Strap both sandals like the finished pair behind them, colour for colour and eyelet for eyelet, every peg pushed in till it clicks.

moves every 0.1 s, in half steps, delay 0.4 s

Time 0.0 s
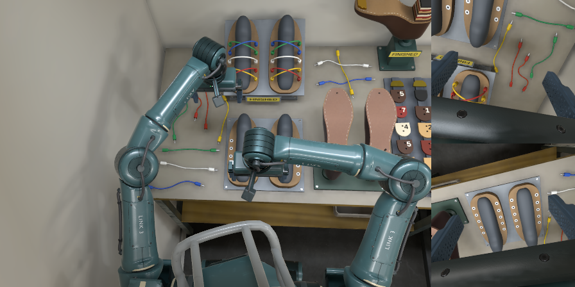C567 R505738328500600500400500506110e577695313 L480738386500600500400500506110e438695325

hold
B500498503
B501494510
B501488520
B502482531
B502477540
B503472548
B504468555
B505465560
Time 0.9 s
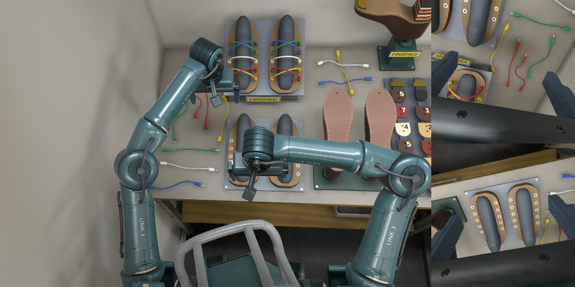C567 R505738329500600500400500502110e577695316 L477738386500600500400500503110e438695323

B505464563
B506463565
B506463565
B505464563
B504466558
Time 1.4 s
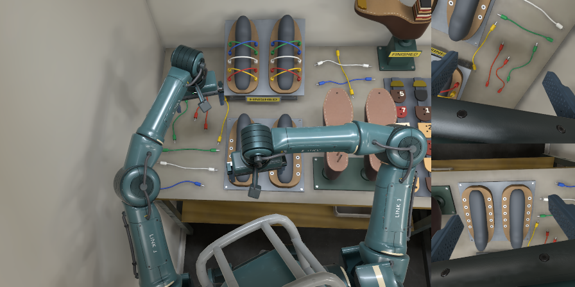C567 R504738331500600500401500483110e578695331 L466738382500600501401501484110e439695313

B504470553
B504474546
B503479538
B501484528
B500490518
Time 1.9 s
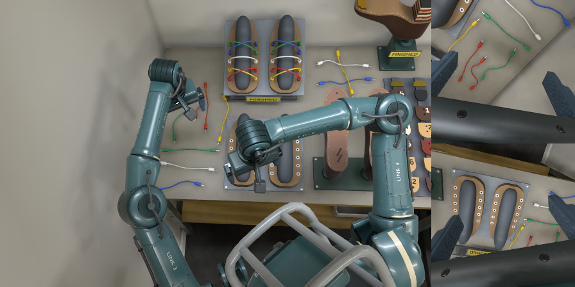C567 R502738333500600500408500461110e574695350 L454738375500600501407501462110e443695302

B500495508
hold
hold
hold
hold
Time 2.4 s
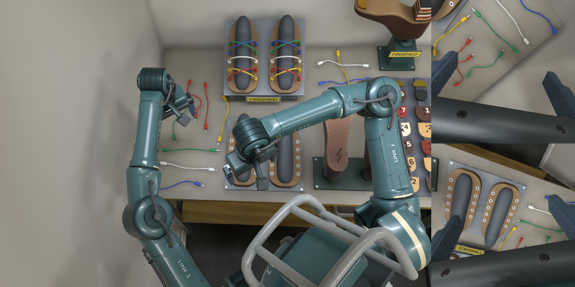C567 R501738334500600499413500451110e570695360 L449738370500600501412500452110e446695296

R500496500 L500496500
R500482500e500482500 L500482500e500482500
R500464500e500464500 L500464500e500464500
R500452500e500452500 L500450500e500454500
R500448500e500452498 L500448500e502454502
R500450500e500454498 L500450500e502454502
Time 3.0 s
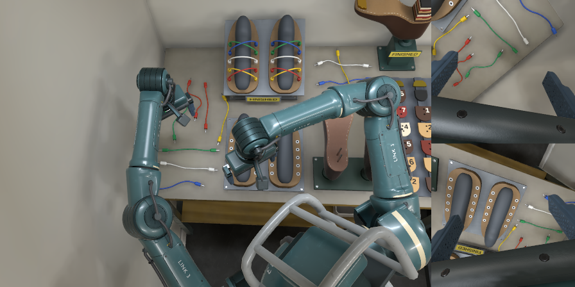C567 R501737334500600499413500452110e570695360 L448737370500600501412500452110e446695295

R500460498e500458500 L500460500e500456500
R500476500e500468502 L500476500e496466499
hold
hold
hold
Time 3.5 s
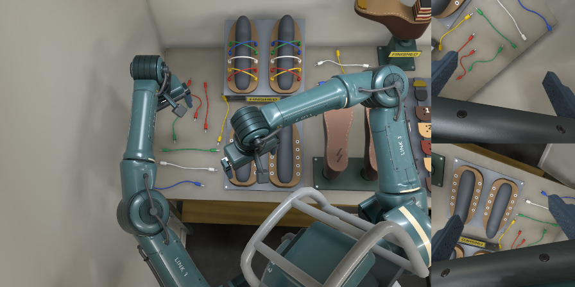C567 R501725334500600499413500452110e570684360 L449725370500600501412500452110e447684296

hold
hold
R502502502498504502460 L506502501500496498460
R505506503496512503460 L511504504500488498460
R507510509495520505460 L520508509497480496460
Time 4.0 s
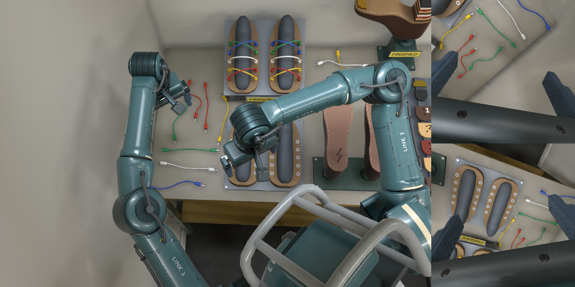C567 R501723335500600499413500452110e570680360 L448723370500600501412500452110e446680296

R510512513491528507460 L526512512497472494460
R513516516489532508460 L532514513497466492463
R513518516489536508500 L535514515497464492500
R513518516489536508500 L535516515495462493500
R513516516489536510500 L533516515497462492500
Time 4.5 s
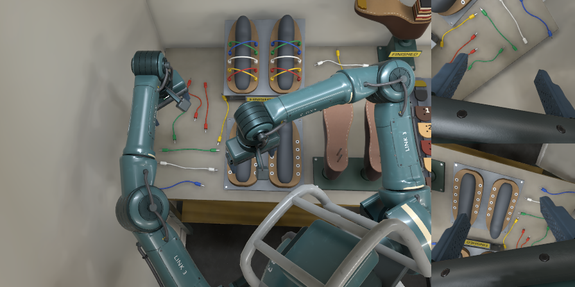C567 R502724336497600497408496461086e572681361 L451724371502600500417502444082e447680297

R513516516489536510500 L533514517497462494500
R513516516489536510500 L535514517497464494500
R513516518489536508500e543510501 L537514516497464492500
R513516518489536508500 L535514515497464492500
R511516517489536510500 L533516515497462492500
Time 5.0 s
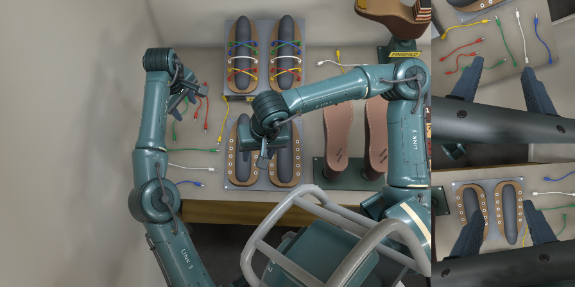C567 R505729340487599489401486492050e582686364 L460728375509600499441504420050e452684301

R511518517489536510500 L535516517497462492500
R513516518489536510500 L535514517497464492500
R513516518489536508500 L533514517497464492500
R513516518489536508500 L533514517497464492500
R511516519489536510500 L533514517497464492500
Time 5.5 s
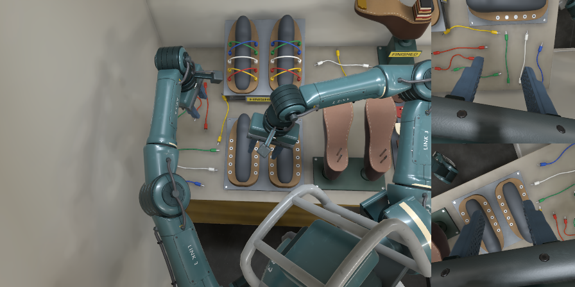C567 R508733344475596486406479526050e594690365 L469732379516599499471504404050e456687305

R511516521489536510500 L533514515497464492500
R513516518489536508500 L530514513497468494500
R513516518489536508500 L522510511497476496500
R513516520489536510500e536510486 L513506508497484496500
R513516520489536510500 L507502505500492498500
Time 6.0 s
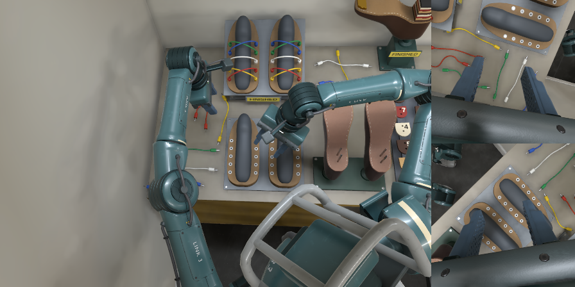C567 R511738349463592487421476557050e605695364 L478735384523597503504502400050e460690307

R513516520489536510500
R513516520489534508500
R514516522489536508500
R513516520489536510500
R513516520491536509500
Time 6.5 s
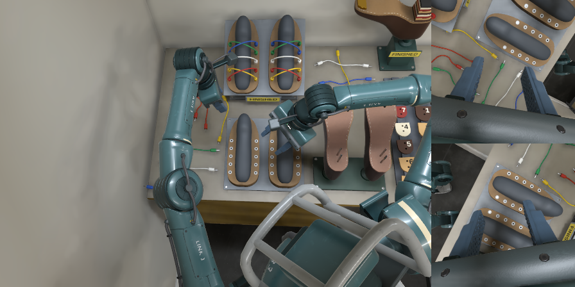C567 R515742354452587492446478581050e615699361 L482737386525597505520500402050e462692309

R513516520489536508500
R513516520489536508500
R514518522489536510500
R514516522489536510500
R516516522489536508500
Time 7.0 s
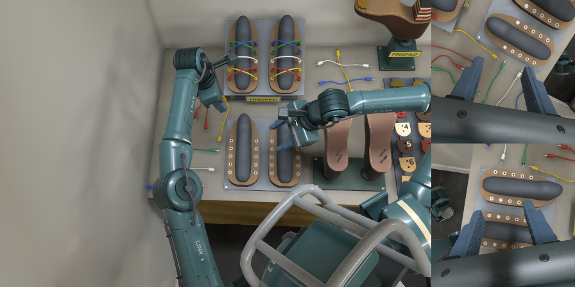C567 R518746359444583501477483596050e623704358 L482737386525597505520500402050e462692308

R515516520489536508500
R513516520491534507500
R513514518491532507500
R510512515493524507500e511502490
R507508509495516505500
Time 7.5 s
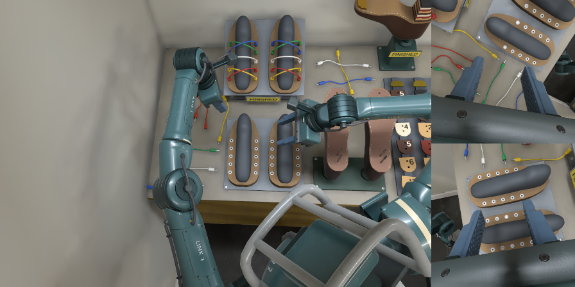C567 R522750365440579512510493599050e629708354 L482737386525597505520500402050e462692308

hold
R500500502
hold
hold
hold
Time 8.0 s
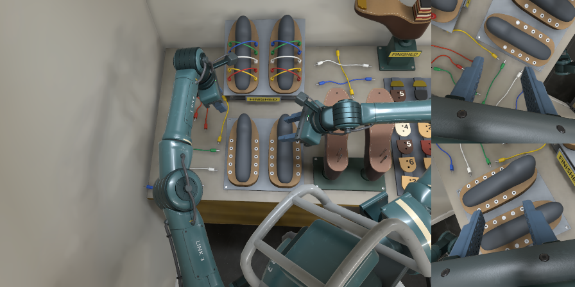C567 R525753369439577520532500595050e633709352 L482737386525597505520500402050e462692308

hold
Le490512502
Le486522504
L498502500e486526504
Le490524504
Le493524505
Le495526505
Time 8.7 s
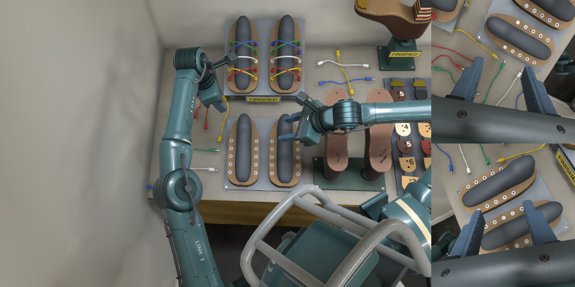C567 R525753369439577520532500595050e633709352 L482737386525597505519500402050e461693309

Le497526505
Le499526506
Le501526504
Le505526505
L500500500e507526507
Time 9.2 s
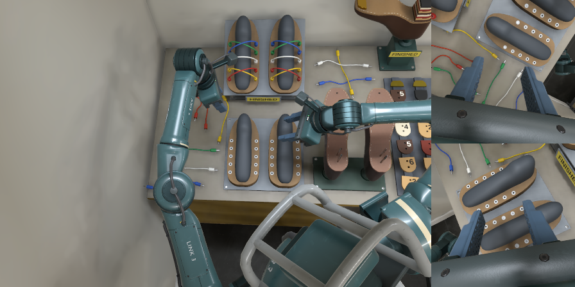C567 R525753369439577520532500595050e633709352 L482737386525597505520500402050e459699310

Le509524507
Le511524506
Le513524506
Le515522506
Le515520504
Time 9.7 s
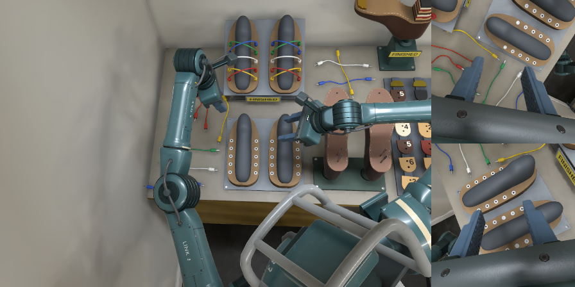C567 R525753369439577520532500595050e633709352 L482737386525597505519500402050e459706311

Le519520505
Le519516505
Le521514505
Le523514505
hold
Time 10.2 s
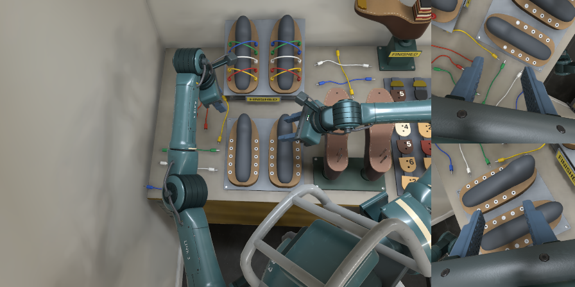C567 R525753369439577520532500595050e633709352 L482737386526597505519500402050e463712313

hold
hold
R510490498 L504504497502496498500
R522478501500500498500 L511510494505492493500
R541466514501500492500 L520520487508486485500e469572493
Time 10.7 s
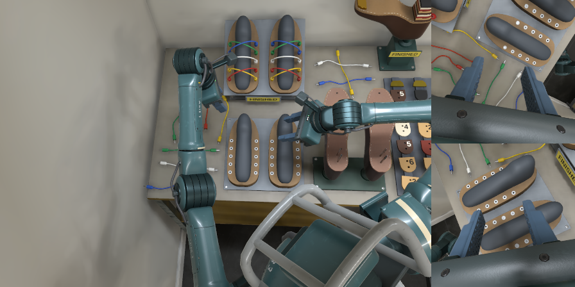C567 R525753369439577520532500595050e633709352 L482737386526597505519500402050e468715314

R555462530501498484479 L529526481509482480500e467588483
R567462552503496477500 L535534476510480476500e466598475
R574470569502496471500 L541534475512478474500e473598470
R577480581503496467500 L538536474512478474500e476594463
R576486585503494465500 L538534474512476474500e479586459
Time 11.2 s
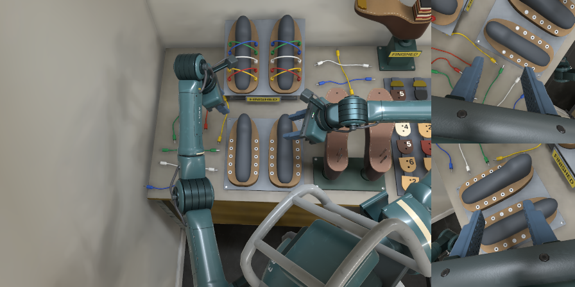C567 R529749369441578520532499595050e636709349 L485739384530595509525502403050e465724313

R578494585503494465500 L538534474512476474500e481582454
R580500587503494465500 L539534476512478474500e484578452
R581502589505496465500 L537532476510480474500e494574450
R579502589505496465500 L533528479510482476500e507568454
R578504587504496463500 L524520484507486483500
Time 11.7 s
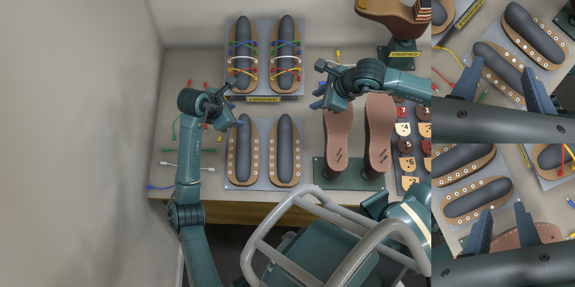C567 R548742387461590520526490596029e637707348 L494748378546584527544504410050e457748305

R578510585504494463500 L515512490504490489500
R571526578505494465500 L507506495503496493500
R563548567505494465500
R553572554505496465500 L500500500500500500500
R546588549505496465500e473508520
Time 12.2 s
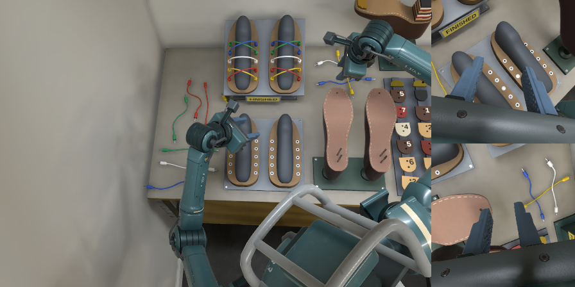C567 R568742409488597520517482597029e632704352 L503755372557570543560501420050e457766293

R541596544505494465500
R541598542503494465500
R541598542503494467500
R539594542505494469500
R540592546504494473500
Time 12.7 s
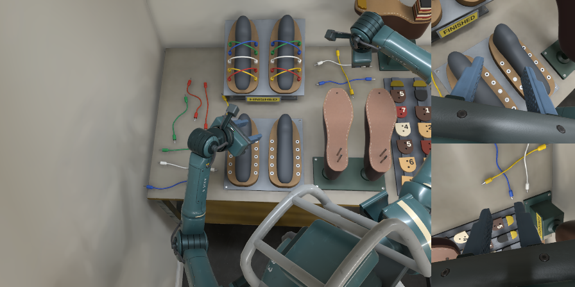C567 R584756425517596523506476597029e625705357 L503756371558568545562500421050e457768292

R538588551503496479500
R539580557502498488500
R537568557501498494500
R529550544
R517534530
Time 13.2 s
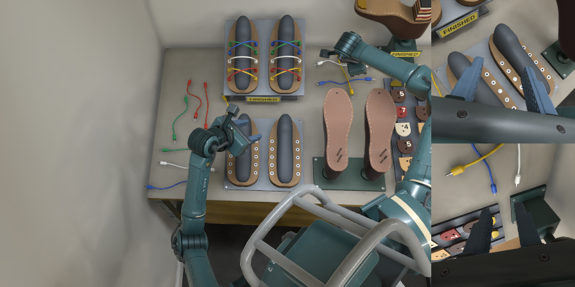C567 R595781436542587526493474596029e614712364 L503756371558568545561500421050e457768292

R507516517
hold
hold
hold
R505506503
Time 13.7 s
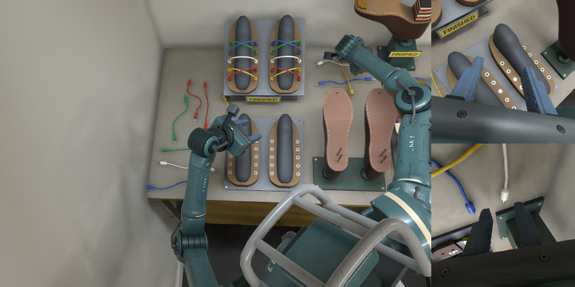C567 R603797448547584527491475596029e602723368 L503756371558568545561500421050e457768292

R509516505500502500500
R511526508
R514528510
R511524508
R509516505
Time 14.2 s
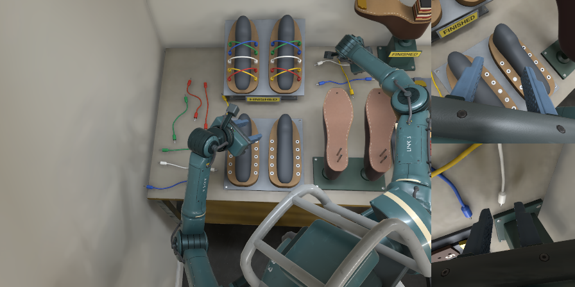C567 R604798449547584527491474596029e601724368 L503756371558568545561500421050e457768292

R502508502
hold
hold
R500500502500500498479
hold
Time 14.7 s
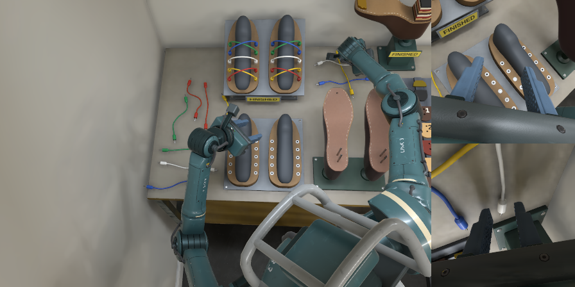C567 R607803451547584527491474596029e597729369 L504756371558568545561500421050e457768292

R500500500
hold
R502500498500502500497
R497494494
R490484489500500500508
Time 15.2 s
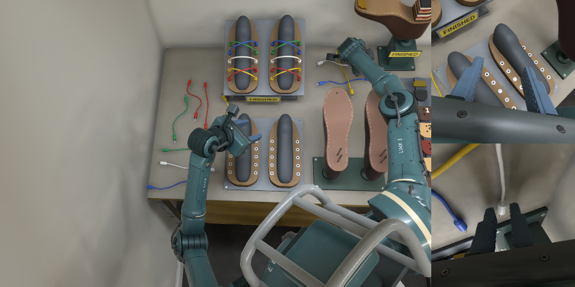C567 R607804451548584527491475596014e596730369 L503756371558568545561500421050e457768292

R481466483
R472450474
R464434465
R459422458498500502500e539440490 Le500500500
R455412456499500506500
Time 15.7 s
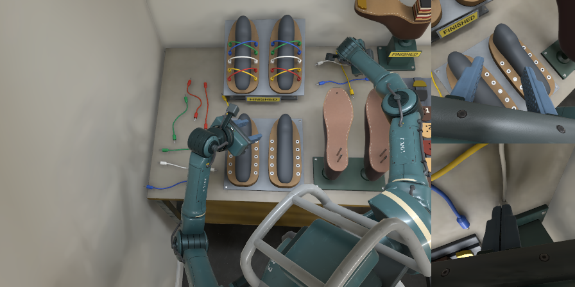C567 R606802450548584526492474596004e598728369 L503756371558568545561500421050e457768292

R457406456495500509500
R459400460494500511500
R462398463492498515500
R462396465491498520500
R466396467489498520500
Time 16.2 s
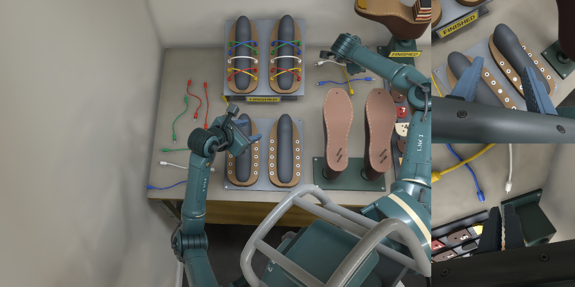C567 R597785441546584527491474596006e608714366 L503756371558568545561500421050e457768292

R467394469491498520500
R465396469491496520500
R462402463491496522500e504464489
R457414458489498520500
R448430449489498520500
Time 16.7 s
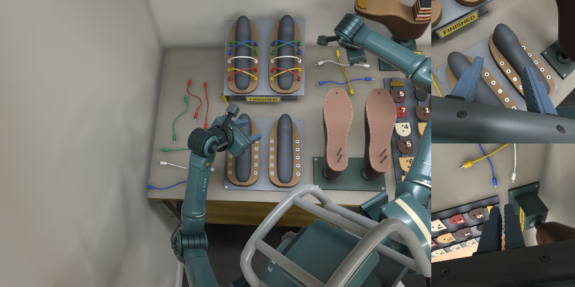C567 R587758431533592522493479598006e616704362 L504756371558568545561500421050e457768292

R440448443491498520500
R431470432491496522500
R425484423491496522500
R418496418489496520500
R416506418489498520500e502498498
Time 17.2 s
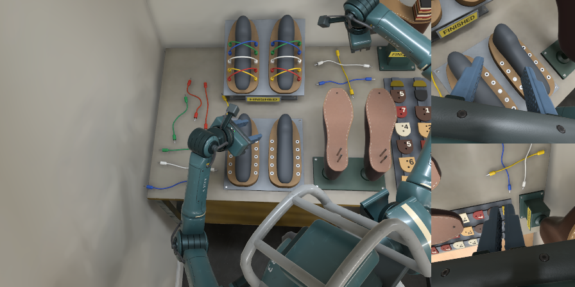C567 R576735421515598515493486599006e617696359 L503756371558568545561500421050e457768292

R416516418489498522500e502500500
R419524420491498522500e500506502
R423534423491496522500e501512504
R428542430491496520500
R440544441491498518500
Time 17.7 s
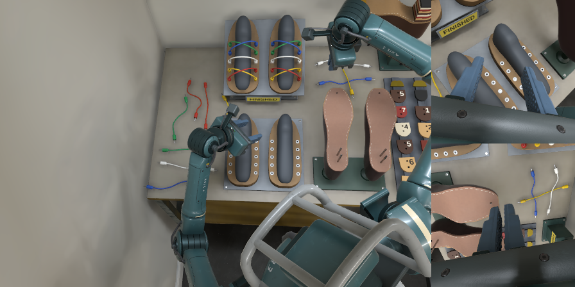C567 R556730402497600507492492599006e618695358 L503756371558568545561500421050e457768292

R452540453492498515500
R466530467496498511500
R479520479497498507500
R488510490499500504500
hold
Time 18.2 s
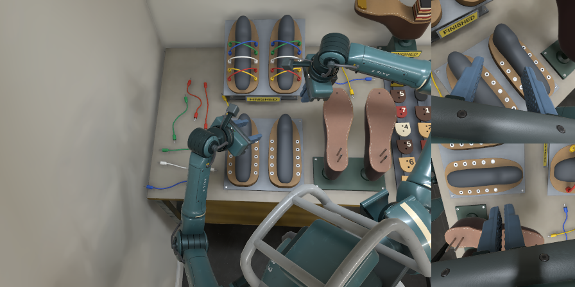C567 R537739383480598500491498600006e618698359 L503756371558568545561500421050e457768291

hold
hold
R512500510501500496524
R526498524503500493500
R548498545504502489500
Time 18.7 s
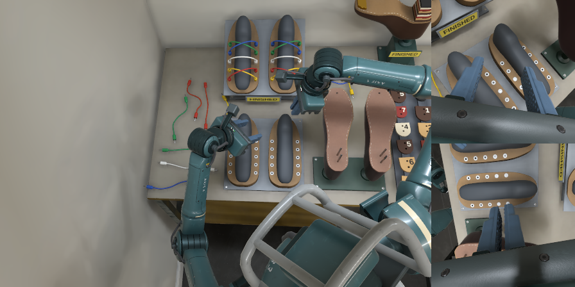C567 R532743378474597498490500600006e618700360 L503756371558568545561500421050e457768291

R564498561505502483500
R576498571507504481500e511494492
R581498576509504478500e509492493
R583496578511504478500
R585498580511502478500
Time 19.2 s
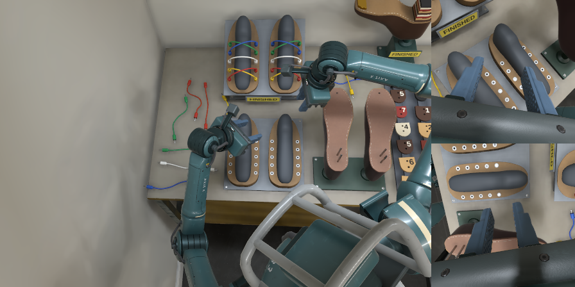C567 R539743384480598500491498600030e619700360 L503756371558568545561500421050e457768291

R585498580509502478500
R583500578508504476500
R581504576510504476500
R577510575510504476500e490494504
R569530566511502478500
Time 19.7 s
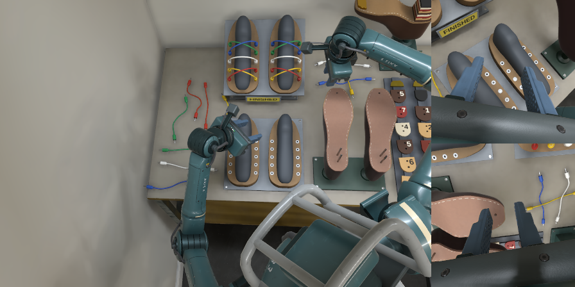C567 R560742404498600508493492599030e621700358 L503756371558568545561500421050e457768291

R559550556511502478500
R550574545509502478500
R543588540509504478500
R536596535509504478500
R536598535511502478500
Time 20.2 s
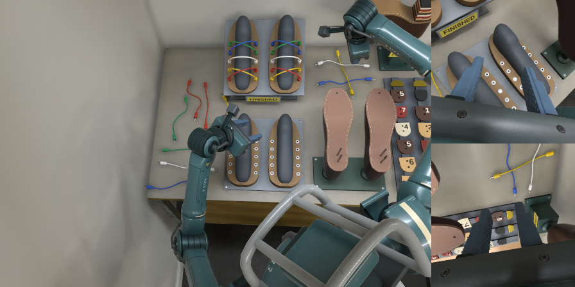C567 R580747422518597515493486599030e620700359 L503756371558568545561500421050e457768292

R538596535511502478500
R538594537509502480500
R539590541508502485500
R540586546506502489500
R540576550503502493500
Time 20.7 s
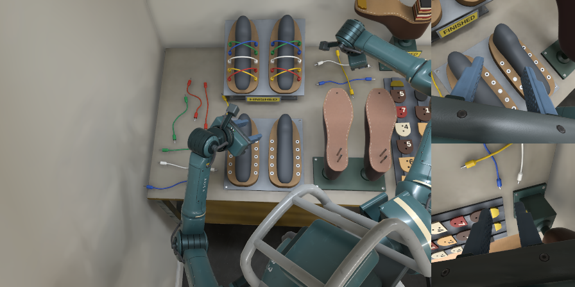C567 R591770432538590521493480598030e616707362 L503756371558568545561500421050e457768291

R536566551502500498500
R527548542
R517532530
R506514515
hold
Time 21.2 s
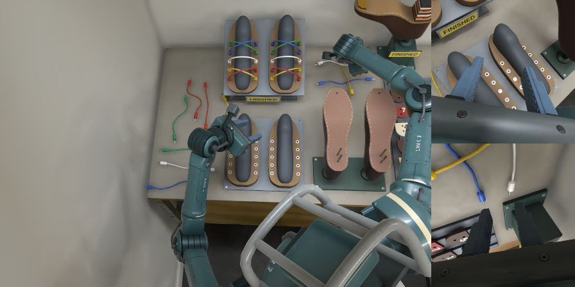C567 R602792444548584524493476597030e607718367 L503756371558568545561500421050e457768291

hold
hold
R505508503
R509516505
R511526508500502498500
R514528510
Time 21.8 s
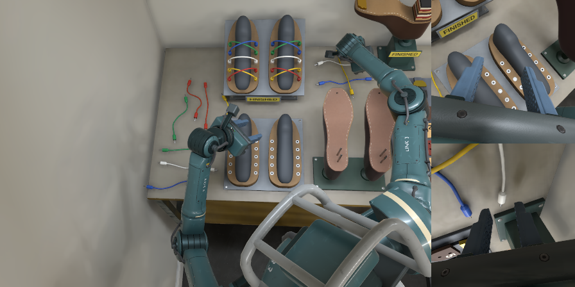C567 R605798449548584525492476597030e600725368 L503756371558568545561500421050e457768291

R511526506
R511516504
hold
hold
hold
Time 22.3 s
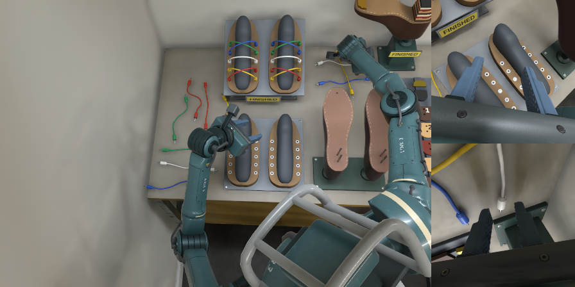C567 R607802450549584524493476597030e596729369 L503756371558568545561500421050e457768291

R500502500500500500478
hold
hold
hold
R500498500
hold
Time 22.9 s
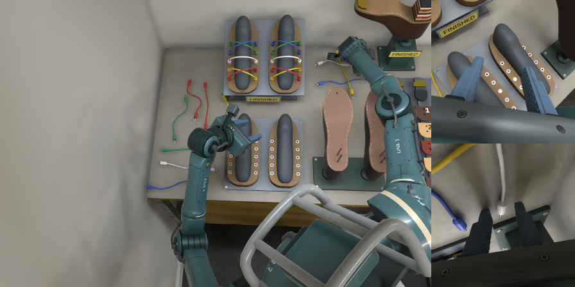C567 R608804451549584524493476597030e594731369 L503756371558568545561500421050e457768291

hold
R500500500500500500497
hold
hold
hold
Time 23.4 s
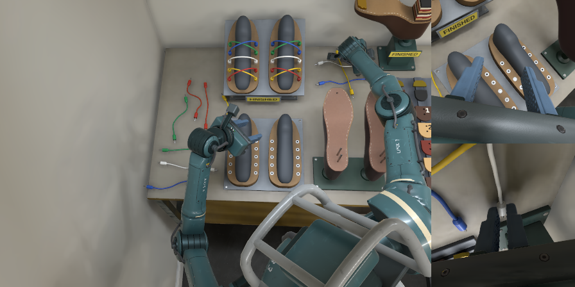C567 R608804451549584524493476597011e594731369 L503756371558568545561500421050e457768291

hold
R497494494
R492486487
R484472476
R477462467
R471448454500500502500e555440491
R465436447
R461426445499500504500
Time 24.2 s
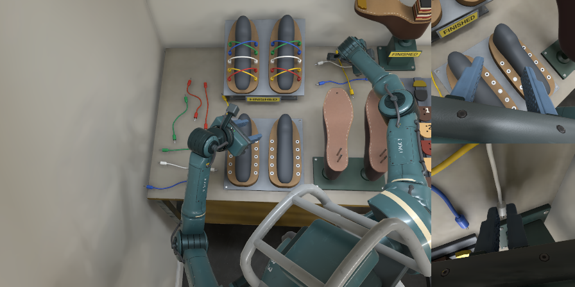C567 R608803450549584524493476597011e597729369 L503756371558568545561500421050e457768291

R460418450497500507500
R463412455493500509500
R463406459494498513500
R464404465492498515500
R467400471491498518500
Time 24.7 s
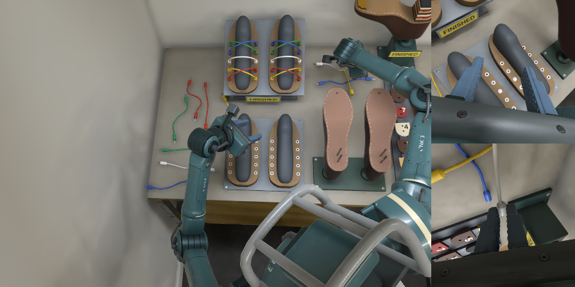C567 R599789438547584525493475597011e610715366 L503756371558568545561500421050e457768291

R469400472491498520500
R468398475491498520500
R467400473491498520500e504466489
R465402473491496520500e500464490
R461414468493496519500
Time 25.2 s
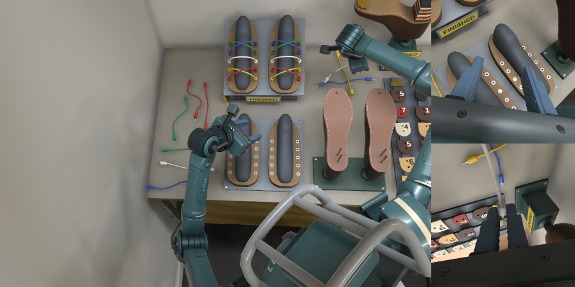C567 R590765428537591521494480598011e619706361 L504756371558568545561500421050e457768291

R453426461493498519500
R444444452491498520500
R437458445491496520500
R427478436491496520500
R420490429493498519500
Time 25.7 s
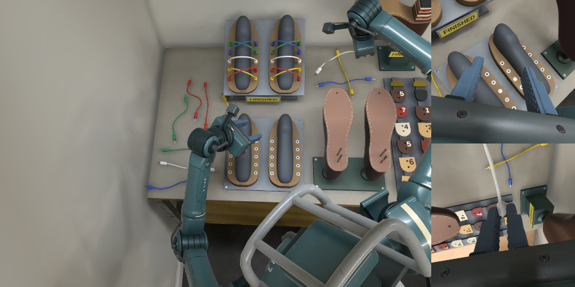C567 R581740421519597515494485599011e620698358 L503756371558568545561500421050e457768292

R416502426491498520500
R416508426491496520500e496496501
R418518428491496520500
R420526428493498519500
R425536433491498520500
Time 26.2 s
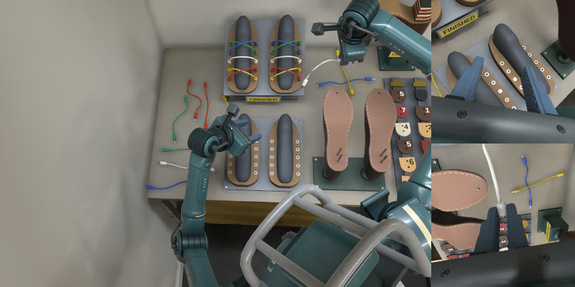C567 R564730406502600509493491599011e620696358 L504756371558568545561500421050e457768292

R432540440493496519500
R444540450493496517500
R456534462494498513500
R470526474495500509500
R479518483497500507500
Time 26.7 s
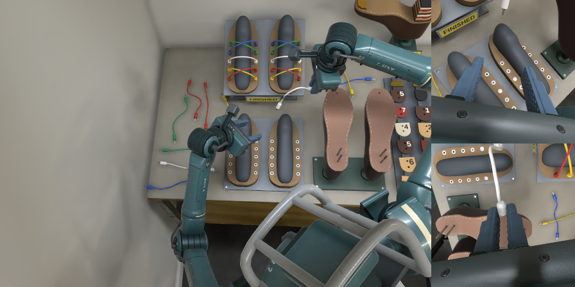C567 R543735388485599502492497600011e619697359 L503756371558568545561500421050e457768292

R490508489
Re502494498
hold
hold
hold
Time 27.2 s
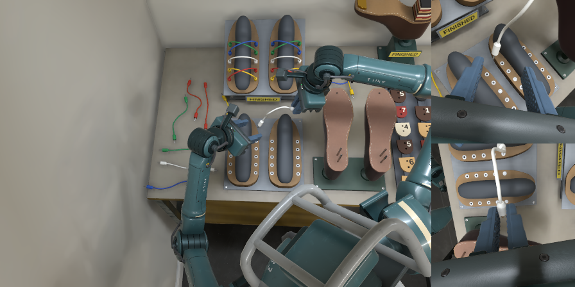C567 R532743378475597497490500600011e617700360 L503756371558568545561500421050e457768292

hold
hold
hold
hold
L500500502500500500482
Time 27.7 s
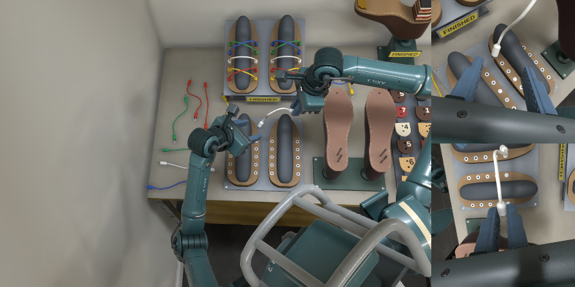C567 R532743378474597497490500600011e618699360 L503756371558568545561500421050e457768292

L501502504497500505500
L505504507494500511500
L510506513489500520500
L515510518486498528500
L515510520485498533500
L517510520483498533500e505434544
L515512520483498531500e501428542
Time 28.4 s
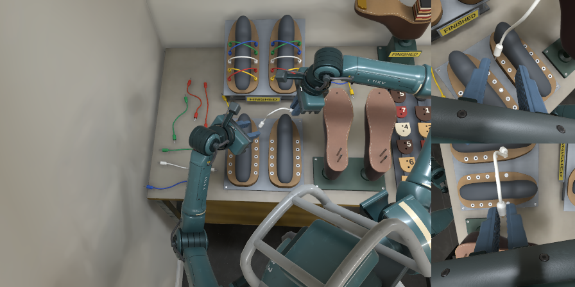C567 R532743378474597497490500600011e618699360 L504756372555571543561501421032e457766293

L513514518484498529500e504432536
L511520517489498522500e506450525
L508524513494500513500e500466514
L505524509497500507500
L503518506
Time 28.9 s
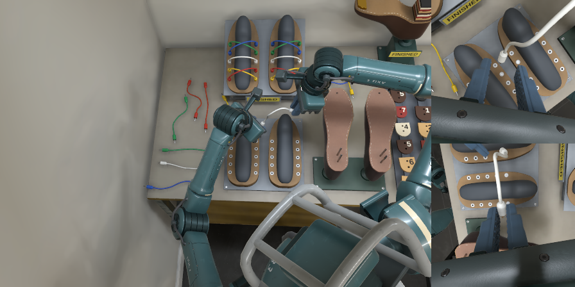C567 R532743378474597497490500600010e618699360 L508759377533589533561506421032e459752304

L504510501
hold
hold
L500500500500500500476
hold
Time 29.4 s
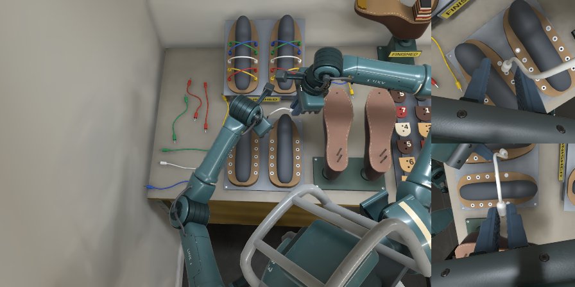C567 R532743378474597497490500600010e618699360 L510765380521594527561509421032e460744308

hold
hold
hold
hold
hold
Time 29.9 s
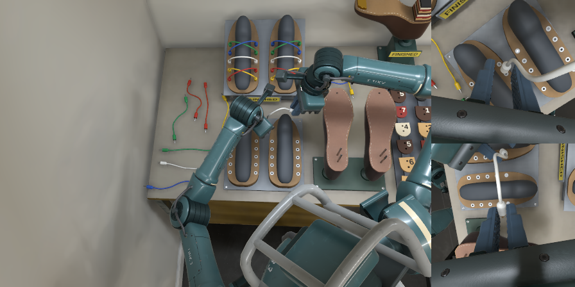C567 R532743378474597497490500600010e618699360 L510765380521594528561509421018e460744307

hold
R496504501501500504500 L493494497502500498500
R492510499502504510500 L487488494501502496500
R485516496501508520500 L478478487503504493500
R479522497500510528500 L471470482505506493500
R475528496499510533500 L464464479507506491500
R473530496499512535500 L462462480505506491500
R473528496499512535500 L462460478505506491500
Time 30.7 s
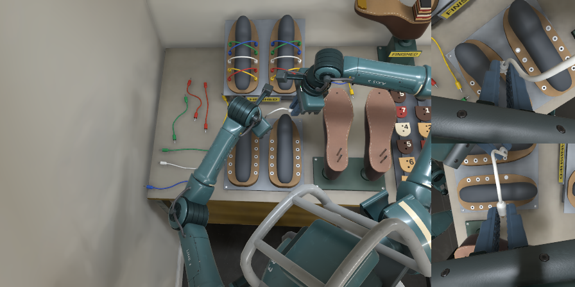C567 R531744378471596498491500600010e619700360 L509764380523593528561509421010e459745307

R475528496500512536500 L462460478507506491500
R477526495499512535500 L464462477507506491500
R479522495501512530500 L467466481505504491500
R483516497499508522500 L475472486503504493500
R490510498500504516539 L484484490501502496500e493504493
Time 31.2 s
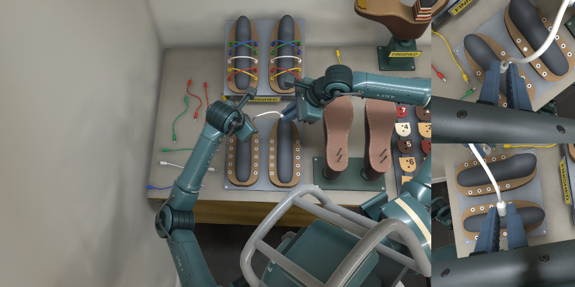C567 R525751377446584502502499600010e627708356 L500755374531590531557508418010e449745303

R496506501 L493492495502502498500
L498498498
hold
hold
hold
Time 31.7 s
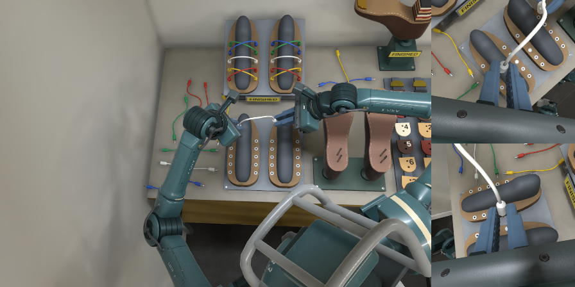C567 R520756376428569507510500599015e632714353 L493747370538586534555508417010e443746299

hold
hold
hold
hold
hold
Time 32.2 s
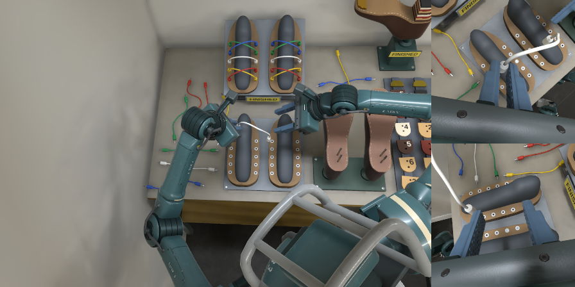C567 R520756376427568508510500599049e632714353 L492747370539586534554508416010e443746299

hold
hold
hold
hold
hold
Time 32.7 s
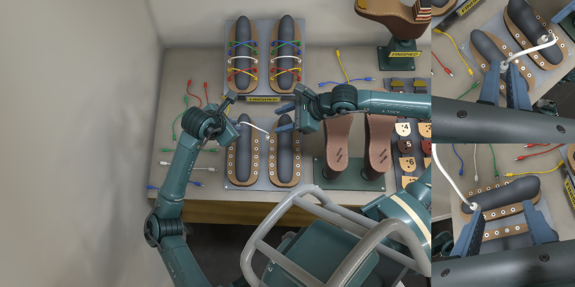C567 R520756376427568508510500599049e632714353 L492747370539586534554508417010e443746299

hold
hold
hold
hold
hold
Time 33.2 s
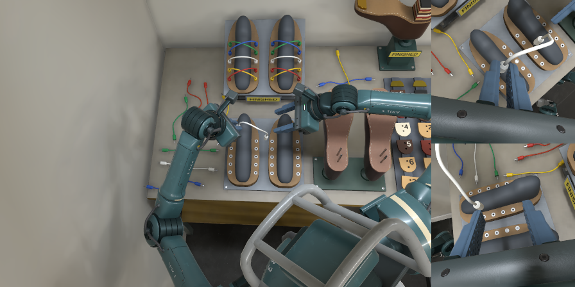C567 R520756376427568508510500599049e632714353 L492747370539586534554508417010e443746299

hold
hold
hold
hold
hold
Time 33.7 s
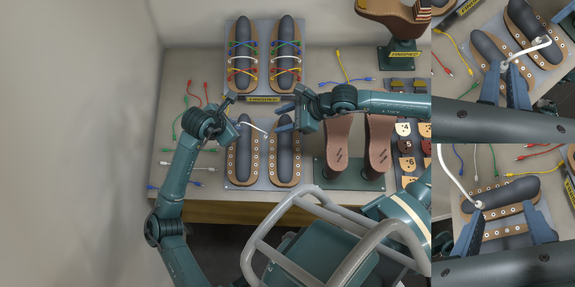C567 R520756376427568508510500599049e632714353 L492747370539586534554508417010e443746299

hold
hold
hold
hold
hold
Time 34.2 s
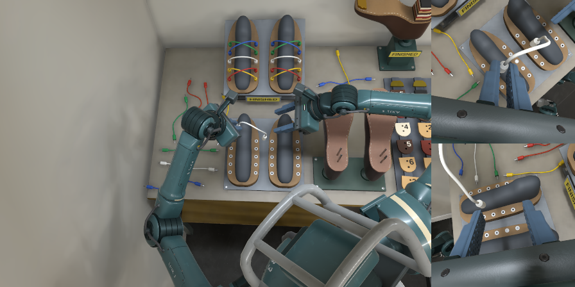C567 R520756376427568508510500599049e632714353 L492747370539586534554508417010e443746299

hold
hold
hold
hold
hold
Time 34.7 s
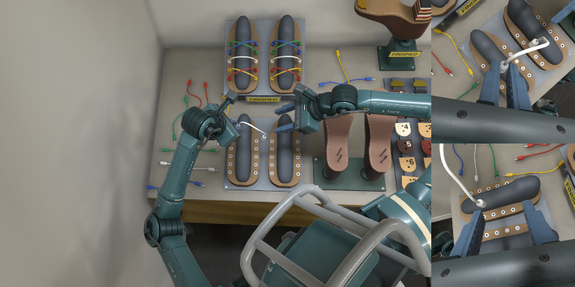C567 R520756376427568508510500599049e632714353 L492747370539586534554508417010e443746299

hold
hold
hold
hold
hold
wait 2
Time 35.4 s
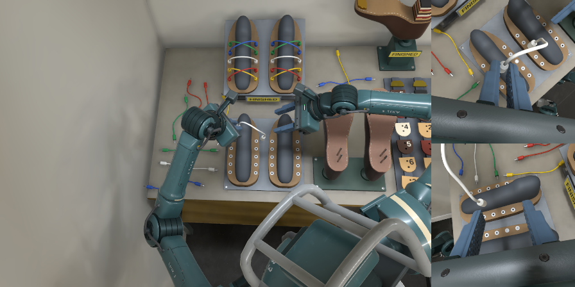C567 R520756376427568508510500599049e632714353 L492747370539586534554508417010e443746299

R493506491500502502482
R485514480503502506500
R473526470505500507500
R466530465505498509500
R463532469503498508500
R464526479503500506500e471504521
R472518492
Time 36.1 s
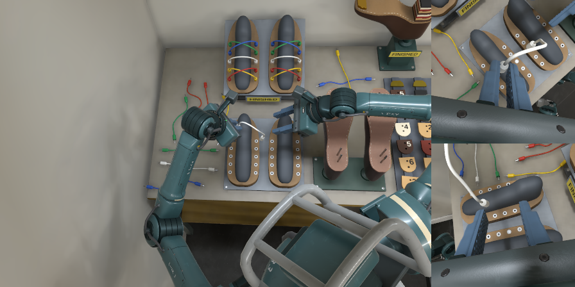C567 R519757374426567509511499599037e632714353 L492747370539586534554508417010e443746299

R482510499
R492506501
hold
hold
R500500500500500500476
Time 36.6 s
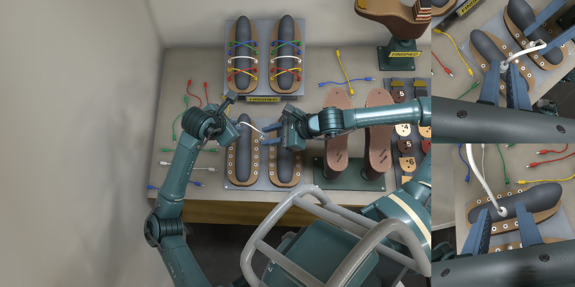C567 R510764368423563511511496599031e626716358 L492747370539586534554508417010e443746299

hold
hold
hold
hold
hold
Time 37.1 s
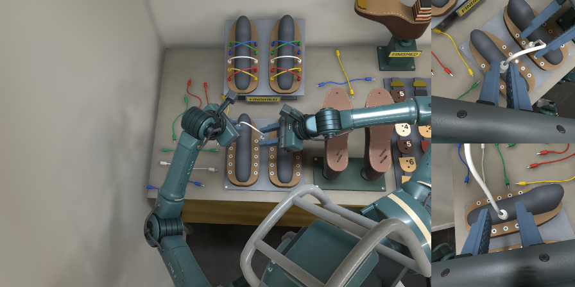C567 R509765368423563511511496599028e625716358 L492747370539586534554508417010e443746299

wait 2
R499504494500504498500 L495510497500502498500
R498508484497510494500 L491522491501504494500
R495514470495518491500 L481538485502506488500
R494518460494524489500 L474550478503510483500
R493522455494530487500 L469564472505514481500
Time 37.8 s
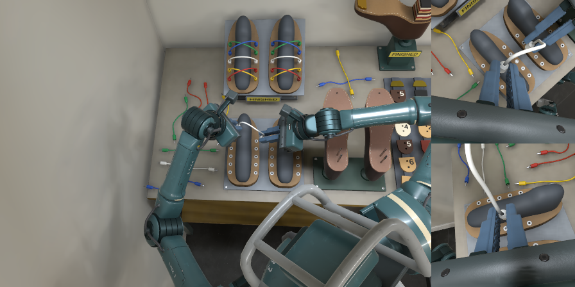C567 R509765368423563511511496599010e625716358 L492747370539586534554508416010e443746299

R492522451492534487500 L467568471505514479500
R492522449492534485500e426514532 L465570469505514479500
R494526448492534485500e418512531 L465568471505514479500e494552438
R495534454492530487500e421516526 L470570474503512481500
R496544464495524491500 L477574479502510486500
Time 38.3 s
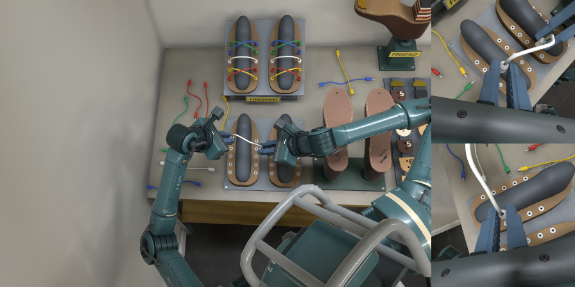C567 R508769359433570522530499595010e618719362 L486759365552579532548504412010e438756289

R498554476497516494500 L486572486500506490500
R500560486497508496500 L493566491
R501552496 L497552496
R502538500 L498536500
R502520500
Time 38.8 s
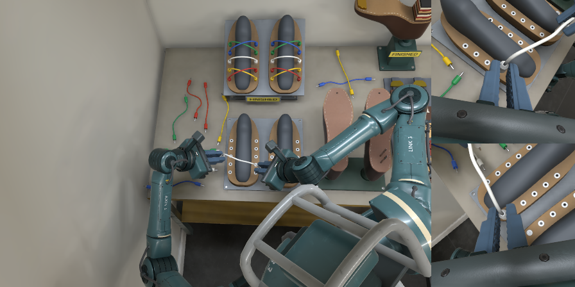C567 R506778348447578533553500585010e599724369 L479778358568568528539500408010e436769274

L500504500
L500500500502500500500
hold
hold
R494502511
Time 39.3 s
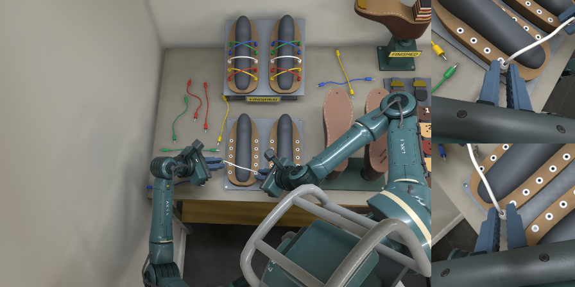C567 R506788347449579534555500583010e596732368 L478787358568567528539499408010e438773270

R489506522e500492502
R488510528
R490514524
R494514515
R497512505
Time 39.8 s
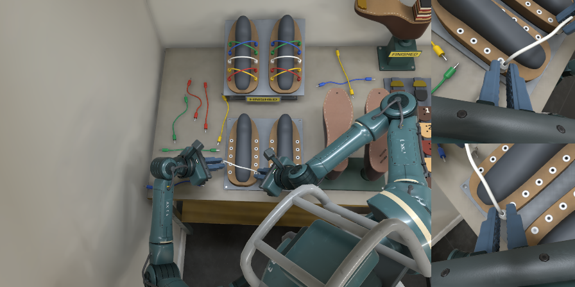C567 R505788349449579534555500583010e596732368 L478787358569567529539500408010e438773270

R500512498
R500514498
R500516500
R500520500500500498500
R500518500
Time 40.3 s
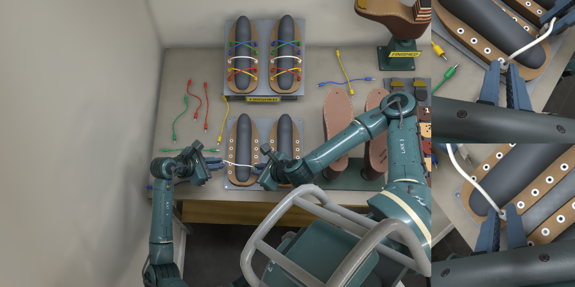C567 R504792353449579533555500583010e596732368 L478787358569567529539500408010e438773270

R500514500498500498500
hold
hold
hold
R500512500
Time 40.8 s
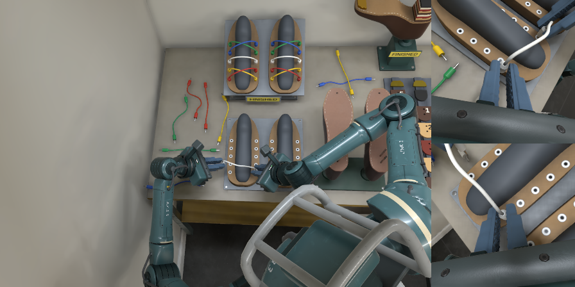C567 R504793353449579534555499583010e596733368 L478787358569567529539500408010e438773270

R502512500498500498500
R502512500
hold
hold
R502514498
R502516500497502496500
hold
R504518499
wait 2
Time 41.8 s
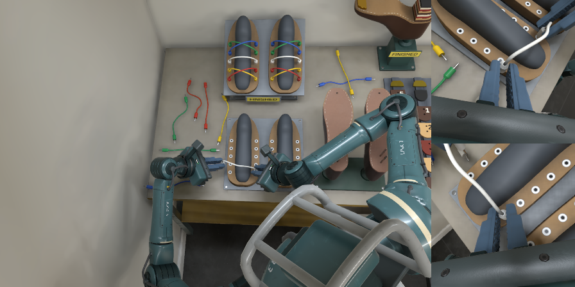C567 R504794353449579534555500583010e597734368 L478787358569567529539500408010e438773270

R502508500497500496500
R500500500498500498508
R500498498
R500498498500500500500
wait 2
R502502500497500496500
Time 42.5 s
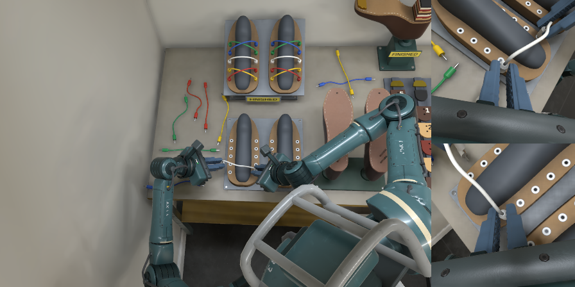C567 R504794353449579534555500583011e596734368 L478788358569567529539500408010e438773270

R502502500495500491500e487482506
R500504502489500483500
R500506502484502476500
R502506500481502471500
R504506497479502469500
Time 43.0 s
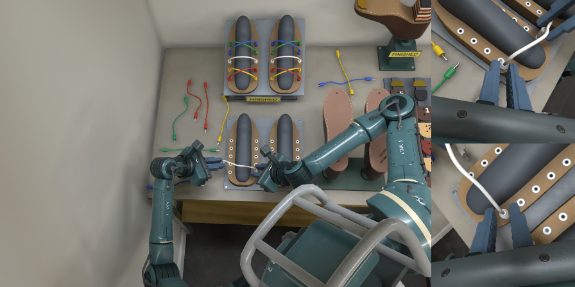C567 R504794352450580533555500583018e596734368 L478787358569567529539500408010e438773270

R502504500479502469500
R502504500479502469500
R502504498479502469500
R504502497479502469500
R504500497481502471500
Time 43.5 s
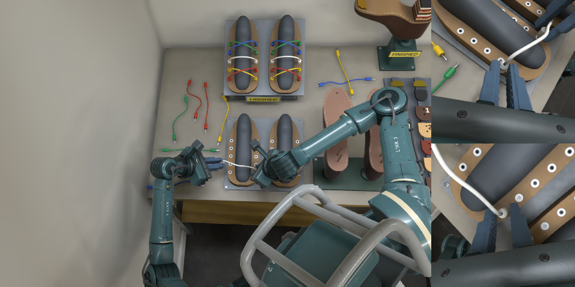C567 R504795352469592521556500583018e588728370 L478787358569567529539500408010e438773270

R502500498482502474500
R502502498485502480500
R502500500490500487500
hold
R500500500500500498500
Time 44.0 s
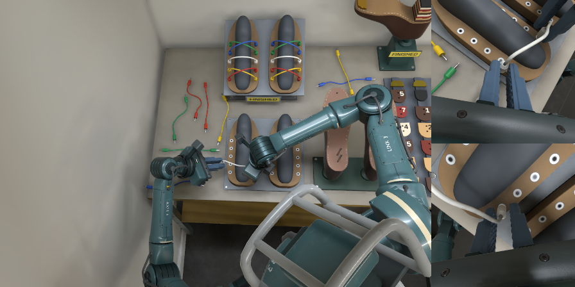C567 R505796352495600504558500582018e578725370 L478787358569567529539500408010e438773270

hold
R500502500500500500490
R500500500
hold
hold
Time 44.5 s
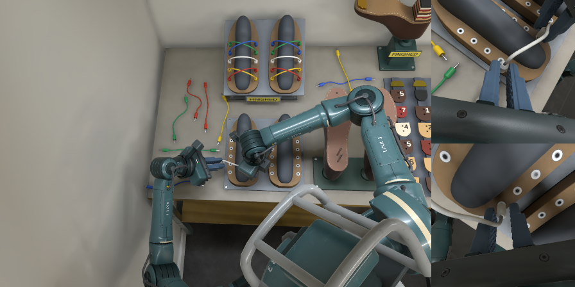C567 R505795352506600496558500582018e573725370 L478787358569567529539500408010e438773270

hold
R500500500500500500497
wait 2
R500488500 L500492500
R500472500e500476502 L500480500
R502444502e507466503 L500464500
R504422501e513458504 L506452499
R521432505500496500500 L520454501
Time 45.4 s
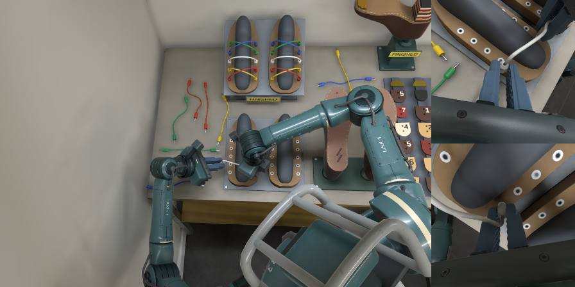C567 R505796352506600496558500582010e573725370 L478787358569567528539500408010e438773270

R538448512500490500500 L537462504
R564466520500484500500 L562474509
R585484525500480500500 L580488510
R598496531500476502500 L595498511e545512527
R598500531502474502500 L595500510
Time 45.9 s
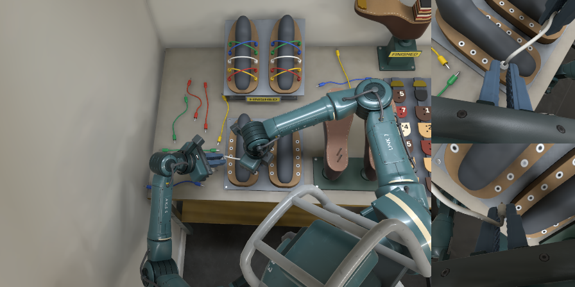C567 R508782352505600496556500583010e576718371 L481778358569567529539500408010e437771272

R591510528502476500500 L588508508
R579520524500480500500 L574520507
R555536518500486500500 L552538506
R532548511500492500500 L531548503
R513546504 L512546500
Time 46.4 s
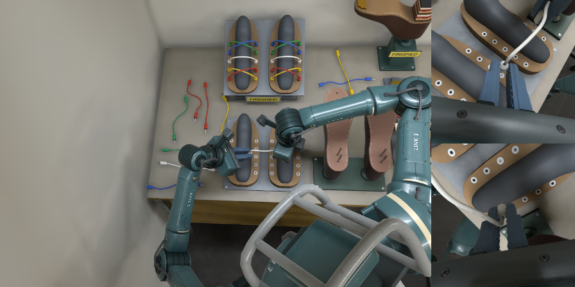C567 R530778359504600498539500592010e599715369 L502775360569567528538500408010e445772279

R504534501 L504536499
R500518500 L498518500
hold
hold
hold
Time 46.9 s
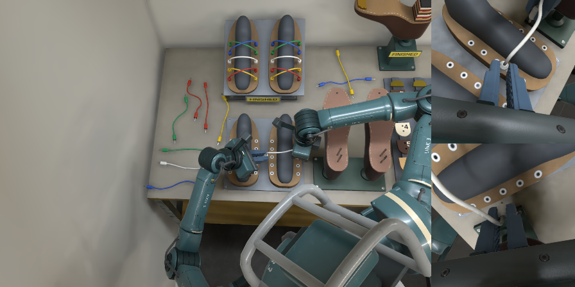C567 R541788362504600498530500595010e612719365 L512785361569567528538500408010e451775280

R498502502 L511502508
R494504503500500498500 L523506515
R495510505 L527510518e526502514
R494512503499500496500 L523514517
R498512502 L514514510
R498512500 L505514503
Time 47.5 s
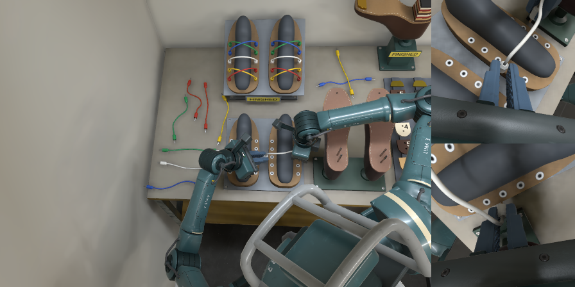C567 R541790363504600499531500595010e612721365 L513787362569567528539500408010e452776279

R500514500 L500512500
R500514500 L500514500
R500516500 L500518500
R502516500 L498520500498500502500
R502514500 L498516498
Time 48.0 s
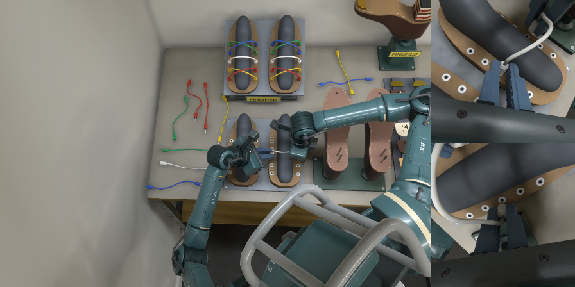C567 R540793363507600498531500595010e609722366 L517790365569567528538500408010e456776282

hold
hold
hold
R502514498498500498495 L498518498496500503495
R502518498 L498522498
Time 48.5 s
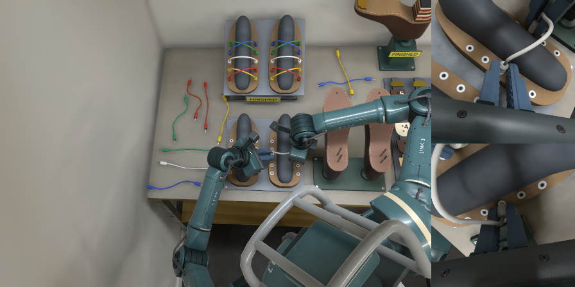C567 R540795363506600499531499595010e609723366 L518792365569567529539500408010e456777281

R504522499 L496530499495500505500
R506528499496500499500e496504501 L496536499493500507500
R506532499 L496540499
R506534499 L495542497491500509500
L493542497
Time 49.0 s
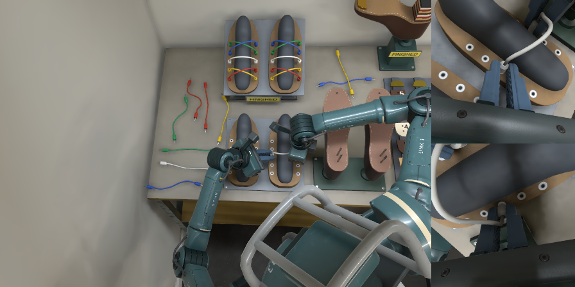C567 R540796363507600499531499595010e609723366 L517793365569566529539500408010e456777280

hold
hold
hold
R506532499 L493544497
R506534499 L493546497
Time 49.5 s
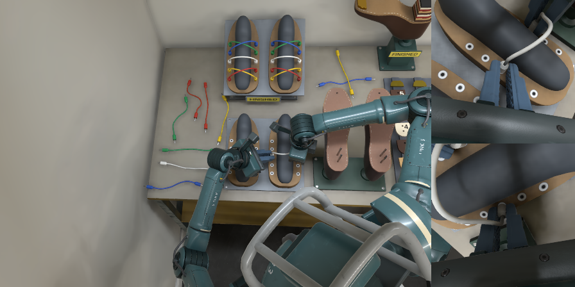C567 R540796363506600498531500595010e608722366 L517794365569566529539500408010e456777281

R508536499 L493548497490500512500
R508536499495500497500 L493552497
R508538499 L493552497488500512500
R510538498 L491552497
R510538498
L491552495490500512500
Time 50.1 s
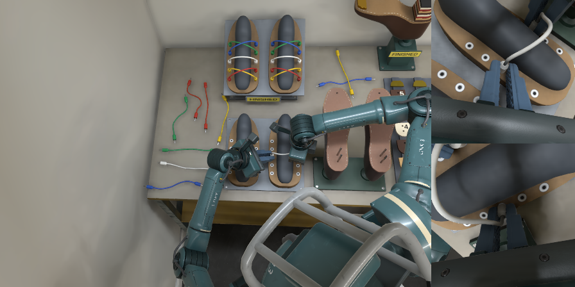C567 R540797363506600498531500595010e608723366 L517794365569566529538500408010e456777281

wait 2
R506518499497500496505 L496526499495500505505
R502502498500500498510 L500504500498500500510
R502498498500500500505 L500500500500500500505
R498488498 L504486497
R500482500 L493484495
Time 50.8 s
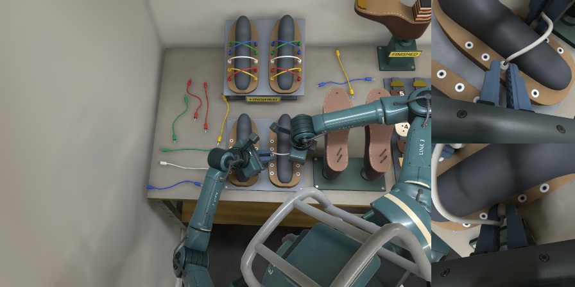C567 R540797363506600498530500595010e608723366 L518795365569567528538500408010e456777281

R498468502 L483478495500498502500
R496440501500504500500 L477454494500492500500e485496496
R496418501500508502513 L477430494500488500535e486490502
R496402501499512506500 L488410500498482502500e488482516
R498396500499514508500 L499402508498476502500e494476529
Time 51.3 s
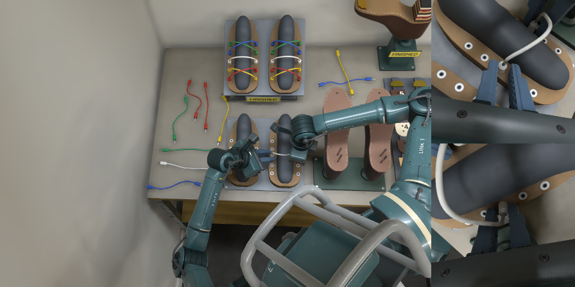C567 R540796363506600498530500595015e609723366 L517793365569566528538500408015e456777280

R498392500499516508500 L506400511498474502500e502472536
R498392500501518508500 L505408509500476502500e504470538
R498392500501518508500 L505428507500482502500e505474532
R503398504499518508500 L503454506500488500500
R513414518499518508500 L503478504
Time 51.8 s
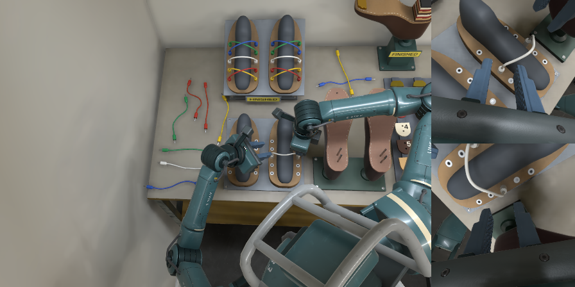C567 R539774363502600498538501593028e612714365 L513775364564567537550500413034e452774283

R527436532499518508500
R546464551501516508500
R563484569501516508500e554510469
R573498578499516508500e557514465
R575502579501518508500e551514466
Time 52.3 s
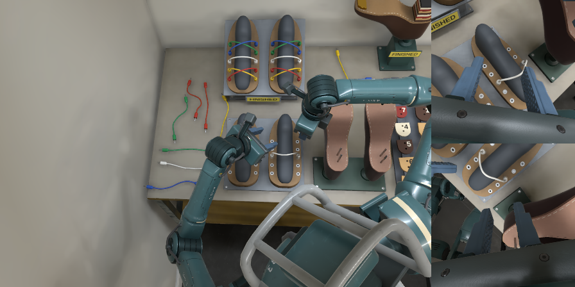C567 R540747365494600499552504586028e617706362 L514758366558568545561500421050e453768290

R575502579501518508500
R573500580501518508500
R575502581501516508500
R573502580501516508500
R571510576501518508500
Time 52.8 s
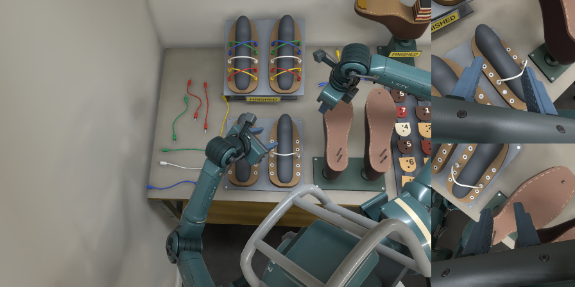C567 R556742382486599501564508577028e630708354 L514758366558568545561500421050e453768290

R563522569501518506500
R554546558501516506500
R542568548501516508500
R534588537501518508500
R529596532501518508500
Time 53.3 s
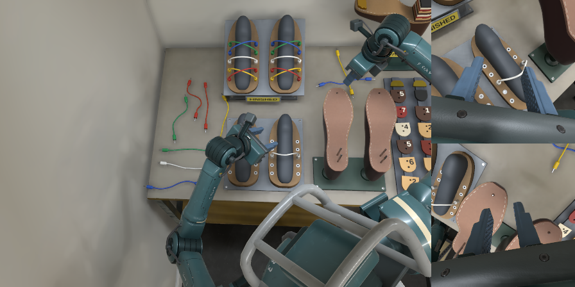C567 R575743402479598504574514566028e636711349 L514759366558568545561500421050e453768289

R527600532501518508500
R527602532502518510500
R527602532504516510500
R527600530503516508500
R516594528501514506500e486512516
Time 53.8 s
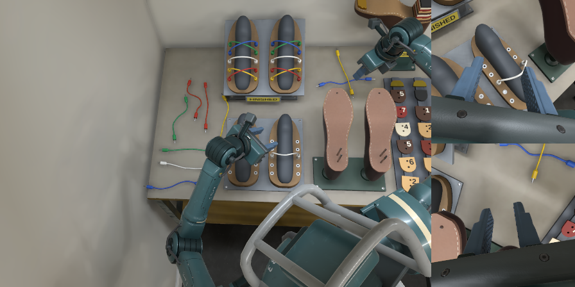C567 R586761414473596507582519554028e639716346 L514759366558568545561500421050e453768289

R508586523501512506500
R501566518
R497546509500504502500
R497520505
R498506500
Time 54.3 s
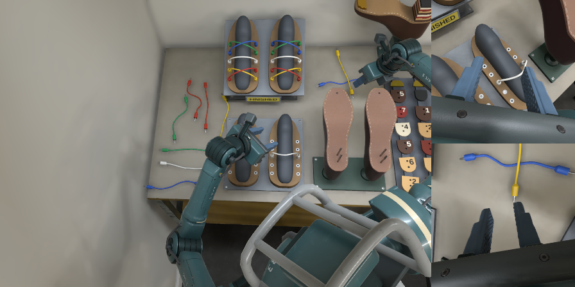C567 R592787422468594513588524542028e638720347 L514759366558568545561500421050e453768289

hold
hold
R500510502
R498520502
R497532505
R493534505498498498500
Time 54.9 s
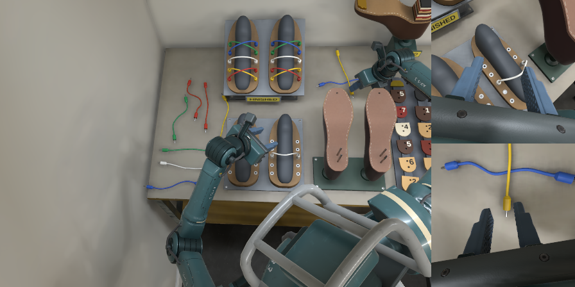C567 R592797424466593514588526539028e635723350 L514759366558568545561500421050e453768290

R493528505
R494520503
hold
hold
hold
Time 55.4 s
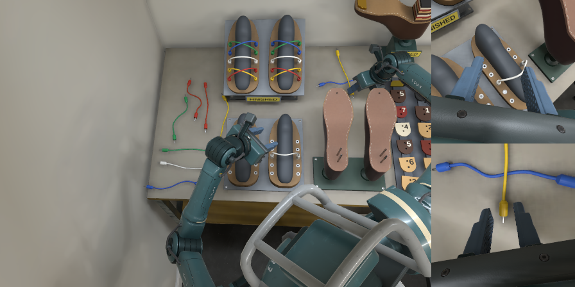C567 R591802425467593514588526539028e633724352 L514759366558568545561500421050e453768290

R498504498500500500480
hold
hold
R500502500
hold
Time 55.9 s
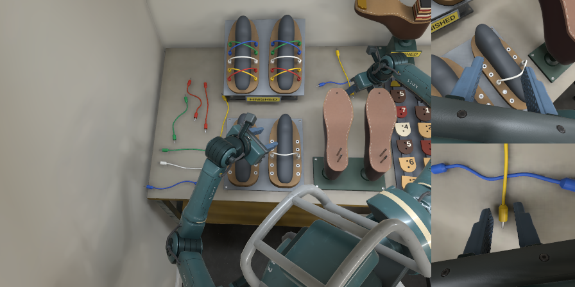C567 R591804426467594513589525539027e631725353 L514759366558568545561500421050e453768290

hold
R502496500
R504486499
R504468499502498502500
R504450499503494504500
R504430499505490503500
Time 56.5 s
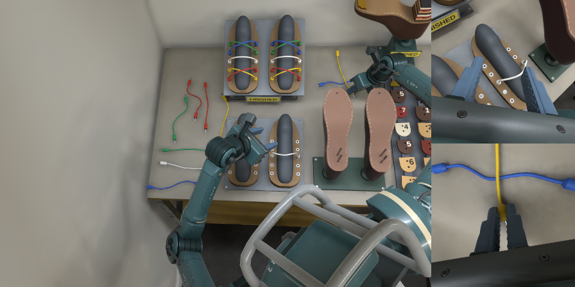C567 R590805426467593513588526539010e631725353 L514759366558568545561500421050e453768290

R504412499507486503500
R502398498509480505500
R500390498509476509500
R498388500511472508500
R498388500511470508500
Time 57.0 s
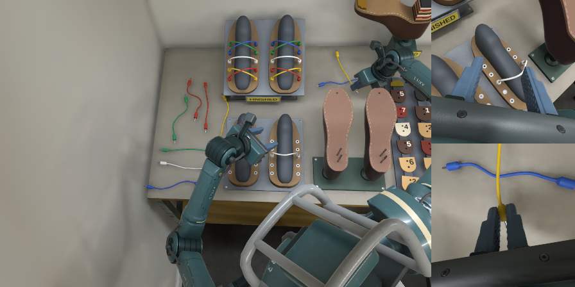C567 R591795425465593514586526543010e635723350 L514759366558568545561500421050e453768290

R496388499514470510500
R491394495514470510500
R484404486514470510500
R474418476511470508500e501484494
R461440459511470508500e510488488
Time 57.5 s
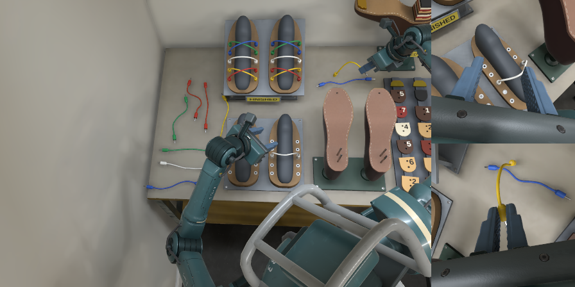C567 R592767425457589514573526563010e639718346 L514759366558568545561500421050e453768290

R447458446514470510500
R437476433514470510500
R429488424512470510500
R422496417512470510500
R422500417511470508500
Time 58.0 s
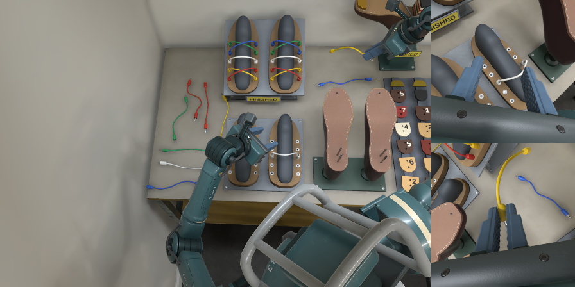C567 R586744420446583511551522583010e640714345 L514759366558568545561500421050e453768289

R422500415513470508500
R422500415514470510500
R424502415512470510500
R427504420512470510500
R434506427509474509500
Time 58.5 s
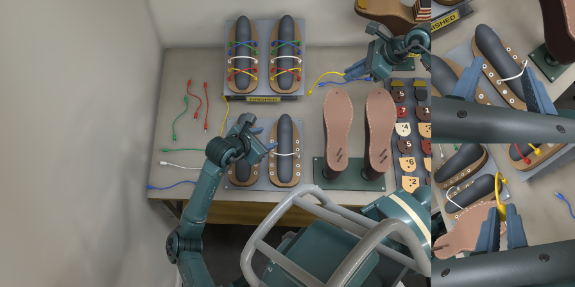C567 R568741400437578505526514596010e645716339 L514759366558568545561500421050e453768289

R446506440509478507500
R461504456507484505500
R473502470505488503500
R483502482
R493500493500496502500
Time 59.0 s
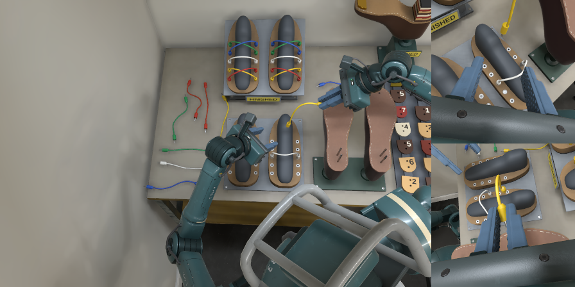C567 R549742379431573497499504600010e646716338 L514759366558568545561500421050e453768289

hold
hold
hold
hold
hold
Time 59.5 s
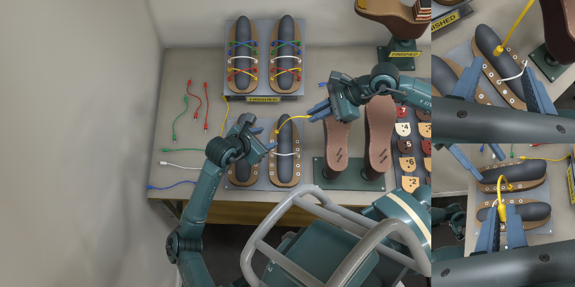C567 R542742372430571493490500599010e644716340 L514759366558568545561500421050e453768289

hold
hold
hold
hold
hold
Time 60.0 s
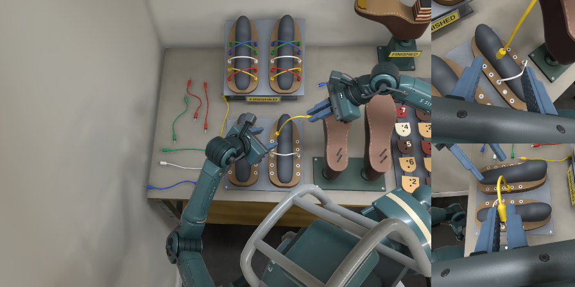C567 R542742372430571493489500599010e644716340 L514759366558568545561500421050e453768289

hold
L502504502499500506482
L507508505500498512500
L513512508499498522500
L518518511498498529500
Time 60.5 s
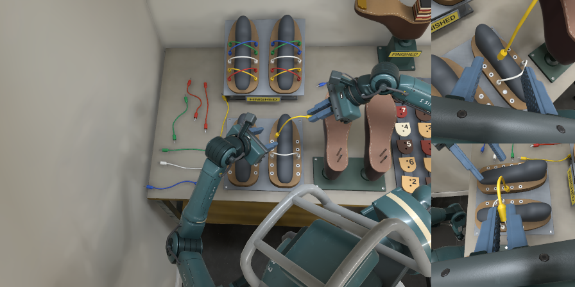C567 R542742372430571493490500599010e644716340 L514759366558568545561500421050e453768289

L520520513499498531500
L518522513500498528500
L519524515499498520500
L517526516500498512500
L512522514
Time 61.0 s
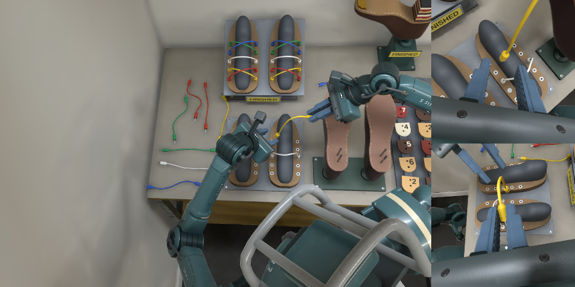C567 R542742372430571493490500599010e644716340 L517761367547576545562508422032e455764294

L507516509500500502500
hold
L502502502
hold
L500500500500500500476
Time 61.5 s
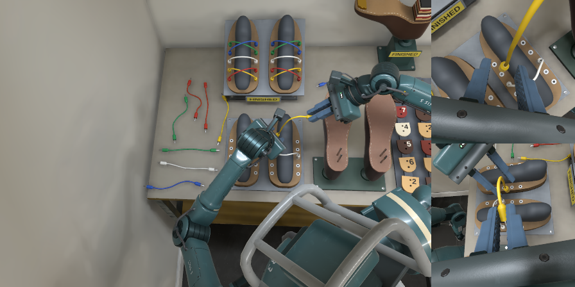C567 R542742372430571493490500599010e644716340 L521767371534582546561518423032e459761298

hold
hold
hold
hold
hold
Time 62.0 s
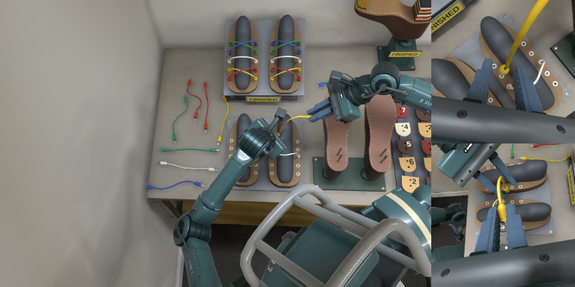C567 R542742372430571493490500599010e644716340 L522768372534583545561518423023e459761298

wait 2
R494510499500504500500 L491490495498502500500
R486520498500508502500 L478476491494502503500
R475536494500514502500 L461456486489504506500e486474512
R467548493501518504500 L448444480483506507497e482464517
R463556494501520504500 L440436477481506507505e464444518
R463556494501520504500 L440436477483506509500e448424516
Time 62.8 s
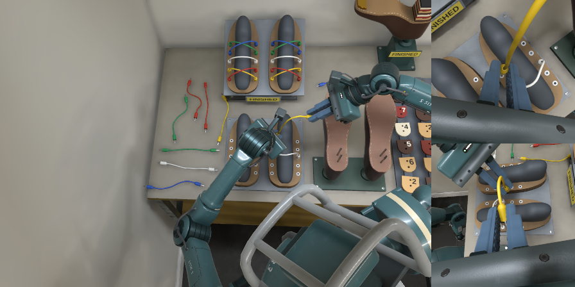C567 R542743372430571493491500600010e644716340 L521768371534583545560518422010e459760298

R471542494500516502500 L453450481487504508500e447428508
R481528495498510502540e491498509 L470468487491502505500e460446502
R492512499 L485484494e480470501
R498504500500502500500
hold
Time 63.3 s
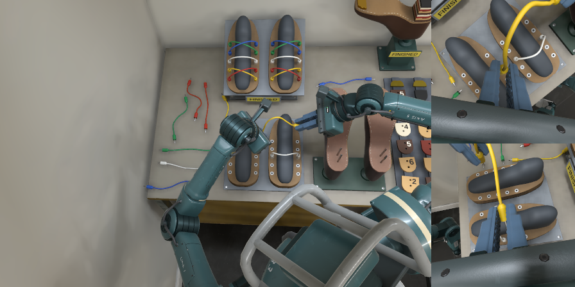C567 R533755371428569505506500600010e643718342 L508754367530590532556511418010e451748302

hold
hold
hold
hold
hold
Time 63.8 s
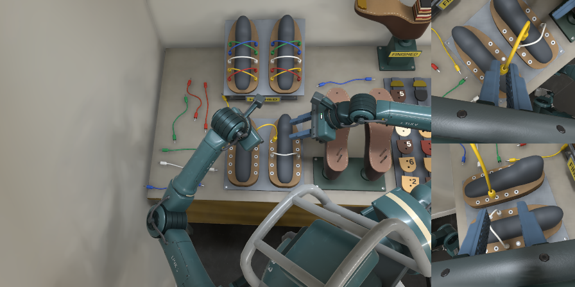C567 R531759370427568508511500599040e642718343 L504749365528592528555509417010e446741303

hold
hold
hold
hold
hold
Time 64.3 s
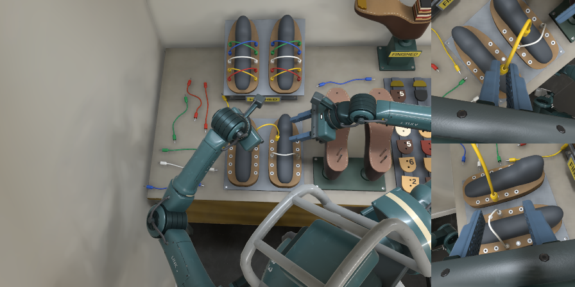C567 R531759370427568508511500599050e642718343 L504749365528592528555509417010e446741303

R491506497498500498482
R483514495495500495500
R472524492491500491500
R464530491491500491500
R462532492493500493500
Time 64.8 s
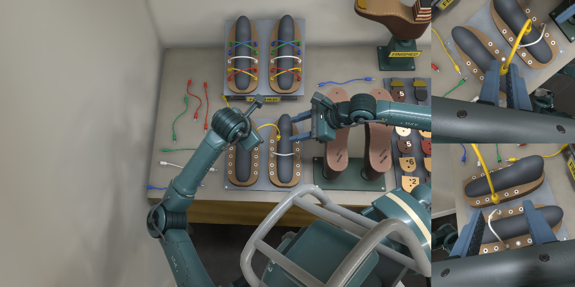C567 R531759370427568508511500599050e642718343 L504750365528592528555509417010e446741303

R469526495495500497500
R480518499
R486512500
hold
hold
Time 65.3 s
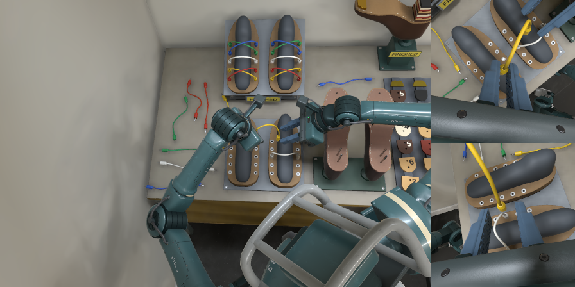C567 R524765369432573503511506599032e634718351 L504750365528592528555509417010e446741303

hold
R500500500500500500476
R500500500
hold
hold
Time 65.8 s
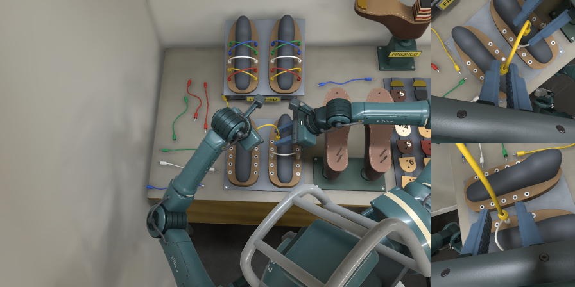C567 R520768369432573502511507599032e631719354 L504749365528592528555509417010e446741303

hold
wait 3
R498502500 L494506501499504496500
R494506501502500498500 L485514504499510494500
R486512500501500496500 L473526506500516490500
R480516499503498495500 L463536510502522486500
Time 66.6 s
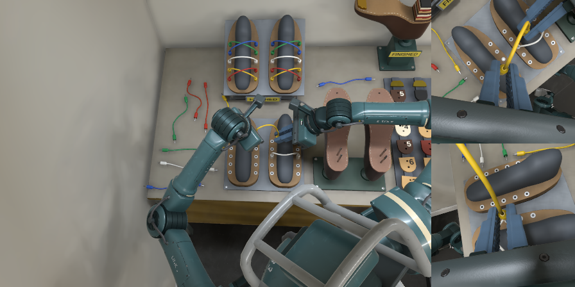C567 R520768369432573502511507599010e631719354 L504750365528592528555509417010e446741303

R478518499503498495500 L455544511501526482500
R478520499503500495500 L451546512501528480500
R476522500503500493500 L451548512501528480500
R476522500503500493500 L451548512501528482500
R476522502503498495500 L451548512503528481500
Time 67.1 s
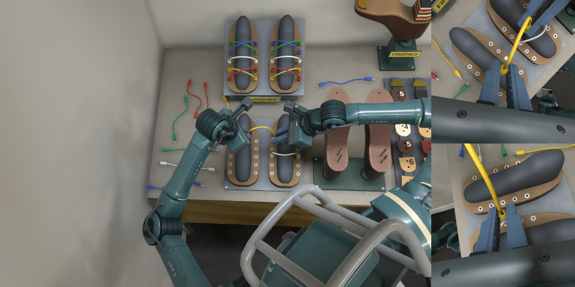C567 R517770369434575503510505599010e628720356 L498755366539589524544505410010e443745299

R480524499503498495500e472498516 L455550509503526483500
R484532500503500495500e474506512 L465558508502522488500
R488538500e481512509 L476566504501516492500e512514498
R496544499 L488568502e512520496
R500548500 L494570501500502498500e511530494
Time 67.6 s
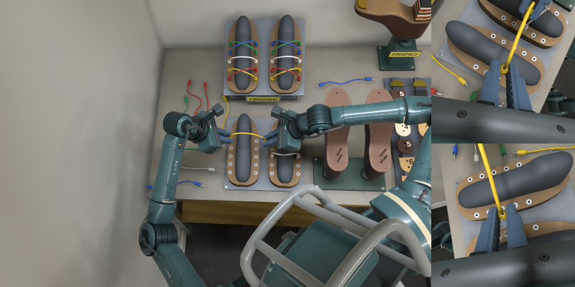C567 R511776369437578504510502600010e620721361 L485768370559580513521501402010e439751294

R500534500 L498550500
R500524500 L500534500
R500510500 L500516500
R500504500
hold
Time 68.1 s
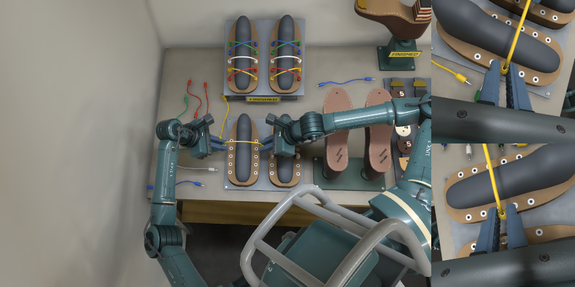C567 R509786369439579506510501599010e615724363 L481784371565576507511500401010e441755292

hold
R491502509
R483506519
R479510521502500500500
R480512517
R490512512
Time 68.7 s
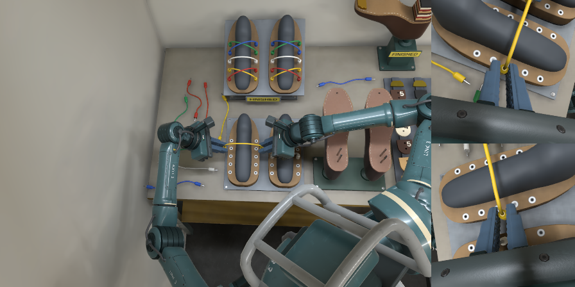C567 R509788369439579506510501599010e615726363 L481788371565576508512500401010e442757292

R497510505
R500512500
R500514498
R502522500
R504526499498500498500
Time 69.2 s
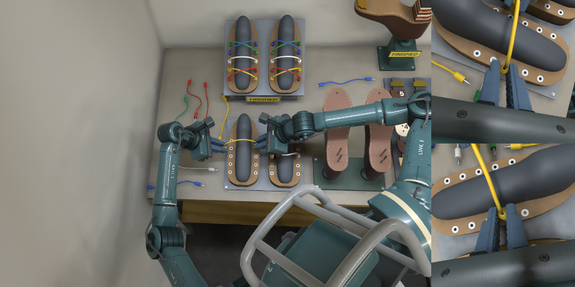C567 R505791373439579506510500599010e610727365 L481788371565576508512500401010e442757292

R506524499497500496500
hold
hold
hold
R502508500500500498500
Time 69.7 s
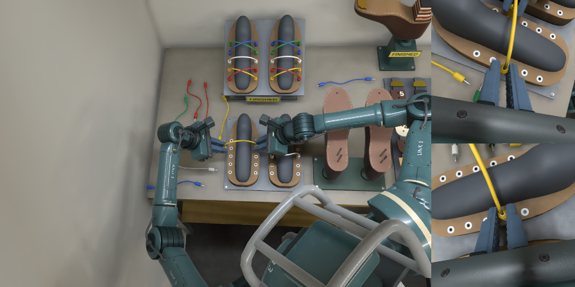C567 R505794373438578506510500599010e610729365 L481787370565576508512500401010e442757292

R500500500500500498508
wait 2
R500498500
hold
R500500500499500496500
R502500500500500490500
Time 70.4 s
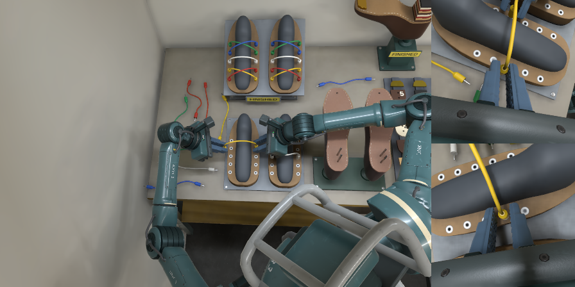C567 R505795373439579506510500599018e610729365 L481788371565576508512500401010e442757292

R502502500499500480500e472480513
R502504500498500472500
R502502502497500466500
R504504501496500462500
R504502501496500462500
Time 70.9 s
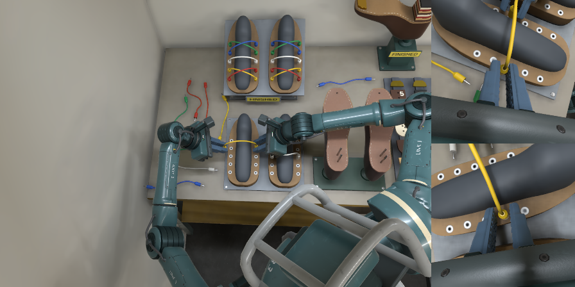C567 R505794373441581506510500600018e609728365 L481787371565576508512500401010e442757292

R502502500496500462500
R502502500498500462500
R504502499498500462500
R504500499496500464500
R502500500497500468500
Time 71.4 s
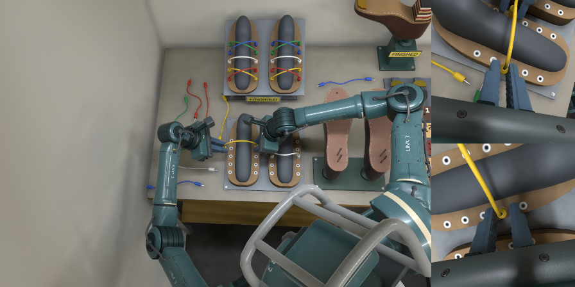C567 R506795373468595503510500600018e595723370 L481788371565576508512500401010e442757292

R502500500498500474500
R500500500500500484500
R500500500501500492500
hold
hold
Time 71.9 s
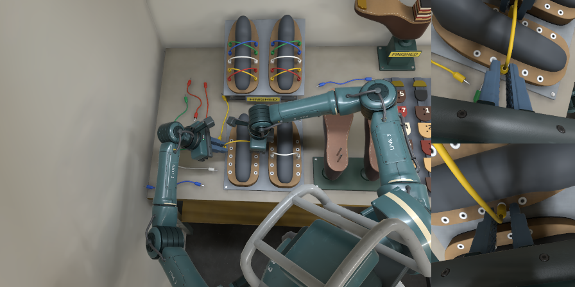C567 R507796373499600500510500600018e579720371 L481788371565576508512500401010e442757292

R502500500500500500490
hold
R500500500
hold
hold
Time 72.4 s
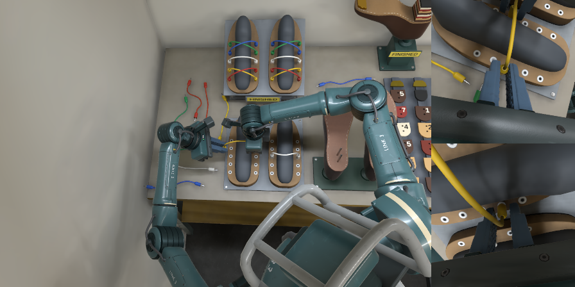C567 R507796373507600500510500600018e574719370 L481788371565576508512500401010e442757292

R500500500500500500497
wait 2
R500488500 L500492500
R500474500 L500480500
R500448502 L500462500
R502430500 L500448498
R502420498 L502440498
R509420495500502500500 L509440495500498500500
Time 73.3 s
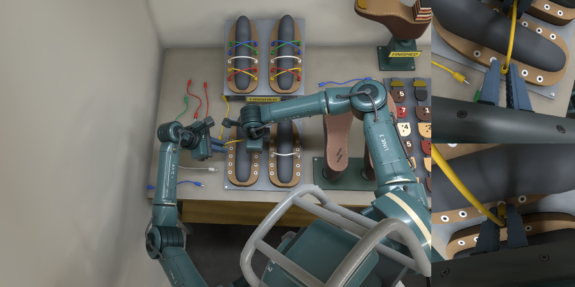C567 R507795373507600500510500600010e574719370 L481787371565576508512500401010e442757292

R524434488498506500500e528460498 L524450484500494500500
R543454479498512500500e548472499 L542466471500490500500
R562476470500516500500e566484498 L562482456500486500500
R577492462500518502500e582494495 L577494446500484500500
R587500458500520502500e590498490 L584500440500482498500
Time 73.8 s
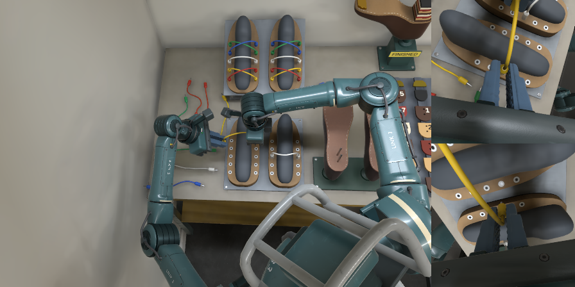C567 R508776372507600500510499599010e577711370 L482773370564576509513500401010e440752293

R585500458500520502500e585498485 L582500443500480498500
R581506459500518500500 L578506443500480500500
R573512464500516500500 L571512448500484500500
R557530473498514500500 L555530461498488500500e519536477
R540550482498510500500 L536548474498492498500
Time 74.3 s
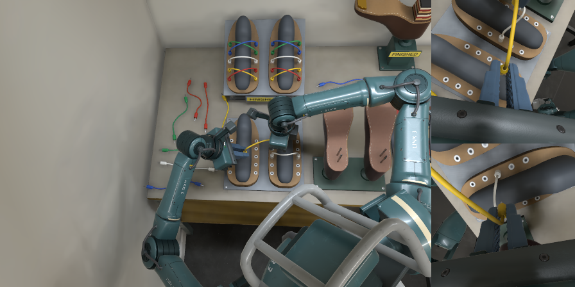C567 R526771363505600499525500597010e595706369 L500770357563576518527501404010e438760286

R519566491 L518564487
R506570497 L505570495500498500500
R500556500 L500556500
R500536500 L498538500
R500518500 L498518500
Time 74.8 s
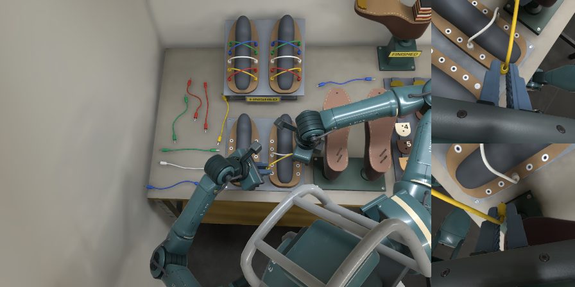C567 R541779356504600498537500593010e611710365 L514777347560576524538499407010e442770279

hold
hold
hold
R496500503500500498500 L508502511
R492504503501500496500 L515506520
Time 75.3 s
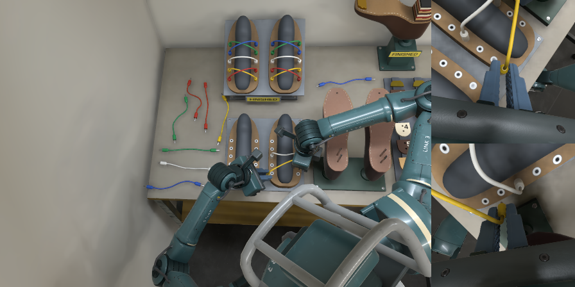C567 R541790356504600498537500593010e610715366 L514788347560576525539500408010e443774274

R490510504501500494500 L518510524
R492514501 L516512522
R496512501 L508512513
R500512500 L505512505
R500512500 L500512500
R500514500 L500514500
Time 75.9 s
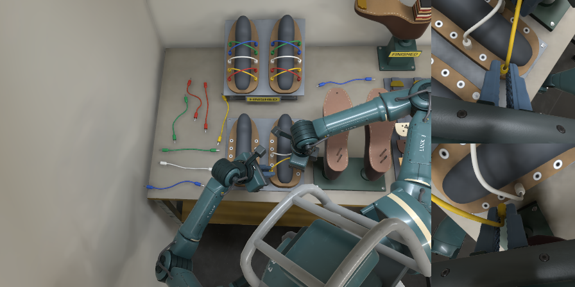C567 R540791356507600499537499593010e607715367 L517789350560576525538500408010e445774277

R500516500498500498500 L498518498
R502516500 L500520498498500502500
R502514500 L498516498
hold
hold
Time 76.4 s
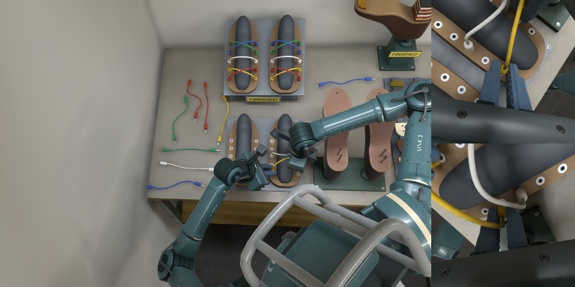C567 R539794356507600499537499593010e606717367 L518792352560576525538500408010e447774277

R504514499500500498495 L498518498496500503490
R504518499 L498522498
R504524499498500498500e496502503 L496530499495500505500
R506526499 L496534499493500507500
R506532499496500499500 L493542497491500507500
R508538501495500497500 L493548497491500509500
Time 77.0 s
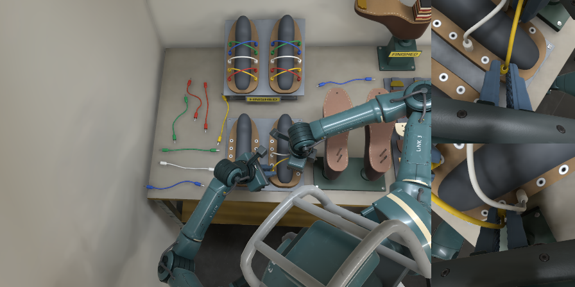C567 R539795356508600498537498593010e605718367 L518793352560576525538500408010e447775277

R508542501 L491552497
R508538501 L491554497489500510500
hold
R510536500 L491548497
hold
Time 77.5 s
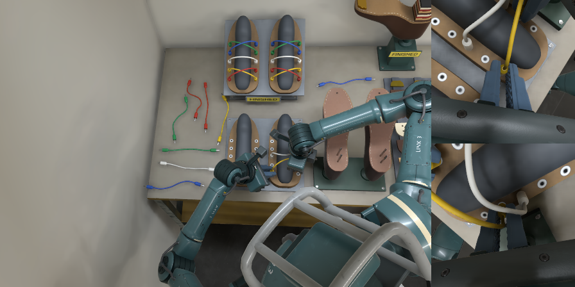C567 R539796356508600498537499593010e605718368 L518794352560576525538500408009e447775277

L491548497489498510500
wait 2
R506518499498500498505 L496524499495500505506
R502502500500500500510 L498504498498500500510e503506493
R502498500500500500505 L498500500500500500505
R498488498 L502490500
R498482500 L491484497
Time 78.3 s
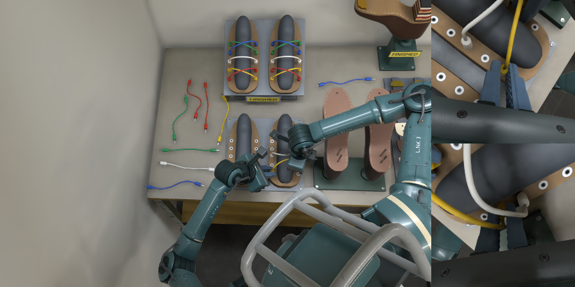C567 R539797356508600498537499593010e605718368 L518795352560576525538500408009e447775277

R496472503500500502500 L479476495498496500500
R494456503501498508500 L460462500498490500500
R492448503504496515535 L446450506498482502510
R489448506506492525500 L434446520496472503500
R487454508507490531500 L430448529494464503500
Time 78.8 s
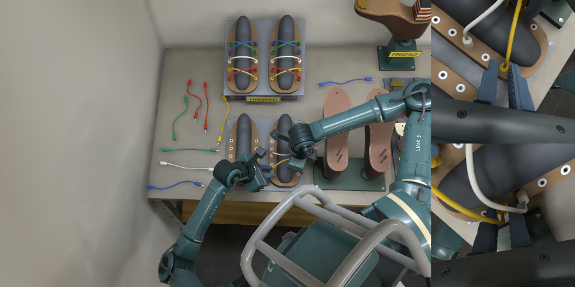C567 R539795356508600498537499593015e605717367 L516794351560576525538500408014e447776276

R487460508508490535500 L427456536494462503500
R487460508508490535500 L425462536494460503500
R487458508508490537500 L419476539494460503500
R487458508508490537500 L417486539495460505500e488486502
R487458508508490537500 L413496540495460505500e490490502
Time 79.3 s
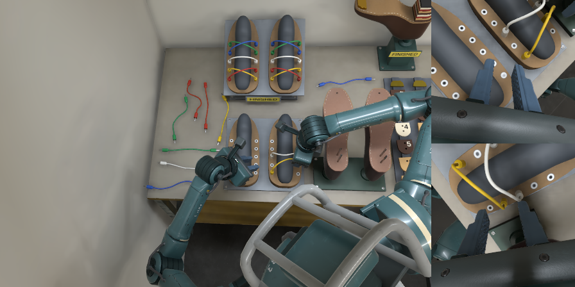C567 R537782358488599503531501595043e615714364 L501781355552578535558498419024e440771276

R489460508508488535500 L413500540496460503500e490488502
R487458508508488535500 L409504541496460503500e488486504
R487458506508490535500 L411502540495460505500e491484507
R489458506508490535500 L413506538495460505500
R491460505507490533500 L415512538494460503500
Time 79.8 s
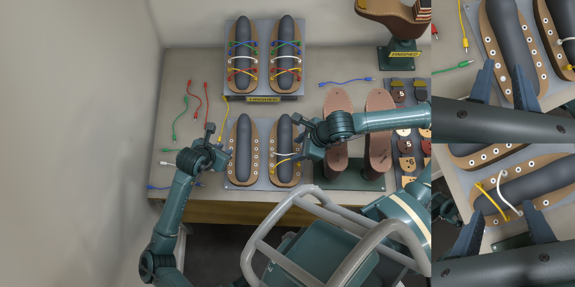C567 R533771360456590507522502598050e630715354 L480776366535581547583496444024e436766277

R495470505506494525500 L418526535496460503500
R496482503504496515500 L422538532497460505500
R498492500501498508500 L426550530495460505500
L432554529495462505500
L440560530496466503500
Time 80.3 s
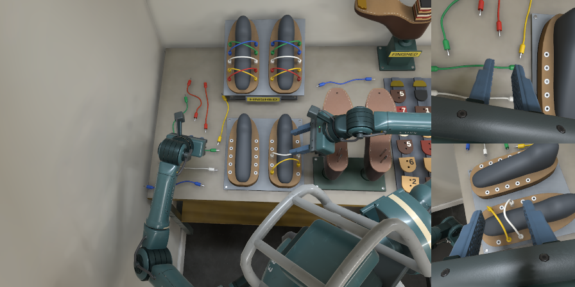C567 R531760362431572508512500599050e641717344 L457778376515584552597497477024e433762279

L452560530498474502500
L468550525498484502500
R500500500 L485536519500492502500
L495518509
L500508502
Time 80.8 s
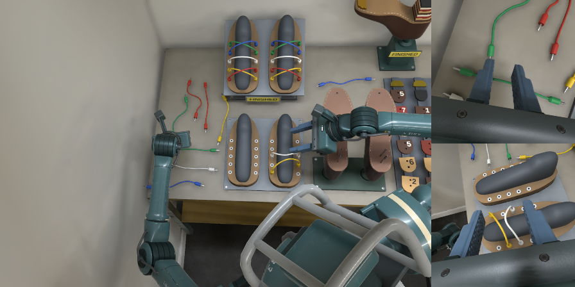C567 R530758362427568508511500599050e643717341 L440791384496586550599499510024e436761283

hold
hold
L499508504
L498518510
L496526515
L497528517500502500500
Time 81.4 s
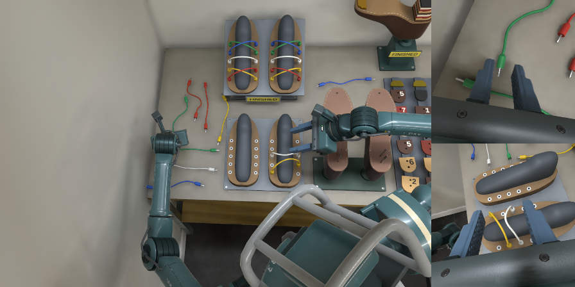C567 R530758362427568508511500599050e643717341 L436798387492587550599500515024e438761285

L498524514
L500518510
hold
hold
hold
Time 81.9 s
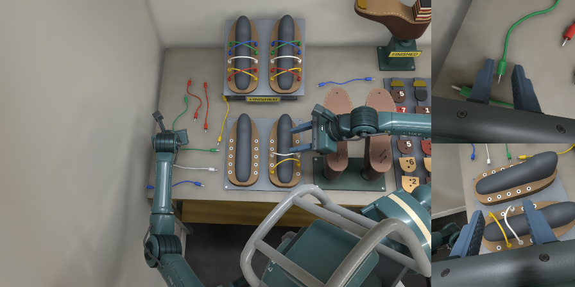C567 R530758362427568508511500599050e643717341 L436802390493587549599500515024e440761287

L500500500500500500484
hold
hold
L500500500
hold
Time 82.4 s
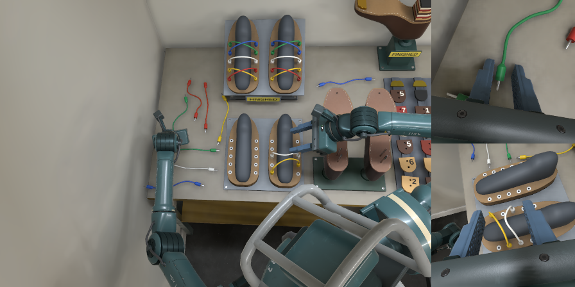C567 R530758362427568508511500599050e643717341 L436804391493587550599500515024e442761288

hold
L500496498500500500497
L499486496
L503470493500502500500
L507452491500506500500e491498493
L512434488502512500500
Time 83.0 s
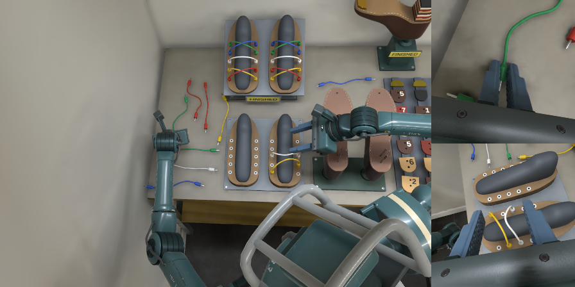C567 R530758362427568508511500599050e643717341 L436804391493587550599500514010e442761288

L520418485504518497500
L526404484506524497500
L530398483505528495500
L534396485505534495500
L536394486506536497500
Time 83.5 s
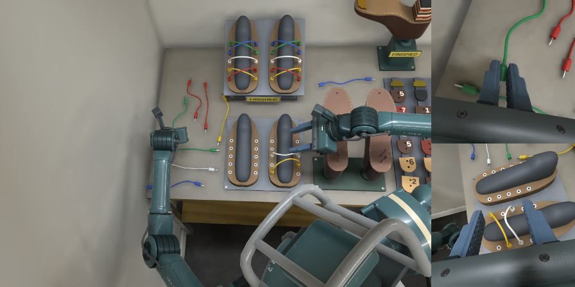C567 R530758362427568508511500599050e643717341 L438793389496586551600500509010e439760287

L538396484508536497500
L538396484507536495500e492466513
L542404481505536495500e497468517
L551414478505538495500e498472514
L560434470507538495500e500484510
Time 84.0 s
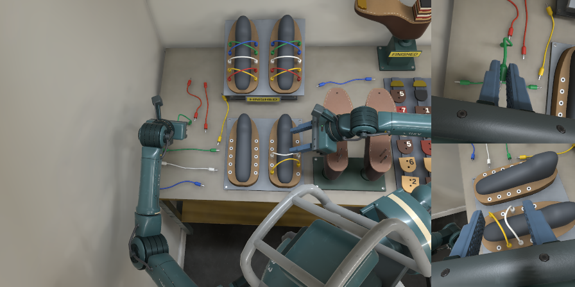C567 R530758362427568508511500599050e643717341 L446766384513583554598497481010e432753286

L571448465507536495500e505496507
L584466456507536495500
L594482453508536497500
L599494448508538497500
L603498445505538495500
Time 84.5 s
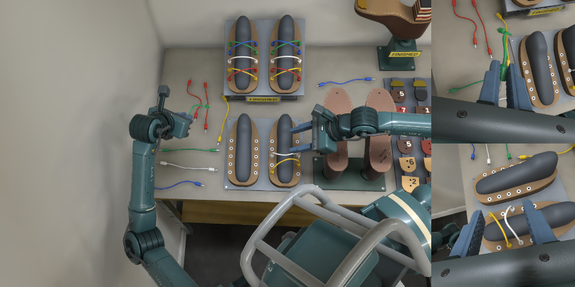C567 R530758362427568508511500599050e643717341 L459744378534579552586496449010e431746289

L601498446505536495500
L597498448505534495500e528524508
L586498454506530497500e530522511
L571498461506526497500
L554498471504520497500
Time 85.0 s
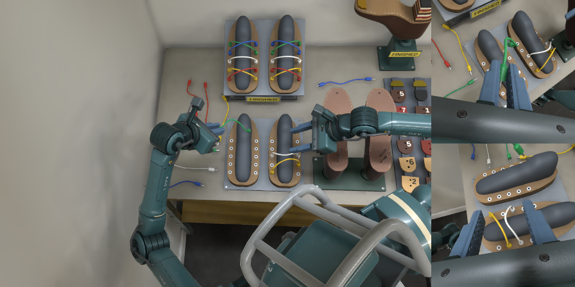C567 R530758362427568508511500599050e643717341 L484740365552574542565498424010e434750289

L537498480502514498500
L521498489500508498500
L507498495
L502500500
hold
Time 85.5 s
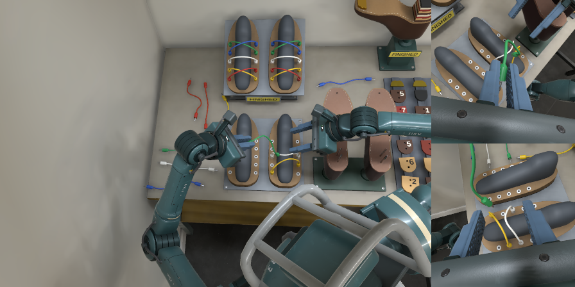C567 R530758362427568508511500599050e643717341 L503740354562571532546500411010e440755292

hold
hold
hold
hold
hold
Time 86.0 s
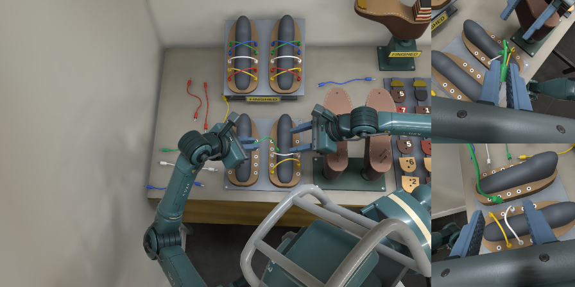C567 R530758362427568508511500599050e643717341 L504740353563571531544500410010e441755292

hold
hold
hold
hold
hold
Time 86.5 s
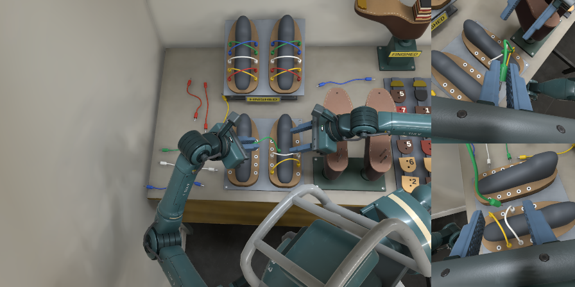C567 R530758362427568508511500599050e643717341 L504740353563571531544500410010e441755292

hold
R496504499501496494482
R491508495500492488500
R485514492499486480500
R482520491500482472500
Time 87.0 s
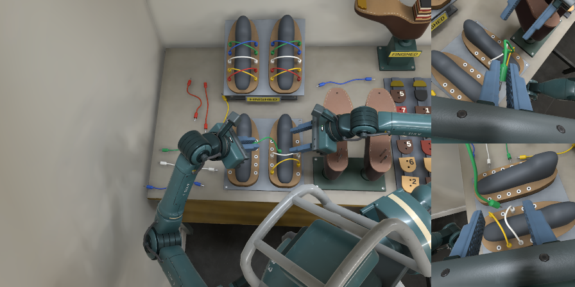C567 R530758362427568508511500599050e643717341 L504740353563571531544500410010e441755292

R480524489501480467500e438482558
R478524491501480469500e435478553
R479526493501484478500
R479528495500490486500
R481522495499496494500
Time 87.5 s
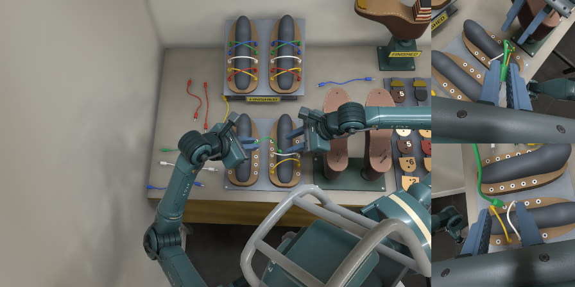C567 R527762360439579501500499600032e636716349 L504740353563571531544500410010e441755292

R487520496
R494512499
R498504500
hold
R500498500500500500476
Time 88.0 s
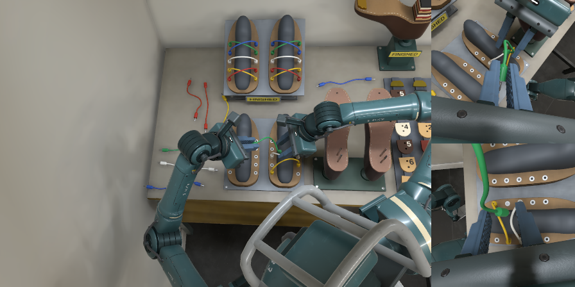C567 R522768358452587495490500599032e623713359 L504740353563571531544500410010e441755293

hold
hold
hold
hold
hold
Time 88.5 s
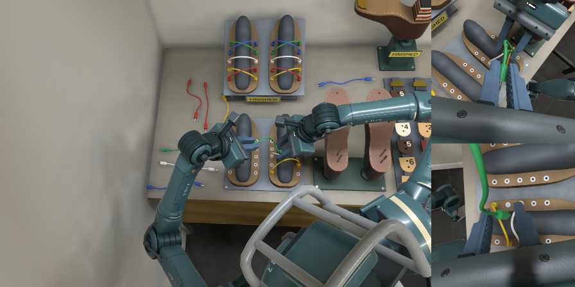C567 R522769358452587495490500599024e622713359 L504740353563571531544500410010e441755293

hold
R500500500500500500497
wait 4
R509490505502502498500 L504510501502498500500
R522476509503504493500 L511522504502494500500
R539456518506508489500 L522542509502486498500
R554440524508512485500 L530558511502482498500
R561432527509514482500 L534566513502480498500
R561434525507514483500 L532562511502480498500
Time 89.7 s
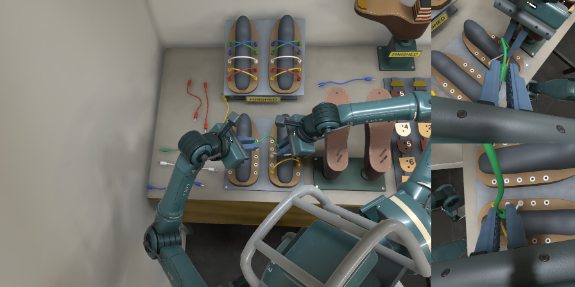C567 R522769359452588495490500600010e623713359 L505740353563571531544500410010e441756292

R548448521506510487500 L524550508502484498500
R530464513505506491500 L517532505502490498540
R515482508503504495500 L507516503
L502506502500498500500
hold
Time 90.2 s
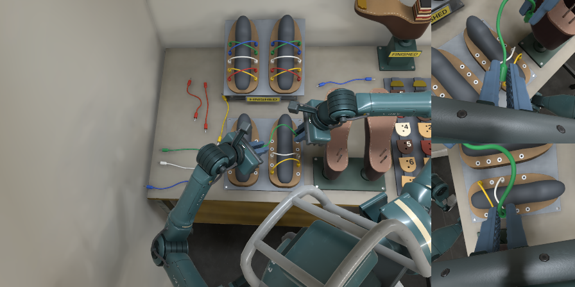C567 R535754364463593505500494600010e629709354 L512754356559569542557500418010e444765288

hold
hold
hold
hold
hold
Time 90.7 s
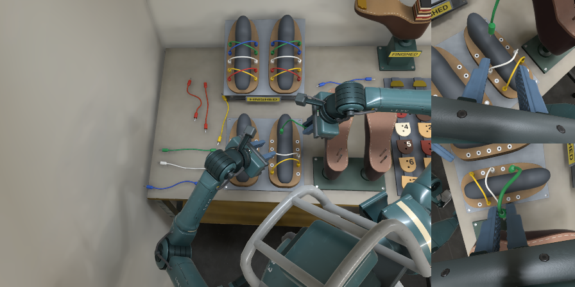C567 R539749366467594509503492600010e631708353 L514759357558568545561500421039e445768286

hold
hold
hold
hold
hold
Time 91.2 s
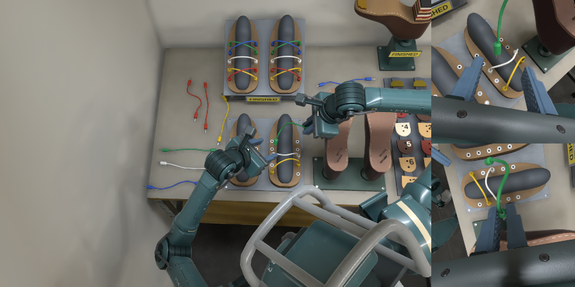C567 R539749366467594509503492600010e631708353 L514759357558568545561500421050e445768286

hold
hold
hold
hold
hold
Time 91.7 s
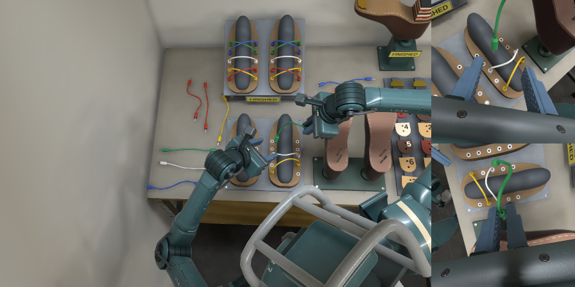C567 R539749366467594509503492600010e631708353 L514759357558568545561500421050e445768286

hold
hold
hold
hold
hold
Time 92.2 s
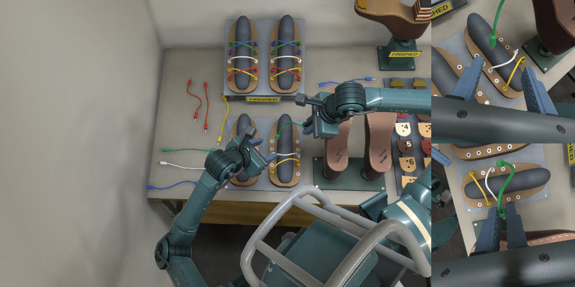C567 R539749366467594509503492600010e631708353 L514759357558568545561500421050e445768286

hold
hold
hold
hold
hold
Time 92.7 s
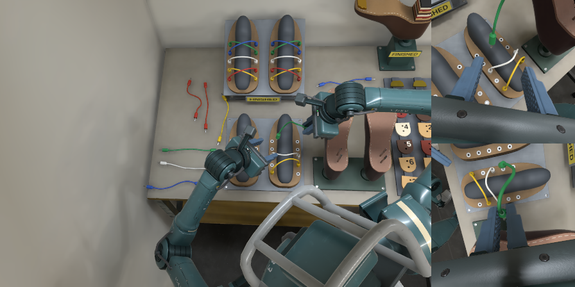C567 R539749366467594509503492600010e631708353 L514759357558568545561500421050e445768286

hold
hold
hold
L503502506496506503482
L508506513493512507500
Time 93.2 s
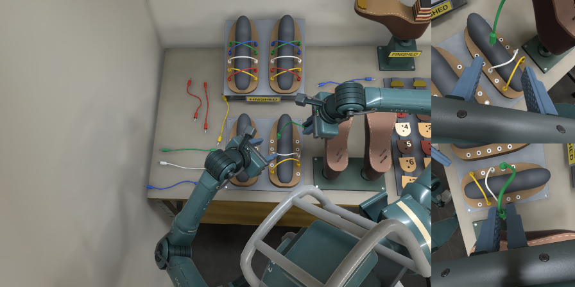C567 R539749366467594509503492600010e631708353 L514759357558568545561500421050e445768286

L514510524490520512500
L517514530488526516500e526462549
L517514534484532517500e533454556
L519514533485532519500e537448557
L517516534485532519500
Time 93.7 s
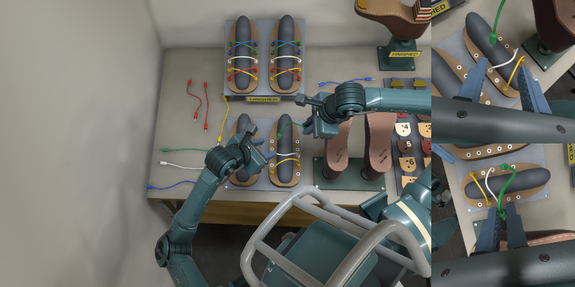C567 R539749366467594509503492600010e631708353 L514759358558571541558500419036e446766288

L517518532486530516500
L518522526490522512500
L519526517493514509500
L515524508
L513518504
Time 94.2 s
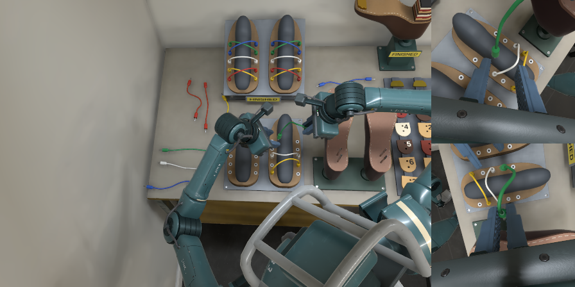C567 R539749366467594509503492600010e631708353 L519763367553583516535496406032e455754302

R500500500500500500505
hold
L500500500
L500502500500500500476
hold
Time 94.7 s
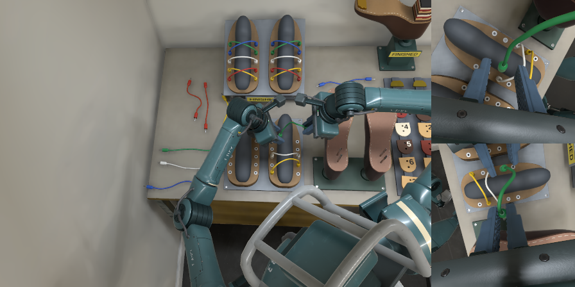C567 R539749366467594509503492600010e631708353 L523769371549587505524492403032e462749307

L500500500
hold
hold
hold
hold
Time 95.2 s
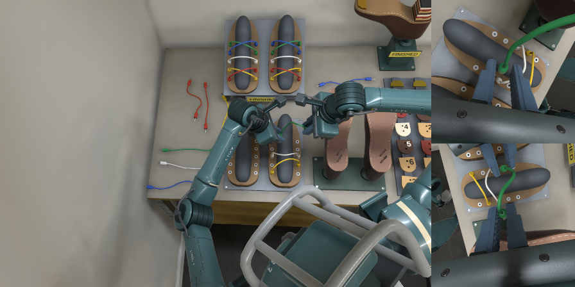C567 R539749366467594509503492600010e631708353 L524769371549587505524493403015e462749307

L500500500500500500497
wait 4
R488508502498500502500 L484502502502500498500
R475518508497502507500 L464506506503498495500
R456532515498506512500 L436512508505496491500
R440544519497508519500e476504518 L415514511508494489500
R430552521497508523500 L397516514510494486500
R425554524498510525500 L391518515510494486500
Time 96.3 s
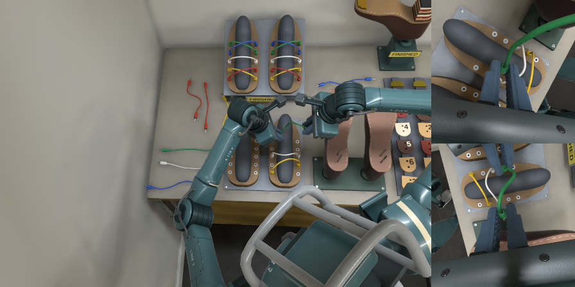C567 R539750366467594509503492600010e631708353 L523769371549587506524493403010e461749307

R425556526495510523500 L391520515510494486500e456520462
R429556523495508523500 L399522514510494486500
R442562519497508519500 L415530511508496489500
R458570515498506514500 L437538510505496491500
R475578508 L464546506503498495500
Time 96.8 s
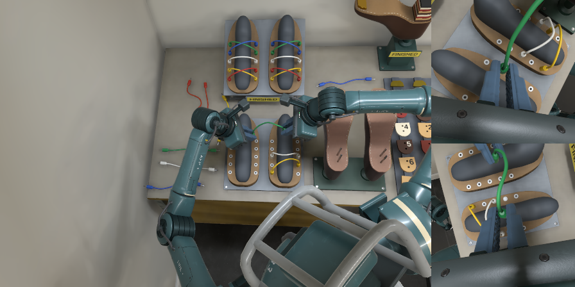C567 R524761371453588509511496599010e624710358 L501773374557581514528497404010e448754298

R490580504501502504500 L486552502
R500566500 L498542500
R502544502 L500530500
R500520500 L500514500
R500506500
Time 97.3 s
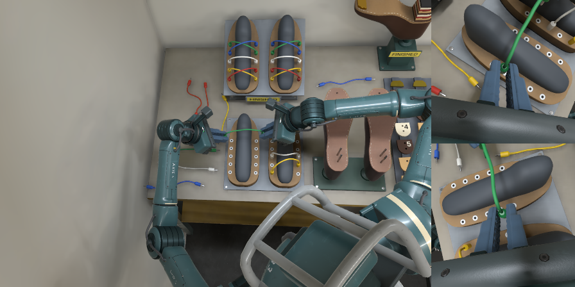C567 R510778376442581509516501599010e615718364 L481781377564574521531500405010e442758292

hold
hold
hold
R491502509e487492506
R482506517
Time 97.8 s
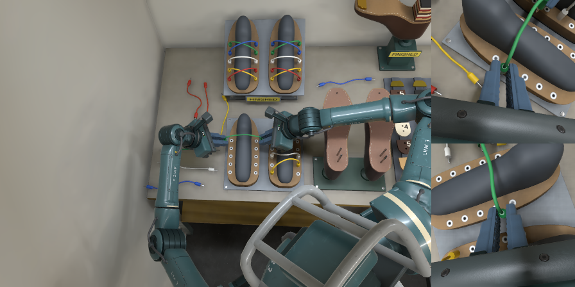C567 R510788376441580510517500599010e613722364 L481788377564574522531501405010e443760291

R479510520
R482512517 L500498500
R489512510
R494512503 L500500500500500500505
R500514500
R502516500
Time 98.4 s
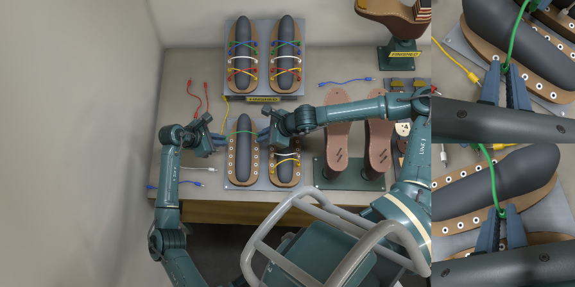C567 R507789379441581510517500599010e610722366 L481788377564574522532501405010e443761291

R502522500500500498500
R502524500497500496500
R504522499
hold
hold
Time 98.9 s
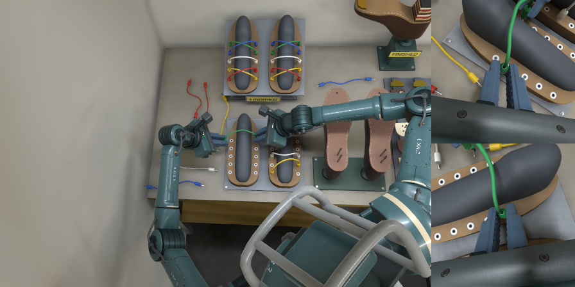C567 R506793380441580510517500599010e608724366 L481788377564574522532501405010e443761291

hold
R502508500500500498500
R502500500500500500510
R500500500500500500508
hold
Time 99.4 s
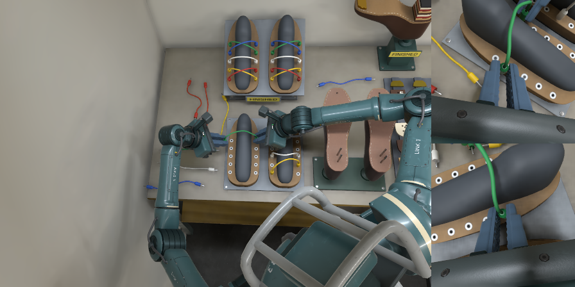C567 R506794380441580509517501599010e607724367 L481788377564574522532501405010e443761291

R500498500
hold
R500500500499502496500
R500502500498504490500
R500502500497508482500
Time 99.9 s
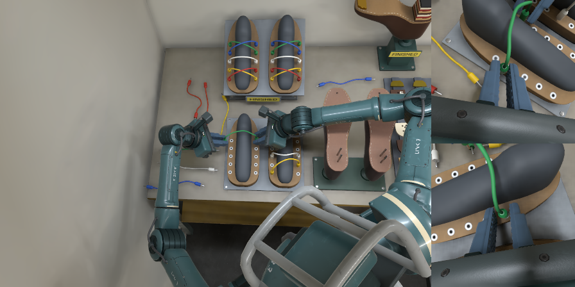C567 R506794380441580509517501599018e608725366 L481788377564574522531501405010e443761291

R502502500494512475500
R502502502493514471500
R502504502493514469500
R502504500491514467500
R502502498491516467500
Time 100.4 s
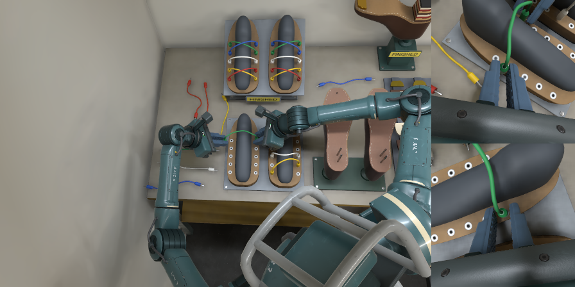C567 R506795380449586510521501598018e605723367 L481788377564574522531501405010e443761291

R502500500489516467500
R502502500489514467500
R500502500487514470500
R502500500487516470500
R502498500487514472500
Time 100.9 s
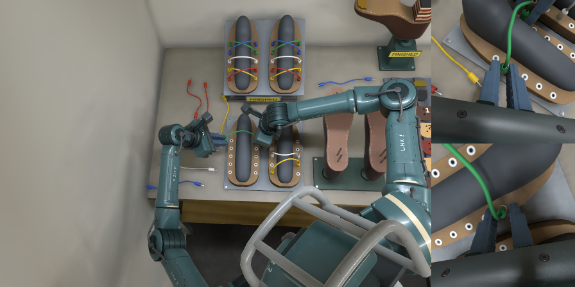C567 R506795380477597508534501594018e592719370 L481788377564574522532501405010e443761291

R502500498490512473500
R500500498491510479500
R500500498494506487500
R500500500497504494500
hold
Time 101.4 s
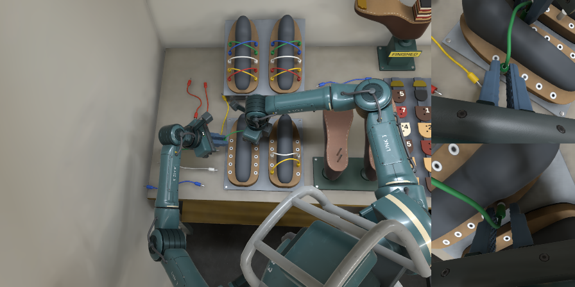C567 R507795380504600497546501589018e577718371 L481788377564574522532501405010e443761291

R500500500500500500500
R500500498500498500490
hold
R500500500
hold
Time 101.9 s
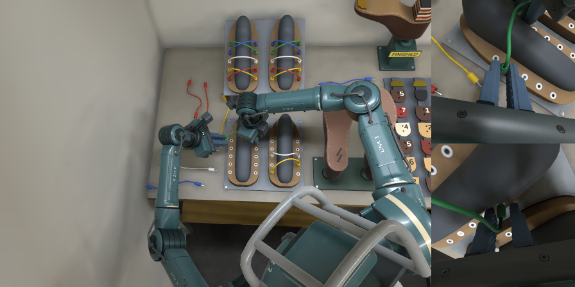C567 R507795379512599493550500587018e570719370 L481788377564574522531501405010e443761291

hold
R500500502500502500497
Re500494500
hold
hold
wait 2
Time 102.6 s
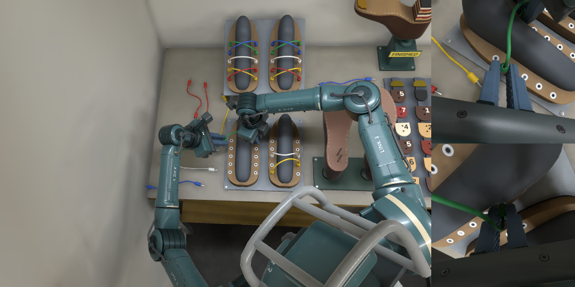C567 R507795379512599493550500587010e570719370 L481788377564574522532501405010e443761291

R500488502 L500492500
R500474502 L500482500
R500446502 L500468500
R504420501502498500500 L506456497e497492507
R520428497500494500500 L518456497e501496508
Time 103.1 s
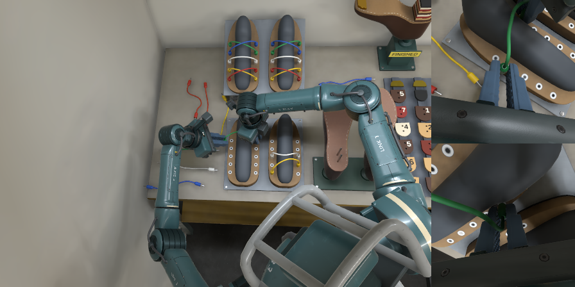C567 R507795379512599493550500587010e570718370 L481788377564574522531501405010e443760291

R536446498500492500500 L534466499
R562464494500486502500 L556476497
R582482491500482502500e583480499 L576486494
R598494493500478500500 L590496494
R600500494500478500500 L592502494
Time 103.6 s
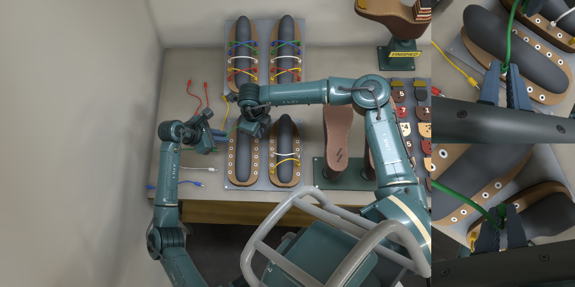C567 R509782379512599493547500588010e573712370 L483779377564574522532501405010e442758292

R594510493500478500500 L584512493
R580520494500482502500 L572520495
R554536496500488500500 L550536496
R532548497500492500500 L528548498
R512546500 L512544498e515524490
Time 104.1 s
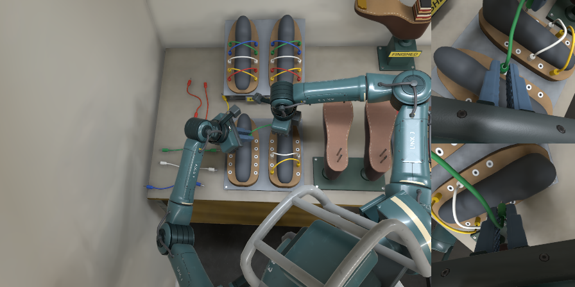C567 R532778377511599496532500595010e595708369 L504777375564574521531500405010e448760294

R502534500 L502534500
R500518500 L500518500
L498506500
hold
hold
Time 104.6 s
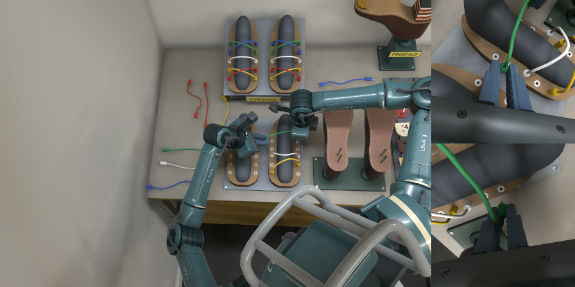C567 R542788377511599498523500597010e607712366 L513787374564574521531500405010e454765294

hold
R496502501 L511502494
R494506501 L523504490
R492512503 L529510489500500502500
R494516503 L525512490
R496514501 L517512493
R500512500 L508510497
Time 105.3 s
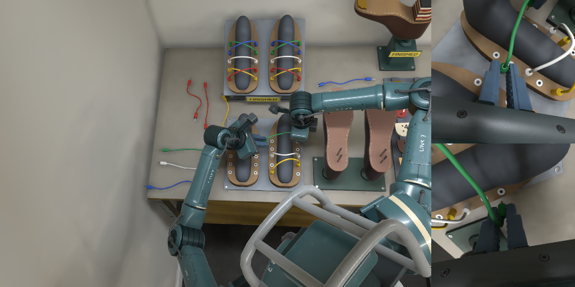C567 R542789377511599498523500597010e606713367 L514788374564574521532500405010e455766293

R500512500 L500512500
R500514500e494496501 L498516500
R500516500e494498501 L498518500
R500518500e494506503 L498520500498500502500
R502516500498500498500 L498518498
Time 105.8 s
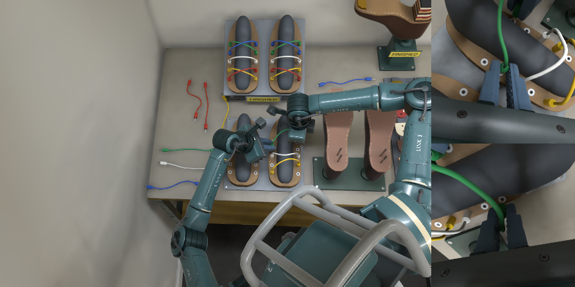C567 R541792377511599498523500597010e605715367 L519791372563575522532501405010e456768292

hold
hold
hold
R502514500498500500495 L498518498496500503490
R502516500 L498522498495500505500
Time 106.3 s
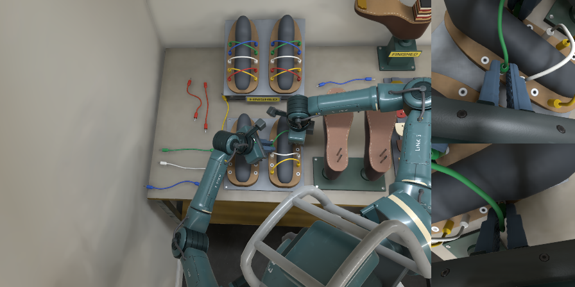C567 R541795377511599498523499597010e604715368 L519793372563574522532501405010e457768292

R504524499 L496530499
R506530499498500498500 L495536497493500507500
R506538499 L493546497491500507500
R508544499495500497500 L491554497489500510500
R508546499 L491558497
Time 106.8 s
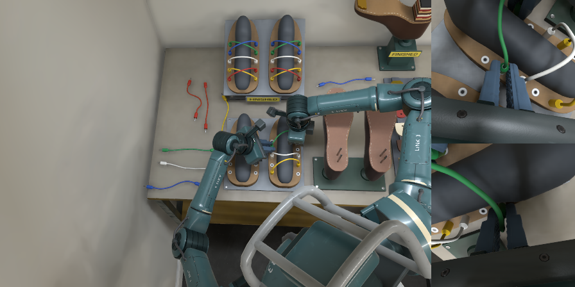C567 R541795377511599497523500597010e603715368 L519794372563574522532501405010e457768292

R510548498 L491560497
R510548498
hold
hold
hold
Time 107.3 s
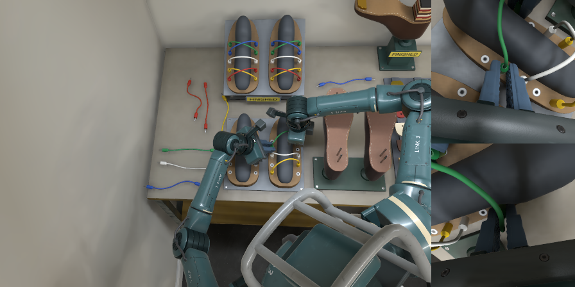C567 R541796377512599498523499597010e603716368 L519795372563575521531501405010e458767292

R506522499498500500505 L496528499495498505505
R502504498500500500510 L500504498498498500510
R500500498500500500505 L500500498500500500505
R496486499500500502500 L503492495
R498478498 L493482495500500502500
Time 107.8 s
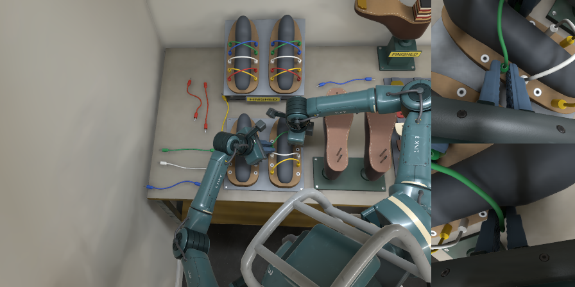C567 R541797377512599498523499597010e603716368 L519795372563575522531501405010e458768292

R498466502 L483472493500496500500
R496438503502500502500 L475448482500490498500
R494412503503498504509 L475426469502484498535e468502479
R496396501505496505500 L486408462503478495500e470504476
R498392502505496505500 L495402458503472493500e474506478
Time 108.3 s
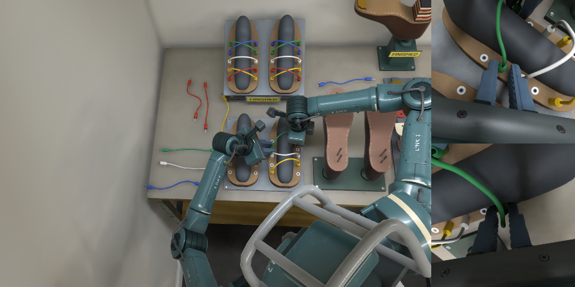C567 R540795377511599497523500597015e604716368 L518793372563574522532501405015e456768291

R498390500505496505500 L499402458503470491500
R498390502505496505500e514454486 L500408462503470491500
R501390504507496505500 L499430470501476494500
R505396507507496505500 L501454480501484496500
R521418519505496507500 L501478492
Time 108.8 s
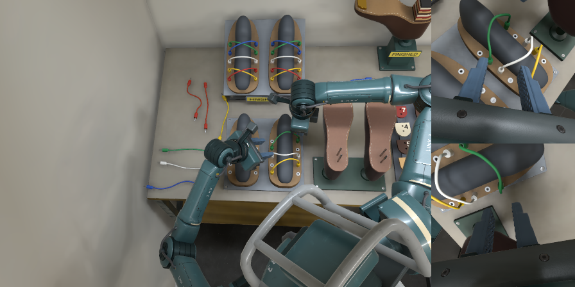C567 R540770378507600501521497598024e608707366 L514772363561571535549501413044e448769286

R540444536505496507500
R563472553505496505500
R579490565505496505500 L502502500
R588498569507496505500
R590500571507496507500
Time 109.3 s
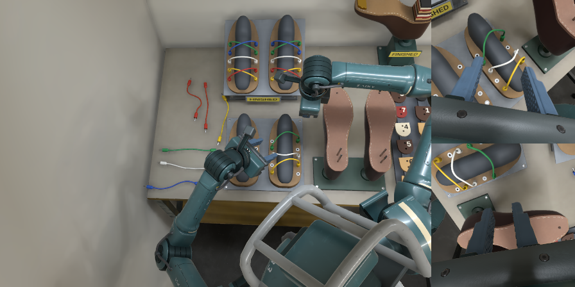C567 R542745380501600507518493598024e613698362 L513758357558568545562500421050e446768285

R588502569507496505500e550518468
R590502571505496505500
R588500571507496505500
R588502571507496507500
R583508568507494507500
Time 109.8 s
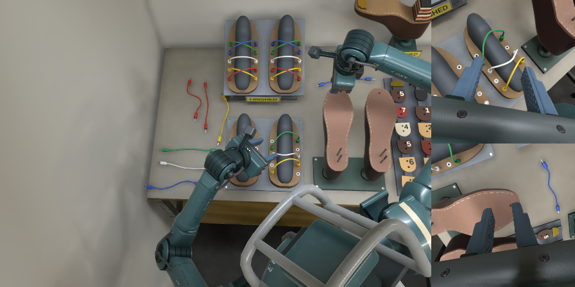C567 R563742397495599512515489598024e628703355 L514758357558568545561500421050e446768285

R581516562507494505500
R567540554507496505500
R554564546507496505500
R544586538507496505500
R537596531507496507500
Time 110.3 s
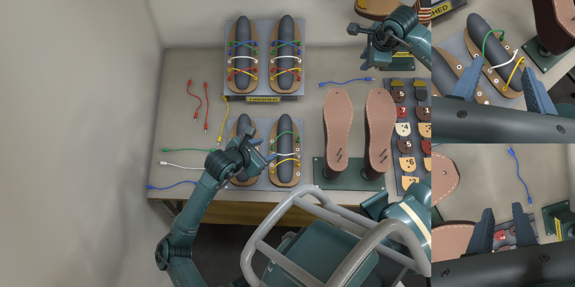C567 R586743415488598517511484598024e636708349 L514759357558568545561500421050e446768285

R535602529505496507500
R535602529505496507500
R535604529507496505500
R533602529507496505500e491514509
R525598529507496505500e485514519
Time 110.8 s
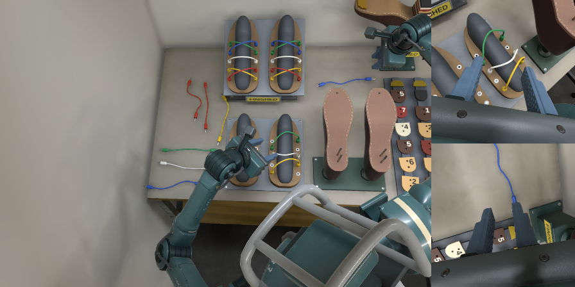C567 R599763425482596522508479598024e639713346 L514759357558568545561500421050e446768285

R516588526505496505500e477514524
R507568519
R500546514
R497522507
hold
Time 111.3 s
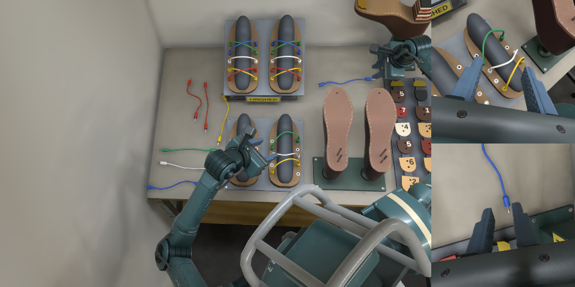C567 R607789433477594526506475597024e637718348 L514759357558568545561500421050e446767285

R500500500
hold
R500502500
R500510502
R499520504
R499530508500498500500
R498534510
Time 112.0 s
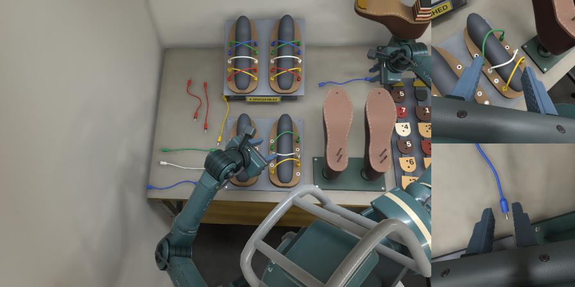C567 R607797435476593526506474596024e633720352 L514759357558568545561500421050e446768285

R495530509
R495520505
R498510502
hold
hold
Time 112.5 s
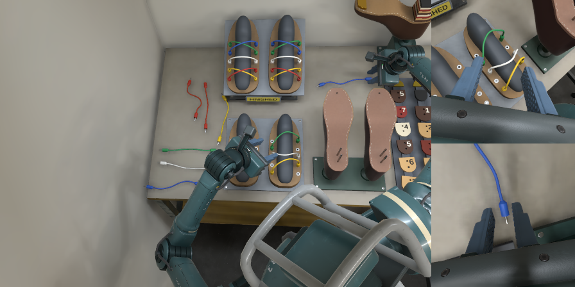C567 R607803437476593526505474597024e630723354 L514759357558568545561500421050e446768285

R500506500500500500484
hold
hold
R500502502
hold
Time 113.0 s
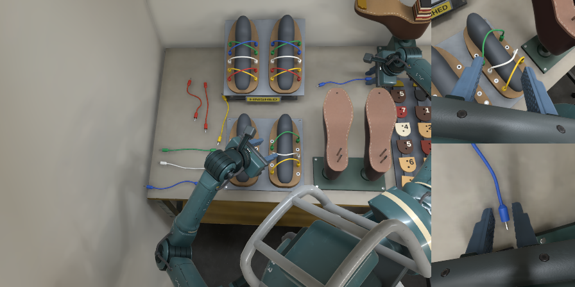C567 R606805437475593526505475597024e629724355 L514759357558568545561500421050e446768285

hold
R500500500500500500497
R504492497
R505480495
R507458491
R506440485500500502500
R503420481499498504500
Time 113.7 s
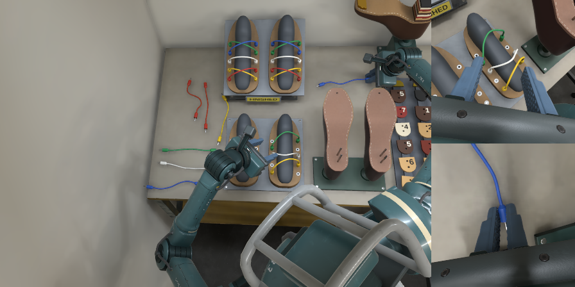C567 R606805437475593526505474597010e629724355 L514759357558568545561500421050e446768285

R499406478497498505500
R490394477497498507500
R484392476495496509500
R480390477495496509500
R478388477495496509500
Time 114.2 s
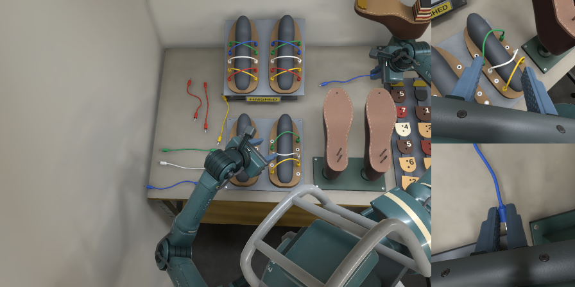C567 R608793434474593526505475597010e635720350 L514759357558568545561500421050e446768285

R478388477493496509500
R476388477493496509500
R476388477493496509500e494474501
R476388477495496509500
R476386477496496511500
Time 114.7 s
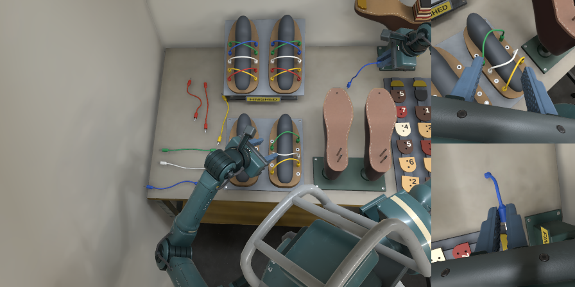C567 R604765428467592522504478597010e641716344 L514759357558568545561500421050e446768285

R476390477493496509500
R476390477493496509500
R474392474495496509500
R468404466495496509500
R461420459495496509500
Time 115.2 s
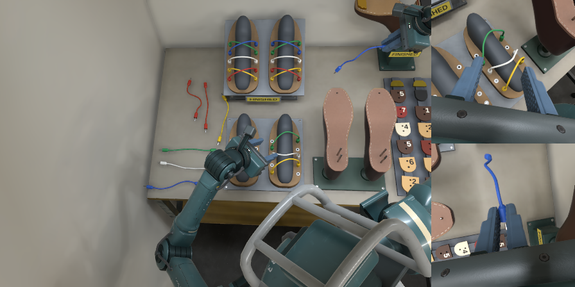C567 R598736422459590516502483598010e640710345 L514759357558568545561500421050e446768285

R450440449496496511500
R440458439496496511500
R432476428493496509500e516500483
R425490421493496509500
R420498417496496511500
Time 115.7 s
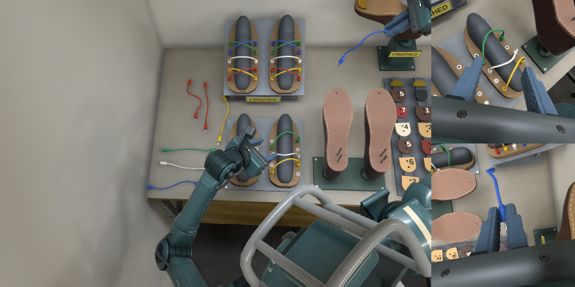C567 R590710414451587511499487599010e635703348 L514759357558568545561500421050e446768285

R420506417496496511500
R425516421494496511500
R430530428494496511500
R437548435494496511500
R444566442493496509500
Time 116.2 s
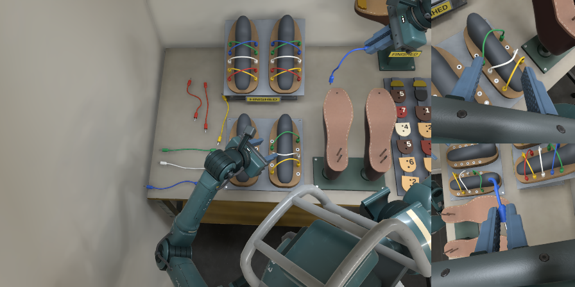C567 R572704396444583506497491600010e638703345 L514759357558568545561500421050e446768285

R452580449495494509500
R454592453496494511500
R459594456496496511500
R463590459495496509500
R468578466495496509500
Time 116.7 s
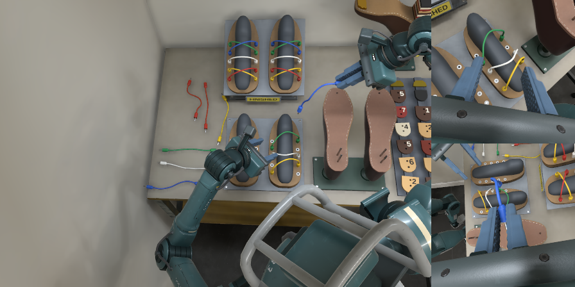C567 R555713378437578500494496600010e642709342 L514759357558568545561500421050e446768285

R473564472495498507500
R483544480
R488528486498498502500
hold
R498504498
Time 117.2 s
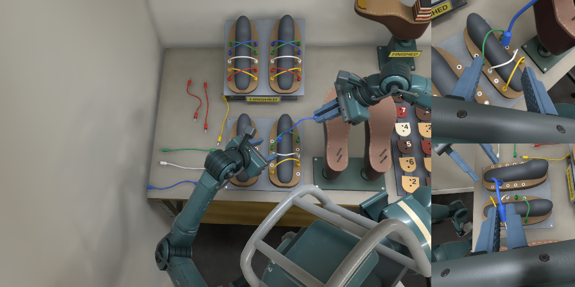C567 R544736367431573494491499600010e646715337 L514759357558568545561500421050e446768285

hold
hold
hold
hold
hold
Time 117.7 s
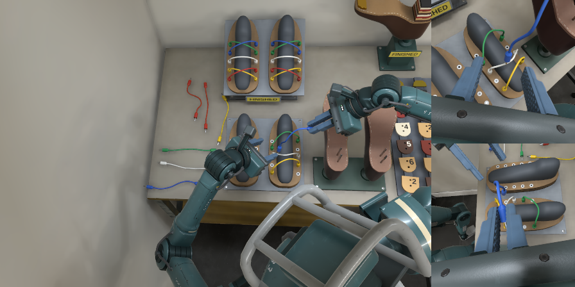C567 R541742363430571492490500599010e647716337 L514759357558568545561500421050e446768285

L502502502497500505482
L507506503491500507500
L511510504484500513500
L515514506478500518500
L517516507477502522500
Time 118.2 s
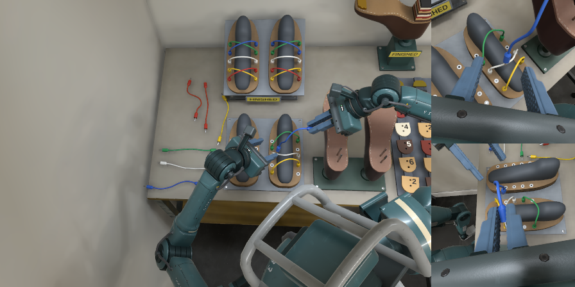C567 R541742363430571492490500599010e647716337 L514759357558568545561500421050e446768285

L517516507475502524500
L517518507477502522500
L517520507478500518500
L517524507486500512500
L515524508493500507500
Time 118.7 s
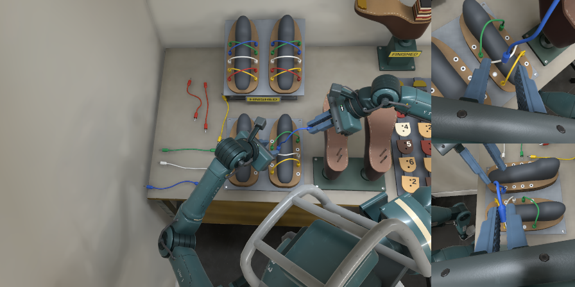C567 R541742363430571492490500599010e647716337 L517762358549581534561496421032e449761294

L511522506
L507516503
L504508501500500500500
hold
hold
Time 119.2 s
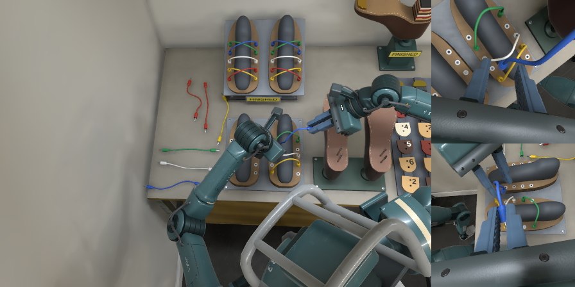C567 R541742363430571492490500599010e647716337 L521767360536591520561493421032e456755301

L500500500500500500476
hold
hold
hold
hold
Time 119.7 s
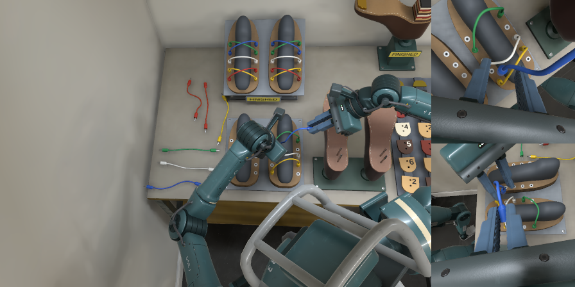C567 R541742363430571492490500599010e647716337 L522769361536591520561493421032e457755301

hold
L500500500500500500497
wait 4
R494510499500504502500 L490490498502502502500e498500498
R486520498500508502500 L477476494505504503500e490496498
R475536496500514502500 L458458490507504507500e464474500
R467548495500518502500 L443442487509506509500e439450499
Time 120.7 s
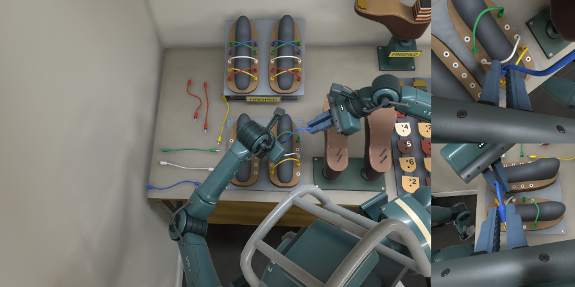C567 R541742363430571492490500599010e647716337 L522769361536591520561493421009e457755301

R463556494501520504500 L435432484512508510500e426432495
R465554493501520504500 L437434484512510510500e430428491
R473542494501516504500 L451450487507506509500e444438489
R481528495500510502540 L469468493505504505500e466462491
R491514497 L485484496
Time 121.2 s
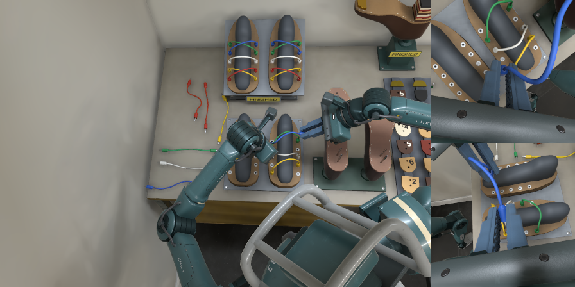C567 R536751363428570500500500600010e646716338 L513760359532592524558501419009e450750301

R498504500500502500500 L496494499
R500500502
R500500500
hold
hold
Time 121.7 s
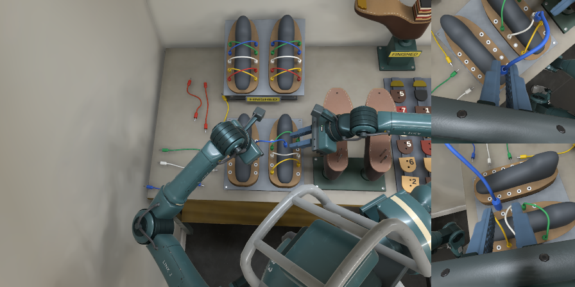C567 R530759362427568508510500599028e643717342 L504750356529592528554508417009e438738299

hold
hold
hold
hold
Le519526503
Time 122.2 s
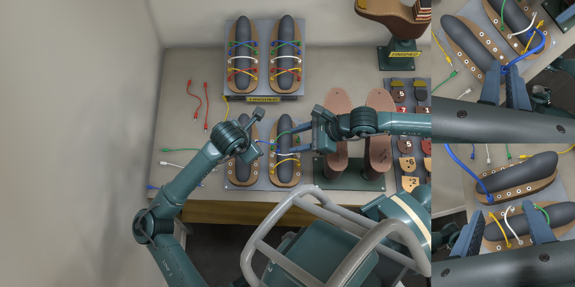C567 R530759362427568508511500599050e643717342 L504750356528592528555508417009e438738299

Le537550506
Le552560508
Le556556507
Le554548506
hold
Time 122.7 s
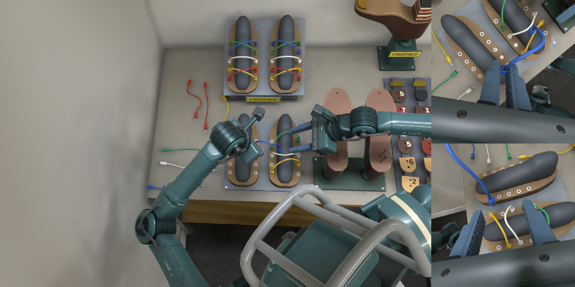C567 R530759362427568508511500599050e643717342 L504750356529592528554508417009e439740299

hold
L500500500
hold
hold
hold
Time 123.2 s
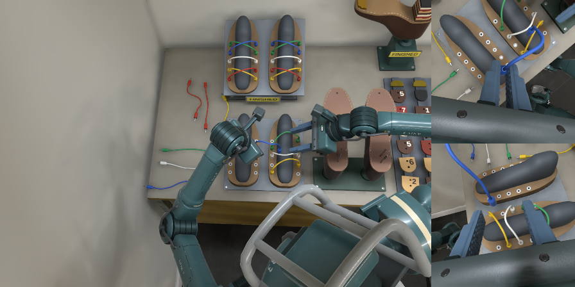C567 R530759362427568508511500599050e643717342 L504750356529592528554508417009e451752301

hold
hold
hold
hold
hold
hold
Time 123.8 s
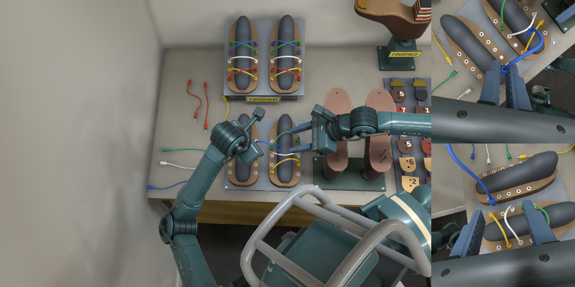C567 R530759362427568508511500599050e643717342 L504750356528592528555509417009e451752301

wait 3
R498502498500494498482
R493506497500488498500
R487510496497480496500e481488521 Le500500500
R483516495497472494500
R483518495499468492500
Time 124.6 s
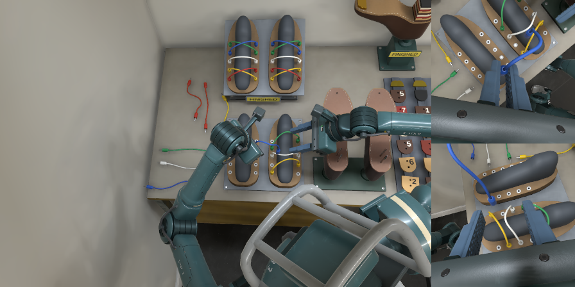C567 R530759362427568508511500599050e643717342 L504750356528592528555509417009e451752301

R483520493499466492500
R480518491497468494500
R480520491497472494500
R478522491499480496500
R478522491500488498500
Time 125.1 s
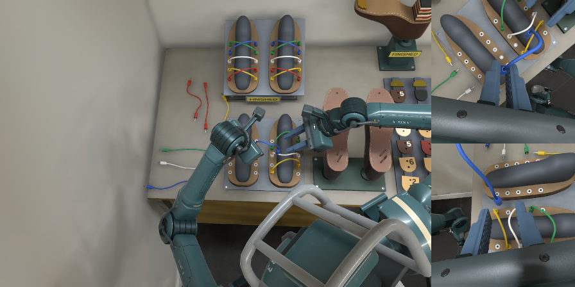C567 R527762360431572491488502599032e638714347 L504750356528592528555509417009e451752301

R481518493
R487512496
R493506497
R498502498500500500500
R500500500
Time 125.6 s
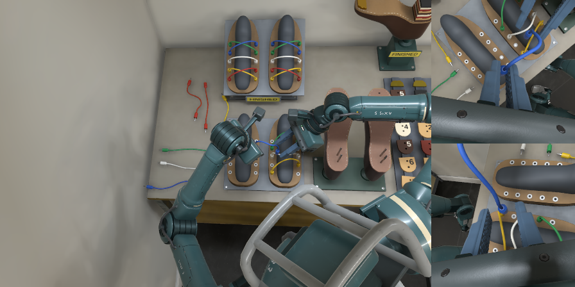C567 R521767358436574477470504595032e629714355 L504750356528592528555509417009e451752301

R500500502500500500476
hold
R500500500
hold
hold
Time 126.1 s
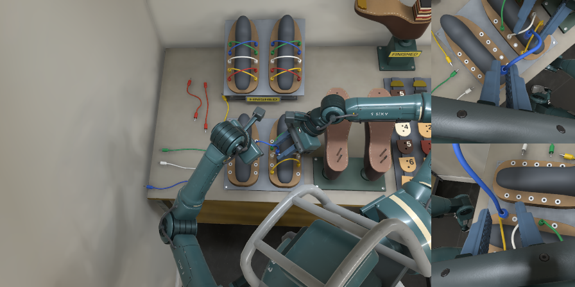C567 R520769358437574477470504595031e627714357 L504750356528592528555509417009e451752301

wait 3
R498502498500504498500 L494506501500502498500
R493504495500510498500 L488512502501504496500e482506487
R486508490502520498500 L476520502501506492500e464508475
R481512485501528496500 L468528503502510490500e450506467
R477514483501534496500 L462534504502512486500e441504459
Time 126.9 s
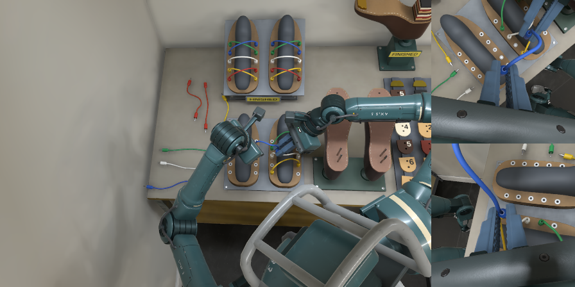C567 R520769358437574477470504595010e627714357 L504750356529592528555508417009e451752301

R477514483501536496500 L460536504503514483500e440502455
R477514481501538494500e465484520 L458538503503514483500e454510454
R477512481501538494500e459492525 L458538503502512486500
R477512481501538496500e453504526 L458536505502512486500
R479516481501538496500e445514527 L458538505504514485500
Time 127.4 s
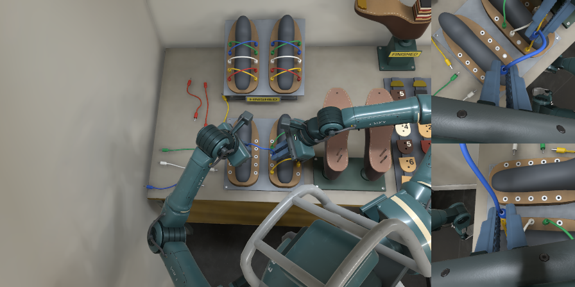C567 R516771355436576490488503599009e624712358 L498756357537589527549506413009e442753294

R479516483501538496500e440518528 L458538505504514485500
R479516485502536498500e433518525 L460540504502512486500
R484524486502530498500e441524521 L468550503500510488500
R488536490500520498500 L478560501501506492500
R493546495500512500500 L488568500
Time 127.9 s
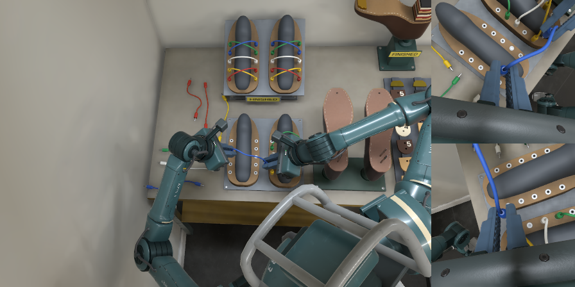C567 R511775350440579512521502598009e613712364 L487765358552582524539502408009e434758284

R498548498 L496570499
R502540500 L498556500500500500500
R502528498 L500536500
R500514500 L500518500
R500506500
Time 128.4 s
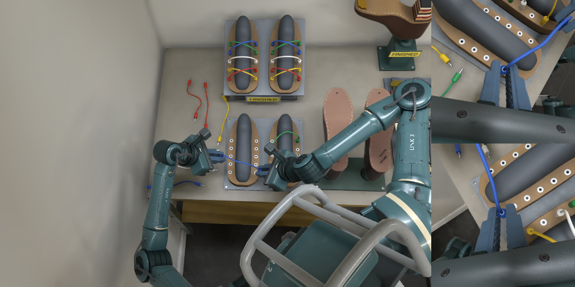C567 R507782347446580525543500590009e600719369 L480779359561576521532500405009e433764278

hold
hold
hold
hold
hold
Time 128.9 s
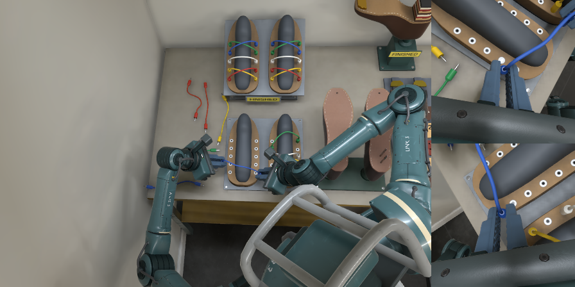C567 R507789347445580526543500590009e599724369 L479788359561576521532500405009e434766276

R496502511e496492501
R489504522
R486508525
R487512522
R492512513
R497510505
R500512500
R500514500
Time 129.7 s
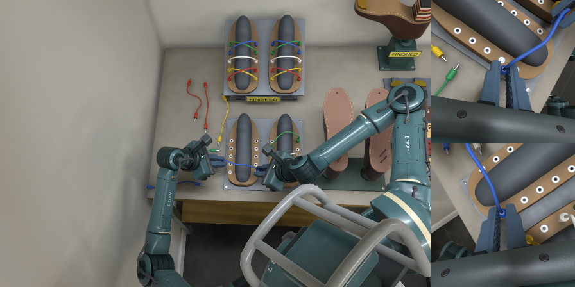C567 R505790351446580526543500590009e598723369 L479788359561576521532500405009e434766276

R502520500500500498500
R504522499
R504518499
R504516499497502496500
hold
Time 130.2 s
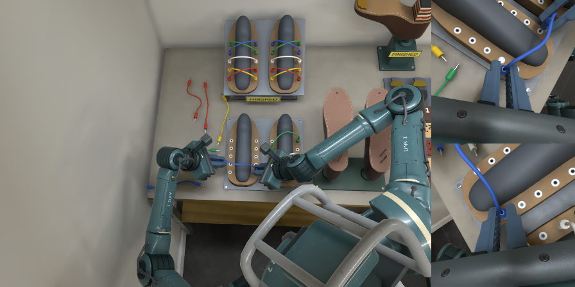C567 R504793352446580526543500590009e598725369 L479788359561576521532500405009e434766276

hold
R502504500500500498500
R502500500500500500508
R500498500
hold
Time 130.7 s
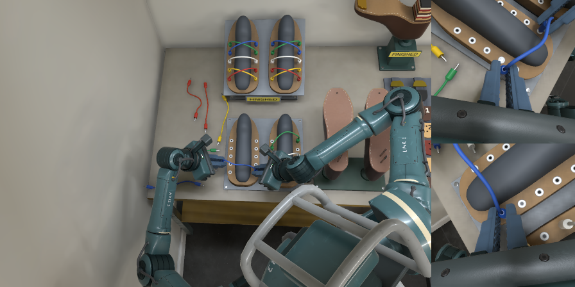C567 R504795352446580526543500590009e597727369 L479788359561576521532500405009e434766276

hold
hold
R502500500497500496500e492484503
R502500500496498490500e485480504
R500500500493498483500
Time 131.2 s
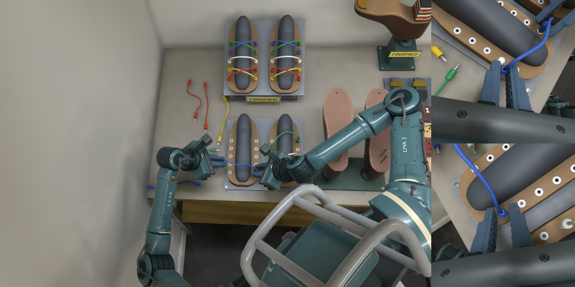C567 R504795352446580526544500590017e598727369 L479788359561576521532500405009e434766276

R500502502488500474500
R502502502485500468500
R502502500485498468500
R504502499485498466500
R504502499487498466500e445470500
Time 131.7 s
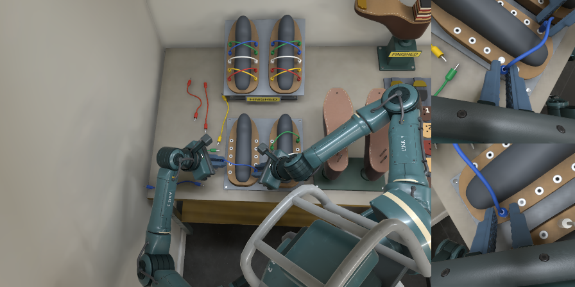C567 R504795352451584523543500590017e595723370 L479788359561576521532500405009e434766276

R502502498487498466500
R502502498485498466500
R504500499485500468500 L500502500
R504500499487500470500
R502500498490500477500
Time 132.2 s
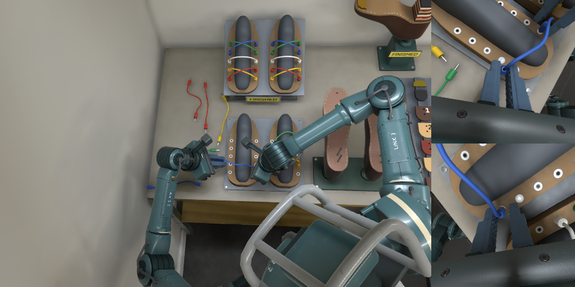C567 R505795352477597511541500591017e583715371 L479788359561576521532500405009e434766276

R500500498494498487500
R500500500497500494500
hold
hold
R500500500500500500490
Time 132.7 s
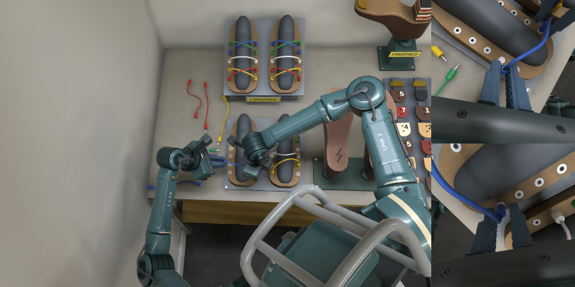C567 R505795352504600499540500591017e571714370 L479788359561576521532500405009e435766276

hold
hold
hold
hold
hold
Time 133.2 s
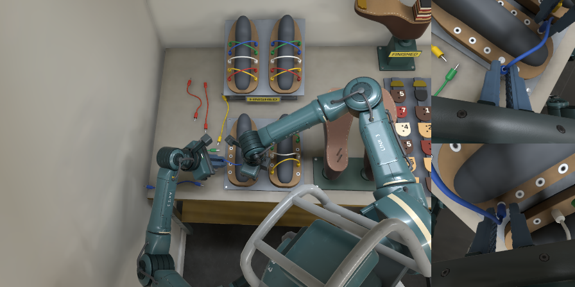C567 R505795352506600497540500592013e570714370 L479788359561576521532500405009e435766276

R502488500 L500490500
R502470500 L500476500
R500440500 L500456500
R500418500 L502442500
R505416503500498498500 L505438503500502500500
R511420506500494498500 L509440507e502482524
R526438514500484500500 L524454512500504500500
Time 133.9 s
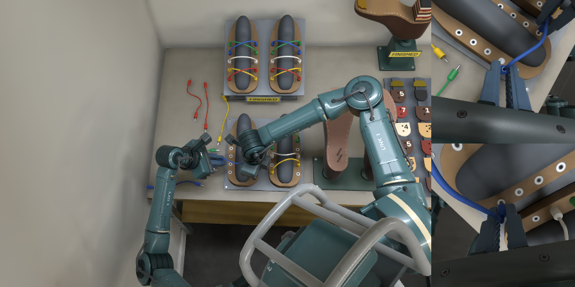C567 R505792352506600497540500592010e570713370 L479785359561576520532500405009e434766276

R540462520500476500500e551478500 L540470520500508500500
R555484530500468500500e561488501 L551486528500510500500
R562494535500464500500 L560496533500510500500
R569500538498462500500 L564502535500510500500
R569500538500462500500 L564500536500510500500
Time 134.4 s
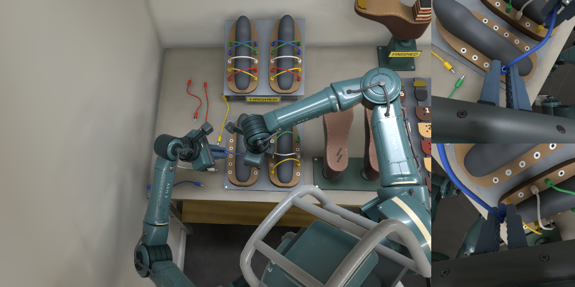C567 R509773354506600498533500594010e576703369 L483771361562576519530500405009e434761282

R566502536500460500500 L562500535500512500500
R566500536500460502500 L562500535502512500500
R564502536500462502500 L562504533502510500500
R560508533500466500500 L558508531500508500500
R546526525500472500500 L544526523500508500500
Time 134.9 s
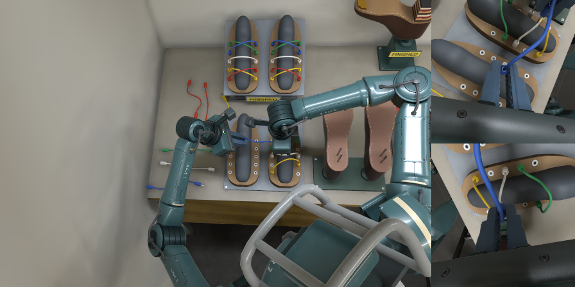C567 R525771363506600500501500600010e594703369 L498770369563577513521499402009e443756293

R533546519500480500500 L531544517
R518564509500488500500e510520498 L515564508500502498500e524524498
R507572505 L507572503e519530491
R500560500 L500560500
R500542500 L500540500
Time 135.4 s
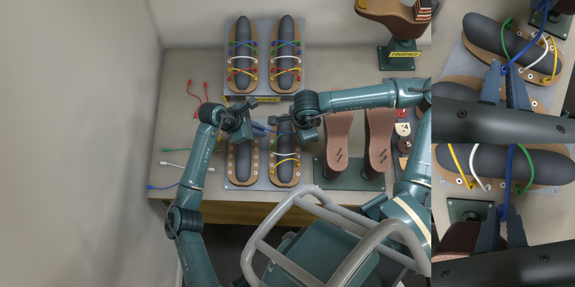C567 R540775371504600501472500596010e610707365 L512774377564577508512500401009e455751303

R500520500 L498520500
hold
hold
hold
L500500500
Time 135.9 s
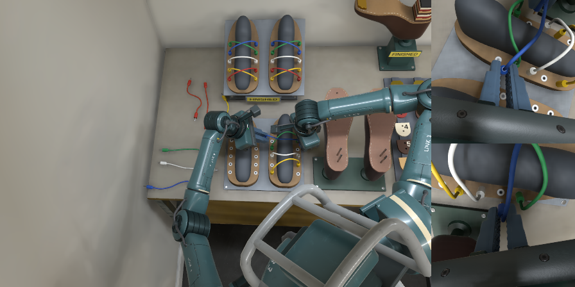C567 R542789372504600501468500595010e610712365 L514788377565576507512499401009e459756301

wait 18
R496502499502500500500 L513502504
R493504497502500498500 L526504508
R493510495502500498500 L530510510502500500500
R493512497502500498500 L526514508
R495512497502500500500 L517514503
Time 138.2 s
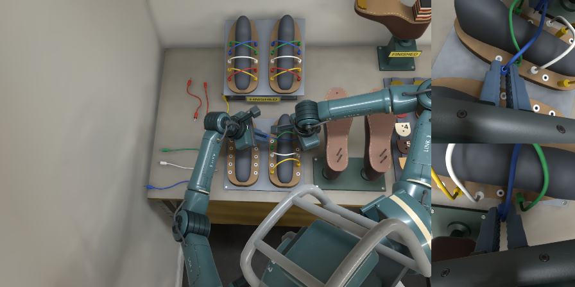C567 R542790372504600502468500595010e610712365 L514788377565576507512500401009e459757301

R498512498 L507510503
R500514500 L500512500
R500514500 L500516500
R500516502 L498520500
R502518500 L498520500498500500500
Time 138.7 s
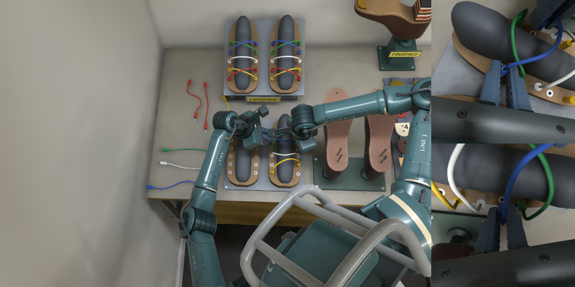C567 R540792371506600503468499595010e608713366 L520791379565576508512500401009e463756303

R502516500498500498500
L498516498
L498514498498500502500
hold
R504510499500500498495 L498514500498500502495
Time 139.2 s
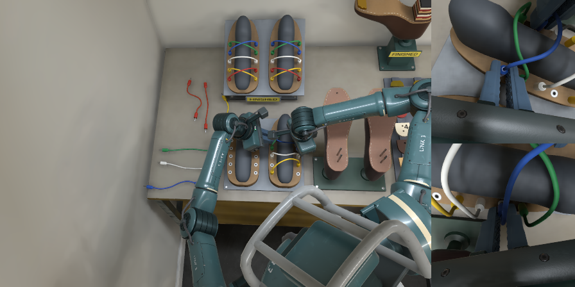C567 R540795371505600504469498595010e607714367 L520793379565575508512500401009e464757303

R504512499 L498516500
R504514499 L496520499497500505500
R504522499498500498500 L496528499
R506530499 L494536499495500507500
R508536499495500497500 L492546499
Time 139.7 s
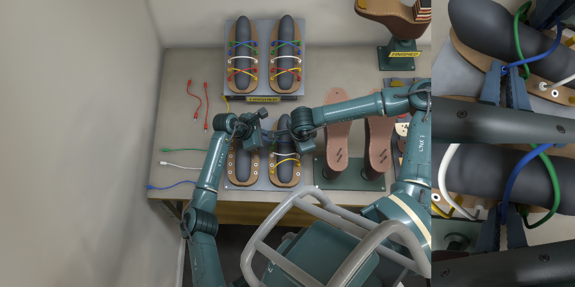C567 R540795371506600504469498595009e607715367 L520794379565575508511500401009e464757303

R508542499 L492554499493498509500
R510544498 L490556500
R510544498 L490558500
L490554500493498509500
hold
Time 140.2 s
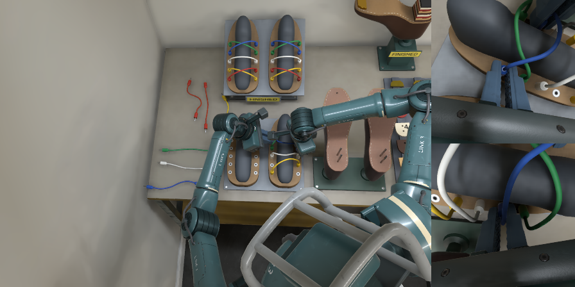C567 R540796371506600504469498595009e607715367 L520795379566575507511500401007e465756303

hold
R506520499495500497506 L494526499497500505508
R502502498498500498510 L498504500500500500510
R502498498500500498505 L500500500500500500507
R496488501 L500494502
R498480500 L494484499
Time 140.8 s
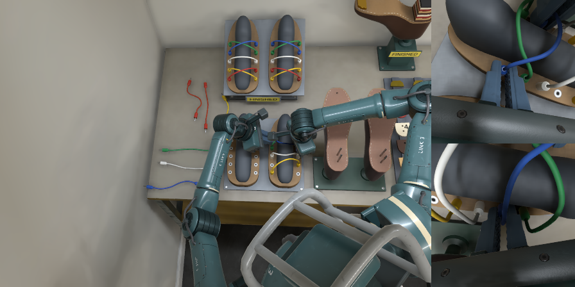C567 R540797371505600504469498595009e607716367 L520796379565575507511500401008e466756303

R498468500 L480476499500498502500
R498446498498500502500e511472494 L466464501500490502500
R497432496499502506535e521468491 L458454503498482502509
R495432497498506514500e532476485 L455452507496472503500e468500487
R493444497497510521500 L457454513496466503500
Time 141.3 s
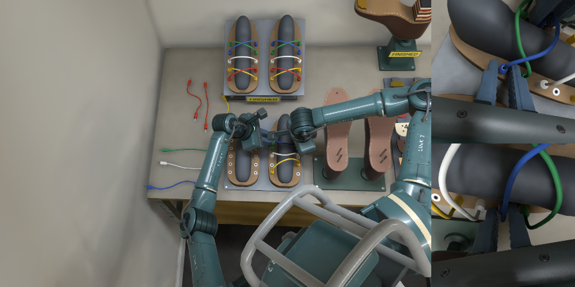C567 R540795371506600504469498595014e607715367 L519794379565575507511500401015e464757303

R491460493496514527500 L460462514496462503500
R486470488495514533500 L458460517497462505500
R483478480495514535500 L456468515495462505500
R482480478495516535500 L452476516497462505500
R485476480495516535500 L446490517496462503500
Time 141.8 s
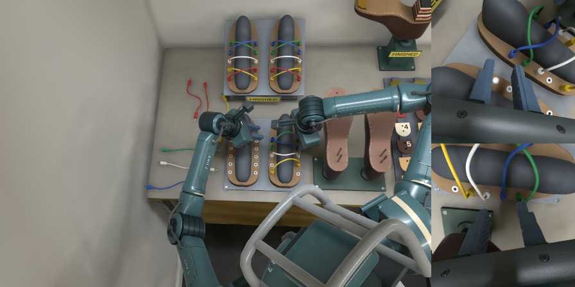C567 R539779370494600502474496596040e614709364 L508782381561577519532498405024e456757300

R487472484495516535500 L442496517496462503500
R488468488495514535500 L438502518495460505500
R486466490495514533500 L440502516497460505500
R489464492495514533500 L440504516497462505500
R489464492495516535500 L440506516497462505500
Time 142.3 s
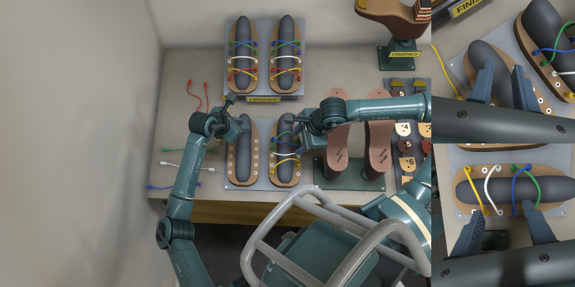C567 R535772365464593502489494599049e627712357 L495776385549580535563496422024e449755297

R491466491495514533500 L444512515497462505500e495504495
R491470491495512531500 L447522512497460505500e501512494
R493476493495510523500 L453536511494462503500e503512493
R495484497498508514500 L457544509495462505500
L461548508497462505500
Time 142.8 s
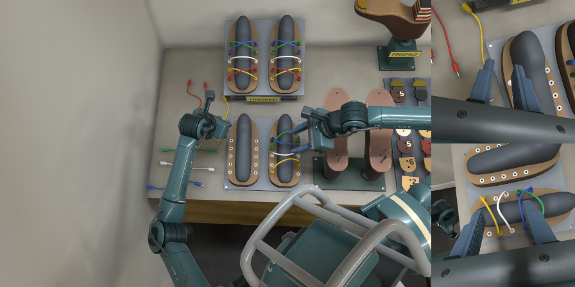C567 R532763363438578505504497600049e638715347 L480777390531583547586497449024e444754295

R500500500500500502500 L463548508497462505500
L468550513496468503500
L474552516496474503500
L484546517498484502500
L492534515500492502500
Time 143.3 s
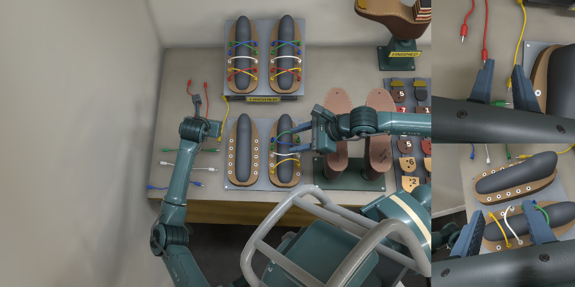C567 R530758362428569508511500599049e643717342 L468787392511585551598499481024e444757293

L497518509
hold
hold
L501508506
L502516510500498500500
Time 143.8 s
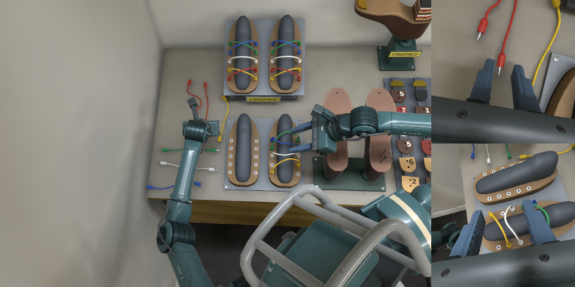C567 R530759362428568508511500599049e643717342 L463798396501587550600500498024e449759295

L500524516
L500528516
L500526514
L502518510
hold
hold
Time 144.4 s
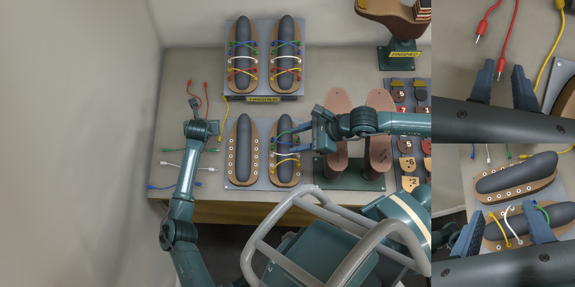C567 R530759362428568508511500599049e643717342 L463801398501587550600500499024e451758296

L500500500
L500500500500500500484
hold
L500500500
hold
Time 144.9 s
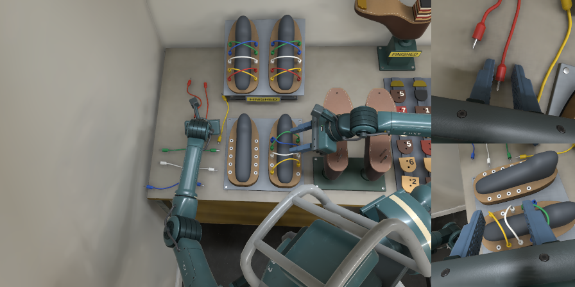C567 R530759362428568508511500599049e643717342 L463804400501586550600500499024e453758298

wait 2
L500496498
L499486496
L501470494500502500500
L504452489500506500500
L506434485502510498500
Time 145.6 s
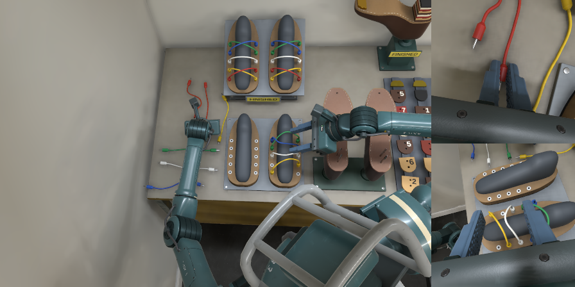C567 R530759362428568508511500599049e643717342 L463805400501587550600500499010e453758298

L511418482504516497500
L515404481506524497500e472486492
L519398481505530495500e475482496
R500500500 L521396480505532495500
L523392480507534495500
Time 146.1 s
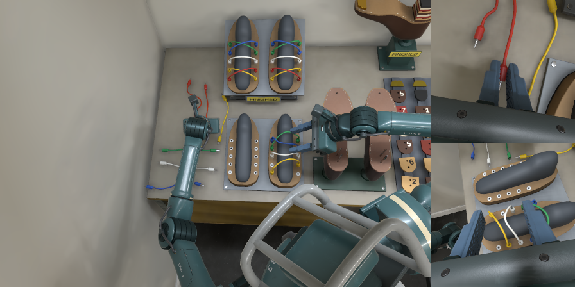C567 R530759362428568508511500599049e643717342 L464795398503586551600500495010e449757296

L525392478507536495500
L525394478507536495500
L528402473507536495500
L537416466507536495500
L546432454507536495500e496492501
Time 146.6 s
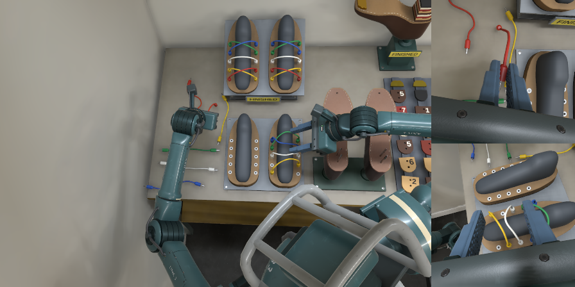C567 R530759362428568508511500599049e643717342 L469769393519583553595497469010e442751296

L552450443507536495500e499506496
L560468432507536495500
L567484423507536495500
L570494418505536495500
L572498420505534495500
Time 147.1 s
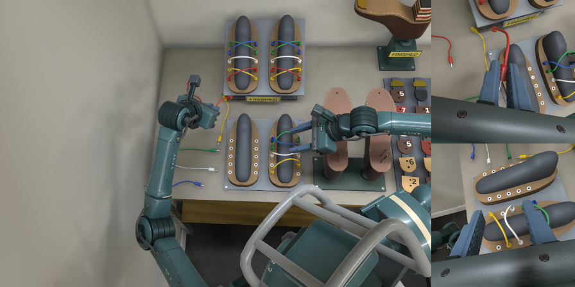C567 R530759362428568508511500599049e643717342 L478745384539578549580497441010e438744297

L566498427505530495500e509530491
L553498439503526495500
L541498453503520495500
L530498469502514498500
L517500481500508498500
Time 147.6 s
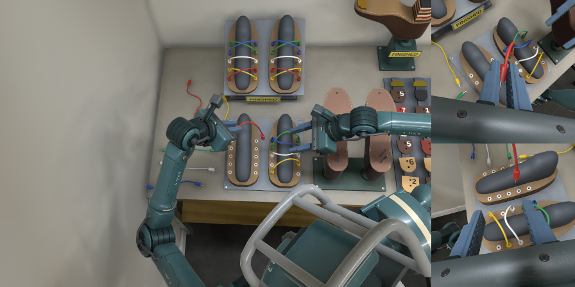C567 R530759362428568508511500599049e643717342 L495740365556573538558499418010e438750293

hold
hold
hold
hold
hold
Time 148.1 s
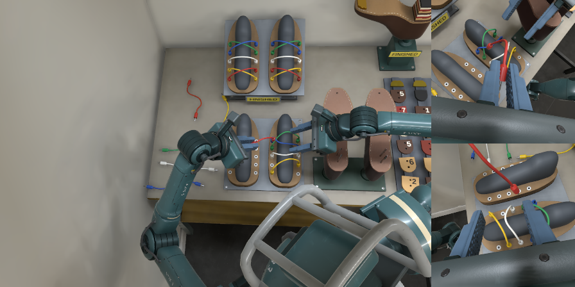C567 R530759362428568508511500599049e643717342 L504740353563571531544500410010e439754292

hold
hold
hold
hold
hold
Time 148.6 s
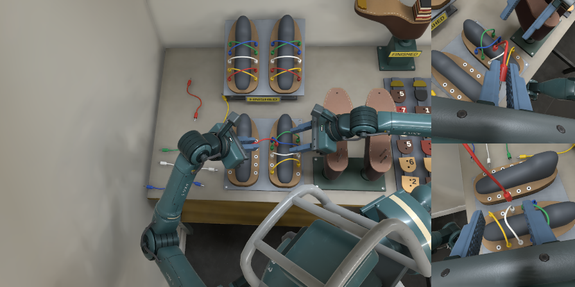C567 R530759362428568508511500599049e643717342 L504740353564571531544500410010e439754292

hold
hold
hold
hold
hold
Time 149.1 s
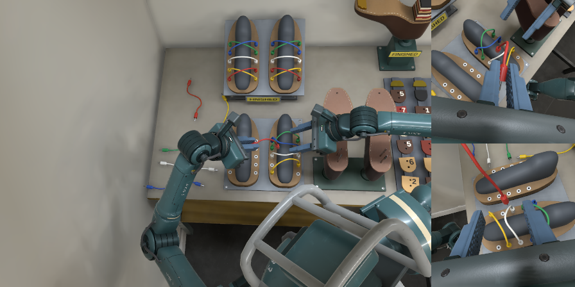C567 R530759362428568508511500599049e643717342 L504740353564571531544500410010e439754292

hold
hold
hold
R496504501500496498482
R492508501501488492500
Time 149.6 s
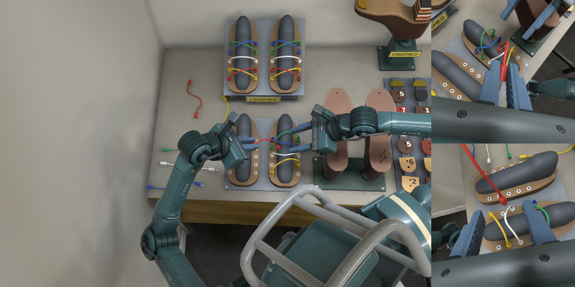C567 R530759362428568508511500599049e643717342 L504740353564571531544500410010e439754292

R488514502502480486500
R484518500503474481500
R482522503503470477500e449484548
R482522503503468477500e449478546
R482522503505468477500e442484545
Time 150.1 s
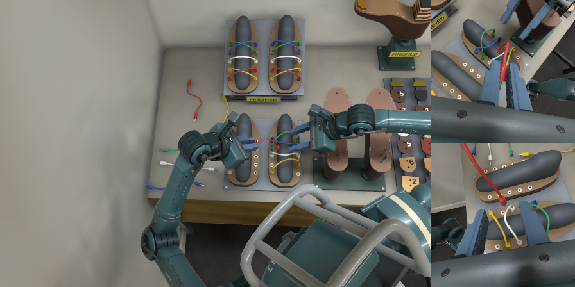C567 R529760362430571504505499600036e642717343 L504740353564571531544500410010e439754292

R482522501503472479500e447488539
R480526499502480486500e450492532
R480528499502488490500e463498524
R483524497501494496500
R487518496
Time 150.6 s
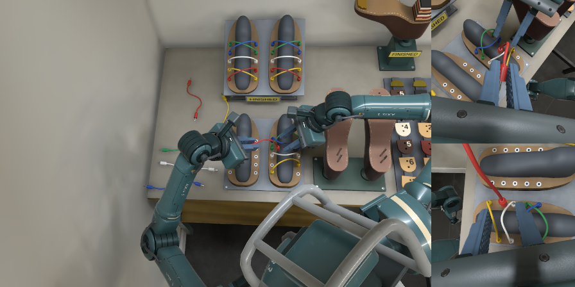C567 R525765362446583489478498597031e629713355 L504740353563571531544500410010e439754292

R494508499500500500500
hold
hold
R500500500500500500476
hold
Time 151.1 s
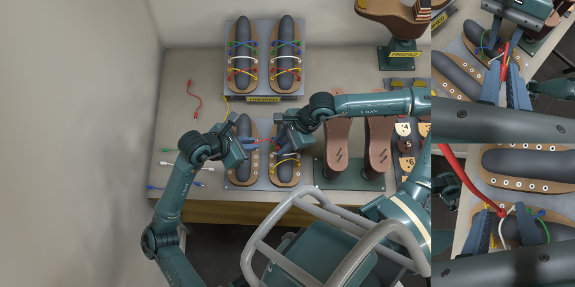C567 R520771362452586485470499595031e620713361 L504740353564571531544500410010e439754292

hold
hold
hold
hold
hold
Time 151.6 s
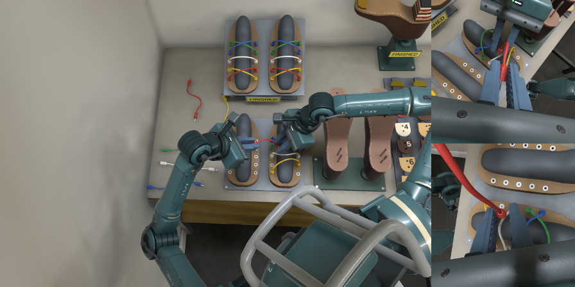C567 R520771362452587485470499595013e620713361 L504740353564571531544500410010e439754292

hold
R506492501502504498500 L504508501502498500500
R515482504503508495500 L509516503502496500500
R530468508505514493500 L515528506502490498500
R540456510507520491500 L520538509502486498500
R551444512508526489500 L526550510502484498500
R554438512508528487500 L526554510502484498500
R552442510506528487500 L526550510502484498500
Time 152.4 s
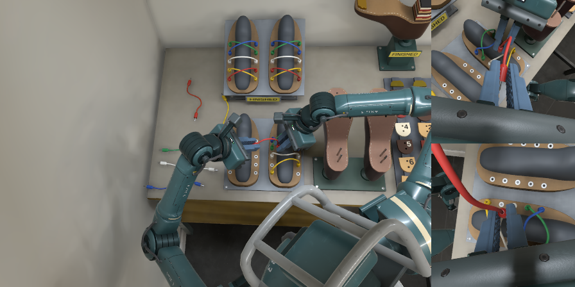C567 R522769362453588488472499596010e621712360 L505742353563571532545500411010e440756292

R546448509506524489500 L522544509502486498500
R536462509505518491500 L517534507500488500500
R523476505503512493500 L513524504500492500540
R510488502501506496500
hold
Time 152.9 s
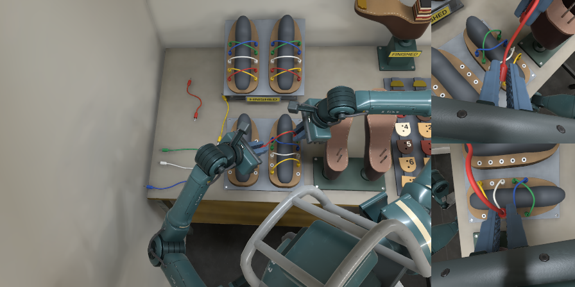C567 R534756365461592503493494600010e630708354 L511753356560569541557500418010e442764287

hold
hold
hold
hold
hold
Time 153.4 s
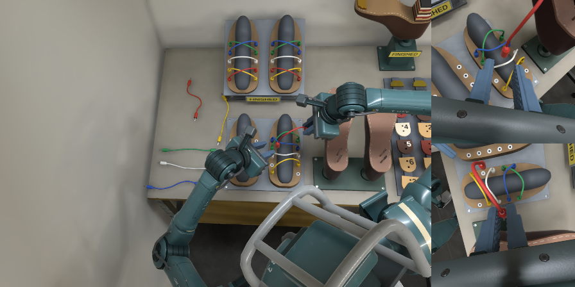C567 R540750366466594509503491600010e632707352 L514759357558568545561500421029e444767286

hold
hold
hold
hold
hold
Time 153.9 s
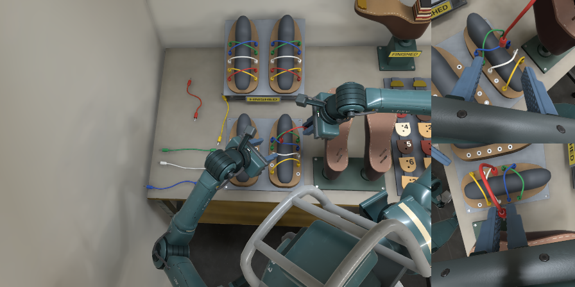C567 R540750366466594509503492600010e632707352 L514758357558568545561500421050e444767286

hold
hold
hold
hold
hold
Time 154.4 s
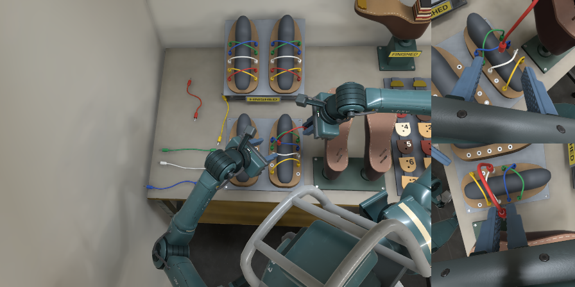C567 R540750366466594509503492600010e632707352 L514758357558568545561500421050e444767286

hold
L507506507497500505482
L514514514493500507500
L526524522488500512500
L533530527486500516500
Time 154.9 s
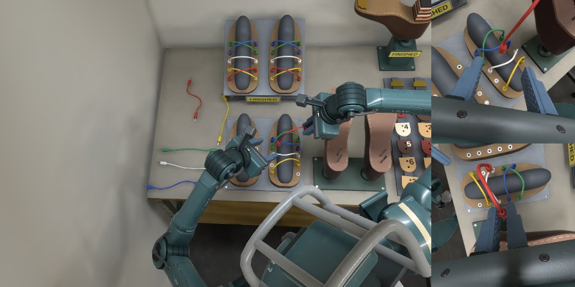C567 R540750366466594509502492600010e632707352 L514759357558568545561500421050e444767286

L533530527490500514500e538486535
L528528522493500507500
L518522513
L509514509
L505506505
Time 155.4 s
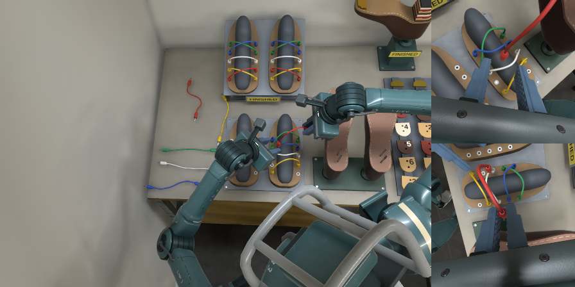C567 R539750366466594509503492600010e632707352 L519763361552576539561499421032e449763292

L502502502
hold
L500500500500500500476
hold
L500500500
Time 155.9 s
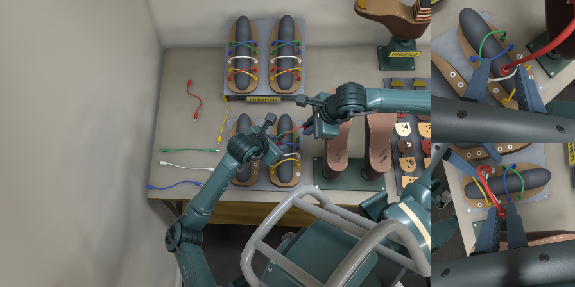C567 R539750366466594509502492600010e632707352 L523768365549579537561499421032e453763295

hold
hold
hold
hold
L500500500500500500497
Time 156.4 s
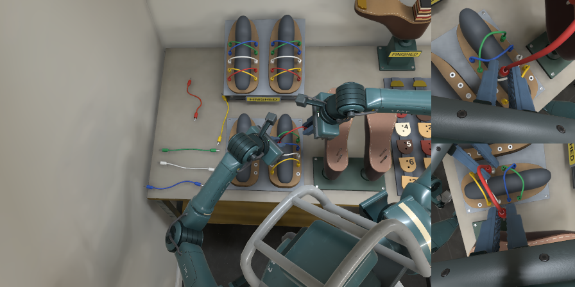C567 R540750366466594509503492600010e632707352 L523768365549579537561499421011e453763295

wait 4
R491506493501504504500 L487502496500502500500
R478512487501510506500 L470506489502506500500
R460522476500518512500 L442510481502510498500
R444532468500524516500e473490518 L423514474502514498500
R433538462499528520500 L410518469502516498500
R429538459499530520500 L404518466502518498500
R428538457499532522500 L400518467501518496500e448508437
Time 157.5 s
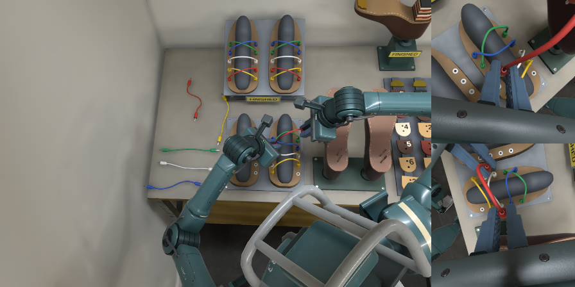C567 R537752364464593511508491599010e631707352 L519769363550578536559499419009e451763294

R429540459499532522500 L402520467501518496500e456508440
R435546462499528520500 L412524469502516498500
R444552468499524516500 L423528474502514498500
R462562478500518512500 L447534482502510498500
R480572487499510508500 L470542489500506500500
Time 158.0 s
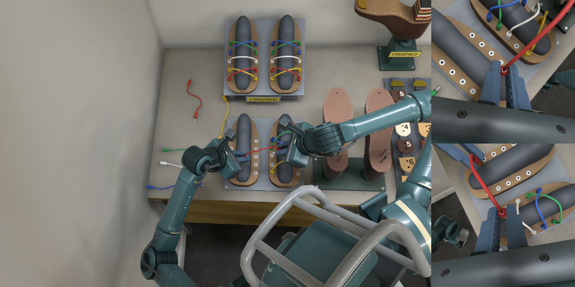C567 R519761354453585522534495594010e619705360 L495773356558576530547499412009e437766280

R493578495e477554508 L489546496
R500576500500502502500e486548504 L498544498e503508491
R500560500e492538501 L500536500e507514491
R502540500e498526500 L498524500
R502518502 L500510500
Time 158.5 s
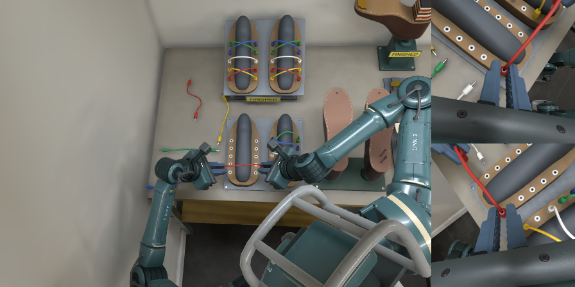C567 R508777348448580529549500587010e601715369 L480782350561575525538500408009e430768269

hold
R500500500
hold
R498500502
R489502510
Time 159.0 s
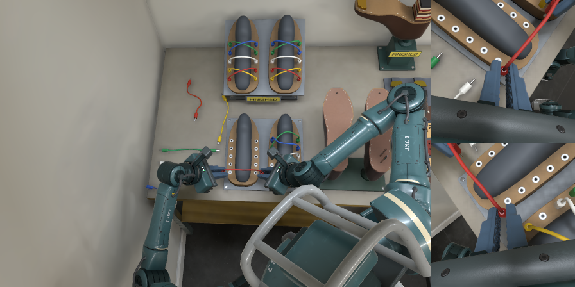C567 R509789348447580530549500587010e598723369 L480788350561575525538500408009e431770266

R480504517
R479510520
R480514517
R488512512
R495510505
R500512500
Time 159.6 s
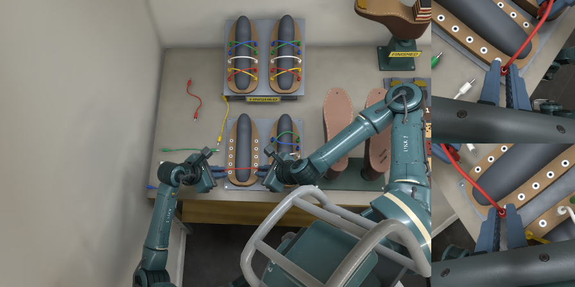C567 R506789351447580530549500587010e597723369 L480788350561575525538500408009e431770266

R502516498
R502520500
R502522500500500498500
R502518500e494504501
Re496498503
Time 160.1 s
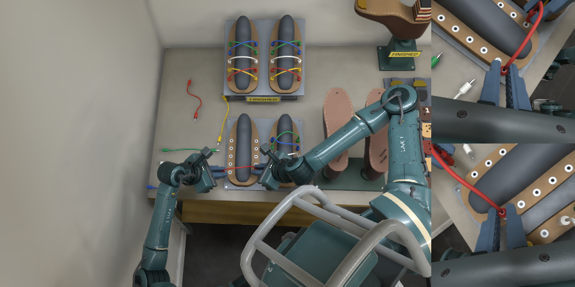C567 R504793352447580530549500587010e595725369 L480788350561575525538500408009e431770266

R502512500
hold
hold
R500504500
R500500500498500500508
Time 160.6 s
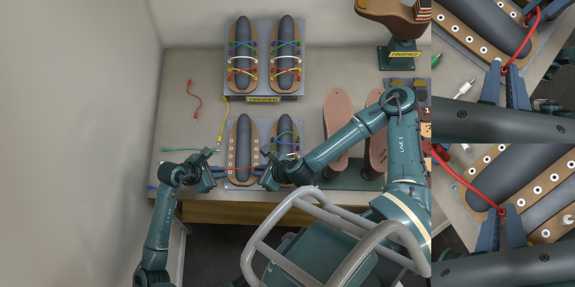C567 R504795352447580530549500587010e595726369 L480788350561575525538500408009e431770266

R500498500
hold
L500500500
hold
R500500500499500494500
R500502500494500489500
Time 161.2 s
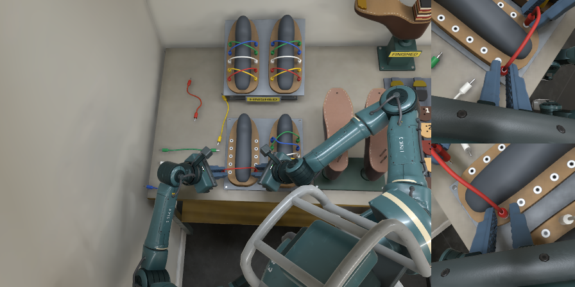C567 R504795352447580530549500587018e595726369 L480788350561575525538500408009e431770266

R500502502489500479500
R502502502485500472500
R500500502483500468500
R502502500481502467500
R504502499480502465500
R504502497480500465500e447476498
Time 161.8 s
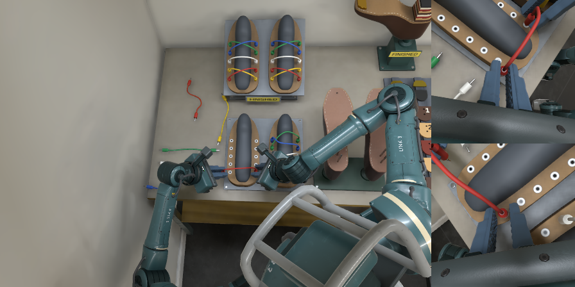C567 R504795352454585526549500587018e592723370 L480788350561575525538500408009e431770266

R502502498480500465500
R504502497483500468500
R504502497486500476500
R504502497491500483500
hold
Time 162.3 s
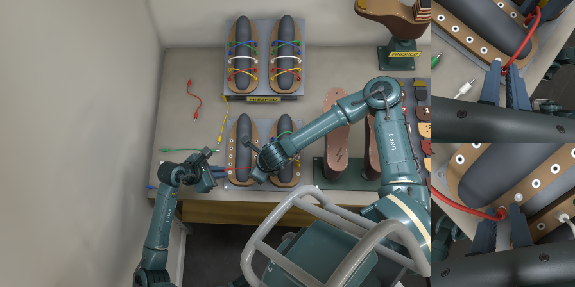C567 R505795352481598511549500587018e581715371 L480788350561575525538500408009e431770266

hold
hold
R500500500500500500490
hold
hold
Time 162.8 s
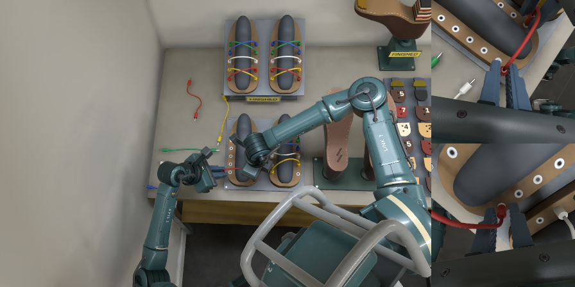C567 R505795352500600500549500587018e573715370 L480788350561575525538500408009e431771266

hold
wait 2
R500488500 L500490500
R500472500 L500478500
R500442500 L500458500
R500420500 L502446498
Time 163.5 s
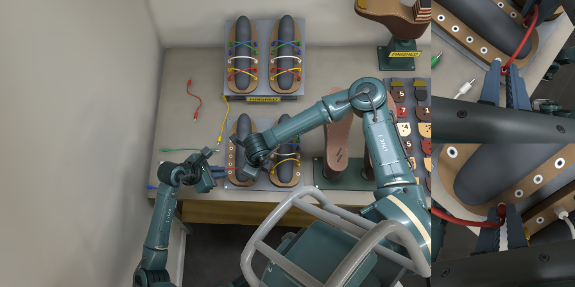C567 R505795352500600500549500587010e573715370 L480788350561575525538500408009e431771266

R504418501 L502438502
R508422501500496500500e517456495 L507442503500504498500
R520438499500486500500 L519452505500508498500
R532458499500478500500 L529468506500512500500
R544482499498470500500 L542486508500518500500
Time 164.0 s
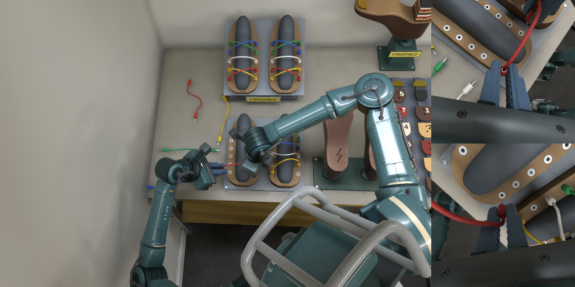C567 R505783352500600501549500587010e574710370 L480779350561575525538500408009e430768269

R551494500498464500500 L550494508500522500500
R557500499500462500500 L554500510500522500500
R557500499500462500500 L552500512500522500500
R557500499500462500500 L552500510500522500500
R557502499500462500500 L550500510500522500500
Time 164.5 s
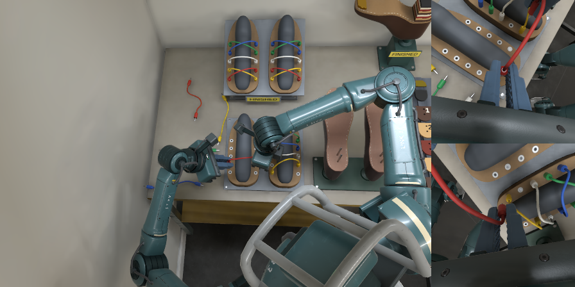C567 R513772352499600500533500594010e583703369 L487770352564575519528500404009e431763276

R556500497500462500500 L552500510500522500500e538494539
R556500497500462500500 L552500510500522500500
R555504500500464500500 L548504509500522500500
R551510500500468500500 L544510509500520500500
R538528498500474500500 L535528507500514500500
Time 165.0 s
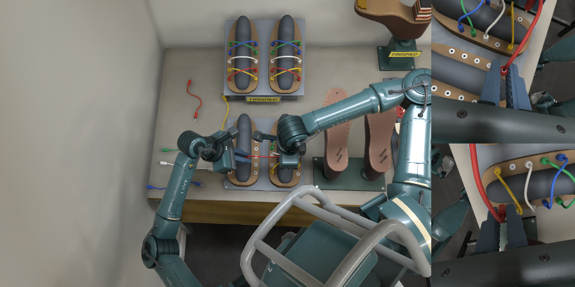C567 R527772351498600500499500600010e598705368 L501770354566575506509500400009e438761286

R526546498500482500500 L523546505500510500500
R514564500498490500500e508524499 L510566502
R504570501e499524504 L504570501
R500560500e489522506 L500560498
R500540498 L498538500
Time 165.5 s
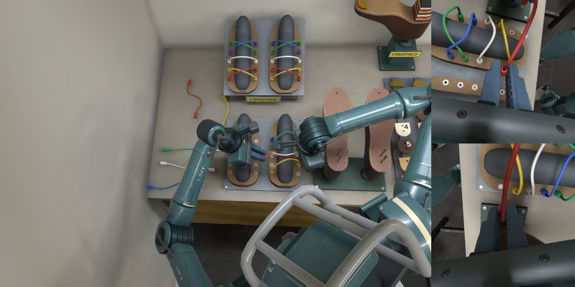C567 R540776351498600500471500596010e613708364 L512774356566575494492500400009e447759295

R500518500 L498518500
L500506500
hold
hold
R496502499502500500500 L511502504
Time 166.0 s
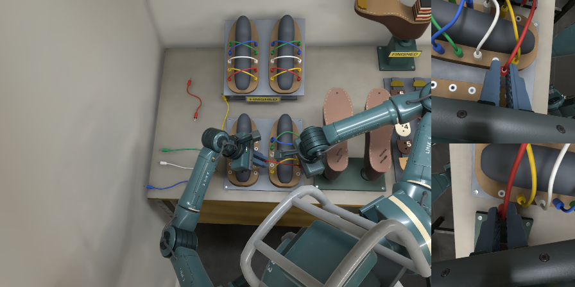C567 R541790351498600499468501595010e613714364 L513788357566575493490500400009e450765292

R491506497 L524504508500500502500
R491510495502500498500 L530508510
R491512495 L525512506
R495512497 L515514504
R498512498 L506512501
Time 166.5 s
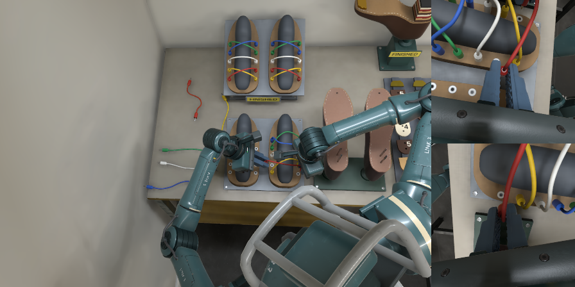C567 R540790351498600500469500595010e612714365 L514789357566575494491500400009e450765292

R500512500 L502512500
R500514500 L500514500500500502500
R500516500 L498518500
R502518500498500498500 L498518500
L498518500498500502500
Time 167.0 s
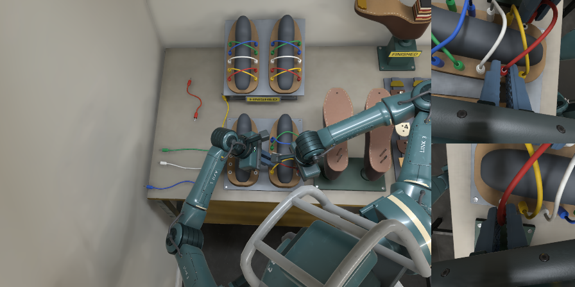C567 R539793350499600500469500595010e609715366 L519792358565576494491500400009e453765294

hold
hold
hold
R504512499500500498495 L498514498498500502495
R504514499 L498518498
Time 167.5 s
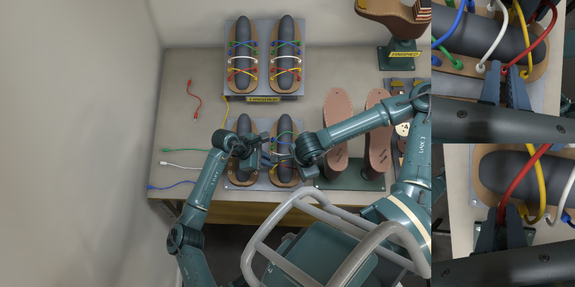C567 R539795350499600500469500595010e608717366 L519794358565576494490500400009e454765294

R504520499498500498500 L496526499499500504500
R506526499 L494536499497498507500
R506532501495500497500 L494544499
R508538501 L492550499495498509500
R508540501 L492552499
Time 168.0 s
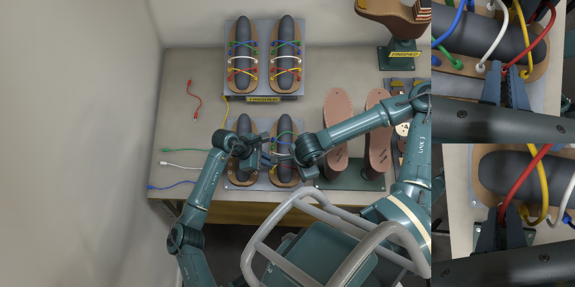C567 R539796350499600500469499595009e608717366 L519794358565576494490500400008e454766294

R508542501 L491552497494500511500
R508536501497500494500
hold
hold
R506518499497500496506 L496524499497500505508
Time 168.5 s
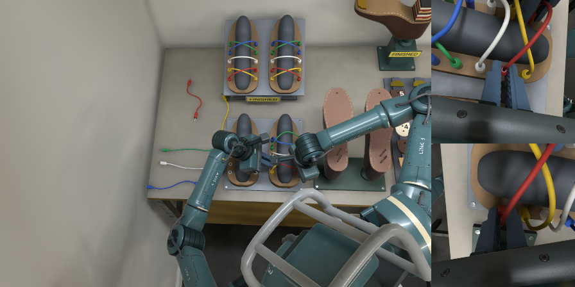C567 R539797350498600500468500595009e608718366 L519796358565576494490500400007e454766294

R502504500498500498510 L498504498498500500510
R502500500500500500505 L500500498500500500507
R498490498 L501492504
R500482500 L492486501e502494500
R498472502498502500500 L478478503500498502500
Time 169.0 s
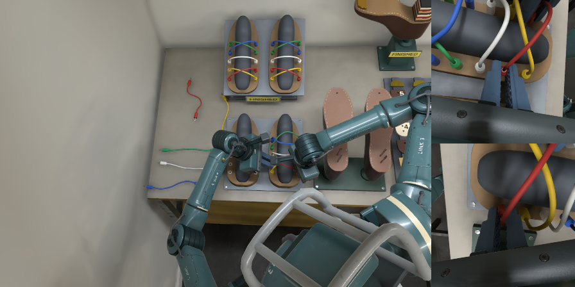C567 R539798350499600500468500595014e608718366 L519796358565576493490500400013e454766294

R493454505499504506500 L459464506503498506500
R485442508498506514536 L439450510504498510509
R476440516497510523500e536478484 L419442513506498515500
R469446521496514529500 L411446514507496521500
R464452526497518533500 L403454517510496523500
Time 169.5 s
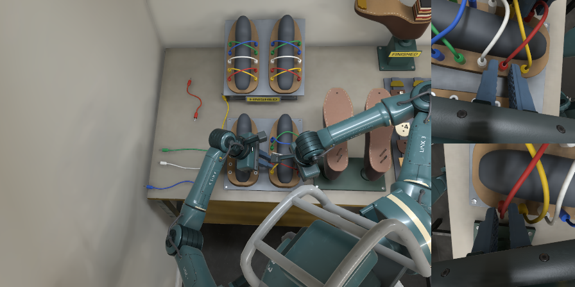C567 R539793350498600500469500595014e609717366 L516792359564576495491500400015e453766293

R462458528495518533500 L402464519510494523500
R457464533495516533500 L396478520510494523500
R455468535495516533500 L392490519510496525500
R455466535497518535500 L390500519510496525500e468478487
R457462535497518535500 L390502519510496525500
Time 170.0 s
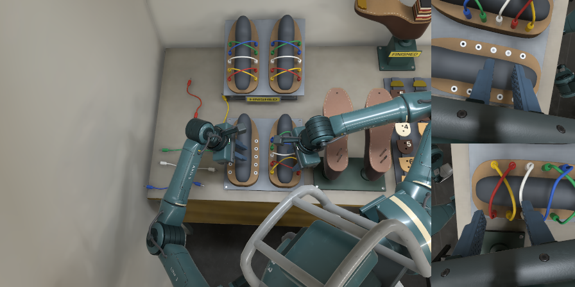C567 R531779355475597499481496598050e617713362 L494779362551586502493506400024e443756294

R459458533497516535500 L390504519510496523500
R459454533495516533500 L388508520510494523500
R462458530495516531500e509496495 L394520519510494525500
R464460530496514529500e508496497 L398530518510496525500
R475470522499510522500 L403544517510496525500
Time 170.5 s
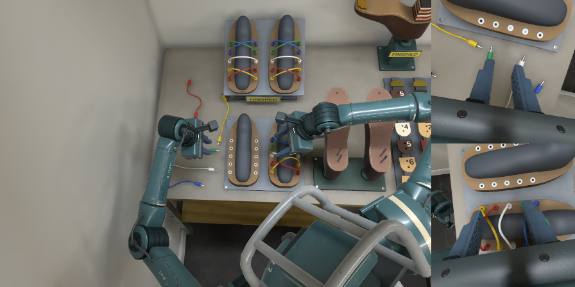C567 R520769364447585502497496600050e623715359 L466777368532594512495514401024e433748291

R484480513499508516500 L409554516510496523500
R491492507499504508500 L426564516509496519500
R496498503 L442562515508496515500
L466552513505498509500
L483538511
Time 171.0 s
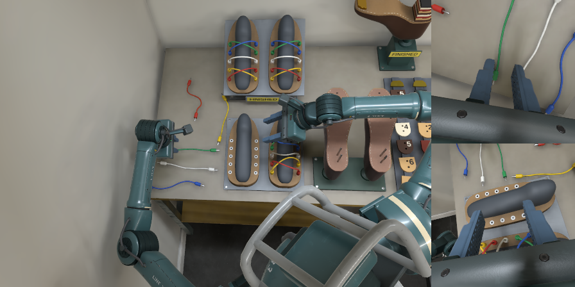C567 R512759371429570507510500600050e625715358 L439784373511597521496522403024e428745287

L497520507500500502500
hold
hold
R500500500
L500502500
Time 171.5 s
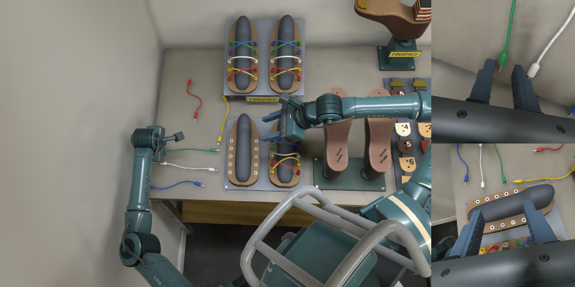C567 R511759372427568508511500599050e625715358 L428797376501597526496526404024e428748286

L498508502
L497518505500498500500
L497528507
L497534509
L499528506
L499518504
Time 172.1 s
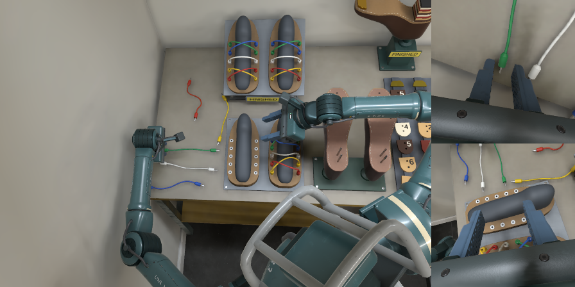C567 R511759372427568508511500599050e625715358 L428798376501597526496526404024e429748287

L500508502
hold
L500502500500500500484
hold
hold
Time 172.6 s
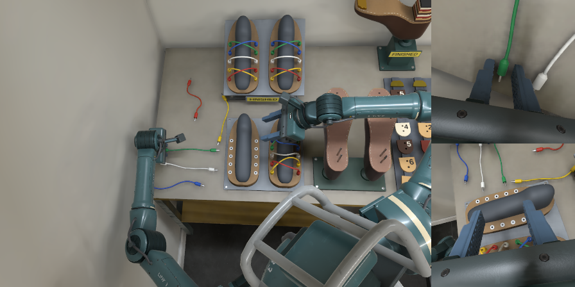C567 R511758372427568508511500599050e625715358 L427805378501597526496526403024e431750288

hold
hold
L500490500
L502478498
L505460495499498496500
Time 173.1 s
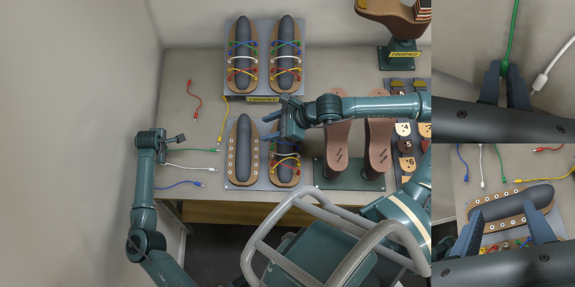C567 R511759372427568508511500599050e625715358 L428805378501597526496526403010e431750288

L509448495499496492500
L513428494498494488500
L521414491500492484500e488478498
L527402490499490480500e490476500
L533400491496488476500e495472507
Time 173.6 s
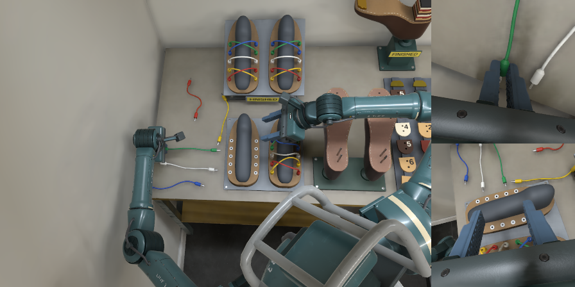C567 R511759372427568508511500599050e625715358 L428799377502597526498526403010e430748288

L537398492496488474500
L543402491496488472500
L551412488497486470500
L561424486497486470500
L572440483495486470500
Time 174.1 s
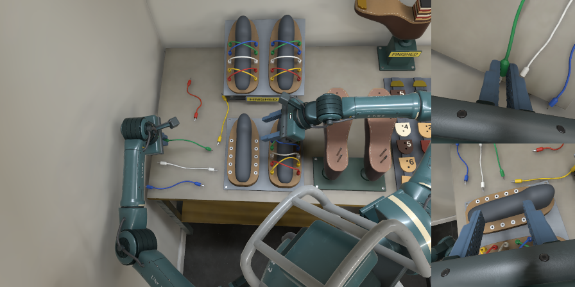C567 R511759372427568508511500599050e625715358 L435776375516596525510523403010e427742288

L582452479496486472500
L594464477498486472500
L600470476498488472500
L600472476496488472500
L594472477496488472500e519534503
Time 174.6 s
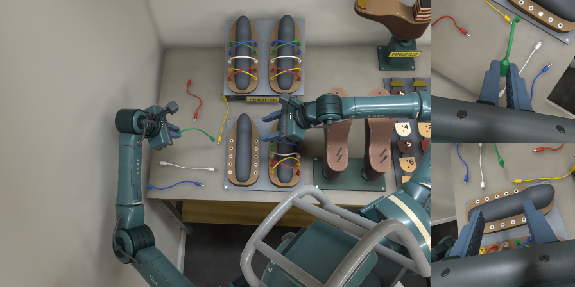C567 R511759372427568508511500599050e625715358 L450756371537589525527515405010e427738289

L580474481498490476500
L564480484499492482500
L545484489498494488500
L529490493499496492500
L514494498
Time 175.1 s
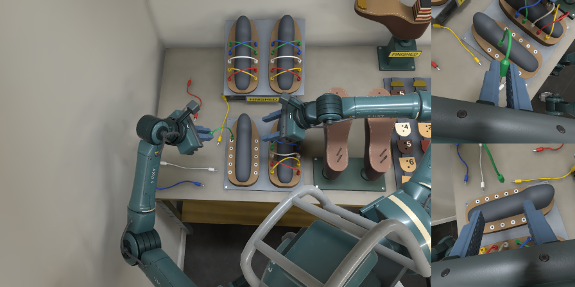C567 R511759372427568508511500599050e625715358 L475748365555579528540504408010e429745288

L506498499500500498500
L500500500
hold
hold
hold
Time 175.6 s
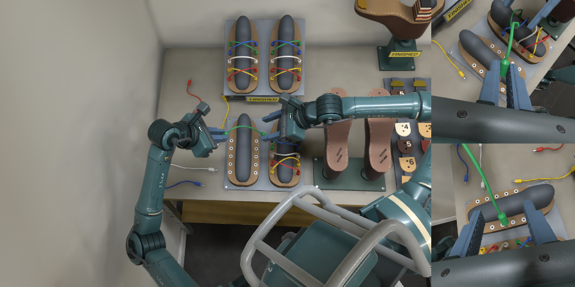C567 R511759372427568508511500599050e625715358 L484745363560575529544501410010e431749289

hold
hold
hold
hold
hold
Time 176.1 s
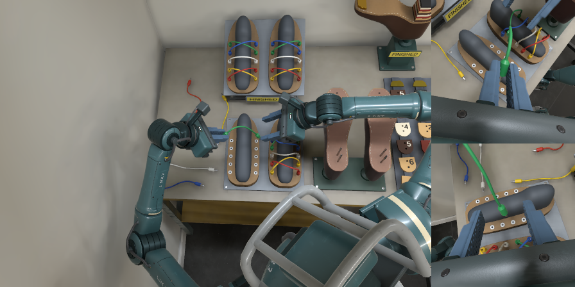C567 R511759372427568508511500599050e625715358 L484745363560575529544500410010e431749289

hold
hold
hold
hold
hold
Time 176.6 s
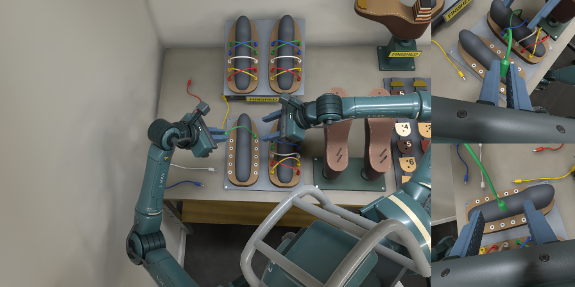C567 R511759372427568508511500599050e625715358 L484745363560575529544500410010e431749289

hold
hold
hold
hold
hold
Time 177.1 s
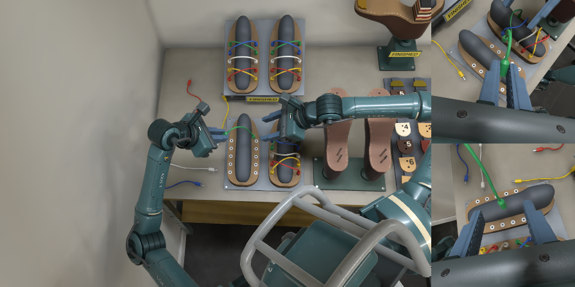C567 R511759372427568508511500599050e625715358 L484745363560575529544500410010e431749289

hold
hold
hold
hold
R496504499501500496482
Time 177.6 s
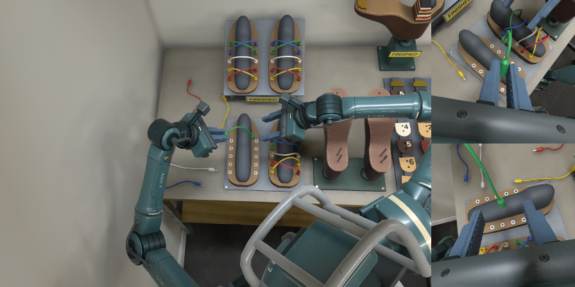C567 R511759372427568508511500599050e625715358 L484745363560575529544500410010e431749289

R492510499502500490500
R486520498505502481500
R481526497506502475500
R477530495508502472500
R475530498506502475500
R478532499505500481500
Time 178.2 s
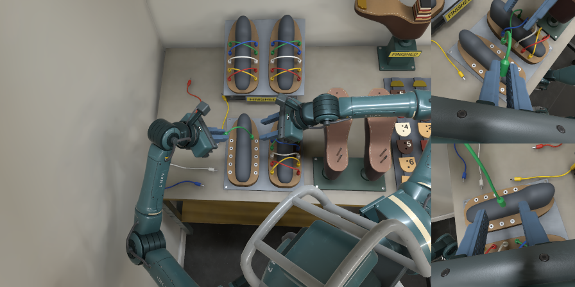C567 R510760372431572509511498599035e623715359 L484745363560575529544500410010e431749289

R480528501502500490500
R484522502
R488514502
hold
hold
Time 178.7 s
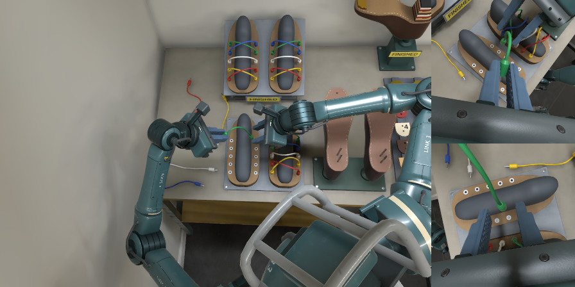C567 R504768371447584513511491599032e608712366 L484745363560575529544500410010e431748289

R500500500
R500500500500500500475
hold
hold
R500500500
hold
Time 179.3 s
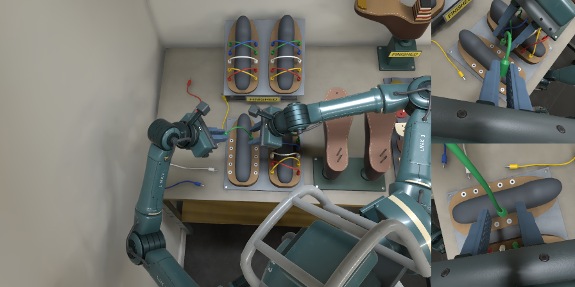C567 R502770372447584514511491599032e605713367 L484745363560575529544500410010e431749289

hold
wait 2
R510490502500498498500 L507508503502496498500
R523474506499498494500 L513516506502492498500
R542452510498496488500 L524532508503488495500
R555436514498494484500 L532542513505482493500
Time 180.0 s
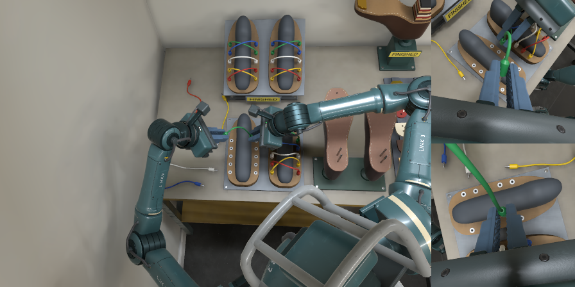C567 R502770372448584514511491599010e605713367 L484745363560575529544500410010e431749289

R561428517499494482500 L537550515505480493500
R561428515499494482500 L537546515505480493500
R548444511498494486500 L530536511503484493500
R532462509498496490500 L519524507501490496540
R517482505 L509512505
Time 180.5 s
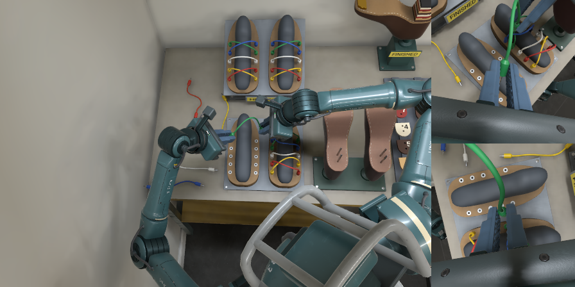C567 R511760374455588511507491599010e610709365 L489752365559571537553500415010e433754287

R506494501500500498500 L502504502500498500500
hold
hold
hold
hold
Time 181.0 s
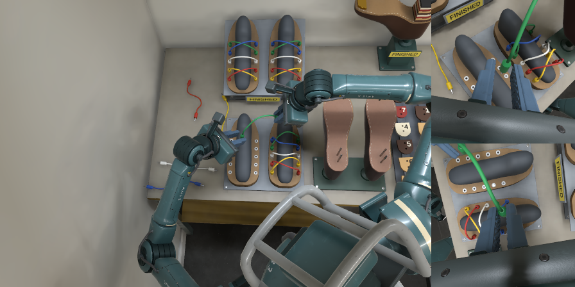C567 R521749376462592509502492600010e615704362 L494759367558568544561500421026e436761284

hold
hold
hold
hold
hold
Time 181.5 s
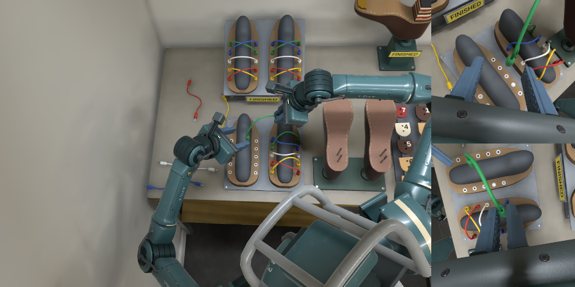C567 R521749376462592509503492600010e615704362 L494759367558568545561500421050e436761284

hold
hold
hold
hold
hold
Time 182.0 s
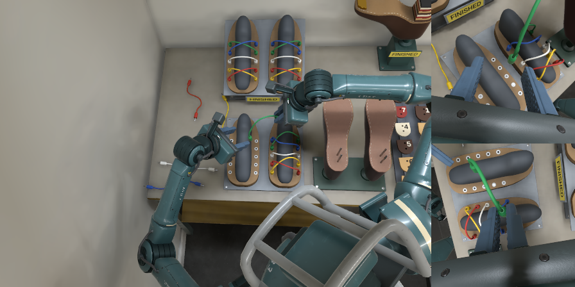C567 R521749376462592509503492600010e615704362 L494759367558568545561500421050e436761284

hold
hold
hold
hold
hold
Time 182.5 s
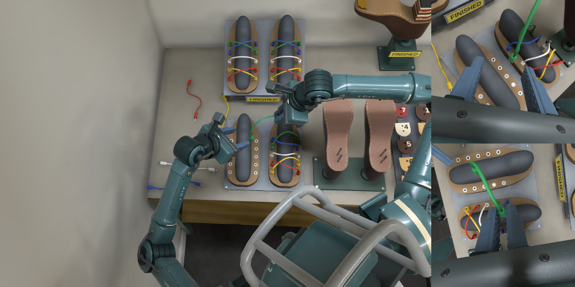C567 R520749376462592509503492600010e615704362 L494759367558568545561500421050e436761284

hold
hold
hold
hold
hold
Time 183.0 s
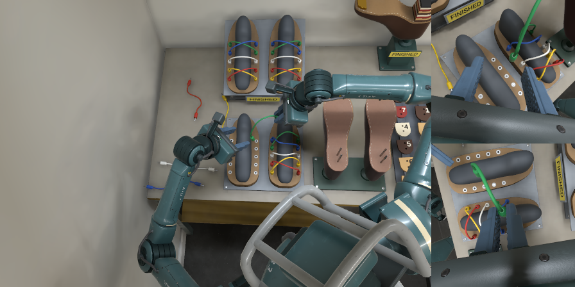C567 R520749376462592509503492600010e615704362 L494759367558568545561500421050e436761284

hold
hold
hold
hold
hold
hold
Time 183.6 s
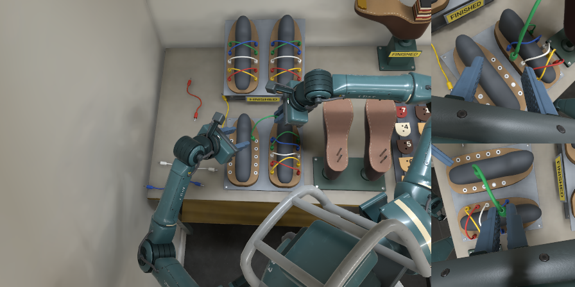C567 R521749376462592509503492600010e615704362 L494759367558568545561500421050e436761284

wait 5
L504502499500496498482
L508506499497488496500
L514512500495480493500
L518514499493472491500
L522516499492468489500e521528491
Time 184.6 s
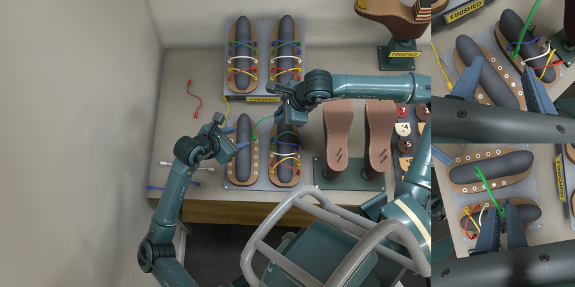C567 R521749376462592509503492600010e615704362 L494759367558568545561500421050e436761284

L522516499492466489500
L520516501492468489500
L521518503492470489500
L520520509495478493500
L520522513497488496500
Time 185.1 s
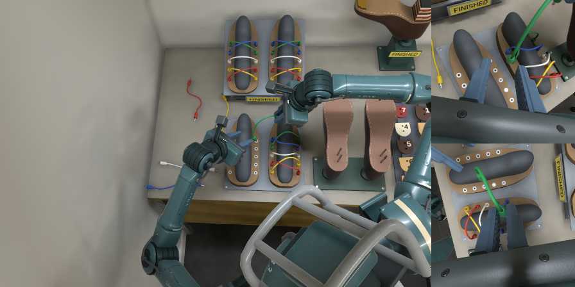C567 R520749376462592509503492600010e615704362 L498761367553567552575492434032e438765283

L514516514498496498500
L510514511
L505506507500500500500
hold
hold
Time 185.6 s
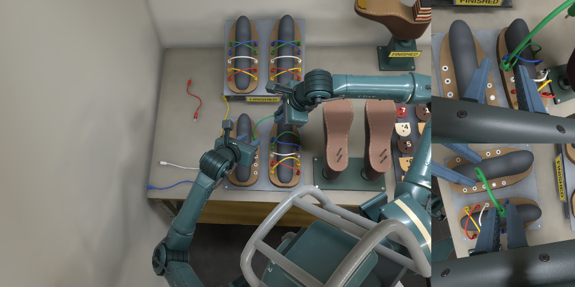C567 R521749376462592509503492600010e615704362 L503766368546567559587483453032e444770282

L498500500500500500476
hold
hold
hold
hold
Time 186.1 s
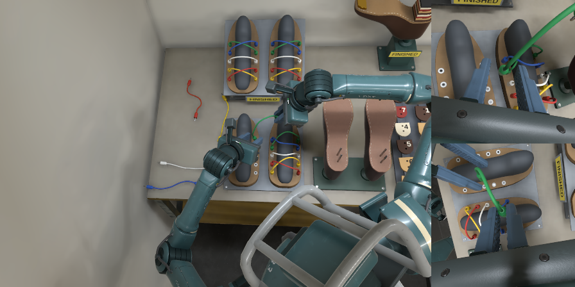C567 R521749376462592509503492600010e615704362 L505768370545567559587482454032e445770283

hold
hold
L500500500500500500497
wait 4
R498504500 L496500501500504500500
R496512501499500504500 L492502503500512502500
R492522499497502507500 L483506509503522506500
R492530499497502509500 L478510512503528508500
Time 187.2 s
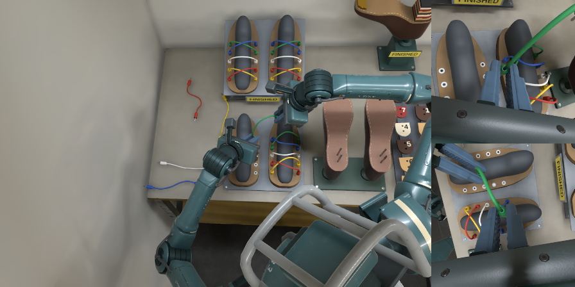C567 R521749376462592509503492600010e615704362 L505768370545567559587482454010e445770283

R490532498498502510500e508514499 L472510513501534508500
R490536498498502512500e512512496 L469512511501536508500
R488536498498502512500 L467510511503538508500
R488538498498502512500 L467512511503538508500
R488536498498502512500 L468510513503538508500
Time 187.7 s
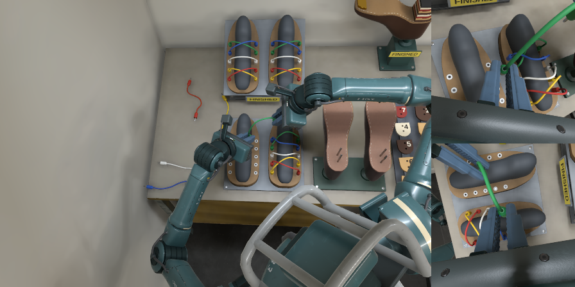C567 R519754376458591508504494600010e616707362 L501769372552568552579486440010e443768283

R490536498498502512500 L470510513503538508500
R490536500498502512500 L467510511503538508500
R490538500498502510500 L465512511504538510500
R488536498496502511500 L467512511504538510500
R488536498496502513500 L467512511503536508500
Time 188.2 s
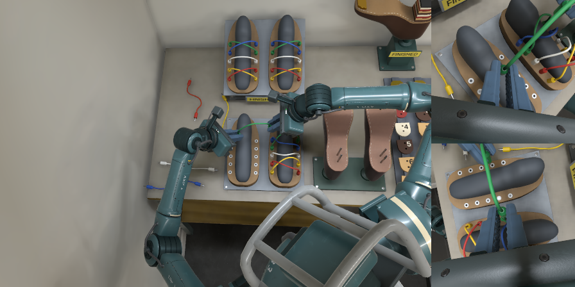C567 R516764375449585507507496600010e618711362 L493772375562571534555493417009e440761288

R490540498498502512500 L469518511501534508500
R492548499500502510500 L473528510501530508500
R496556499499502506500 L481542507503520506500
R498560498 L486556502503512504500
R498550500 L494552499
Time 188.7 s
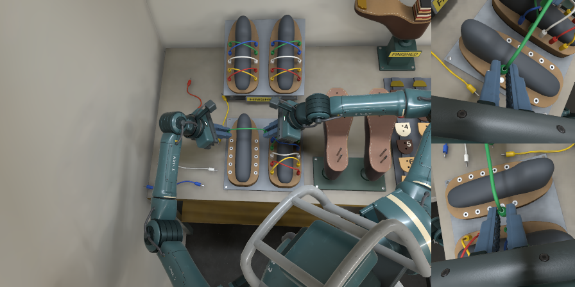C567 R513773375440580506509500600010e619717362 L484775378565575515525498403009e442752296

R500536500e490510504 L498536500
R502518500e494498503 L500518500
R502506500e498500500
Re500498500 L498500500
hold
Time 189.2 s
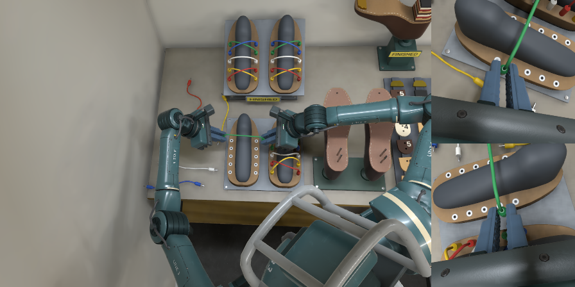C567 R511786375437577506510501600010e617723362 L481787379564577507511500401009e446749300

hold
hold
R487500496 L511500506
R474504492 L524504510
R470508490 L530510511
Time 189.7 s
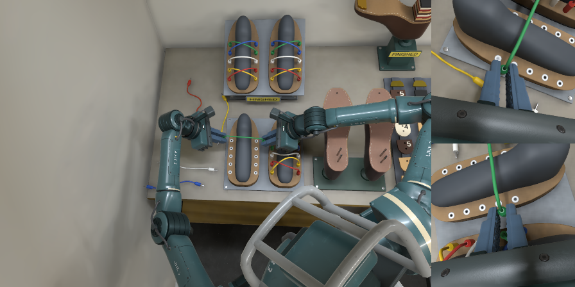C567 R512788375437578506510500600010e617723363 L480788379563577507511500401009e446750300

R474512492 L524514508
R485512494 L515512504
R493512497 L506512501
R500512500 L500512500
R500514500 L500514500
R502518500 L500518500498500500500
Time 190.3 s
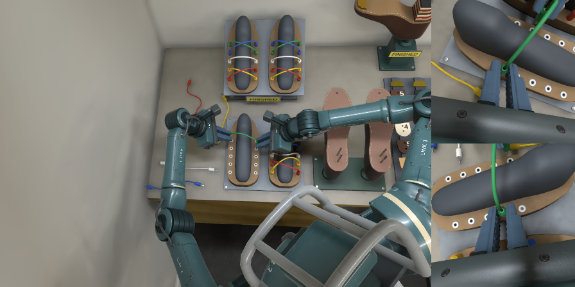C567 R506790373437578506510500600010e612724365 L485790381563577507511500401009e450750302

R502520500500500498500 L500522500
R502516500
R502514500497500496500 L498516498498500502500
hold
hold
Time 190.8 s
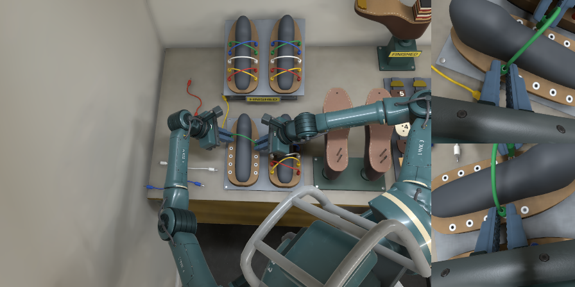C567 R506793373437577506510500600010e611726365 L486793381564577507512500401009e451750302

hold
hold
R502510500500500498495 L498512498498500502495
R504512499497500496500 L498514498
R504518499 L498518498
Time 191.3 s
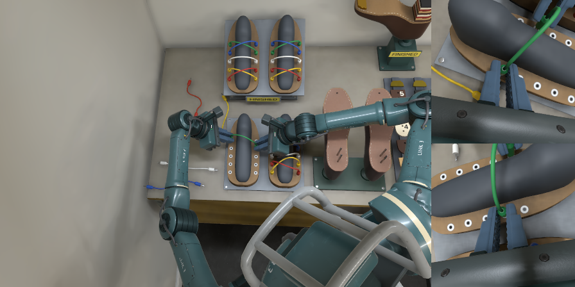C567 R506794373437578506510500600010e610726365 L486794381564577507511500401009e452750302

R506526499497500494500 L496528499497500505500
R508534499497500492500 L494538499495500505500
R508542501496500488500 L493546497
R510550500 L491554497493498507500
R512554500494500487500 L491558497
R512556500 L491558497
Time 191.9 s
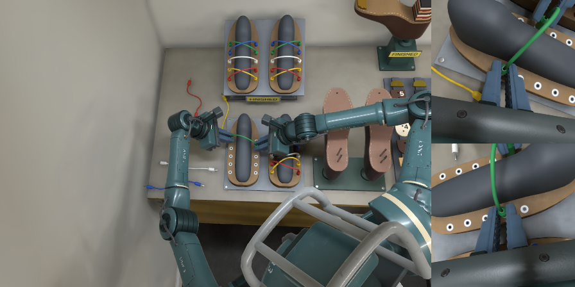C567 R506794373437577506510501600010e610726365 L486794381564577507511500401008e452750303

R512552500 L491552497493498509500
hold
hold
R506524499497502494505 L494526499497498505507
R502504500500500500510 L498504500500500500510
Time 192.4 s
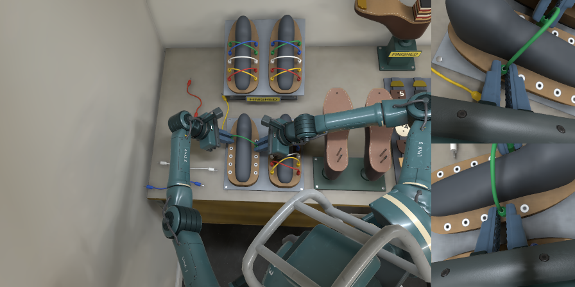C567 R506796373437578506509501600010e609727366 L486796381564577507511499401008e454749304

R500498500500500500505 L498500500500500500506
R497488496 L501492504
R508482499 L494486499
R520472499500500500500e523478492 L483480497500496502500
R534446499500500502500e544468483 L475474494498490500500e479506481
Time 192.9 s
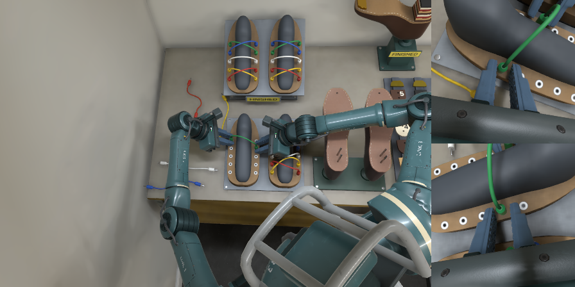C567 R506796373437577506510500600020e611728365 L486796381564576507511499401018e452751303

R546424495501500506535e560464472 L472472488496484501514
R550408494502502510500 L475482486494474499500
R548402495500502512500 L483492484492468499500
R544400497500500512500 L487500484492464499500
R542408495502500510500 L489502483492462499500
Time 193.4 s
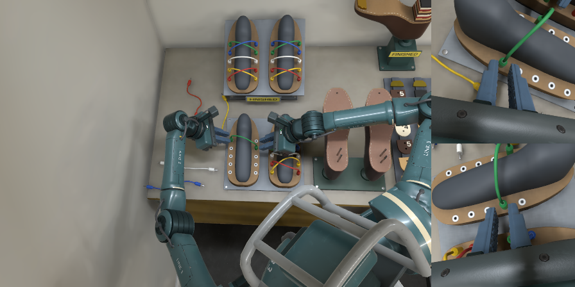C567 R511787372436576506510500600016e615724363 L482791381563577509516499401015e449751301

R532430497501500508500 L489504481492462499500
R520454497501500506500 L489502481490462500500
R508480501 L487502482490462500500
R502494500 L487502484490462500500
L489502481492462499500
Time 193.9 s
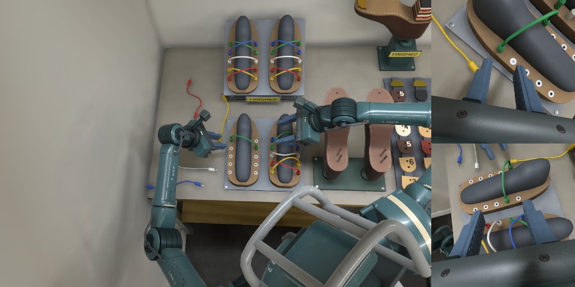C567 R523763371429570508511500599050e633718352 L478789376559578522544492411028e440758291

L489502481492462499500
L487502480490462500500
L487502482490462500500
L487502482492464499500
L487502482492464499500
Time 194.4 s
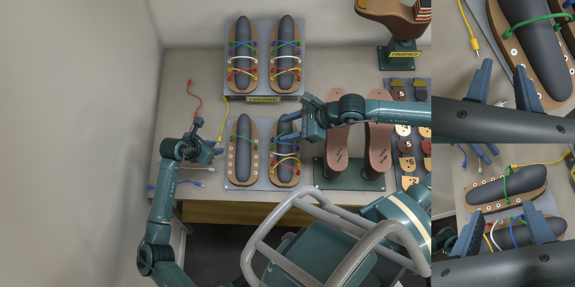C567 R525758371428568508511500599050e637718349 L475790372549580534572485432028e435763282

L487502480490462500500
L487502480490462500500
L487502480490462500500e503512481
L487502480490462500500
L487502480492462499500
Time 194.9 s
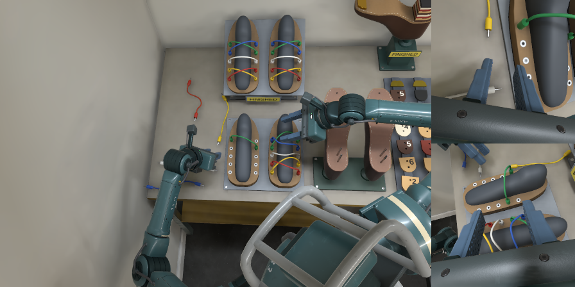C567 R524759371428569508511500599050e637718349 L472790367537583542590480460028e432766274

L486504478492462499500
L486502478490462500500
L486502478490462500500
L487502480490462502500
L486502478490462502500
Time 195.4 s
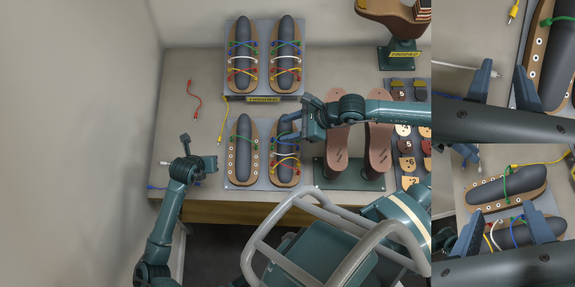C567 R525759371428569508511500599050e637717349 L468790361523586545597477495028e431768270

L488500478492462499500
L488502476492464499500
L488502476490464500500
L488502478490462500500e490488504
L488500478492462499500e476472504
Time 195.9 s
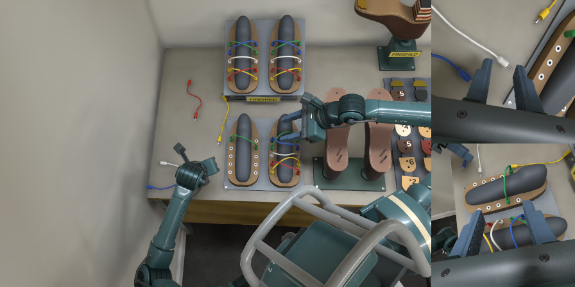C567 R524759371428569508511500599050e637717349 L465791356507590543593478530028e432770268

L486500476492462499500e470466505
L486502476490462500500e477472508
L486504478490464500500e483476507
L489514481492470499500e486480504
L490524487494476499500e488484502
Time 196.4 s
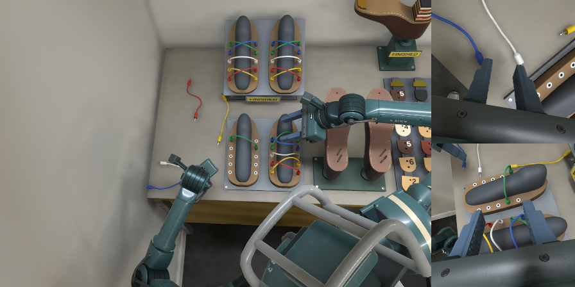C567 R524759371428569508511500599050e637717349 L461791349495593536577481560028e431768268

L491528497496484501500e492490501
L494526503498492500500e496492501
L496516503
hold
hold
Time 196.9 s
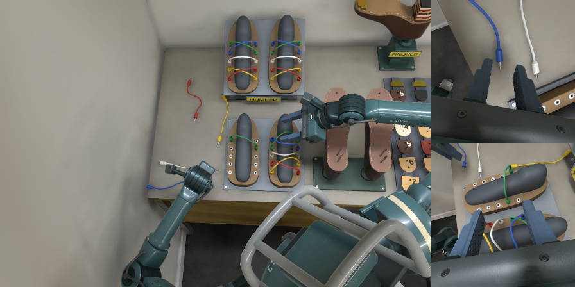C567 R524759371428569508511500599050e637717349 L458794345487596526558486580028e426763269

hold
Le506510499
Le520528497
Le532540495
Le538544496
Le534536497
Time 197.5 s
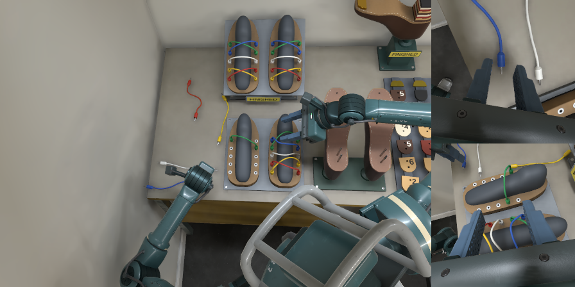C567 R525759371428569508511500599050e637717349 L458797345486596526556486581028e425762269

L500502500
hold
hold
hold
L498508502
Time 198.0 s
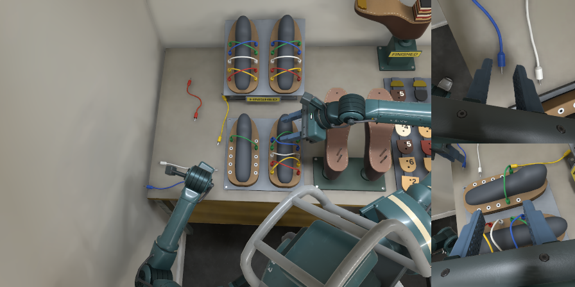C567 R525759371428569508511500599050e637717349 L458797345486596526556486581028e432770268

L497518505e493496497
L495530507e485490496
L495532507e482484499
L495528505e486486498
L497518505e490490500
Le496494501
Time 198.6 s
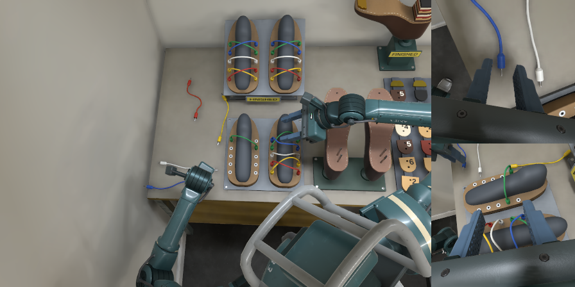C567 R525759371428569508511500599050e637717349 L457799346486596526556486581028e433771268

hold
L500500500
L500502500500500500480
hold
hold
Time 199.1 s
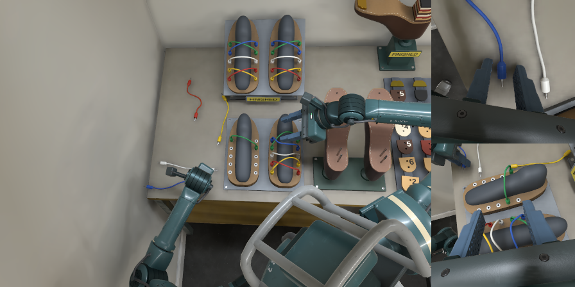C567 R524759371428569508511500599050e637717349 L456805347486596526556486582028e430768268

hold
hold
hold
L500498500500500500497
L502490498
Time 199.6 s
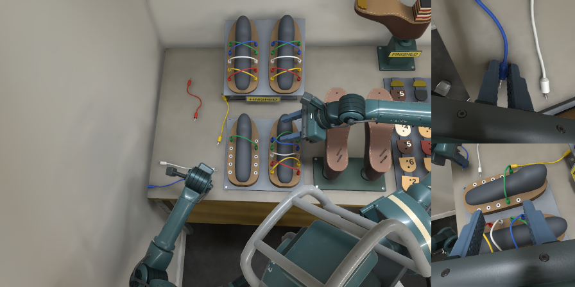C567 R525759371428569508511500599050e637717349 L456805347486596526556486582011e430768268

L502478498
L502466502502504500500
L505456507502510500500
L510446511504516499500
L513438518506522501500
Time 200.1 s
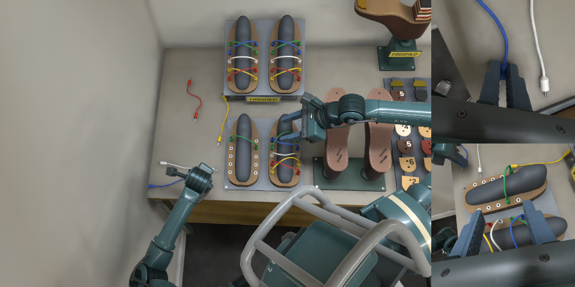C567 R524759371428569508511500599050e637717349 L457804347486596526556486582010e430768268

L514438524509528503500
L515442532510534502500
L515446534512536500500
L516448536512536500500
L516448536512538502500
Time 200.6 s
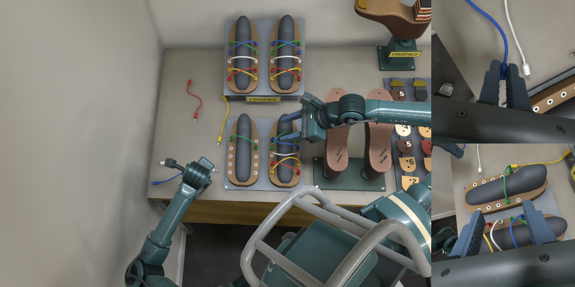C567 R524759371428569508511500599050e637717349 L459791350489594531567484573010e428764271

L518448536512538502500
L518448536512538502500
L518448536512538502500
L518446536512538502500
L519446533512538502500
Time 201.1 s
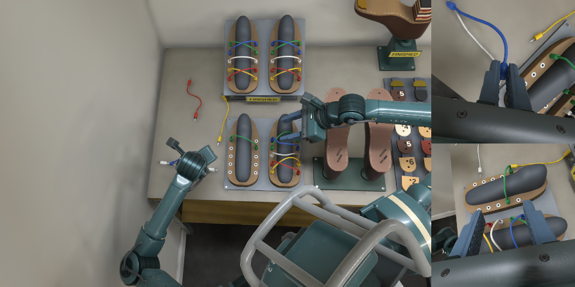C567 R524759371428569508511500599050e637717349 L463777359500590543587479545010e426757276

L519448533512538502500
L517448534512538502500
L517448534512538502500
L517448532512536502500
L519448531512536502500
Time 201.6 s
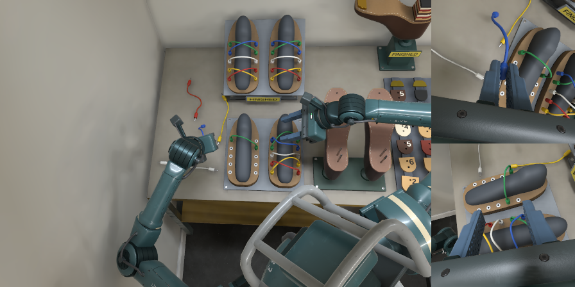C567 R524759371428569508511500599050e637717349 L468763367514585550597477511010e426750281

L521448529512538502500
L523454521512538502500
L526462510512538502500
L529472493512538502500
L531480481510538502500
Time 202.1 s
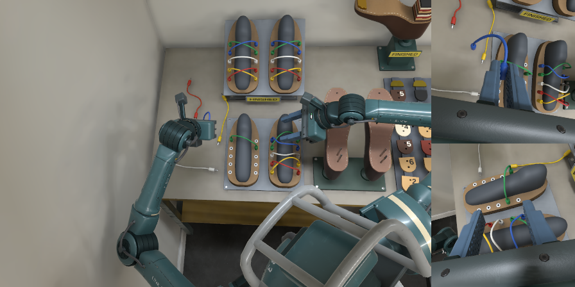C567 R524759371428569508511500599050e637717349 L473749376530580552595480476010e428743287

L535488466510538502500
L538494456512538502500e498522490
L541500451512538500500
L541502453512538500500
L543502463510536502500
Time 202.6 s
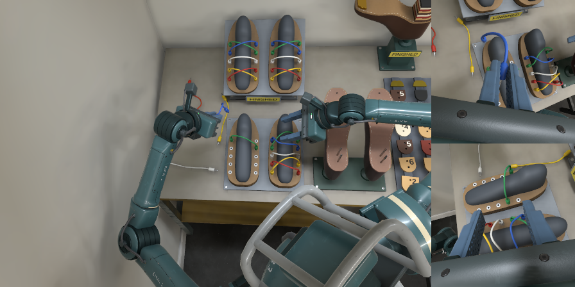C567 R524759371428569508511500599050e637717349 L480741375545576547582486444010e429740291

L542504471510534502500
L542508481508530501500
L535508489506524501500
L526504496504518501500
L518502499504512501500
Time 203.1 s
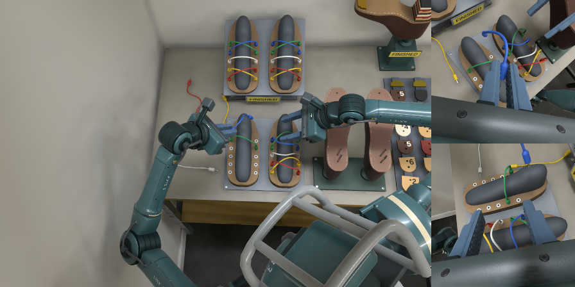C567 R524759371428569508511500599050e637717349 L491741364558572538559495419010e429745289

L510502500502506500500
hold
hold
hold
hold
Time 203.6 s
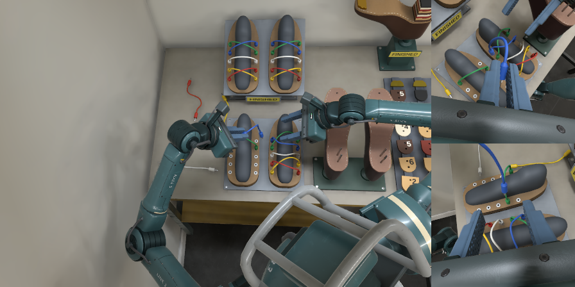C567 R525759371428569508511500599050e637717349 L498742362563571531544500410010e432746291

hold
hold
hold
hold
hold
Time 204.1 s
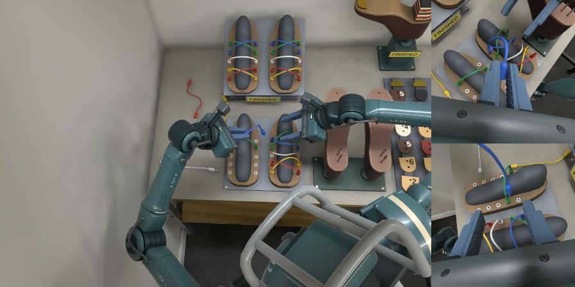C567 R525759371428569508511500599050e637717349 L498743362564571531544500410010e432746291

R496502503499496496482
R493506505497492492500
R485510508496484486500
R479514511495478481500
R476516512494474477500
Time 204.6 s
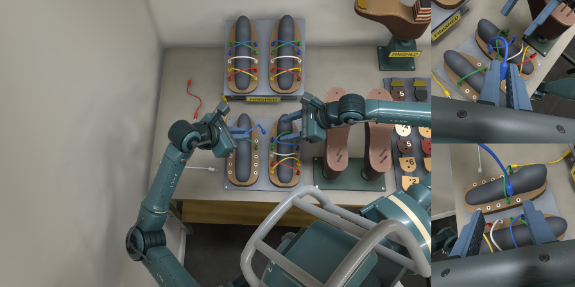C567 R524759371428569508511500599048e637717349 L498743362564571531544500410010e432746291

R474516512494472477500
R476516512494472477500
R478518512494474477500
R478518512494474477500e426488534
R477518510497476480500e431486527
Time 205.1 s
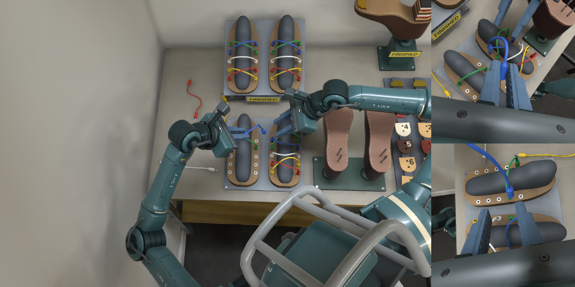C567 R520762373439579493493504600032e627716357 L498743362564571531544500410010e432746291

R478522503498484486500
R482526499498490490500
R485522496 L500498500
R489516496
hold
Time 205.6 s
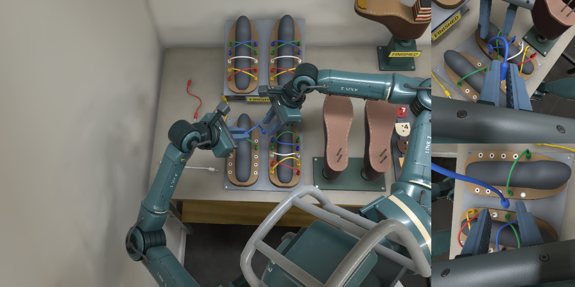C567 R514766376459588477472512595032e609713366 L498743362564571531544500410010e432746291

hold
R500500500
R500500500500500500476
hold
hold
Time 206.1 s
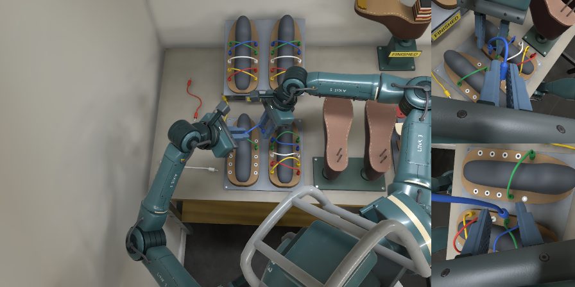C567 R511771375462589475470514594032e603714368 L498742362564571531544500410010e432746291

hold
hold
hold
hold
hold
R508492501502504500500 L504506501500498500500
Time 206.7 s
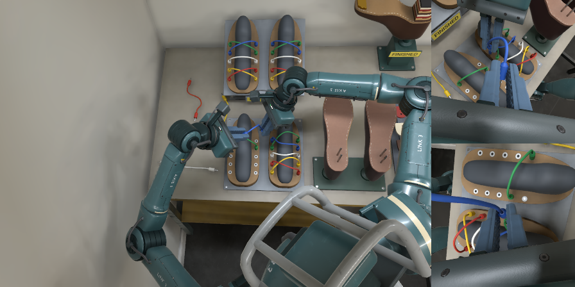C567 R511771375462589475470514594010e603714368 L498742362564571531544500410010e432746291

R518484501506508499500 L509514505500494500500
R535468501510514498500 L517524505502490498500
R548456499514520498500 L524534508502488498500
R559444499518526497500 L526544510502486498500
R565440500518528497500 L530546511502484498500
R563444500517526495500 L528544512502482498500
R557448501515522496500 L526538510502484498500
R540462500512516496500 L517530507500488500500
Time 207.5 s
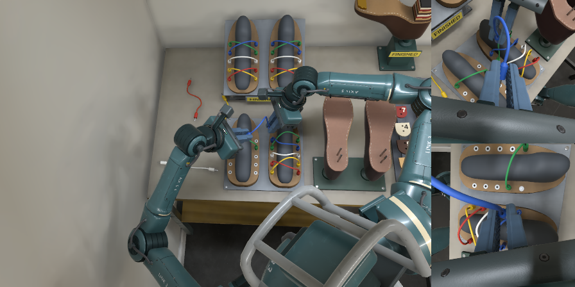C567 R517765375461591484479508597010e611711365 L501747363562570535549500413010e433750290

R526474500508512499500 L511520506500494500540
R514488500 L505510503
hold
L500500500
L500500500500498500500
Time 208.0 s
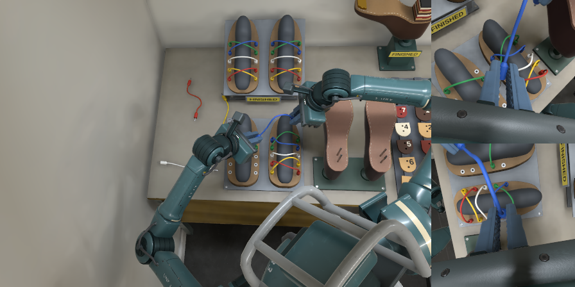C567 R532751375463593506500493600010e625707357 L507757366558569544560500420010e436756289

hold
L500500500500500500500
hold
hold
hold
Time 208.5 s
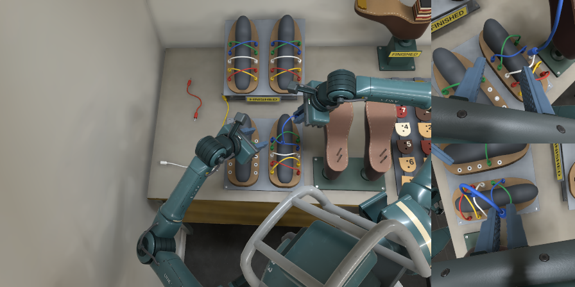C567 R534750375463593509503492600010e627707356 L508759366558568545561500421049e436757288

hold
hold
hold
hold
hold
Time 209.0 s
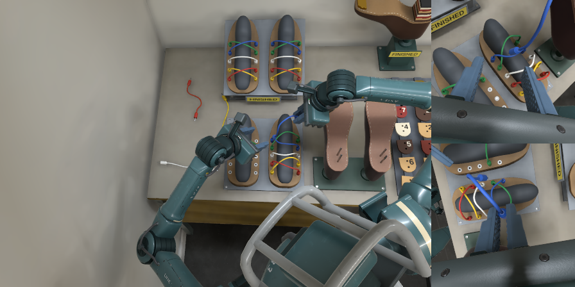C567 R534750375463593509503492600010e627707356 L508759366558568545561500421050e436757288

hold
hold
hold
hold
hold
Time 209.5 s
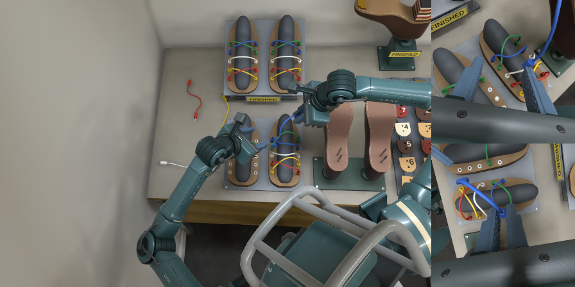C567 R534750375463593509503492600010e627707356 L508759366558568545561500421050e436757288

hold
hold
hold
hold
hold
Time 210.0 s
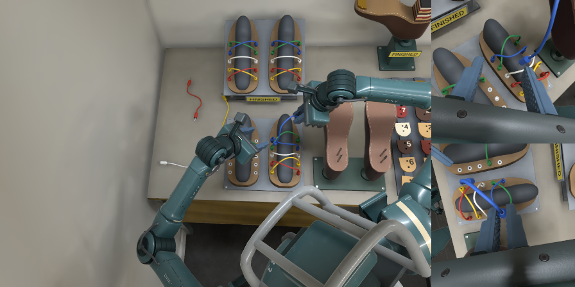C567 R534750375463593509503492600010e627707356 L508759366558568545561500421050e436757288

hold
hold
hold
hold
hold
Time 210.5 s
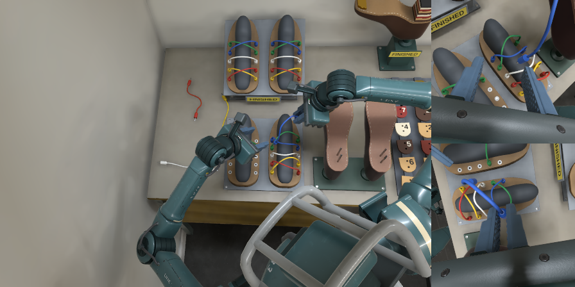C567 R534750375463593509503492600010e627707356 L508759366558568545561500421050e436757288

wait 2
L506504497503500504482
L513508494505500509500
L527512492509498517500
L537516488512498522500
L539520490514498524500
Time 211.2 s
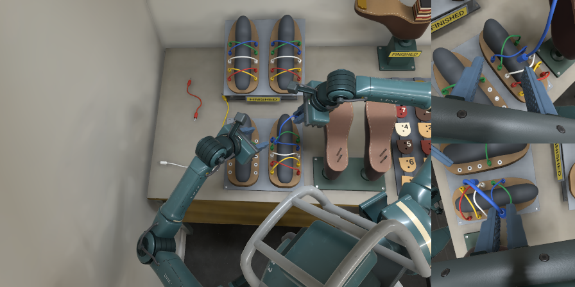C567 R534750375463593509503492600010e627707356 L508759366558568545561500421050e436757288

L536522494513500520500
L531522501508500515500
L524522508505500509500
L516518510
L509514509
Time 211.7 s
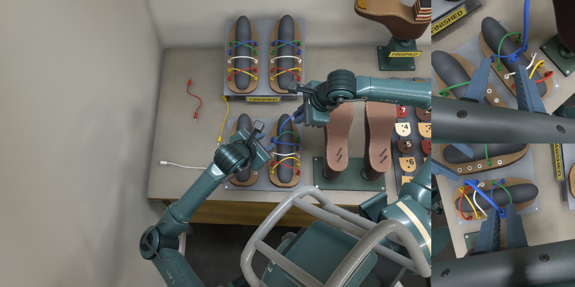C567 R534750375463593509503492600010e627707356 L515762364546572551561516422032e439756291

hold
hold
hold
L500500500500500500476
hold
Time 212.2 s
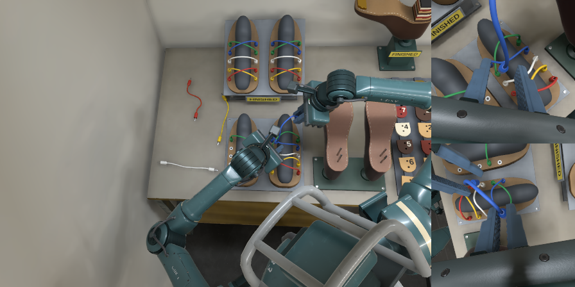C567 R534750375463593509503492600010e627707356 L520767366541573555560524423032e443757293

hold
hold
hold
hold
hold
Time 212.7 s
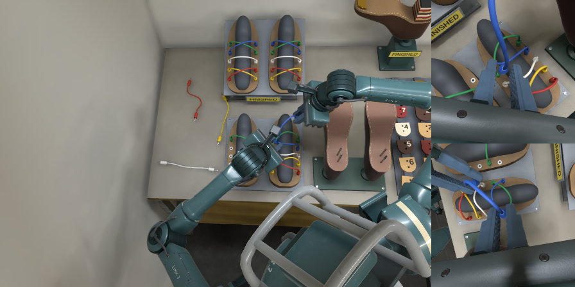C567 R534750375463593509503492600010e627707356 L521768366541573555560524423014e443757293

hold
R494508501498502502500 L485502504498504498500
R486518502499504506500 L467506509494512499500
R474536502498508512500 L440512516490520498500
R464548504499510516500 L422516520487528496500e471490480
R458556503497512519500 L407520525485534496500
R456558503497512521500 L401522526485536496500
R456560503497512521500 L397520526485536494500
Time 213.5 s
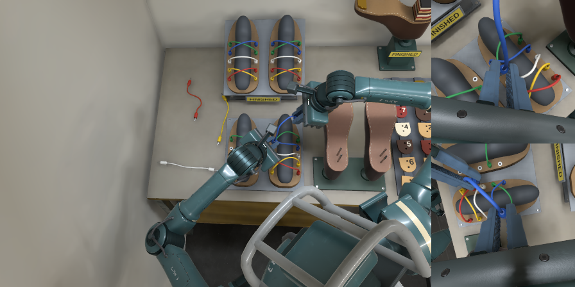C567 R533751375462592509504492600010e626707356 L518768367543574552557522421010e441757293

R458560505497512521500e487520510 L399518526485536494500
R458562505497512519500 L411524524485534496500
R462566504499512516500 L426534520488528498500
R468570503498508512500 L455548511492518499500
R476572502 L481560505496510499500
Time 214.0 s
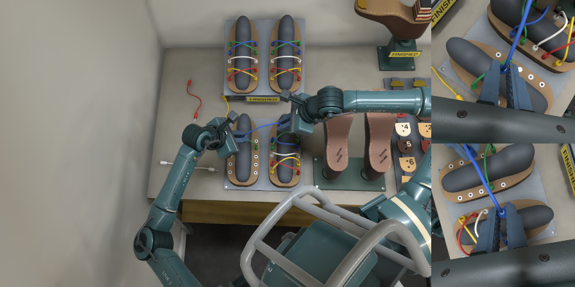C567 R522765376448585511515496599010e624713358 L494773373558577528533510406010e435752291

R484558502500502502500 L496554501
R492538503 L502540500
R498518502 L502522500
hold
hold
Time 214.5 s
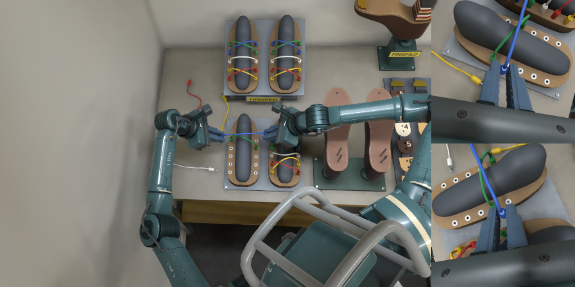C567 R512783377439578514523501597010e617720362 L480783377564576507511500401010e441747298

hold
hold
R487502506 L511502494
R476506512 L522506488
R472510515 L528512485
R478514512500500502500 L524516488
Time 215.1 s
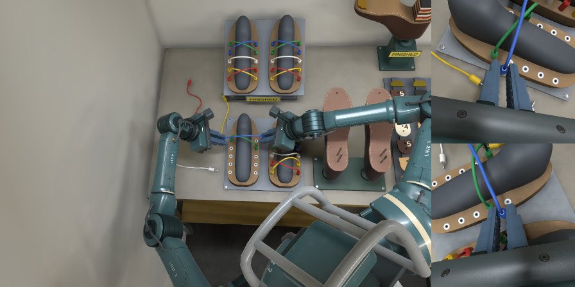C567 R511788377439578515524500597010e616722363 L480788377564577507511500401010e442749298

R487514506 L517514493
R494512503 L506512497
R498512500 L502510498
R500514500 L500514500
R502518500500500498500 L500518500498500502500
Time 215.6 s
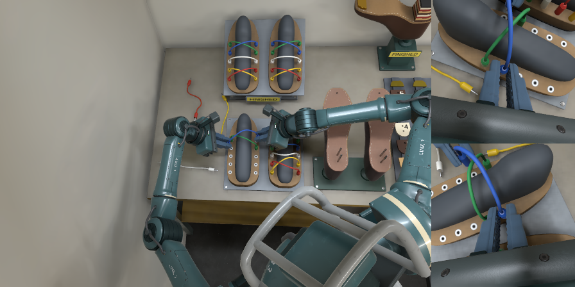C567 R506790380439578515524500597010e610723365 L485790375564577508512500401010e441752296

R502520500 L498520500
R502516500500500498500 L498518498
hold
R502514502497500496500
hold
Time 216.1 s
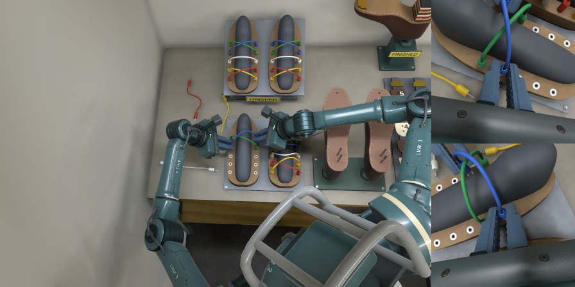C567 R506793380439578515524500597010e609725366 L486793375564577507511500401010e442754296

hold
R502514500499500496495 L498516498496500503495
R504520501 L496520499
R506528501497500494500 L496528499497500505500
R506536501495502493500 L494538499495500507500
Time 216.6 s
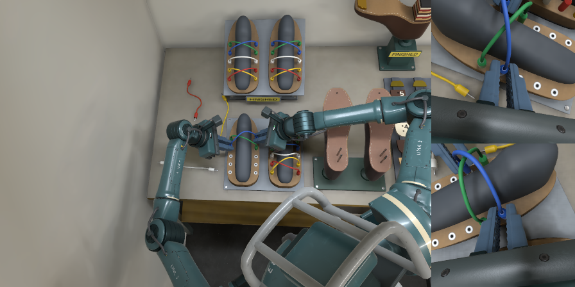C567 R506794380439578514523500597010e609726366 L486794375564577508512500401010e442754296

R508544501495502491500 L493546497
R510552500494502489500 L491554497493500507500
R512556500 L491558497
R512558500494500487500 L491560497491498509500
R512554500
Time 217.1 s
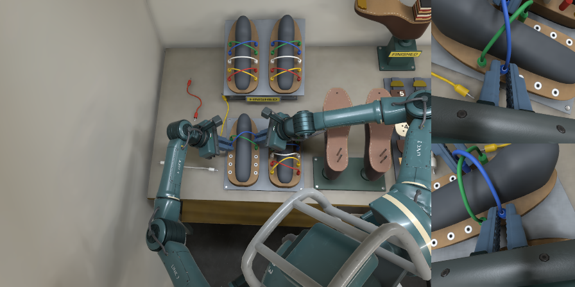C567 R506795380439578514523501597009e609726366 L486794375564577507511500401010e443754296

R512552500 L491554497493498509500
R512552500494502487500e486506504
Re486504504
hold
R512548500494502489505 L491550497493498509505
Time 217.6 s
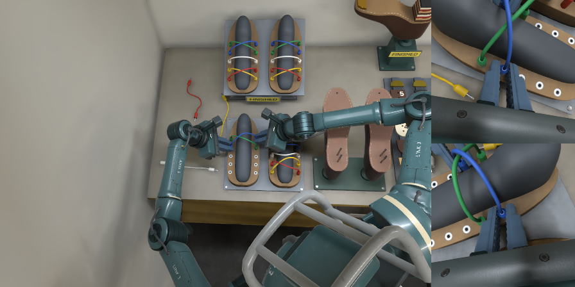C567 R506796380439578514523500597010e608727366 L486795375564577507511500401010e444754297

R506526501497500492500 L494528499497500505500
R502506500500500498510 L498506500500500502510
R500500500500500500504 L498500500500500500504
R496492499 L501492504
R508482497 L492486499500500502500
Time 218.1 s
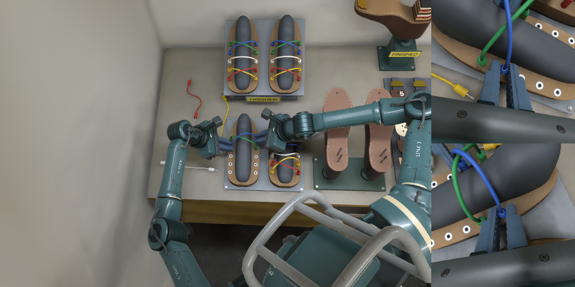C567 R506796380439578515523500597010e608726366 L486795375564577507511500401010e444753297

R519472493 L479480497501500504500
R529448489501498504500 L461476494502502510500
R532424485501494506536 L448476492500504516510
R531406481502490510500e558460473 L438486490500506524500e484482499
R527398476502488512500 L435496488501508532500e480476499
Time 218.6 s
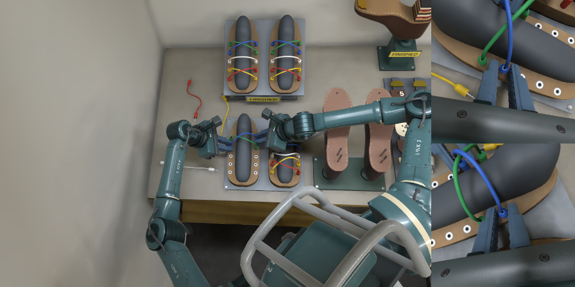C567 R506795380439578515523500597014e610726366 L485795375564577507511500401014e442754296

R522400474502488512500 L433504488500510536500
R519406477502488512500 L431504488500510538500
R514428484501492508500 L431506488502510536500
R510454488501494506500 L433506486502510536500
R505478495 L431504488500512538500
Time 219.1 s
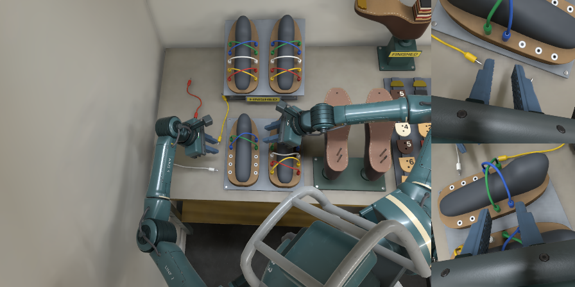C567 R514775375433573512518500598036e623718359 L472790372550586505507502400024e437749295

L433504488500512538500
L434502490502510536500
R498502500 L431504488502510536500
L429502489500510538500
L434504490500510536500
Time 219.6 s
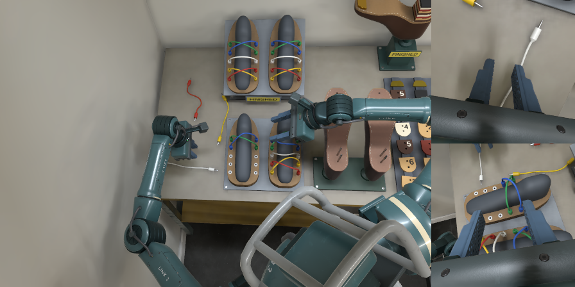C567 R517759371427568508511500599050e631716354 L454791369519598503496504400024e432742293

L440512491501508532500
L450524494502506524500
L467530497500504514500
L480526499499502508500
L492516501
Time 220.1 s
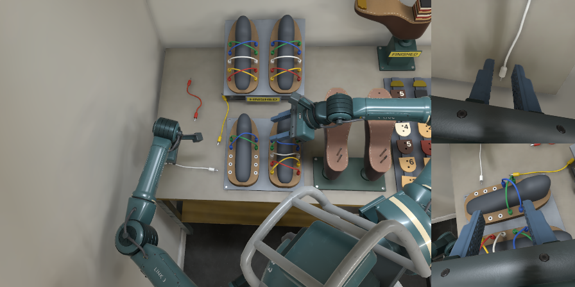C567 R517759371427568508511500599050e630716354 L436792367486599504486502401024e428738291

hold
hold
hold
L498510500500496498500
L494520501500494498500
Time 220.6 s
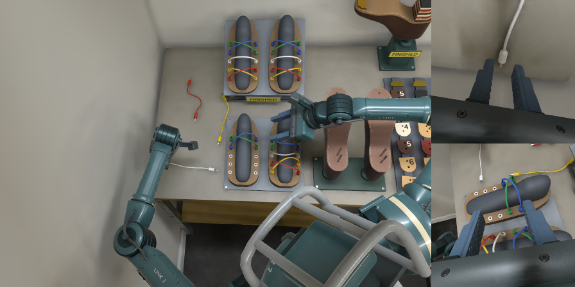C567 R517759371427568508511500599050e630716354 L428797366473596505483500402024e427739290

L490530502500492500500
L488532502500492500500
L492528501
L496518501
L498510500
hold
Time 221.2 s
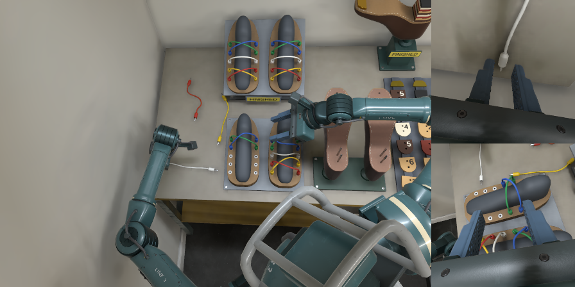C567 R517759371427568508511500599050e630716354 L427801366474596503486500401024e428740290

hold
L500500500500500500484
hold
hold
hold
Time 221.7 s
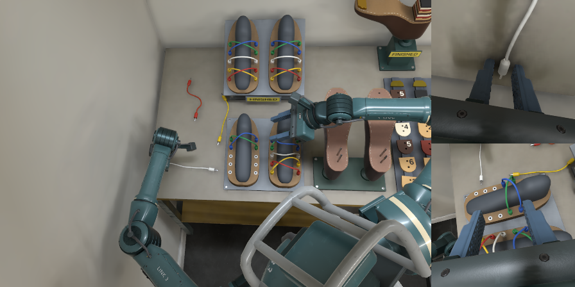C567 R517759371427568508511500599050e630716354 L426805366474597503488500401024e430742291

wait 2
L500498500500500500497
L502490500
L504478499
L509460503502498498500
L513442506501496494500
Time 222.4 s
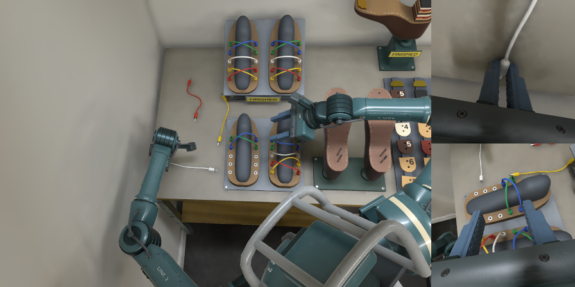C567 R517759371427568508511500599050e630716354 L426805366474597503488500401010e430742291

L522422511502492490500
L530410513502490486500
L535400519503486481500
L538398522503484479500e516464522
L540396524503484477500
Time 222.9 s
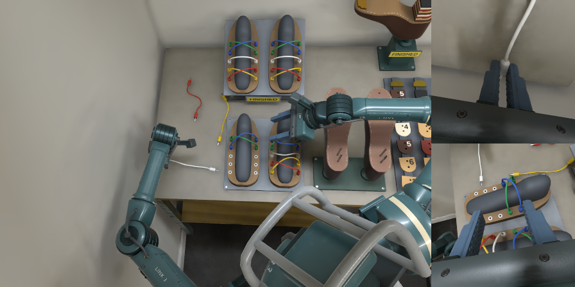C567 R517759371427568508511500599050e630716354 L427798367476597503490501401010e428739291

L542398524503484477500
L542398524505482477500
L546400523505482477500
L553410516505482477500
L562426507505482477500
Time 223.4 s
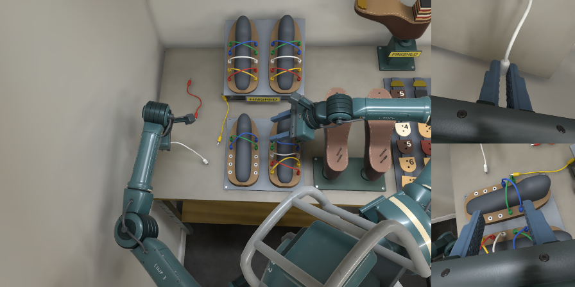C567 R517759371427568508511500599050e630716354 L437772372492600504502504400010e431729296

L570444493505482477500
L580460479505482477500e481500485
L590478468504482475500
L597494459504484475500
L601504458505484477500
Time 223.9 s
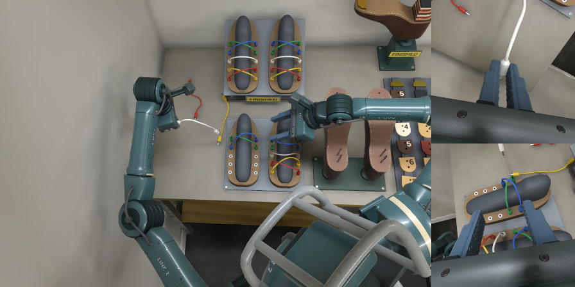C567 R517759371427568508511500599050e630716354 L450748376512599508519505402010e436718301

L597508461503484477500
L584510469503486479500
L567512477501490484500
L549508488502492490500
L534506495501494492500
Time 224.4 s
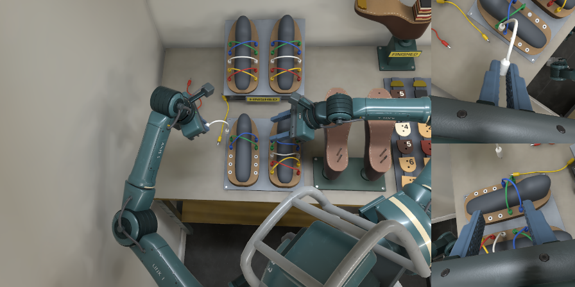C567 R517759371427568508511500599050e630716354 L473743368530594515535504406010e431724296

L518504497
hold
hold
hold
hold
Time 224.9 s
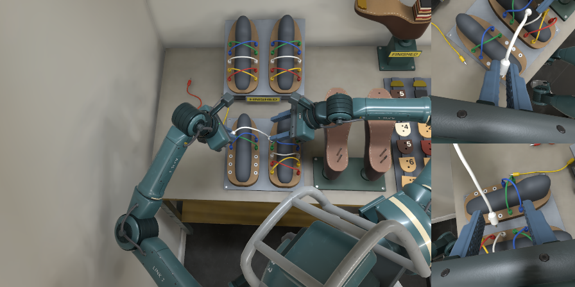C567 R517759371427568508511500599050e630716354 L489745362540589520544500410010e430730295

hold
hold
hold
hold
hold
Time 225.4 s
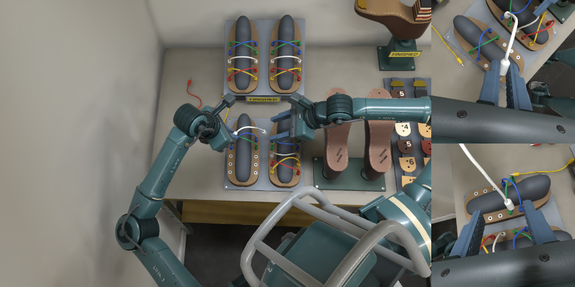C567 R517759371427568508511500599050e630716354 L490745362541589520544500410010e431731295

hold
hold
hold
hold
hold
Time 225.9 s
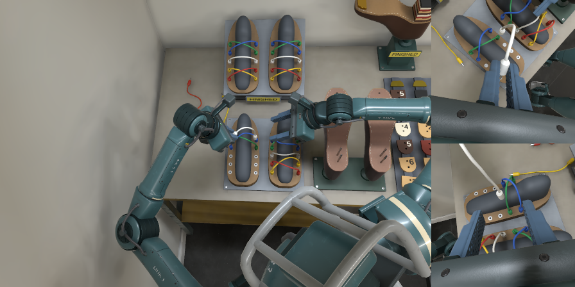C567 R517759371427568508511500599050e630716354 L490745362541589520544500410010e431731295

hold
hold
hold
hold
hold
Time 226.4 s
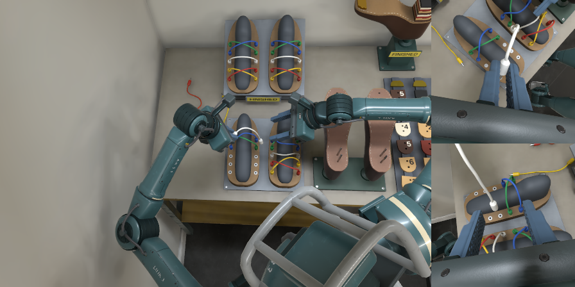C567 R517759371427568508511500599050e630716354 L490745362541589520544500410010e431731295

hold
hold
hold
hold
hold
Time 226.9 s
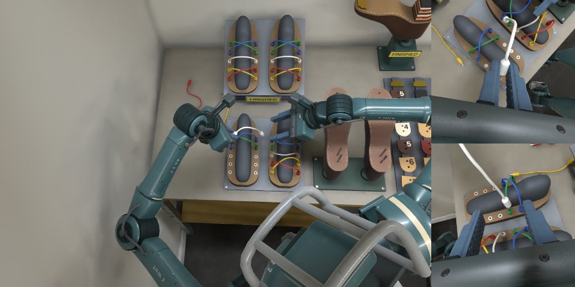C567 R517759371427568508511500599050e630716354 L490745362541589520544500410010e431731295

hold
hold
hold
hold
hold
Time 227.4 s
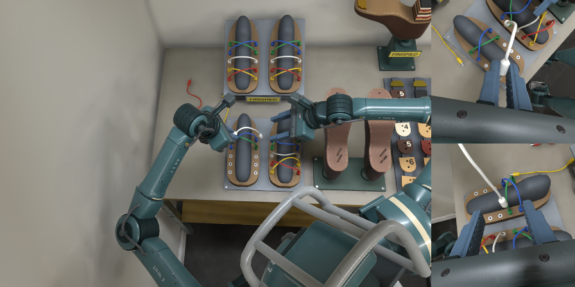C567 R517759371427568508511500599050e630716354 L490745362541589520544500410010e431731295

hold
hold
R500500498500500500482
R496504499499500494500
R492510499500500488500
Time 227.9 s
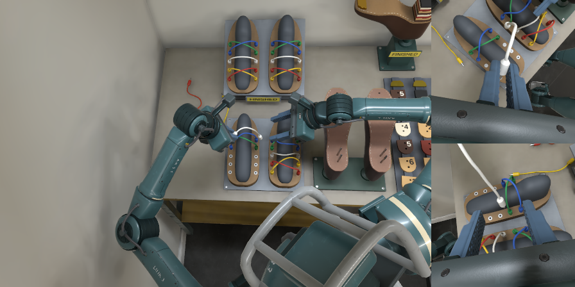C567 R517759371427568508511500599050e630716354 L490745362541589520544500410010e431731295

R486518498503500477500
R481526497503502469500
R477528497503502465500e429472539
R477530497503502467500e424468534
R478530499503502477500e437482526
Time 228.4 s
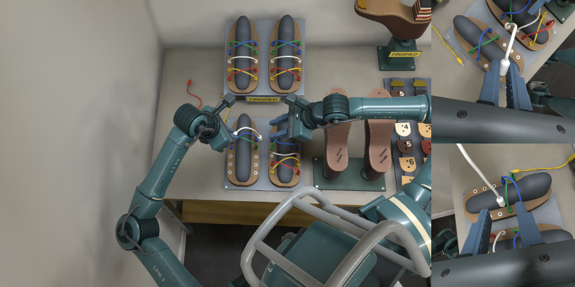C567 R516760371431572508511499599032e628715356 L490745362541589520544500410010e431731295

R478530501502500486500e454496519
R482524503
R488518502
R494510501
hold
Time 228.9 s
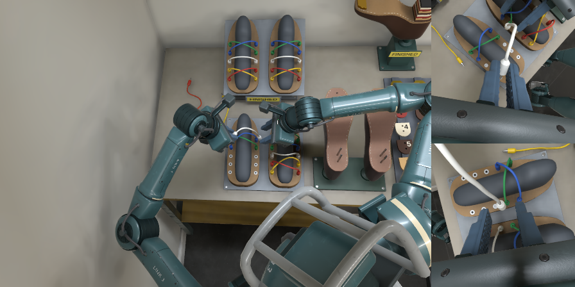C567 R510767371452587510511494599032e612709364 L490745362541589520544500410010e431731295

hold
R500498500500500500476
hold
hold
hold
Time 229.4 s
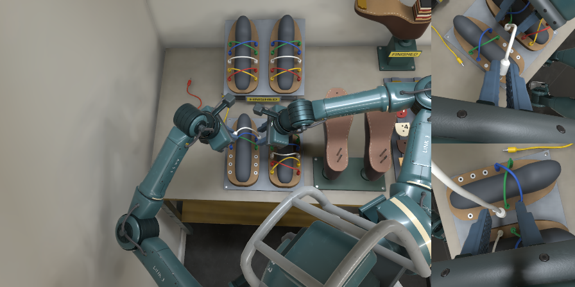C567 R508771371453588510511494599032e607710366 L490745362541589520544500410010e431731295

hold
hold
hold
R500502500500500500497
hold
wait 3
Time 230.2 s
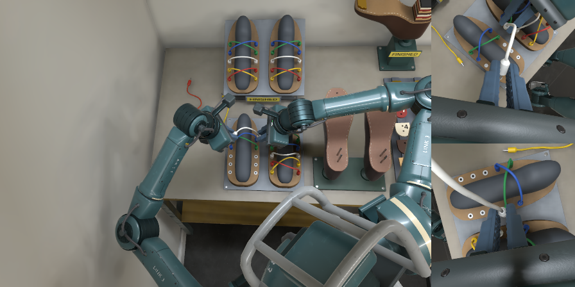C567 R508770371453588510511494599010e607710366 L490745362541589520544500410010e431731295

hold
R506492501500500498500 L504504501504498497500
R515482504501498496500 L509512505505496493500
R530466508501498494500 L515522508508492487500
R540454510500496490500 L524530508511488482500
R548444511500494488500 L530538511515484477500
R552440512502494488500 L530540513516482475500
R551444512502496488500 L528536512515484477500
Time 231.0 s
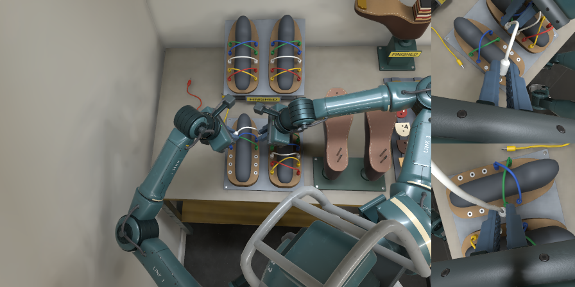C567 R509769371455589510510494599009e608709366 L491746363542588522545500411010e430732294

R544450511500496488500 L526532510513486480500
R534462509500496490500 L520524509510490484500
R521474507 L513516506506492489540
R511488504
L502504500
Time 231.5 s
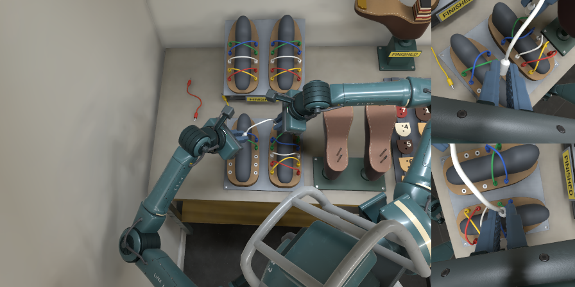C567 R521756374463592510505492600009e616705361 L498755365554575538557501418010e429745288

hold
hold
hold
hold
hold
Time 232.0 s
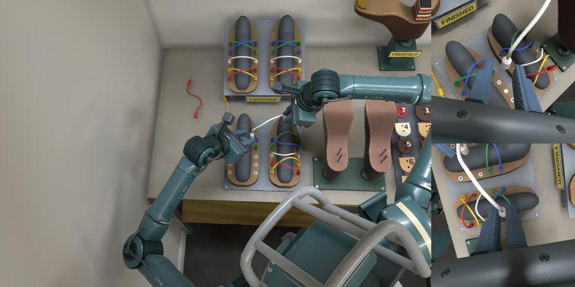C567 R527750376467594509503491600009e619703360 L501759367558568545561500421030e429751285

hold
hold
hold
hold
hold
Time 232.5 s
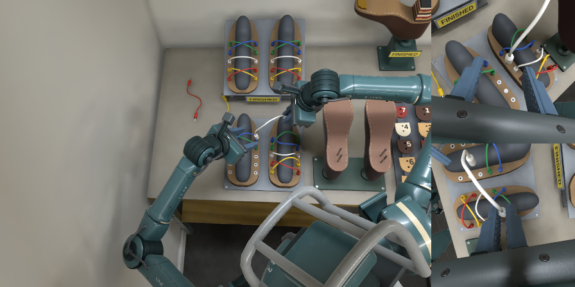C567 R527750376467594509503491600009e618703360 L501759367558568545561500421050e429751285

Le521528503
Le541554506
Re500492498 Le554564506
Le558558507
Le564554508
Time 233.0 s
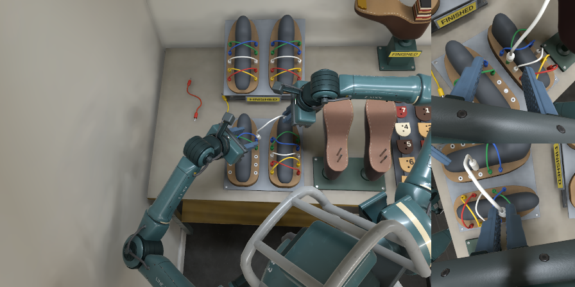C567 R527750376467594509503491600009e618704360 L501759367558568545561500421050e429751285

Le568550510
Le570542509
Le548526507
hold
hold
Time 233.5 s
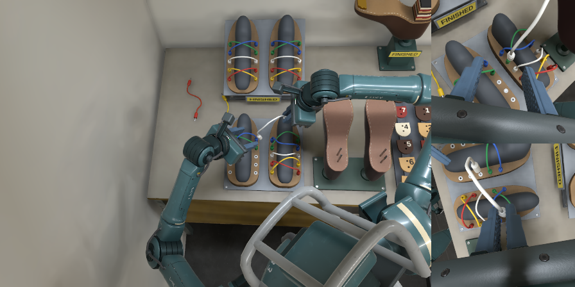C567 R527750375467594509503491600009e618703360 L501759367558568545561500421050e442765287

hold
hold
hold
hold
hold
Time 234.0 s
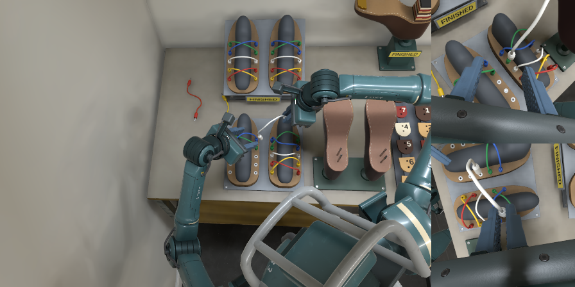C567 R526750375467594509503491600009e618703360 L501759367558568545561500421050e452771288

hold
hold
hold
hold
hold
hold
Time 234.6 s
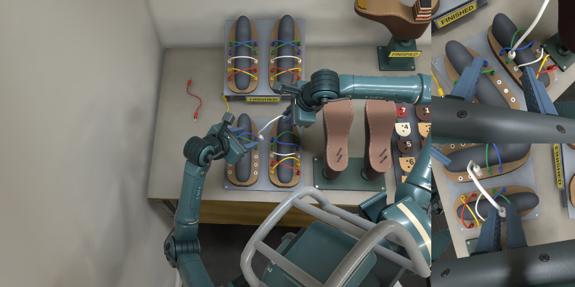C567 R527750376467594509503491600009e618703360 L501759367558568545561500421050e452771288

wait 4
L506506501499500494482
L514512502496498488500
L525522504493498479500
L533528507492498473500
L536530511494500477500
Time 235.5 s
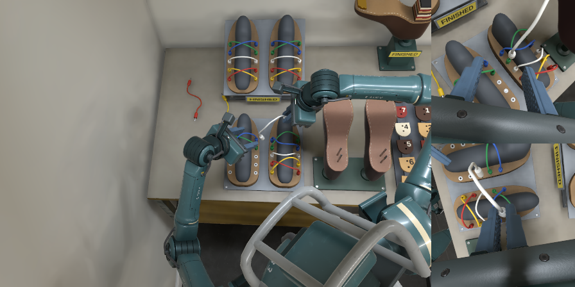C567 R527750376467594509503491600009e618703360 L501759367558568545561500421050e452771288

L532526513496500486500
L526518512499500494500
L518512509
hold
hold
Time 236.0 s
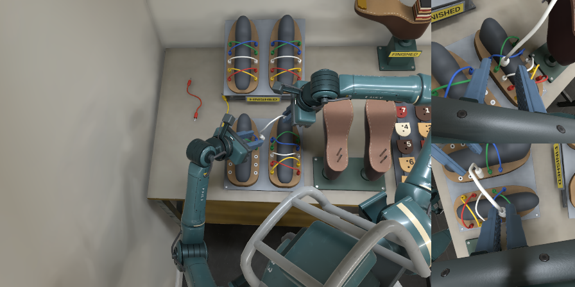C567 R527750376467594509503491600009e618703360 L507764368568560542561485422032e457776286

hold
L500502500498500500476
hold
L500500500
hold
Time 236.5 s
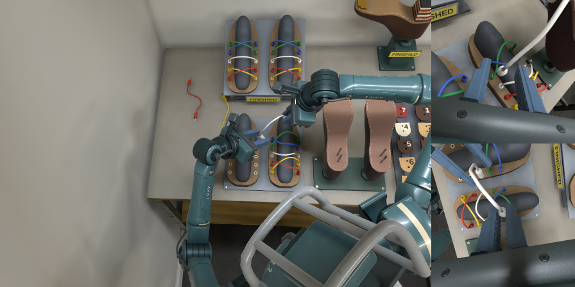C567 R527750376467594509503491600009e618703360 L511767370570558542560483422032e459777286

hold
hold
L500500500500500500497
hold
hold
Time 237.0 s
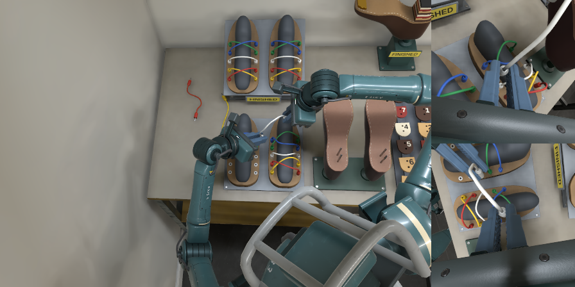C567 R527750376467594509503491600009e618703360 L511767370570558541560483422010e459777286

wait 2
R496506499498498502500 L492502499502504502500
R491516497499496504500 L483506497503510504500
R483530495497496509500 L469510493501518508500e485488504
R476540492496494511500 L458512490502526512500
R472548488494492515500 L450516490504532515500
R470550489494492515500 L444518489505534517500
R470550489495492517500 L444516489503534518500
R468550489495492517500 L444516489502534516500
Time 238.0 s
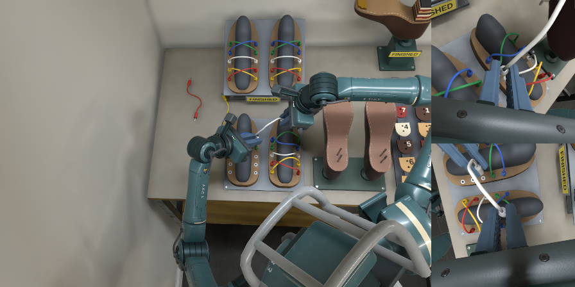C567 R524754375463593507501493600009e618704360 L507768369571561536554486417010e457776286

R470552489495492517500 L444518489504534515500
R470552489494492515500 L443520487505534517500
R472554490496492515500 L448524488502532516500
R476558492496494513500e489524508 L454532491502526514500e474474504
R485562494497496509500 L469546495501518508500e481488495
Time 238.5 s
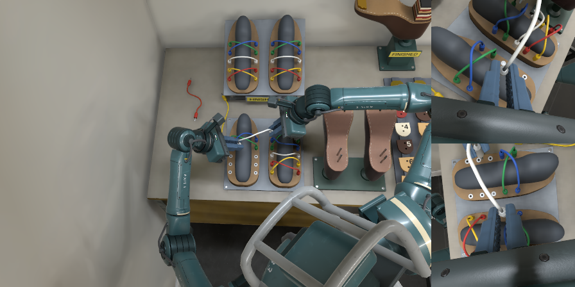C567 R516767372450587499494497600009e617711362 L492773366569570517528496404010e449768289

R491562495499498506500 L479556497501510506500e493504491
R498550498 L493550497500504502500
R500536500 L498536498
R500518500 L500518500
hold
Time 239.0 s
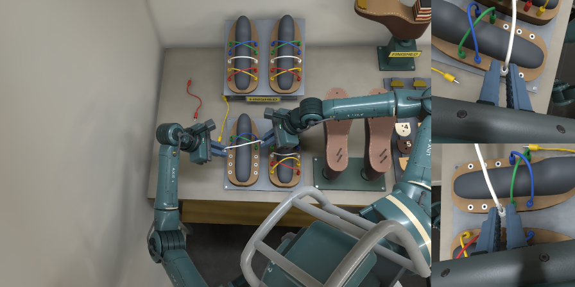C567 R510782370441581494489500599009e614718364 L481782364563577504505500400010e442762290

hold
L500500500
R500500498
R491502491 L509502507
R481504485 L521506515
R479508481 L525510518
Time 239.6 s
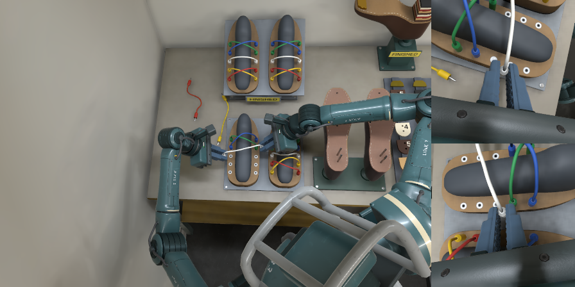C567 R510788370440580494489500599009e613722364 L481788364563578503505501400010e443764289

R481512483 L523512515
R488512488 L513512508
R495512497 L505510503
R498512500 L500512500
R500514500 L500514500
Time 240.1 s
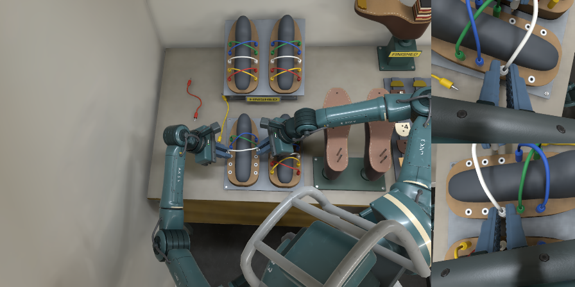C567 R506790367441580494489500599009e611722366 L484790367563578503505500400010e445763291

R502518500 L498518500498500502500
R502520500498500498500 L498520500
L500516498
R502514500
L498514498
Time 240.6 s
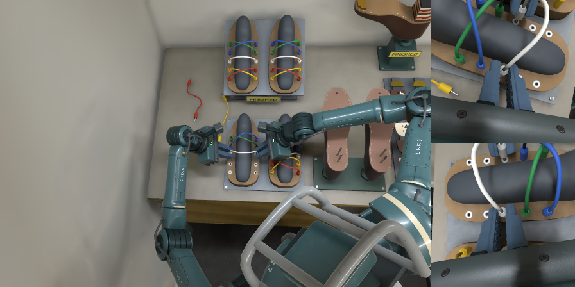C567 R505793366440580494489500599009e608724366 L485793367563578503505500400010e446764292

hold
R504514499499500496495 L498514498496500503495
R504518499 L498518498
R504522499499500494500 L498522498
R506530499497500492500 L498530498
R508534499496500490500 L495534497495500505500
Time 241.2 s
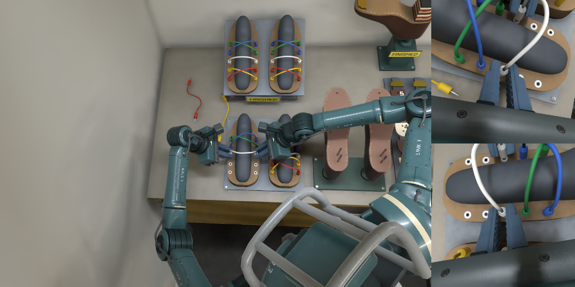C567 R505794366440580493489500599009e608725366 L486794368563578503504501400010e447764292

R510542500496500490500 L493542497
R512550500496500488500 L493550497493498507500
R512554500496500486500 L493554497
R512556500 L493556497491498509500
hold
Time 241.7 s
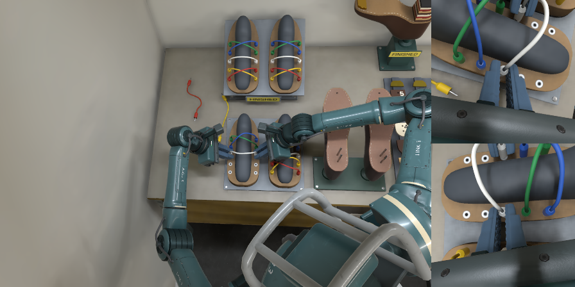C567 R505795366440580494489500599008e608725366 L486795368563578503504500400010e447764292

hold
R508524499497500494507e496500501 L495524497497500505506
R504504497500500498510e504492499 L498504498500500500510
R502498498500500500506 L498500498500500500505
R498488502 L499496504
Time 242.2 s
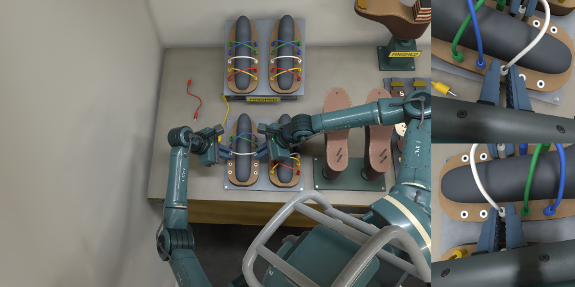C567 R505796366441580494489500599008e607726367 L486796368563578503504500400010e447764292

R506484501 L494488503
R516474501 L484480500500498500500
R520450501501504504500 L476474502498492500500
R522426499499510508536 L472472504496484501503
R515406494500516512500 L479480509494476499500e493502493
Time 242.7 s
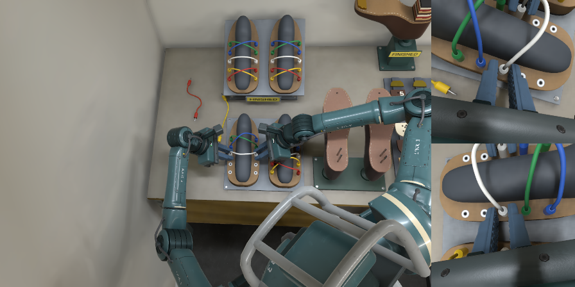C567 R506795366440580494489500599014e608725366 L485796368563578503504500400015e447765291

R509396491500520514500 L484492513492468499500e498510490
R500398490499520516500 L488502514490464500500
R500406490499518516500 L488502516490464500500
R501430492500514512500e522482486 L490504516492464499500
R499454496499510508500e513486492 L492504515492464499500
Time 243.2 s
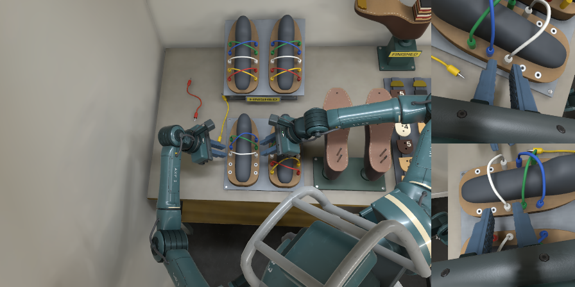C567 R510778365435576499498499600029e618720362 L480790369562578508517497402018e444763291

R498478498e506492497 L490504516492462499500
Re504498499 L490506516490462498500
L488504514490464498500
L490502514490464500500
L488504514492464499500
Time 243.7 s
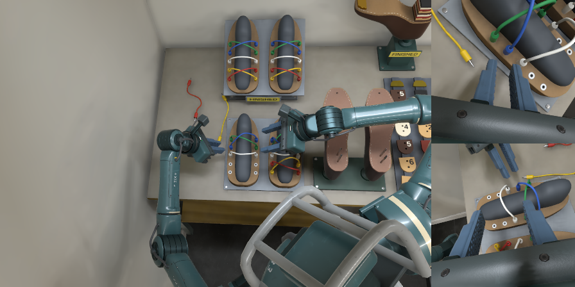C567 R510759363427568508511500599050e624715358 L477790373558579522548488413018e444765288

L488504514492464499500
L488504514490462500500e504512499
L490502514490462500500e506510501
L490504514490464500500e508508501
L490504514492466499500
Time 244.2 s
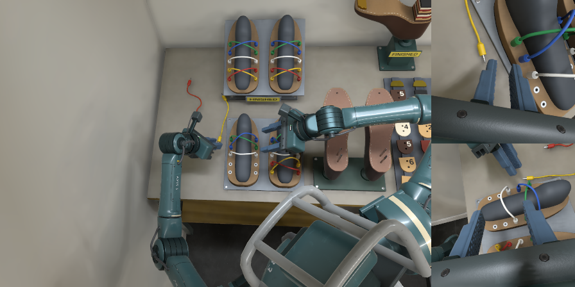C567 R510759363427568508511500599050e625715358 L474791377550580532573481435018e444767286

L495514517492470499500
L501524518494476499500
L507526517496486501500
L508524513
L505514507500498500500
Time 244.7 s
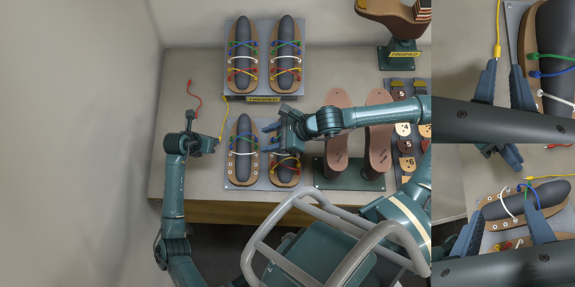C567 R510759363427568508511500599050e625715358 L471792380539583540590475463018e445769286

hold
hold
hold
L503508506
L505516509
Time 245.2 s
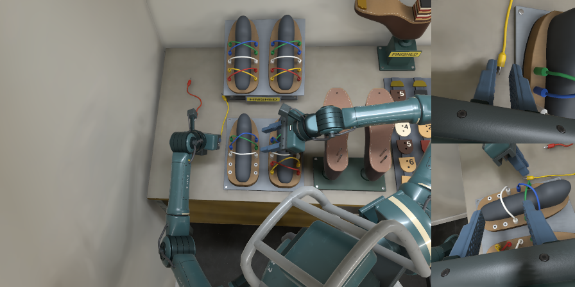C567 R510759363427568508511500599050e625715358 L473797384536584541593474472018e448769288

L510524515
L512526514
L510522513
L505516507
L503508506
hold
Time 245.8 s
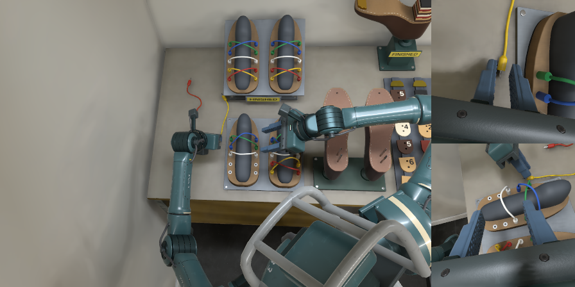C567 R510759363427568508511500599050e625715358 L474800385536584541593474472018e450769289

hold
L500502500500500500490
hold
hold
hold
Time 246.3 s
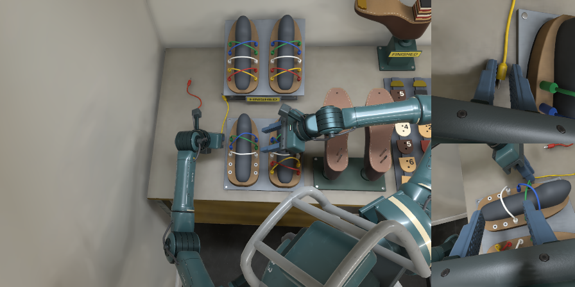C567 R510759363427568508511500599050e625715358 L475804387536584541593474472018e451769290

L500498500
L500490498
L497478494502502500500
L495460493502504500500
L495442491504508499500
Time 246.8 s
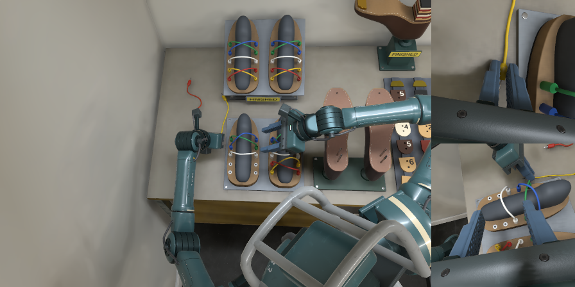C567 R510759363427568508511500599050e625715358 L475804387536584541593474472010e451769290

L496420488506514501500e482486501
L500408484508518501500e482482503
L503394483512524500500e479474509
L504390485514528502500e478466512
L506388485514532502500e480460517
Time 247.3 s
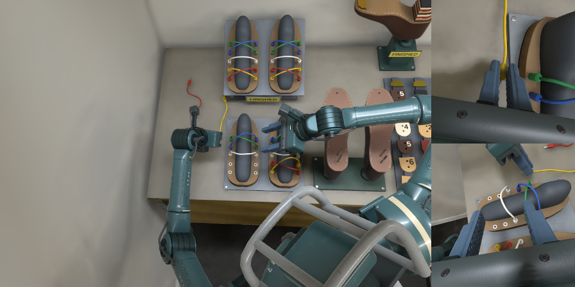C567 R510759363427568508511500599050e625715358 L474794385537583541591475468010e449768290

L510388484514534500500
L509392480514534500500
L510398476516534501500
L515414463516532501500
L519430451516532500500
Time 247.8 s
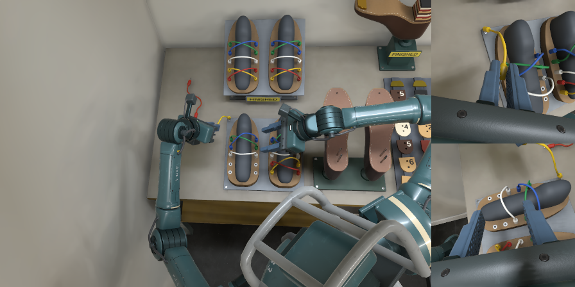C567 R510759363427568508511500599050e625715358 L475766381546579541581481445010e444761292

L520450436514532500500e475496484
L523464428514532500500e470502474
L523482430512526502500e462502465
L522494436508520501500e468506466
L517500451504514499500e480508475
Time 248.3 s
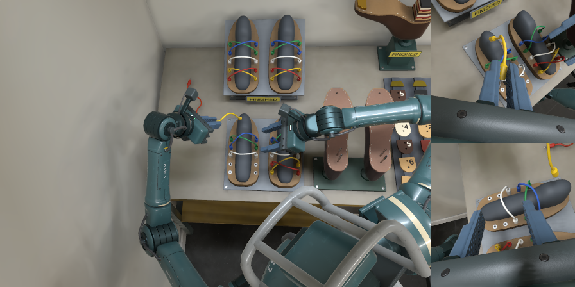C567 R510759363427568507511500599050e625715358 L479744372557573537561492421010e439752294

L511500468504510499500
L504500485502506500500
L501500496
hold
hold
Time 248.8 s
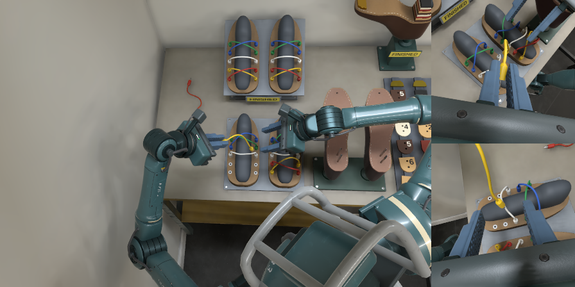C567 R510759363427568508511500599050e625715358 L484740356563571532545500411010e432753287

hold
hold
hold
hold
hold
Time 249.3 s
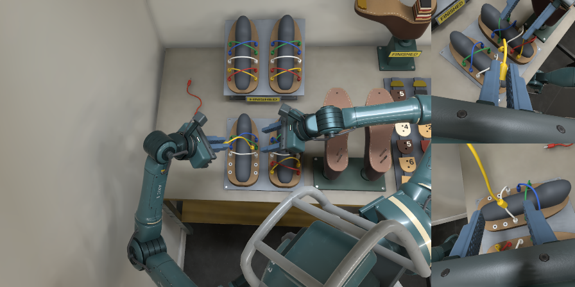C567 R510759363427568508511500599050e625715358 L484740354563571531544500410010e431753286

hold
hold
hold
hold
hold
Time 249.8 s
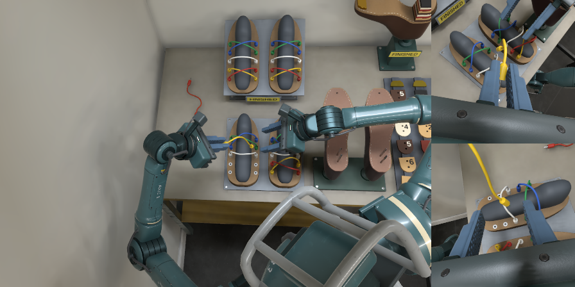C567 R510759363427568508511500599050e625715358 L484740355563571531544500410010e431753286

R498504500503498495482
R494510501507492491500
R486518502512486486500
R482526503515484481500e455486523
R478530501517482477500e445480527
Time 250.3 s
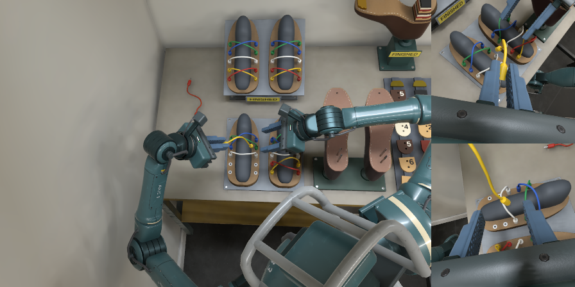C567 R510759363428568508511500599050e625715358 L484740355563571531544500410010e431753286

R476530504517482477500
R476530504512486484500
R478530503507492491500
R482524501503496495500
R486516500
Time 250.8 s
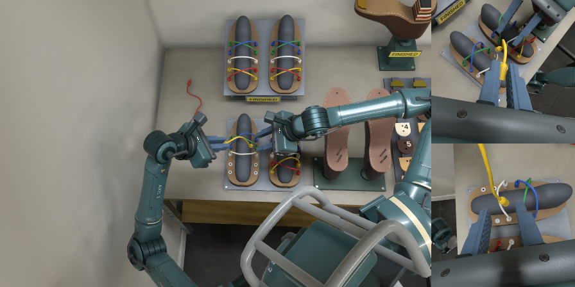C567 R506765364438578507496488599032e616713363 L484740355563571531544500410010e431753286

R492508501
hold
hold
R500500500500500500476
hold
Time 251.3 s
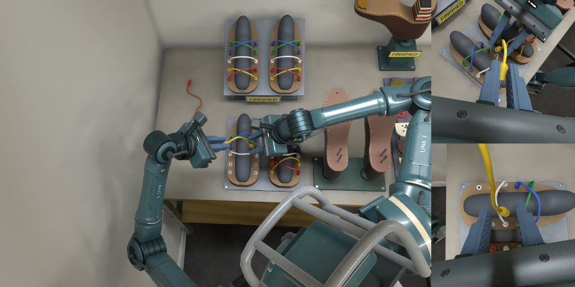C567 R501771364443582508490484598032e606713367 L484740355563571531544500410010e431753286

hold
hold
hold
hold
hold
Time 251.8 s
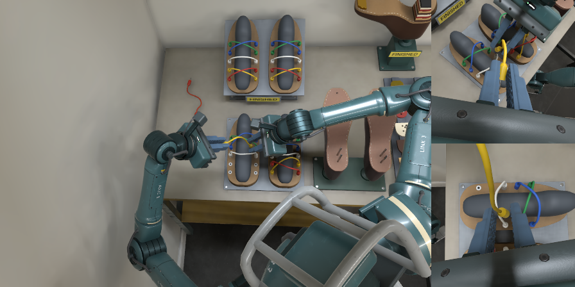C567 R501771364443582508490484598016e606713367 L484740355563571531544500410010e431753286

R500500500500500500497
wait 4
R510488502499504496500 L504510501500498500500
R523474505497506492500 L511522504502492498500
R542452508496510485500 L522542509502486498500
R556436509495514479500 L530556511502482498500
R562428510494516475500 L534564513502480498500
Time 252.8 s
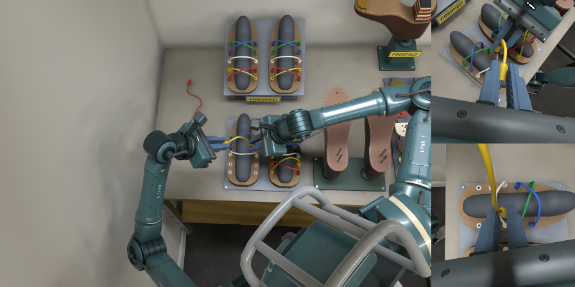C567 R501771364443582508490484598010e606713367 L484740355563571531544500410010e431753286

R562430510492514475500 L532562511502480498500
R550444508493512481500e514466486 L524550510502484498500
R533462507496508486500 L515532508502490498540
R517482503 L509516503
L502506500500498500500
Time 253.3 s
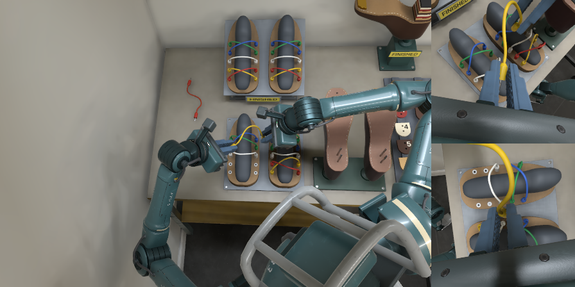C567 R512758366456589509498489599010e611706364 L490751357560569539555500416010e433761282

L500500500
hold
hold
hold
hold
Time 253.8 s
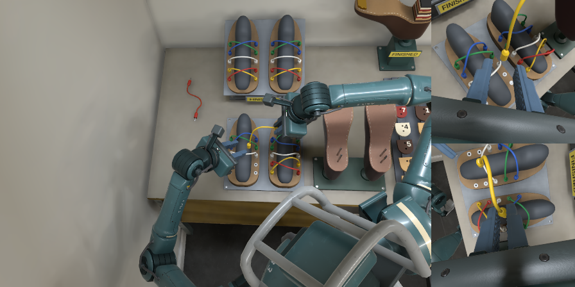C567 R520750367466594508502492600010e613701362 L494759358558568545561500421033e436767279

hold
hold
hold
hold
hold
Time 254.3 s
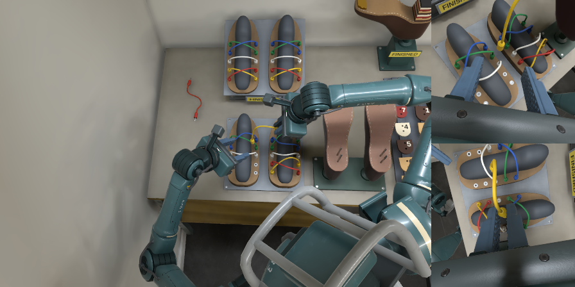C567 R520750367466594508502492600010e613701362 L494759358558568545561500421050e436767279

hold
hold
hold
hold
hold
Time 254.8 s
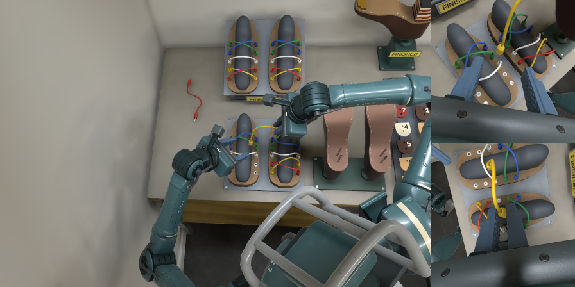C567 R520750367466594508502492600010e613701362 L494759358558568545561500421050e436766279

hold
L505506505497500505482e510500513
L512514512493500509500
L521524521488500516500
L528530526485500519500
L528532526486500514500
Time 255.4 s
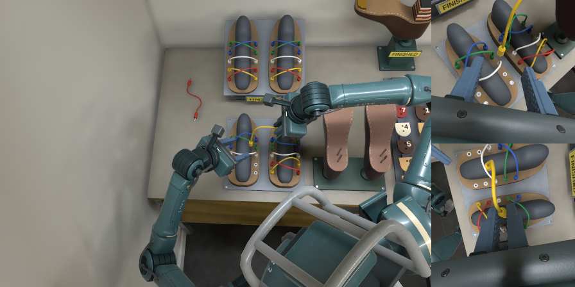C567 R520750367466594508502492600010e613701362 L494759358558568545561500421050e436766279

L526530522491500509500
L517524516
L512516510
L505508503500500500500
L502502500
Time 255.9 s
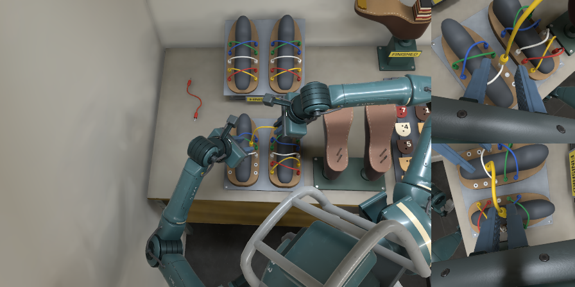C567 R520750367466594508502492600010e613701362 L499765364549579537561499421032e441763288

hold
L500500500500500500476
hold
hold
hold
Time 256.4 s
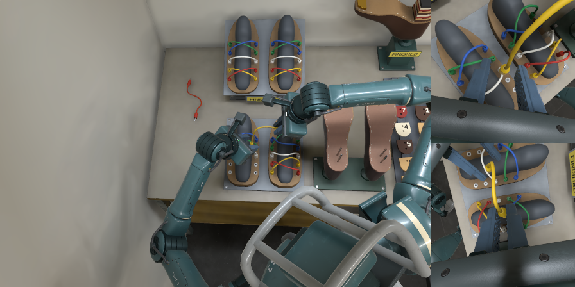C567 R520750367466594508502492600010e613701362 L502768366547580536561499421032e443763290

hold
hold
L500500500500500500497
hold
hold
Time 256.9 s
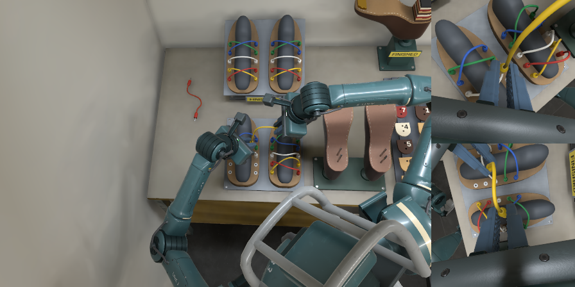C567 R520750367466594508502492600010e613701362 L502768366547580536561499421010e443763290

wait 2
R497504496500506502500 L496502499
R493508491501510504500 L490502498500502500500
R489518483501518508500 L481506493500506498500
R486526476502526510500 L474508492502510498500
R484532472502530512500 L468510491502510498500
R481532471502532512500 L468510489502510498500
R481532471502534514500 L466512487500512498500
R481532471502536514500e467498511 L466512487502512498500
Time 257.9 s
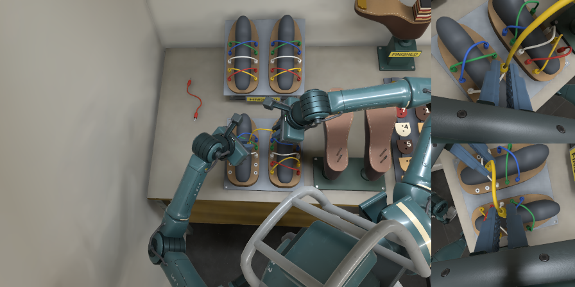C567 R518752365463592512512492599010e613701362 L499769365549580535559499419010e442763289

R481534469502534514500 L466512489502512498500
R481534471502534514500 L466510489502510498500
R483534470502534514500 L464510489500510498500
R483534470502536514500 L464512487500512498500
R483534470500534514500 L466514487502512498500
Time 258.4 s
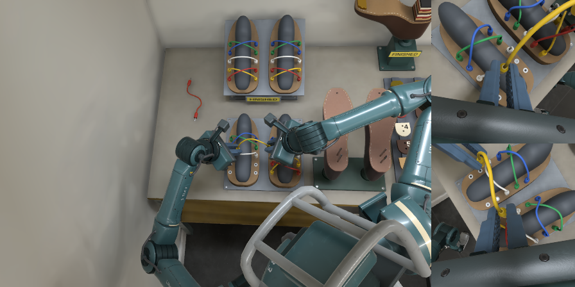C567 R513761358459587526542492590010e608702364 L491772362554578531551499414010e437764284

R484536472500532514500e429524513 L468516489502510498500
R488546478502526510500e433530510 L474524492502508498500e498510486
R491556483501520508500e442542507 L483534495500506500500
R495566491e462552504 L490546498
R499568496500504502500e478546503 L494548499
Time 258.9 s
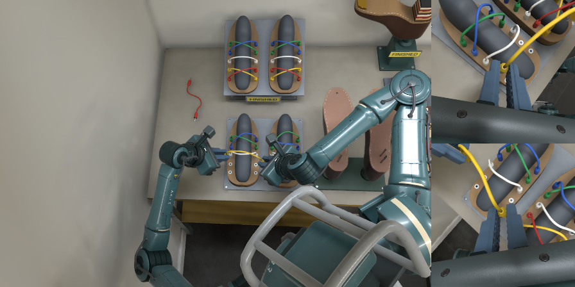C567 R509770350459582540567498574010e593706369 L482775359558577526542500409010e433764279

R502554500 L498540498500500500500
R502536500 L500526498
R500518498 L500514500
hold
R500500500
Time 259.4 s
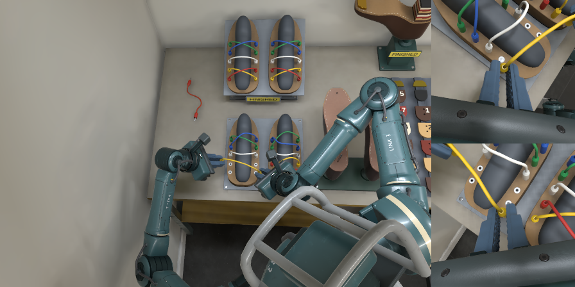C567 R507785347460579546576500565010e581717371 L478785358559577524539499408010e433768275

hold
R500500502498500502500 L502500502
R494500511497502509500 L513502506
R489504522496502513500 L526504510
R486508528494500515500 L530508511502500500500
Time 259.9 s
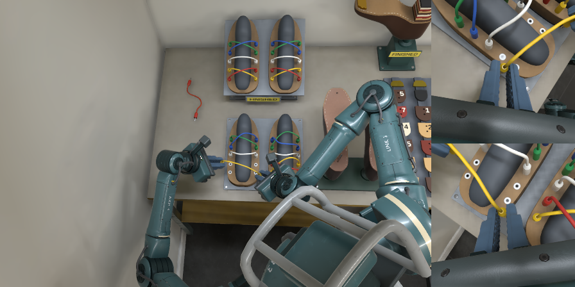C567 R507789347460579546576500565010e580720371 L478788358559577524539500408010e434769274

R488512524496500513500 L526512510
R492512513497500509500 L517514505
R497512505 L506512501
R500512500 L500512500
R500514498 L498514500
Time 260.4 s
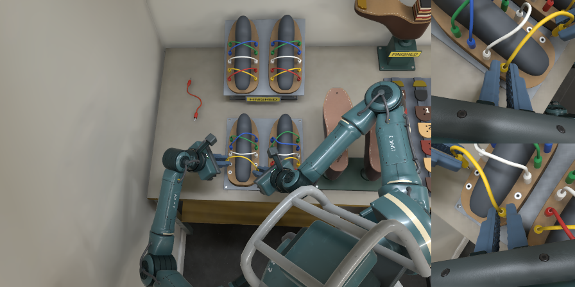C567 R505790351453577544576509565010e585722371 L483789360559577525538500408010e435769276

R500516500500500498500 L498518500498500500500
R502518500e492500501 L500520498
R502516500498500498500e494498501 L500518500498500502500
Re500504500
L500516498
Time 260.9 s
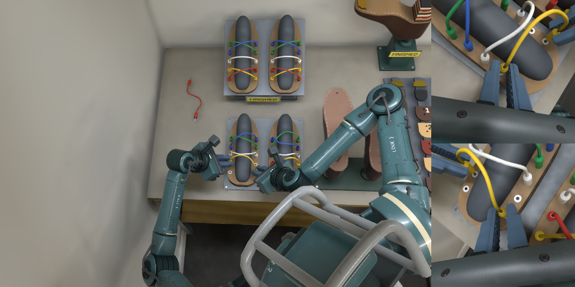C567 R504793352452576543576511564010e587725370 L484792361559576525538500408010e437770276

hold
hold
R502512502497500496495 L500514498496500503495
R502516502 L500520498
R504524501495500495500 L498528498494502503500
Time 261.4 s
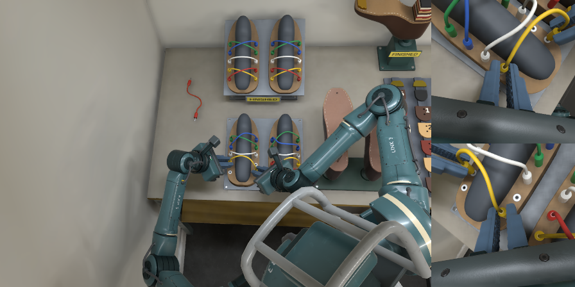C567 R504794352452576543576511564010e587725371 L484793360559577525539500408010e437771276

R504530501 L497536496493502505500
R506538501493502493500 L495546497
R508544501491502491500 L495554495491498507500
R508548501 L495556495
R508550501490500489500 L495558495489500508500
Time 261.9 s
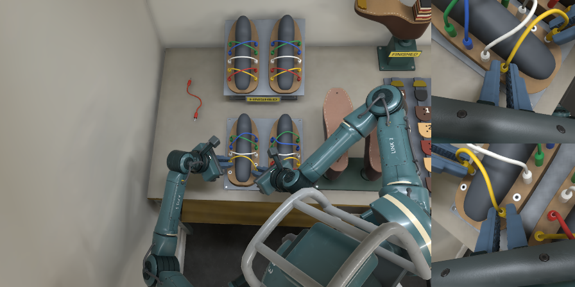C567 R504794352452576543575511565010e587726371 L484794360559577525538500408010e437771276

L495552495
L495552495489500508500
R508550501488502490500
hold
R508546501490502489506 L495548495489500508505
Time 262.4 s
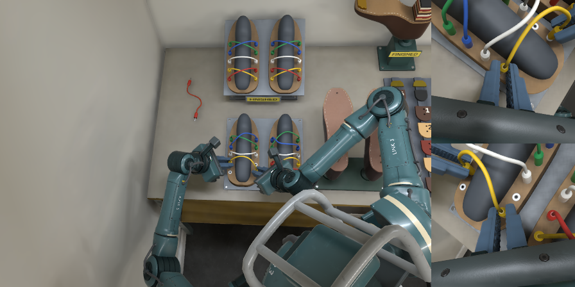C567 R505795352452576544575511565009e587727370 L484795360559577525539501408010e437771276

R504526501493500495500 L497526496494500503500
R500504500498500498510e496494501 L500504500498500500510
R500500500500500498506 L500498500500500500504e504504497
hold
R500498500507500491500
R498500502514500484500
R498502502512500486500
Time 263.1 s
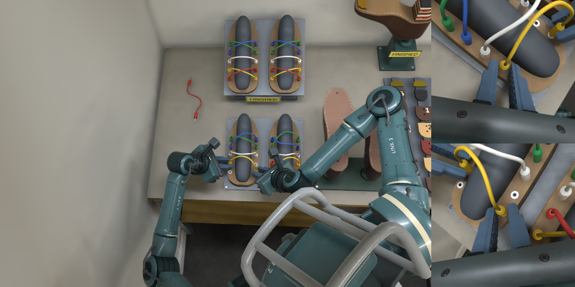C567 R505796352452577543576511564019e587727370 L484796361559577525539500408019e437772275

hold
hold
R500502498500500500492
hold
hold
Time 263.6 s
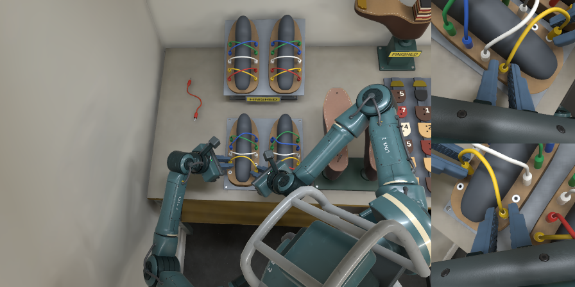C567 R504795353458577549576501565015e581725371 L484795360559576525539501408014e437772275

R500500500
hold
hold
R500506500498500500495
R502514500498500498500
R504524497495500495500
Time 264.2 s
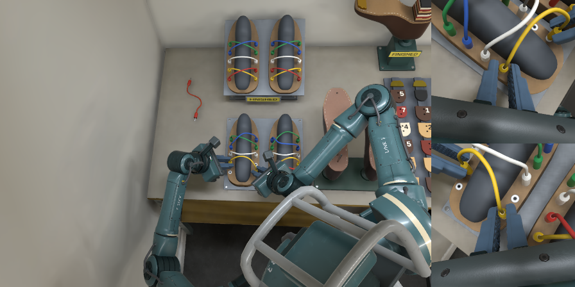C567 R504795353458577549576500565010e580725371 L484795361559577525539501408014e437772275

R508536497493500493500e496510499
R510542496e494508499
R510548496491500491500e496514499
hold
hold
hold
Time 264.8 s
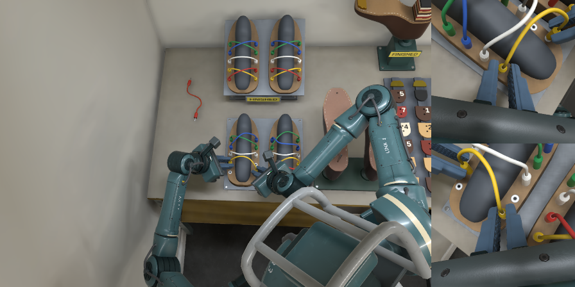C567 R504795353458577549576500565009e580725371 L484794360559577525539501408014e437772275

hold
R512544498490502489500
R512544498
R512546498
R514548498
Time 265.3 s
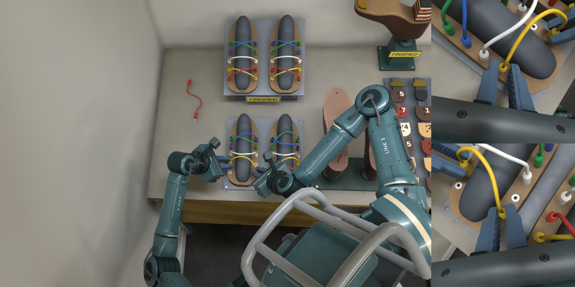C567 R504796353458577549576500565010e580725371 L484795360559577526539501408014e438772275

hold
R514548498488502490500
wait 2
R508524499495500495505
R502504500500500500510
R502500500500500500505
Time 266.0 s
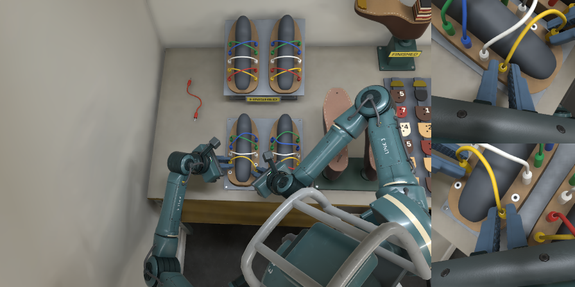C567 R504796353458577549576500565010e580726371 L484795360559577526539501408014e438772275

R496490501 L500496498
R503488495 L491490497
R511478490500498500500 L482482499500498500500
R515462490502492502500e521468503 L470476505500492500500
R517452493502484502535 L464478516500484498510
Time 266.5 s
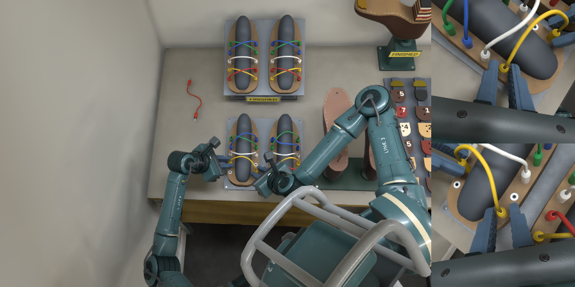C567 R505796353458576549576500565015e581726371 L484795361559577525539501408014e437772275

R513448506502476502500 L463488534502474498500
R509448517501470504500 L463500548502466498500
R506446523503464506500 L466506556504462499500
R506448523503462506500 L467508558504460499500
R504450524503464504500e579452474 L467508558504460497500
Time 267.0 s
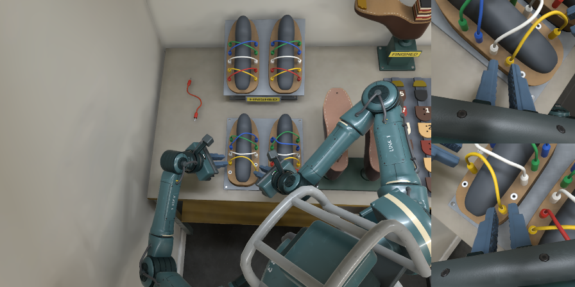C567 R507788351455576547572500569017e585720371 L479790362558576529544500410020e435770274

R504450526503464504500e572456469 L465508558504460497500
R504448524503462506500e572474467 L463508558504460499500
R506448523503462506500e566482467 L465506558504460499500
R506450523503466506500e552486472 L464508556502462498500
R503454522503468504500e541490477 L462508557502462498500
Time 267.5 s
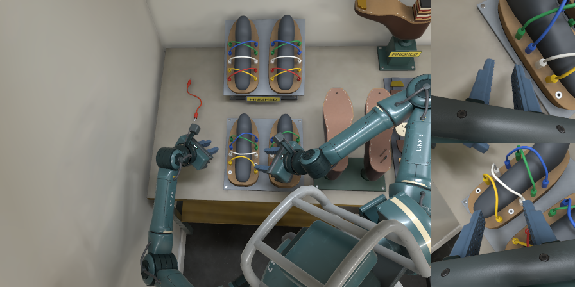C567 R509775356440573532548501588050e606709366 L470791375547574548571501429024e436769277

R502466516503476504500e522496484 L462508557504460499500
R502478510502482502500e515502492 L464510556504460499500
R502492502 L472516553504468499500
L478520552502474500500
R500500500500500500500 L488526540500484500500
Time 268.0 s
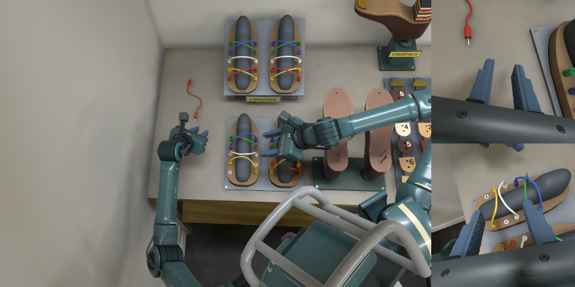C567 R510762362429569513519501598050e621703358 L460793390529573562590500457024e441769282

L496522529500492500500
L500514514
L501504506
hold
hold
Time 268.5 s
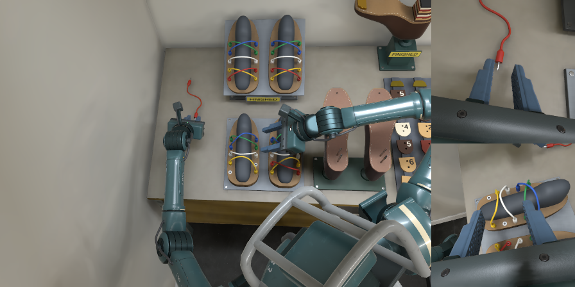C567 R510759363428569508511500599050e623704357 L454797404512571569598500482024e447766291

R500502500
hold
L499506506
L500514512
L503520520500502500500
L504524524
L501520522
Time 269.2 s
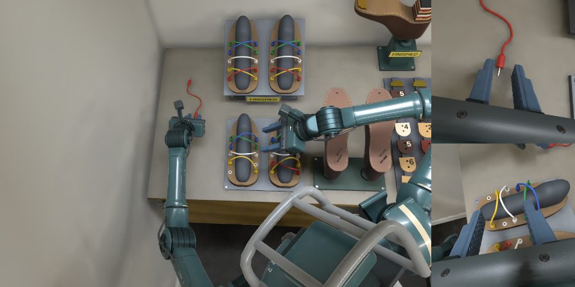C567 R510759363428568508511500599050e623704357 L454799406512571569599500483024e449765292

L502514514
L501506506
hold
hold
L500500500500500500484
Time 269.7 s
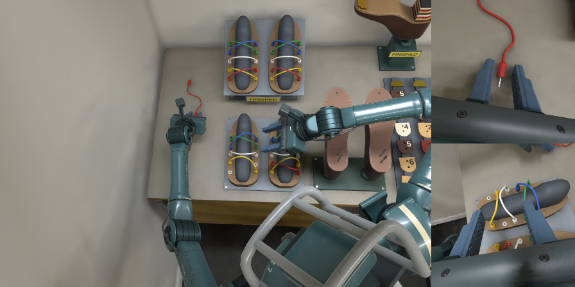C567 R510759363428568508511500599050e623704357 L454803411512571569598500483024e453761297

hold
hold
hold
hold
hold
L500500498500500500497
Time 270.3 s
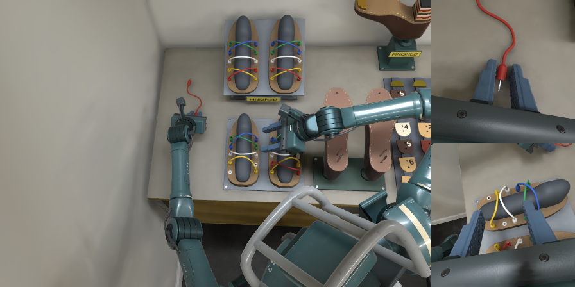C567 R510759363428568508511500599050e623704357 L454804411512571569598500483014e454761298

L499490496
L499480492500502500500
L502460486500506500500
L505444479500508500500
L508422474500514500500
L511408470500520500500e472494486
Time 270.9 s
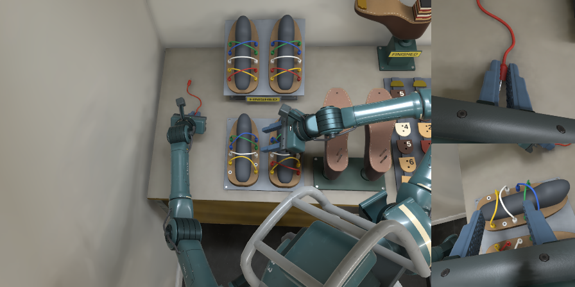C567 R510759363428568508511500599050e623704357 L454803411512571569598500482010e453761298

L517396469500526500500
L521394466500530498500
L523392464500534498500
L526398461500536500500
L533410454500536500500
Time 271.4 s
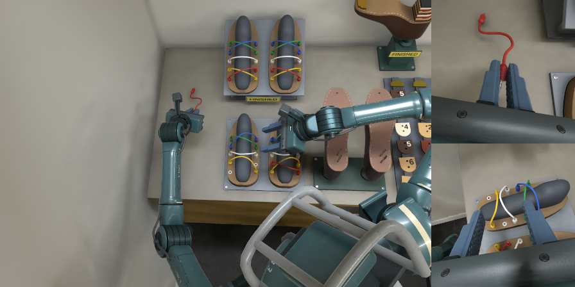C567 R510759363428568508511500599050e623704357 L456785404520571567596501471010e446761294

L538424443500534498500
L542440431500534498500
L546450422500534500500e488506486
L553458413500536500500
L557460410500536498500
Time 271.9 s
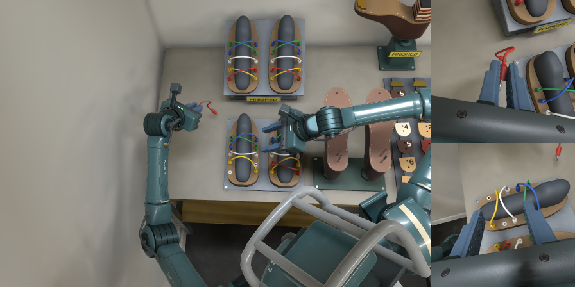C567 R510759363428568508511500599050e623704357 L463759394539571558583500444010e439754294

L555458410498534498500
L551456415498532498500
L543458426500528500500
L533466442500522500500
L524474458498516498500e488486498
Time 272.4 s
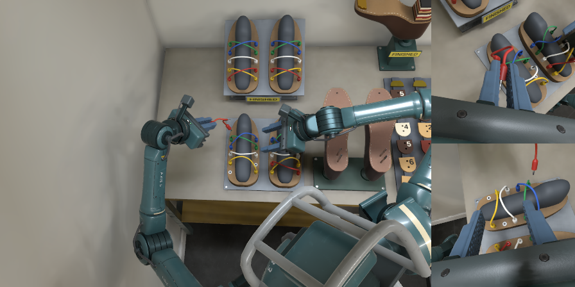C567 R510759363428568508511500599050e623704357 L476747372555571544562501421010e435754289

L516484473498510498500e485484496
L510492486
L503498495500502500500
hold
hold
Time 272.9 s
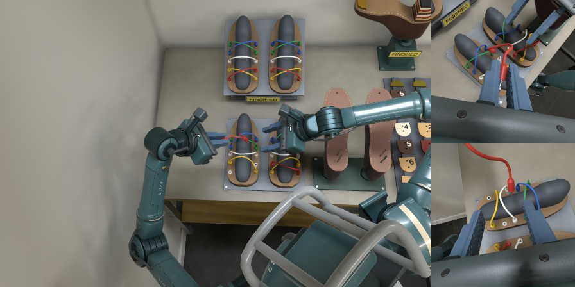C567 R510759363428568508511500599050e623704357 L485738356563571532545500411010e432753288

hold
hold
hold
hold
hold
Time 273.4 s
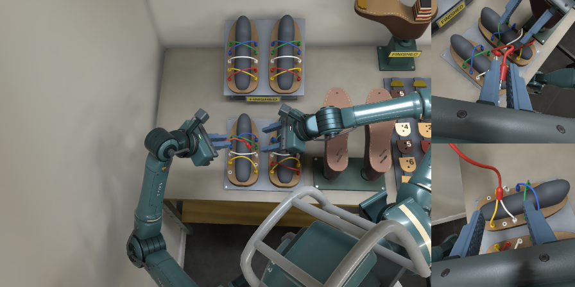C567 R510759363428568508511500599050e623704357 L486738355563571531544500410010e431751288

hold
hold
hold
hold
hold
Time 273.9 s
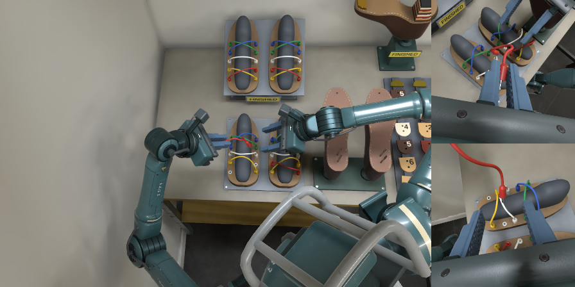C567 R510759363428568508511500599050e623704357 L485737355563571531544500410010e431751288

R498502500497496496482
R494504503493492491500
R487506506490484485500
R483508507485480480500
R481510505482476476500
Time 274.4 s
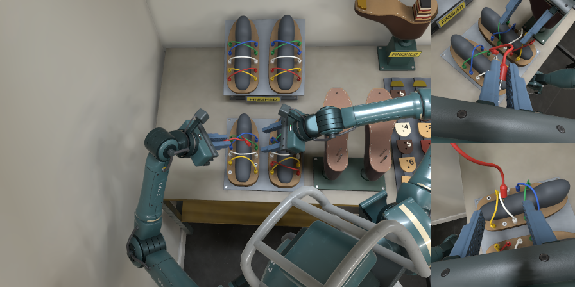C567 R510759363428569508511500599050e623704357 L486737355563571531544500410010e431751288

R480510503482476474500
R481508505482474474500
R481508505482474476500
R483508507482476476500
R483508507482476476500
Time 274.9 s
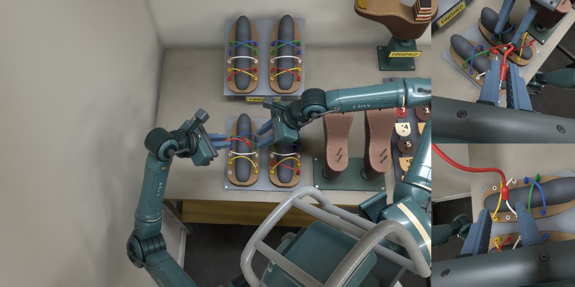C567 R507761364440579488495512599032e614702362 L486738355563571531544500410010e431751288

R483506507482476476500
R484510502484478478500
R485516496489484483500
R487522492492490489500
R490522489497496494500
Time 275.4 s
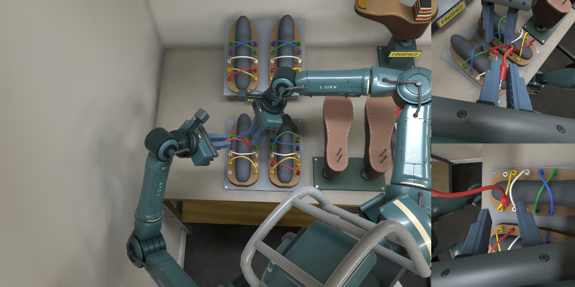C567 R502763366464585463478531593032e595703368 L486737355563571531544500410010e431751288

R495518491
R497510494e496494499
hold
hold
R500500500500500500476
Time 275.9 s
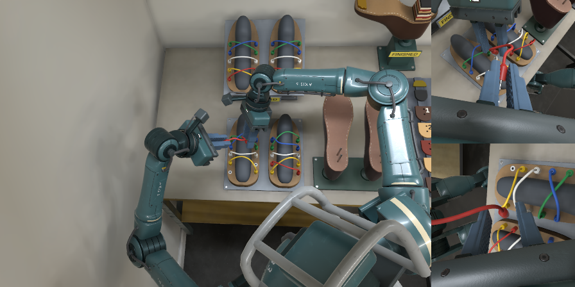C567 R499767365478585453472541587032e581706370 L485738355563571531544500410010e431751288

hold
hold
hold
hold
hold
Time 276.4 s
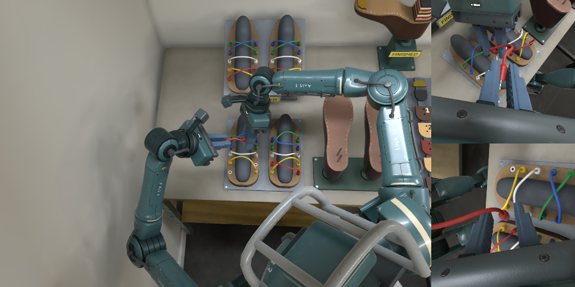C567 R498768364478585453472541587023e581705369 L486738355563571531544500410010e431751288

R500500500500500500497
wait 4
R506494501504502501500 L504506501
R512488502509506503500 L507514503500496498500
R525480504517512503500 L511526504502492498500
R535474507523516506500 L513536504502490498500
R541466506528520508500 L517542505502488498500
R544462507530520508500 L519546507502488500500
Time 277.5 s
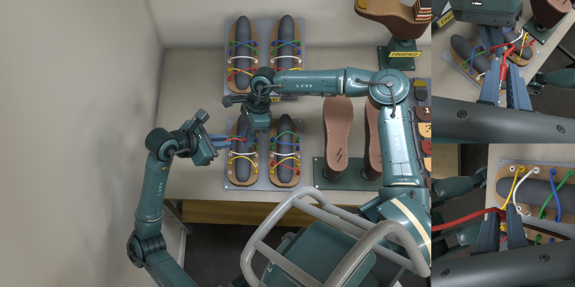C567 R499767364477586455473539588010e582705369 L486738355563571531544500410010e431752288

R544460507531520507500 L517548507502486500500
R544462507530520508500 L517546505500486498500
R544464507530520508500 L517544505500488498500
R542466508525518506500 L515538508502490498500
R531474505519514505500 L511530504502492500500
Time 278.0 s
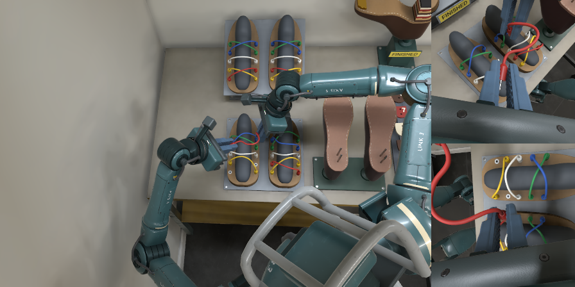C567 R509759366466592480486516598010e598696365 L490748357561569538553501415010e432758284

R519484503513510504500 L507520503500494500540
R508492501 L502510502500496500500
hold
hold
hold
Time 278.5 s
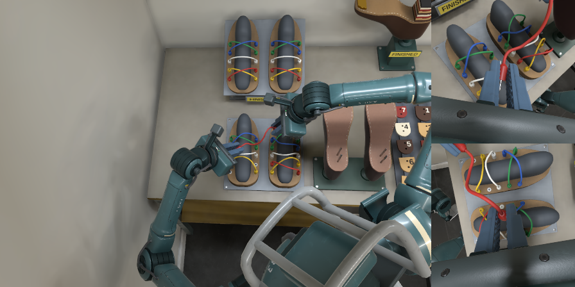C567 R518751367460591506501494600010e613691358 L494758358558568544560500420010e434765280

hold
hold
hold
hold
hold
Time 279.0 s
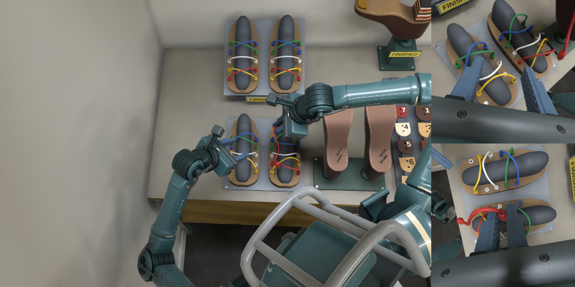C567 R519750367459591508503492600010e615690357 L494759358558568545561500421050e435766279

hold
hold
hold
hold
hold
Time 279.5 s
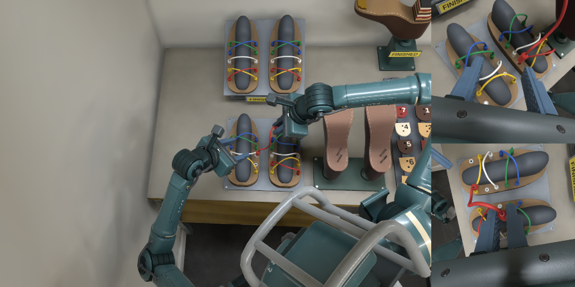C567 R519751367459591508503492600010e615690357 L494759358558568545561500421050e435766279

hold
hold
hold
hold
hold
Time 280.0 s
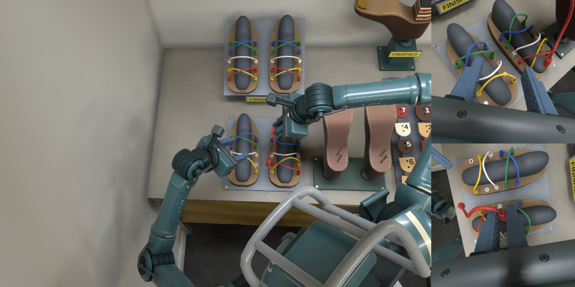C567 R519751367459591508503492600010e615690357 L494759358558568545561500421050e435766279

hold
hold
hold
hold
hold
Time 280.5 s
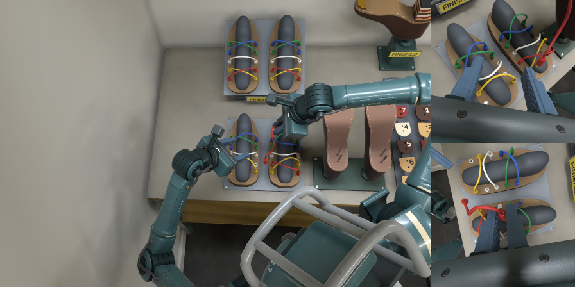C567 R519751367459591508503492600010e615690357 L494759358558568545561500421050e435766279

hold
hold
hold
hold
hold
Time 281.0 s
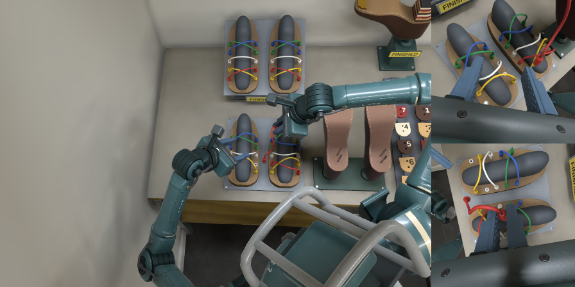C567 R519751367459591508503492600010e615690357 L494759358558568545561500421050e435766279

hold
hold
L510504496496496503482
L521508491491492507500
L538514484486486512500
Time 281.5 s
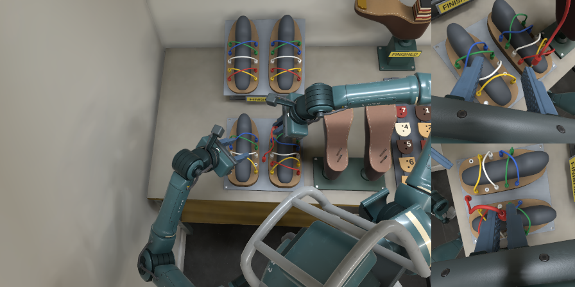C567 R519751367459591508503492600010e615690357 L494759358558568545561500421050e435766279

L549518478480482517500
L553522476479480520500e535490541
L551522478481480519500
L545526487484486515500
L534528499489490508500
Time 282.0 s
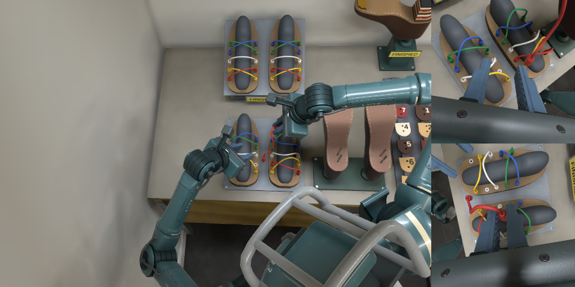C567 R519751367459591508503492600010e615690357 L499761356550575543567498426032e436765282

L519524505
L511518506
hold
hold
L500500500
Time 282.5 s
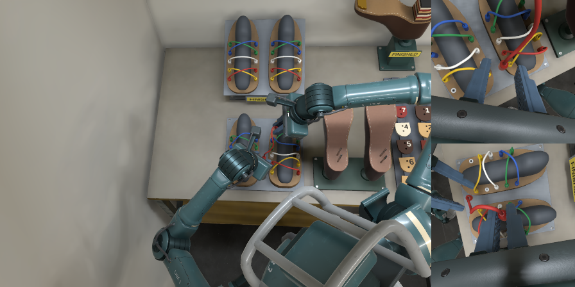C567 R519751367459591508503492600010e615690357 L510767353535586538576497436032e445763291

L500500500500500502476
hold
hold
hold
hold
hold
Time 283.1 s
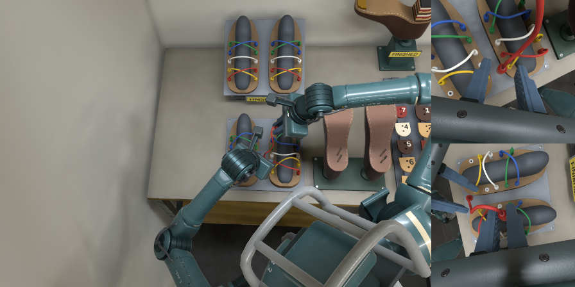C567 R519751367459591508503492600010e615690357 L511769353534586538577498436028e446764291

hold
L500500500500500500497
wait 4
R497506496500502502500 L492502499500506498500
R495516495501504504500 L483504497502512498500
R490530489499506508500 L469508495503520495500
R488540486498508512500e501510504 L457510495505528493500
R485546482499510516500 L448514494505532493500
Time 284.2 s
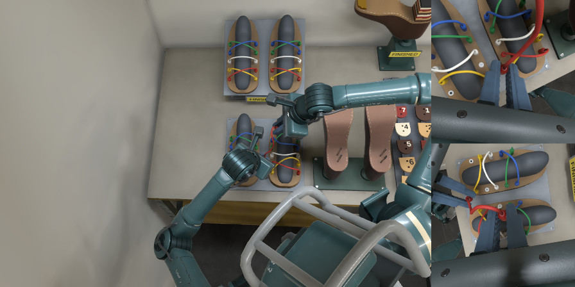C567 R519751367459591508503492600010e615690357 L511769353534586538577498436010e446764291

R482550478499510516500e500528512 L444514491505536493500
R482552478497510517500e500544516 L444514491505538493500
R482550478497510517500 L444514491505538493500
R483550480497510519500 L444514491505538493500
R482550478499510518500 L444514491505536493500
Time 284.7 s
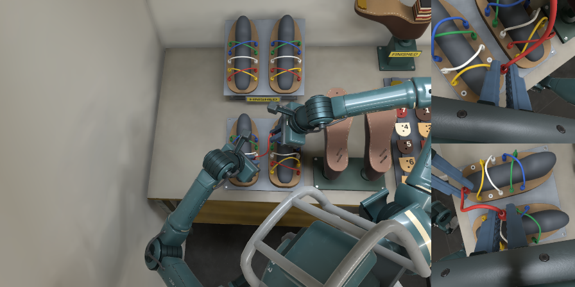C567 R516758365452587510509493599010e615692358 L503771352544583533563497422010e438765284

R485554480498508514500 L448520492505532493500
R485558484498508512500 L456530491503528495500
R490562489498506510500 L469546493504520497500e502514486
R495564495 L481556497502512498500
R500550498 L494550499
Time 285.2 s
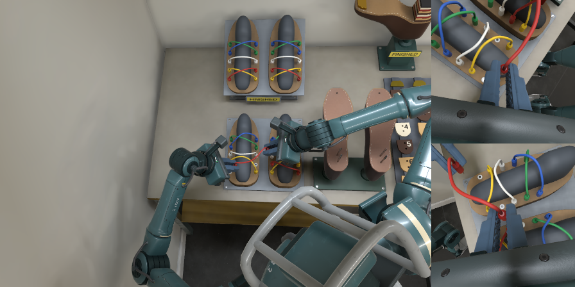C567 R512772359441579514519498598010e614703362 L488775350558579519534498406010e431765276

R500534500 L498536498500502500500
R500516500 L498518498
L498506500
hold
hold
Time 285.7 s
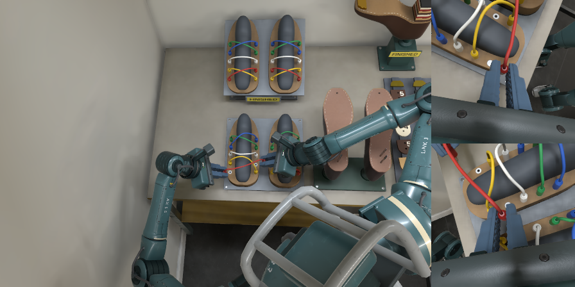C567 R509787357436575515523500597010e612717365 L481786349563577512518500402010e431768272

R489504506 L508502511
R476506512 L514504522
R472510513 L516510526
R475512510 L516514522
R485512506 L510514513
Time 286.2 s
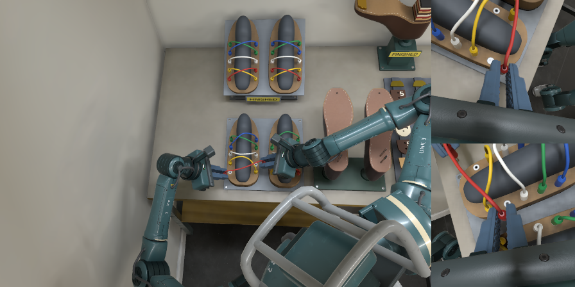C567 R509789357436575515523500597010e611718365 L481788349563577512518500402010e431768272

R494510503 L503510506
R498512500 L500512500
R500516500 L500514498
R500518502 L500518498498500502500
R502518502500500498500 L498518500
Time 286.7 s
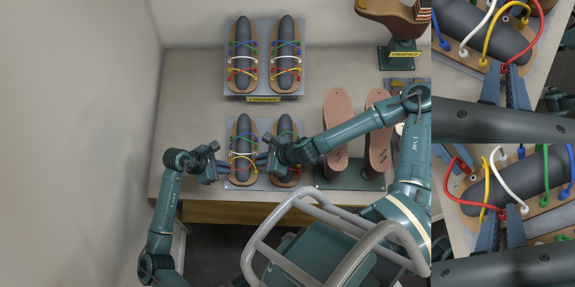C567 R504792359436576515523500597010e605720367 L484791354563577512518500402009e434768276

R502514502 L498518500
hold
hold
hold
R502514502498502498495 L498518498497500505495
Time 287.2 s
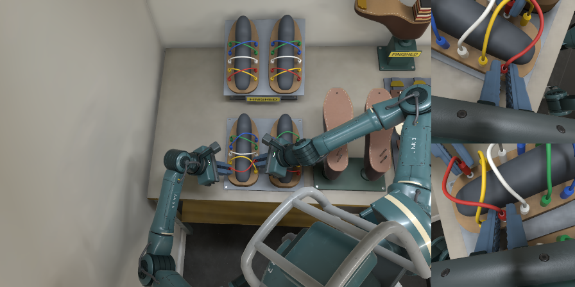C567 R504794359436575515523500597010e605722368 L484793354563577512518500402009e434769276

R504520501497502496500 L498524498
R504528501497500494500 L498532498495498505500
R506534501497500492500e488502504 L495536497495498505500
R509540503496502490500e485504504 L495544497493500507500
R510548502e486508504 L493552495
R510552502494502489500e488512504 L493556495491500509500
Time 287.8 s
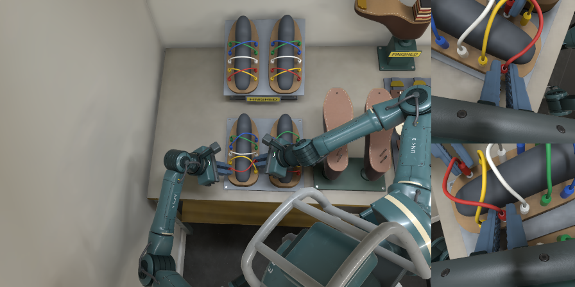C567 R504795359436575515524500597010e605723368 L484794354563577512518500402008e435769276

R510554502 L493558495
R497500505500500500500e498496500 L497506507498500500500
Re498496500
hold
hold
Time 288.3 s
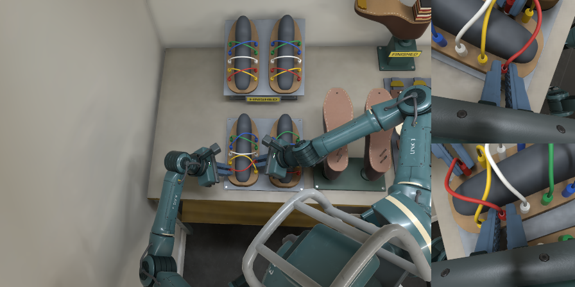C567 R504797359436575515523500597010e604723368 L484796354563576512518500402008e435769275

hold
hold
L497506507502498502500
R500502502500500500500
hold
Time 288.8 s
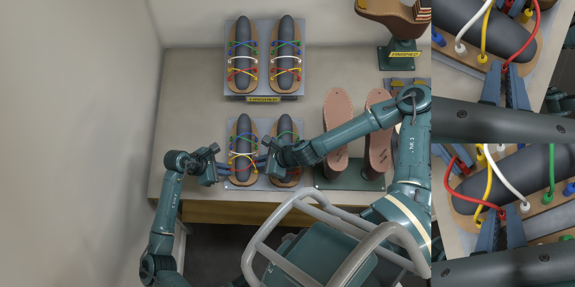C567 R504797359437576515523500597010e603723368 L484796354564576510517499401008e435769276

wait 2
R498500502500500500510 L497506505502498502510
R501498504500500502505 L496504503502498502507
R507490503 L492492501
R516478500 L488476500500496500500
R529454502500498502500e546480487 L492452503502490500500
R537434506501496504535e563470476 L504434510504484497535e492492501
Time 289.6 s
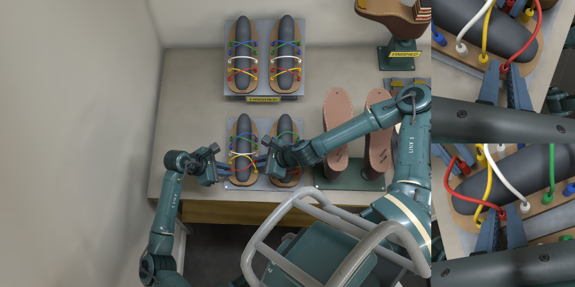C567 R503797360437576515524500597014e603722368 L484796354564576511518499402016e435769276

R538420512501494506500 L529420516503476495500e498492510
R535412519501492506500 L550416523503470493500e505494517
R532404523501490508500e567458459 L561412527505464493500e512492524
R532406525501490508500e566480457 L563414527505464493500e519490529
R530414524501490508500 L561418525505466491500e522488535
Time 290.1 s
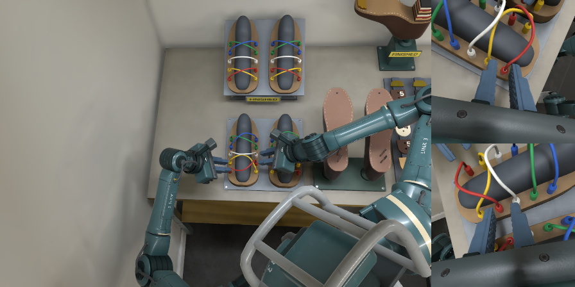C567 R510786360434574514522500598024e612718365 L483785355563576517526501403021e433767275

R526422522501492506500 L554424524505468491500e522486537
R519440517501494504500 L542442520503474495500
R512460510501496504500 L528462512502484498500
R507482505 L513482506502492498500
R502494502500498500500
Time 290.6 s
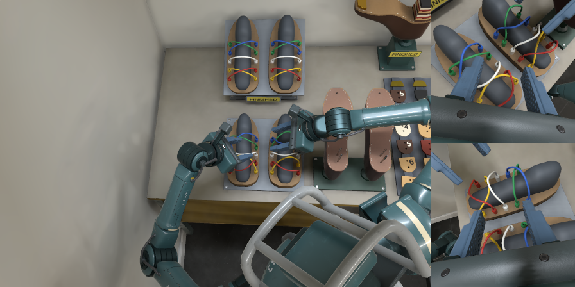C567 R518763366428569510514500599050e629710354 L499763361559570539554501416050e436765282

hold
hold
hold
hold
hold
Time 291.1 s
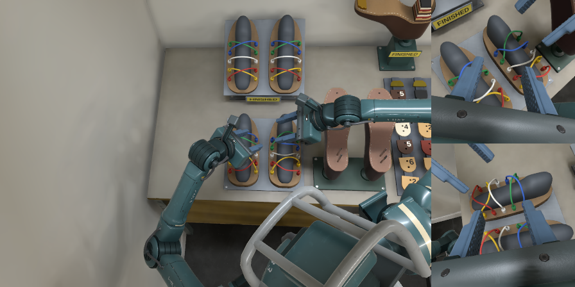C567 R520755368427568508511500599050e634710350 L504756364556569546562501422050e439763287

hold
hold
hold
hold
hold
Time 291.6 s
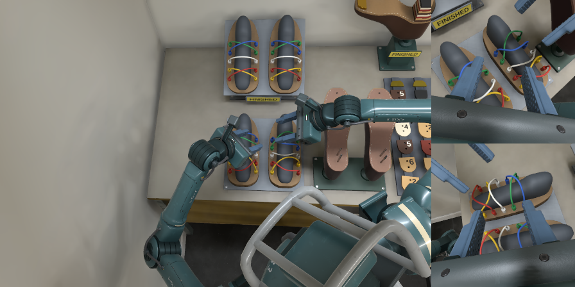C567 R520755368427568508511500599050e634710351 L504756363557568546562501422050e439763287

hold
hold
hold
hold
hold
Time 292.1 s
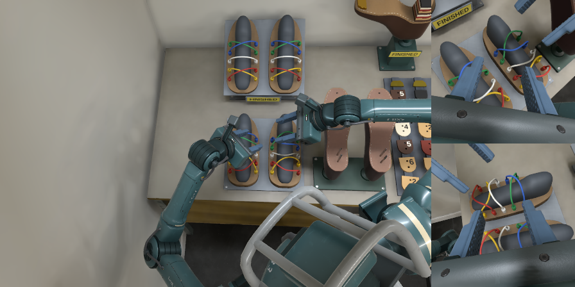C567 R520755368427568508511500599050e634710351 L504756363557568546562501422050e439763287

done
